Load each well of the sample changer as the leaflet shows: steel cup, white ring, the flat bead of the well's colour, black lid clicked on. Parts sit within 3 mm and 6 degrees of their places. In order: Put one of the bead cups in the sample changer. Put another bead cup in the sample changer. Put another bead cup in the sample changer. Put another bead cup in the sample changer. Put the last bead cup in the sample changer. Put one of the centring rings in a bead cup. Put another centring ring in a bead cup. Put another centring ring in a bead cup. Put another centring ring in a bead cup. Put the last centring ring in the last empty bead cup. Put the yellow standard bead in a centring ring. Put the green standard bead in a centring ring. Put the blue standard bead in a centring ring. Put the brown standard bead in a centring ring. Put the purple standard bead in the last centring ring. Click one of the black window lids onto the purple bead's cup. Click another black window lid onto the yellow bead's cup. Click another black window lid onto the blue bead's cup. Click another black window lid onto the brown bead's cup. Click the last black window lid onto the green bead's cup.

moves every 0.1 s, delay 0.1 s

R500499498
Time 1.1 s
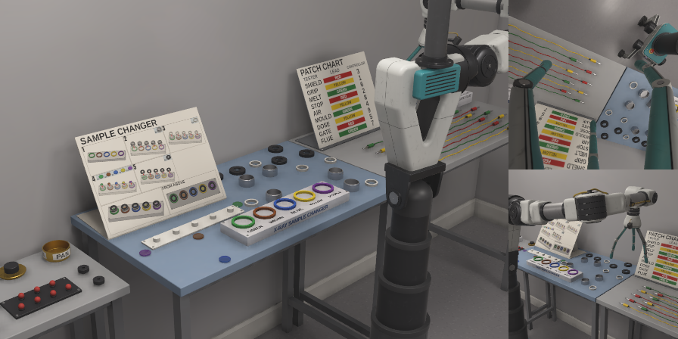C524 R642687840500600500418500443175t500404700i583548700m417548700e708613780

B500501504
B499503514
B498505527
B497508540
B496510551
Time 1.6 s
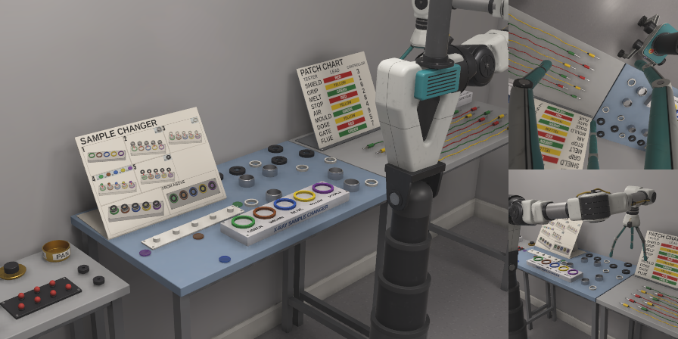C524 R633687841500600500421500439175t500404700i583548700m417548700e704613783

B495512561
B495513569
R499498498 B494514574
B494515576
B494515576
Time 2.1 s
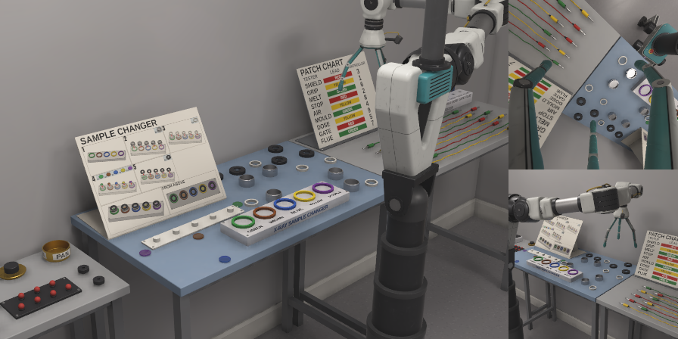C524 R590687837500600500438500421175t500404700i583548700m417548700e674612798

B495514573
B495513568
B495511560
B496509549
B497507537
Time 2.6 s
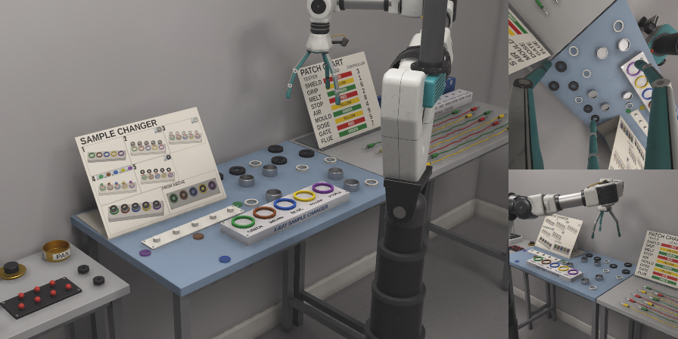C524 R548687823501600500460500408175t500404700i583548700m417548700e638613806

B498505524
B499502511
hold
hold
hold
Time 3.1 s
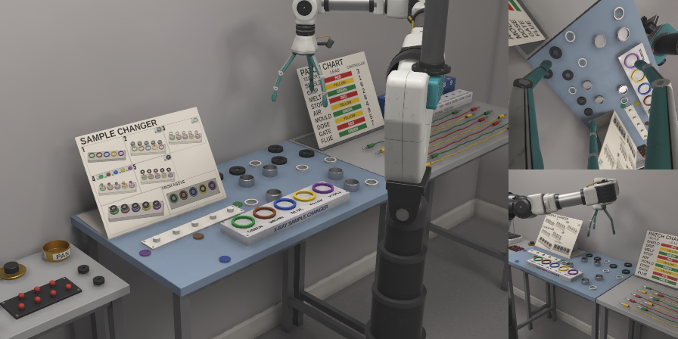C524 R539687818500600500465500406175t500404700i583548700m417548700e627613807

hold
hold
hold
R501501498
R501507498e500503499
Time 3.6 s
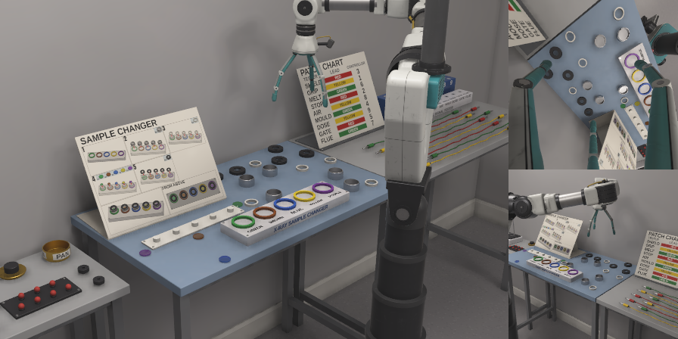C524 R539687818500600500465500406175t500404700i583548700m417548700e627613807

R501515499e500506498
R500522499e499510497
R500528499e499516498
R500529499e499520499
R500527498500500500500e499522500
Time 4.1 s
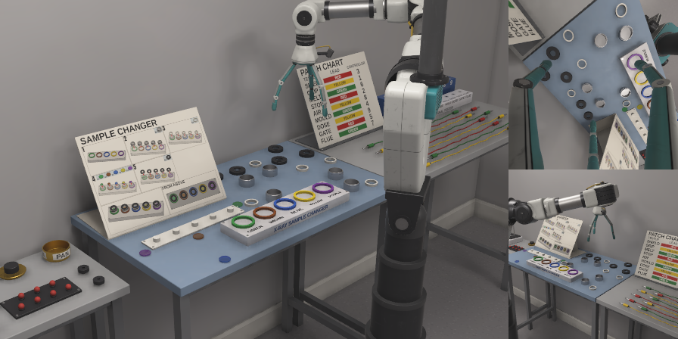C524 R539697819500600500465500406175t500404700i583548700m417548700e627615806

R500523498e499522500
R501523498e500523500
R501524499e500524500
R501525499e499525501
R500521499e499524501
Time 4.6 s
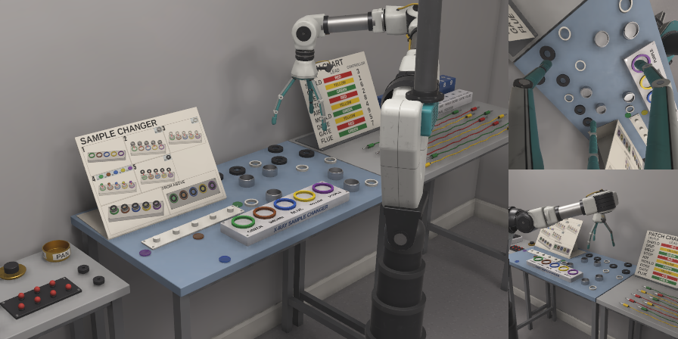C524 R539708819500600500465500406175t500404700i583548700m417548700e627624806

R500519498e499523501
R500519498e499522500
R501523498e499524500
R501525499e499526500
R500525499e499527500
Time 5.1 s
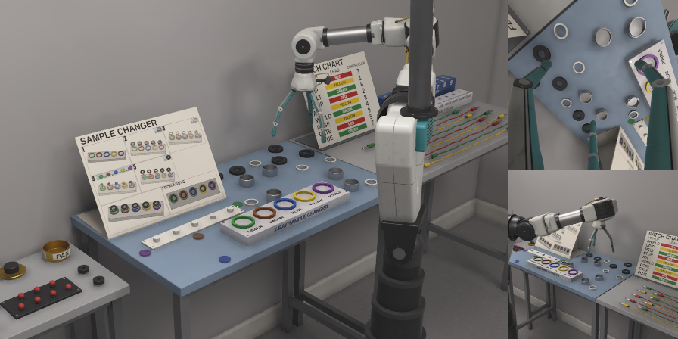C524 R539718819500600500465500406175t500404700i583548700m417548700e626633806

R500523498e499525500
R501519498e500521499
R501513498e500513498
R502505499e500505497
hold
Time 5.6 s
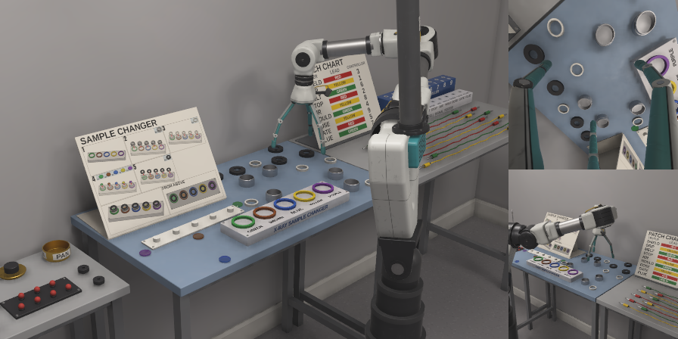C524 R539727819500600500465500406175t500404700i583548700m417548700e626641805

hold
hold
hold
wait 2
R501499498
R502498498500501501500
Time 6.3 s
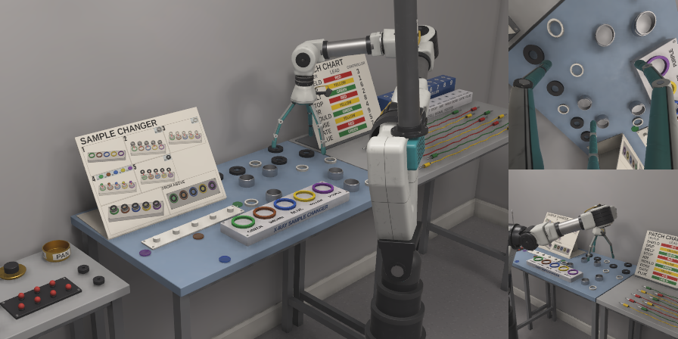C524 R539727819500600500465500406175t500404700i583548700m417548700e626641804

R504498497499502501500e506507501
R505498497498503501500e507511502
R506498496498503501500e507513502
R506498495498503501500e508514502
R506497494498503501500e509516502
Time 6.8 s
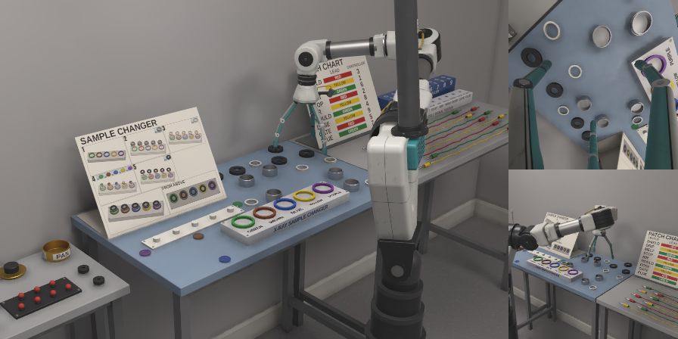C524 R541727817499600497462497408175t500404700i583548700m417548700e630644804

R506497493497504501500e510516502
R506498491496504501500e508520503
R505498490496503501500e508521503
R504498488496503501500e507522503
R503498487496503501500e505525504
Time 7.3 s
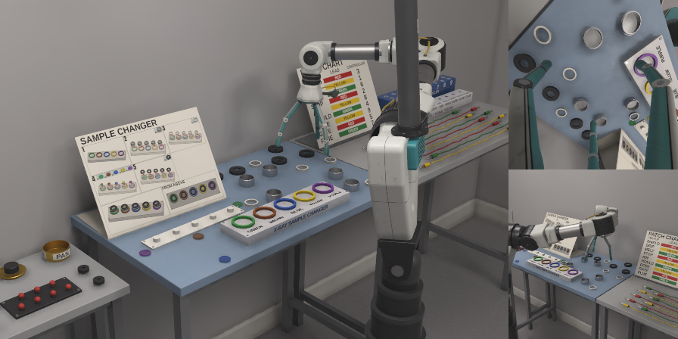C524 R543726814496600492457491410175t500404700i583548700m417548700e634651805

R501497485496503501500e504525504
R499497484496502501500e500526505
R497496483496501501500e497525505
R495495482496500500500e497523505
R494494481496500500500e494521505
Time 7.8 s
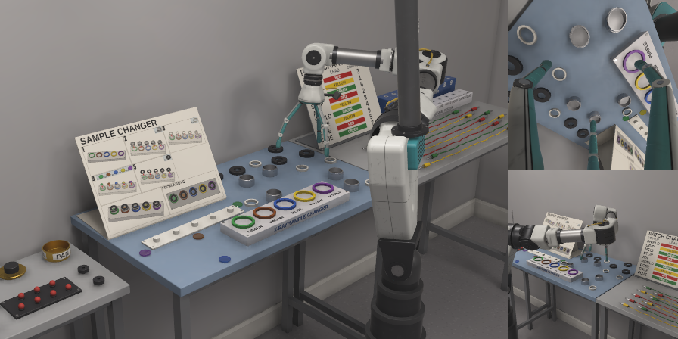C524 R543726808494599487455486412175t500404700i583548700m417548700e635660807

R493493480497499500500e491521506
R491491480497498500500e490519506
R490489480e486516507
R490489481499497500500e484513507
R490487481500497499500
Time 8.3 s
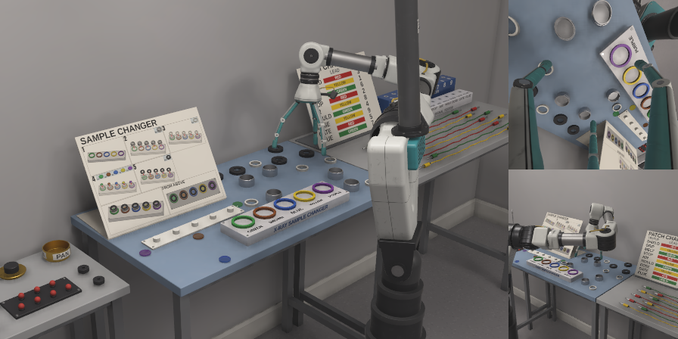C524 R539722800495598482456482412175t500404700i583548700m417548700e631669809

R490485482501497499500
R490484482502497499500e480507506
R491483484503497499500
R492482485504497499500
R494483487504497499500
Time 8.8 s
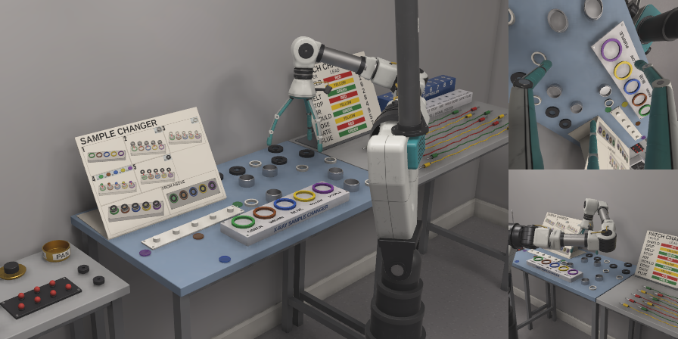C524 R534716792497599485461485409175t500404700i583548700m417548700e619674812

R494482488505497499500e482499504
R495482490505497499500
R496482491505498499500
R497484492505498499500e489489502
R498485493505499499500
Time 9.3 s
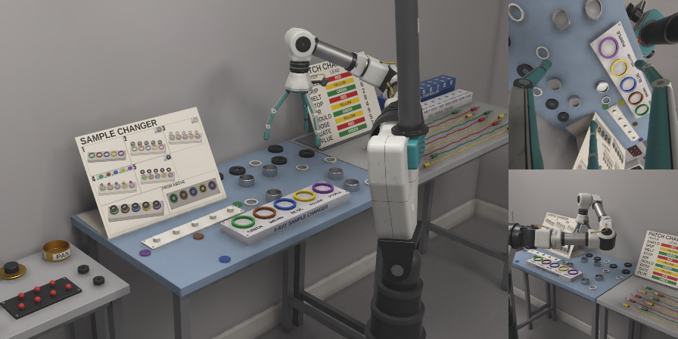C524 R532709789499600492464492407175t500404700i583548700m417548700e612674814

R499485494505499499500
R499487495504499499500
R499490496504499499500
R500491496
R501493497502500500500
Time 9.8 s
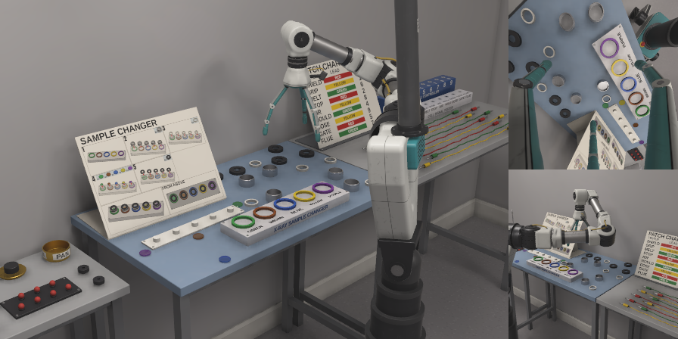C524 R531704788500600498465499406175t500404700i583548700m417548700e607671814

hold
R500497498501500500500
hold
hold
hold
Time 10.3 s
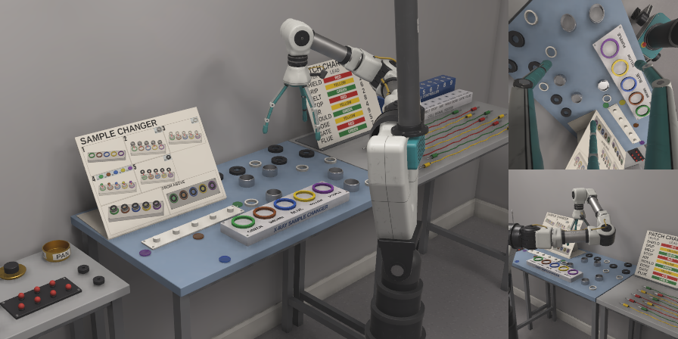C524 R531703787500600500465500406175t500404700i583548700m417548700e605670814

R501499499
hold
hold
R501498498
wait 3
R506503503t500503500i497499500m503499500
R512508508t500509500i492496500m508496500
R520515514t500512500i490494500m510494500
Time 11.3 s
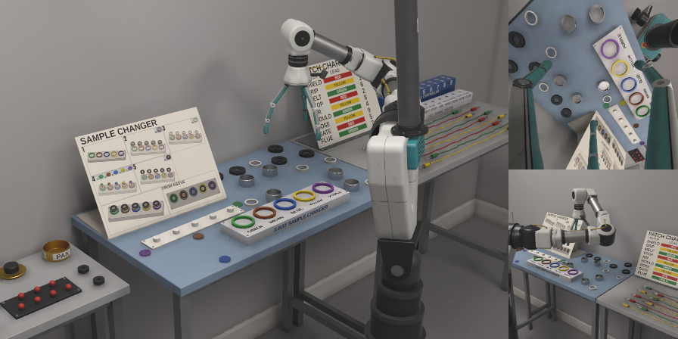C524 R532704788500600500465500406175t500406700i581547700m419547700e606670814

R526519518t500511500i491494500m509494500
R529522521t500511500i491494500m509494500
R531523522t500511500i491495500m509495500
R532524523t500511500i490495500m510495500
R532524523t500511500i490495500m510495500
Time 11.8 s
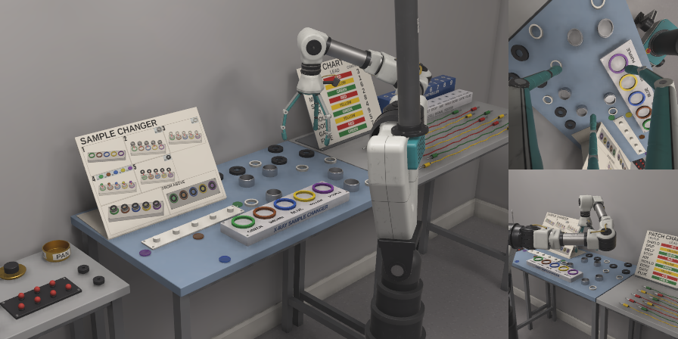C524 R544713797500600500465500406136t500426700i565537700m435537700e624671811

R532524523t500511500i490494500m510494500e545497483
R531524523t500511500i491494500m509494500e543497482
R531525523t500511500i490494500m510494500e538499482
R530526522t500511500i490494500m510494500e537496481
R528529520t500511500i490494500m510494500e532497482
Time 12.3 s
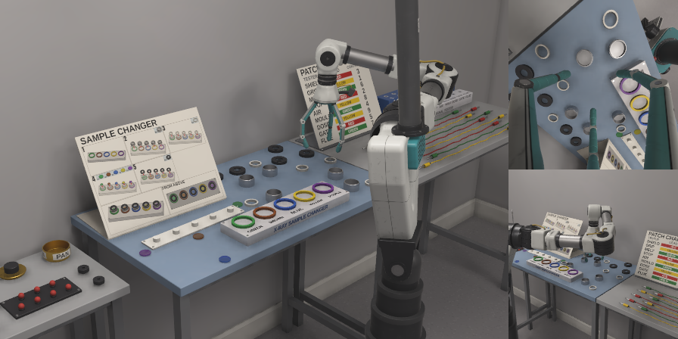C524 R557724808500600500465500406100t500444700i549528700m451528700e643669804

R525533518t500512500i490494500m510494500
R520535514t500512500i490494500m510494500
R515535510t500504500i496498500m504498500
R509530505t500505499i493496499m507496499
R504523502t500503500i498499500m502499500
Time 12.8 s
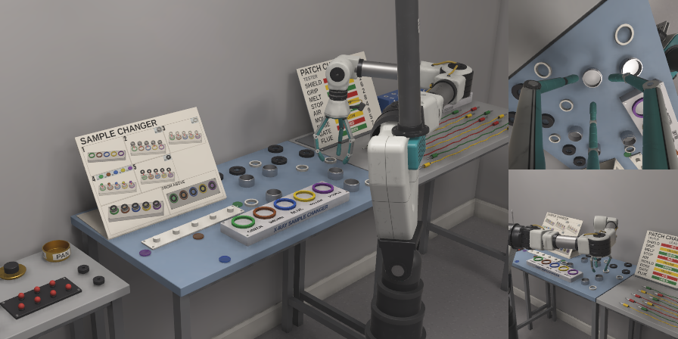C524 R567740815500600500465500406070t500459700i536521700m464521700e653668798

R501513499i497499500m503499500
Rt500508499i491495499m509495499
Rt500502500i497498500m503498500
Rt500499500i501500500m499500500
Ri504502501m496502501
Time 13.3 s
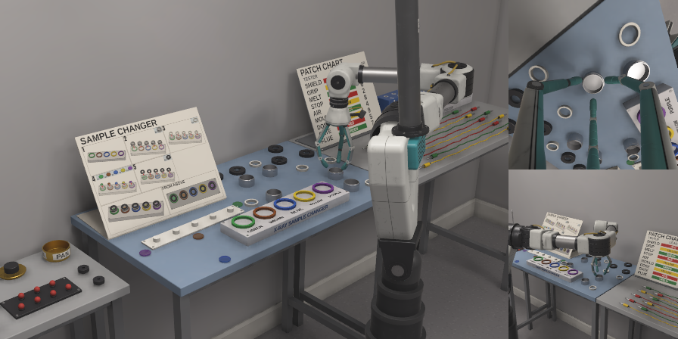C524 R567745815500600500465500406053t500466699i528516699m472516699e654667797

Rm498501500
hold
hold
R500498499
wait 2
R500507498
R499514498
R500518499
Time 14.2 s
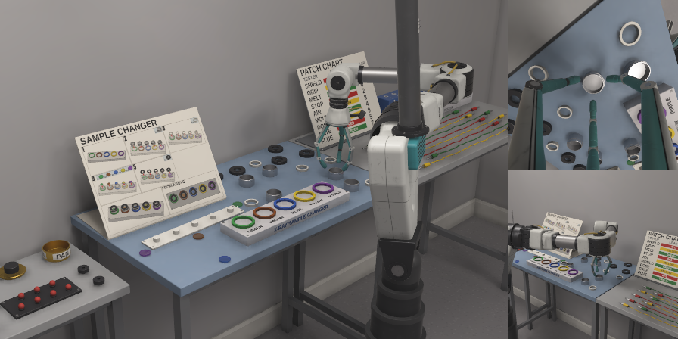C524 R567746815500600500465500406060t500464699i532518700m469518699e654667797

R500515499e499504501
R501509499
hold
hold
hold
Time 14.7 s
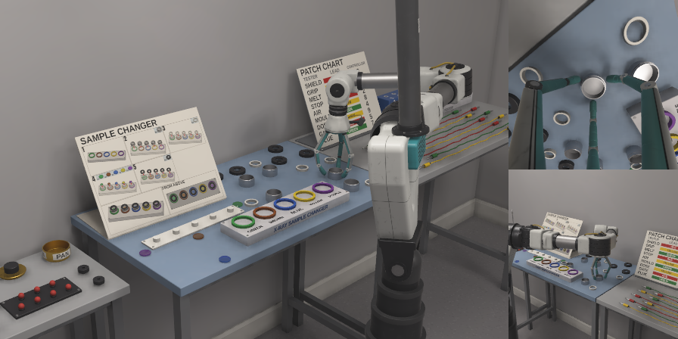C524 R567751816500600500465500406060t500464699i532518700m469518699e654668798

Rt500503500i497498500m502499500
Rt500505500i495497500m504498500
Rt500505500i495497500
Rt500505500i495497500m504498500
Rt500505500i495497500m504498500
Rt500499500i499500499m504498500
Rt500503499i495497498m504498499
Rt500509497i488493496m510494497
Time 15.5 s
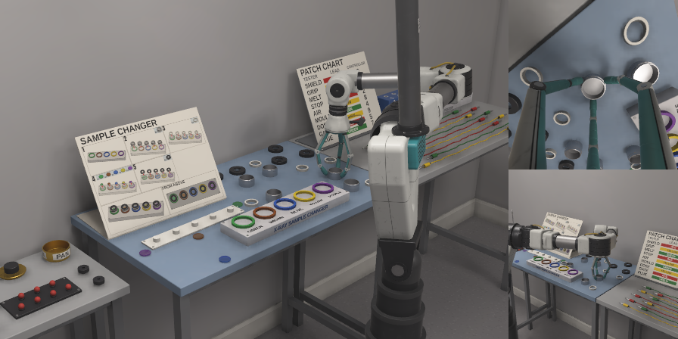C524 R567751816500600500465500406049t500469700i527515700m473516700e654668798

Rt500515496i482489495m516491495
R500497498t500515497i481489495m517490495
R500488497m517489495
R499477495
R496469486
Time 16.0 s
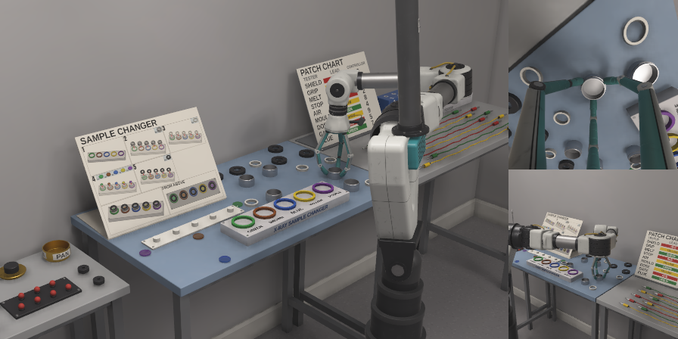C524 R567749815500600500465500406046t500471699i525515699m474515699e654668797

R491469474
R486475460
R483484450
R481491444500500500500e484504511
R480496443e478508514
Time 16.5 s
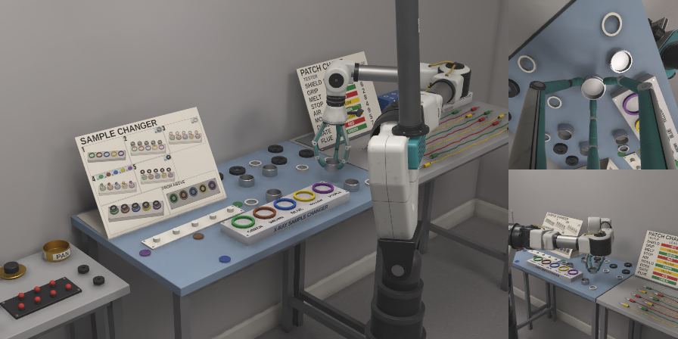C524 R563740804500600500465500406046t500471699i525515699m474515699e651668799

R481498444
R482500446
R485502454i483488495m518490495
R489504466
R494503480
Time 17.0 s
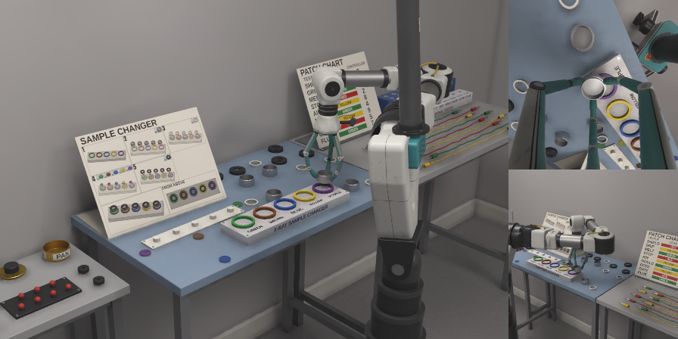C524 R554739780500600501465501406046t500471699i525515699m474515699e639670806

hold
hold
hold
hold
R501502499
R502505499
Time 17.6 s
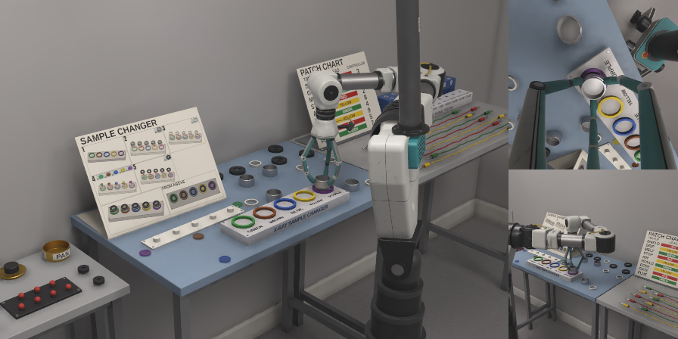C524 R553740776500600500465500406046t500471699i525515699m474515699e635671808

R502507499m517488495
R501506498
hold
R500501498
hold
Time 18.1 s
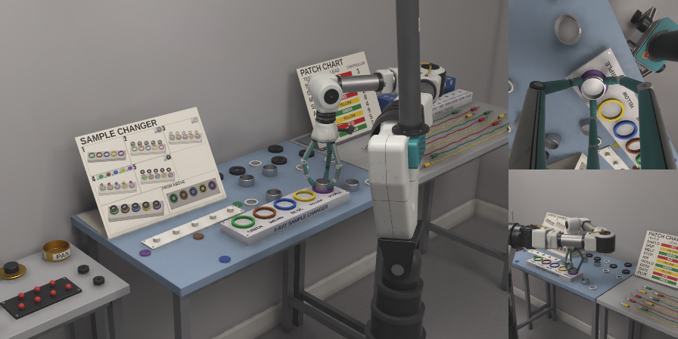C524 R553743776500600500465500406046t500471699i525514699m474515699e635671807

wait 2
Rt500507499i491494498m509494498
R501499499t500501500i500500501m500500501
Rt500499500i501500500m499501500
Rt500499500i501501500m499501500
Rt500498499i501501499m499501499
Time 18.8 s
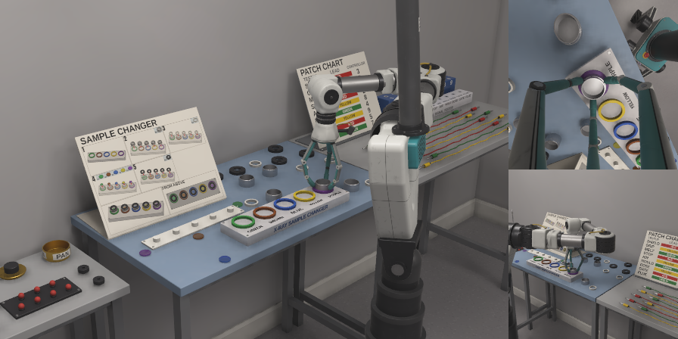C524 R553744776500600500465500406049t500470699i527516700m473516700e636671807

R500497498500499500500t500497500i502501500m498501500
R501488499t500495500i504502500m496502500
R502476500500500500500m497501500
R509466505m498501500
R518463510
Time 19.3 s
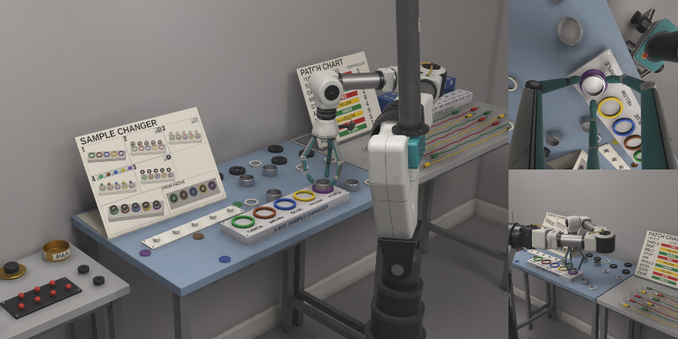C524 R553739776500600500465500406059t500464699i531518700m469518700e636671807

R531469519
R541480525e555498470
R546494529e562496462
R545507529e557497460
R537522524e547496464
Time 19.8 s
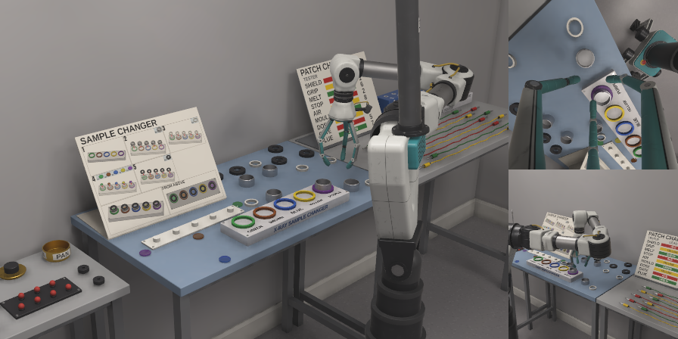C524 R568730786500600500465500406059t500464699i531518700m469518700e653669798

R528533517e531498473
R516536509e518500484
R507531504
R502519500
hold
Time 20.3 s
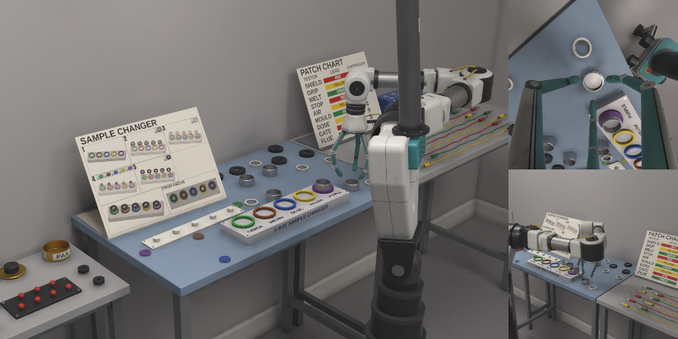C524 R577743792500600500465500406059t500464699i531518700m469518700e666668788

hold
hold
R500507499
R500515499
R500518499
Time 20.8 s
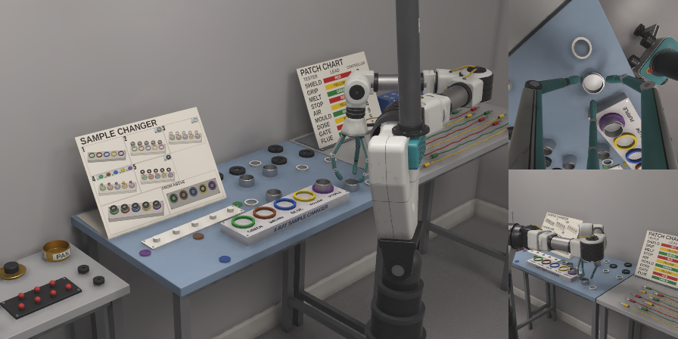C524 R577746792500600500465500406059t500464699i531518700m469518700e666668788

R500515499
R500509499
hold
hold
hold
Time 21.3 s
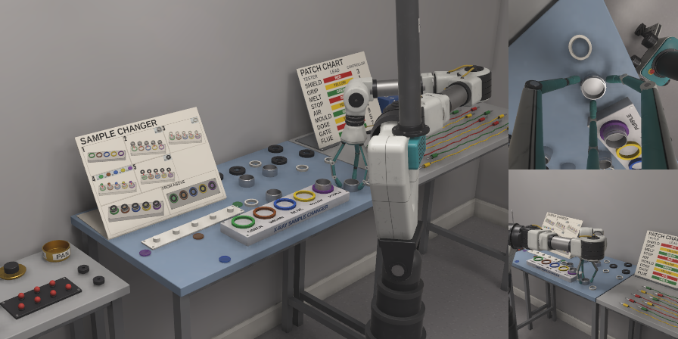C524 R577751792500600500465500406059t500464699i531518700m469518700e665668788

Rt500502500i497498500m503499500
Rt500505500i495497500m504498500
Rm504497500
Rt500505500i495497500m504497500
Rt500505500i495497500m504497500
Rt500499500i499500500m501500500
Rt500504499i493496498m507496498
Rt500510497i486492495m514492496
Rt500515496i481489494m518490494
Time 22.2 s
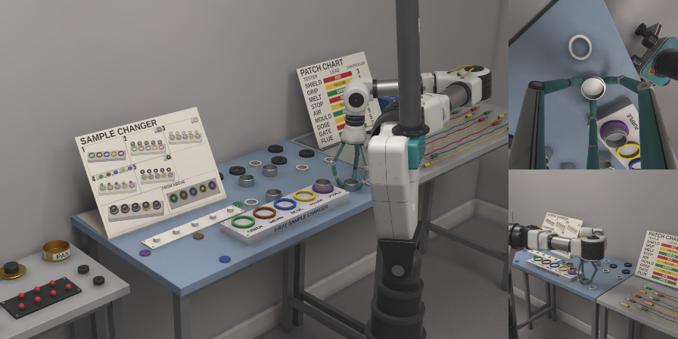C524 R577751792500600500465500406049t500468699i526515700m473515700e665668788

R501496498m518490495
R500485498t500513497i483490495
R499472497
R492460492m517489495e497503504
R483455485e485505514
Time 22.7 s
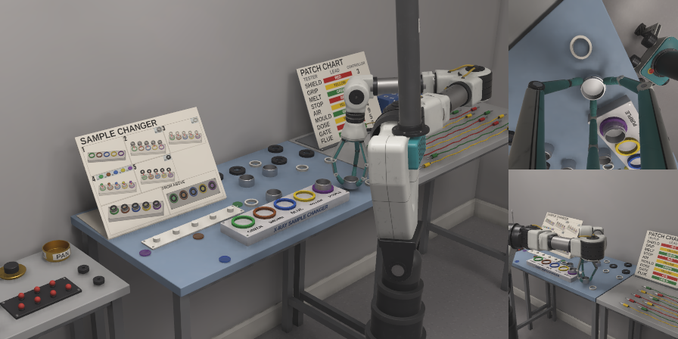C524 R577747792500600500465500406046t500470699i525515699m474515699e666667788

R470461475e468506527
R460472468e454505536
R453485462e441505540
R450493460
R449498458
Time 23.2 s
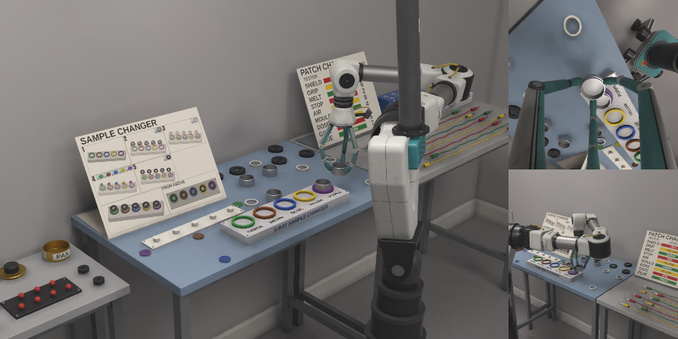C524 R564733782500600500465500406046t500470699i525515699m474515699e650669800

R449500459
R452504460
R456509463e434508516
R469516473500500501500
R482519484
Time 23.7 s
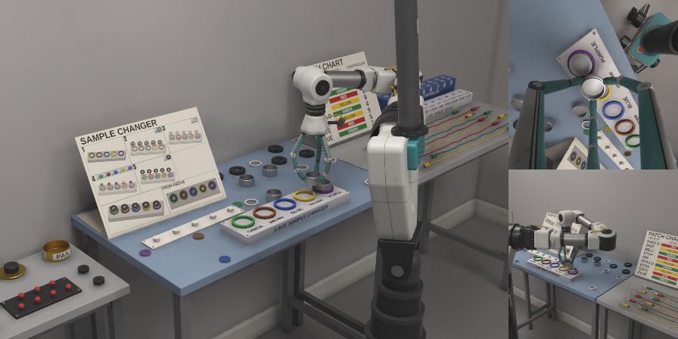C524 R542735765501600500465500406046t500470699i525515699m474515699e615674813

R494515493
R499507497
hold
hold
hold
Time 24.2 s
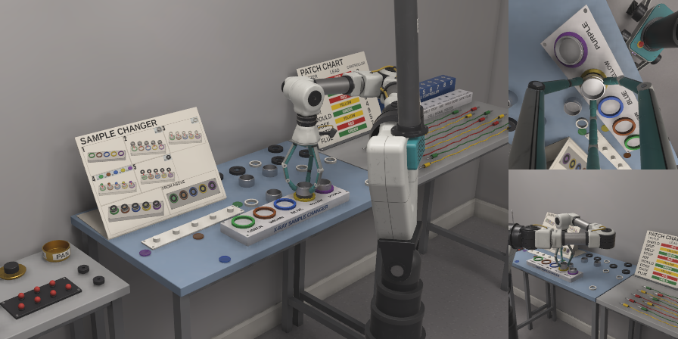C524 R537740762500600500465500406046t500470699i525515699m474515699e608675814

R501502498
R501506498
R501508498
R501507498
hold
hold
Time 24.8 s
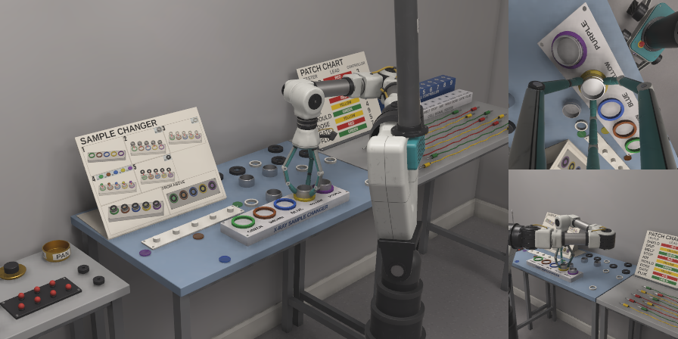C524 R538743761500600500465500406046t500470699i525515699m474515699e608676814

hold
R500500499t500509498i487492496m513491496
Rt500503499i496497499m504497499
Rt500499500i501500500m499500500
R501499498t500499500i501501500m499501500
R501499498t500499500i501501500m499501500
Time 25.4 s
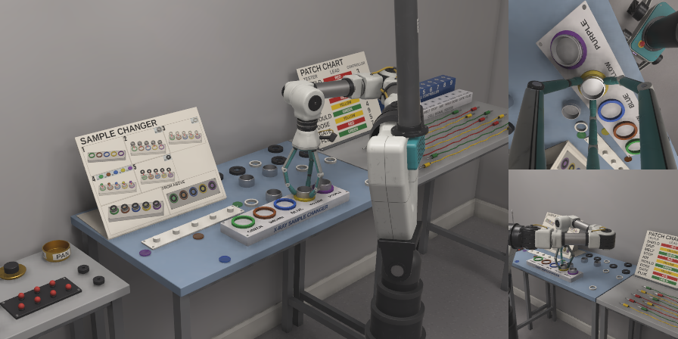C524 R538744761500600500465500406048t500469699i526515699m473515699e608676814

R501497498t500498500i502501500m498501500
R500485500t500496500i503502500m497502500
R498473504t500497500
R492465517i503502500
R487466531t500500501m499501500
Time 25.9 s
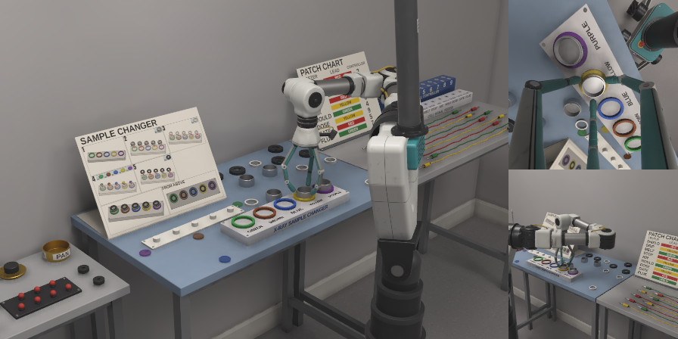C524 R537740762500600500465500406056t500465699i529517699m470517699e608675814

R481475546t500499501i502501500
R477485555i501500500
R475493560
R474497561
R474499562
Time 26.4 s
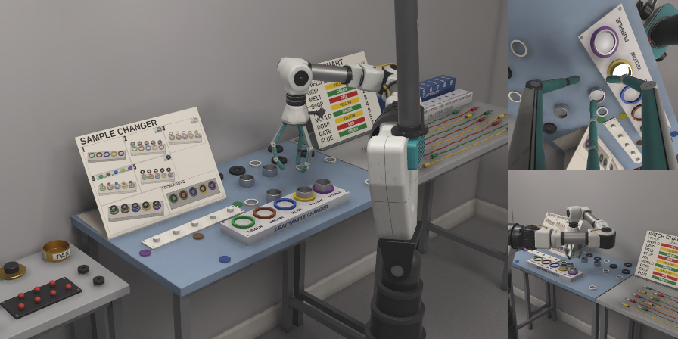C524 R528730784500600499465499406059t500464700i531518699m469518699e610674814

R474499561
R475501562
R475505560
R478515553
R481526543e487504500
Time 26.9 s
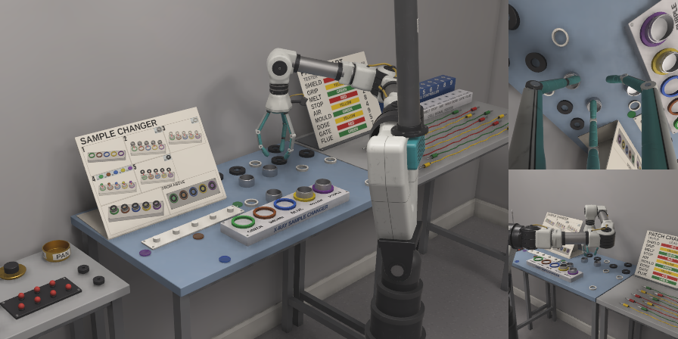C524 R518731809500600499465499406059t500464700i531518699m469518699e605675814

R488533527e492504500
R494533513
R499522503
R500510500
hold
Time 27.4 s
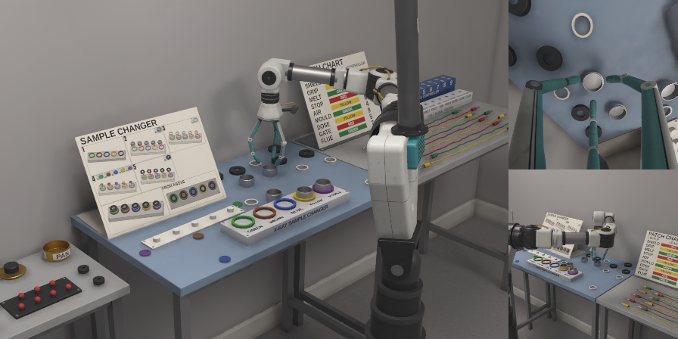C524 R512744822500600500465500406059t500464700i531518699m469518699e601677814

hold
R500507498
R500514498
R500518498
R500515498
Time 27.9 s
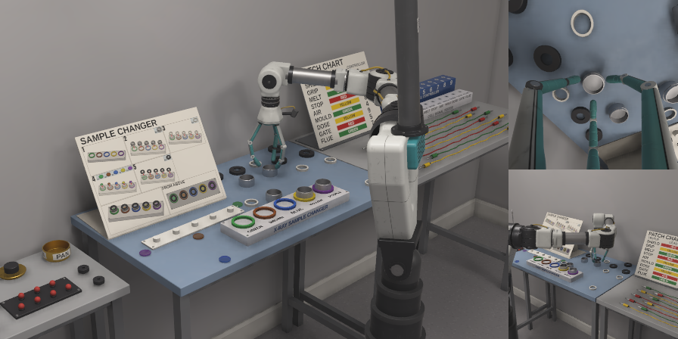C524 R512747822500600500465500406059t500464700i531518699m469518699e601677814

R500509499
hold
R501500499
hold
hold
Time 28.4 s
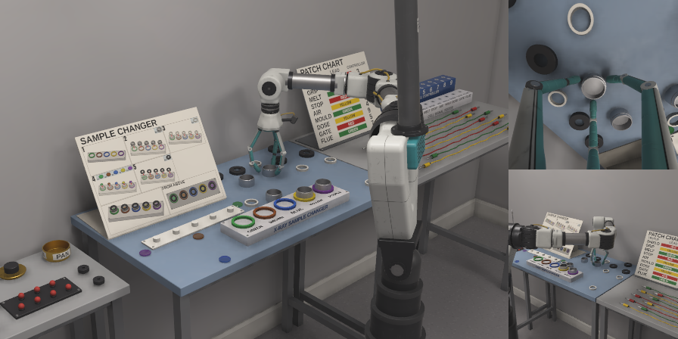C524 R512751822500600500465500406059t500464700i531518699m469518699e601678814

Rt500505500i496498500m504498500
hold
Rt500505500i496497500m504498500
Rt500505500i496497500m504497500
Rt500505500i496497500m504497500
Rt500501500i499500500m500499500
Rt500506498i493496498m507496498
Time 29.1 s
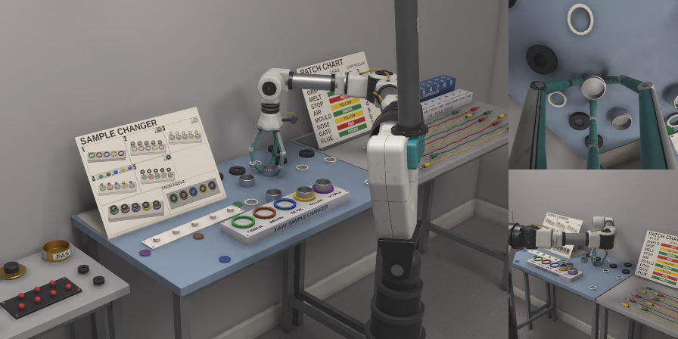C524 R512751822500600500465500406049t500470700i527516700m473515700e602678814

Rt500511497i486492496m514492496
Rt500515496i481489495m518490495
R500496498i482489495m518490495
R501485496
R501473492
R503466478t500513497
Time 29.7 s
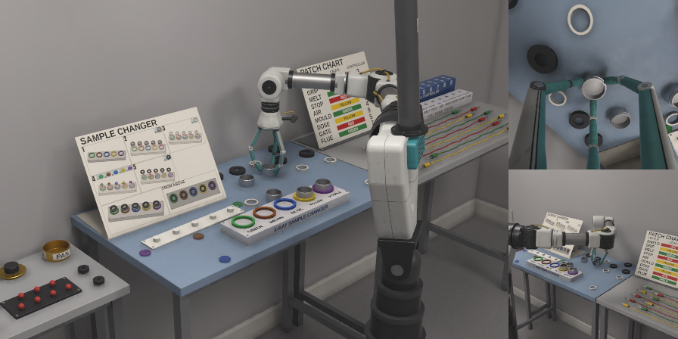C524 R512748821500600500465500406046t500472699i526515699m474515699e602678814

R505468462
R508477447
R509486438
R510493433
R510497431
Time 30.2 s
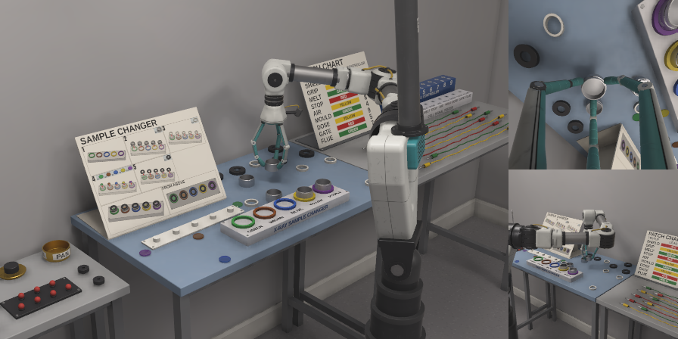C524 R515739799499600501465501406046t500472699i526515699m475515699e602676814

R510499431e490500500
R509499432
R509499432
R510498432
R510499432
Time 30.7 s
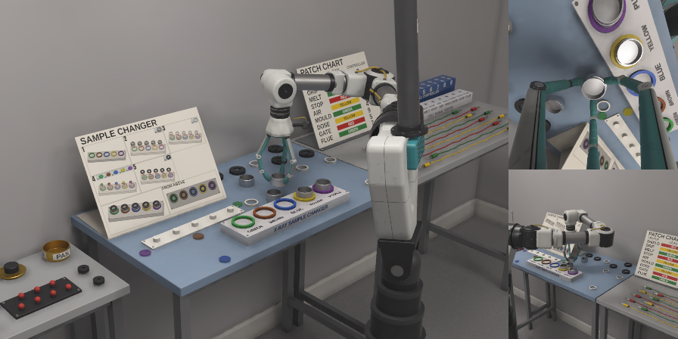C524 R518739773499600501465501406046t500472699i526515699m475515699e597677814

R509500434
R508502444
R506503457e476502496
R505503475
R503501488
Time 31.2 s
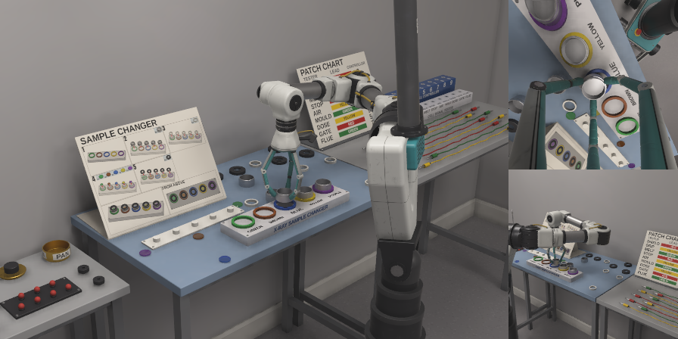C524 R522740749500600501465501406046t500472699i526515699m475515699e582679813

hold
Rm518491495
hold
R500499499
R499502499
R499506500
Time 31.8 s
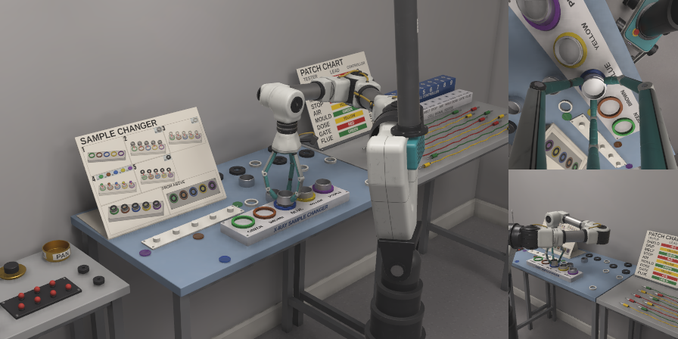C524 R522740747500600500465500406046t500472699i526515699m475515699e581679812

R500507500
R501506499
R501503499
hold
hold
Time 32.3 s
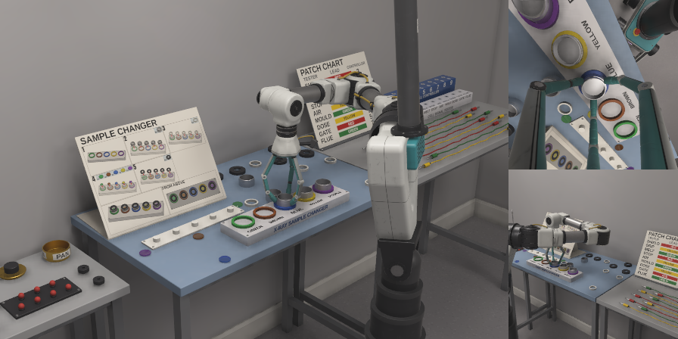C524 R522743747500600500465500406046t500472699i526515699m475515699e581680812

hold
R500500498t500509498i486492496m514493496
Rt500503499i495497499m505498499
Rt500499500i501500500m499500500
Rt500499500i501501500m499501500
Rt500498500i501501500m498501500
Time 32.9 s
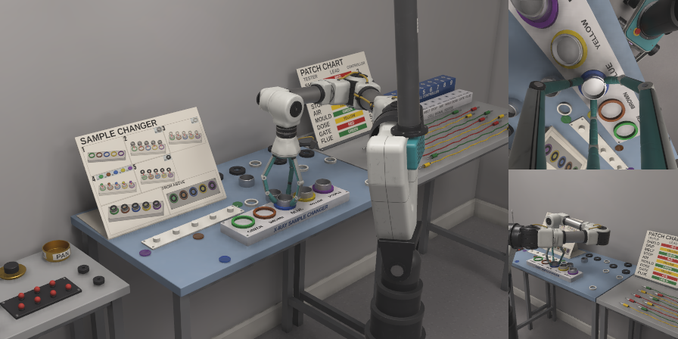C524 R522744747500600500465500406048t500470699i527516700m474516699e581680812

R500498499500499500500t500498500i502501500m498501500
R500491499500498500500t500495500i504502500m496502500
R500483500500496500500i503502500
R499475504500490500500i502501500
R498472510500483500500t500499500
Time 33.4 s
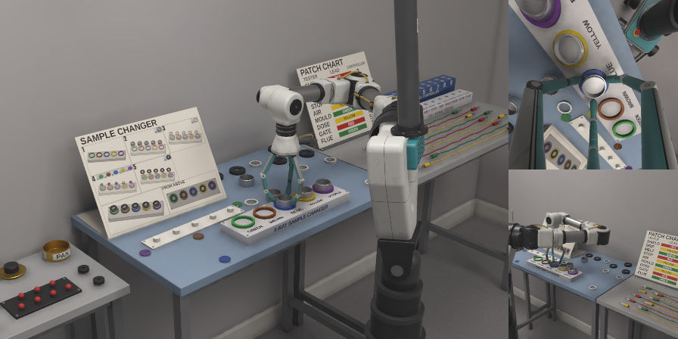C524 R522742748500600500467500405058t500465699i531518700m470518699e581679812

R495475521500479500500
R492481530500478500500
R489489537501478500500
R489496540501477500500t500499500
R489504539501477500500
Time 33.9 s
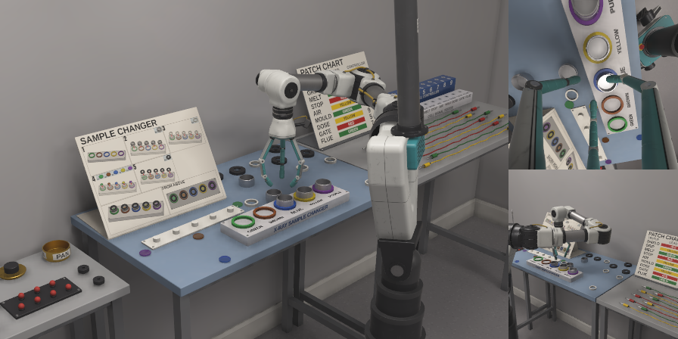C524 R519732757500600499496499400059t500464699i531518700m469518699e586676813

R490512536501477500500
R492520527501478500500
R495526518501478500500
R498526508500481500500
R500521503500485501500
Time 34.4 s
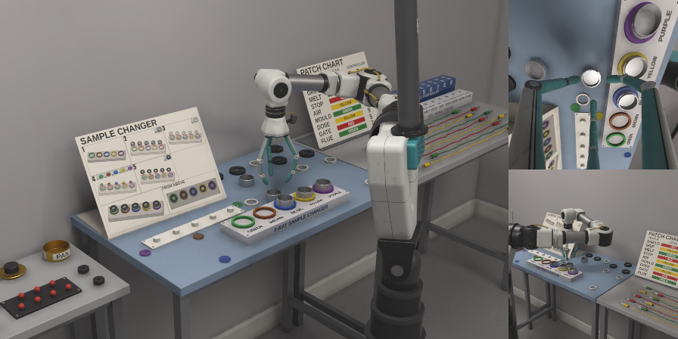C524 R515739772500600500530500405060t500464699i531518700m469518699e591678814

R500512500500491501500
hold
R500500498
hold
R501499498
hold
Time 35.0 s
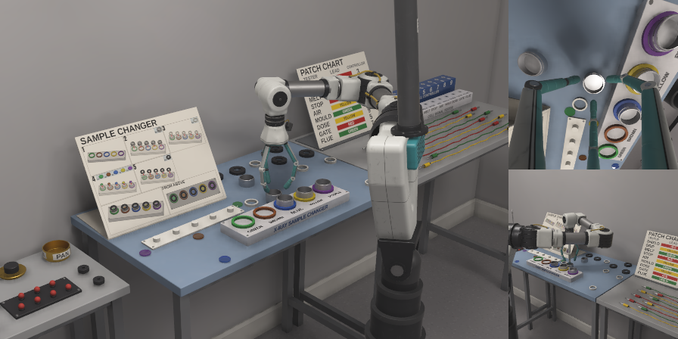C524 R514744773500600500543500410060t500464699i531518700m469518699e593680814

hold
hold
R501499498
hold
hold
R501499499
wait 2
R500507498
R500514498
R500518498e500502499
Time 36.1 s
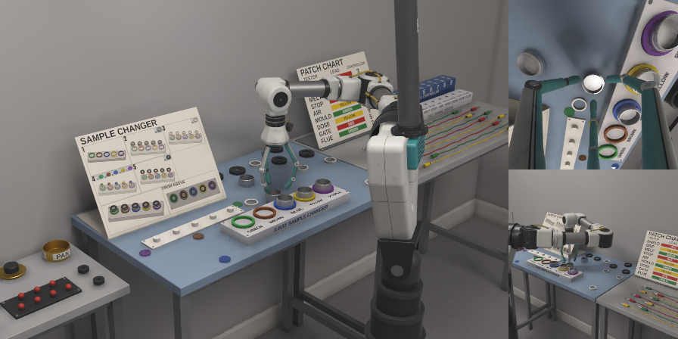C524 R515746773500600500543500410060t500464699i531518700m469518699e593680814

R500515498
R500509498
hold
hold
hold
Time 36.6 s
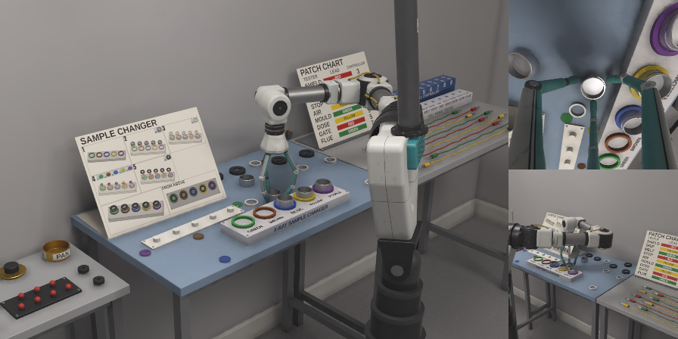C524 R514751773500600500543500410060t500464699i531518700m469518699e593681814

Rt500502500i497499500m502498500
Rt500504500i496497500m504497500
Ri496497500
Rt500504500i496497500m504497500
Rt500504500i495498500m504498500
Rt500504500i499500500m504498500
Ri495497499m505497499
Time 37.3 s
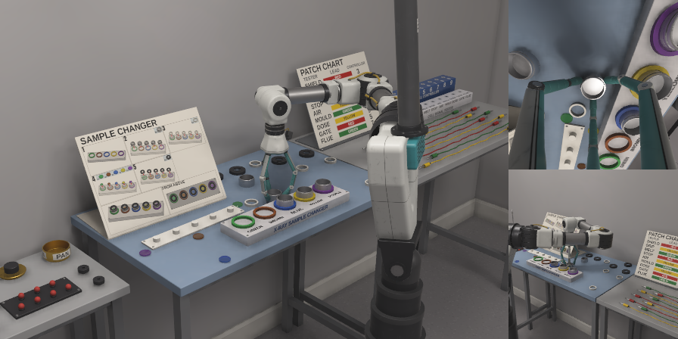C524 R514751773500600500543500410049t500469699i527516700m474515700e593681814

Rt500508498i488493497m511493497
Rt500513496i481489494m518490494
R500497499
R500486498t500512497
R498474496
R491467488
R483468479
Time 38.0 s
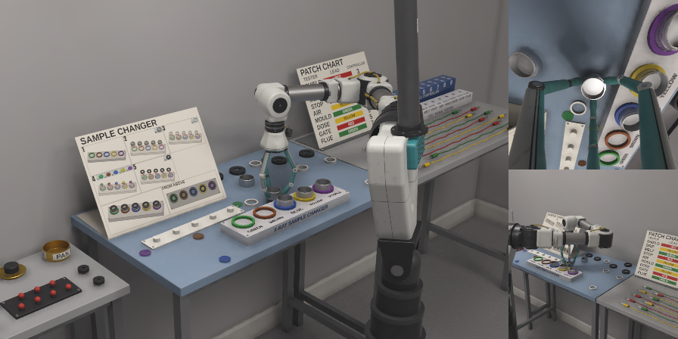C524 R514748772500600500543500410046t500470698i526515699m475515699e593680814

R473476467
R468486457
R472493447
R483497441e451501485
R499499439
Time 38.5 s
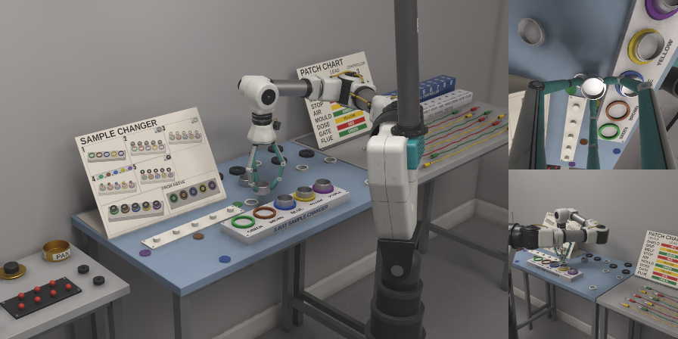C524 R503739756500600500543500410046t500470698i526515699m475515699e569680809

R511500441
R515502451
R514503463
R509503478
hold
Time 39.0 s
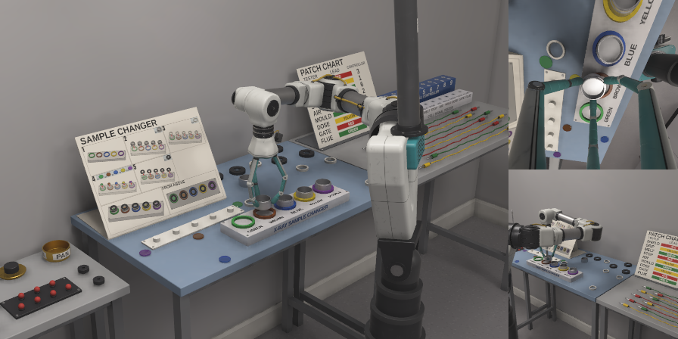C524 R506740736500600500543500410046t500470698i526515699m475515699e559680805

hold
hold
hold
R500502499
R500506498
R500508498
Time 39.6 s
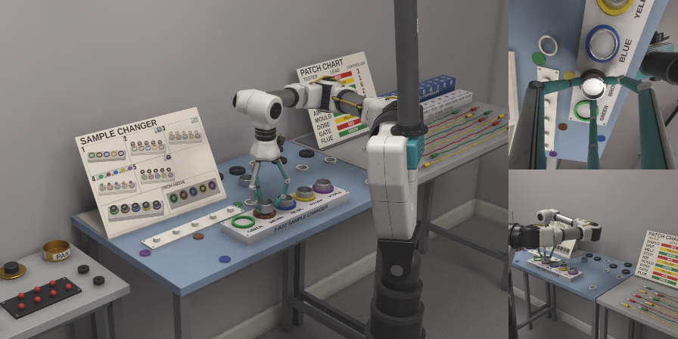C524 R507741733500600500543500410046t500470698i526515699m475515699e558681804

R501507498
hold
R501501499
hold
hold
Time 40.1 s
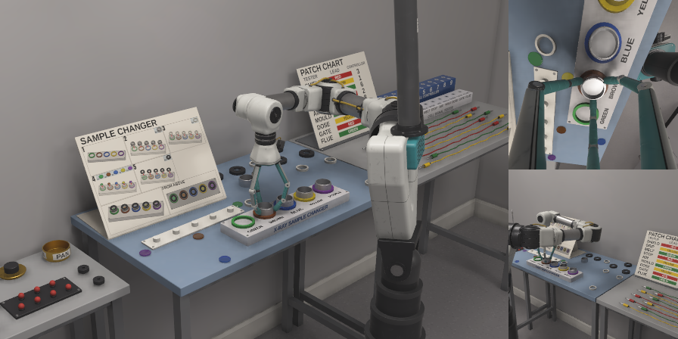C524 R507744733500600500543500410046t500470698i526515699m475515699e558682804

R500500499t500506499i491495498m509495498
Rt500501500i500500501m500500501
Rt500499500i501500500m499500500
Rt500498500i501501500m499501500
Ri501501499m498501499
R501497498t500498500i502501500
R501487499t500497500i503501500m497501500
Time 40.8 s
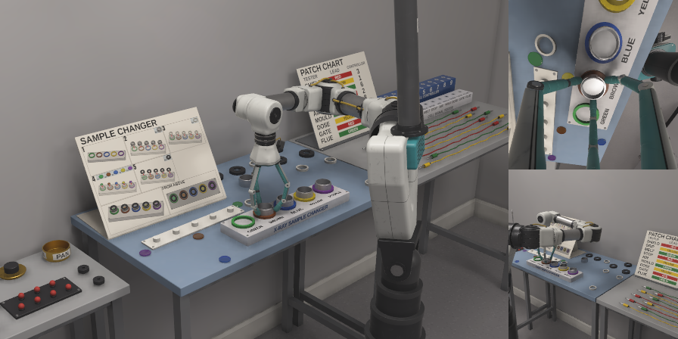C524 R506744733500600500543500410051t500468699i528516700m473516699e558683804

R500475503t500498500i503502500m497502500
R497467514t500498500
R495466528t500499501m498501500
R492474542t500499501
R490483553
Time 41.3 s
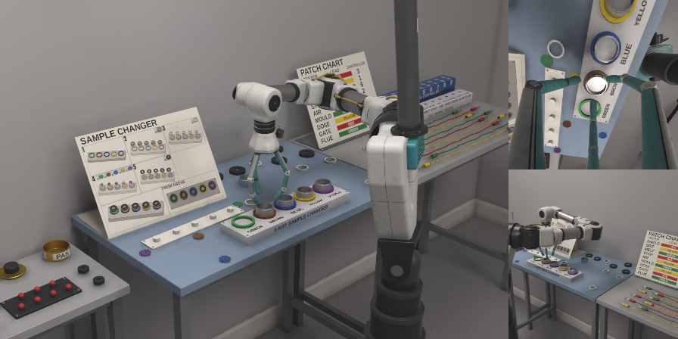C524 R506734737500600500543500410059t500465699i531518700m469518699e560678806

R489492558t500499500
R488496561e532495511
R488498561501500500500
R488498561
R489499560
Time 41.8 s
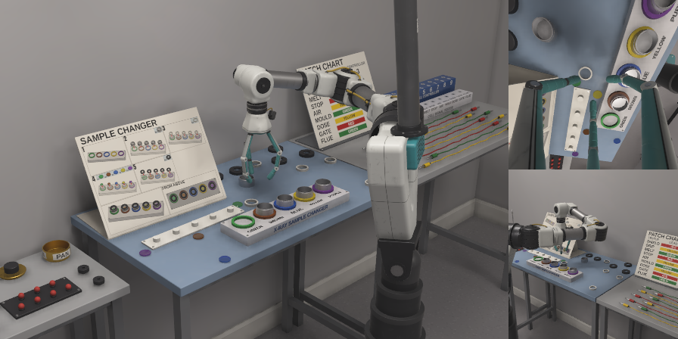C524 R500730763500600499543499410060t500463700i531518700m469518699e573676811

R489500560
R489503560
R489507558
R490517550
R492527540
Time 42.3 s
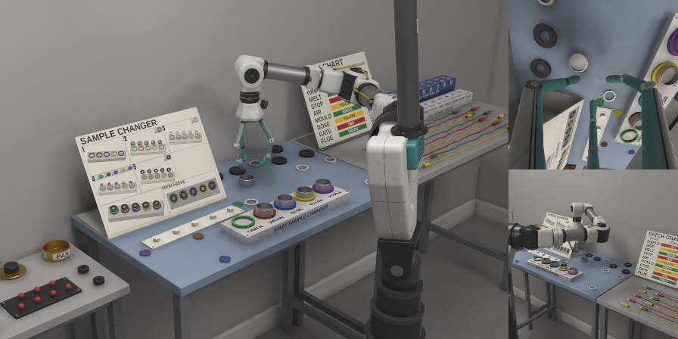C524 R495732790500600499543499410060t500463700i531518700m469518699e580676812

R495532524
R498531511
R500519502
hold
hold
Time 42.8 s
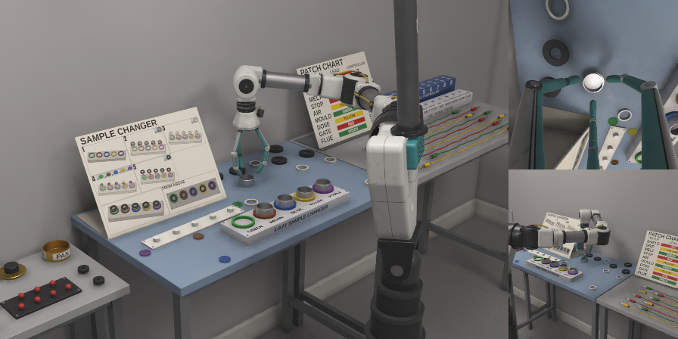C524 R493744801500600500543500410060t500463700i531518700m469518699e581680812

R501499498
hold
R500500499
R500507499
R500514498
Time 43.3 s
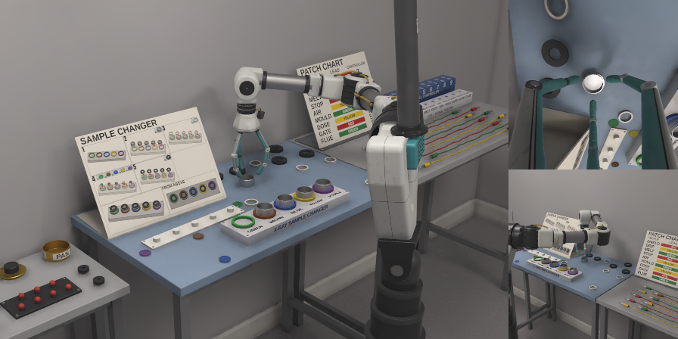C524 R493745801500600500543500410060t500463700i531518700m469518699e581680812

R501517498
R501515498
R501509499
hold
hold
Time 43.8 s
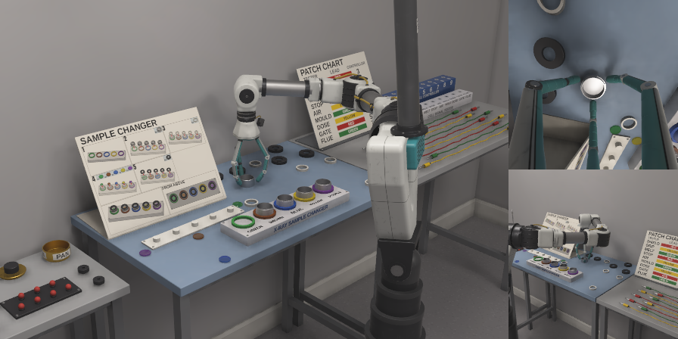C524 R493751801500600500543500410060t500463700i531518700m469518699e581682812

hold
R500498498t500503500i497498500m502499500
Rt500505500i495497500m504498500
Rt500505500
Rt500505500i495497500m504498500
Rt500505500i495497500m504498500
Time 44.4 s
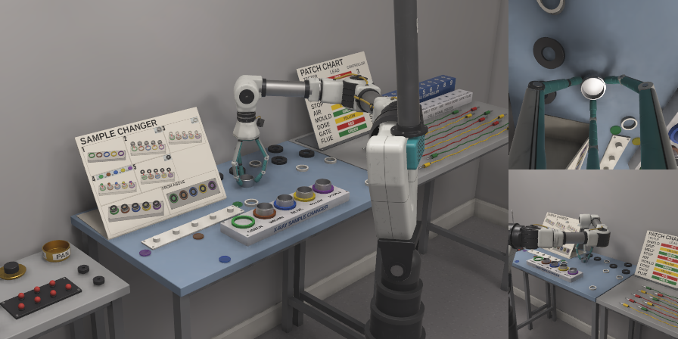C524 R493751801500600500543500410050t500469700i527516700m472516699e581682812

Rt500501500i499500500m504498500
Rt500504499i495497498m504498499
Rt500509497i488493496m510494497
R501499499t500515496i481489494m517490495
R501496499m518490495
R501485498i482489495e499494500
R500471494e497490500
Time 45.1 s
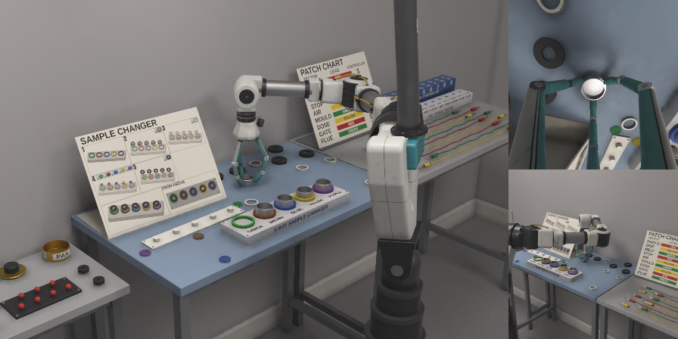C524 R493751801500600500543500410046t500471699i525515699m474515699e581682812

R500461482e495487500
R500460467
R499469452
R499480440
R499491434
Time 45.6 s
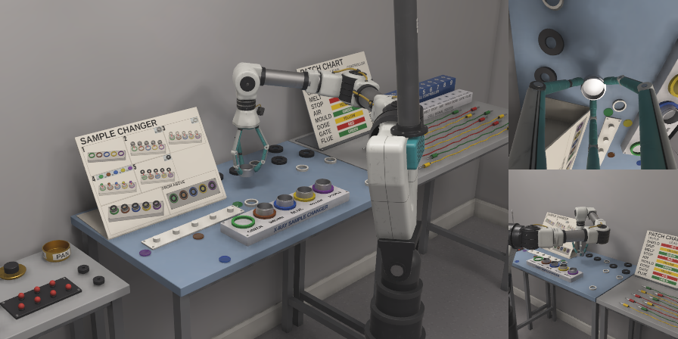C524 R493738792500600500543500410046t500471699i525515699m474515699e579677812

R499496432
R500498431
R500498431
R500499431e465501486
R499499432
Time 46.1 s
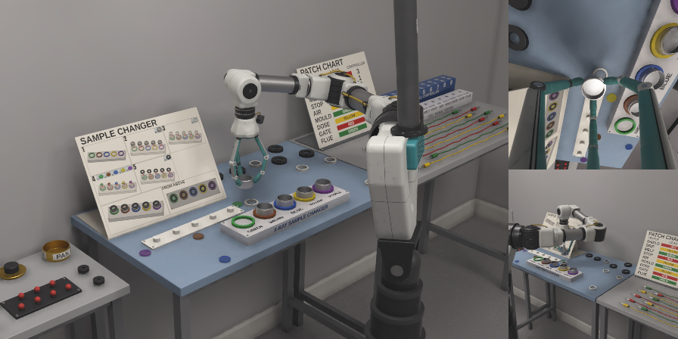C524 R492736763500600501543501410046t500471699i525515699m474515699e566678808

R499499432
R500499432
R500501432
R500503436
R499509449
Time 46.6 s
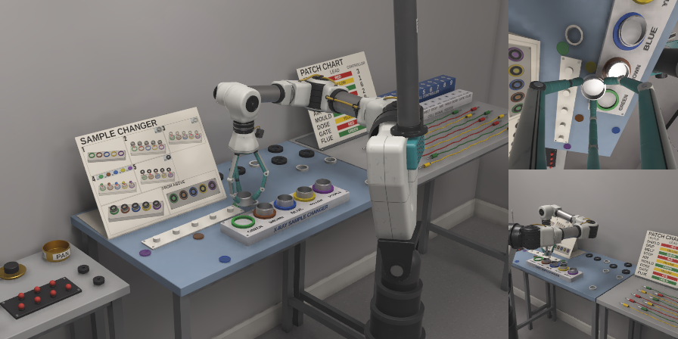C524 R491736733500600501543500410046t500471699i525515699m474515699e548679799

R500512465
R501510482m519491495
hold
R501501498
hold
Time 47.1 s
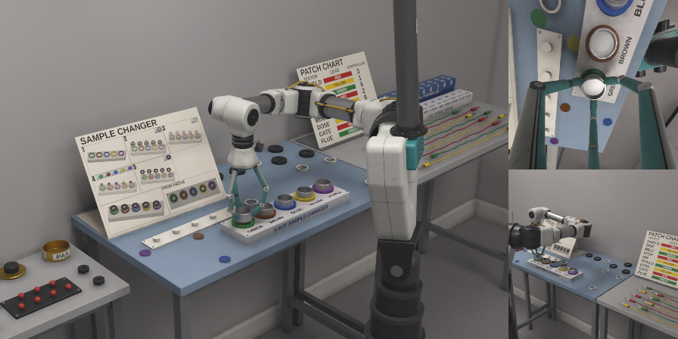C524 R491740719500600500543500410046t500471699i526515699m474515699e538682792

hold
R500502499
R500506500
R500508500
R500507499
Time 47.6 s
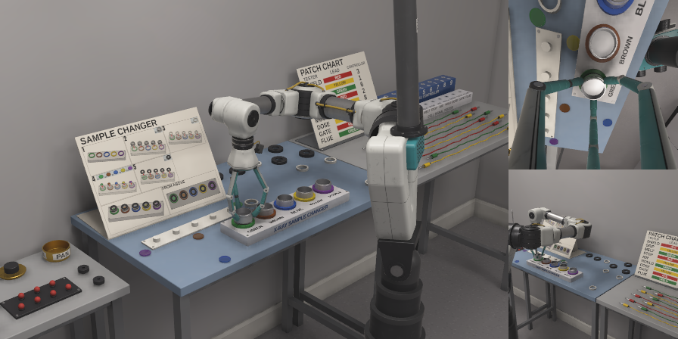C524 R491741719500600500543500410046t500471699i526515699m475516699e539682792

hold
hold
Rt500512497i481490494m518490494
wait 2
R501500499t500506499i490495498m509495498
Rt500501500i500500501m500500501
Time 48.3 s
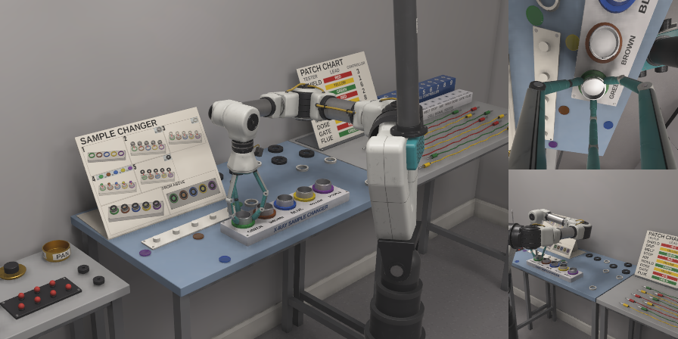C524 R491744719500600500543500410046t500471699i526515699m475515699e539683792

Rt500499500i501500500m499501500
Rt500498500i501500500m499501500
Ri502501499m499501499
R500497499t500498500m498501500
R500485500t500497500i502501500m498501500
R501471502i502501500
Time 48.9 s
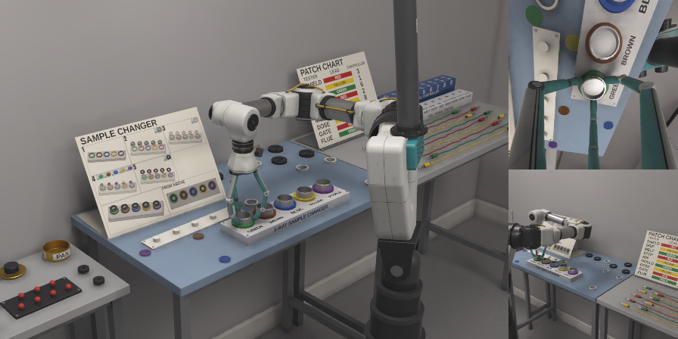C524 R491744719500600500543500410052t500468699i528517699m472517699e539683792

R503461513t500498500
R504459526m499500500e520470517
R507467544e534469525
R508478556e544478529
R509490563e549493529
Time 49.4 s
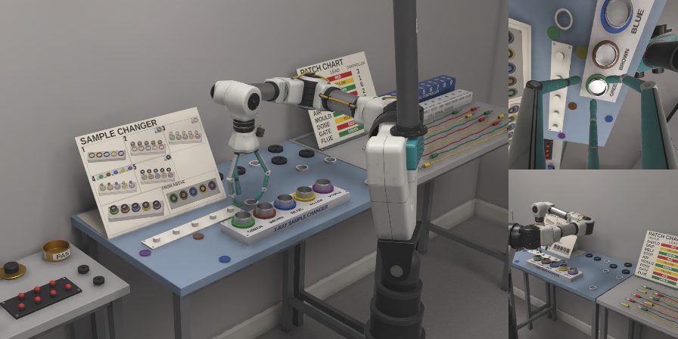C524 R492729730500600500543500410057t500465699i530518699m470517699e549672800

R509497565e551500527
R509507563
R509517559
R507534546
R505546533
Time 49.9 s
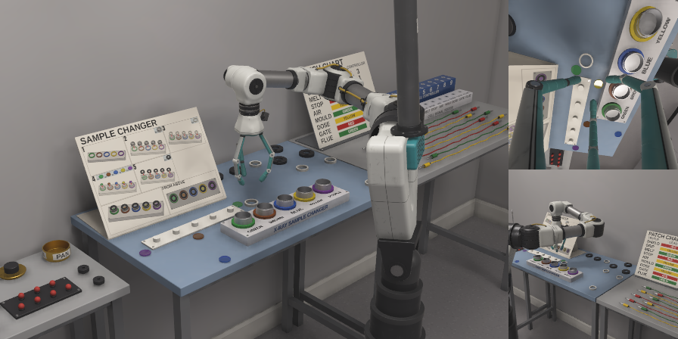C524 R496730755500600499543499410057t500465699i530518699m470517699e565673808

R502548517
R501540507
R501524500
hold
R501502498
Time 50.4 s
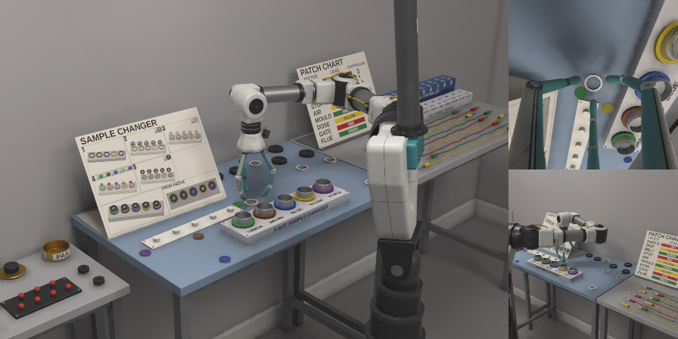C524 R497748765500600500543500410057t500465699i530518699m470517699e573680810

hold
R500499499
R500499499
R500504499
R500510498
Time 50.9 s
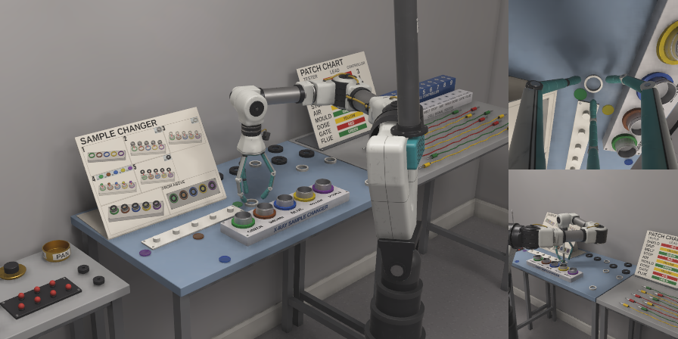C524 R497749764500600500543500410057t500465699i530518699m470517699e573680810

R501513499
R501511499
R501506499
hold
hold
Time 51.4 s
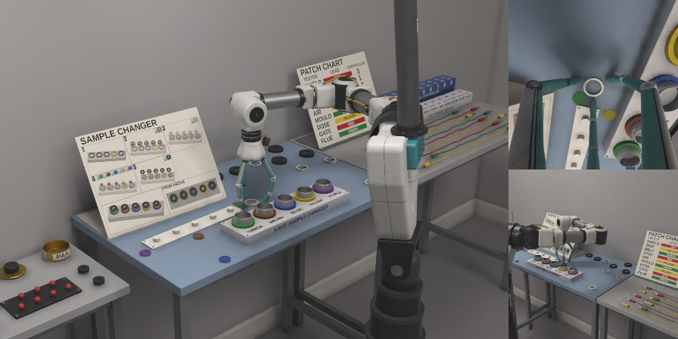C524 R497754764500600500543500410057t500465699i530518699m470517699e573682810

hold
Rt500502500i498499500m502499500
R500499499t500504500i496498500m504498500
hold
Rt500504500i496498500m504498500
Rt500504500i496498500m504498500
Rt500504500i496498500m504498500
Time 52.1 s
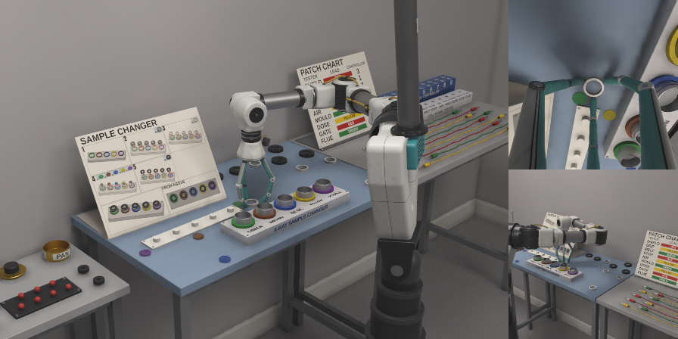C524 R497754765500600500543500410045t500471699i525515699m475515699e573682810

Rt500504500i496498500m504498500
Rt500504500i496497500m504497500
Rt500501500i499499500m501499500
R501497498t500504499i493496498m507496498
R501486498t500508497i488493496m512493496
R501473496t500511497i486492495m514492495
R504462488e497485500
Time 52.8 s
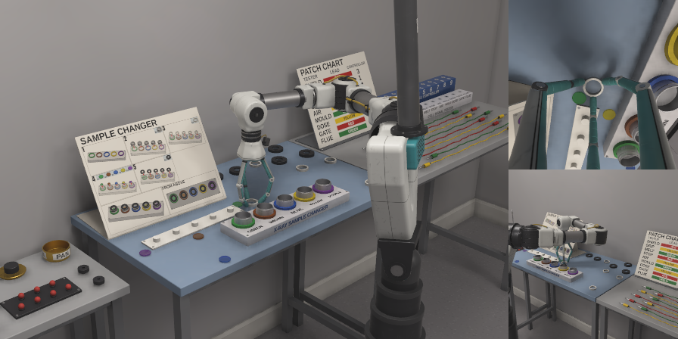C524 R497753764500600500543500410039t500474699i523513699m478513699e573682810

R507458477
R512465462m513493496
R515476450
R518488442
R519496441
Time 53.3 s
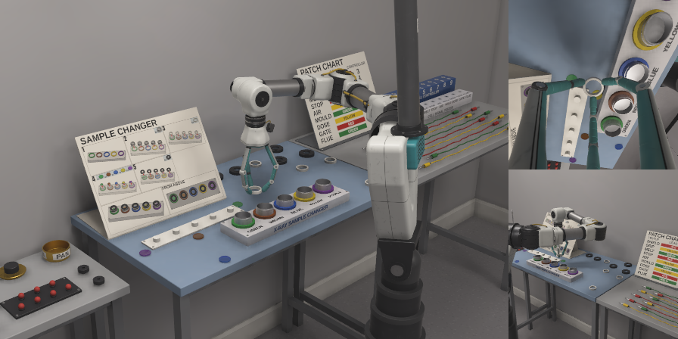C524 R500738753499600500543500410038t500475699i522513699m478513699e568676809

R516501449
R513504462
R508503477
hold
hold
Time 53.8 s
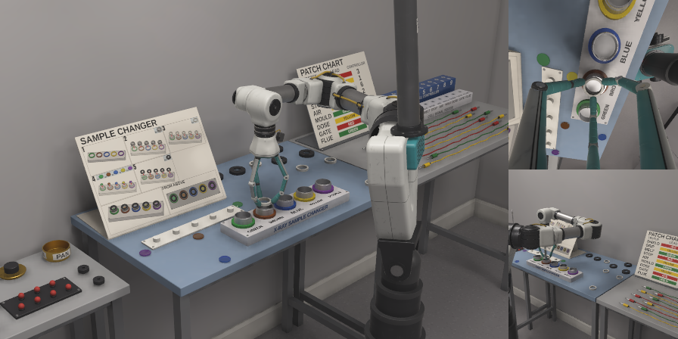C524 R506738734500600501543501410038t500475699i522513699m478513699e557677805

hold
hold
R500501499
R500503499
R500504499
R500504499
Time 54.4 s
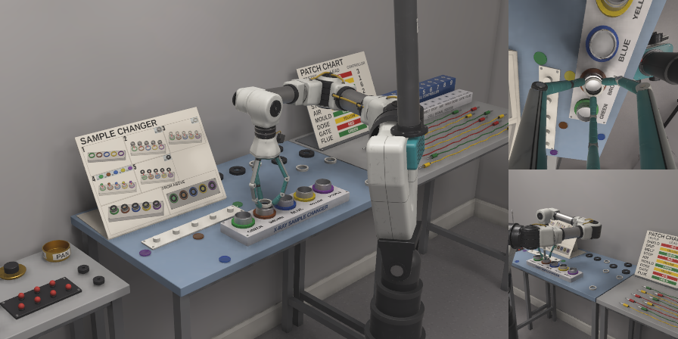C524 R507739733500600500543500410038t500475699i522513699m478513699e557678804

hold
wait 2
Rt500507498i490494497m510495497
Rt500502499i497498499m503498499
Rt500499500i501500500m499500500
Rt500499500i501501500m499501500
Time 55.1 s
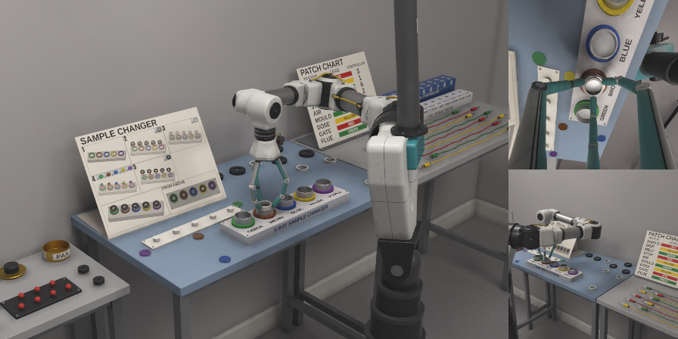C524 R506740733500600500543500410039t500474698i523513699m478513699e557678804

Rt500498500i501501500m499501500
Rt500498500i502501500m498501500
Rt500497500i502501500m498501500
Ri502501500m497502500
Ri502501500
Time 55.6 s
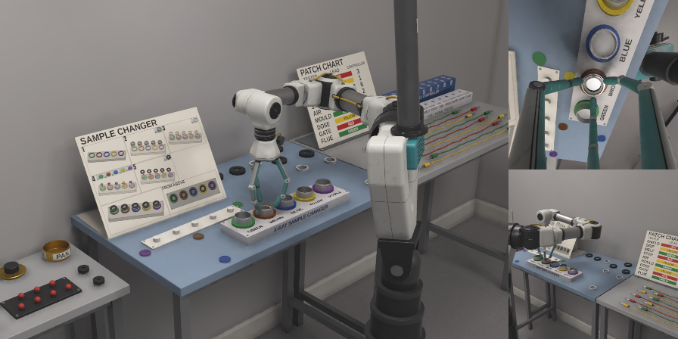C524 R506740733500600500543500410046t500471699i526515699m475515699e557678804

R501498500t500498501m498501500
R503492506
R506486515
R512485531e537491516
R517489546e552492520
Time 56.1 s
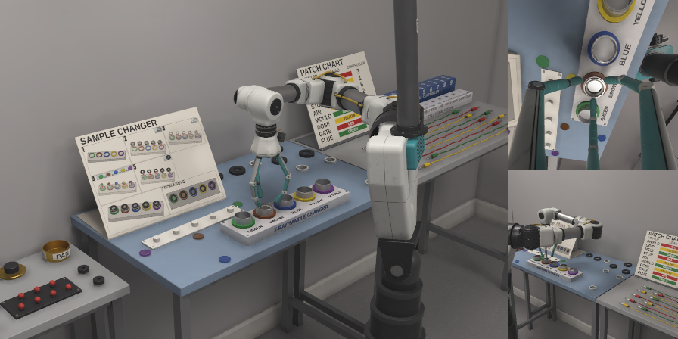C524 R507738736500600500543500410050t500468700i527516699m473516699e560678805

R521494557
R522497560
R521498561
R521498561
R522499561
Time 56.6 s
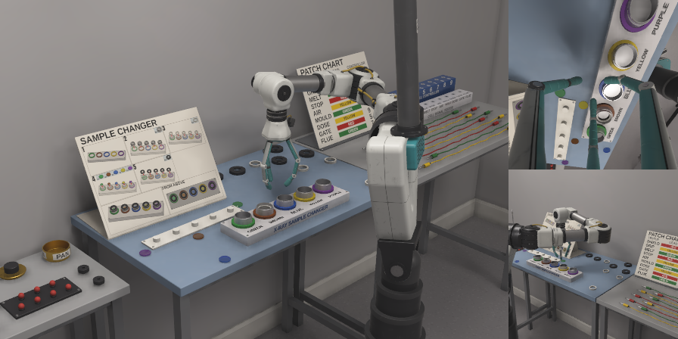C524 R516736762500600499543500410050t500468700i527516699m473516699e584675813

R522499561
R522499561
R521498561
R522498561
R522498560
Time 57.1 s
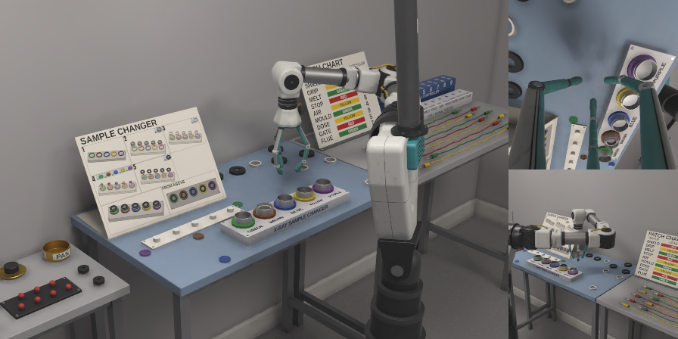C524 R526736792500600499543499410050t500468700i527516699m473516699e612674814

R522498560
R522499560
R522501561
R521505560
R519514553
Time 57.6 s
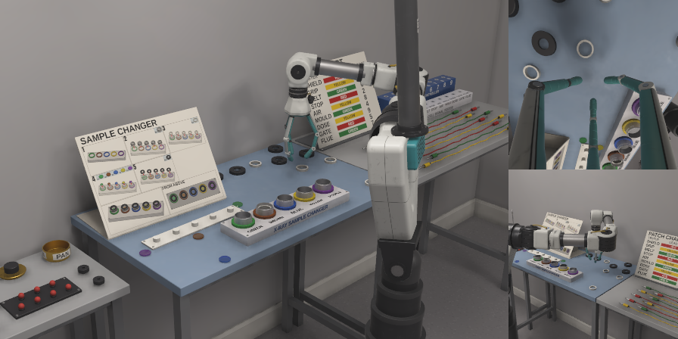C524 R535736817500600499543499410050t500468700i527516699m473516699e623673812

R516524544
R511530528
R506530514
R502520504
hold
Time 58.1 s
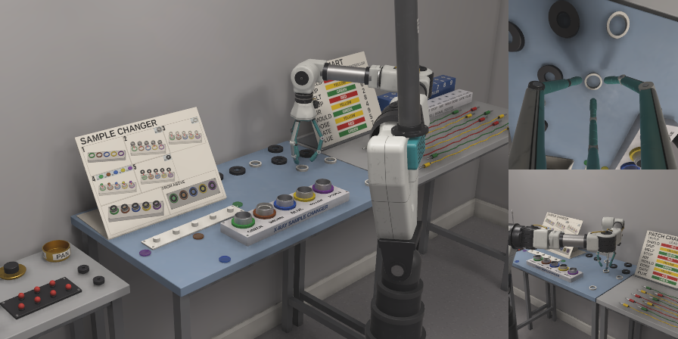C524 R540747832500600499543499410051t500468700i527516699m473516699e627673810

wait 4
R500498498
hold
hold
R500504498
R500510498
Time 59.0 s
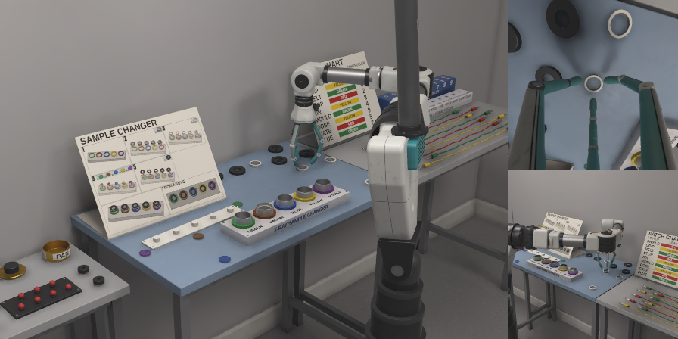C524 R540749832500600500543500410051t500468700i527516699m473516699e627673810

R500513498
R501511499
hold
hold
R500499499
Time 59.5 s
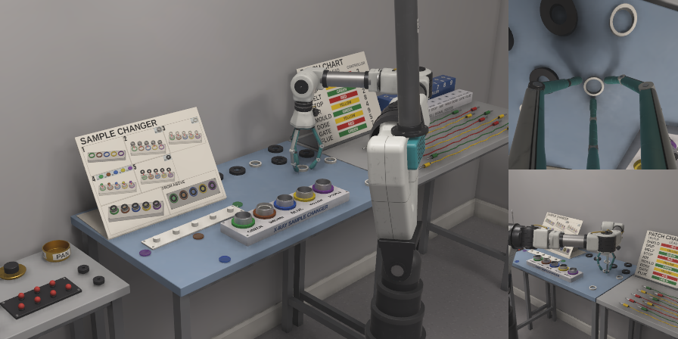C524 R540753832500600500543500410051t500468700i527516699m473516699e627674810

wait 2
Rt500505500i496498500m504498500
hold
Rt500505500i496498500m504498500
Rt500505500i496498500m503498500
Rt500505500i496498500m503498500
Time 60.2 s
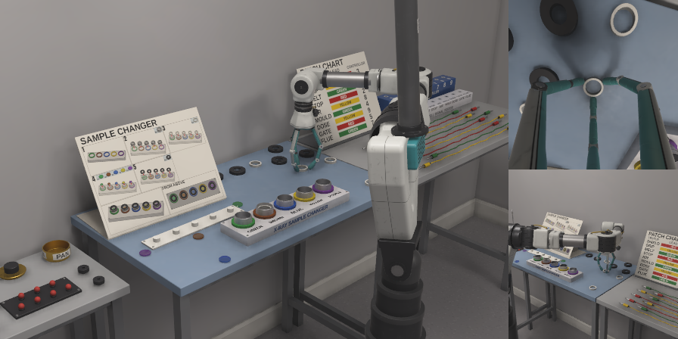C524 R540754832500600500543500410041t500474700i523514699m476514699e627674810

Rt500502500i498499500m502499500
Rt500505498i493495498m507496498
R501497498t500509497i488492496m513492496
R501485498t500511496i486491495m514491495
R501472495t500510497m514492496
R500460485
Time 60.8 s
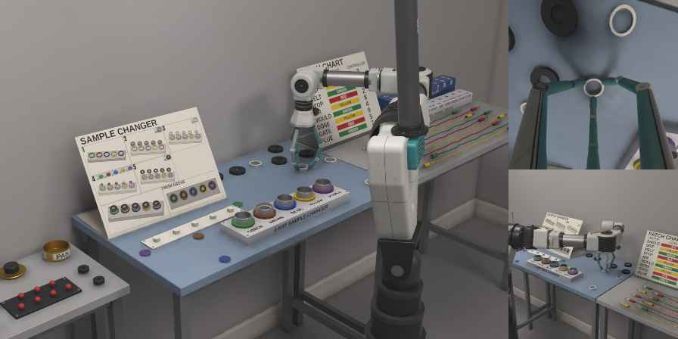C524 R540751832500600500543500410038t500476699i522513699m478513699e627674810

R499458471
R498466455i486493496
R498477443
R498489436
R498495433
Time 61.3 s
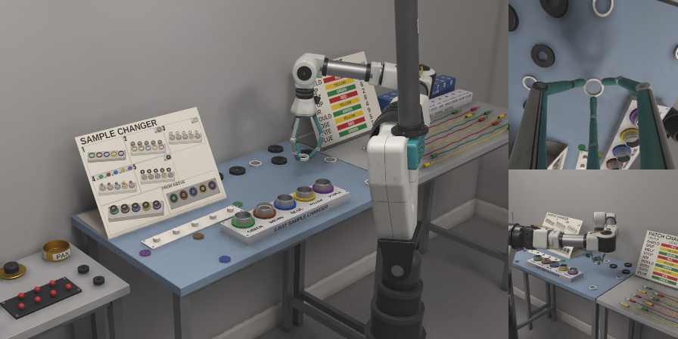C524 R539737816500600501543501410038t500476699i522513699m478513699e628672810

R498498432
R498499432
R498499432
R498499432e478502506
R498499433e473500507
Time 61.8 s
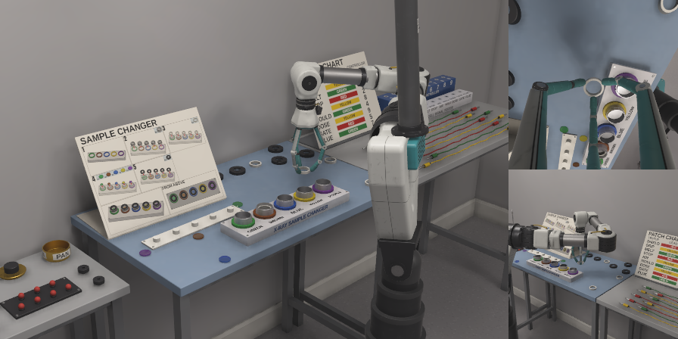C524 R538737784500600501543501410038t500476699i522513699m478513699e621674812

R498499435
R498502445
R499504458
R500503475
hold
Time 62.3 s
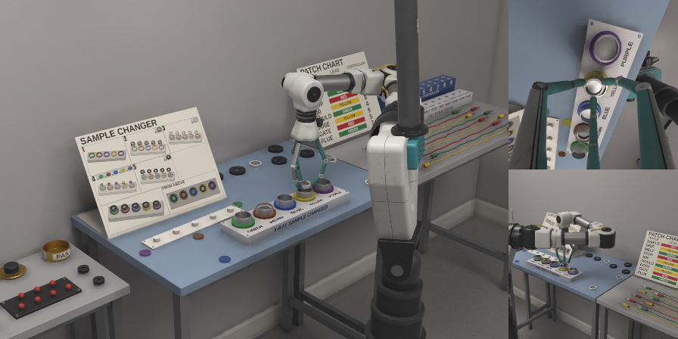C524 R537738763500600501543501410038t500476699i522513699m478513699e609674814

hold
Rt500509498i485494496
hold
R501499499
R501501499
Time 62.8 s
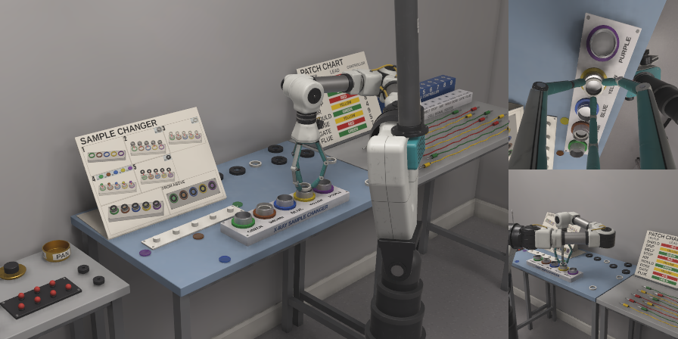C524 R537738761500600500543500410038t500476699i521514699m477513699e607674814

R501502500
R501503500
Ri486492496m515493496
R501501499
hold
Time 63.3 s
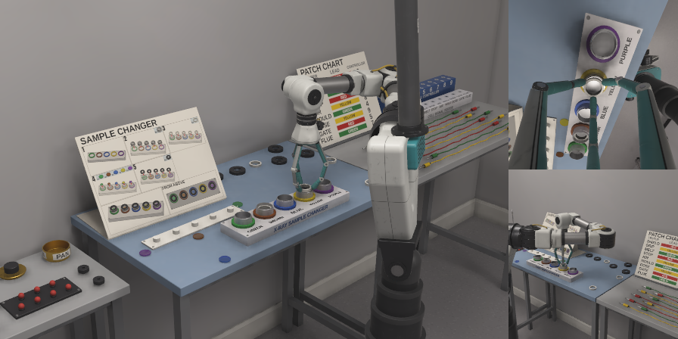C524 R537740762500600500543500410038t500476699i522514699m478513699e608675814

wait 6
R501499498
hold
hold
hold
Rt500506499i489494497m511494497
Rt500502500i496498499m504498499
Rt500499500i501500500m499500500
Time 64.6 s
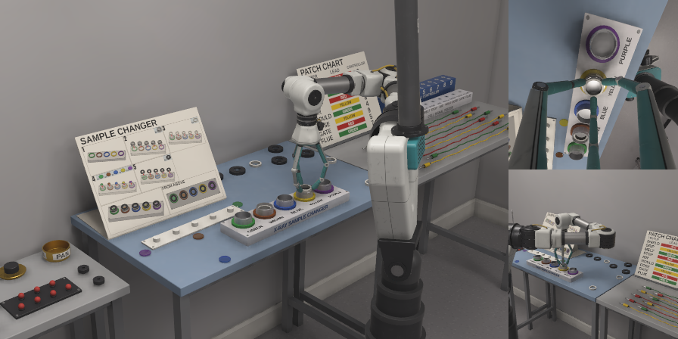C524 R538740762500600500543500410038t500476699i522514699m478514699e608675814

Ri501501500m499501500
Rt500499500i501501500m498501500
Rt500498500i502501500m498501500
Rt500496500i503502500m497502500
Rt500496500m498501500
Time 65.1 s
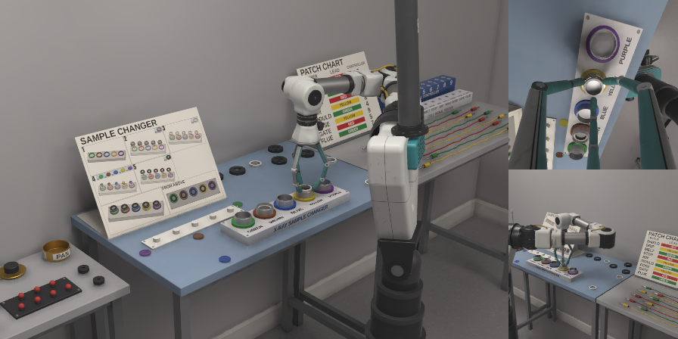C524 R538740762500600500543500410043t500474699i524515699m475515699e608675814

Rt500497500i502501500
R502498500i501500500m499500500
R510496505t500499500
R520494512
R534494522
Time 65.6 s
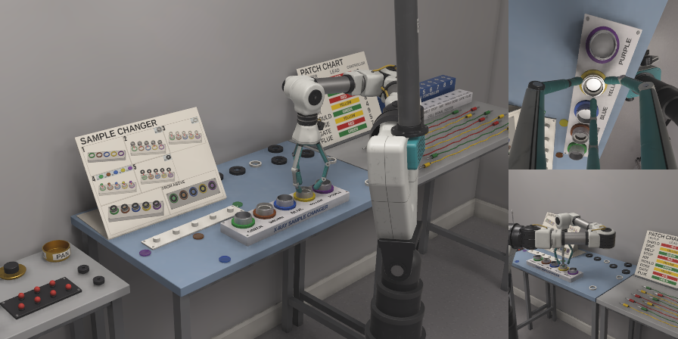C524 R538740762500600500543500410050t500469699i527516699m473516699e610674814

R544496529
R550498533
R552498534
R552498534e579494461
R552498534e574494456
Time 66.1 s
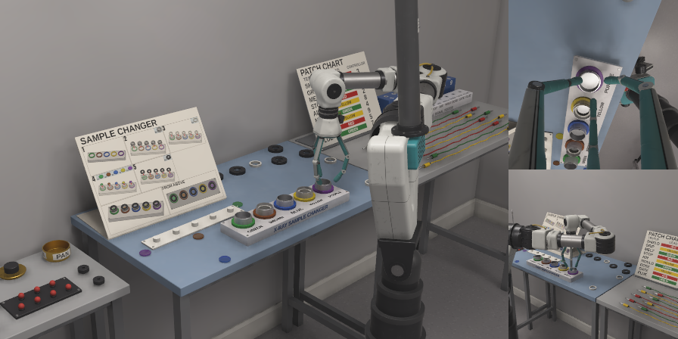C524 R556738775500600500543500410050t500469699i527516699m473516699e639671806

R552499534e567496453
R552499534e560495451
R552500534e552497451
R551503533e545498453
R547510531e534498459
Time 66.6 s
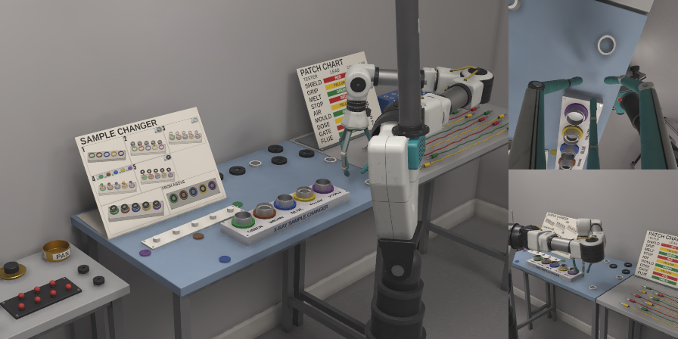C524 R579738791500600500543500410050t500469699i527516699m473516699e668669786

R540518526e526500467
R527524518e517502478
R514525509e507503490
R505518503
hold
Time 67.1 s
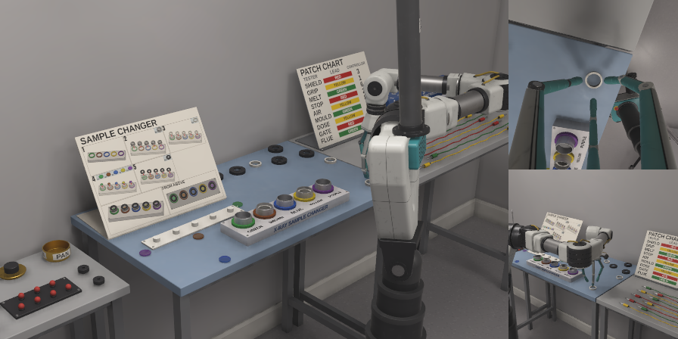C524 R595746801500600500543500410050t500469699i527516699m473516699e679669772

hold
hold
hold
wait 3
R499499500
hold
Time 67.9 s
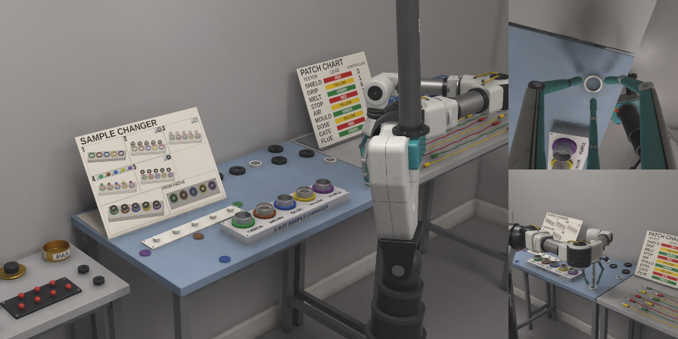C524 R595749801500600500543500410050t500469699i527516699m473516699e679669772

hold
hold
hold
R500504498
R500510498
R500512498
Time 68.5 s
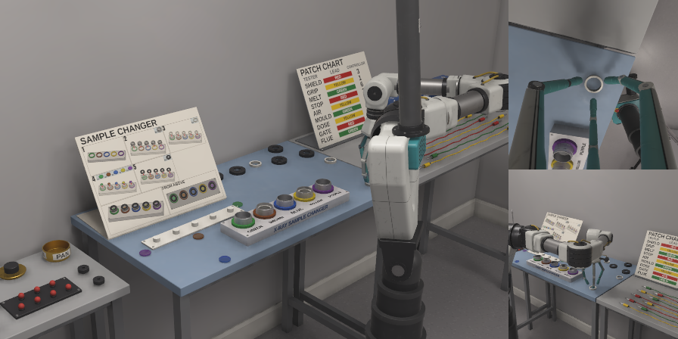C524 R595750802500600500543500410050t500469699i527516699m473516699e679669773

R500511498
R500506499
hold
hold
hold
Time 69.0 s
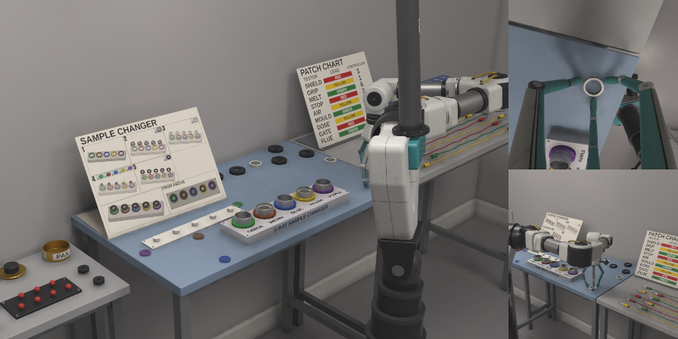C524 R595754801500600500543500410050t500469699i527516699m473516699e679669773

Rt500502500i498498500m502499500
Rt500504500i496497500m504498500
hold
Rt500504500i496498500m504498500
Rt500504500i496498500m504497500
Rt500504500i496498500
Rt500501500i498498500
R500497499t500505499i492495498m507496498
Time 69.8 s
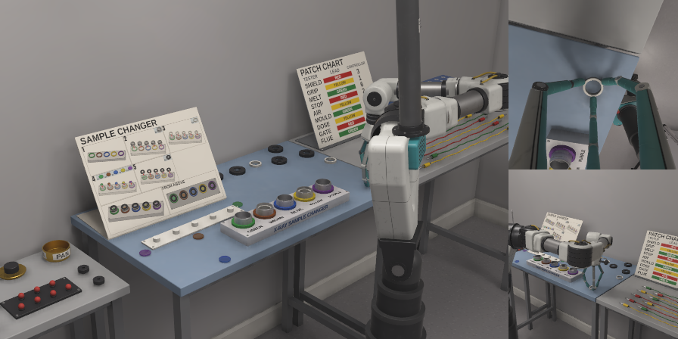C524 R595754801500600500543500410039t500474699i522513700m477513700e679669773

R499485498t500509497i487492496m513493496
R497471497t500511497i486492495m514492495e500500500
R487460491e494500508
R475458484m513492496e486500519
R460467475e473499534
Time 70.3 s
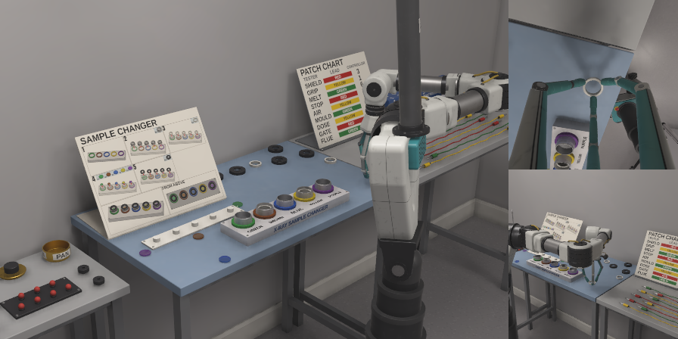C524 R592744800500600500543500410036t500475699i521512699m479513699e679669773

R450479469e461500544
R444490465e452502550
R441496464e443504552
R441499463e436506550
R443500464
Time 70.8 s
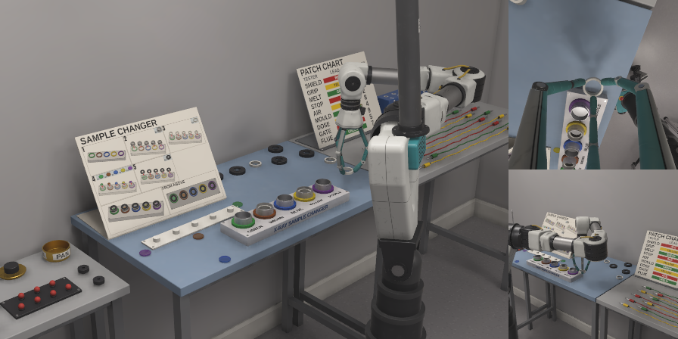C524 R570737787500600500543500410036t500475699i521512699m479513699e661669792

R452502469
R463503476
R480503485
R492501492
hold
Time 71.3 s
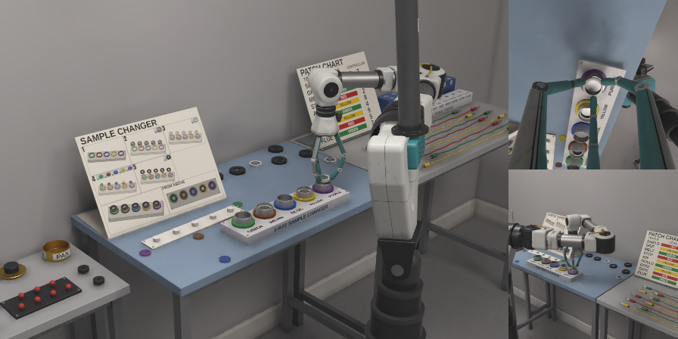C524 R553738776500600500543500410036t500475699i521512699m479513699e635671807

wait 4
R501499499
hold
hold
R502501498
R502502498
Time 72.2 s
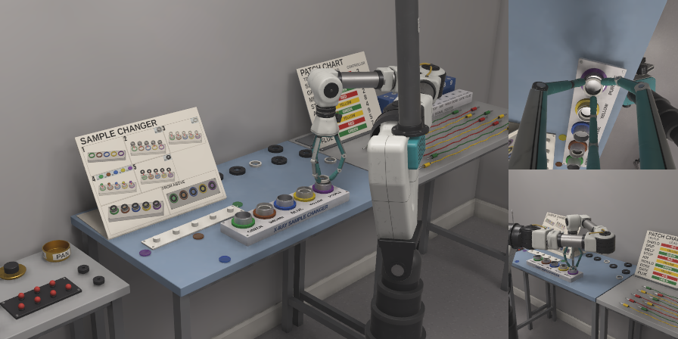C524 R553739776500600500543500410036t500475699i521512699m479513699e635671808

R502503498
R501502498
hold
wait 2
Rt500507498i490495497m509494497
Rt500502499i496498499m503498499
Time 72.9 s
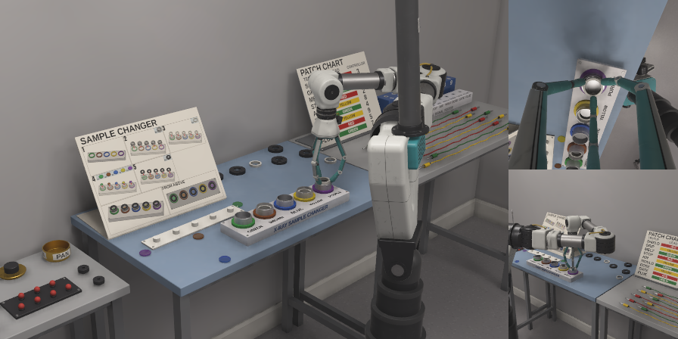C524 R553740776500600500543500410036t500475699i521512699m479513699e636671807

Rt500499500i501500500m499500500
Rt500499500i501500500m499501500
Rt500498500i502501500m499501500
Rt500498500i502501500m498501500
Rt500496500i505503500m497502500
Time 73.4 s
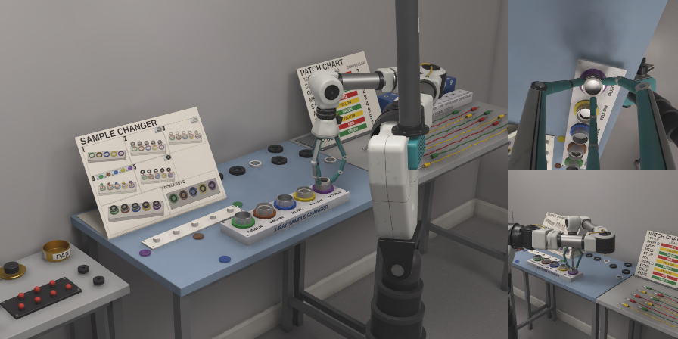C524 R553740776500600500543500410041t500473699i523513699m477514699e636671807

Rm497502500
hold
R501498500t500499501m498501500
R502494509m499500500
R505490521
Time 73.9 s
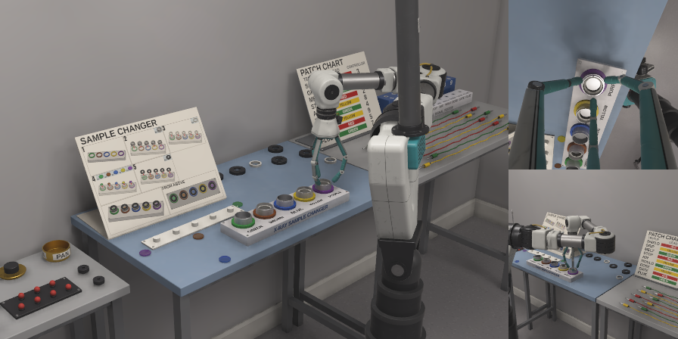C524 R553740776500600500543500410050t500469699i528516700m473516699e636671807

R508490539
R510493552
R512496562e525499487
R512497565
R513498565
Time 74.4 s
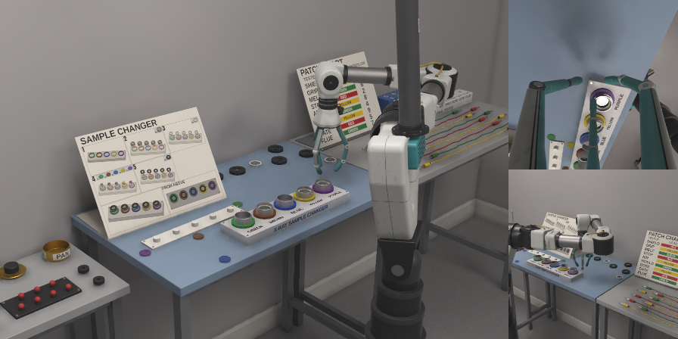C524 R556737793500600499543499410051t500469700i528516700m473516699e644670803

R512499565
R512499565
R512499565
R512500565e495503503
R512502564
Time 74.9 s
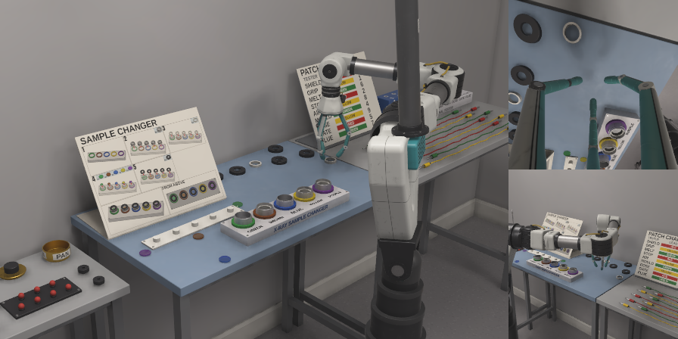C524 R561737823500600499543499410051t500469700i528516700m472516699e648669801

R511510558
R510520550
R507527533
R504529517
R502520505
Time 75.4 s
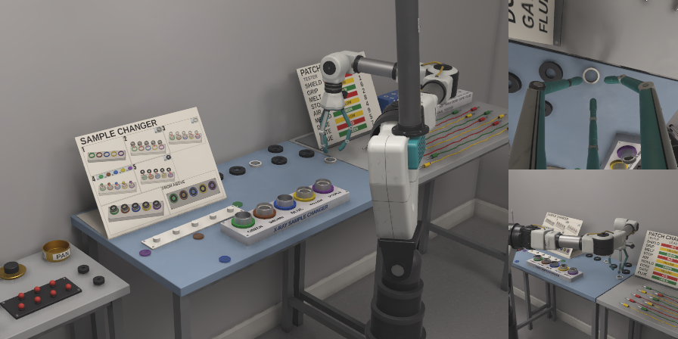C524 R566743847500600499543499410051t500469700i528516700m472516699e644670803

hold
hold
hold
hold
hold
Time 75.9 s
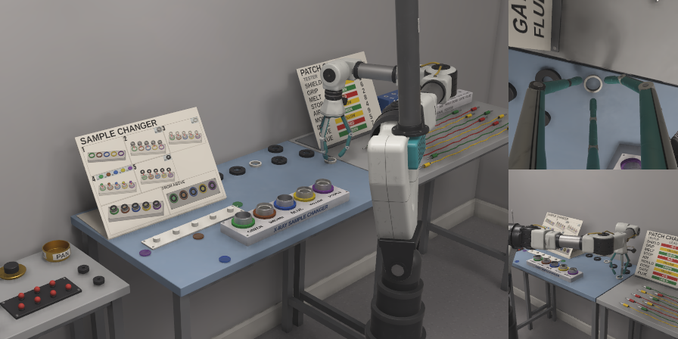C524 R566749849500600500543500410051t500469700i528516700m472516699e644670804

R499498498
hold
hold
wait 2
R501504499
R501509499
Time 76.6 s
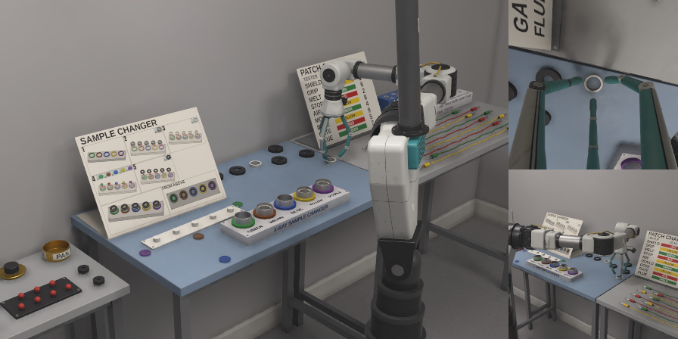C524 R566749849500600500543500410051t500469700i528516700m472516699e644670804

R501512499
R501511499
hold
hold
R500499498
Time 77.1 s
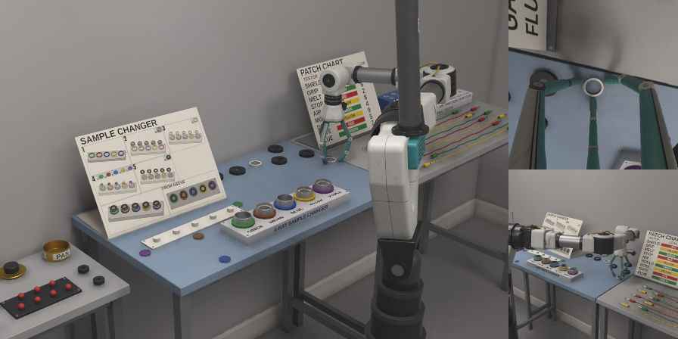C524 R566754849500600500543500410051t500469700i528516700m472516699e643670804

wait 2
Rt500504500i497499500m502499500
Rt500506500i496498500m504498500
Rt500506500i496497500
Rt500506500i496497500m504498500
Rt500506500i496497500m504498500
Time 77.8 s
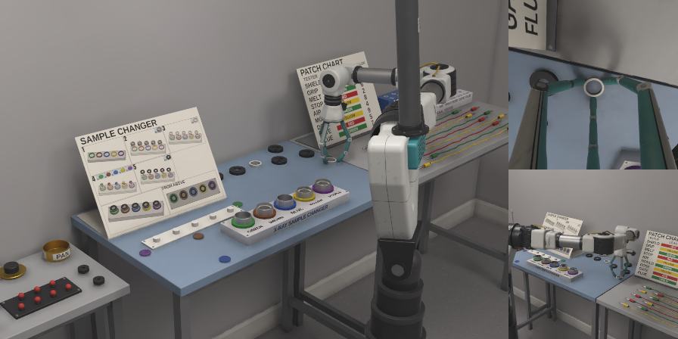C524 R566754849500600500543500410041t500475700i524514700m476514699e643670804

Rt500501500i499500500m499500500
Rt500505498i494497498m505497498
R500496499t500509497i489493496m510493497
R500484498t500512496i485491495m515491496
R499470495
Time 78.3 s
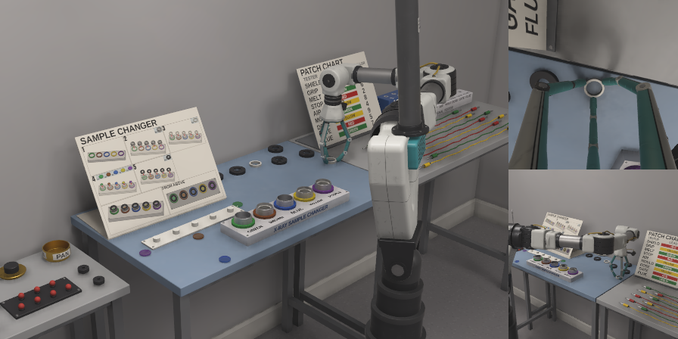C524 R566753849500600500543500410038t500477699i523513699m477514699e643670804

R493459484e500502500
R486457471
R478467456
R472479446
R469490440
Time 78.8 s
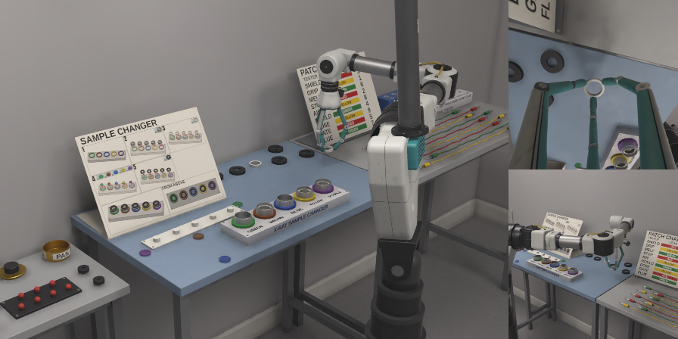C524 R560738838500600501543501410037t500478699i522513699m477514699e644670804

R468495438
R468498437
R468499437
R468499437t500509498m515492496
R468499437
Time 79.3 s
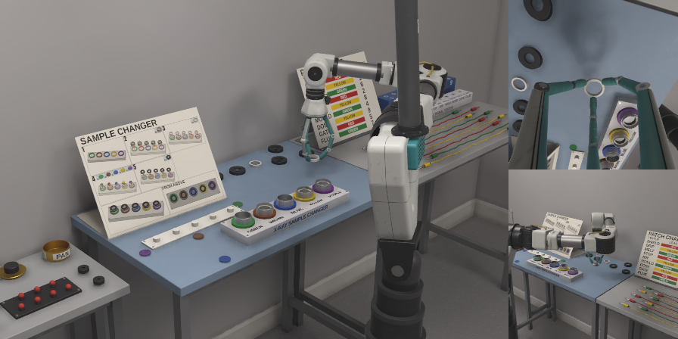C524 R546737812500600501543501410037t500478699i522513699m477514699e636671807

R469498437
R469499437t500508498i487494497m512493497e456505513
R469499437t500506498i490495497m510495497
R471498436
R474499435
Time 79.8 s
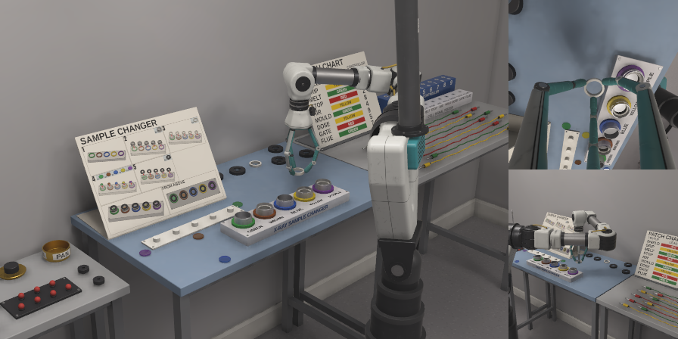C524 R532737785500600501543501410038t500477699i523514699m477514699e617674813

R478499433
R482499432e444502500
R487499433
R491501443
R495504456
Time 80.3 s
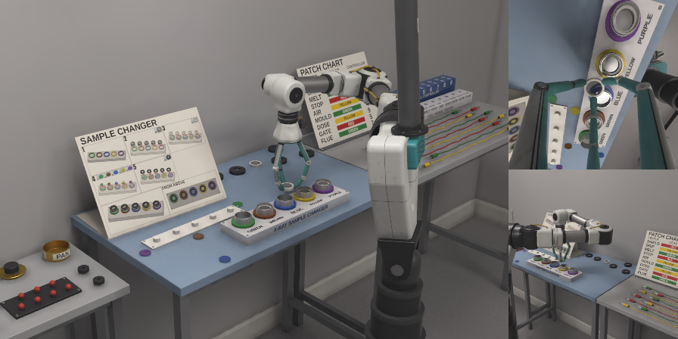C524 R523737756500600501543501410038t500477699i523513699m478514699e591675814

R497504474
hold
hold
hold
hold
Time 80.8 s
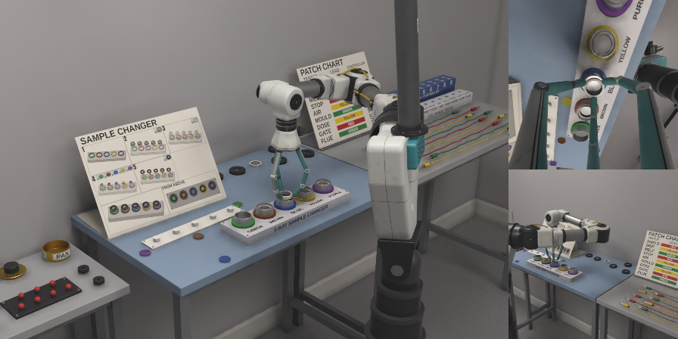C524 R522738747500600500543500410038t500477699i523513699m478514699e580677812

hold
hold
R501499499
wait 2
R501501499
R500502500
R500503500
R500502500
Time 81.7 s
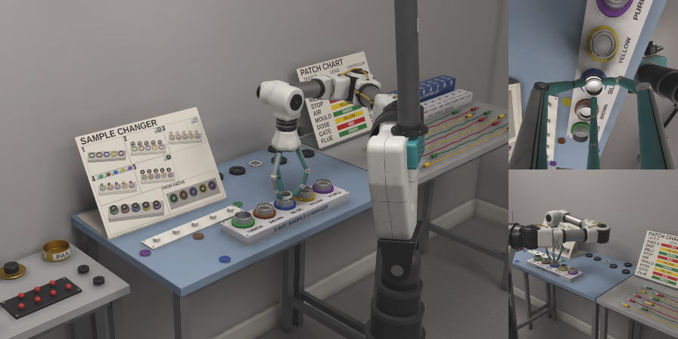C524 R522739748500600500543500410038t500477699i523513699m478514699e581677812

R501501499t500506499i489495497m510494497
hold
hold
hold
Rt500503500i495498499m505497499
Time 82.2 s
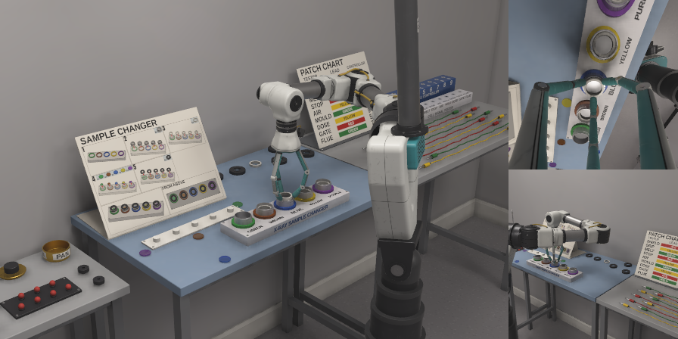C524 R522740748500600500543500410038t500477699i523513699m477513699e581677812

Rt500500499i500500501m501500500
Rt500499500i501501500m499501500
Rt500498500i501501500m499501500
Rt500498500i502501499m498501499
Rt500497500i502501500m498501500
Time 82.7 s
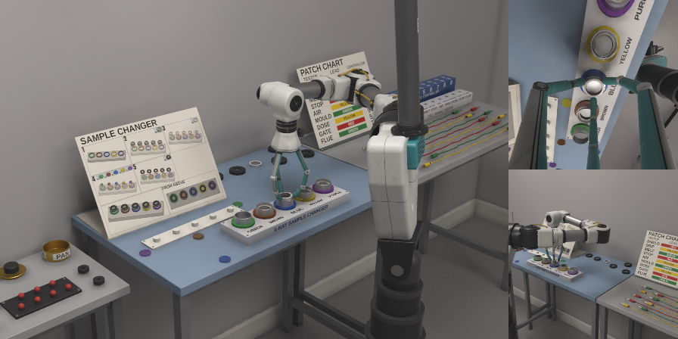C524 R522740748500600500543500410042t500475699i524514699m476515699e581677812

Rt500494500i503502500m496502500
Ri502501500m498501500
Rm499500500
R500499501
R498497510
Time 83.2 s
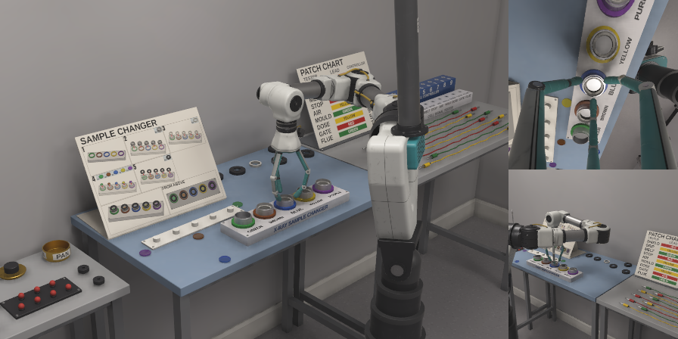C524 R522740748500600500543500410050t500469699i527516699m473516699e581677812

R495494523
R491494540
R488496552
R486498559
R486498562
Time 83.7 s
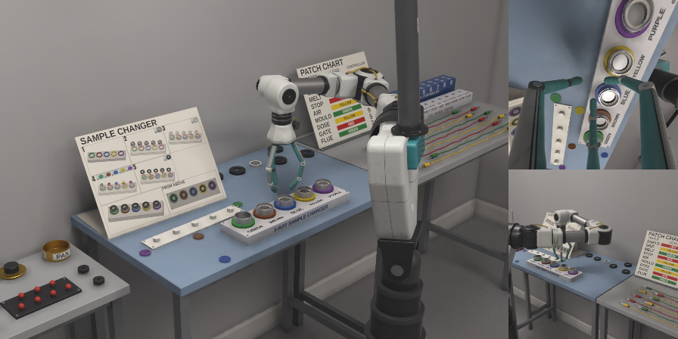C524 R518739763500600500543499410050t500469699i527516699m473516699e589677814

R486498562
R486498562
R486499562
R486499562e505497500
R486499562e501497500
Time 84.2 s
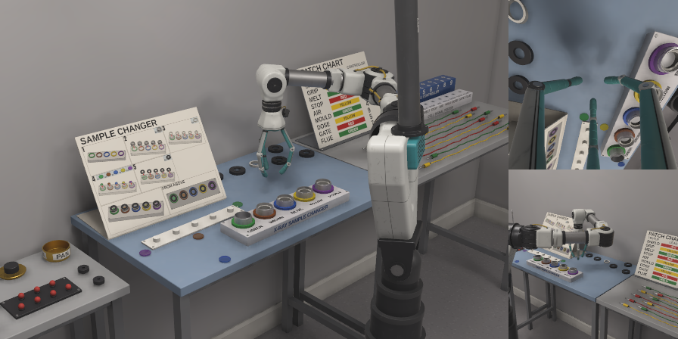C524 R512738790500600499543499410050t500469699i527516699m473516699e597676814

R486498562e497497500
R486498561
R486499561
R486499561
R486501560
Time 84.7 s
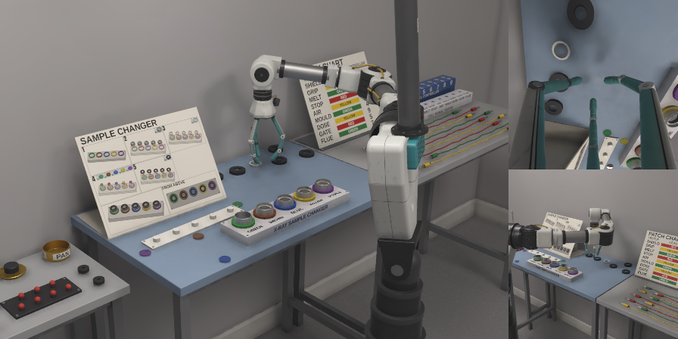C524 R505739821500600499543499410050t500469699i527516699m473516699e593675814

R487509556
R489517548
R493524533
R496525518
R499518505
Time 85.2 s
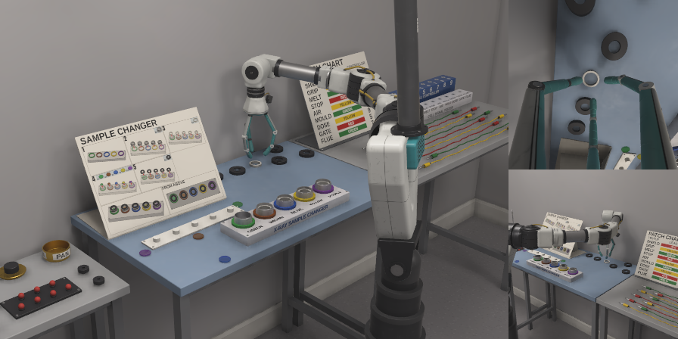C524 R501745840500600499543499410050t500469699i527516699m473516699e586677813

R500508500
hold
hold
hold
R500504499
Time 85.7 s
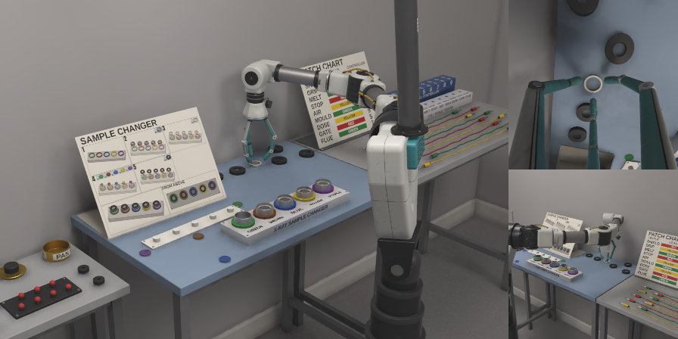C524 R500749841500600500543500410050t500469699i527516699m473516699e586678813

R500510499
R500512498
R500510498
R501505498
R501502499
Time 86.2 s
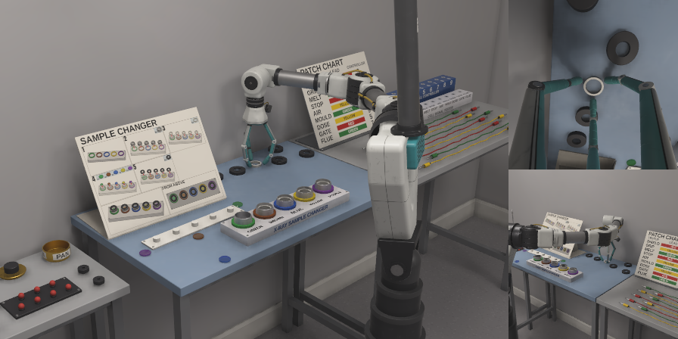C524 R500753841500600500543500410050t500469699i527516699m473516699e586680813

hold
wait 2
Rt500502500i498499500m502499500
Rt500505500i496498500m504498500
hold
Rt500504500i496498500m504498500
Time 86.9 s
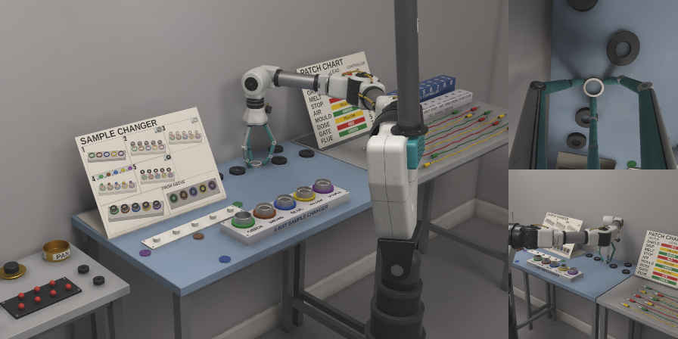C524 R500754841500600500543500410044t500472699i525515699m475514699e586680813

Rt500504500i496498500m503498500
Rt500504500i496498500m503498500
Rt500501500i498498500
R501496498t500505498i493495498m508496498
R501484497t500509497i488492496m513493496
R500470494t500511497i486492496m514492496
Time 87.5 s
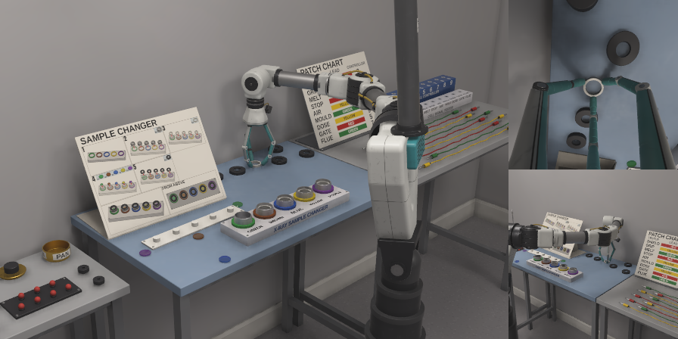C524 R500753841500600500543500410037t500476699i522513699m479513699e586680813

R499459483i486492496m513492496
R498457468
R497466452
R496478440e502495500
R496490433e499497500
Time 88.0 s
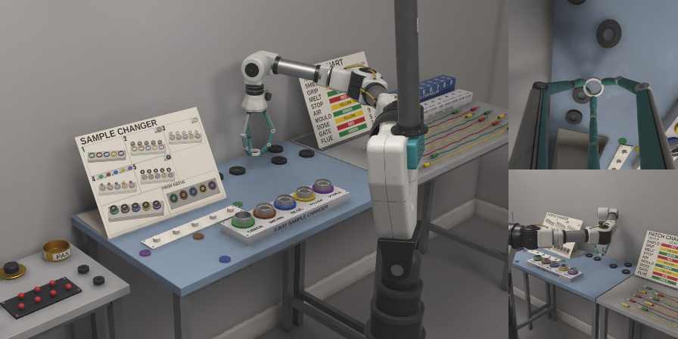C524 R499738829500600500543501410037t500476699i522513699m479513699e587676813

R496495431
R496498430
R496499430
R496499430
R496499430
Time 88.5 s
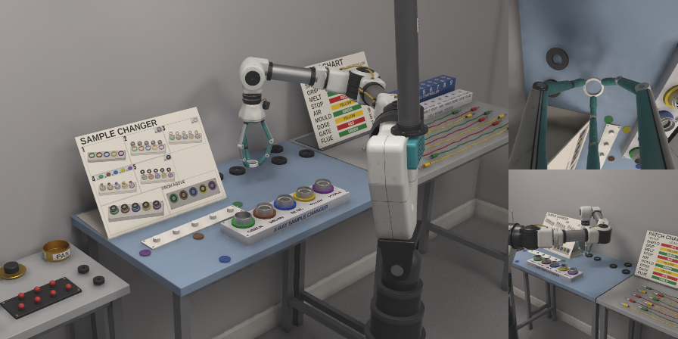C524 R497737800500600501543501410036t500476699i522513699m479513699e585676813

R495499430
R495499430e473501494
R495498431e469500492
R496498431e467500490
R496499430
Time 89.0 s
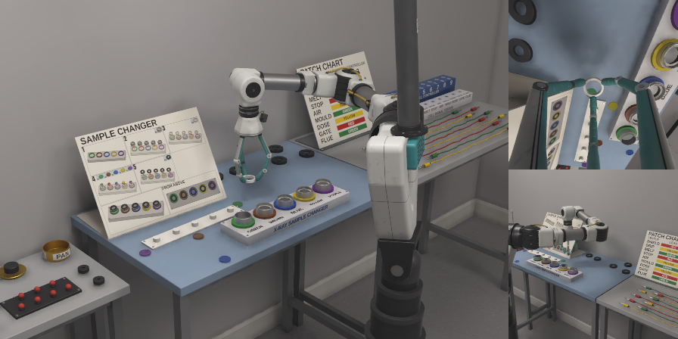C524 R495737769500600501543501410036t500476699i522513699m479513699e574676811

R496499430
R496499430
R496499431
R496499431
R496500433e456501473
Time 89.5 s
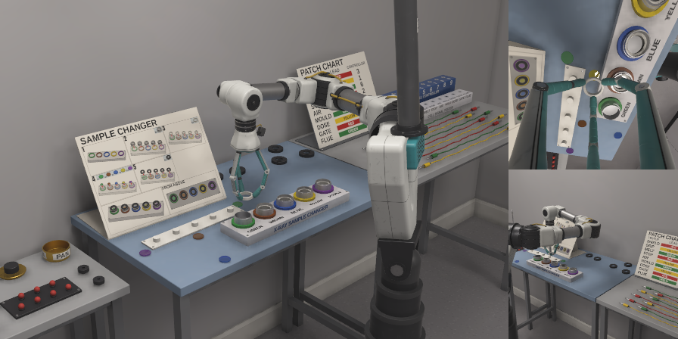C524 R492737739500600501543500410036t500476699i522513699m479513699e555677803

R496502443e463501475
R497504456
R499503474
hold
hold
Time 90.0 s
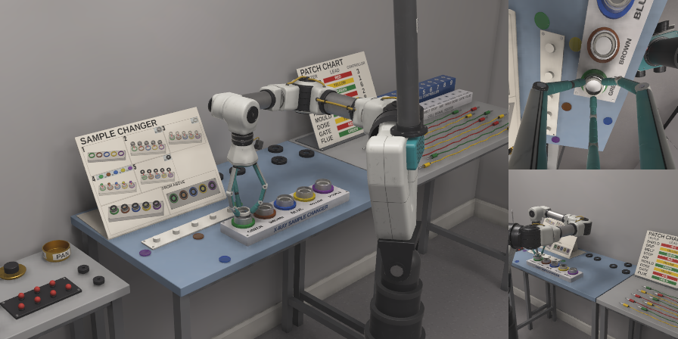C524 R491738719500600500543500410036t500476699i522513699m479513699e538678792

Rt500509498i486493495
hold
hold
R501501499
R501503498
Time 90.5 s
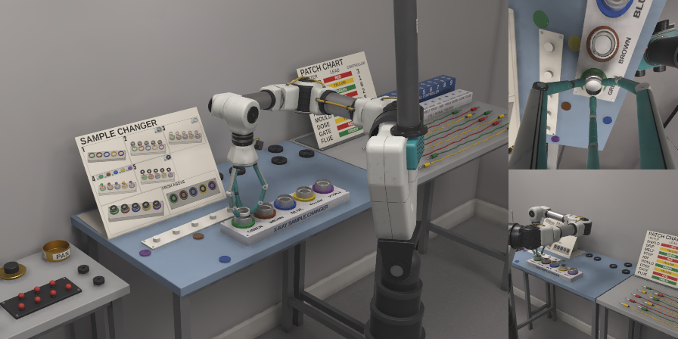C524 R491738719500600500543500410036t500476699i521513699m478512699e539678793

R500504498
R500503498
hold
hold
hold
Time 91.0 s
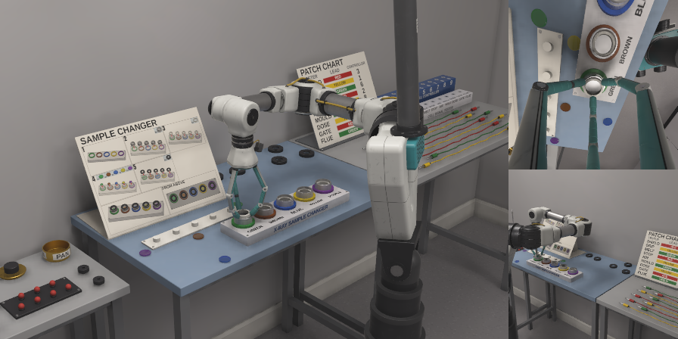C524 R491740719500600500543500410036t500476699i521513699m478512699e539679792

Rt500505499i494496498m507496498
Rt500501500i500500501m500500501
Rt500499500i501500500m499501500
Rt500498500i501501500m499501500
Rt500498500i501501499m499501499
Rt500497500i502501500m498501500
Rt500496500i503502500m496502500
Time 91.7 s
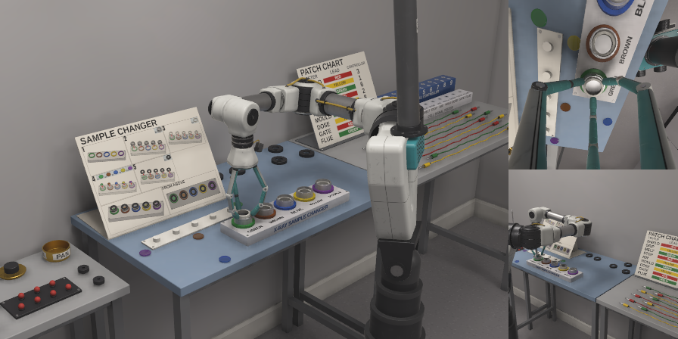C524 R491740719500600500543500410041t500473699i523514699m476514699e539679792

Ri503501500
Rt500498500i503501500
R501498499t500499500
R501492499t500499500
R501486499
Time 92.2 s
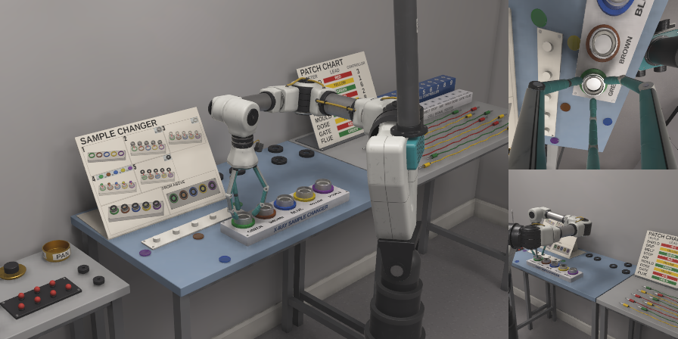C524 R491740719500600500543500410050t500469699i527516699m473516699e539679792

R500487499
R500492499
hold
hold
hold
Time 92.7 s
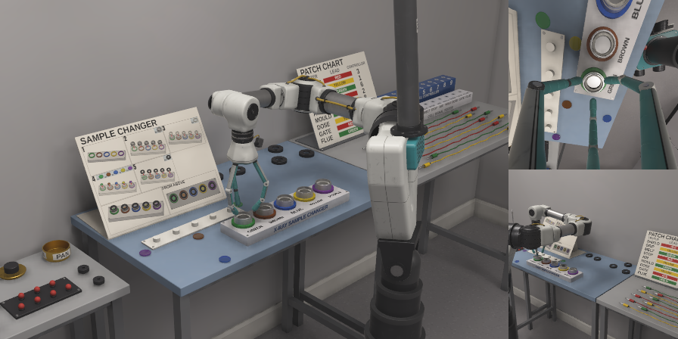C524 R491736719500600500543500410050t500468699i527516699m473516699e538677792

Rt500506502i499499502m501500501
Rt500529504i490496505m506496506
Rt500562499i480493512m515491510
Rt500585483i473491511m522486510
Rt500576471i479493506m521487506
Ri488496501m512492502
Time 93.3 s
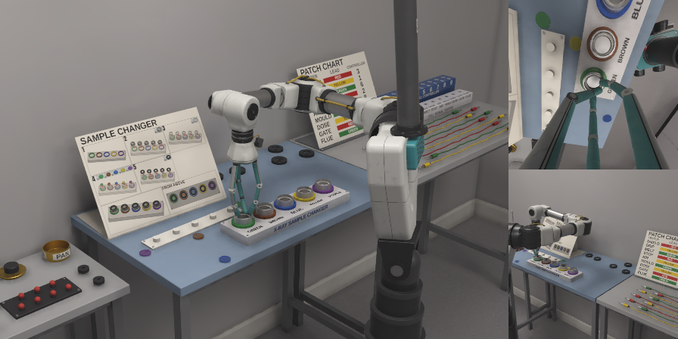C524 R491736719500600500543500410031t500532699i511511712m485508710e538677792

Ri493497499m507496500
Rt500500499i496498499m502500499
Rt500484511i493494490m507498490
Rt500454522i504496466m503501467
Rt500437521i512500443m491510450
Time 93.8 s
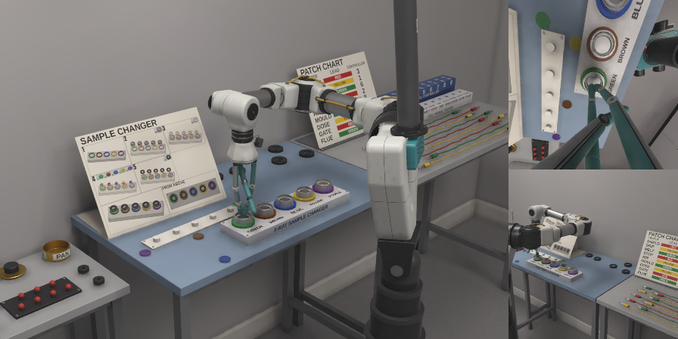C524 R491736719500600500543500410042t500571679i498507711m498496710e538677792

Rt500443514i514501446m483515449
Rt500469505i513503468
Rt500477507m496507484
Rt500495499i504502496m498502496
hold
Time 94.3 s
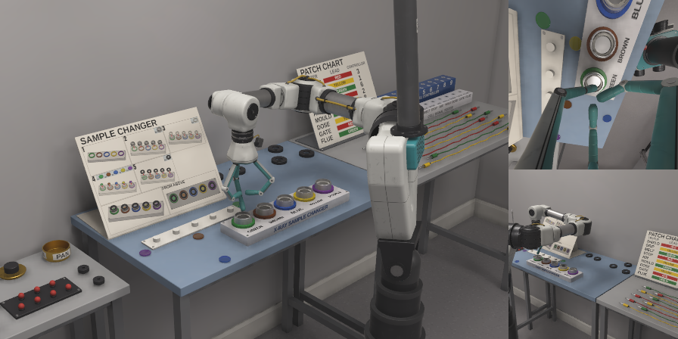C524 R491736719500600500543500410008t500503700i512507648m487507648e538677792

R500498504500499500500m500502499
R499495515499498499500
R498495529496494497500
R496498542493489494500
R495508545490486492500
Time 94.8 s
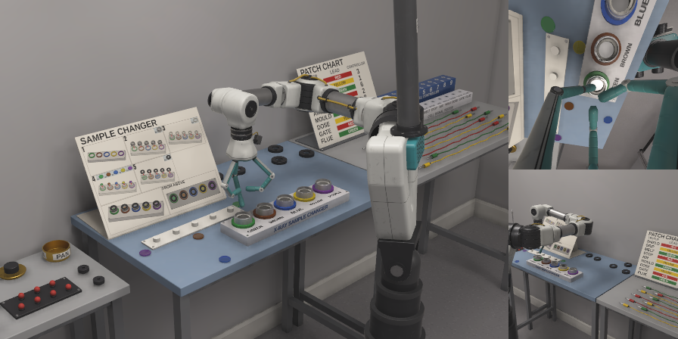C524 R490735724501600498545498411008t500500699i514508646m486508646e542677795

R495519539489484492500
R497528526489485493500
R498531513491487495500
R500525505493491496500
R500514500
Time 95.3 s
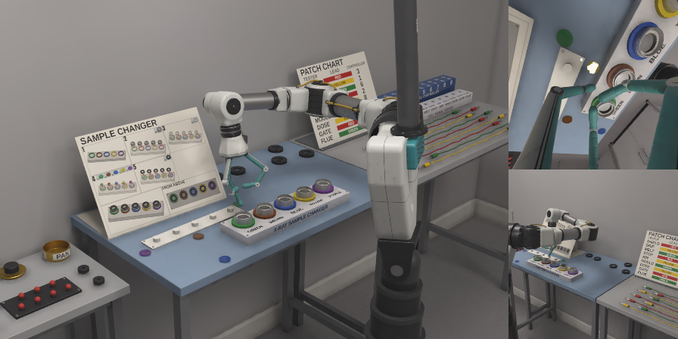C524 R489744738514598484562479425009t500500699i514508646m486508646e551684800

hold
hold
hold
R502507497
R503515496
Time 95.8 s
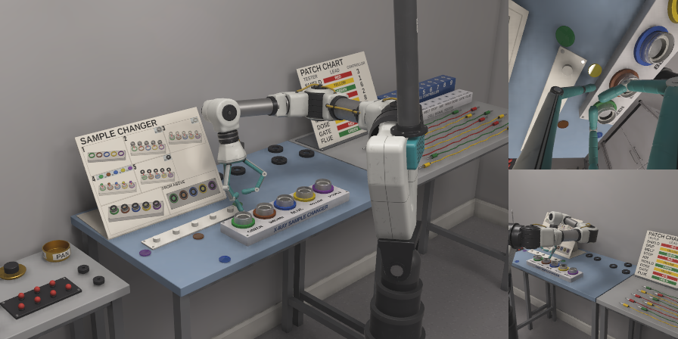C524 R489747738517597482565475428009t500500699i514508646m486508646e551686800

R503518496
R502514497
R502508499
R503503501
R506500504
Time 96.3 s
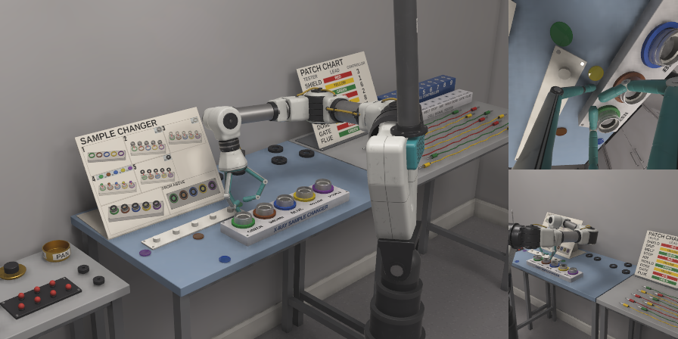C524 R490753737517597482565475428009t500500699i514508646m486508646e551689800

R508499506
R510499507
R510499507
R509499507
R508499508
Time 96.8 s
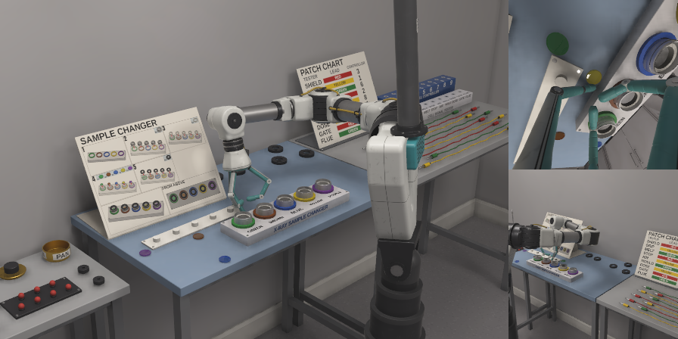C524 R493754740517597482565475428009t500500699i514508646m486508646e555689802

R507499509
R505498510
R503498512
R501499514
R500499516
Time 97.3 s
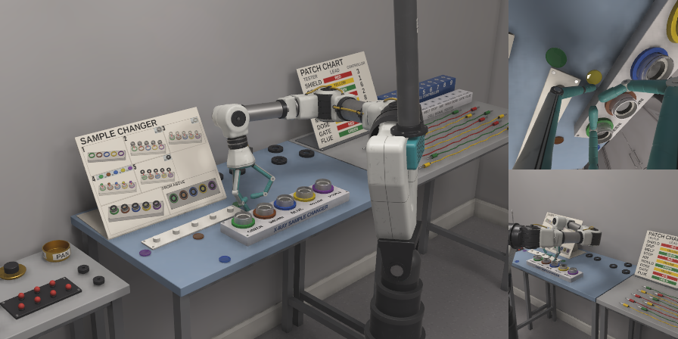C524 R496754745517597482565475428008t500500699i514508646m486508646e559689804

R500499517
R499498518
R499499516
R500499511
hold
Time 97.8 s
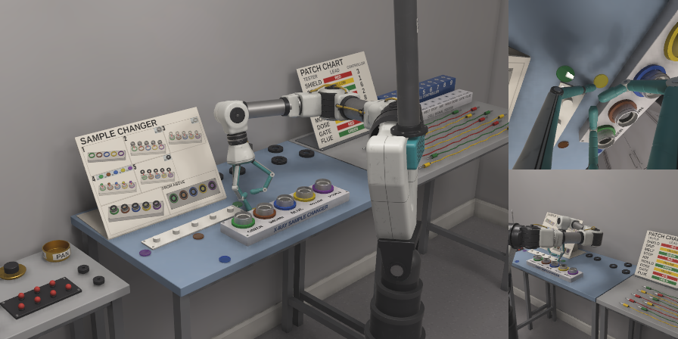C524 R496754752517597481565475428008t500500699i514508646m486508646e563688806

hold
hold
hold
R499497492
R499497484e494498498
R501497479
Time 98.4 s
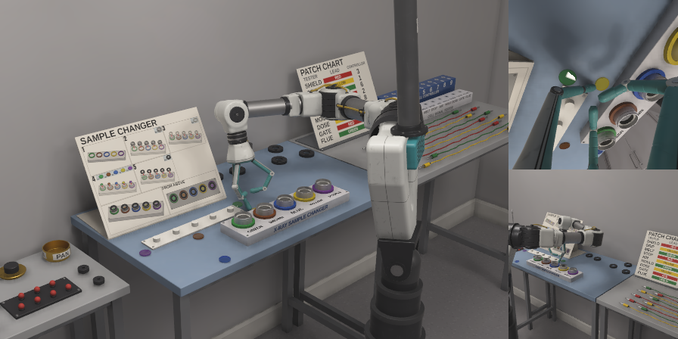C524 R495754753517597482565475428008t500500699i514508646m486508646e563688806

R506498478
R510499482
R512500487
R511500495
R510500500
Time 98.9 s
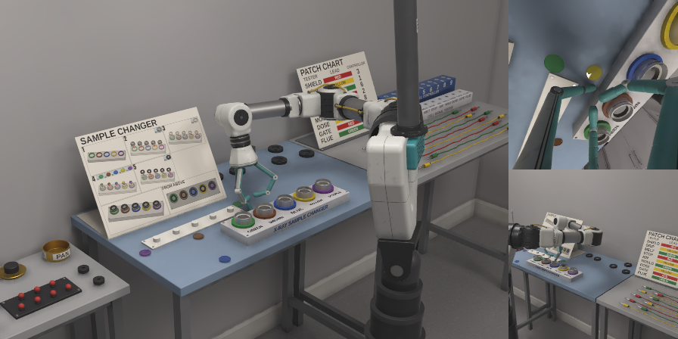C524 R498754746517597482565475428008t500500699i514508646m486508646e561688805

R509500504
R508499505
R506499507
R504498508
R502499509
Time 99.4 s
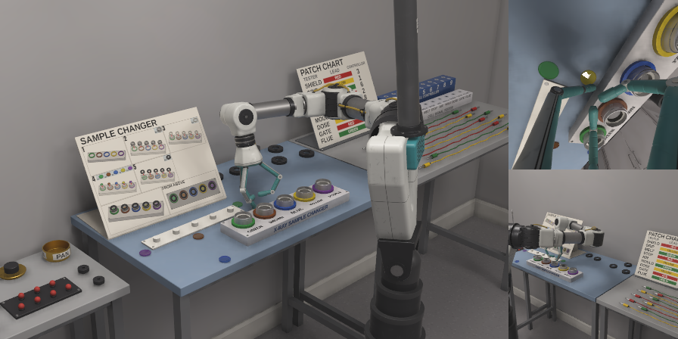C524 R501754748517597482565475428008t500500699i514508646m486508646e565688807

R500499510
R499499511
R498499512
R499498511
R499498509
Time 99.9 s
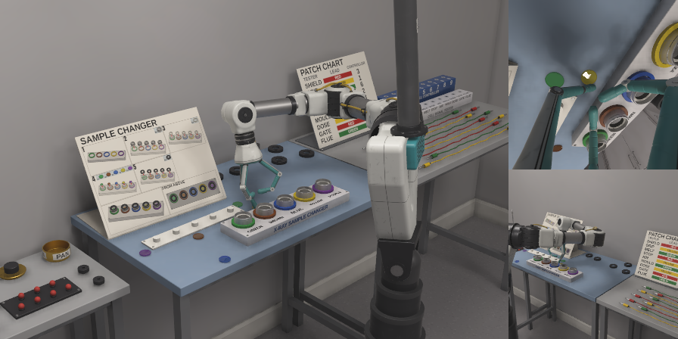C524 R501754753517597482565475428008t500500699i514508646m486508646e567687808

hold
R500499502
hold
hold
hold
hold
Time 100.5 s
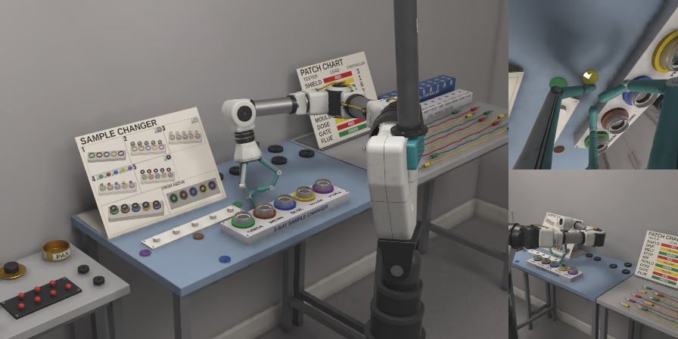C524 R501754755517597482565475428008t500500699i514508646m486508646e568687808

R500493498
R501487499501500501500
R502481502504500504500
R504478505508500508500
R504477508512500510500
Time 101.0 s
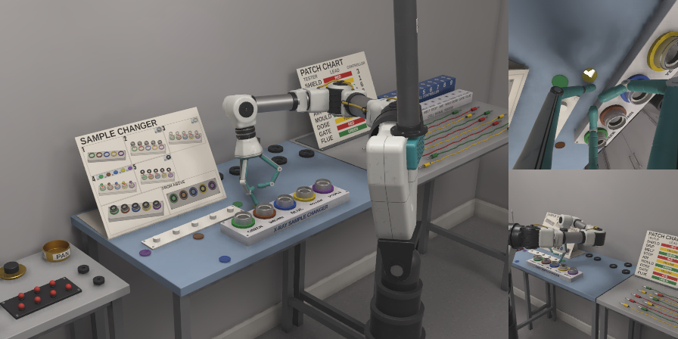C524 R501750756514598484565479427008t500500699i514508646m486508646e569686808

R504478508513500511500
R504483507511500509500
R503489504507500507500
R502494502
hold
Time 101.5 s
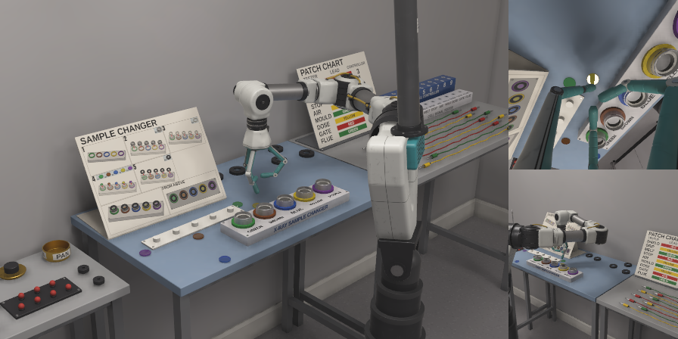C524 R502743760500600499567499426008t500500699i514508646m486508646e574680811

R500498499501500500500
hold
hold
Ri500500501m500500501
Rt500486505i505503515m495503515
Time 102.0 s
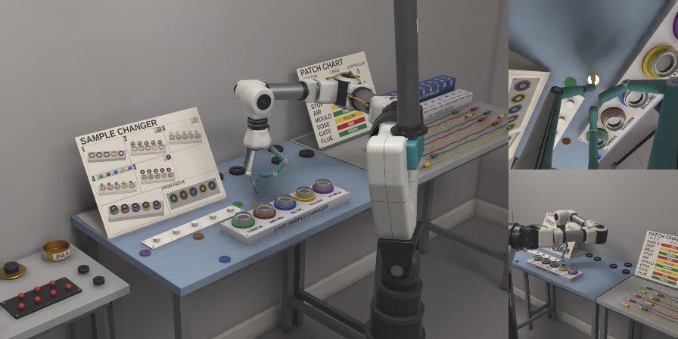C524 R501743761500600500567500426008t500500699i514508646m486508646e574680811

Rt500455509i525514541m475514541
Rt500430505i552530549m448530549
Rt500430497i560534533m440534533
Rt500450491m460523511
Rt500476493i517510500m483510500
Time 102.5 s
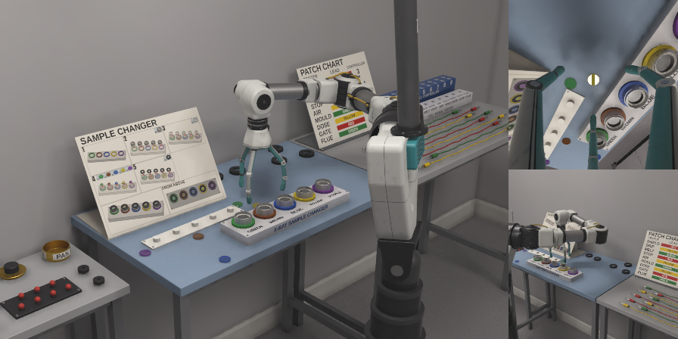C524 R501743761500600500567500426168t500412703i580546700m420546700e574680811

hold
Ri501501500
Rt500503500i497498500m503498500
R501497499t500509500i492495500m508496500
R501495499t500512500i489494500m511494500
R501492499t500512500i489494500m510494500
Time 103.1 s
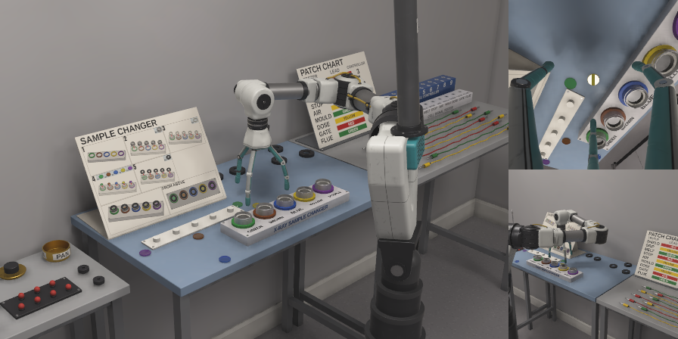C524 R501742761500600500567500426165t500411700i577544699m423544700e574680811

R500490499t500512500i489494500m510494500
R500489498t500512500i489494500m510494500
R501488498t500512500i489494500m510494500
R501488498t500512500i489494500m510494500
R501489499t500512500i489494500m510494500
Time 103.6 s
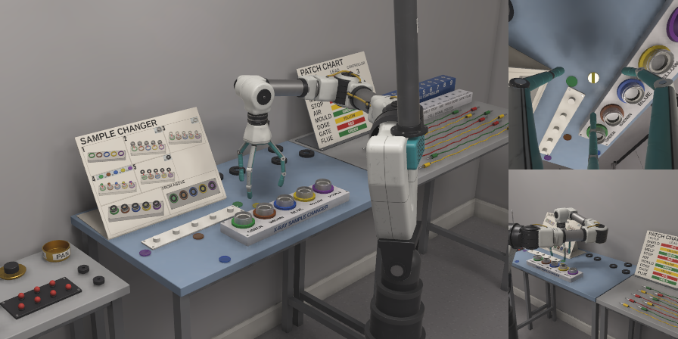C524 R501738761500600500567500426125t500431700i559534699m440535700e573679811

R500494499t500512500i489493500m510494500
R500500499t500512500i489493500m510494500
R500506499t500512500i490494500m510494500
R501510499t500512500i489494498m510494500
R501512499t500512490i490494488m510494495
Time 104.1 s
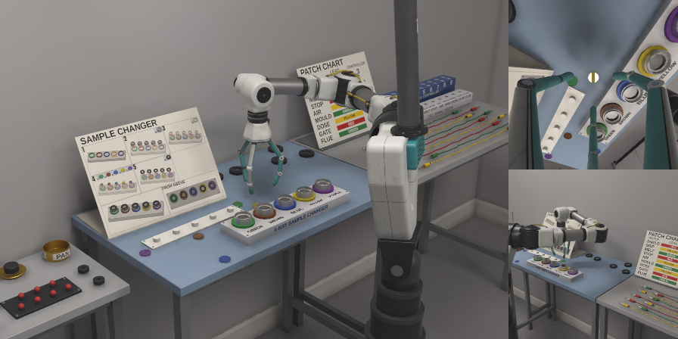C524 R501738761500600500567500426085t500451700i542524699m456525699e573678811

R501513499t500512479i490494479m510494485
R501515498t500512470i490494472m510494475
R501516498t500511479i492495481m510494475e504503501
R500516499t500504490i498499490m507496484
R500515499t500503498i498499498m503499493
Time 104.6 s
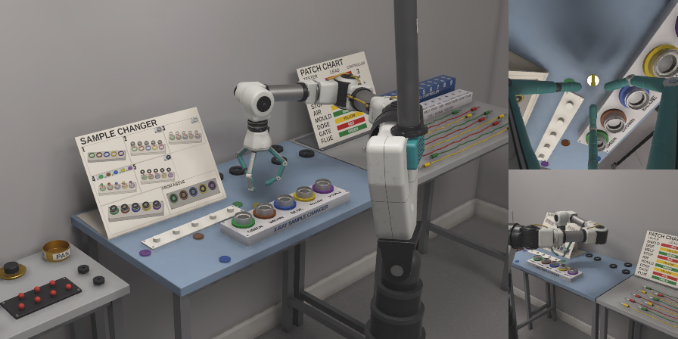C524 R502745761500600500567500426044t500472668i524514669m475514671e574681811

R500515499m498502501
R501513499m501500500
R501512499
R501510499
R500509498
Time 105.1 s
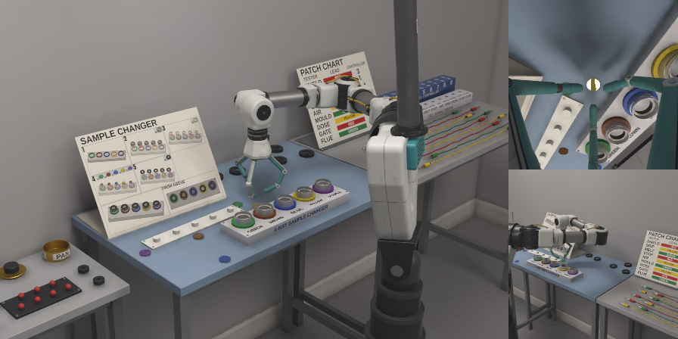C524 R502751761500600500567500426040t500474667i523513667m477514668e575682811

R500507498
R501506498
R501504499
R501502499
hold
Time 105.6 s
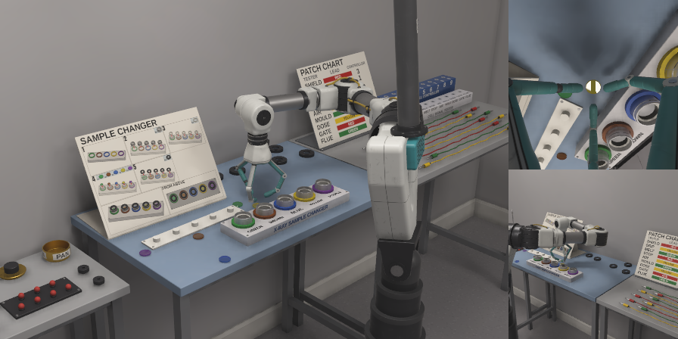C524 R502755761500600500567500426040t500474667i523513667m477513668e575684811

hold
hold
R500507499
R500515499
R501519499
R501516499
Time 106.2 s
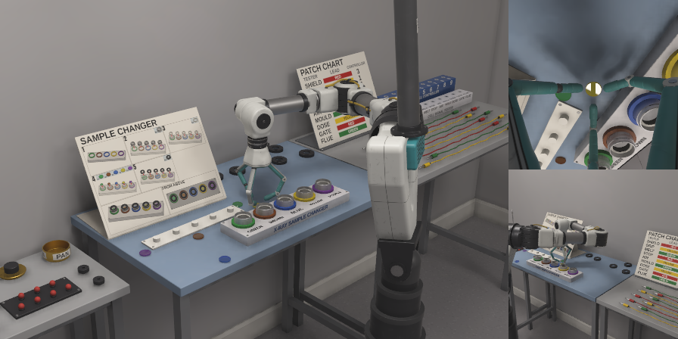C524 R501758761500600500567500426040t500474667i523513667m477513668e575685810

R501509499
hold
hold
hold
R500499499500499500500t500503500i498499500m503498499
Rt500505500i496498500m505497499
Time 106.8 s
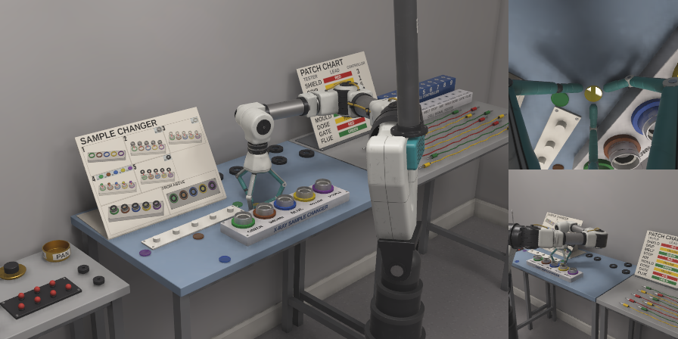C524 R502762761500600500567500426040t500474667i523513667m477513668e575687810

Rt500505500i496498500
Rt500505500i496497500m504497500
R501498498t500505500i496497500m504498500
Rt500505500i496498500m504498500
Rt500502499i497499499m502499499
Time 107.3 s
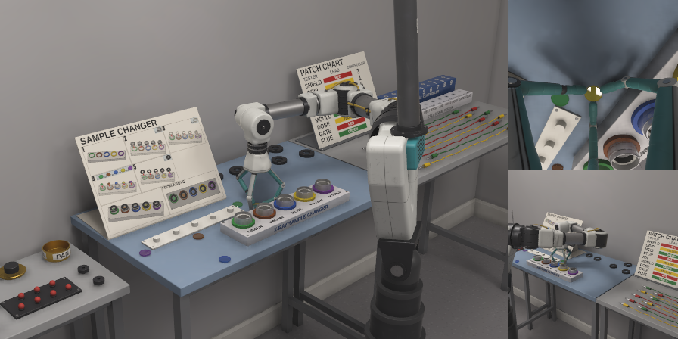C524 R501762761500600500567500426026t500481668i518510668m483510667e575687810

Rt500503497i495498497m504497497
hold
hold
Rt500503499m505497498
Ri495497497m506497497
Rt500504498i494496497m507497497
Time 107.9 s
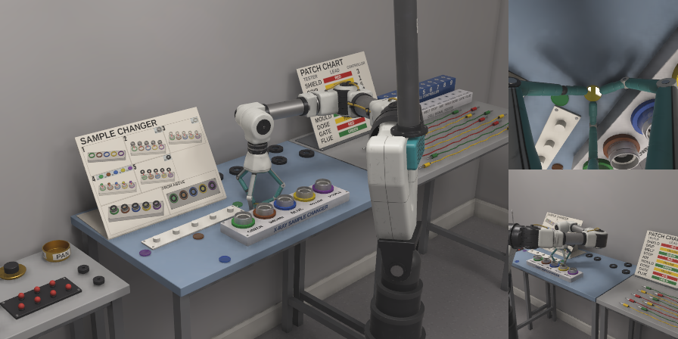C524 R502762761500600500567500426025t500482666i517510667m483509667e575687810

Rt500505497i493496496m508496496
hold
Rt500506497i491495495m509495495
hold
Rt500508496i490494494m510494494
hold
R500497499
R501488499
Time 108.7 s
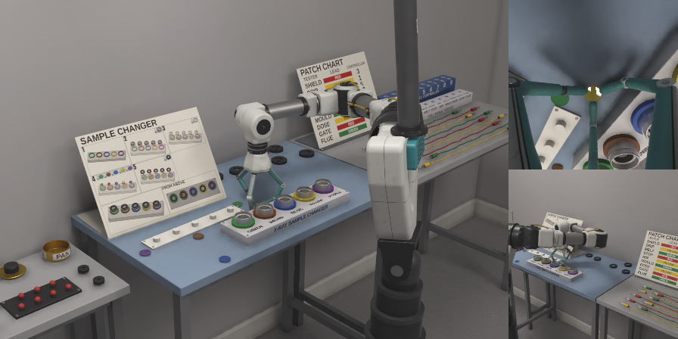C524 R502762761500600500567500426024t500482666i517510667m483509667e575687810

R501477499
R501463499
R503453498
R507449498
R513452497e509481504
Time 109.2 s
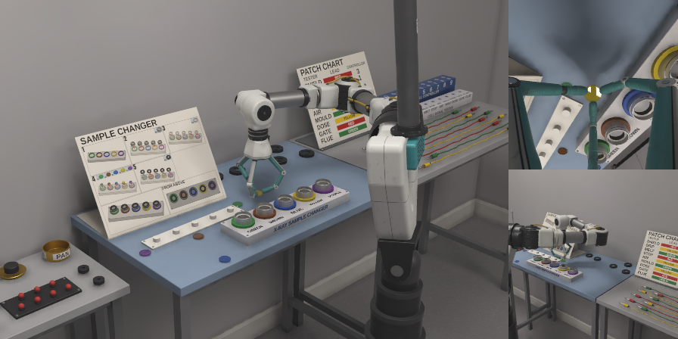C524 R502749761500600500567500426024t500482666i517510667m483509667e575683811

R523466497
R532480498
R543492499
R550497500
R555500501
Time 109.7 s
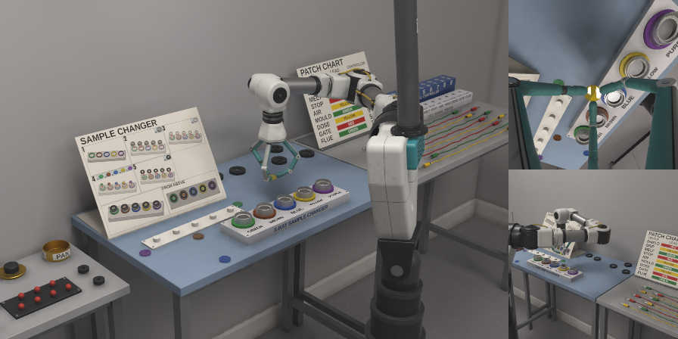C524 R514738761500600500567500426025t500482666i517510667m483509667e583677813

R554502501
R549511501
R541520500
R527525500
R513524500
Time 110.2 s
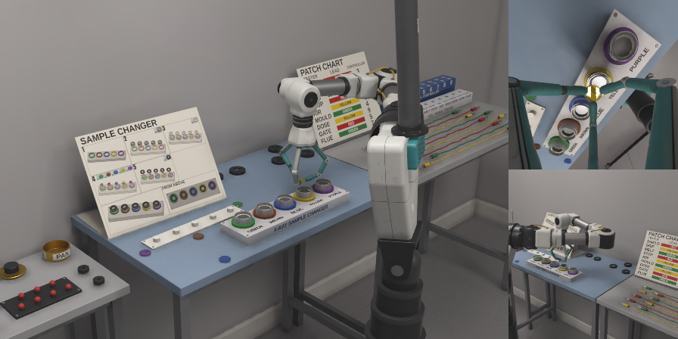C524 R536742761500600500567500426025t500482666i517510667m483509667e605677814

R504516499
hold
hold
hold
hold
Rt500506497i492495496m508495496
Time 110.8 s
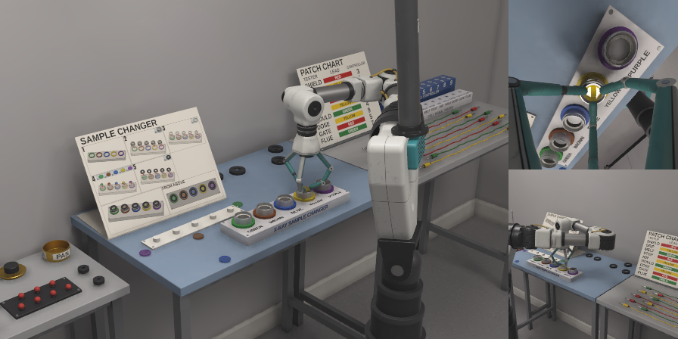C524 R538748762500600500567500426025t500482666i517510667m483509667e609677814

Rt500502499i497498499m503498499
Rt500499500i501500500m499500500
R500499499i501501500m499501500
Rt500498500i502501500m498501500
Rt500497500i502502500m498502500
Rt500497501i502501500m498501500
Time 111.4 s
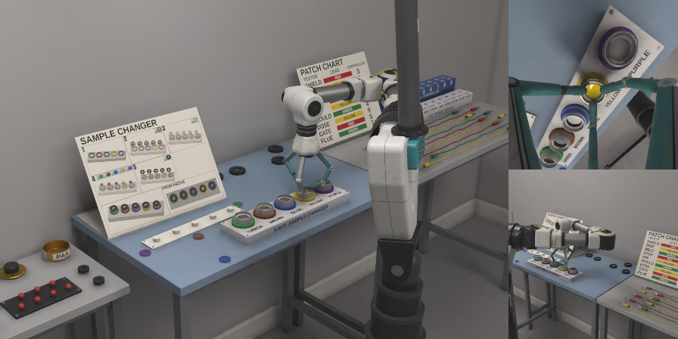C524 R538748762500600500567500426027t500481666i518510667m482510667e609678814

hold
Rt500498501
R500498498t500496501i503502501m497502501
R496493499500498500500i503502500m497502500
R489488499500496500500t500497500
R476486499500490500500
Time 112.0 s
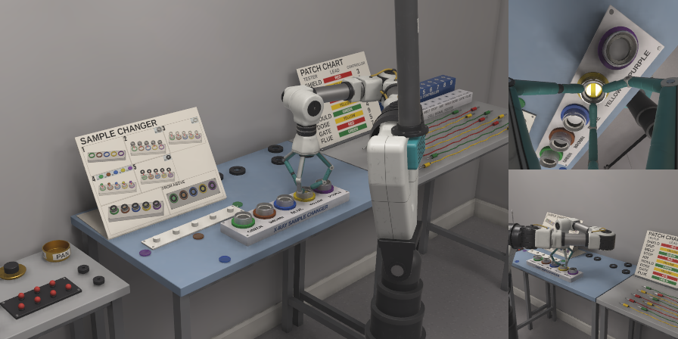C524 R537747762500600500568500427038t500475668i522513667m478513667e607677814

R463489500500485500500
R453493500500481500500e458502500
R449496500501480500500
R447497500501480501500
R447498500501480501500
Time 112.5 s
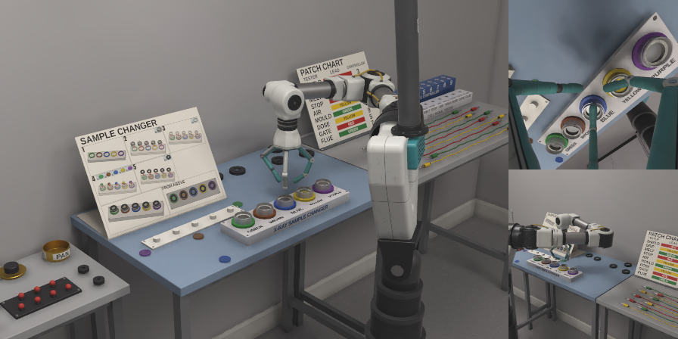C524 R521744762501600500582499443039t500474667i522513667m477513667e592678814

R446499500500480501500
R447501500500479501500
R449506500500479501500
R453512500501480501500
R463522500501480501500
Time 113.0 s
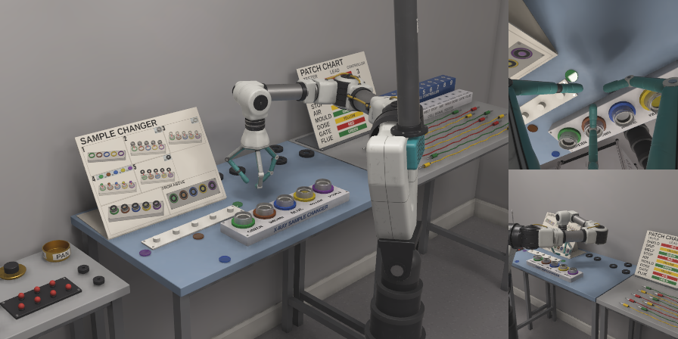C524 R498744763501600499596499471039t500474667i522513667m477513667e572681810

R473529499501480501500
R486530499500483501500e493509496
R494525499500487501500
R499515499500492501500
R501507499
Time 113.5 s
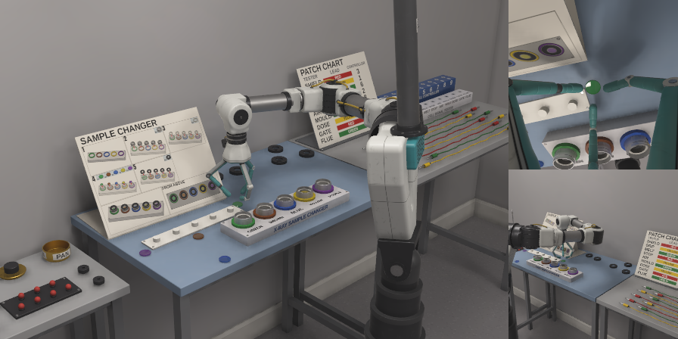C524 R486756763501600500600499498039t500474667i522513667m477513667e563684807

hold
hold
hold
R500503498
R500508498
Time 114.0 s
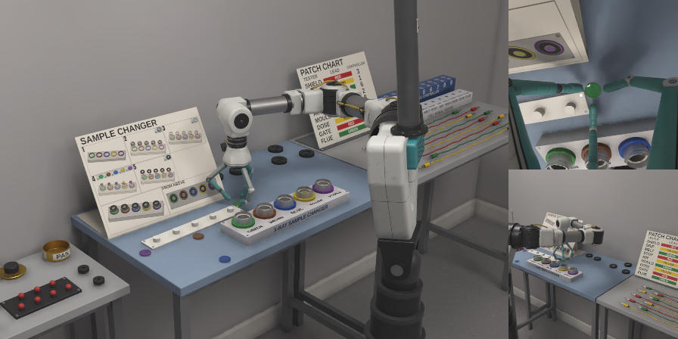C524 R486758763500600500600500502039t500474667i522513667m477513667e564685807

R500510498
R500508499
R500504499
hold
hold
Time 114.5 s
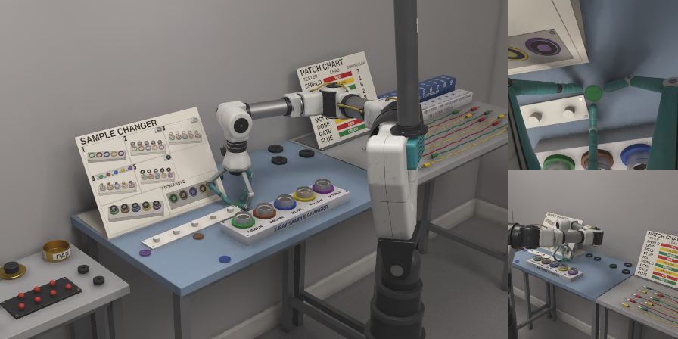C524 R486761763500600500600500502039t500474667i522513667m477513667e564687806

R501499499
hold
Rt500502500i498499500m502499500
Rt500505500i496498500m504498500
Ri496498500m504498500
Rt500505500i496498500m504498500
Rt500505500i496498500m504498500
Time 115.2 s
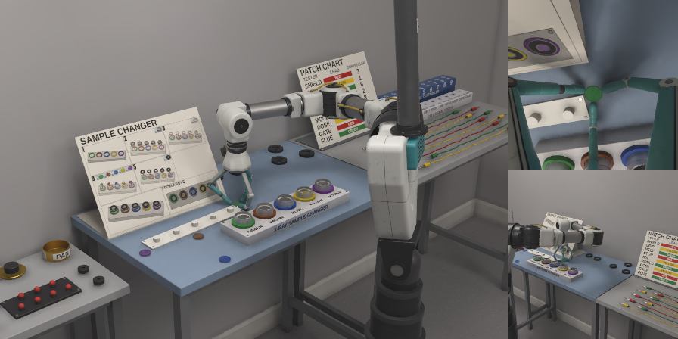C524 R486762763500600500600500502030t500479667i519511667m481511667e564687806

Ri496498500m504498500
Rt500499500i500499500m500499500
Rt500503498i496497497m504497497
Ri495497497m505497497
Rt500504498
Rt500504499i494497498m506497498
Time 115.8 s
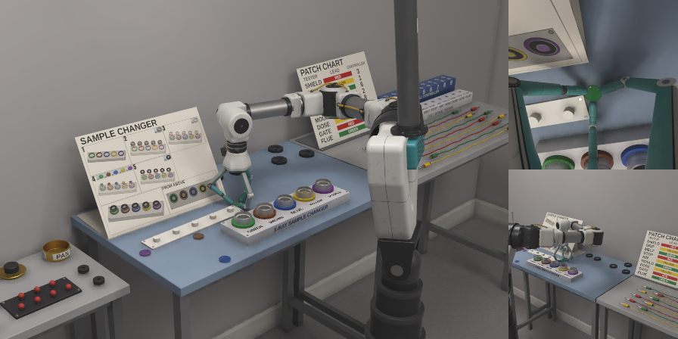C524 R486762763500600500600500502025t500482666i517509667m483509667e564687806

Rt500505498i493497497m507497497
Ri493496497
Rt500506497i492495496m508496496
Ri491495495m509495495
hold
Rt500507496i490494494m511494494
hold
Rt500508496i488493494m512494494
hold
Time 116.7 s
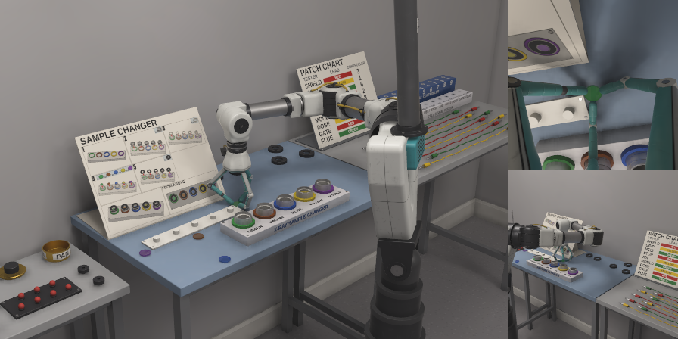C524 R486762763500600500600500502025t500483666i517509667m483509667e564687806

R500497499
R501488499
R500475498
R501460496
R501451492
R502449483500499500500
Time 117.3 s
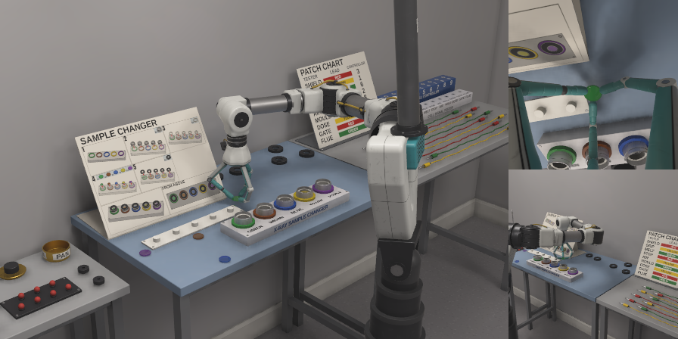C524 R486755763500600500600500502025t500483666i517509667m483509667e563684807

R503454472
R504467459
R505482449
R506492444e472497486
R507497442
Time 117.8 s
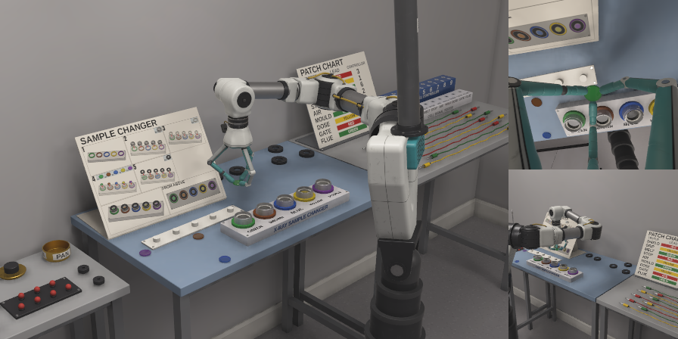C524 R487738750500600500600500503025t500483666i517509667m483509667e556679804

R508499441
R508502443
R507510449
R506520458
R505526472
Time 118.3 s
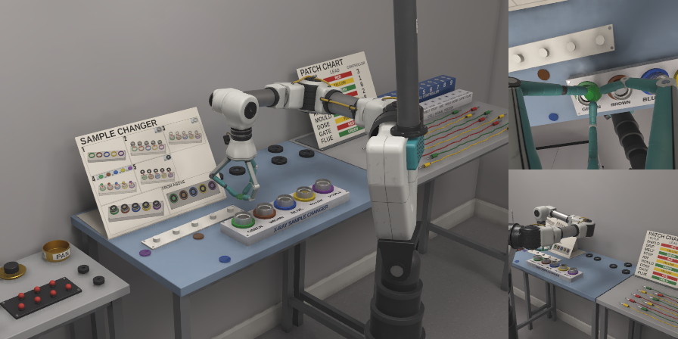C524 R490739726500600500600500503025t500483666i517509667m483509667e542679795

R503526486
R502518495
hold
hold
hold
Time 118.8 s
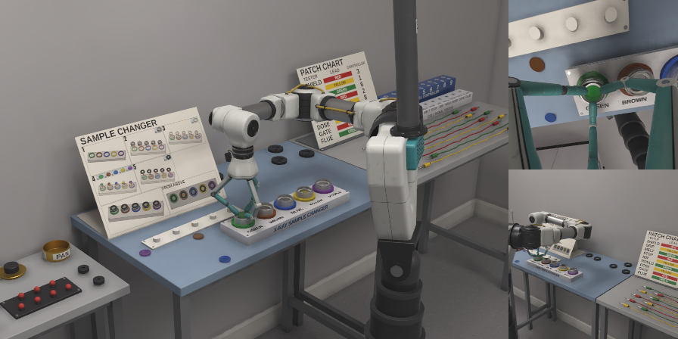C524 R491748719500600500600500502025t500483666i517509667m483509667e539684793

hold
Rt500504498i494496497m506497497
Rt500501500i499500500m501500500
Rt500499500i501500500m499500500
Rt500498500i502501500m498501500
Rt500497500i503501500m497501500
Rt500497500i502502500m498502500
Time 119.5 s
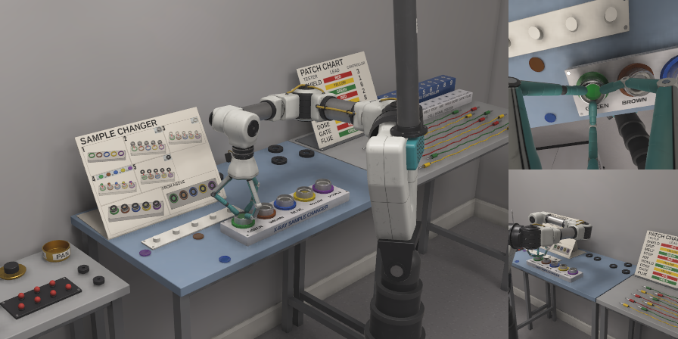C524 R491748719500600500600500503026t500482666i518510667m482509667e539684793

Rt500497501i501501500
hold
hold
R498492492t500497500i503502500m497502500
R496486483t500496500
R491485468
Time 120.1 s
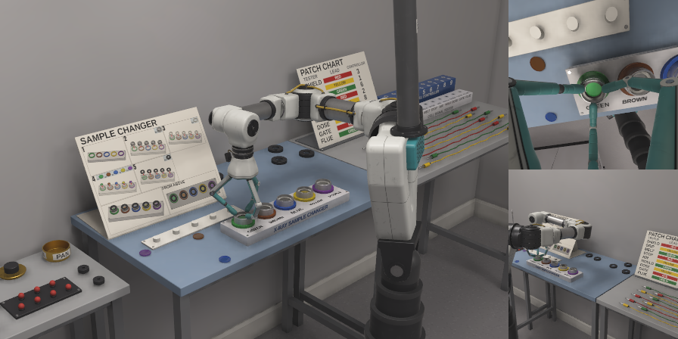C524 R491747718500600500600500503036t500476667i521512667m479512667e539684792

R487489454
R483494444
R483498440
R483503440
R484508442
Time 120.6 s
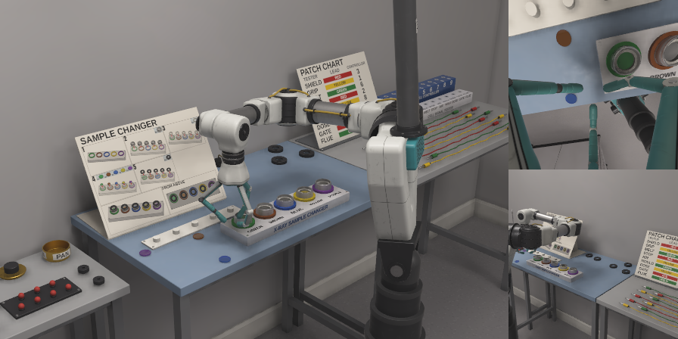C524 R484744697501600500600499503039t500474667i522513667m477513667e524682778

R486519451
R489528461
R494533476
R497530488
R500520496
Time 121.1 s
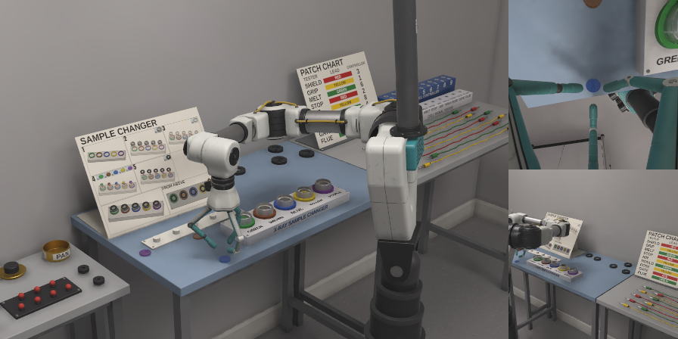C524 R479754680501600500600499502039t500474667i522513667m477513667e514687761

hold
R501502499
hold
hold
R501504501
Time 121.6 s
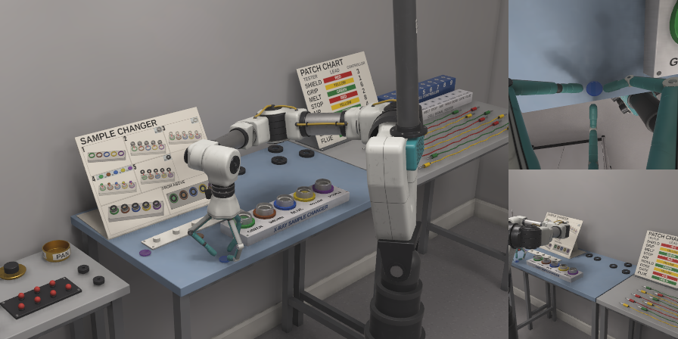C524 R479758679500600500600500503039t500474667i522513667m477513667e514690761

R501508502
R501510502
R500508500
R500505499
hold
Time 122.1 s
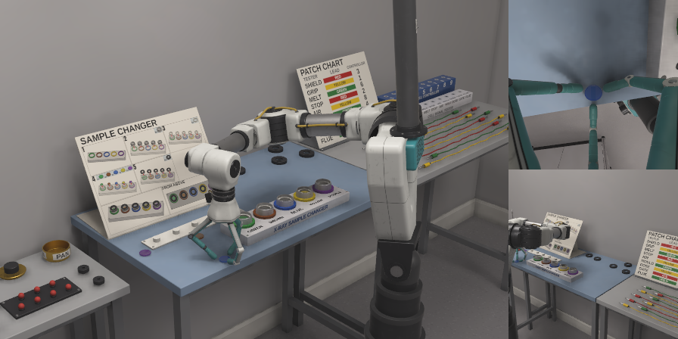C524 R479761680500600500600500503039t500474667i522513667m477513667e515691761

hold
R501499499
hold
Rt500502500i498499500m502499500
Rt500505500i496497500m504497500
hold
Rt500504500i496498500m504498500
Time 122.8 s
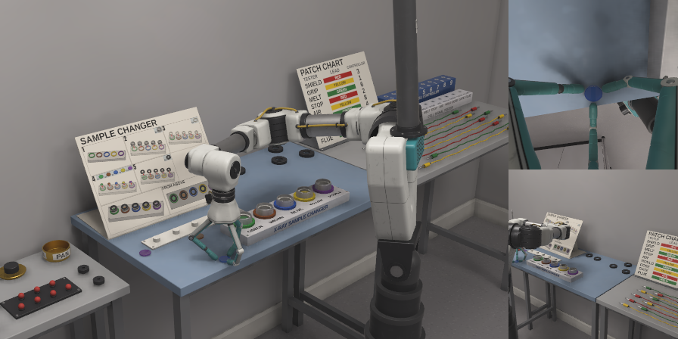C524 R479762680500600500600500503033t500477667i520511667m480511667e515692761

Rt500504500i496498500m504498500
Rt500504500i496498500m504498500
Rt500501500i500500501m500500501
Rt500502498i496498498m504498498
Rt500503498i495497497m505497497
Rt500504498i494497497m506497497
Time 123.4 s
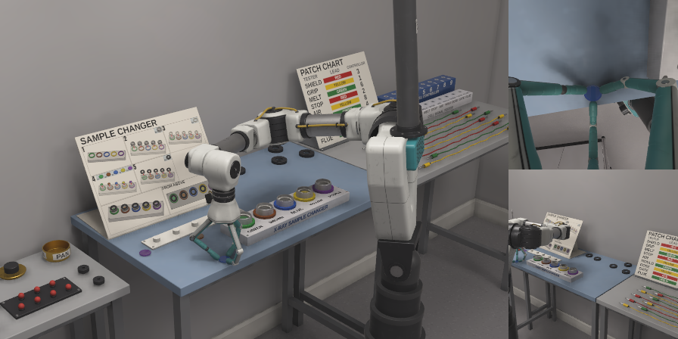C524 R479762680500600500600500503025t500482666i517509668m483510667e515691761

Ri494497497
Rt500504499i493496497m507496497
Rt500505498i493496496
Ri492495496m508495496
Rt500506497i491495495m509495495
hold
Rt500508497i490494495m511494495
Rt500508496i489494494m511494494
Rt500509496i488493494m512493494
hold
R501497499
R501488499
R501476499
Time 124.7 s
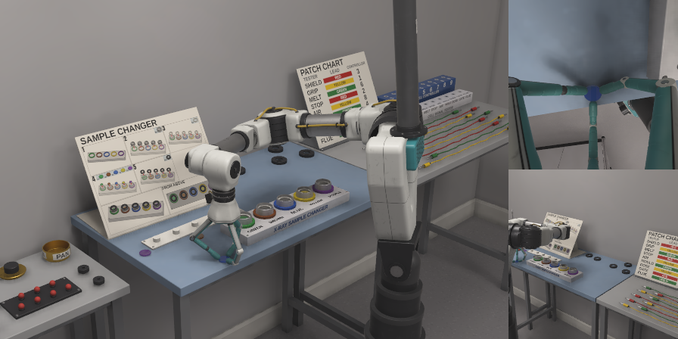C524 R479761680500600500600500503025t500482666i516509667m483510667e515691761

R502462500
R504453502
R511450508
R519453515
R529464523
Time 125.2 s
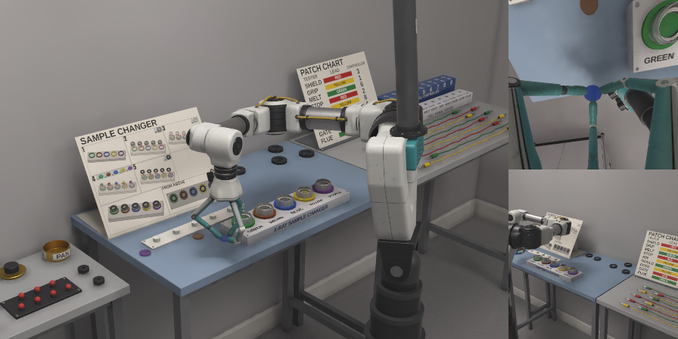C524 R481744682500600500600500502024t500482666i516509667m483510667e515684763

R537476529
R541487533
R543494535
R542498537e533499540
R540499538
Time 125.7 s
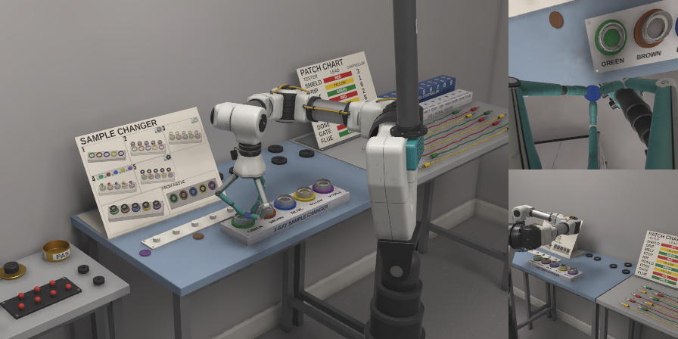C524 R497736696499600499600501503024t500482666i516509667m483510667e523680777

R537499541
R534499544
R529500547
R524499549
R520499551
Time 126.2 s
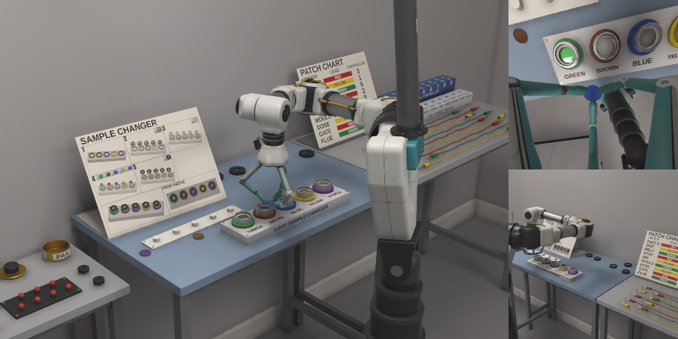C524 R512736715499600499600501503024t500482666i516509667m483510667e542680795

R517500552
R516502553
R515505551
R514514546
R511524538
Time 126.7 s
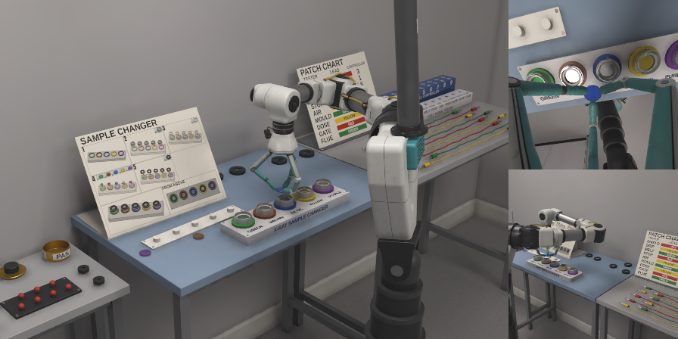C524 R520737739500600499600500503024t500482666i516509667m483510667e568680809

R507528524501500500500
R504526512
R501517503
hold
hold
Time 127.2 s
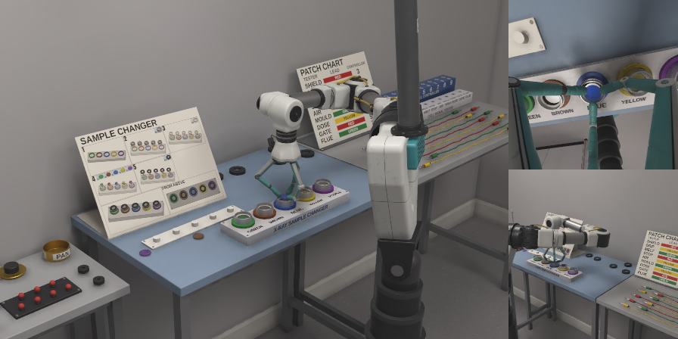C524 R522748748500600500600500503024t500482666i516509667m483510667e581683812

hold
R501499497
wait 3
Rt500507497i491495495m510495495
Rt500502499i497498499m503498499
Rt500499500i501500500m499500500
Rt500498500i501501500m499501500
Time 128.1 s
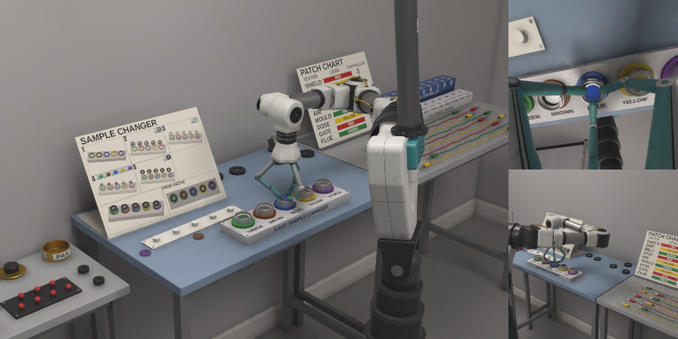C524 R522748747500600500600500503025t500482666i516509668m483510668e581683812

Rt500498500i502501500m498501500
Rt500497500i503502500m497502500
Rt500497501m498501500
hold
hold
R496491496t500497501i502501500m498502500e497494500
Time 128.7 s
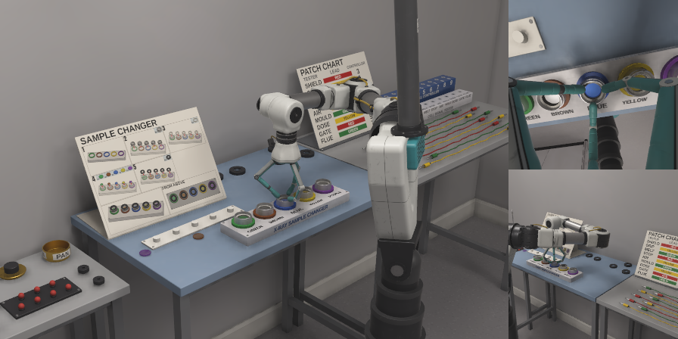C524 R522748747500600500600500503032t500478667i520511668m480511668e581683812

R490484492t500496500i503502500m497502500
R476482485500499500500
R463486478500498500500
R453491472500498500500
R448495469500498500500
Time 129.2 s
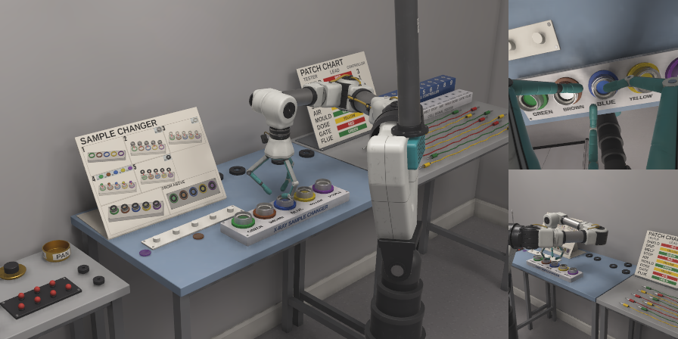C524 R515743743500600500600500504040t500474667i523513668m477513668e572682810

R447497468500498500500
R447498468500498501500
R447499468500498501500
R447499468501498501500
R447499468501498501500
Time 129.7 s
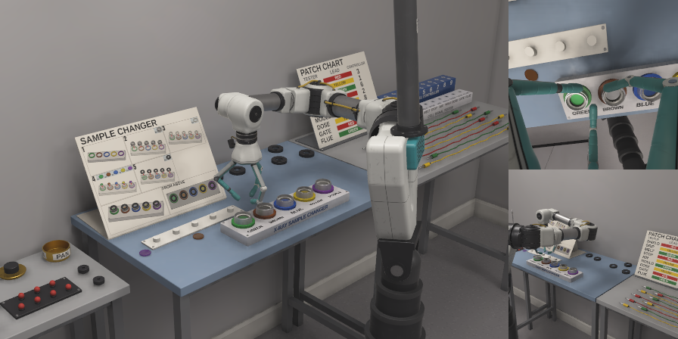C524 R492742730501600500600499507040t500474667i523513668m477513668e546683798

R447499468500498501500
R448504469500498502500
R450510471500498502500
R458522475500498502500
R468532481500498501500
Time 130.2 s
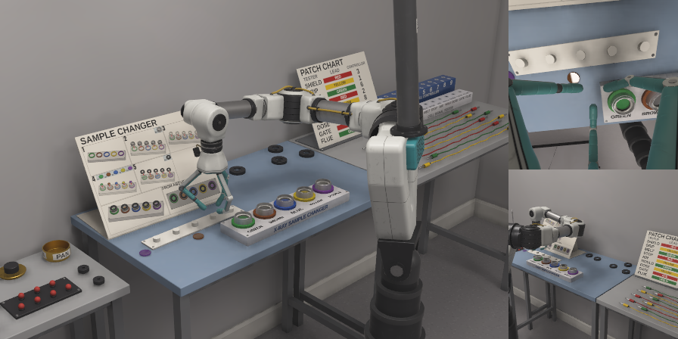C524 R468744717501600500600499510040t500474667i523513668m477513668e527683781

R482535488500498501500
R492532495
R498520498
hold
hold
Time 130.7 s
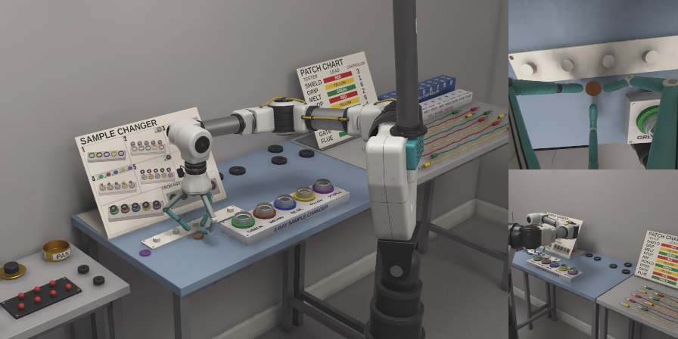C524 R459757712500600500599499512040t500474667i523513668m477513668e523689774

hold
R501504498
R501508498
R501510498
R500508499
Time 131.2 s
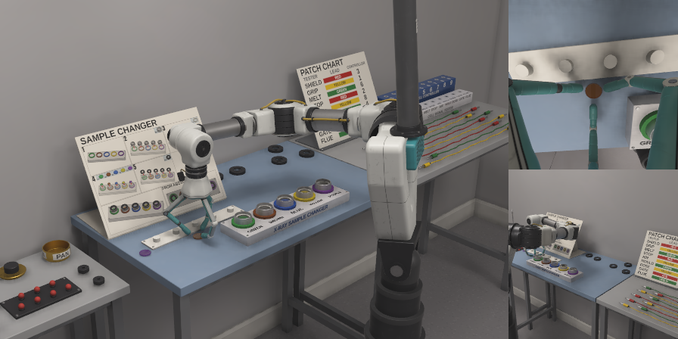C524 R459760712500600500599500512040t500474667i523513668m477513668e523690774

R501505499
hold
R501500499
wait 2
R500499499500499500500t500505501i496497500m504497500
hold
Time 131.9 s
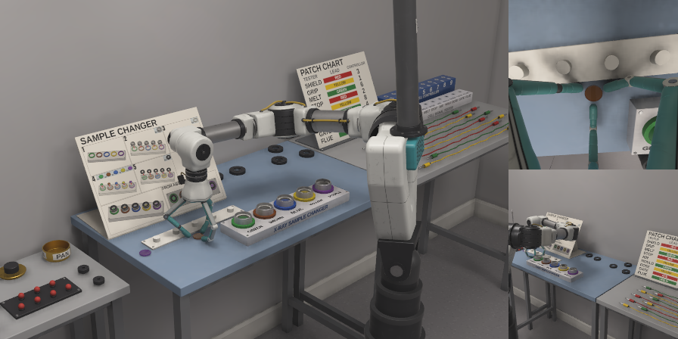C524 R459762712500600500599500512038t500475667i522513668m478513668e523691774

Rt500505500i496497500m504497500
Rt500506500i495498500m505498500
Ri495498500m505498500
Rt500501500i499500500m501500500
R501500499t500503497i495497497m504497497
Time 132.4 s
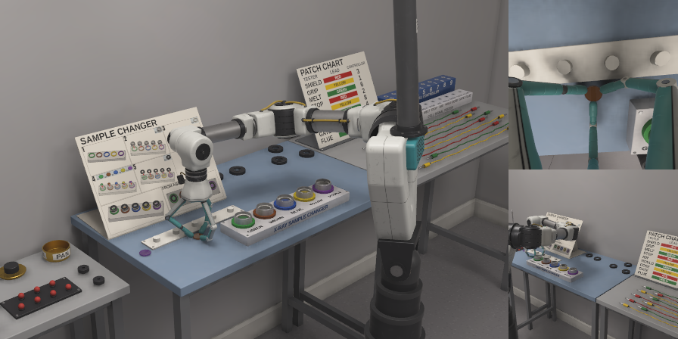C524 R459761712500600500599500513026t500482668i517510668m483510668e523691774

Rt500504497m505497497
hold
Ri495497497
Ri494497497m506497497
Rt500504498i493496496m507496496
Rt500505498i492496496m508496496
hold
Rt500506497i491495495m510495495
Rt500507496i490494494
Ri489494494m511494494
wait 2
R501490499
R501478499
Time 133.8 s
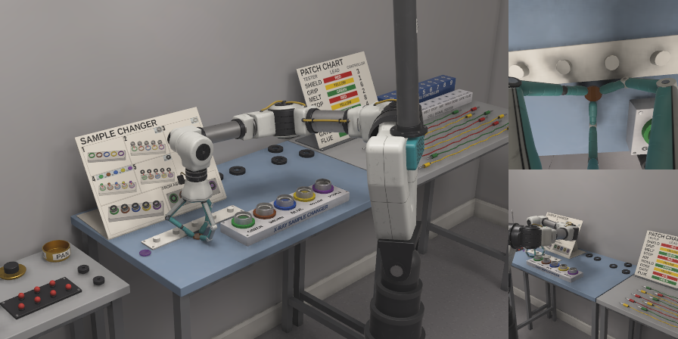C524 R459762712500600500599500513025t500483666i517510667m483509667e523691774

R501463499
R503455501
R507452505
R514455511
R522468518
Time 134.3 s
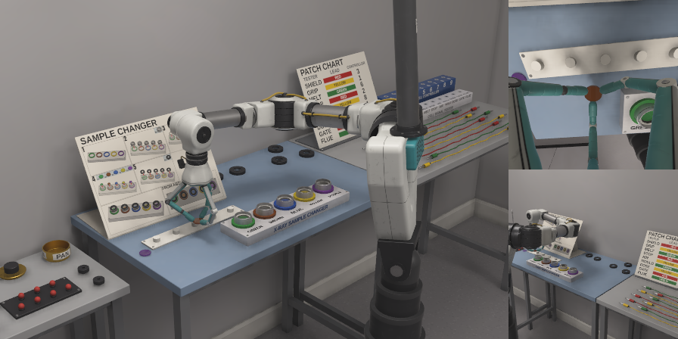C524 R461745713500600500599500513025t500483666i517510667m483509667e524682777

R529481525
R535492531
R538496533e535498535
R540498533
R541499532
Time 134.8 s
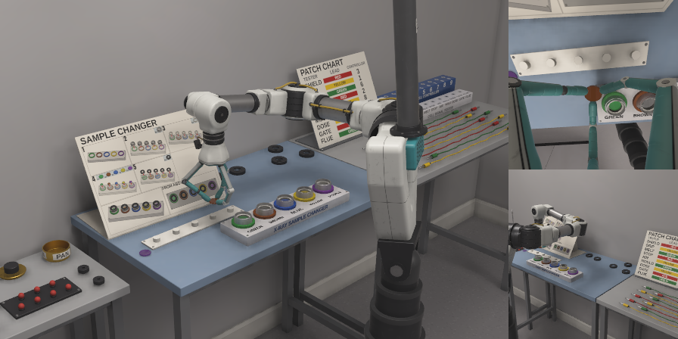C524 R472739724499600500599501513025t500483666i517510667m483509667e533681788

R543500527
R546500521
R550499509
R550501500
R546508494
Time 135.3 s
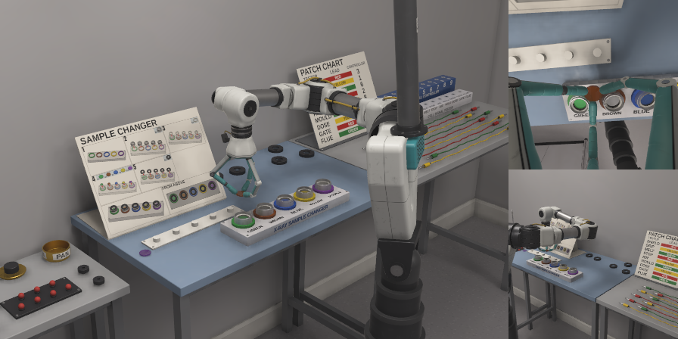C524 R494739735499600500599501513025t500483666i517510667m483509667e553681802

R538517492
R525522493t500508496i488493493m512494493
R513522496
R505515498
hold
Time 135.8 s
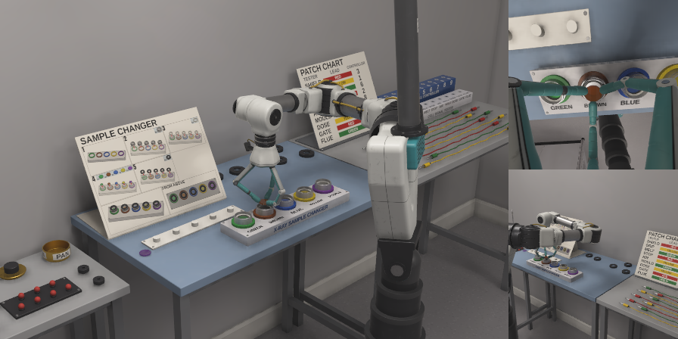C524 R507746733500600500599500513025t500483666i517510667m483509667e558685804

hold
hold
Rt500506497i491495495m509495495
Rt500502499i497498499m503498499
Rt500499500i501500500m499500500
Rt500498500i501501500m499501500
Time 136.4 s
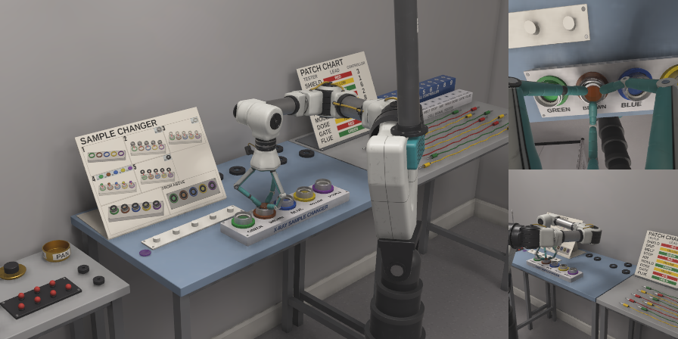C524 R507748733500600500599500513025t500483666i517510667m483509667e559685804

Rt500498500i502501500m498502500
Rt500496500i502502500m498502500
Rt500497501i502501500
Rt500497501
hold
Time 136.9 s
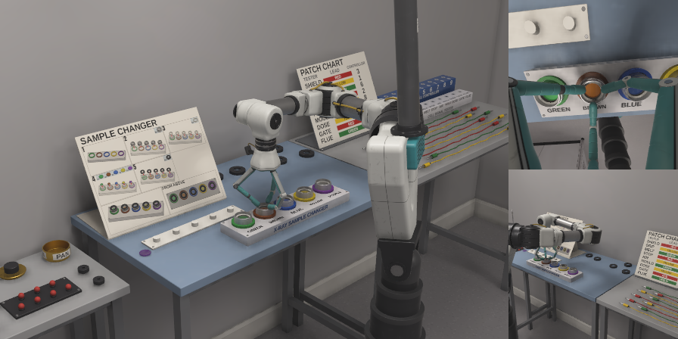C524 R507748733500600500599500513032t500478667i520511667m481511667e558685804

R499498498t500497500i502501500m497502500
R493492495500498500500t500496500i503502500
R485486490500496500500
R469486482500491500500
R456489474500486500500
R446494469501482500500
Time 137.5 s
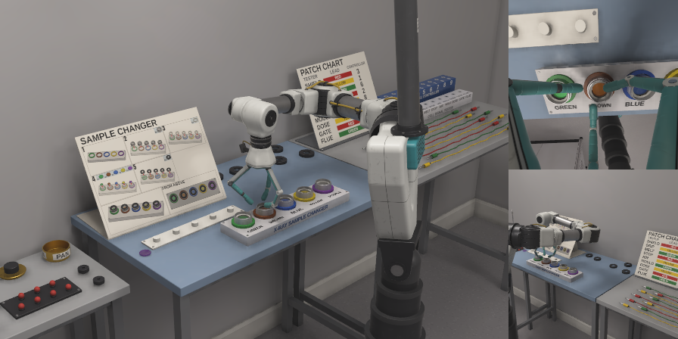C524 R500744730500600500598500520040t500474667i523513668m478513667e549684799

R443497467501481501500e452495465
R442498466500480501500e455494464
R442499467500480501500
R442499467500480501500
R443499467500481501500
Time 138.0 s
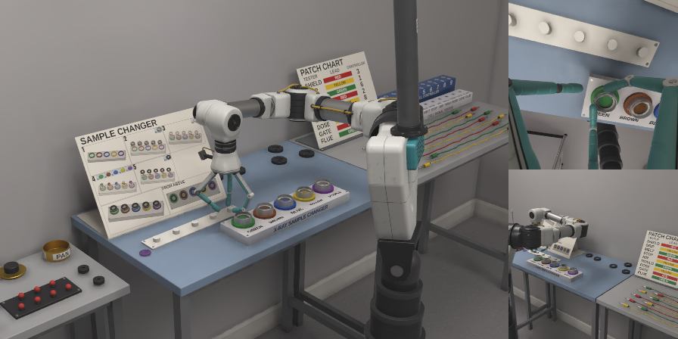C524 R477744717501600500589499545040t500473667i523513668m478513667e531682785

R443499467500481501500
R443499467500481502500
R442498467500481502500
R442499467500481502500
R442501467500480501500
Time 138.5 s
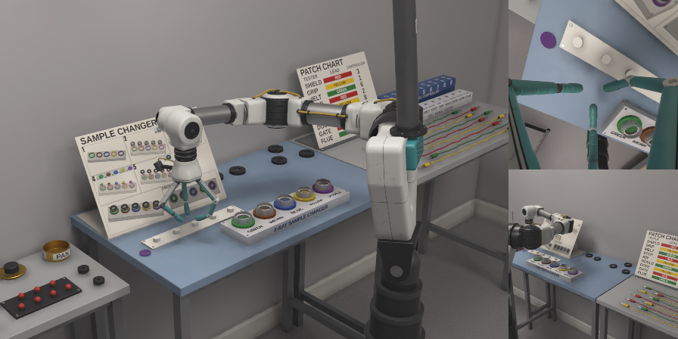C524 R451743703501600500572499569040t500473667i523513668m478513667e515680764

R444506468500480501500
R451517471500480502500
R460528477500481502500
R475534486500484502500
R487533493500487502500
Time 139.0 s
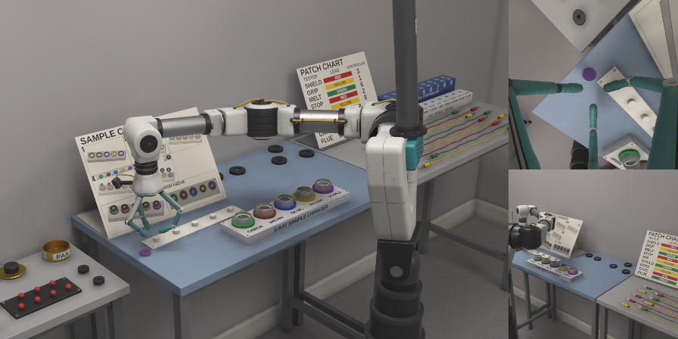C524 R428749690502600500549499587040t500473667i523513668m478513667e505678735

R496522498
hold
hold
hold
R501500499
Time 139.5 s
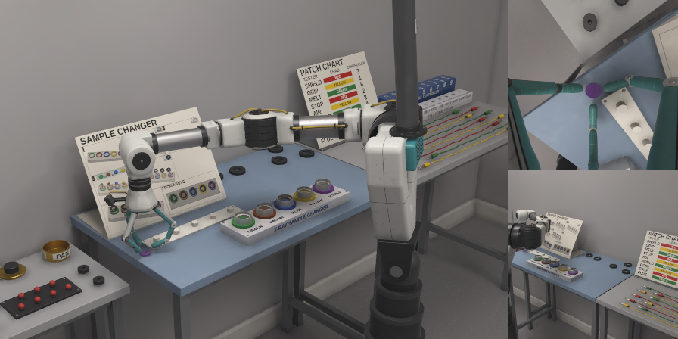C524 R424758689500600500538500592040t500473667i523513668m478513667e504682730

hold
R502502499
R502506499
R502509499
R501510499
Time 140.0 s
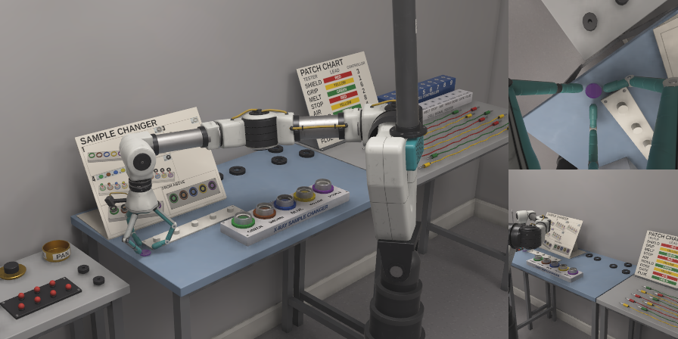C524 R425759688500600500538500592040t500473667i523513668m478513667e504683730

R501507499
hold
hold
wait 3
R502499499
hold
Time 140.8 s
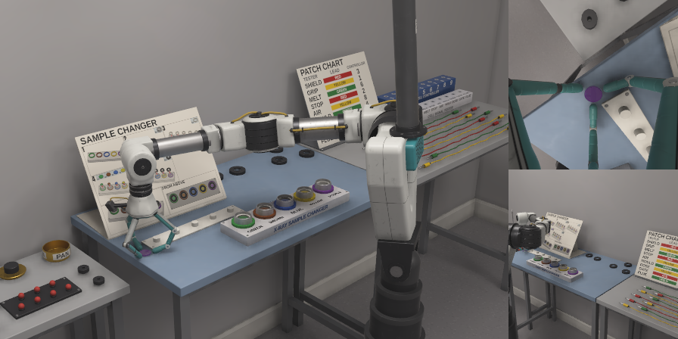C524 R425762689500600500538500592040t500473667i523513668m478513667e504684730

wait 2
Rt500502500i498499500m502499500
R501498499500499500500t500504500i496497500m504497500
Rt500504500i496497500
R501498499500500500500t500504500i496497500m504498500
Rt500504500i495498500m504498500
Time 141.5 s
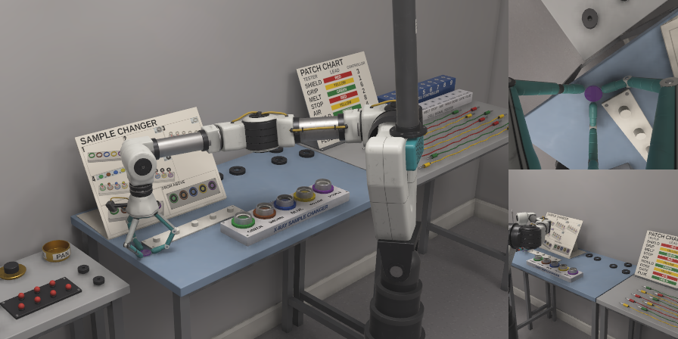C524 R425762689500600500538500593032t500477667i519511668m481511667e504684730

Rt500504500i495498500m504498500
Rt500504500i499500500m500500501
Rt500501500i498499499m502499499
Rt500503498i495497497m505497497
Ri494497497m506497497
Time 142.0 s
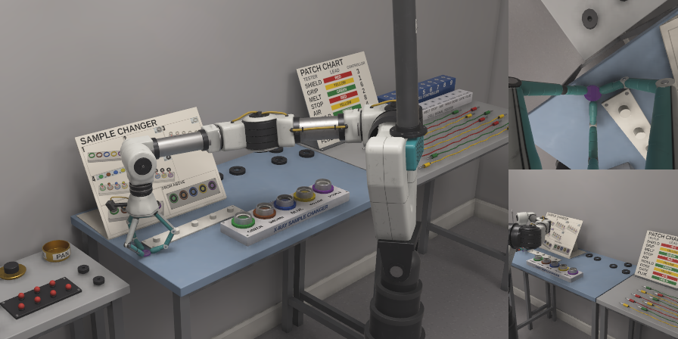C524 R425761688500600500538500592025t500482667i516509668m483510668e504684730

Rt500504498i493496497m508496497
Rt500505498i492496496m508496496
Rt500506498i491495496m509495496
Rt500506497i490495495m510495495
hold
Rt500508496i489494494m511494494
Ri488493494m512493494
Rt500509495i487493493m513493493
hold
R501498499
R501489499
R502477499
R503462501
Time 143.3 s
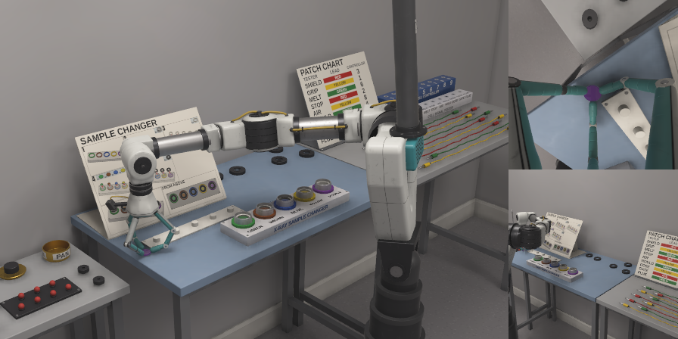C524 R425760689500600500538500592024t500482666i516509667m483509668e504684730

R507454503
R514452509
R522456515
R531467523
R538478528
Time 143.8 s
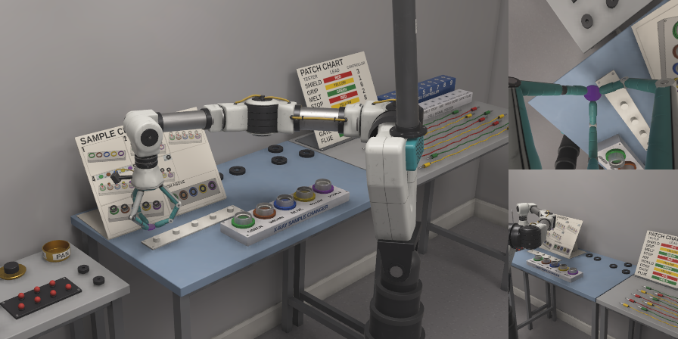C524 R430741692499600500538500592024t500482666i516509667m483509668e505675739

R542489532
R543495533
R544498533
R544499533
R544499533
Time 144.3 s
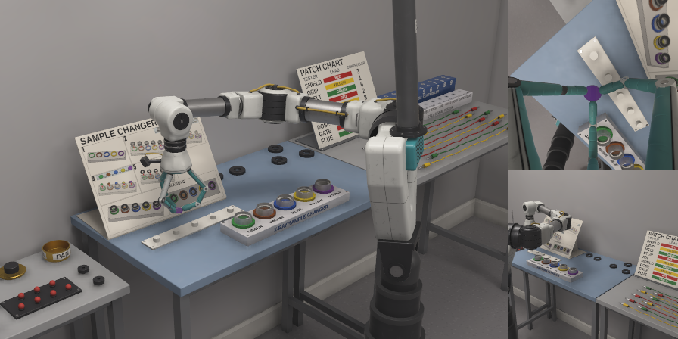C524 R448737707499600500538501592024t500482666i516509667m483509668e514675763

R543499533
R543499533
R543499533
R544499533
R544499533
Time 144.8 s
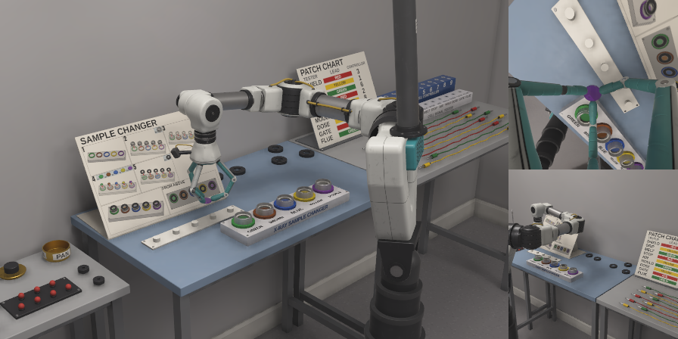C524 R467737722499600500538501592024t500482666i516509667m483509668e528677783

R544499533
R543499533
R543499533
R543499533
R544499533
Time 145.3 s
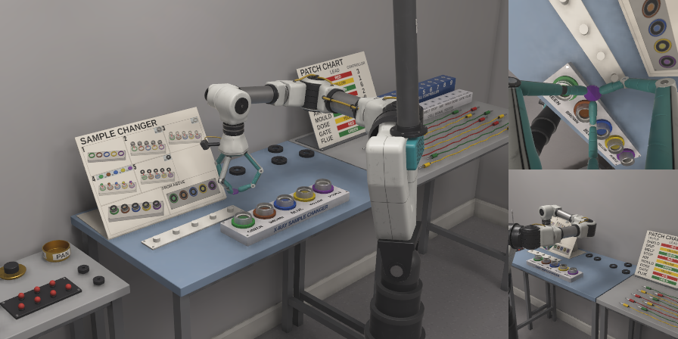C524 R486737737499600500538501592024t500482666i516509667m483509668e546678798

R543499533
R543499533
R543498533
R543498533
R544499533
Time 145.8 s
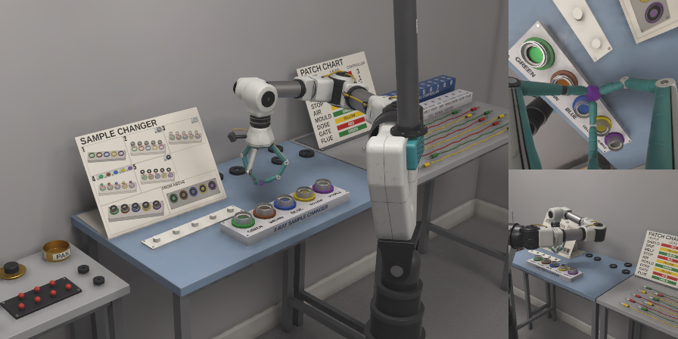C524 R505737752499600500538501592024t500482666i516509667m483509668e569678809

R544499533
R543499533
R543498532
R544499531
R546499528
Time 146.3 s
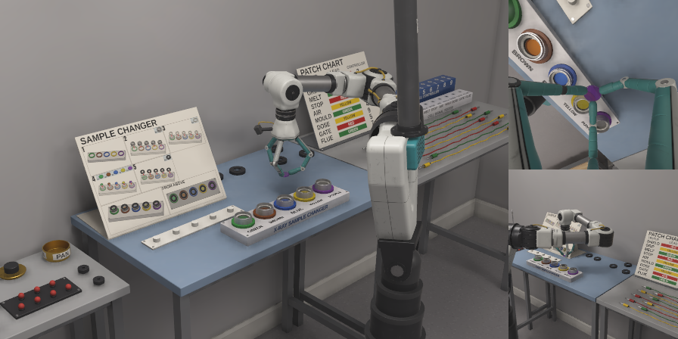C524 R524737768499600500538501592024t500482666i516509667m483509668e596677814

R548499525
R551499517
R552501509
R546510502
R537520498
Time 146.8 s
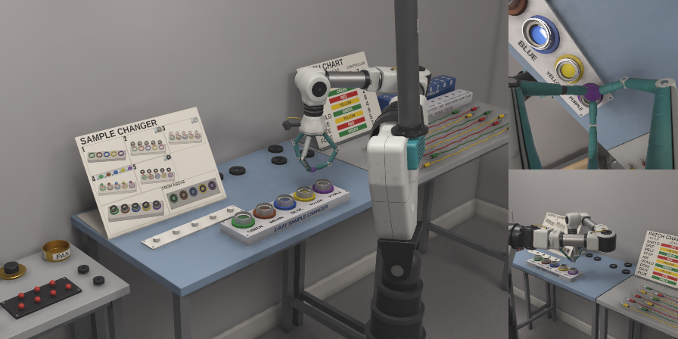C524 R545738776499600500538500592024t500482666i516509667m483509668e625673811

R523526497
R511525498
R503517498t500508496i487492492m514493492
hold
hold
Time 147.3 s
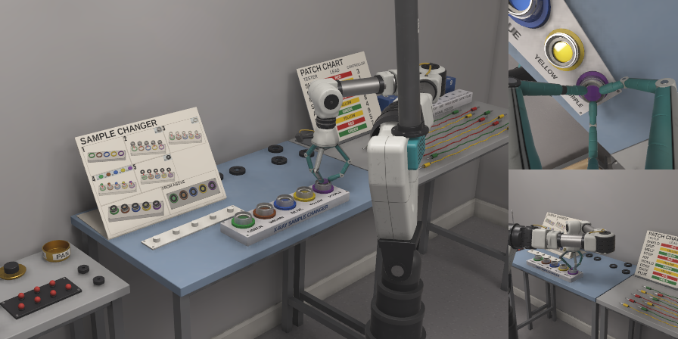C524 R553748776500600500538500592024t500482666i516509667m483509668e636671807

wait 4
R499499499
hold
hold
hold
R501498498
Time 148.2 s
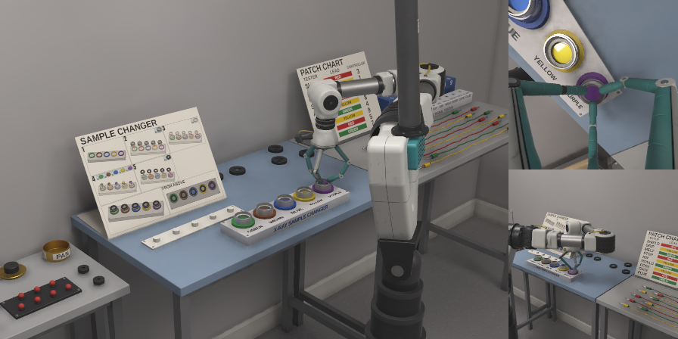C524 R553748776500600500538500592024t500482666i516509667m483509667e636671807

hold
Rt500504498i493496497m507497497
Rt500501500i499500500m501500500
Rt500499500i501500500m499500500
Rt500498500i502501500m498501500
Rt500497500i503501500m497501500
Rt500497500i503502500m497502500
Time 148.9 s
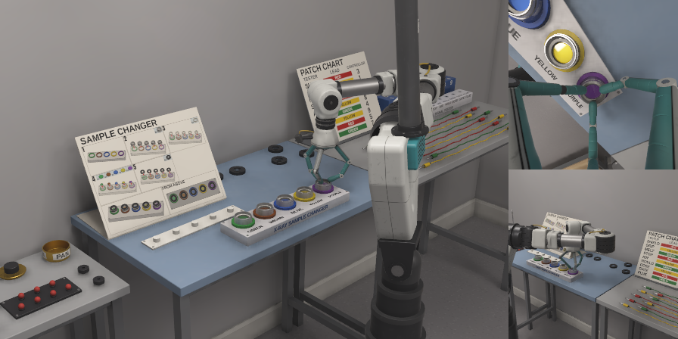C524 R553748776500600500538500592027t500480667i518509668m482510668e636671807

Rt500498501m499501500
hold
Rt500499501
hold
R500493499
R500483499
R500475499
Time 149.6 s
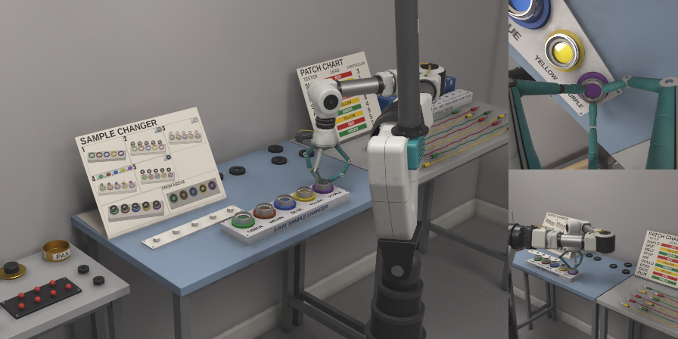C524 R553747776500600500538500592033t500477668i520511668m480511668e636671807

R500472499
R501477498
hold
R500494498
hold
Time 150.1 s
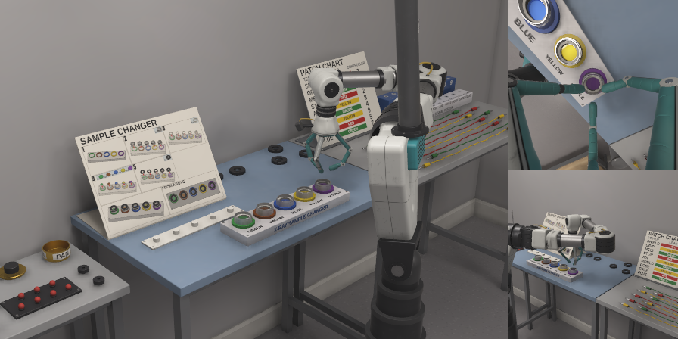C524 R553738776500600500538500592033t500477668i520511668m480511668e636670807

hold
hold
Rt500497503i502502503m498502503
R501499499t500481518i515509518m485509518
Rt500455530i538522530m462522530
Rt500440525i547527526m453527526
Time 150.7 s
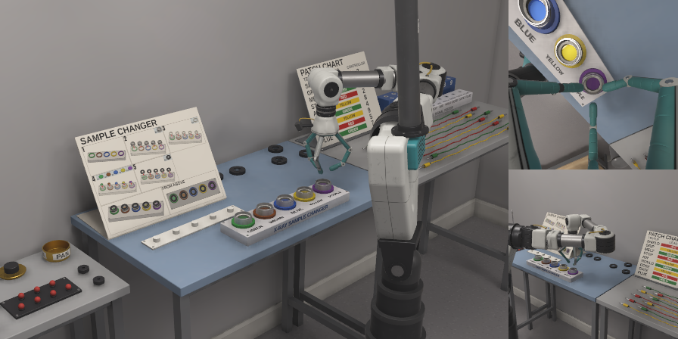C524 R553738776500600500538500592045t500470675i525514675m475514675e635670807

Rt500452511i539522512m461522512
Ri525515501m474515501
Rt500491499
Rt500497500
hold
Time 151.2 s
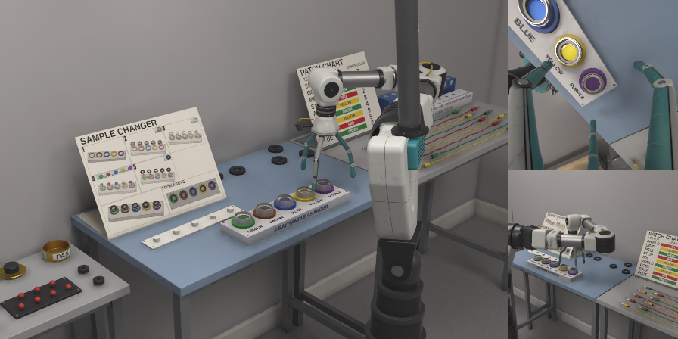C524 R553738776500600500538500592175t500405699i582548699m417548699e635670807

R500497506t500507500i494496500m506497500
R499494518t500512500i489493500m511494500
R498493535t500511500i489493500m511494500e512500495
R496495550t500511500i490494500m510494500e512502495
R495497561t500512500i489494500m511494500e509502496
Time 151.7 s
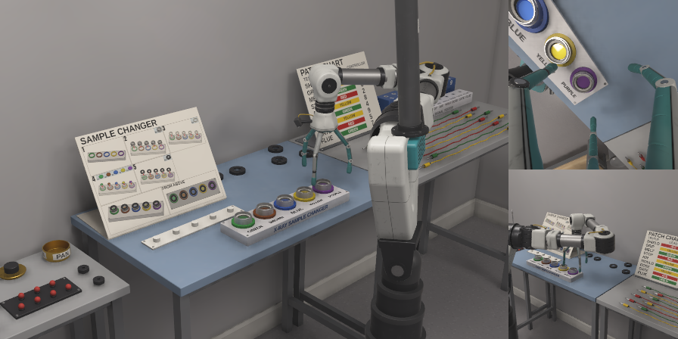C524 R552737784500600500538500592153t500416700i571541699m428542699e637670807

R496499566t500511500i489494500m511494500e505500497
R496498567t500511500i489494500m511494500
R496498567t500512500i489494500m511493500
R495498567t500511500i489494500m511493500
R495499567t500511500i489494500m511494500
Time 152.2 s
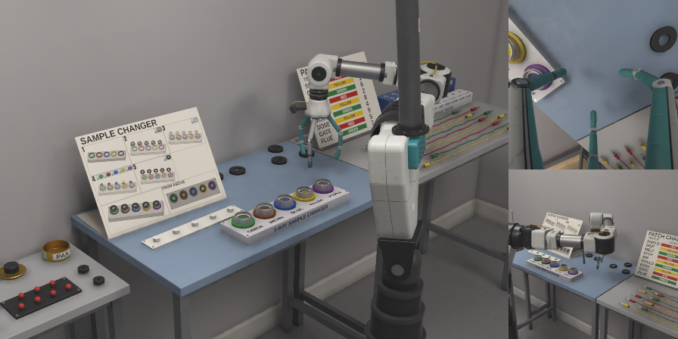C524 R550736813500600499538501592112t500436700i553531699m446531699e639671806

R496499566t500512500i489494500m511494500
R496498566t500512500i489494500m511494500
R496499566t500512500i490494500m510494500
R495500566t500512500i496497500m509495500
R496506563t500505500i496497500m504497500
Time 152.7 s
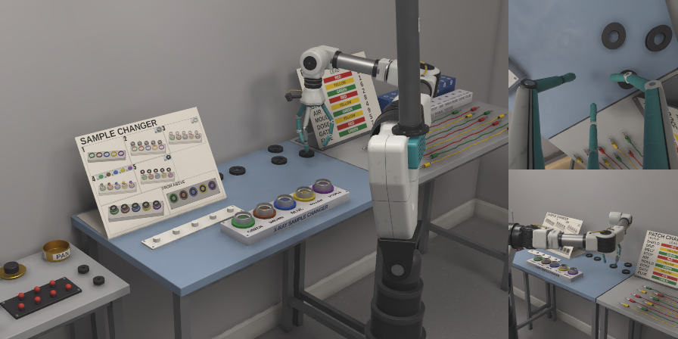C524 R548737843500600498538501592074t500455700i537521699m463522699e631671809

R496514557i499499500m500499500
R497523544t500507499i490494499m509495499
R498529526t500503500i498499500m501499500
R499525511t500507499i492495499m509495499
R500514502t500498501i503502501m497502501
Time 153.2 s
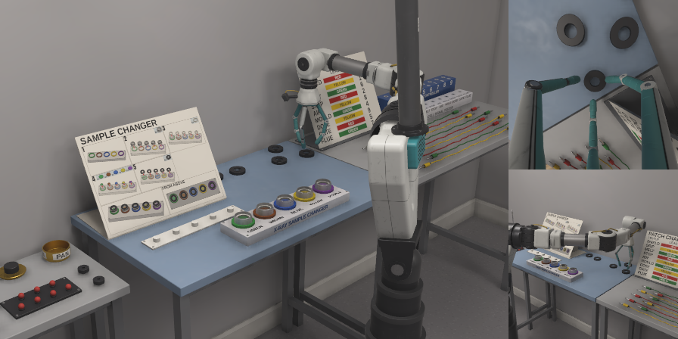C524 R546745864500600499538501592058t500463699i530517699m469517699e620674812

Rt500498500
hold
Ri502501500m498501500
hold
R501502498
R501508498
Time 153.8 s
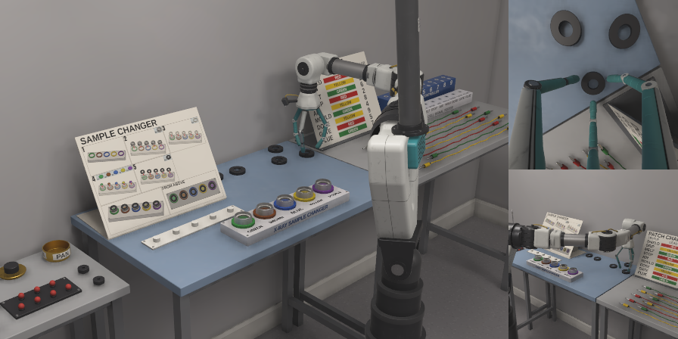C524 R546748865500600500538500592063t500462699i533519700m467519700e620675812

R501513498
R501513498
R501509499
hold
hold
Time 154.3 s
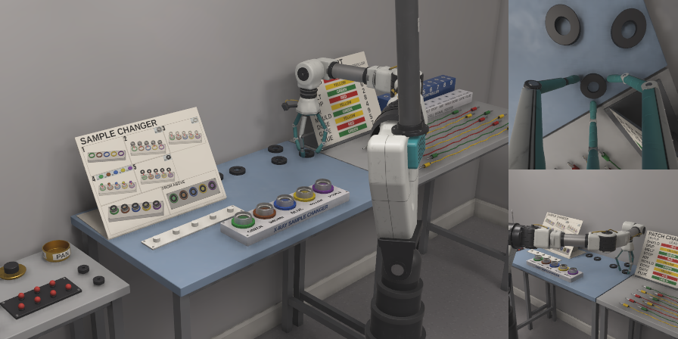C524 R546753864500600500538500592064t500462699i533519700m467519700e620675812

hold
hold
Rt500505500i495497500m505497500
hold
Rt500505500
Rt500505500i495497500m505497500
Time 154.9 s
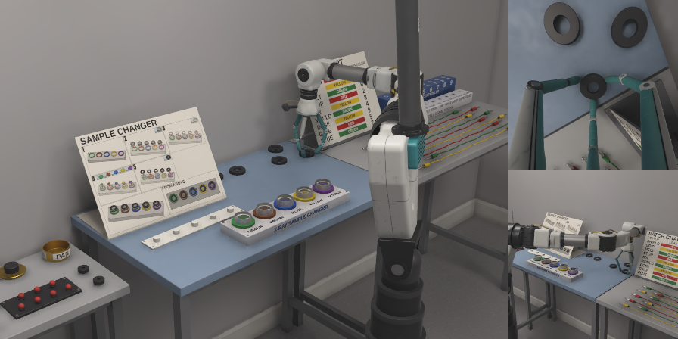C524 R547753864500600500538500592054t500466699i529517700m471517700e620675812

Rt500500501i499500500m505497500
Rt500506499i492495498m508495498
Rt500521494i474485491m525485491
R500497498t500536487i457475481m541476481
R500486498t500539485i452472477m546473478
R500473495t500537487i452470477
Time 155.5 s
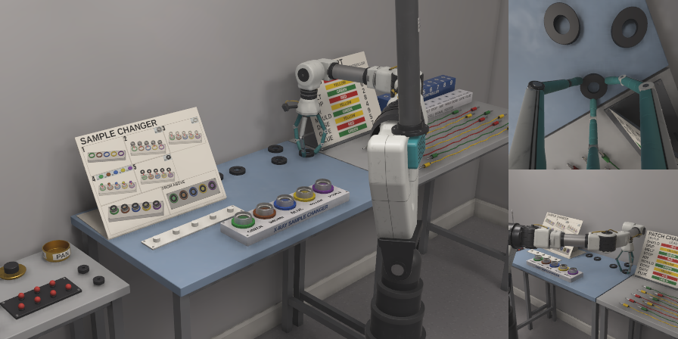C524 R547753864500600500538500592048t500470698i527518699m474515699e620675812

R501461486
R503457474t500535488i453468477m546473478
R504464459
R505475447
R505487440
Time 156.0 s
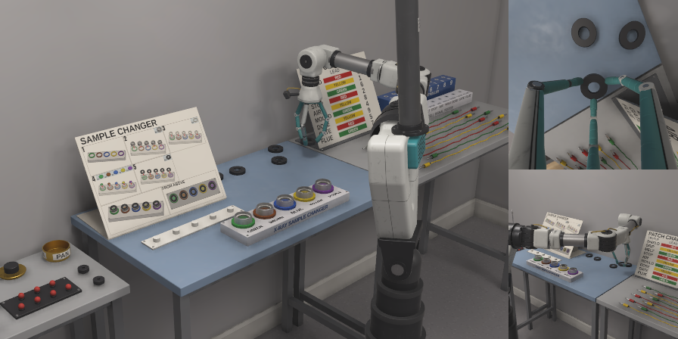C524 R547739855500600500538500592048t500471698i527518699m475516699e625673811

R505494436e524497493
R505497435e521498493
R505498435e519500493
R505499435i454468477
R506499435
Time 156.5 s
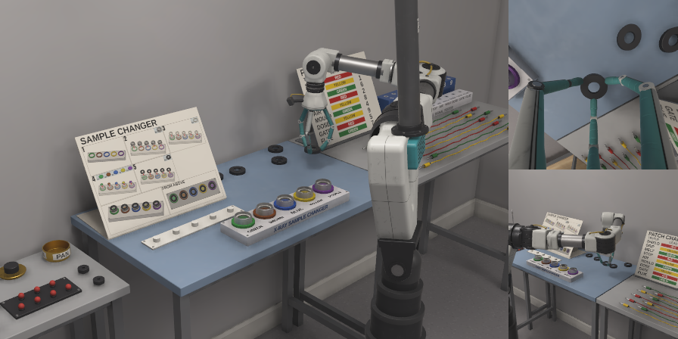C524 R549736828500600501538499592048t500471698i527517699m475516699e635671807

R505499435
R505499435
R505499436
R505499436
R505499436
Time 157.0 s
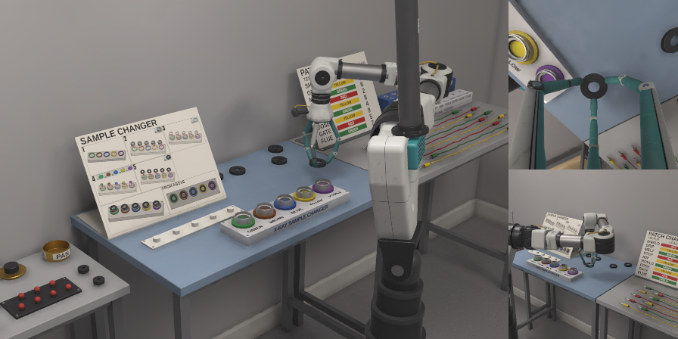C524 R551737800500600501538499592048t500471698i528517699m475516699e640670806

R505500437
R504502447
R504504461
R502503477
hold
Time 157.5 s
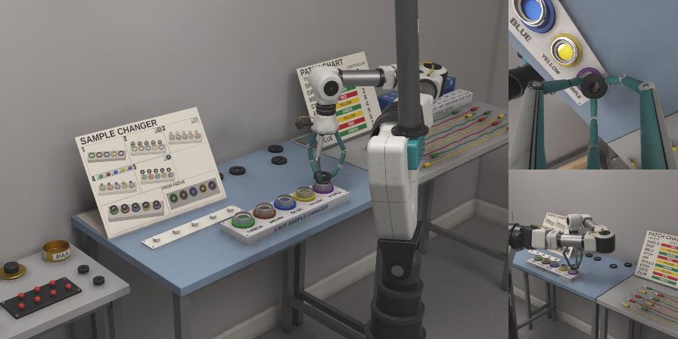C524 R553738777500600500538500592048t500471698i528517699m475516699e636670807

hold
hold
hold
R501500499
R502502498
R502504498
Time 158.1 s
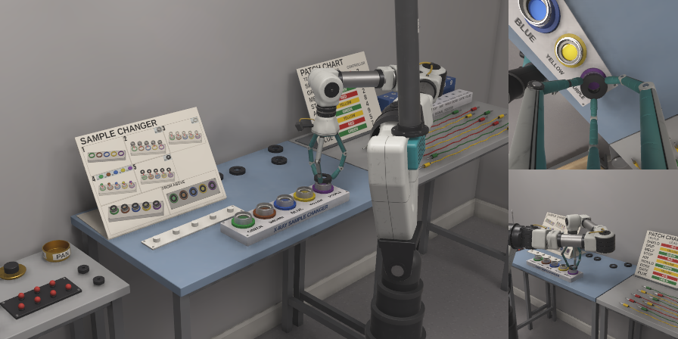C524 R553739776500600500538500592048t500471698i528517699m475516699e636670807

R501504498
R500504499
R500504499
hold
R501501498
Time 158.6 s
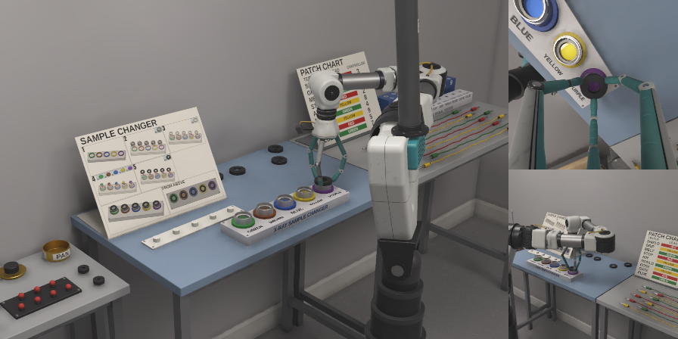C524 R553741776500600500538500592048t500471698i528517699m475516699e636670807

hold
R500500498
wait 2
R500505499
R501510499
R501512499500499500500
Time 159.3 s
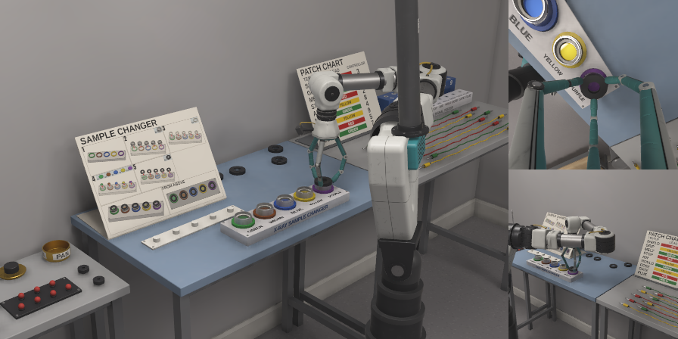C524 R553741776500600500538500592048t500470698i528517699m475516699e636670807

R500513499t501535489m544472479
R500512499t500536487i452472478
hold
hold
R500510499
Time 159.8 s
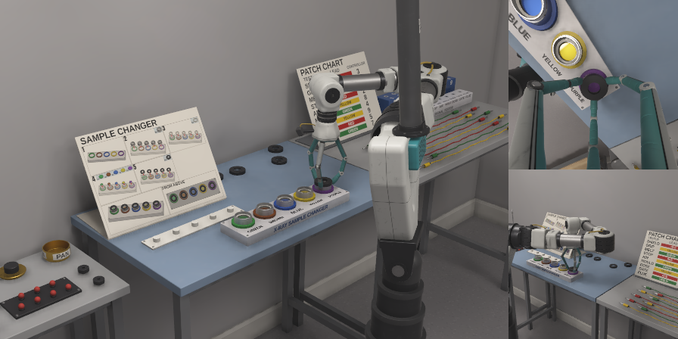C524 R553742775499600500538500593048t500471697i527517699m475516698e636670807

R501504499
R501497499
R501494499
R501493499
R501493498
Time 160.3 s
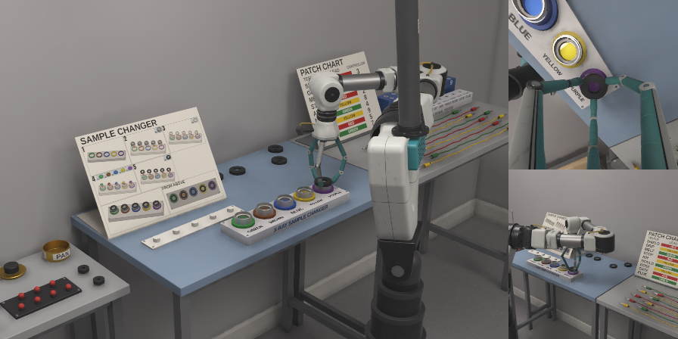C524 R553741776500600500537500593048t500471697i527518699m475515699e636670807

Rt500536488m546473478
hold
hold
hold
R500501498t500519495i475484492m524486492
R500504499t500499500i500500501m500500501
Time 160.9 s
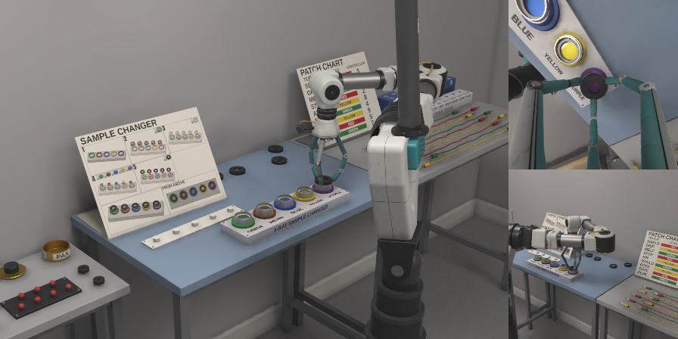C524 R553740776500600500537500593048t500471697i527518699m475516699e636670807

R500504499i501500500m499500500
Rt500499500i501501500m499500500
Rt500499500i501501499m499500499
R500498499t500498500i501501500m499501500
R500489499500502500500t500497500i502501500m498502500
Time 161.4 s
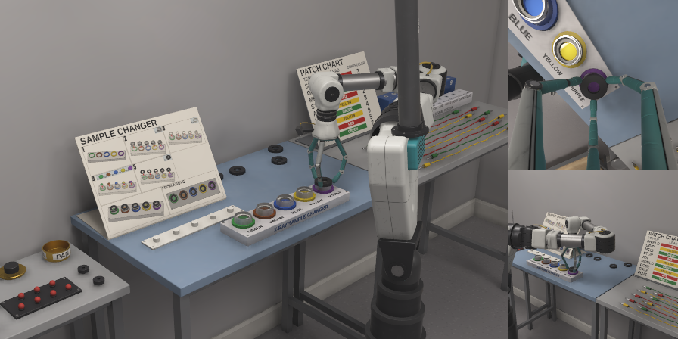C524 R553741776500600500537500593054t500468697i529519699m472517699e636670807

R499478502500505500500i502501500m498501500
R495471511500511500500t500498501m496502500
R489470523500517500500t500498501i502500500
R484477536500521500500t500498501m497501500
R480484545501523500500t500498501i501499500
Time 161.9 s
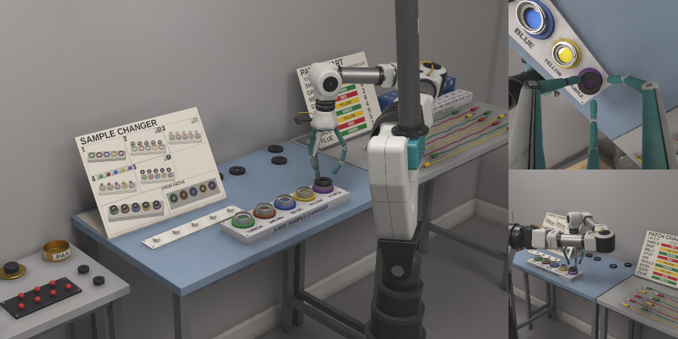C524 R552733779500600500548500588061t500464698i532520699m468519699e635670807

R478492549501523500500
R477496551501522500500
R477498552501522500500
R477499552501522500500
R477499551501523500500
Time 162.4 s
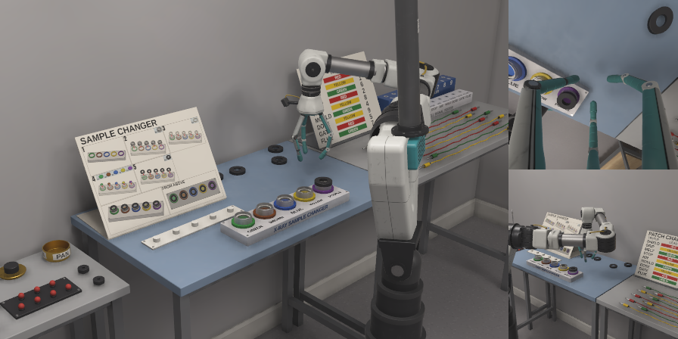C524 R542729801500600499574500567064t500462699i533519699m467519699e629671810

R477499551501523500500
R478499551501522500500
R478499551501522501500e475502506
R477499551502522501500e472499506
R477501551502523501500e469499505
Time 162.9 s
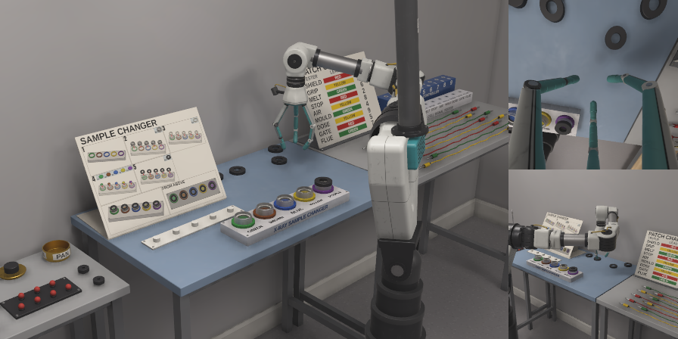C524 R532730824501600499593500538064t500462699i533519699m467519699e618674813

R478508549502522500500e468503504
R480518544501522500500
R486530534501522500500
R491539522501522500500
R495539512502519501500
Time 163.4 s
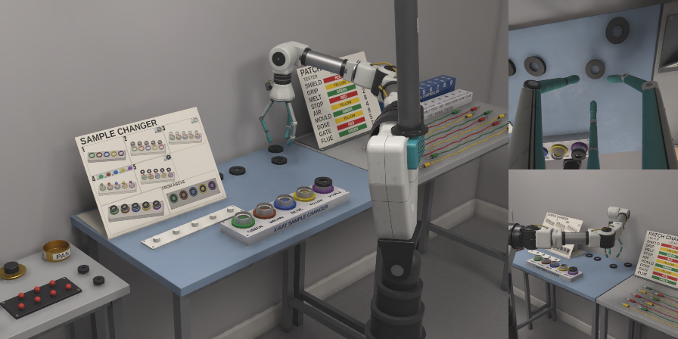C524 R522737846501600499600499501064t500462699i533519699m467519699e604676814

R498532504502515501500
R500518500501509501500
R501507498
hold
hold
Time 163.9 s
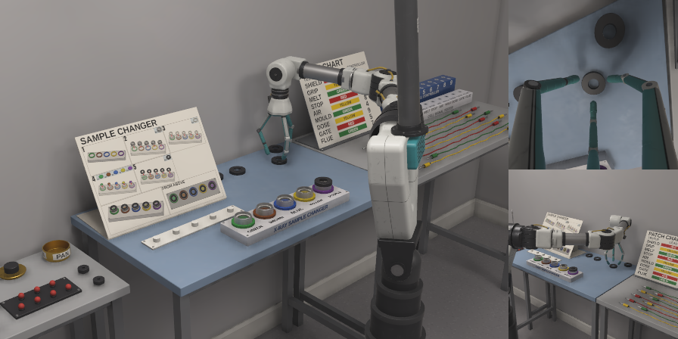C524 R521748849500600500599500484064t500462699i533519699m467519699e604678814

hold
R500505498
R501511498
R501514498
R501512499
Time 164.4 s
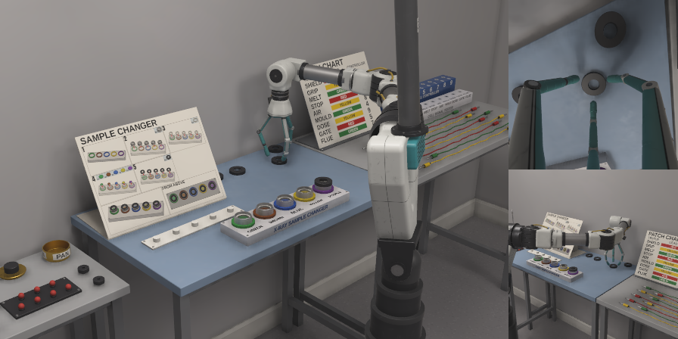C524 R521751848500600500599500484064t500462699i533519699m467519699e604679814

hold
hold
R501499498
hold
hold
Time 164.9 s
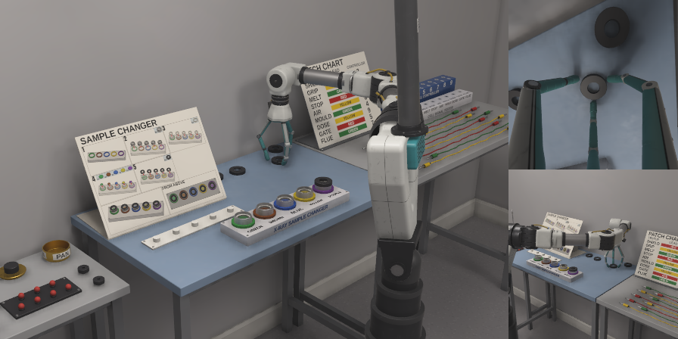C524 R521753849500600500599500484064t500462699i533519699m467519699e604679814

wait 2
Rt500504500i496497500m504497500
R500498499500501500500
Rt500504500i496497500
Rt500504500i496498500m504498500
Rt500504500i496498500m504498500
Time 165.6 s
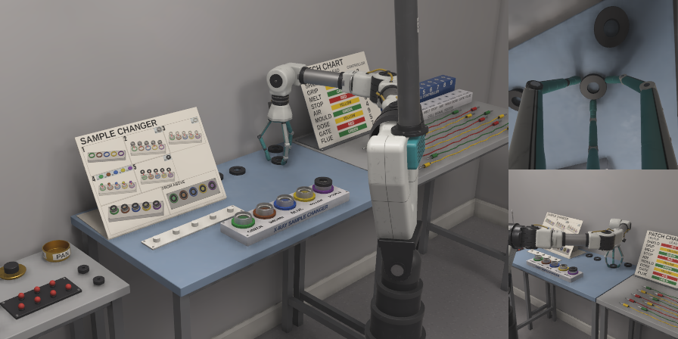C524 R521753849500600500599500483055t500466699i529517699m470517699e604679814

Rt500500501i499500500m500500501
Rt500513497i482490495m517490495
R501497498t500528491i465480486m535480486
R501486497t500539485i453473477m548472477
R501473495i454473478
R502461487t500535487
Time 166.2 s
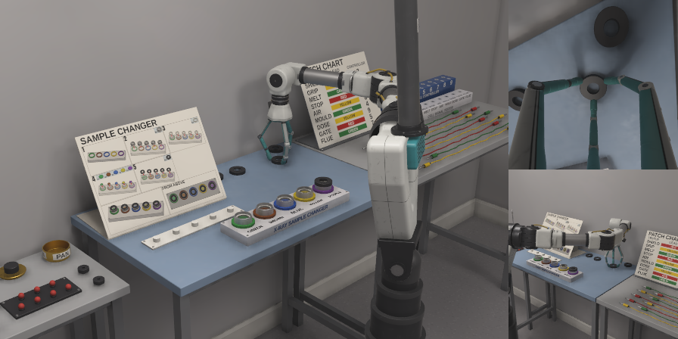C524 R521753848500600500599500483048t500470698i526516699m473517699e604679814

R505457475t500534488m546469477
R508464460
R511475448
R512487440
R512494437
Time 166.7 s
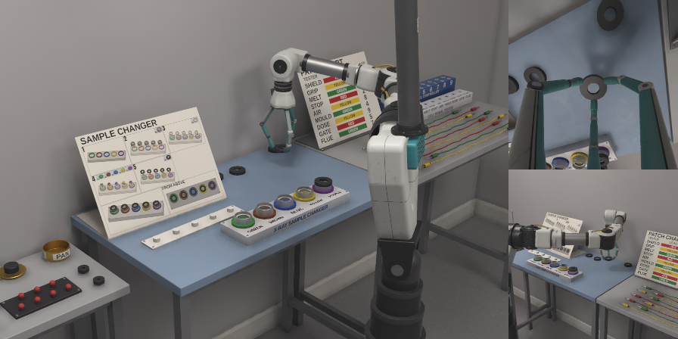C524 R523738837499600500599501483048t500471698i526515699m473517699e610675814

R512498436
R512499436
R512499436
R512498437i453474478m545469477
R512499436
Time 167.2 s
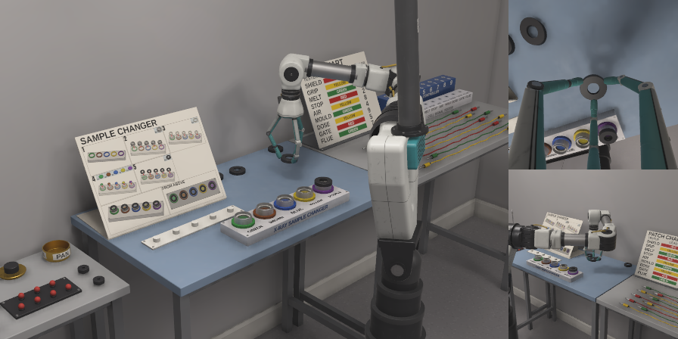C524 R529737807499600501599501483048t500471698i526515699m473517699e617674813

R513499436
R513499436
R512499437
R512499437i455473479m546471478e487501502
R511500439e484500503
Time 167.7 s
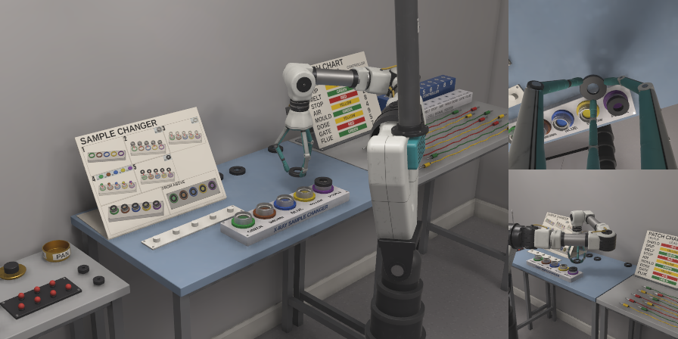C524 R534737779499600501599501483048t500470698i525516699m472516699e614675813

R510502449
R508504461
R505503477
Rt500534489i456472479
hold
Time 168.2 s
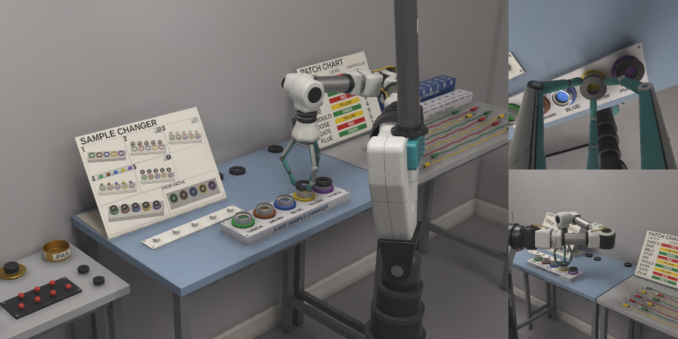C524 R537738762500600500599500483048t500470698i525516699m472516699e608676814

hold
Ri455473478m547470477
hold
R501500500
R501502501
R500504501
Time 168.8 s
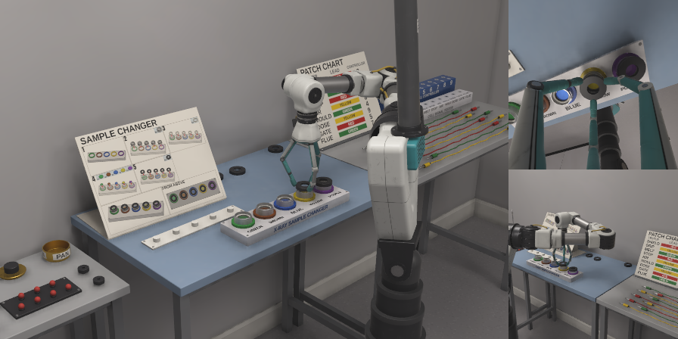C524 R537738761500600500599500483048t500470698i525516699m473516699e608676814

R500504500
R500504499
R500504498
R501503498
R501502498
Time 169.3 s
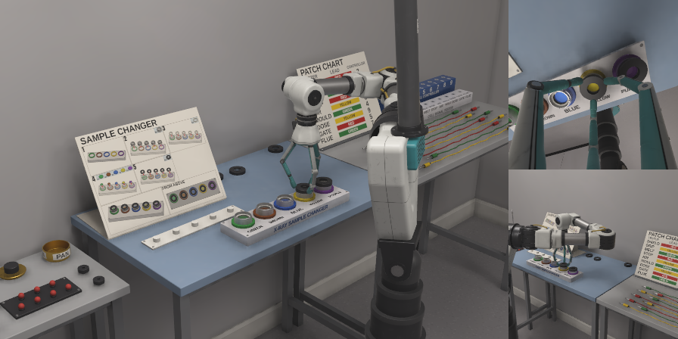C524 R537740762500600500599500483048t500470698i525516699m473516699e608676814

hold
hold
R500505499
R500510499
R500512499
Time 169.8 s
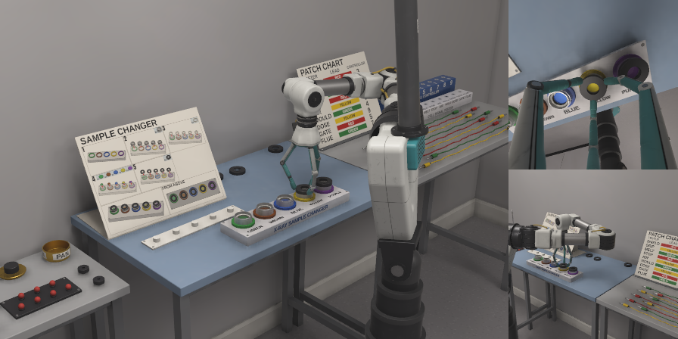C524 R537741762500600500599500483048t500470698i525516698m473516699e609676814

R500513499
R500512499t500536488i455473479m546473479
hold
hold
R501510499
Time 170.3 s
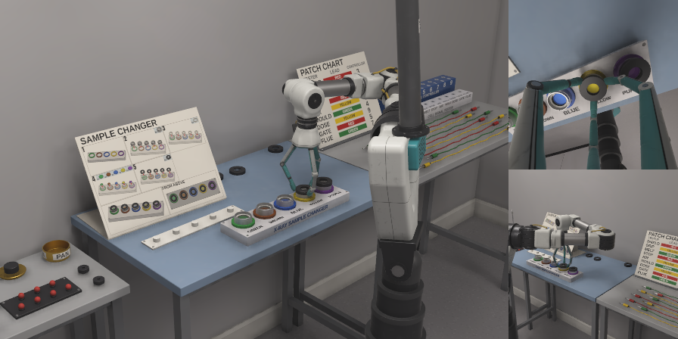C524 R537742762500600500599500483048t500470697i525515698m473517698e609677814

R501504499
R501497499
R501494499
R501493499
R501493498
hold
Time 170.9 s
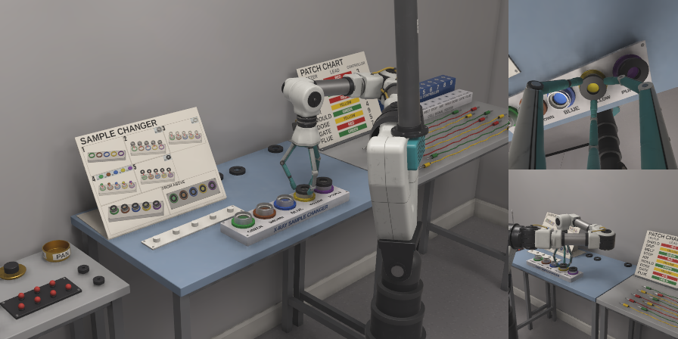C524 R537741762500600500599500483048t500470697i525515698m473517699e609677814

R500497498
hold
hold
R500501498500499500500t500519495i476486492m524485492
R500504498t500501500i500500501m500500501
Rt500499500i501500500m499500500
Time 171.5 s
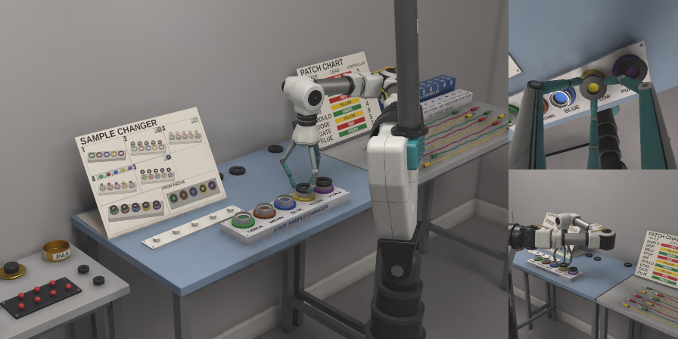C524 R537740762500600500599500484049t500470698i526516699m473518699e608676814

Rt500498500i501500500m499500500
Rt500498499i501500499m499501499
R501497499t500498500i501501500m499501500
R500486500501502500500t500497500i502501500m498502500
R497474503501505500500i502501500m498501500
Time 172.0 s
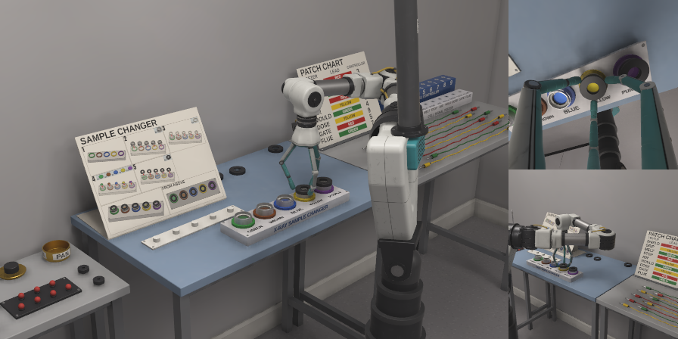C524 R537741762500600500599500484056t500466697i529517699m470519699e608677814

R488466513500512500500t500498501i504502500m498500500
R479466525500518500500t500498501m498500500
R469475537500522500500t500498501
R463485544500523500500t500499501
R459493549500523500500t500499501
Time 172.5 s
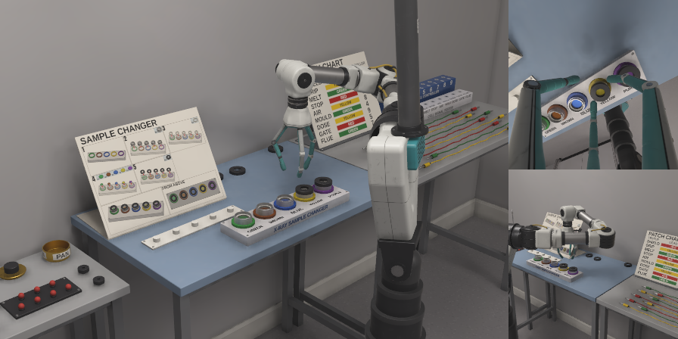C524 R529729772500600500593500462063t500462699i532519699m468520699e605675814

R459497550501523500500e482499500
R459498551501523500500
R458498550501523500500
R458499550501523501500
R458500550502523501500
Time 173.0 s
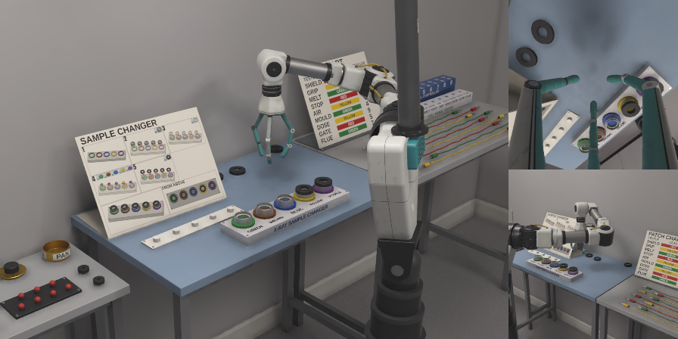C524 R511728794501600499574498432063t500462700i533519699m468520699e596675814

R459499551502523501500
R459500550502523501500
R459506549501523501500
R462516545501523501500
R469531537502523500500
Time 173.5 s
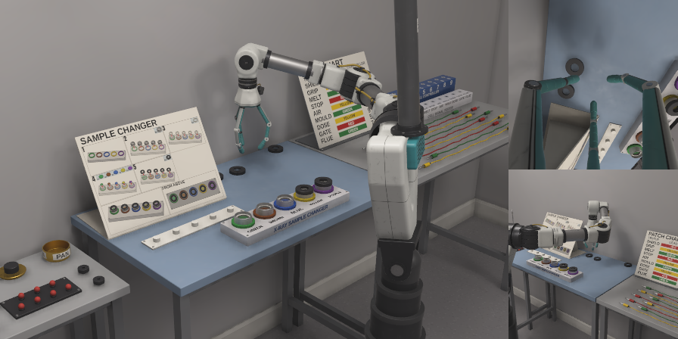C524 R492729817500600499546499411063t500462700i533519699m468520699e581675812

R478544526502523500500
R488546514502520501500
R496539506502516501500e499512499
R500523501501509501500
hold
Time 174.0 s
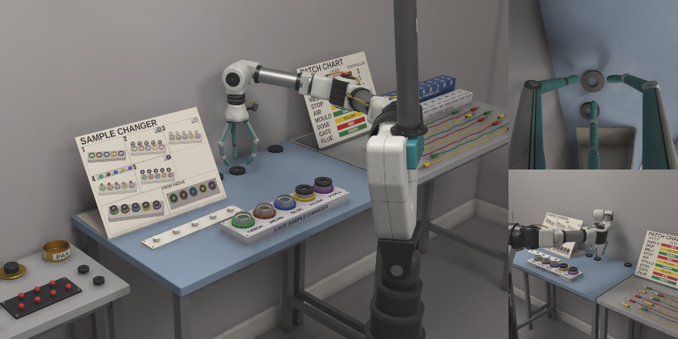C524 R485747826501600500517500402063t500462700i533519699m468520699e573680810

hold
R501499498
hold
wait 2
R500505499
R500511499
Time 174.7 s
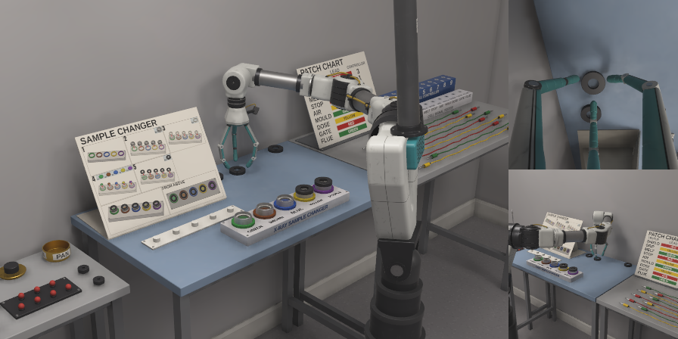C524 R485748826500600500516500401063t500462700i533519699m468520699e573681810

R500514499
R501512499
hold
hold
hold
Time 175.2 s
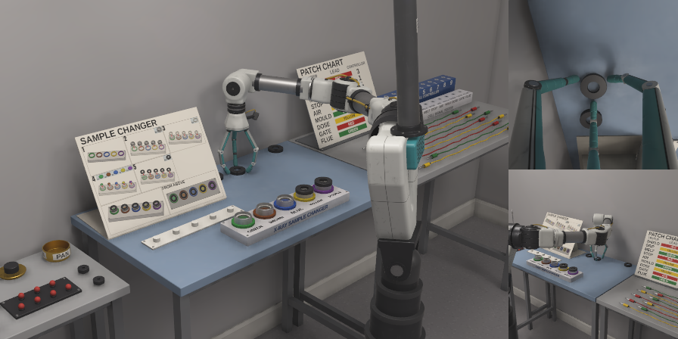C524 R485753826500600500516500401063t500462700i533519699m468520699e573683810

hold
R500499498500501500500t500505500i496498501m503497501
hold
Rt500505500i496498500m504497500
R501498499t500505500i495497500m505497500
R501498499t500505500m505497500
Rt500501500i498499500m502499500
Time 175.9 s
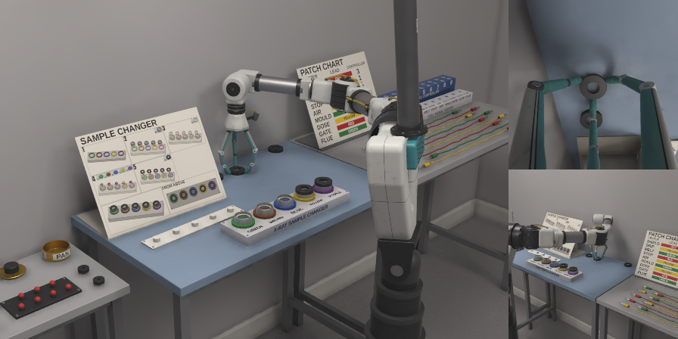C524 R485754826500600500515500401053t500468700i528517700m471517700e573683810

Rt500515496i481489494m519489494
R501496499t500530490i464478485m537479485
R501486498t500539485i452472477m548472477
R502473496
R505462488t500536487m547469477
R510458478t500535488
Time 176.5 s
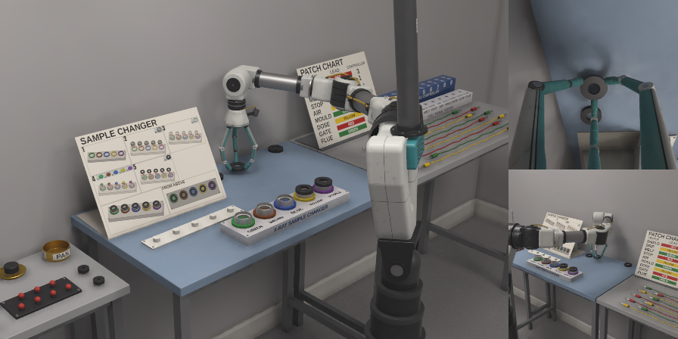C524 R485748826500600500515500401048t500471698i526517699m474518699e573682810

R517464464
R523474453
R526486445
R527494442
R528498442
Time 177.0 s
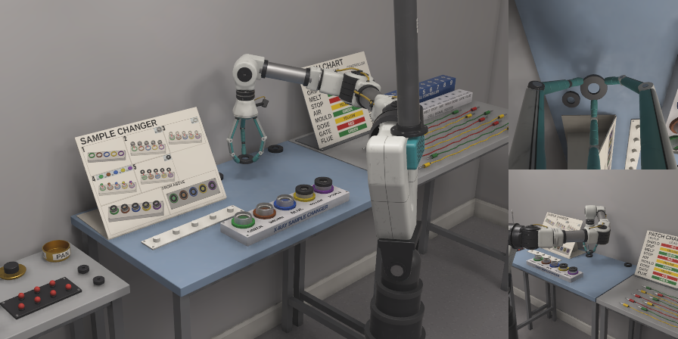C524 R493736809500600501515501401048t500471698i526517699m473518699e580678812

R528499441
R528499442m546468477
R527499442
R527499442
R527499442e502499500
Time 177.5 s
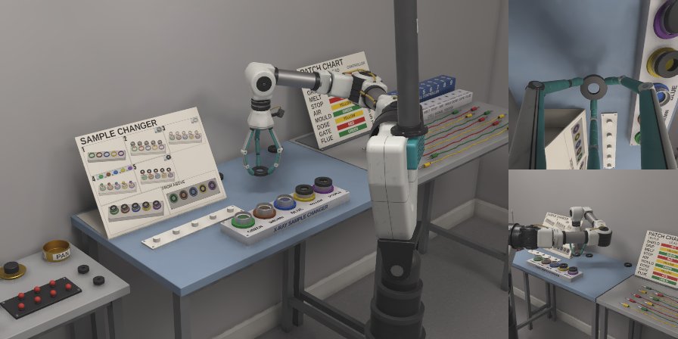C524 R505737783500600501515501401048t500471698i526517699m473517699e587679813

R528499441
R528499442
R527500442
R526500445
R522502453
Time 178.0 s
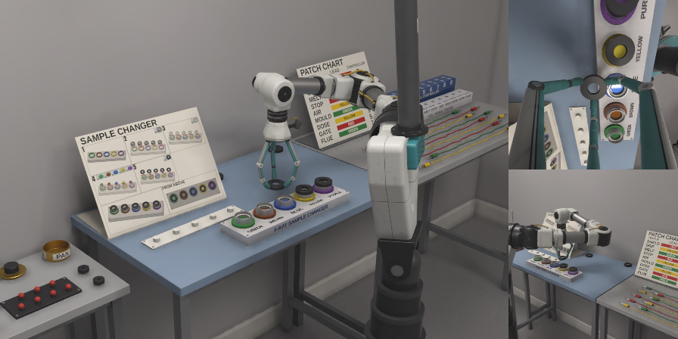C524 R517737758500600500515500401048t500471698i526517699m473517699e585679813

R517503465
R510503479
hold
hold
hold
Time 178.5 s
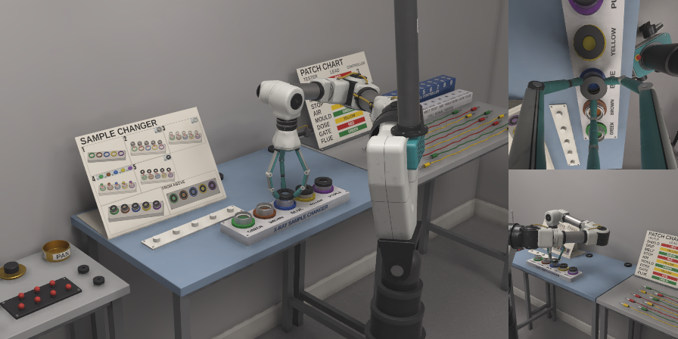C524 R522738747500600500515500401048t500471698i526517699m473517699e580681812

hold
R500500500
R500502501
R501504501
R501505500
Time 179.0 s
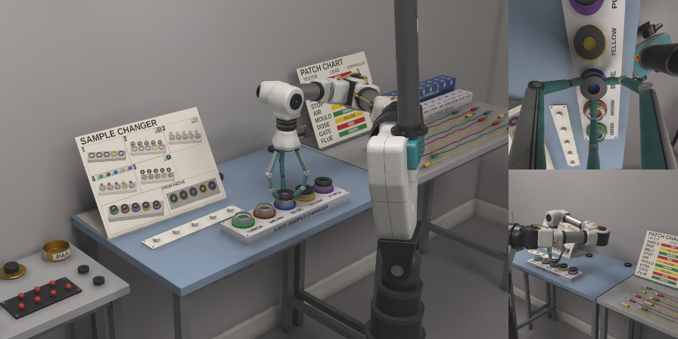C524 R522739747500600500515500401048t500471698i526517699m473517699e580681812

R501505499
R500504498
R500503498
R500503498
hold
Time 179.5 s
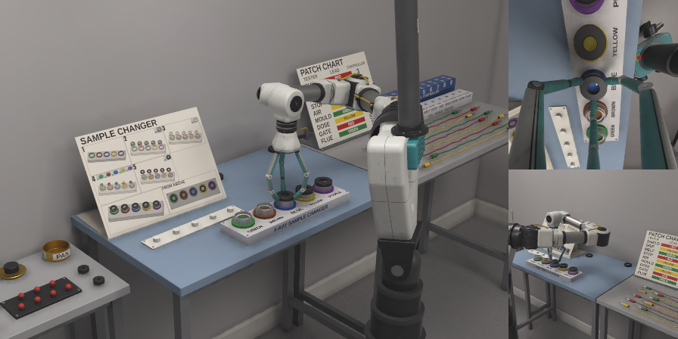C524 R522740748500600499515499401048t500470698i526516699m473516699e581681812

Ri454474478
hold
hold
R501505499
R501510499
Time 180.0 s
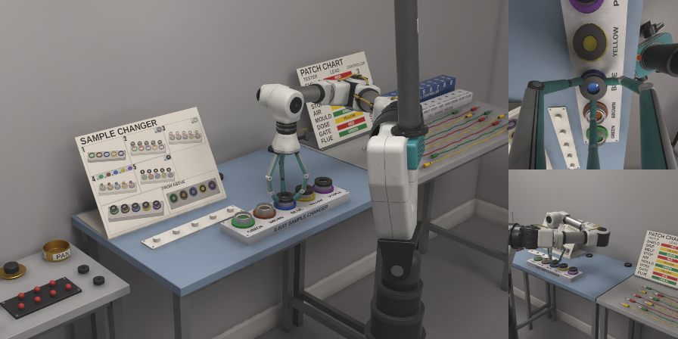C524 R522741748500600500515500401048t500471698i525517699m472516699e581682812

R501512499
R500513499
R500512499t500537487i456472479m548473478
hold
hold
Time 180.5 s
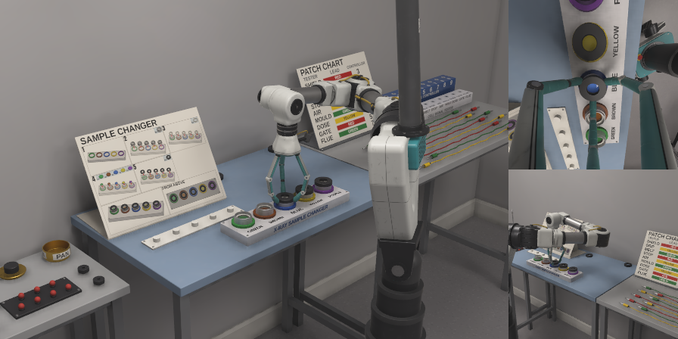C524 R522742747499600500515500401048t500470698i525516698m473515699e581682812

R500510499
R500504499
R500497499
R500494499
R501493499
R501493499
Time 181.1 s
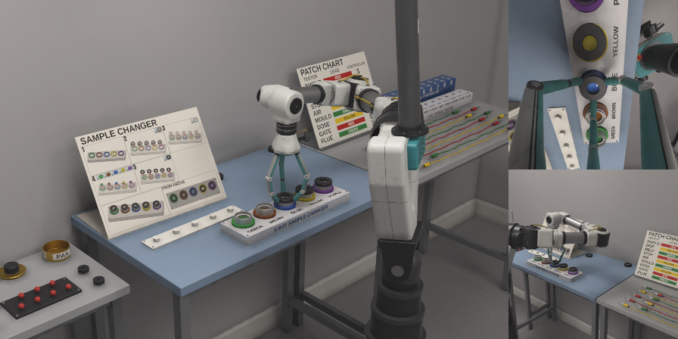C524 R522742747500600499515499401048t500470698i525516698m473516699e581682812

hold
hold
hold
R501501499t500528492i465480487m536477486
R501503499501499500500t500510498i487493497m513492497
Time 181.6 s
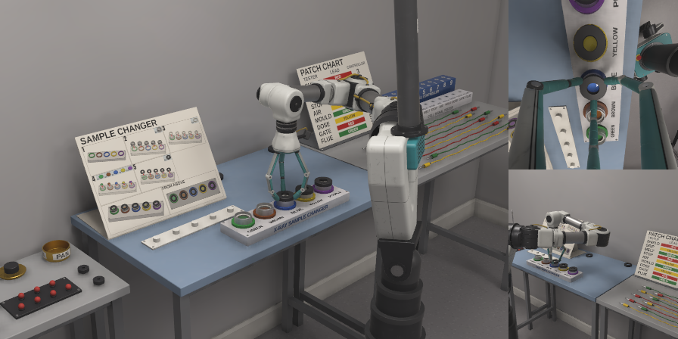C524 R522740748500600500515499401048t500470697i526516698m473517699e581682812

R501503499t500499500i501500500m500501500
Rt500498500i501500500m499501500e503498501
R500500498t500498500i501500500
R500497499t500498500i501500500m499500500
R500487501500501500500t500495501i505502500m495502500
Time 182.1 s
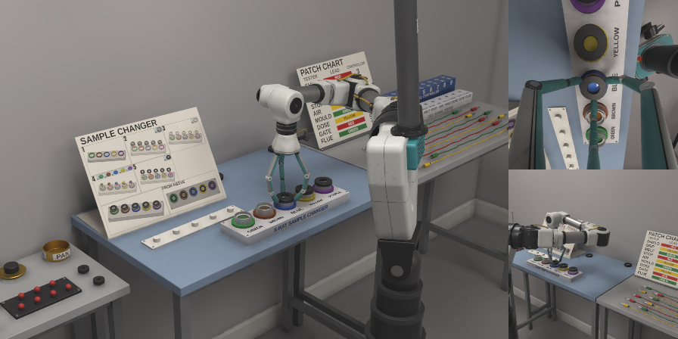C524 R522741748500600500516500401054t500467698i528517699m471518700e581681812

R500476508500502501500t500493501i507503500
R500471524500503501500t500495501i505502500
R500474541501504501500
R500483556501505500500m499500500
R500491563501506500500
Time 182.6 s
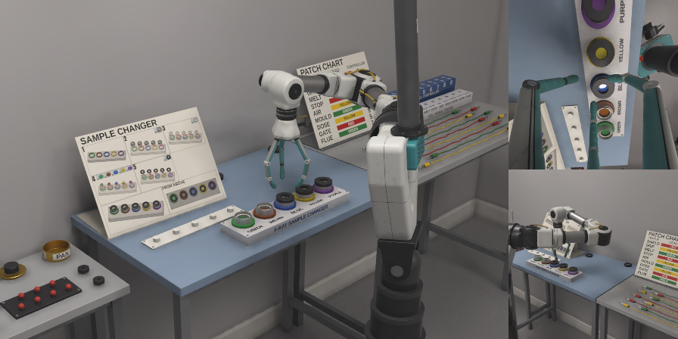C524 R522732760499600500511501401066t500460699i534520699m466520700e590677814

R500496567501506500500
R499498567501506501500
R499498567501505501500
R499499567501505501500
R499498567502505501500
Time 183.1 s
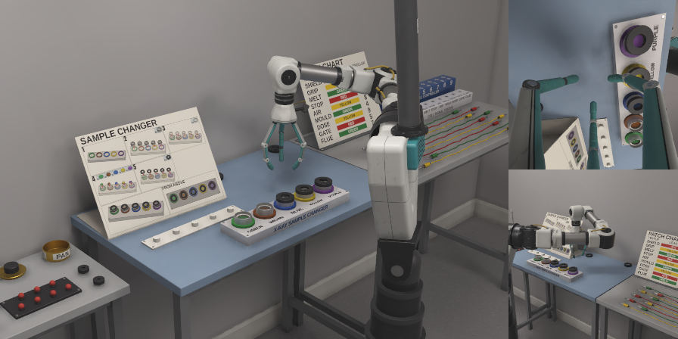C524 R521731790499600500503500400066t500460699i534520699m466520700e605676814

R499499568502506501500
R499499567502506501500e511496499
R499499567501506501500e507497499
R499498567502506501500e501497500
R499498567502505501500e497500500
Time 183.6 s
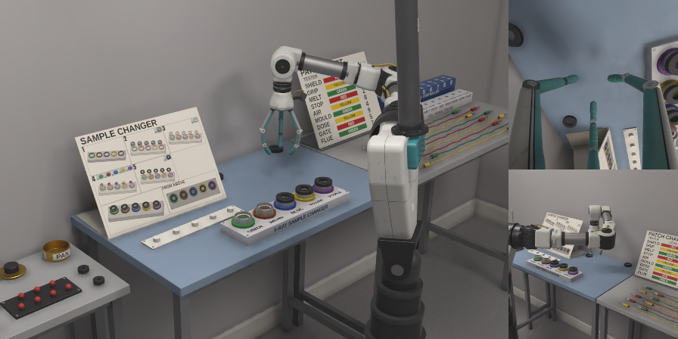C524 R520731818498600501495501400066t500460699i534520699m466520700e609675814

R499499567502505501500e491500501
R499499567502505501500
R499498567502506501500
R499499567502506501500
R499502566502506501500
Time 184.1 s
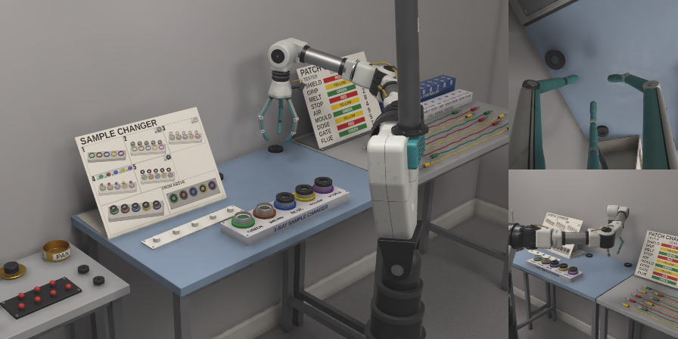C524 R520731851497600502486502401066t500460699i534520699m466520700e603675814

R499508564502506501500
R499521555502506501500
R499533543502505501500
R500539525502504501500
R500536511502503501500
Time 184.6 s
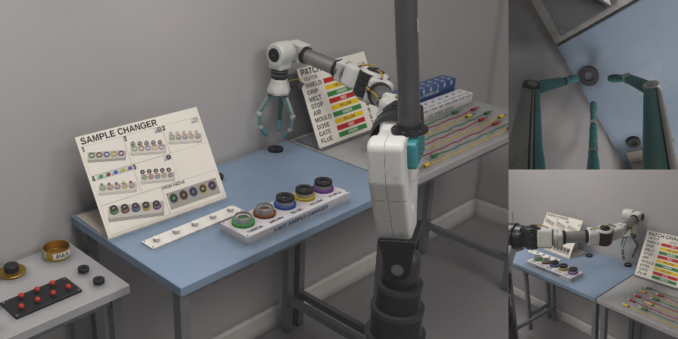C524 R519740873496600503478502402066t500460699i534520699m466520700e592676814

R500523503
R500510499
R500501498501501500500
hold
hold
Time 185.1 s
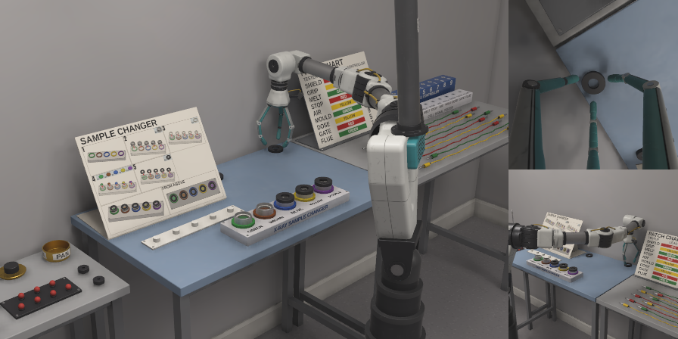C524 R519748875496600504476503403066t500460699i534520699m466520700e591679814

R501504498
R501510498
R501513498
R501511498
R501506498
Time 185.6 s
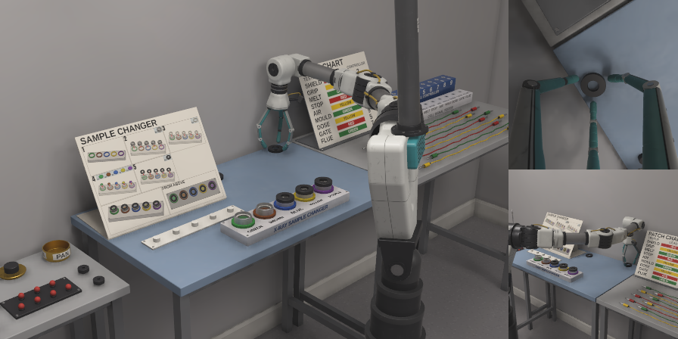C524 R519751875496600504476503403066t500460699i534520699m466520700e591680814

R501502498
hold
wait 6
Rt500504501i496498501m504497500
hold
Rt500504500i496498500
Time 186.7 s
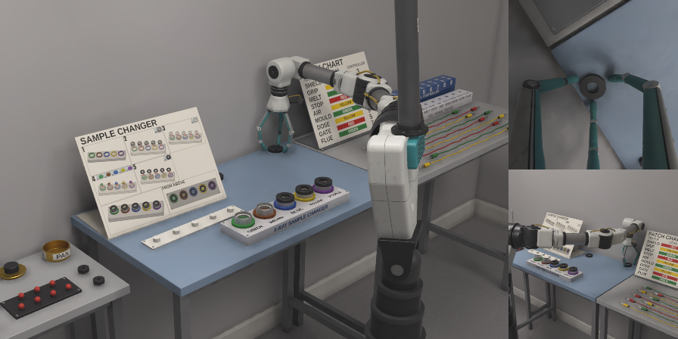C524 R519753875496600504476503403062t500463700i533519700m468519700e591681814

Rt500504499i495497499m506497499
R503498496499500500500t500501500i499499500m501500500
R506498493498500498500
R508499491497500497500
R508499490497500497500
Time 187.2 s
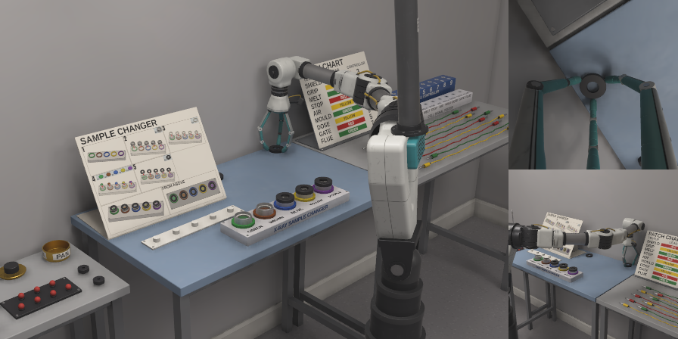C524 R520753874497600503476502403056t500465700i530517700m471517700e592681814

R506499492497500498500
R504499495
hold
hold
hold
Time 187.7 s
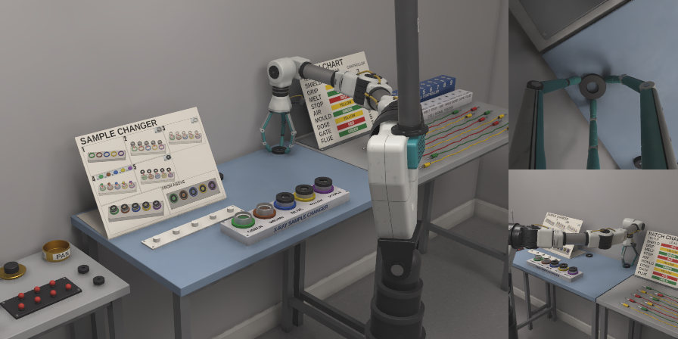C524 R522753872500600500476500403056t500465700i530517700m471517700e592681814

Rt500502500i498499500m502499500
Rt500505500i495497500m504497500
Rt500505500m504497500
Rt500506498i492495498m508495498
Rt500521494i474485491m526485491
Rt500534488i457476481m543475481
Rt500538486i452473477m548472477
R501496498
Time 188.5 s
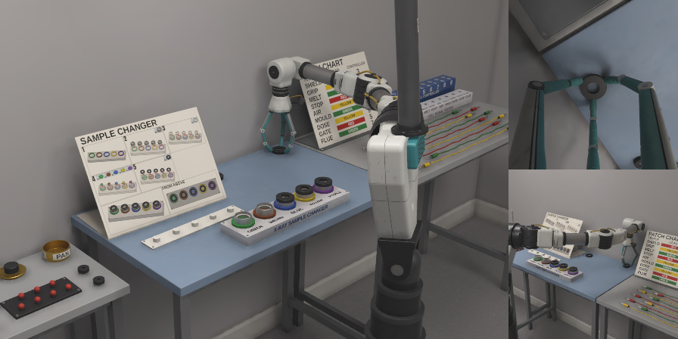C524 R522753872500600500476500403049t500471698i527516699m473516699e592681814

R501485497t500535488i452472477m549472477
R501471495
R499457486
R498453474
R496460457
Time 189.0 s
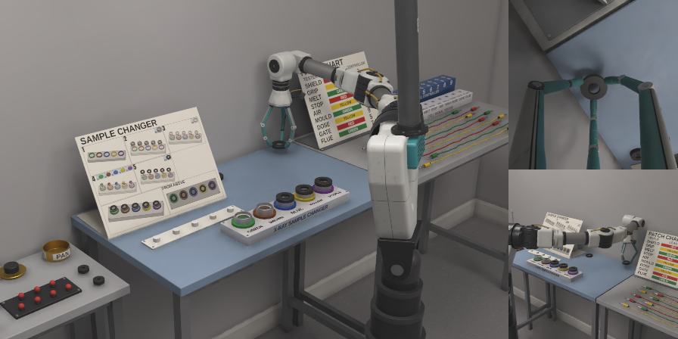C524 R522746871500600500476500403048t500472698i527516699m473516699e593678814

R495473444
R494486436
R494494434e518497500
R493498432t500534489i451473476m549473477e513498500
R493499432
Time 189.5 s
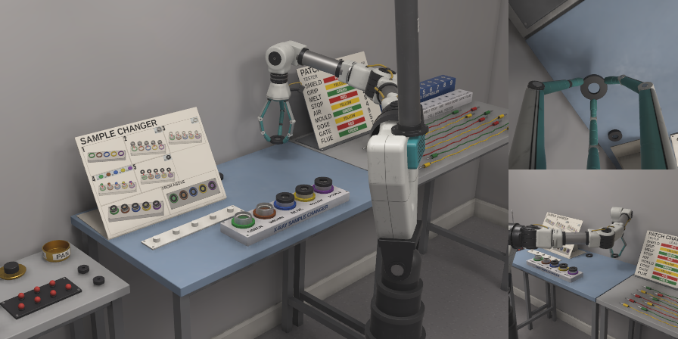C524 R520735848500600501476501403048t500472698i527516699m473516699e602676814

R493499432
R493499432
R493499432
R493499432
R493499432
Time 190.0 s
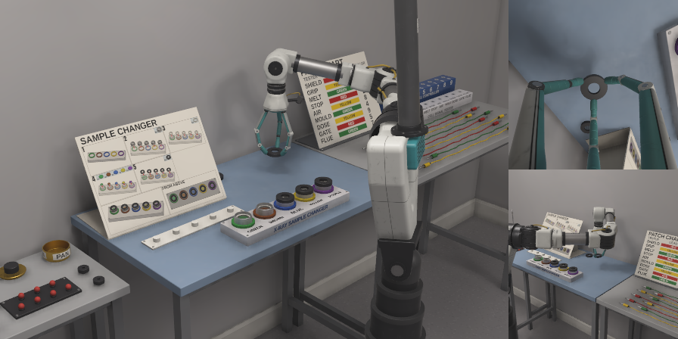C524 R516735819500600501476501403048t500472698i527516699m473517699e605676814

R493499432
R494499432
R494499432
R494499433t500533489i450474476m550473476e472502498
R493499433
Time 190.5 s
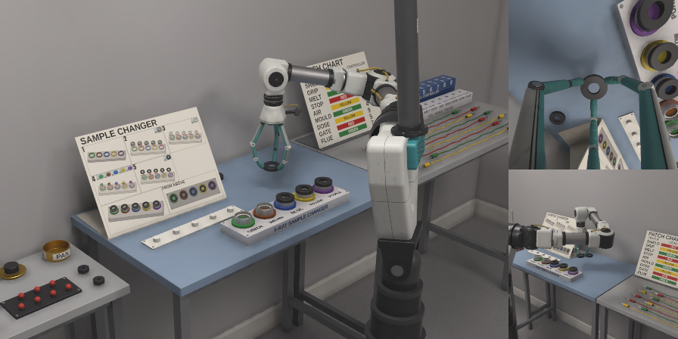C524 R513735787499600501476500403048t500472698i527516699m473517699e594678814

R493498433
R493498433i451474476m549474477
R494499433
R494499433
R494500433e450504485
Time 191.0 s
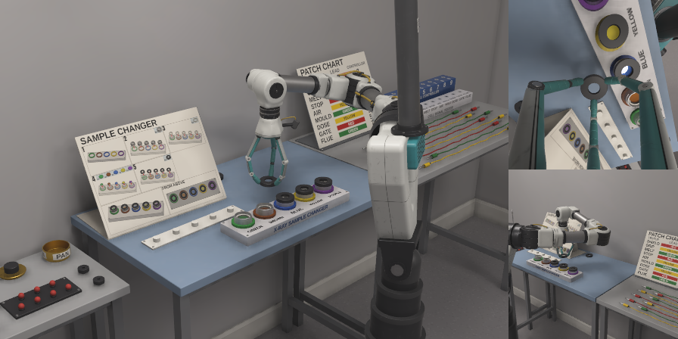C524 R510735761500600500476500403048t500472698i527517699m473517699e579680812

R494501435e451503483
R495505446
R496508460
R499508478
R500504490
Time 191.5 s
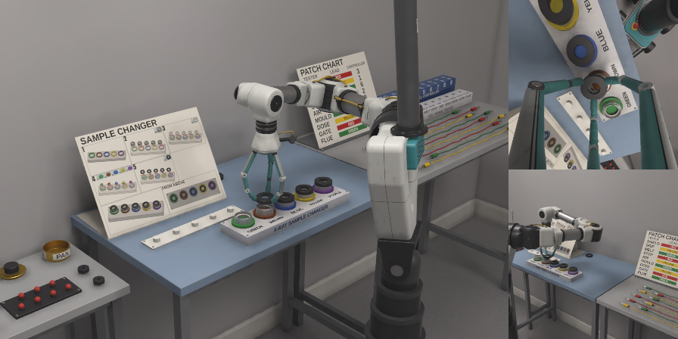C524 R507737735500600500476500403048t500472698i527517699m473517699e558682805

hold
Rt500532490i450475476m550474476
hold
hold
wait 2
R500499499
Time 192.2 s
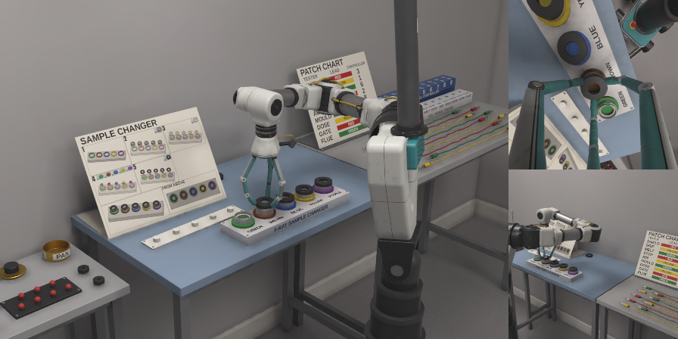C524 R507738733500600500476500403048t500472698i526517699m473517699e557683804

hold
hold
R501499499m550475476
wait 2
R501501500
R501502500
R501504500
R500504499
R500504499
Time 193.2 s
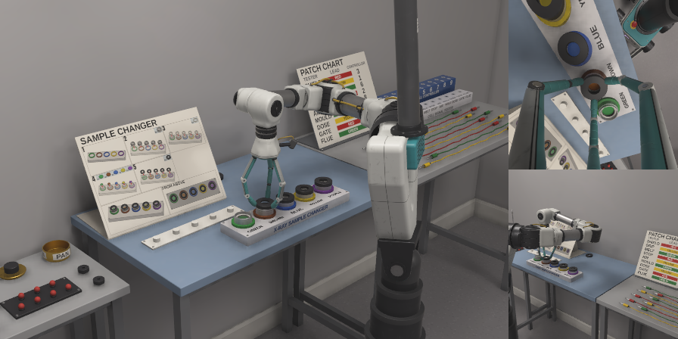C524 R507739734500600500476500403048t500472698i527517699m473517699e558683804

R500504499
R501503499
R501502498
hold
Rt500531491i449476475m551476476
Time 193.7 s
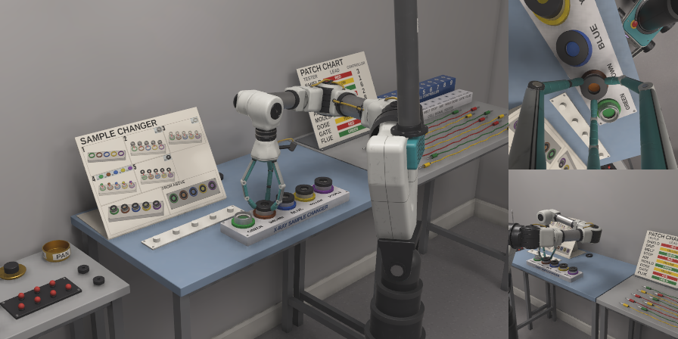C524 R507741734500600500476500403048t500472698i526517699m473517699e558684804

hold
hold
R501505499
R501510499
R501513499
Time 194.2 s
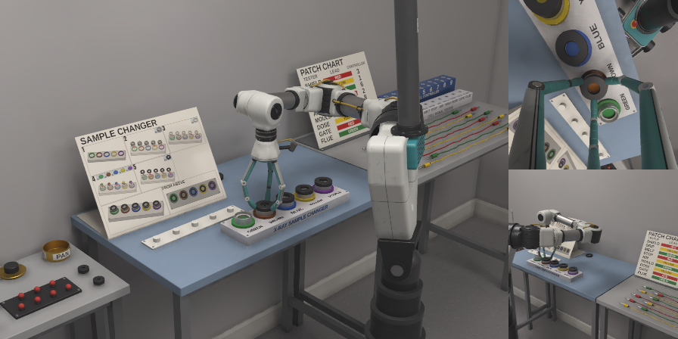C524 R507741734499600499476499403048t500471698i526517699m473517699e558684804

R501514499
R501513499t500536487i454472478m547471478
R501512499
hold
R501510499
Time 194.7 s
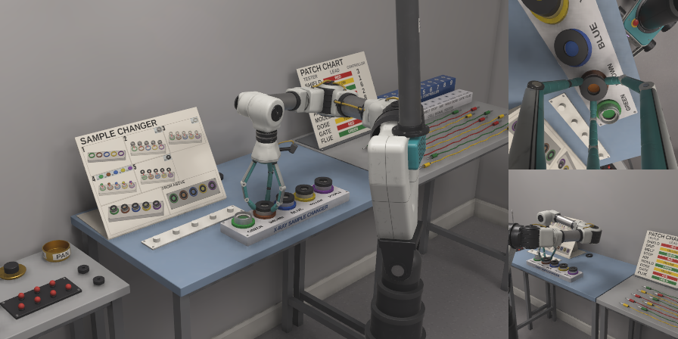C524 R507742734499600499476499403048t500471697i526516698m473516698e559685804

R501504499
R501498499
R501494499
R501493499
hold
hold
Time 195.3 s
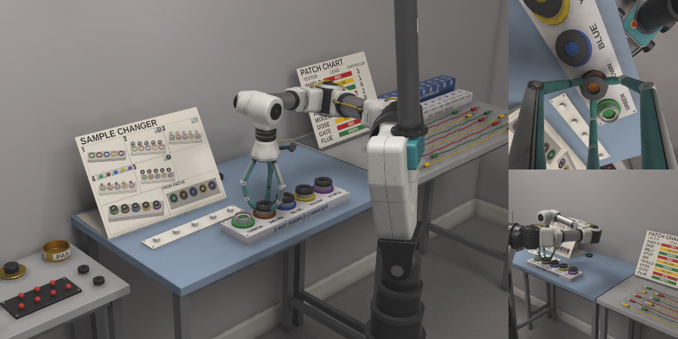C524 R507741734500600499476499403048t500472697i526516698m472516699e558684804

R501497499
hold
hold
R501500499t500529491i462477485m539477484
R501502499t500511497i485491496m516491496
R501503499t500499500i501500500m499500500
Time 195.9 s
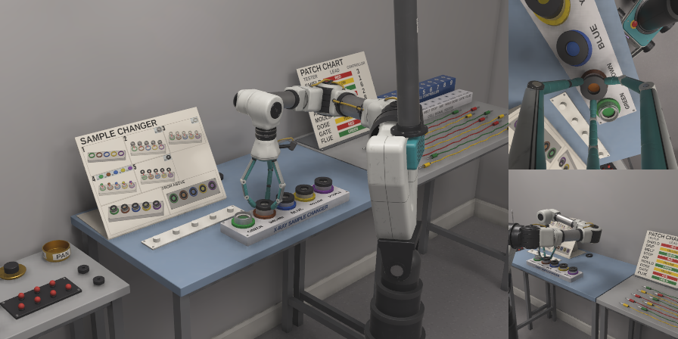C524 R507740734500600500476500403048t500472697i526516698m472516699e558684804

Rt500499500i501500500m499500500
Rt500498500i501500500m499500500
R501497499t500498500i501500500m499500500
R500488501t500497500i503501500m497501500
R499477505500501500500
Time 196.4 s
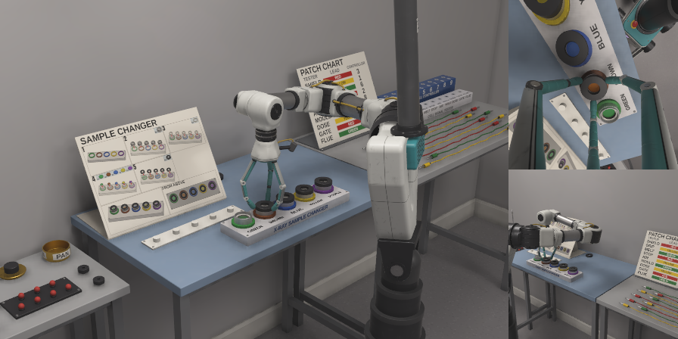C524 R507741734500600500476500403054t500468698i529518699m470518699e558684804

R496472518500504500500
R494474533500506500500t500497501i502501500
R491482548501507499500t500497501
R490489556500507500500t500497501
R489495560501507500500t500498501i501500501
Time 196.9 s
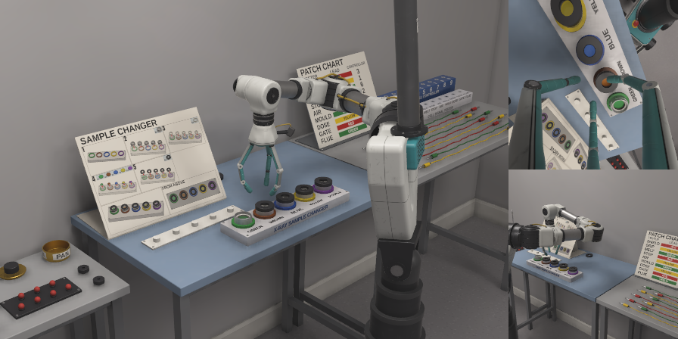C524 R505732744500600500470500405061t500464698i532519699m467519699e564680807

R488498561501507500500
R485498560501507500500
R482499559500507500500e517495505
R477499557501508501500
R472499555501508501500
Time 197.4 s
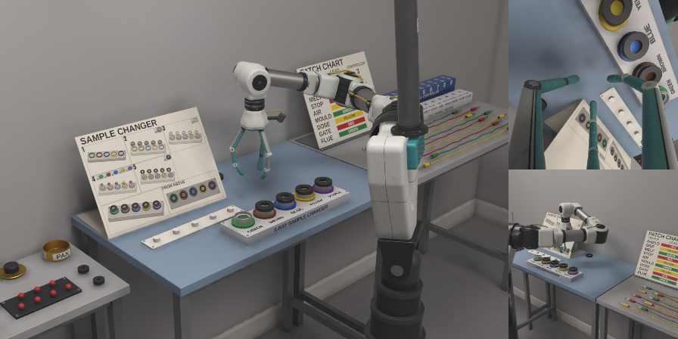C524 R499731771501600499460500408063t500462699i533519700m467519699e575679811

R467499551501507501500
R463498548501507500500
R460498547501506500500
R459500545501505501500
R459506544
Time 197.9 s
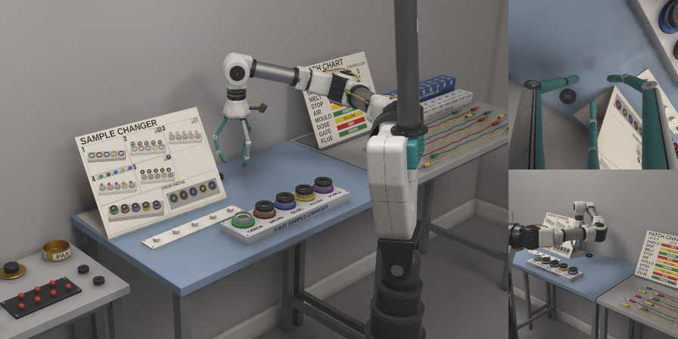C524 R482731796501600499450500414063t500462699i533519700m467519699e566677808

R461513542
R468525534
R476536525
R487540513
R495535505
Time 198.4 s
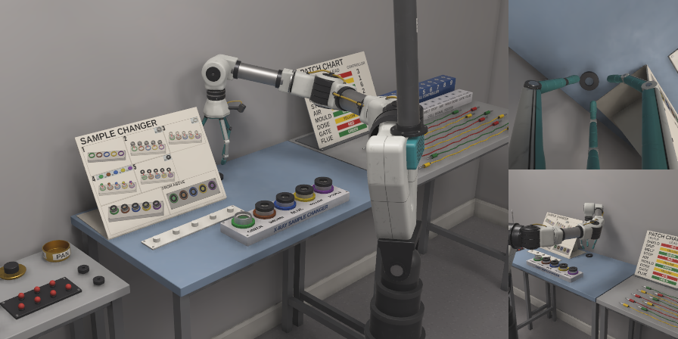C524 R468739812501600499448499415063t500462699i533519700m467519699e557678804

R499521500
hold
R500501498
hold
hold
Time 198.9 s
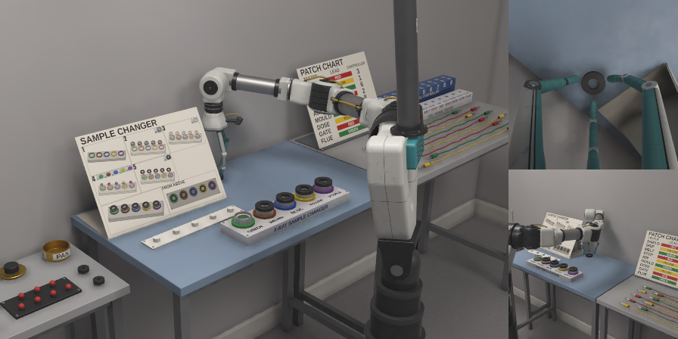C524 R467748813500600500448500414063t500462699i533519700m467519699e556682803

R501505499
R501510499
R501513499
R501512499
hold
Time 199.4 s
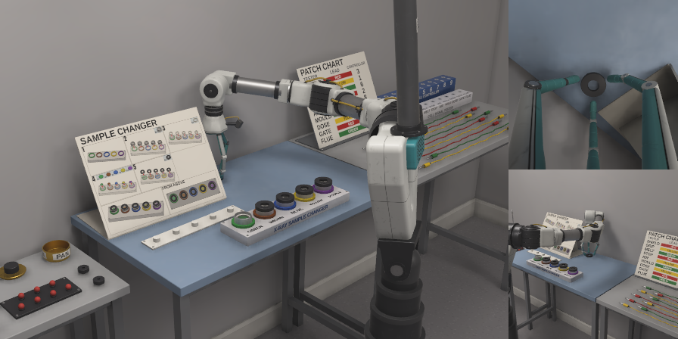C524 R467752813500600500448500414063t500462699i533519700m467519699e556684803

hold
hold
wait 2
Rt500503500i498498500m502499500
Rt500505500i496497500m504498500
Rt500505500i496497500
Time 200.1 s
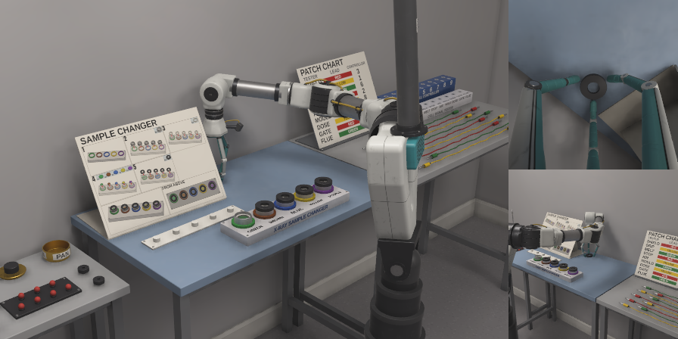C524 R467754813500600500448500414059t500465699i531518700m469518699e556684803

Rt500505500i495497500m504498500
Rt500505500i495497500m504498500
Rt500501500i499500500m500500501
Rt500514496i482490494m518490495
R501497498t500528491i464479486m536479487
R501485498t500538486i452472477m548472477
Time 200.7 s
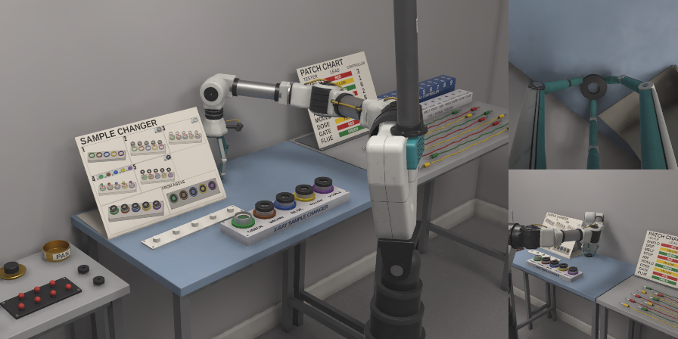C524 R467754813500600500448500414050t500470699i527516699m472516699e556684803

R503470496t500536487
R509457489m548472477
R518453479t500534488i452472477
R529461467
R538474457500500499500
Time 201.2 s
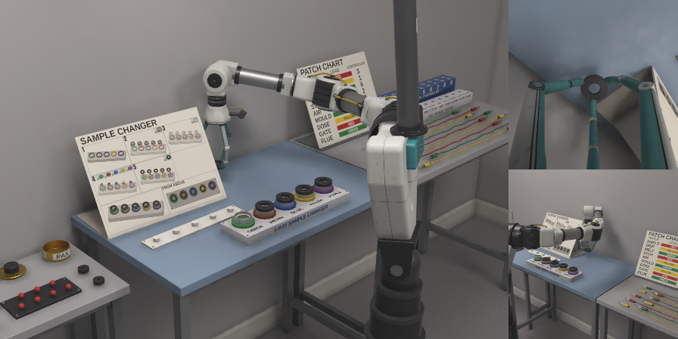C524 R470740809499600500448500414048t500472698i527516699m472516699e559680805

R544487451e533499513
R546494448500498499500
R546498447499496499500t500533488m549473477
R544499446499494499500
R539499443499492499500
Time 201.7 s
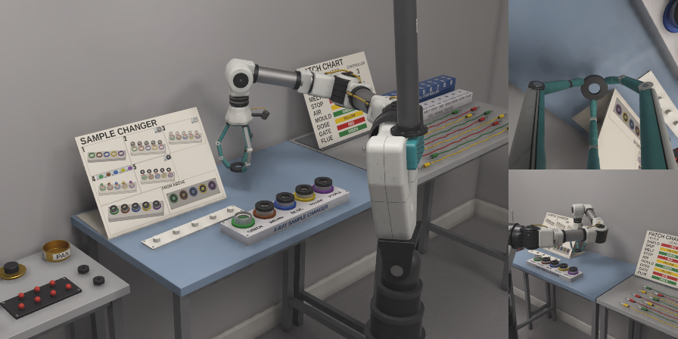C524 R491735786499600501452501413048t500473697i527516699m473517699e575679811

R532499440499492499500
R522499435499491499500
R511500433499492499500
R500500431499491499500t500533489i451473477e464503488
R492499431499491499500
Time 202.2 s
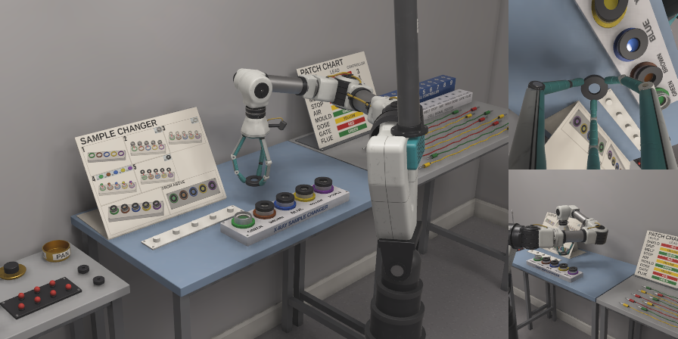C524 R500735762499600501462501408048t500473697i527516699m473517699e573680810

R488499431499491499500
R487499432500492500500
R486500433500492500500t500532489i451473477m550473476e450501473
R487501435499492500500e453491472
R489505446499493500500e464491477
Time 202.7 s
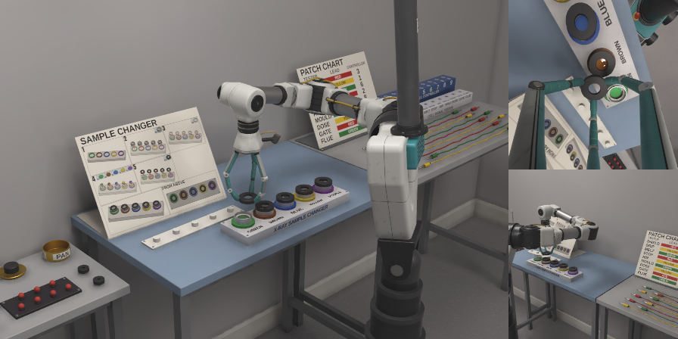C524 R494735732500600501474501403048t500473697i527517699m473517699e550681800

R492508461499494500500
R496507478
hold
hold
R501499499
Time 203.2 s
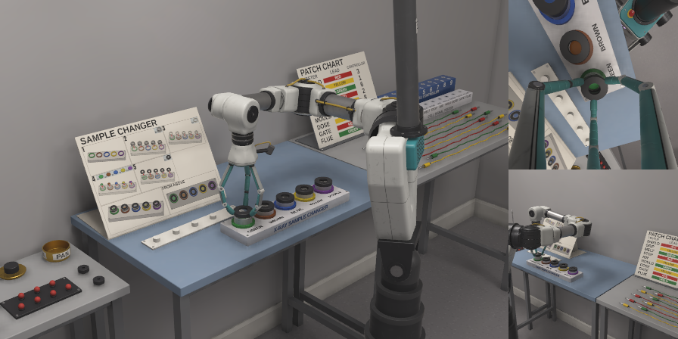C524 R491738719501600500481500402048t500473697i527517699m473517699e539679792

hold
hold
R500501499t500532490i450474477m550474476
R500502500
R500504500
R501504500
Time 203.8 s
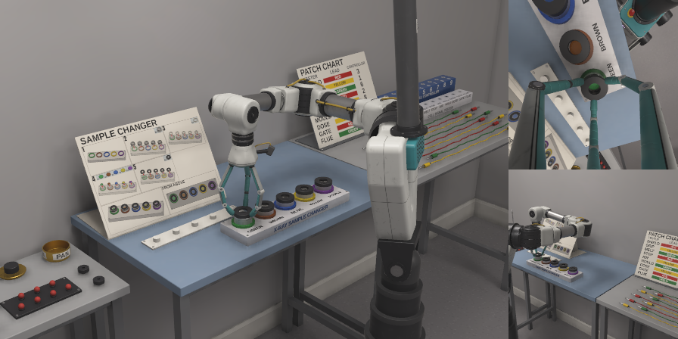C524 R491739719500600500481500402048t500473697i527517699m473517699e539680793

R501505499
R501504499i451475477
R501503499
hold
R501501498
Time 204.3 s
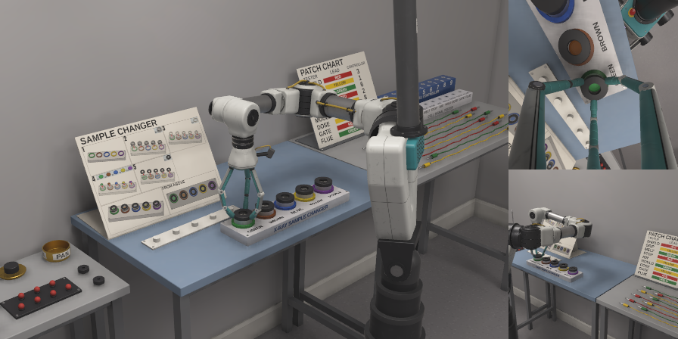C524 R491741720500600500481500402048t500473697i527517699m473517699e539681793

hold
Rt500531490m550475477
hold
R500500499501500500500
R500501499
R500505499
R501510499
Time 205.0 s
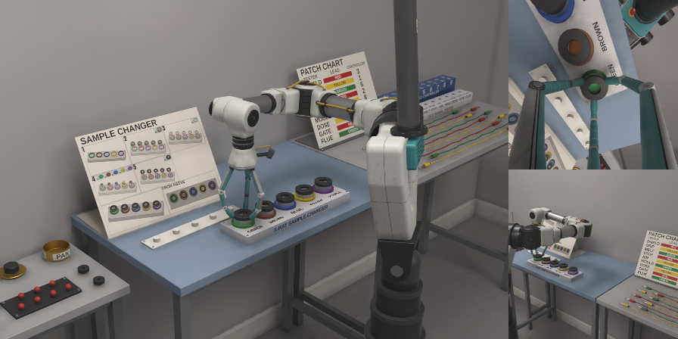C524 R491741719500600500480500402048t500473697i527517699m473518699e539681793

R501513499
R501514499
Rt500534488i453472478m546472479
hold
hold
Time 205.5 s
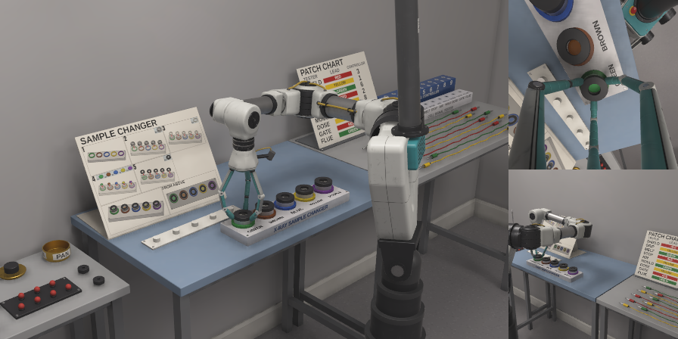C524 R491742719499600500480500402048t500472697i527516698m473517698e539682793

hold
R501504499
R501498499
R501495499
R501493499
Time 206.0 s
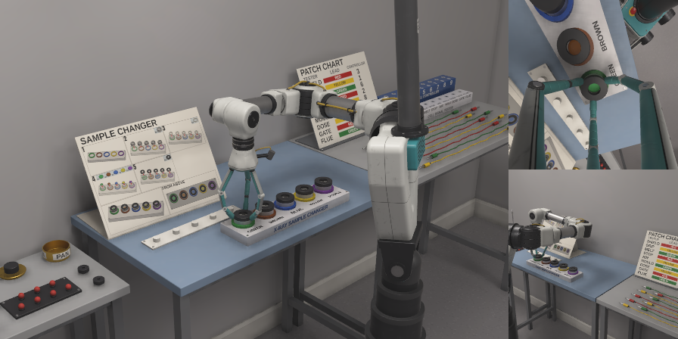C524 R491742719500600500481500402048t500472697i527516699m472516699e539681793

hold
hold
hold
hold
R501500499t500527492i464479486m536479486
R501502499t500509498i487493497m513493497
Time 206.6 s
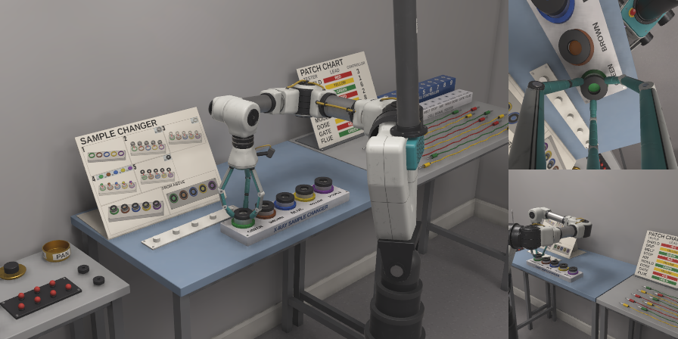C524 R491740719500600500480500402048t500472697i527516699m472516699e539681793

Rt500499500i501500500m499500500
Rt500499500i501500500m499500500
Rt500498500i501500500m499500500
R500497499t500498500i501500500m499500500
R501485499t500494500i505502500m496502500
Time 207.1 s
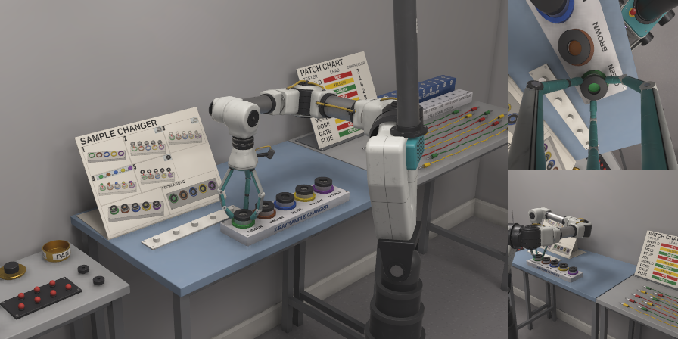C524 R491741720500600500480500402054t500469698i529517699m470518699e539681793

R502470500t500487501i510505500m490506500
R507454504t500487501i509505500m491505500e506470506
R513445510t500492501i506504500e515452511
R521443517t500497501e526448517
R527447522e535452520
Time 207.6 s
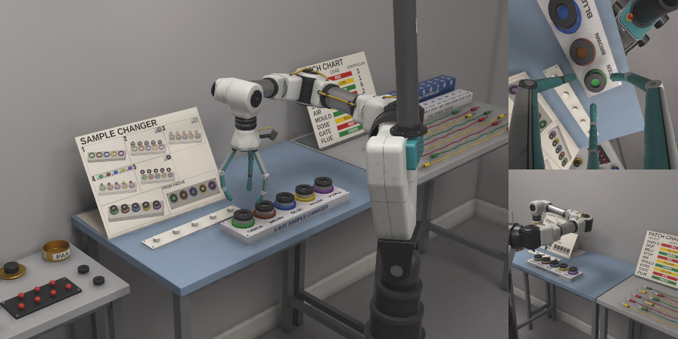C524 R494725722500600500481500402078t500454699i539523699m461523699e540672794

R527458523e536465519
R523469519e532476516
R515482511e521490511
hold
hold
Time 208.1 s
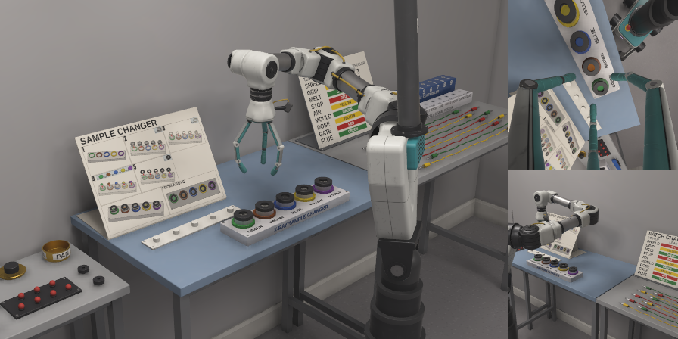C524 R504710731500600500481500402079t500454700i540523699m460523699e554656801

hold
R500499498500500500500
hold
hold
hold
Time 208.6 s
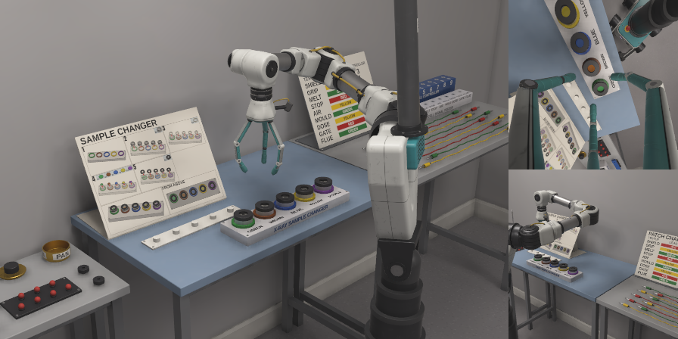C524 R504710731500600500481500402079t500454700i540523699m460523699e554656801

hold
hold
hold
hold
hold
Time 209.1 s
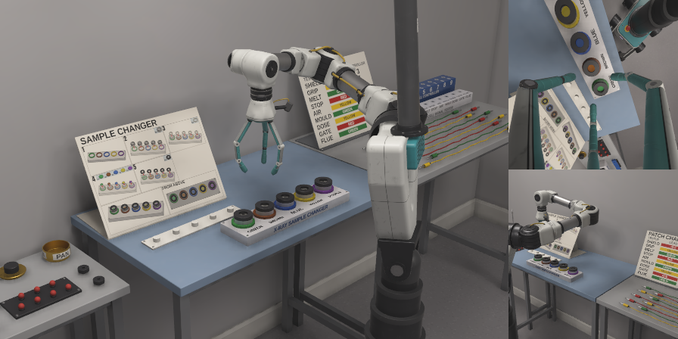C524 R504710731500600500481500402079t500454700i540523699m460523699e554656801

done
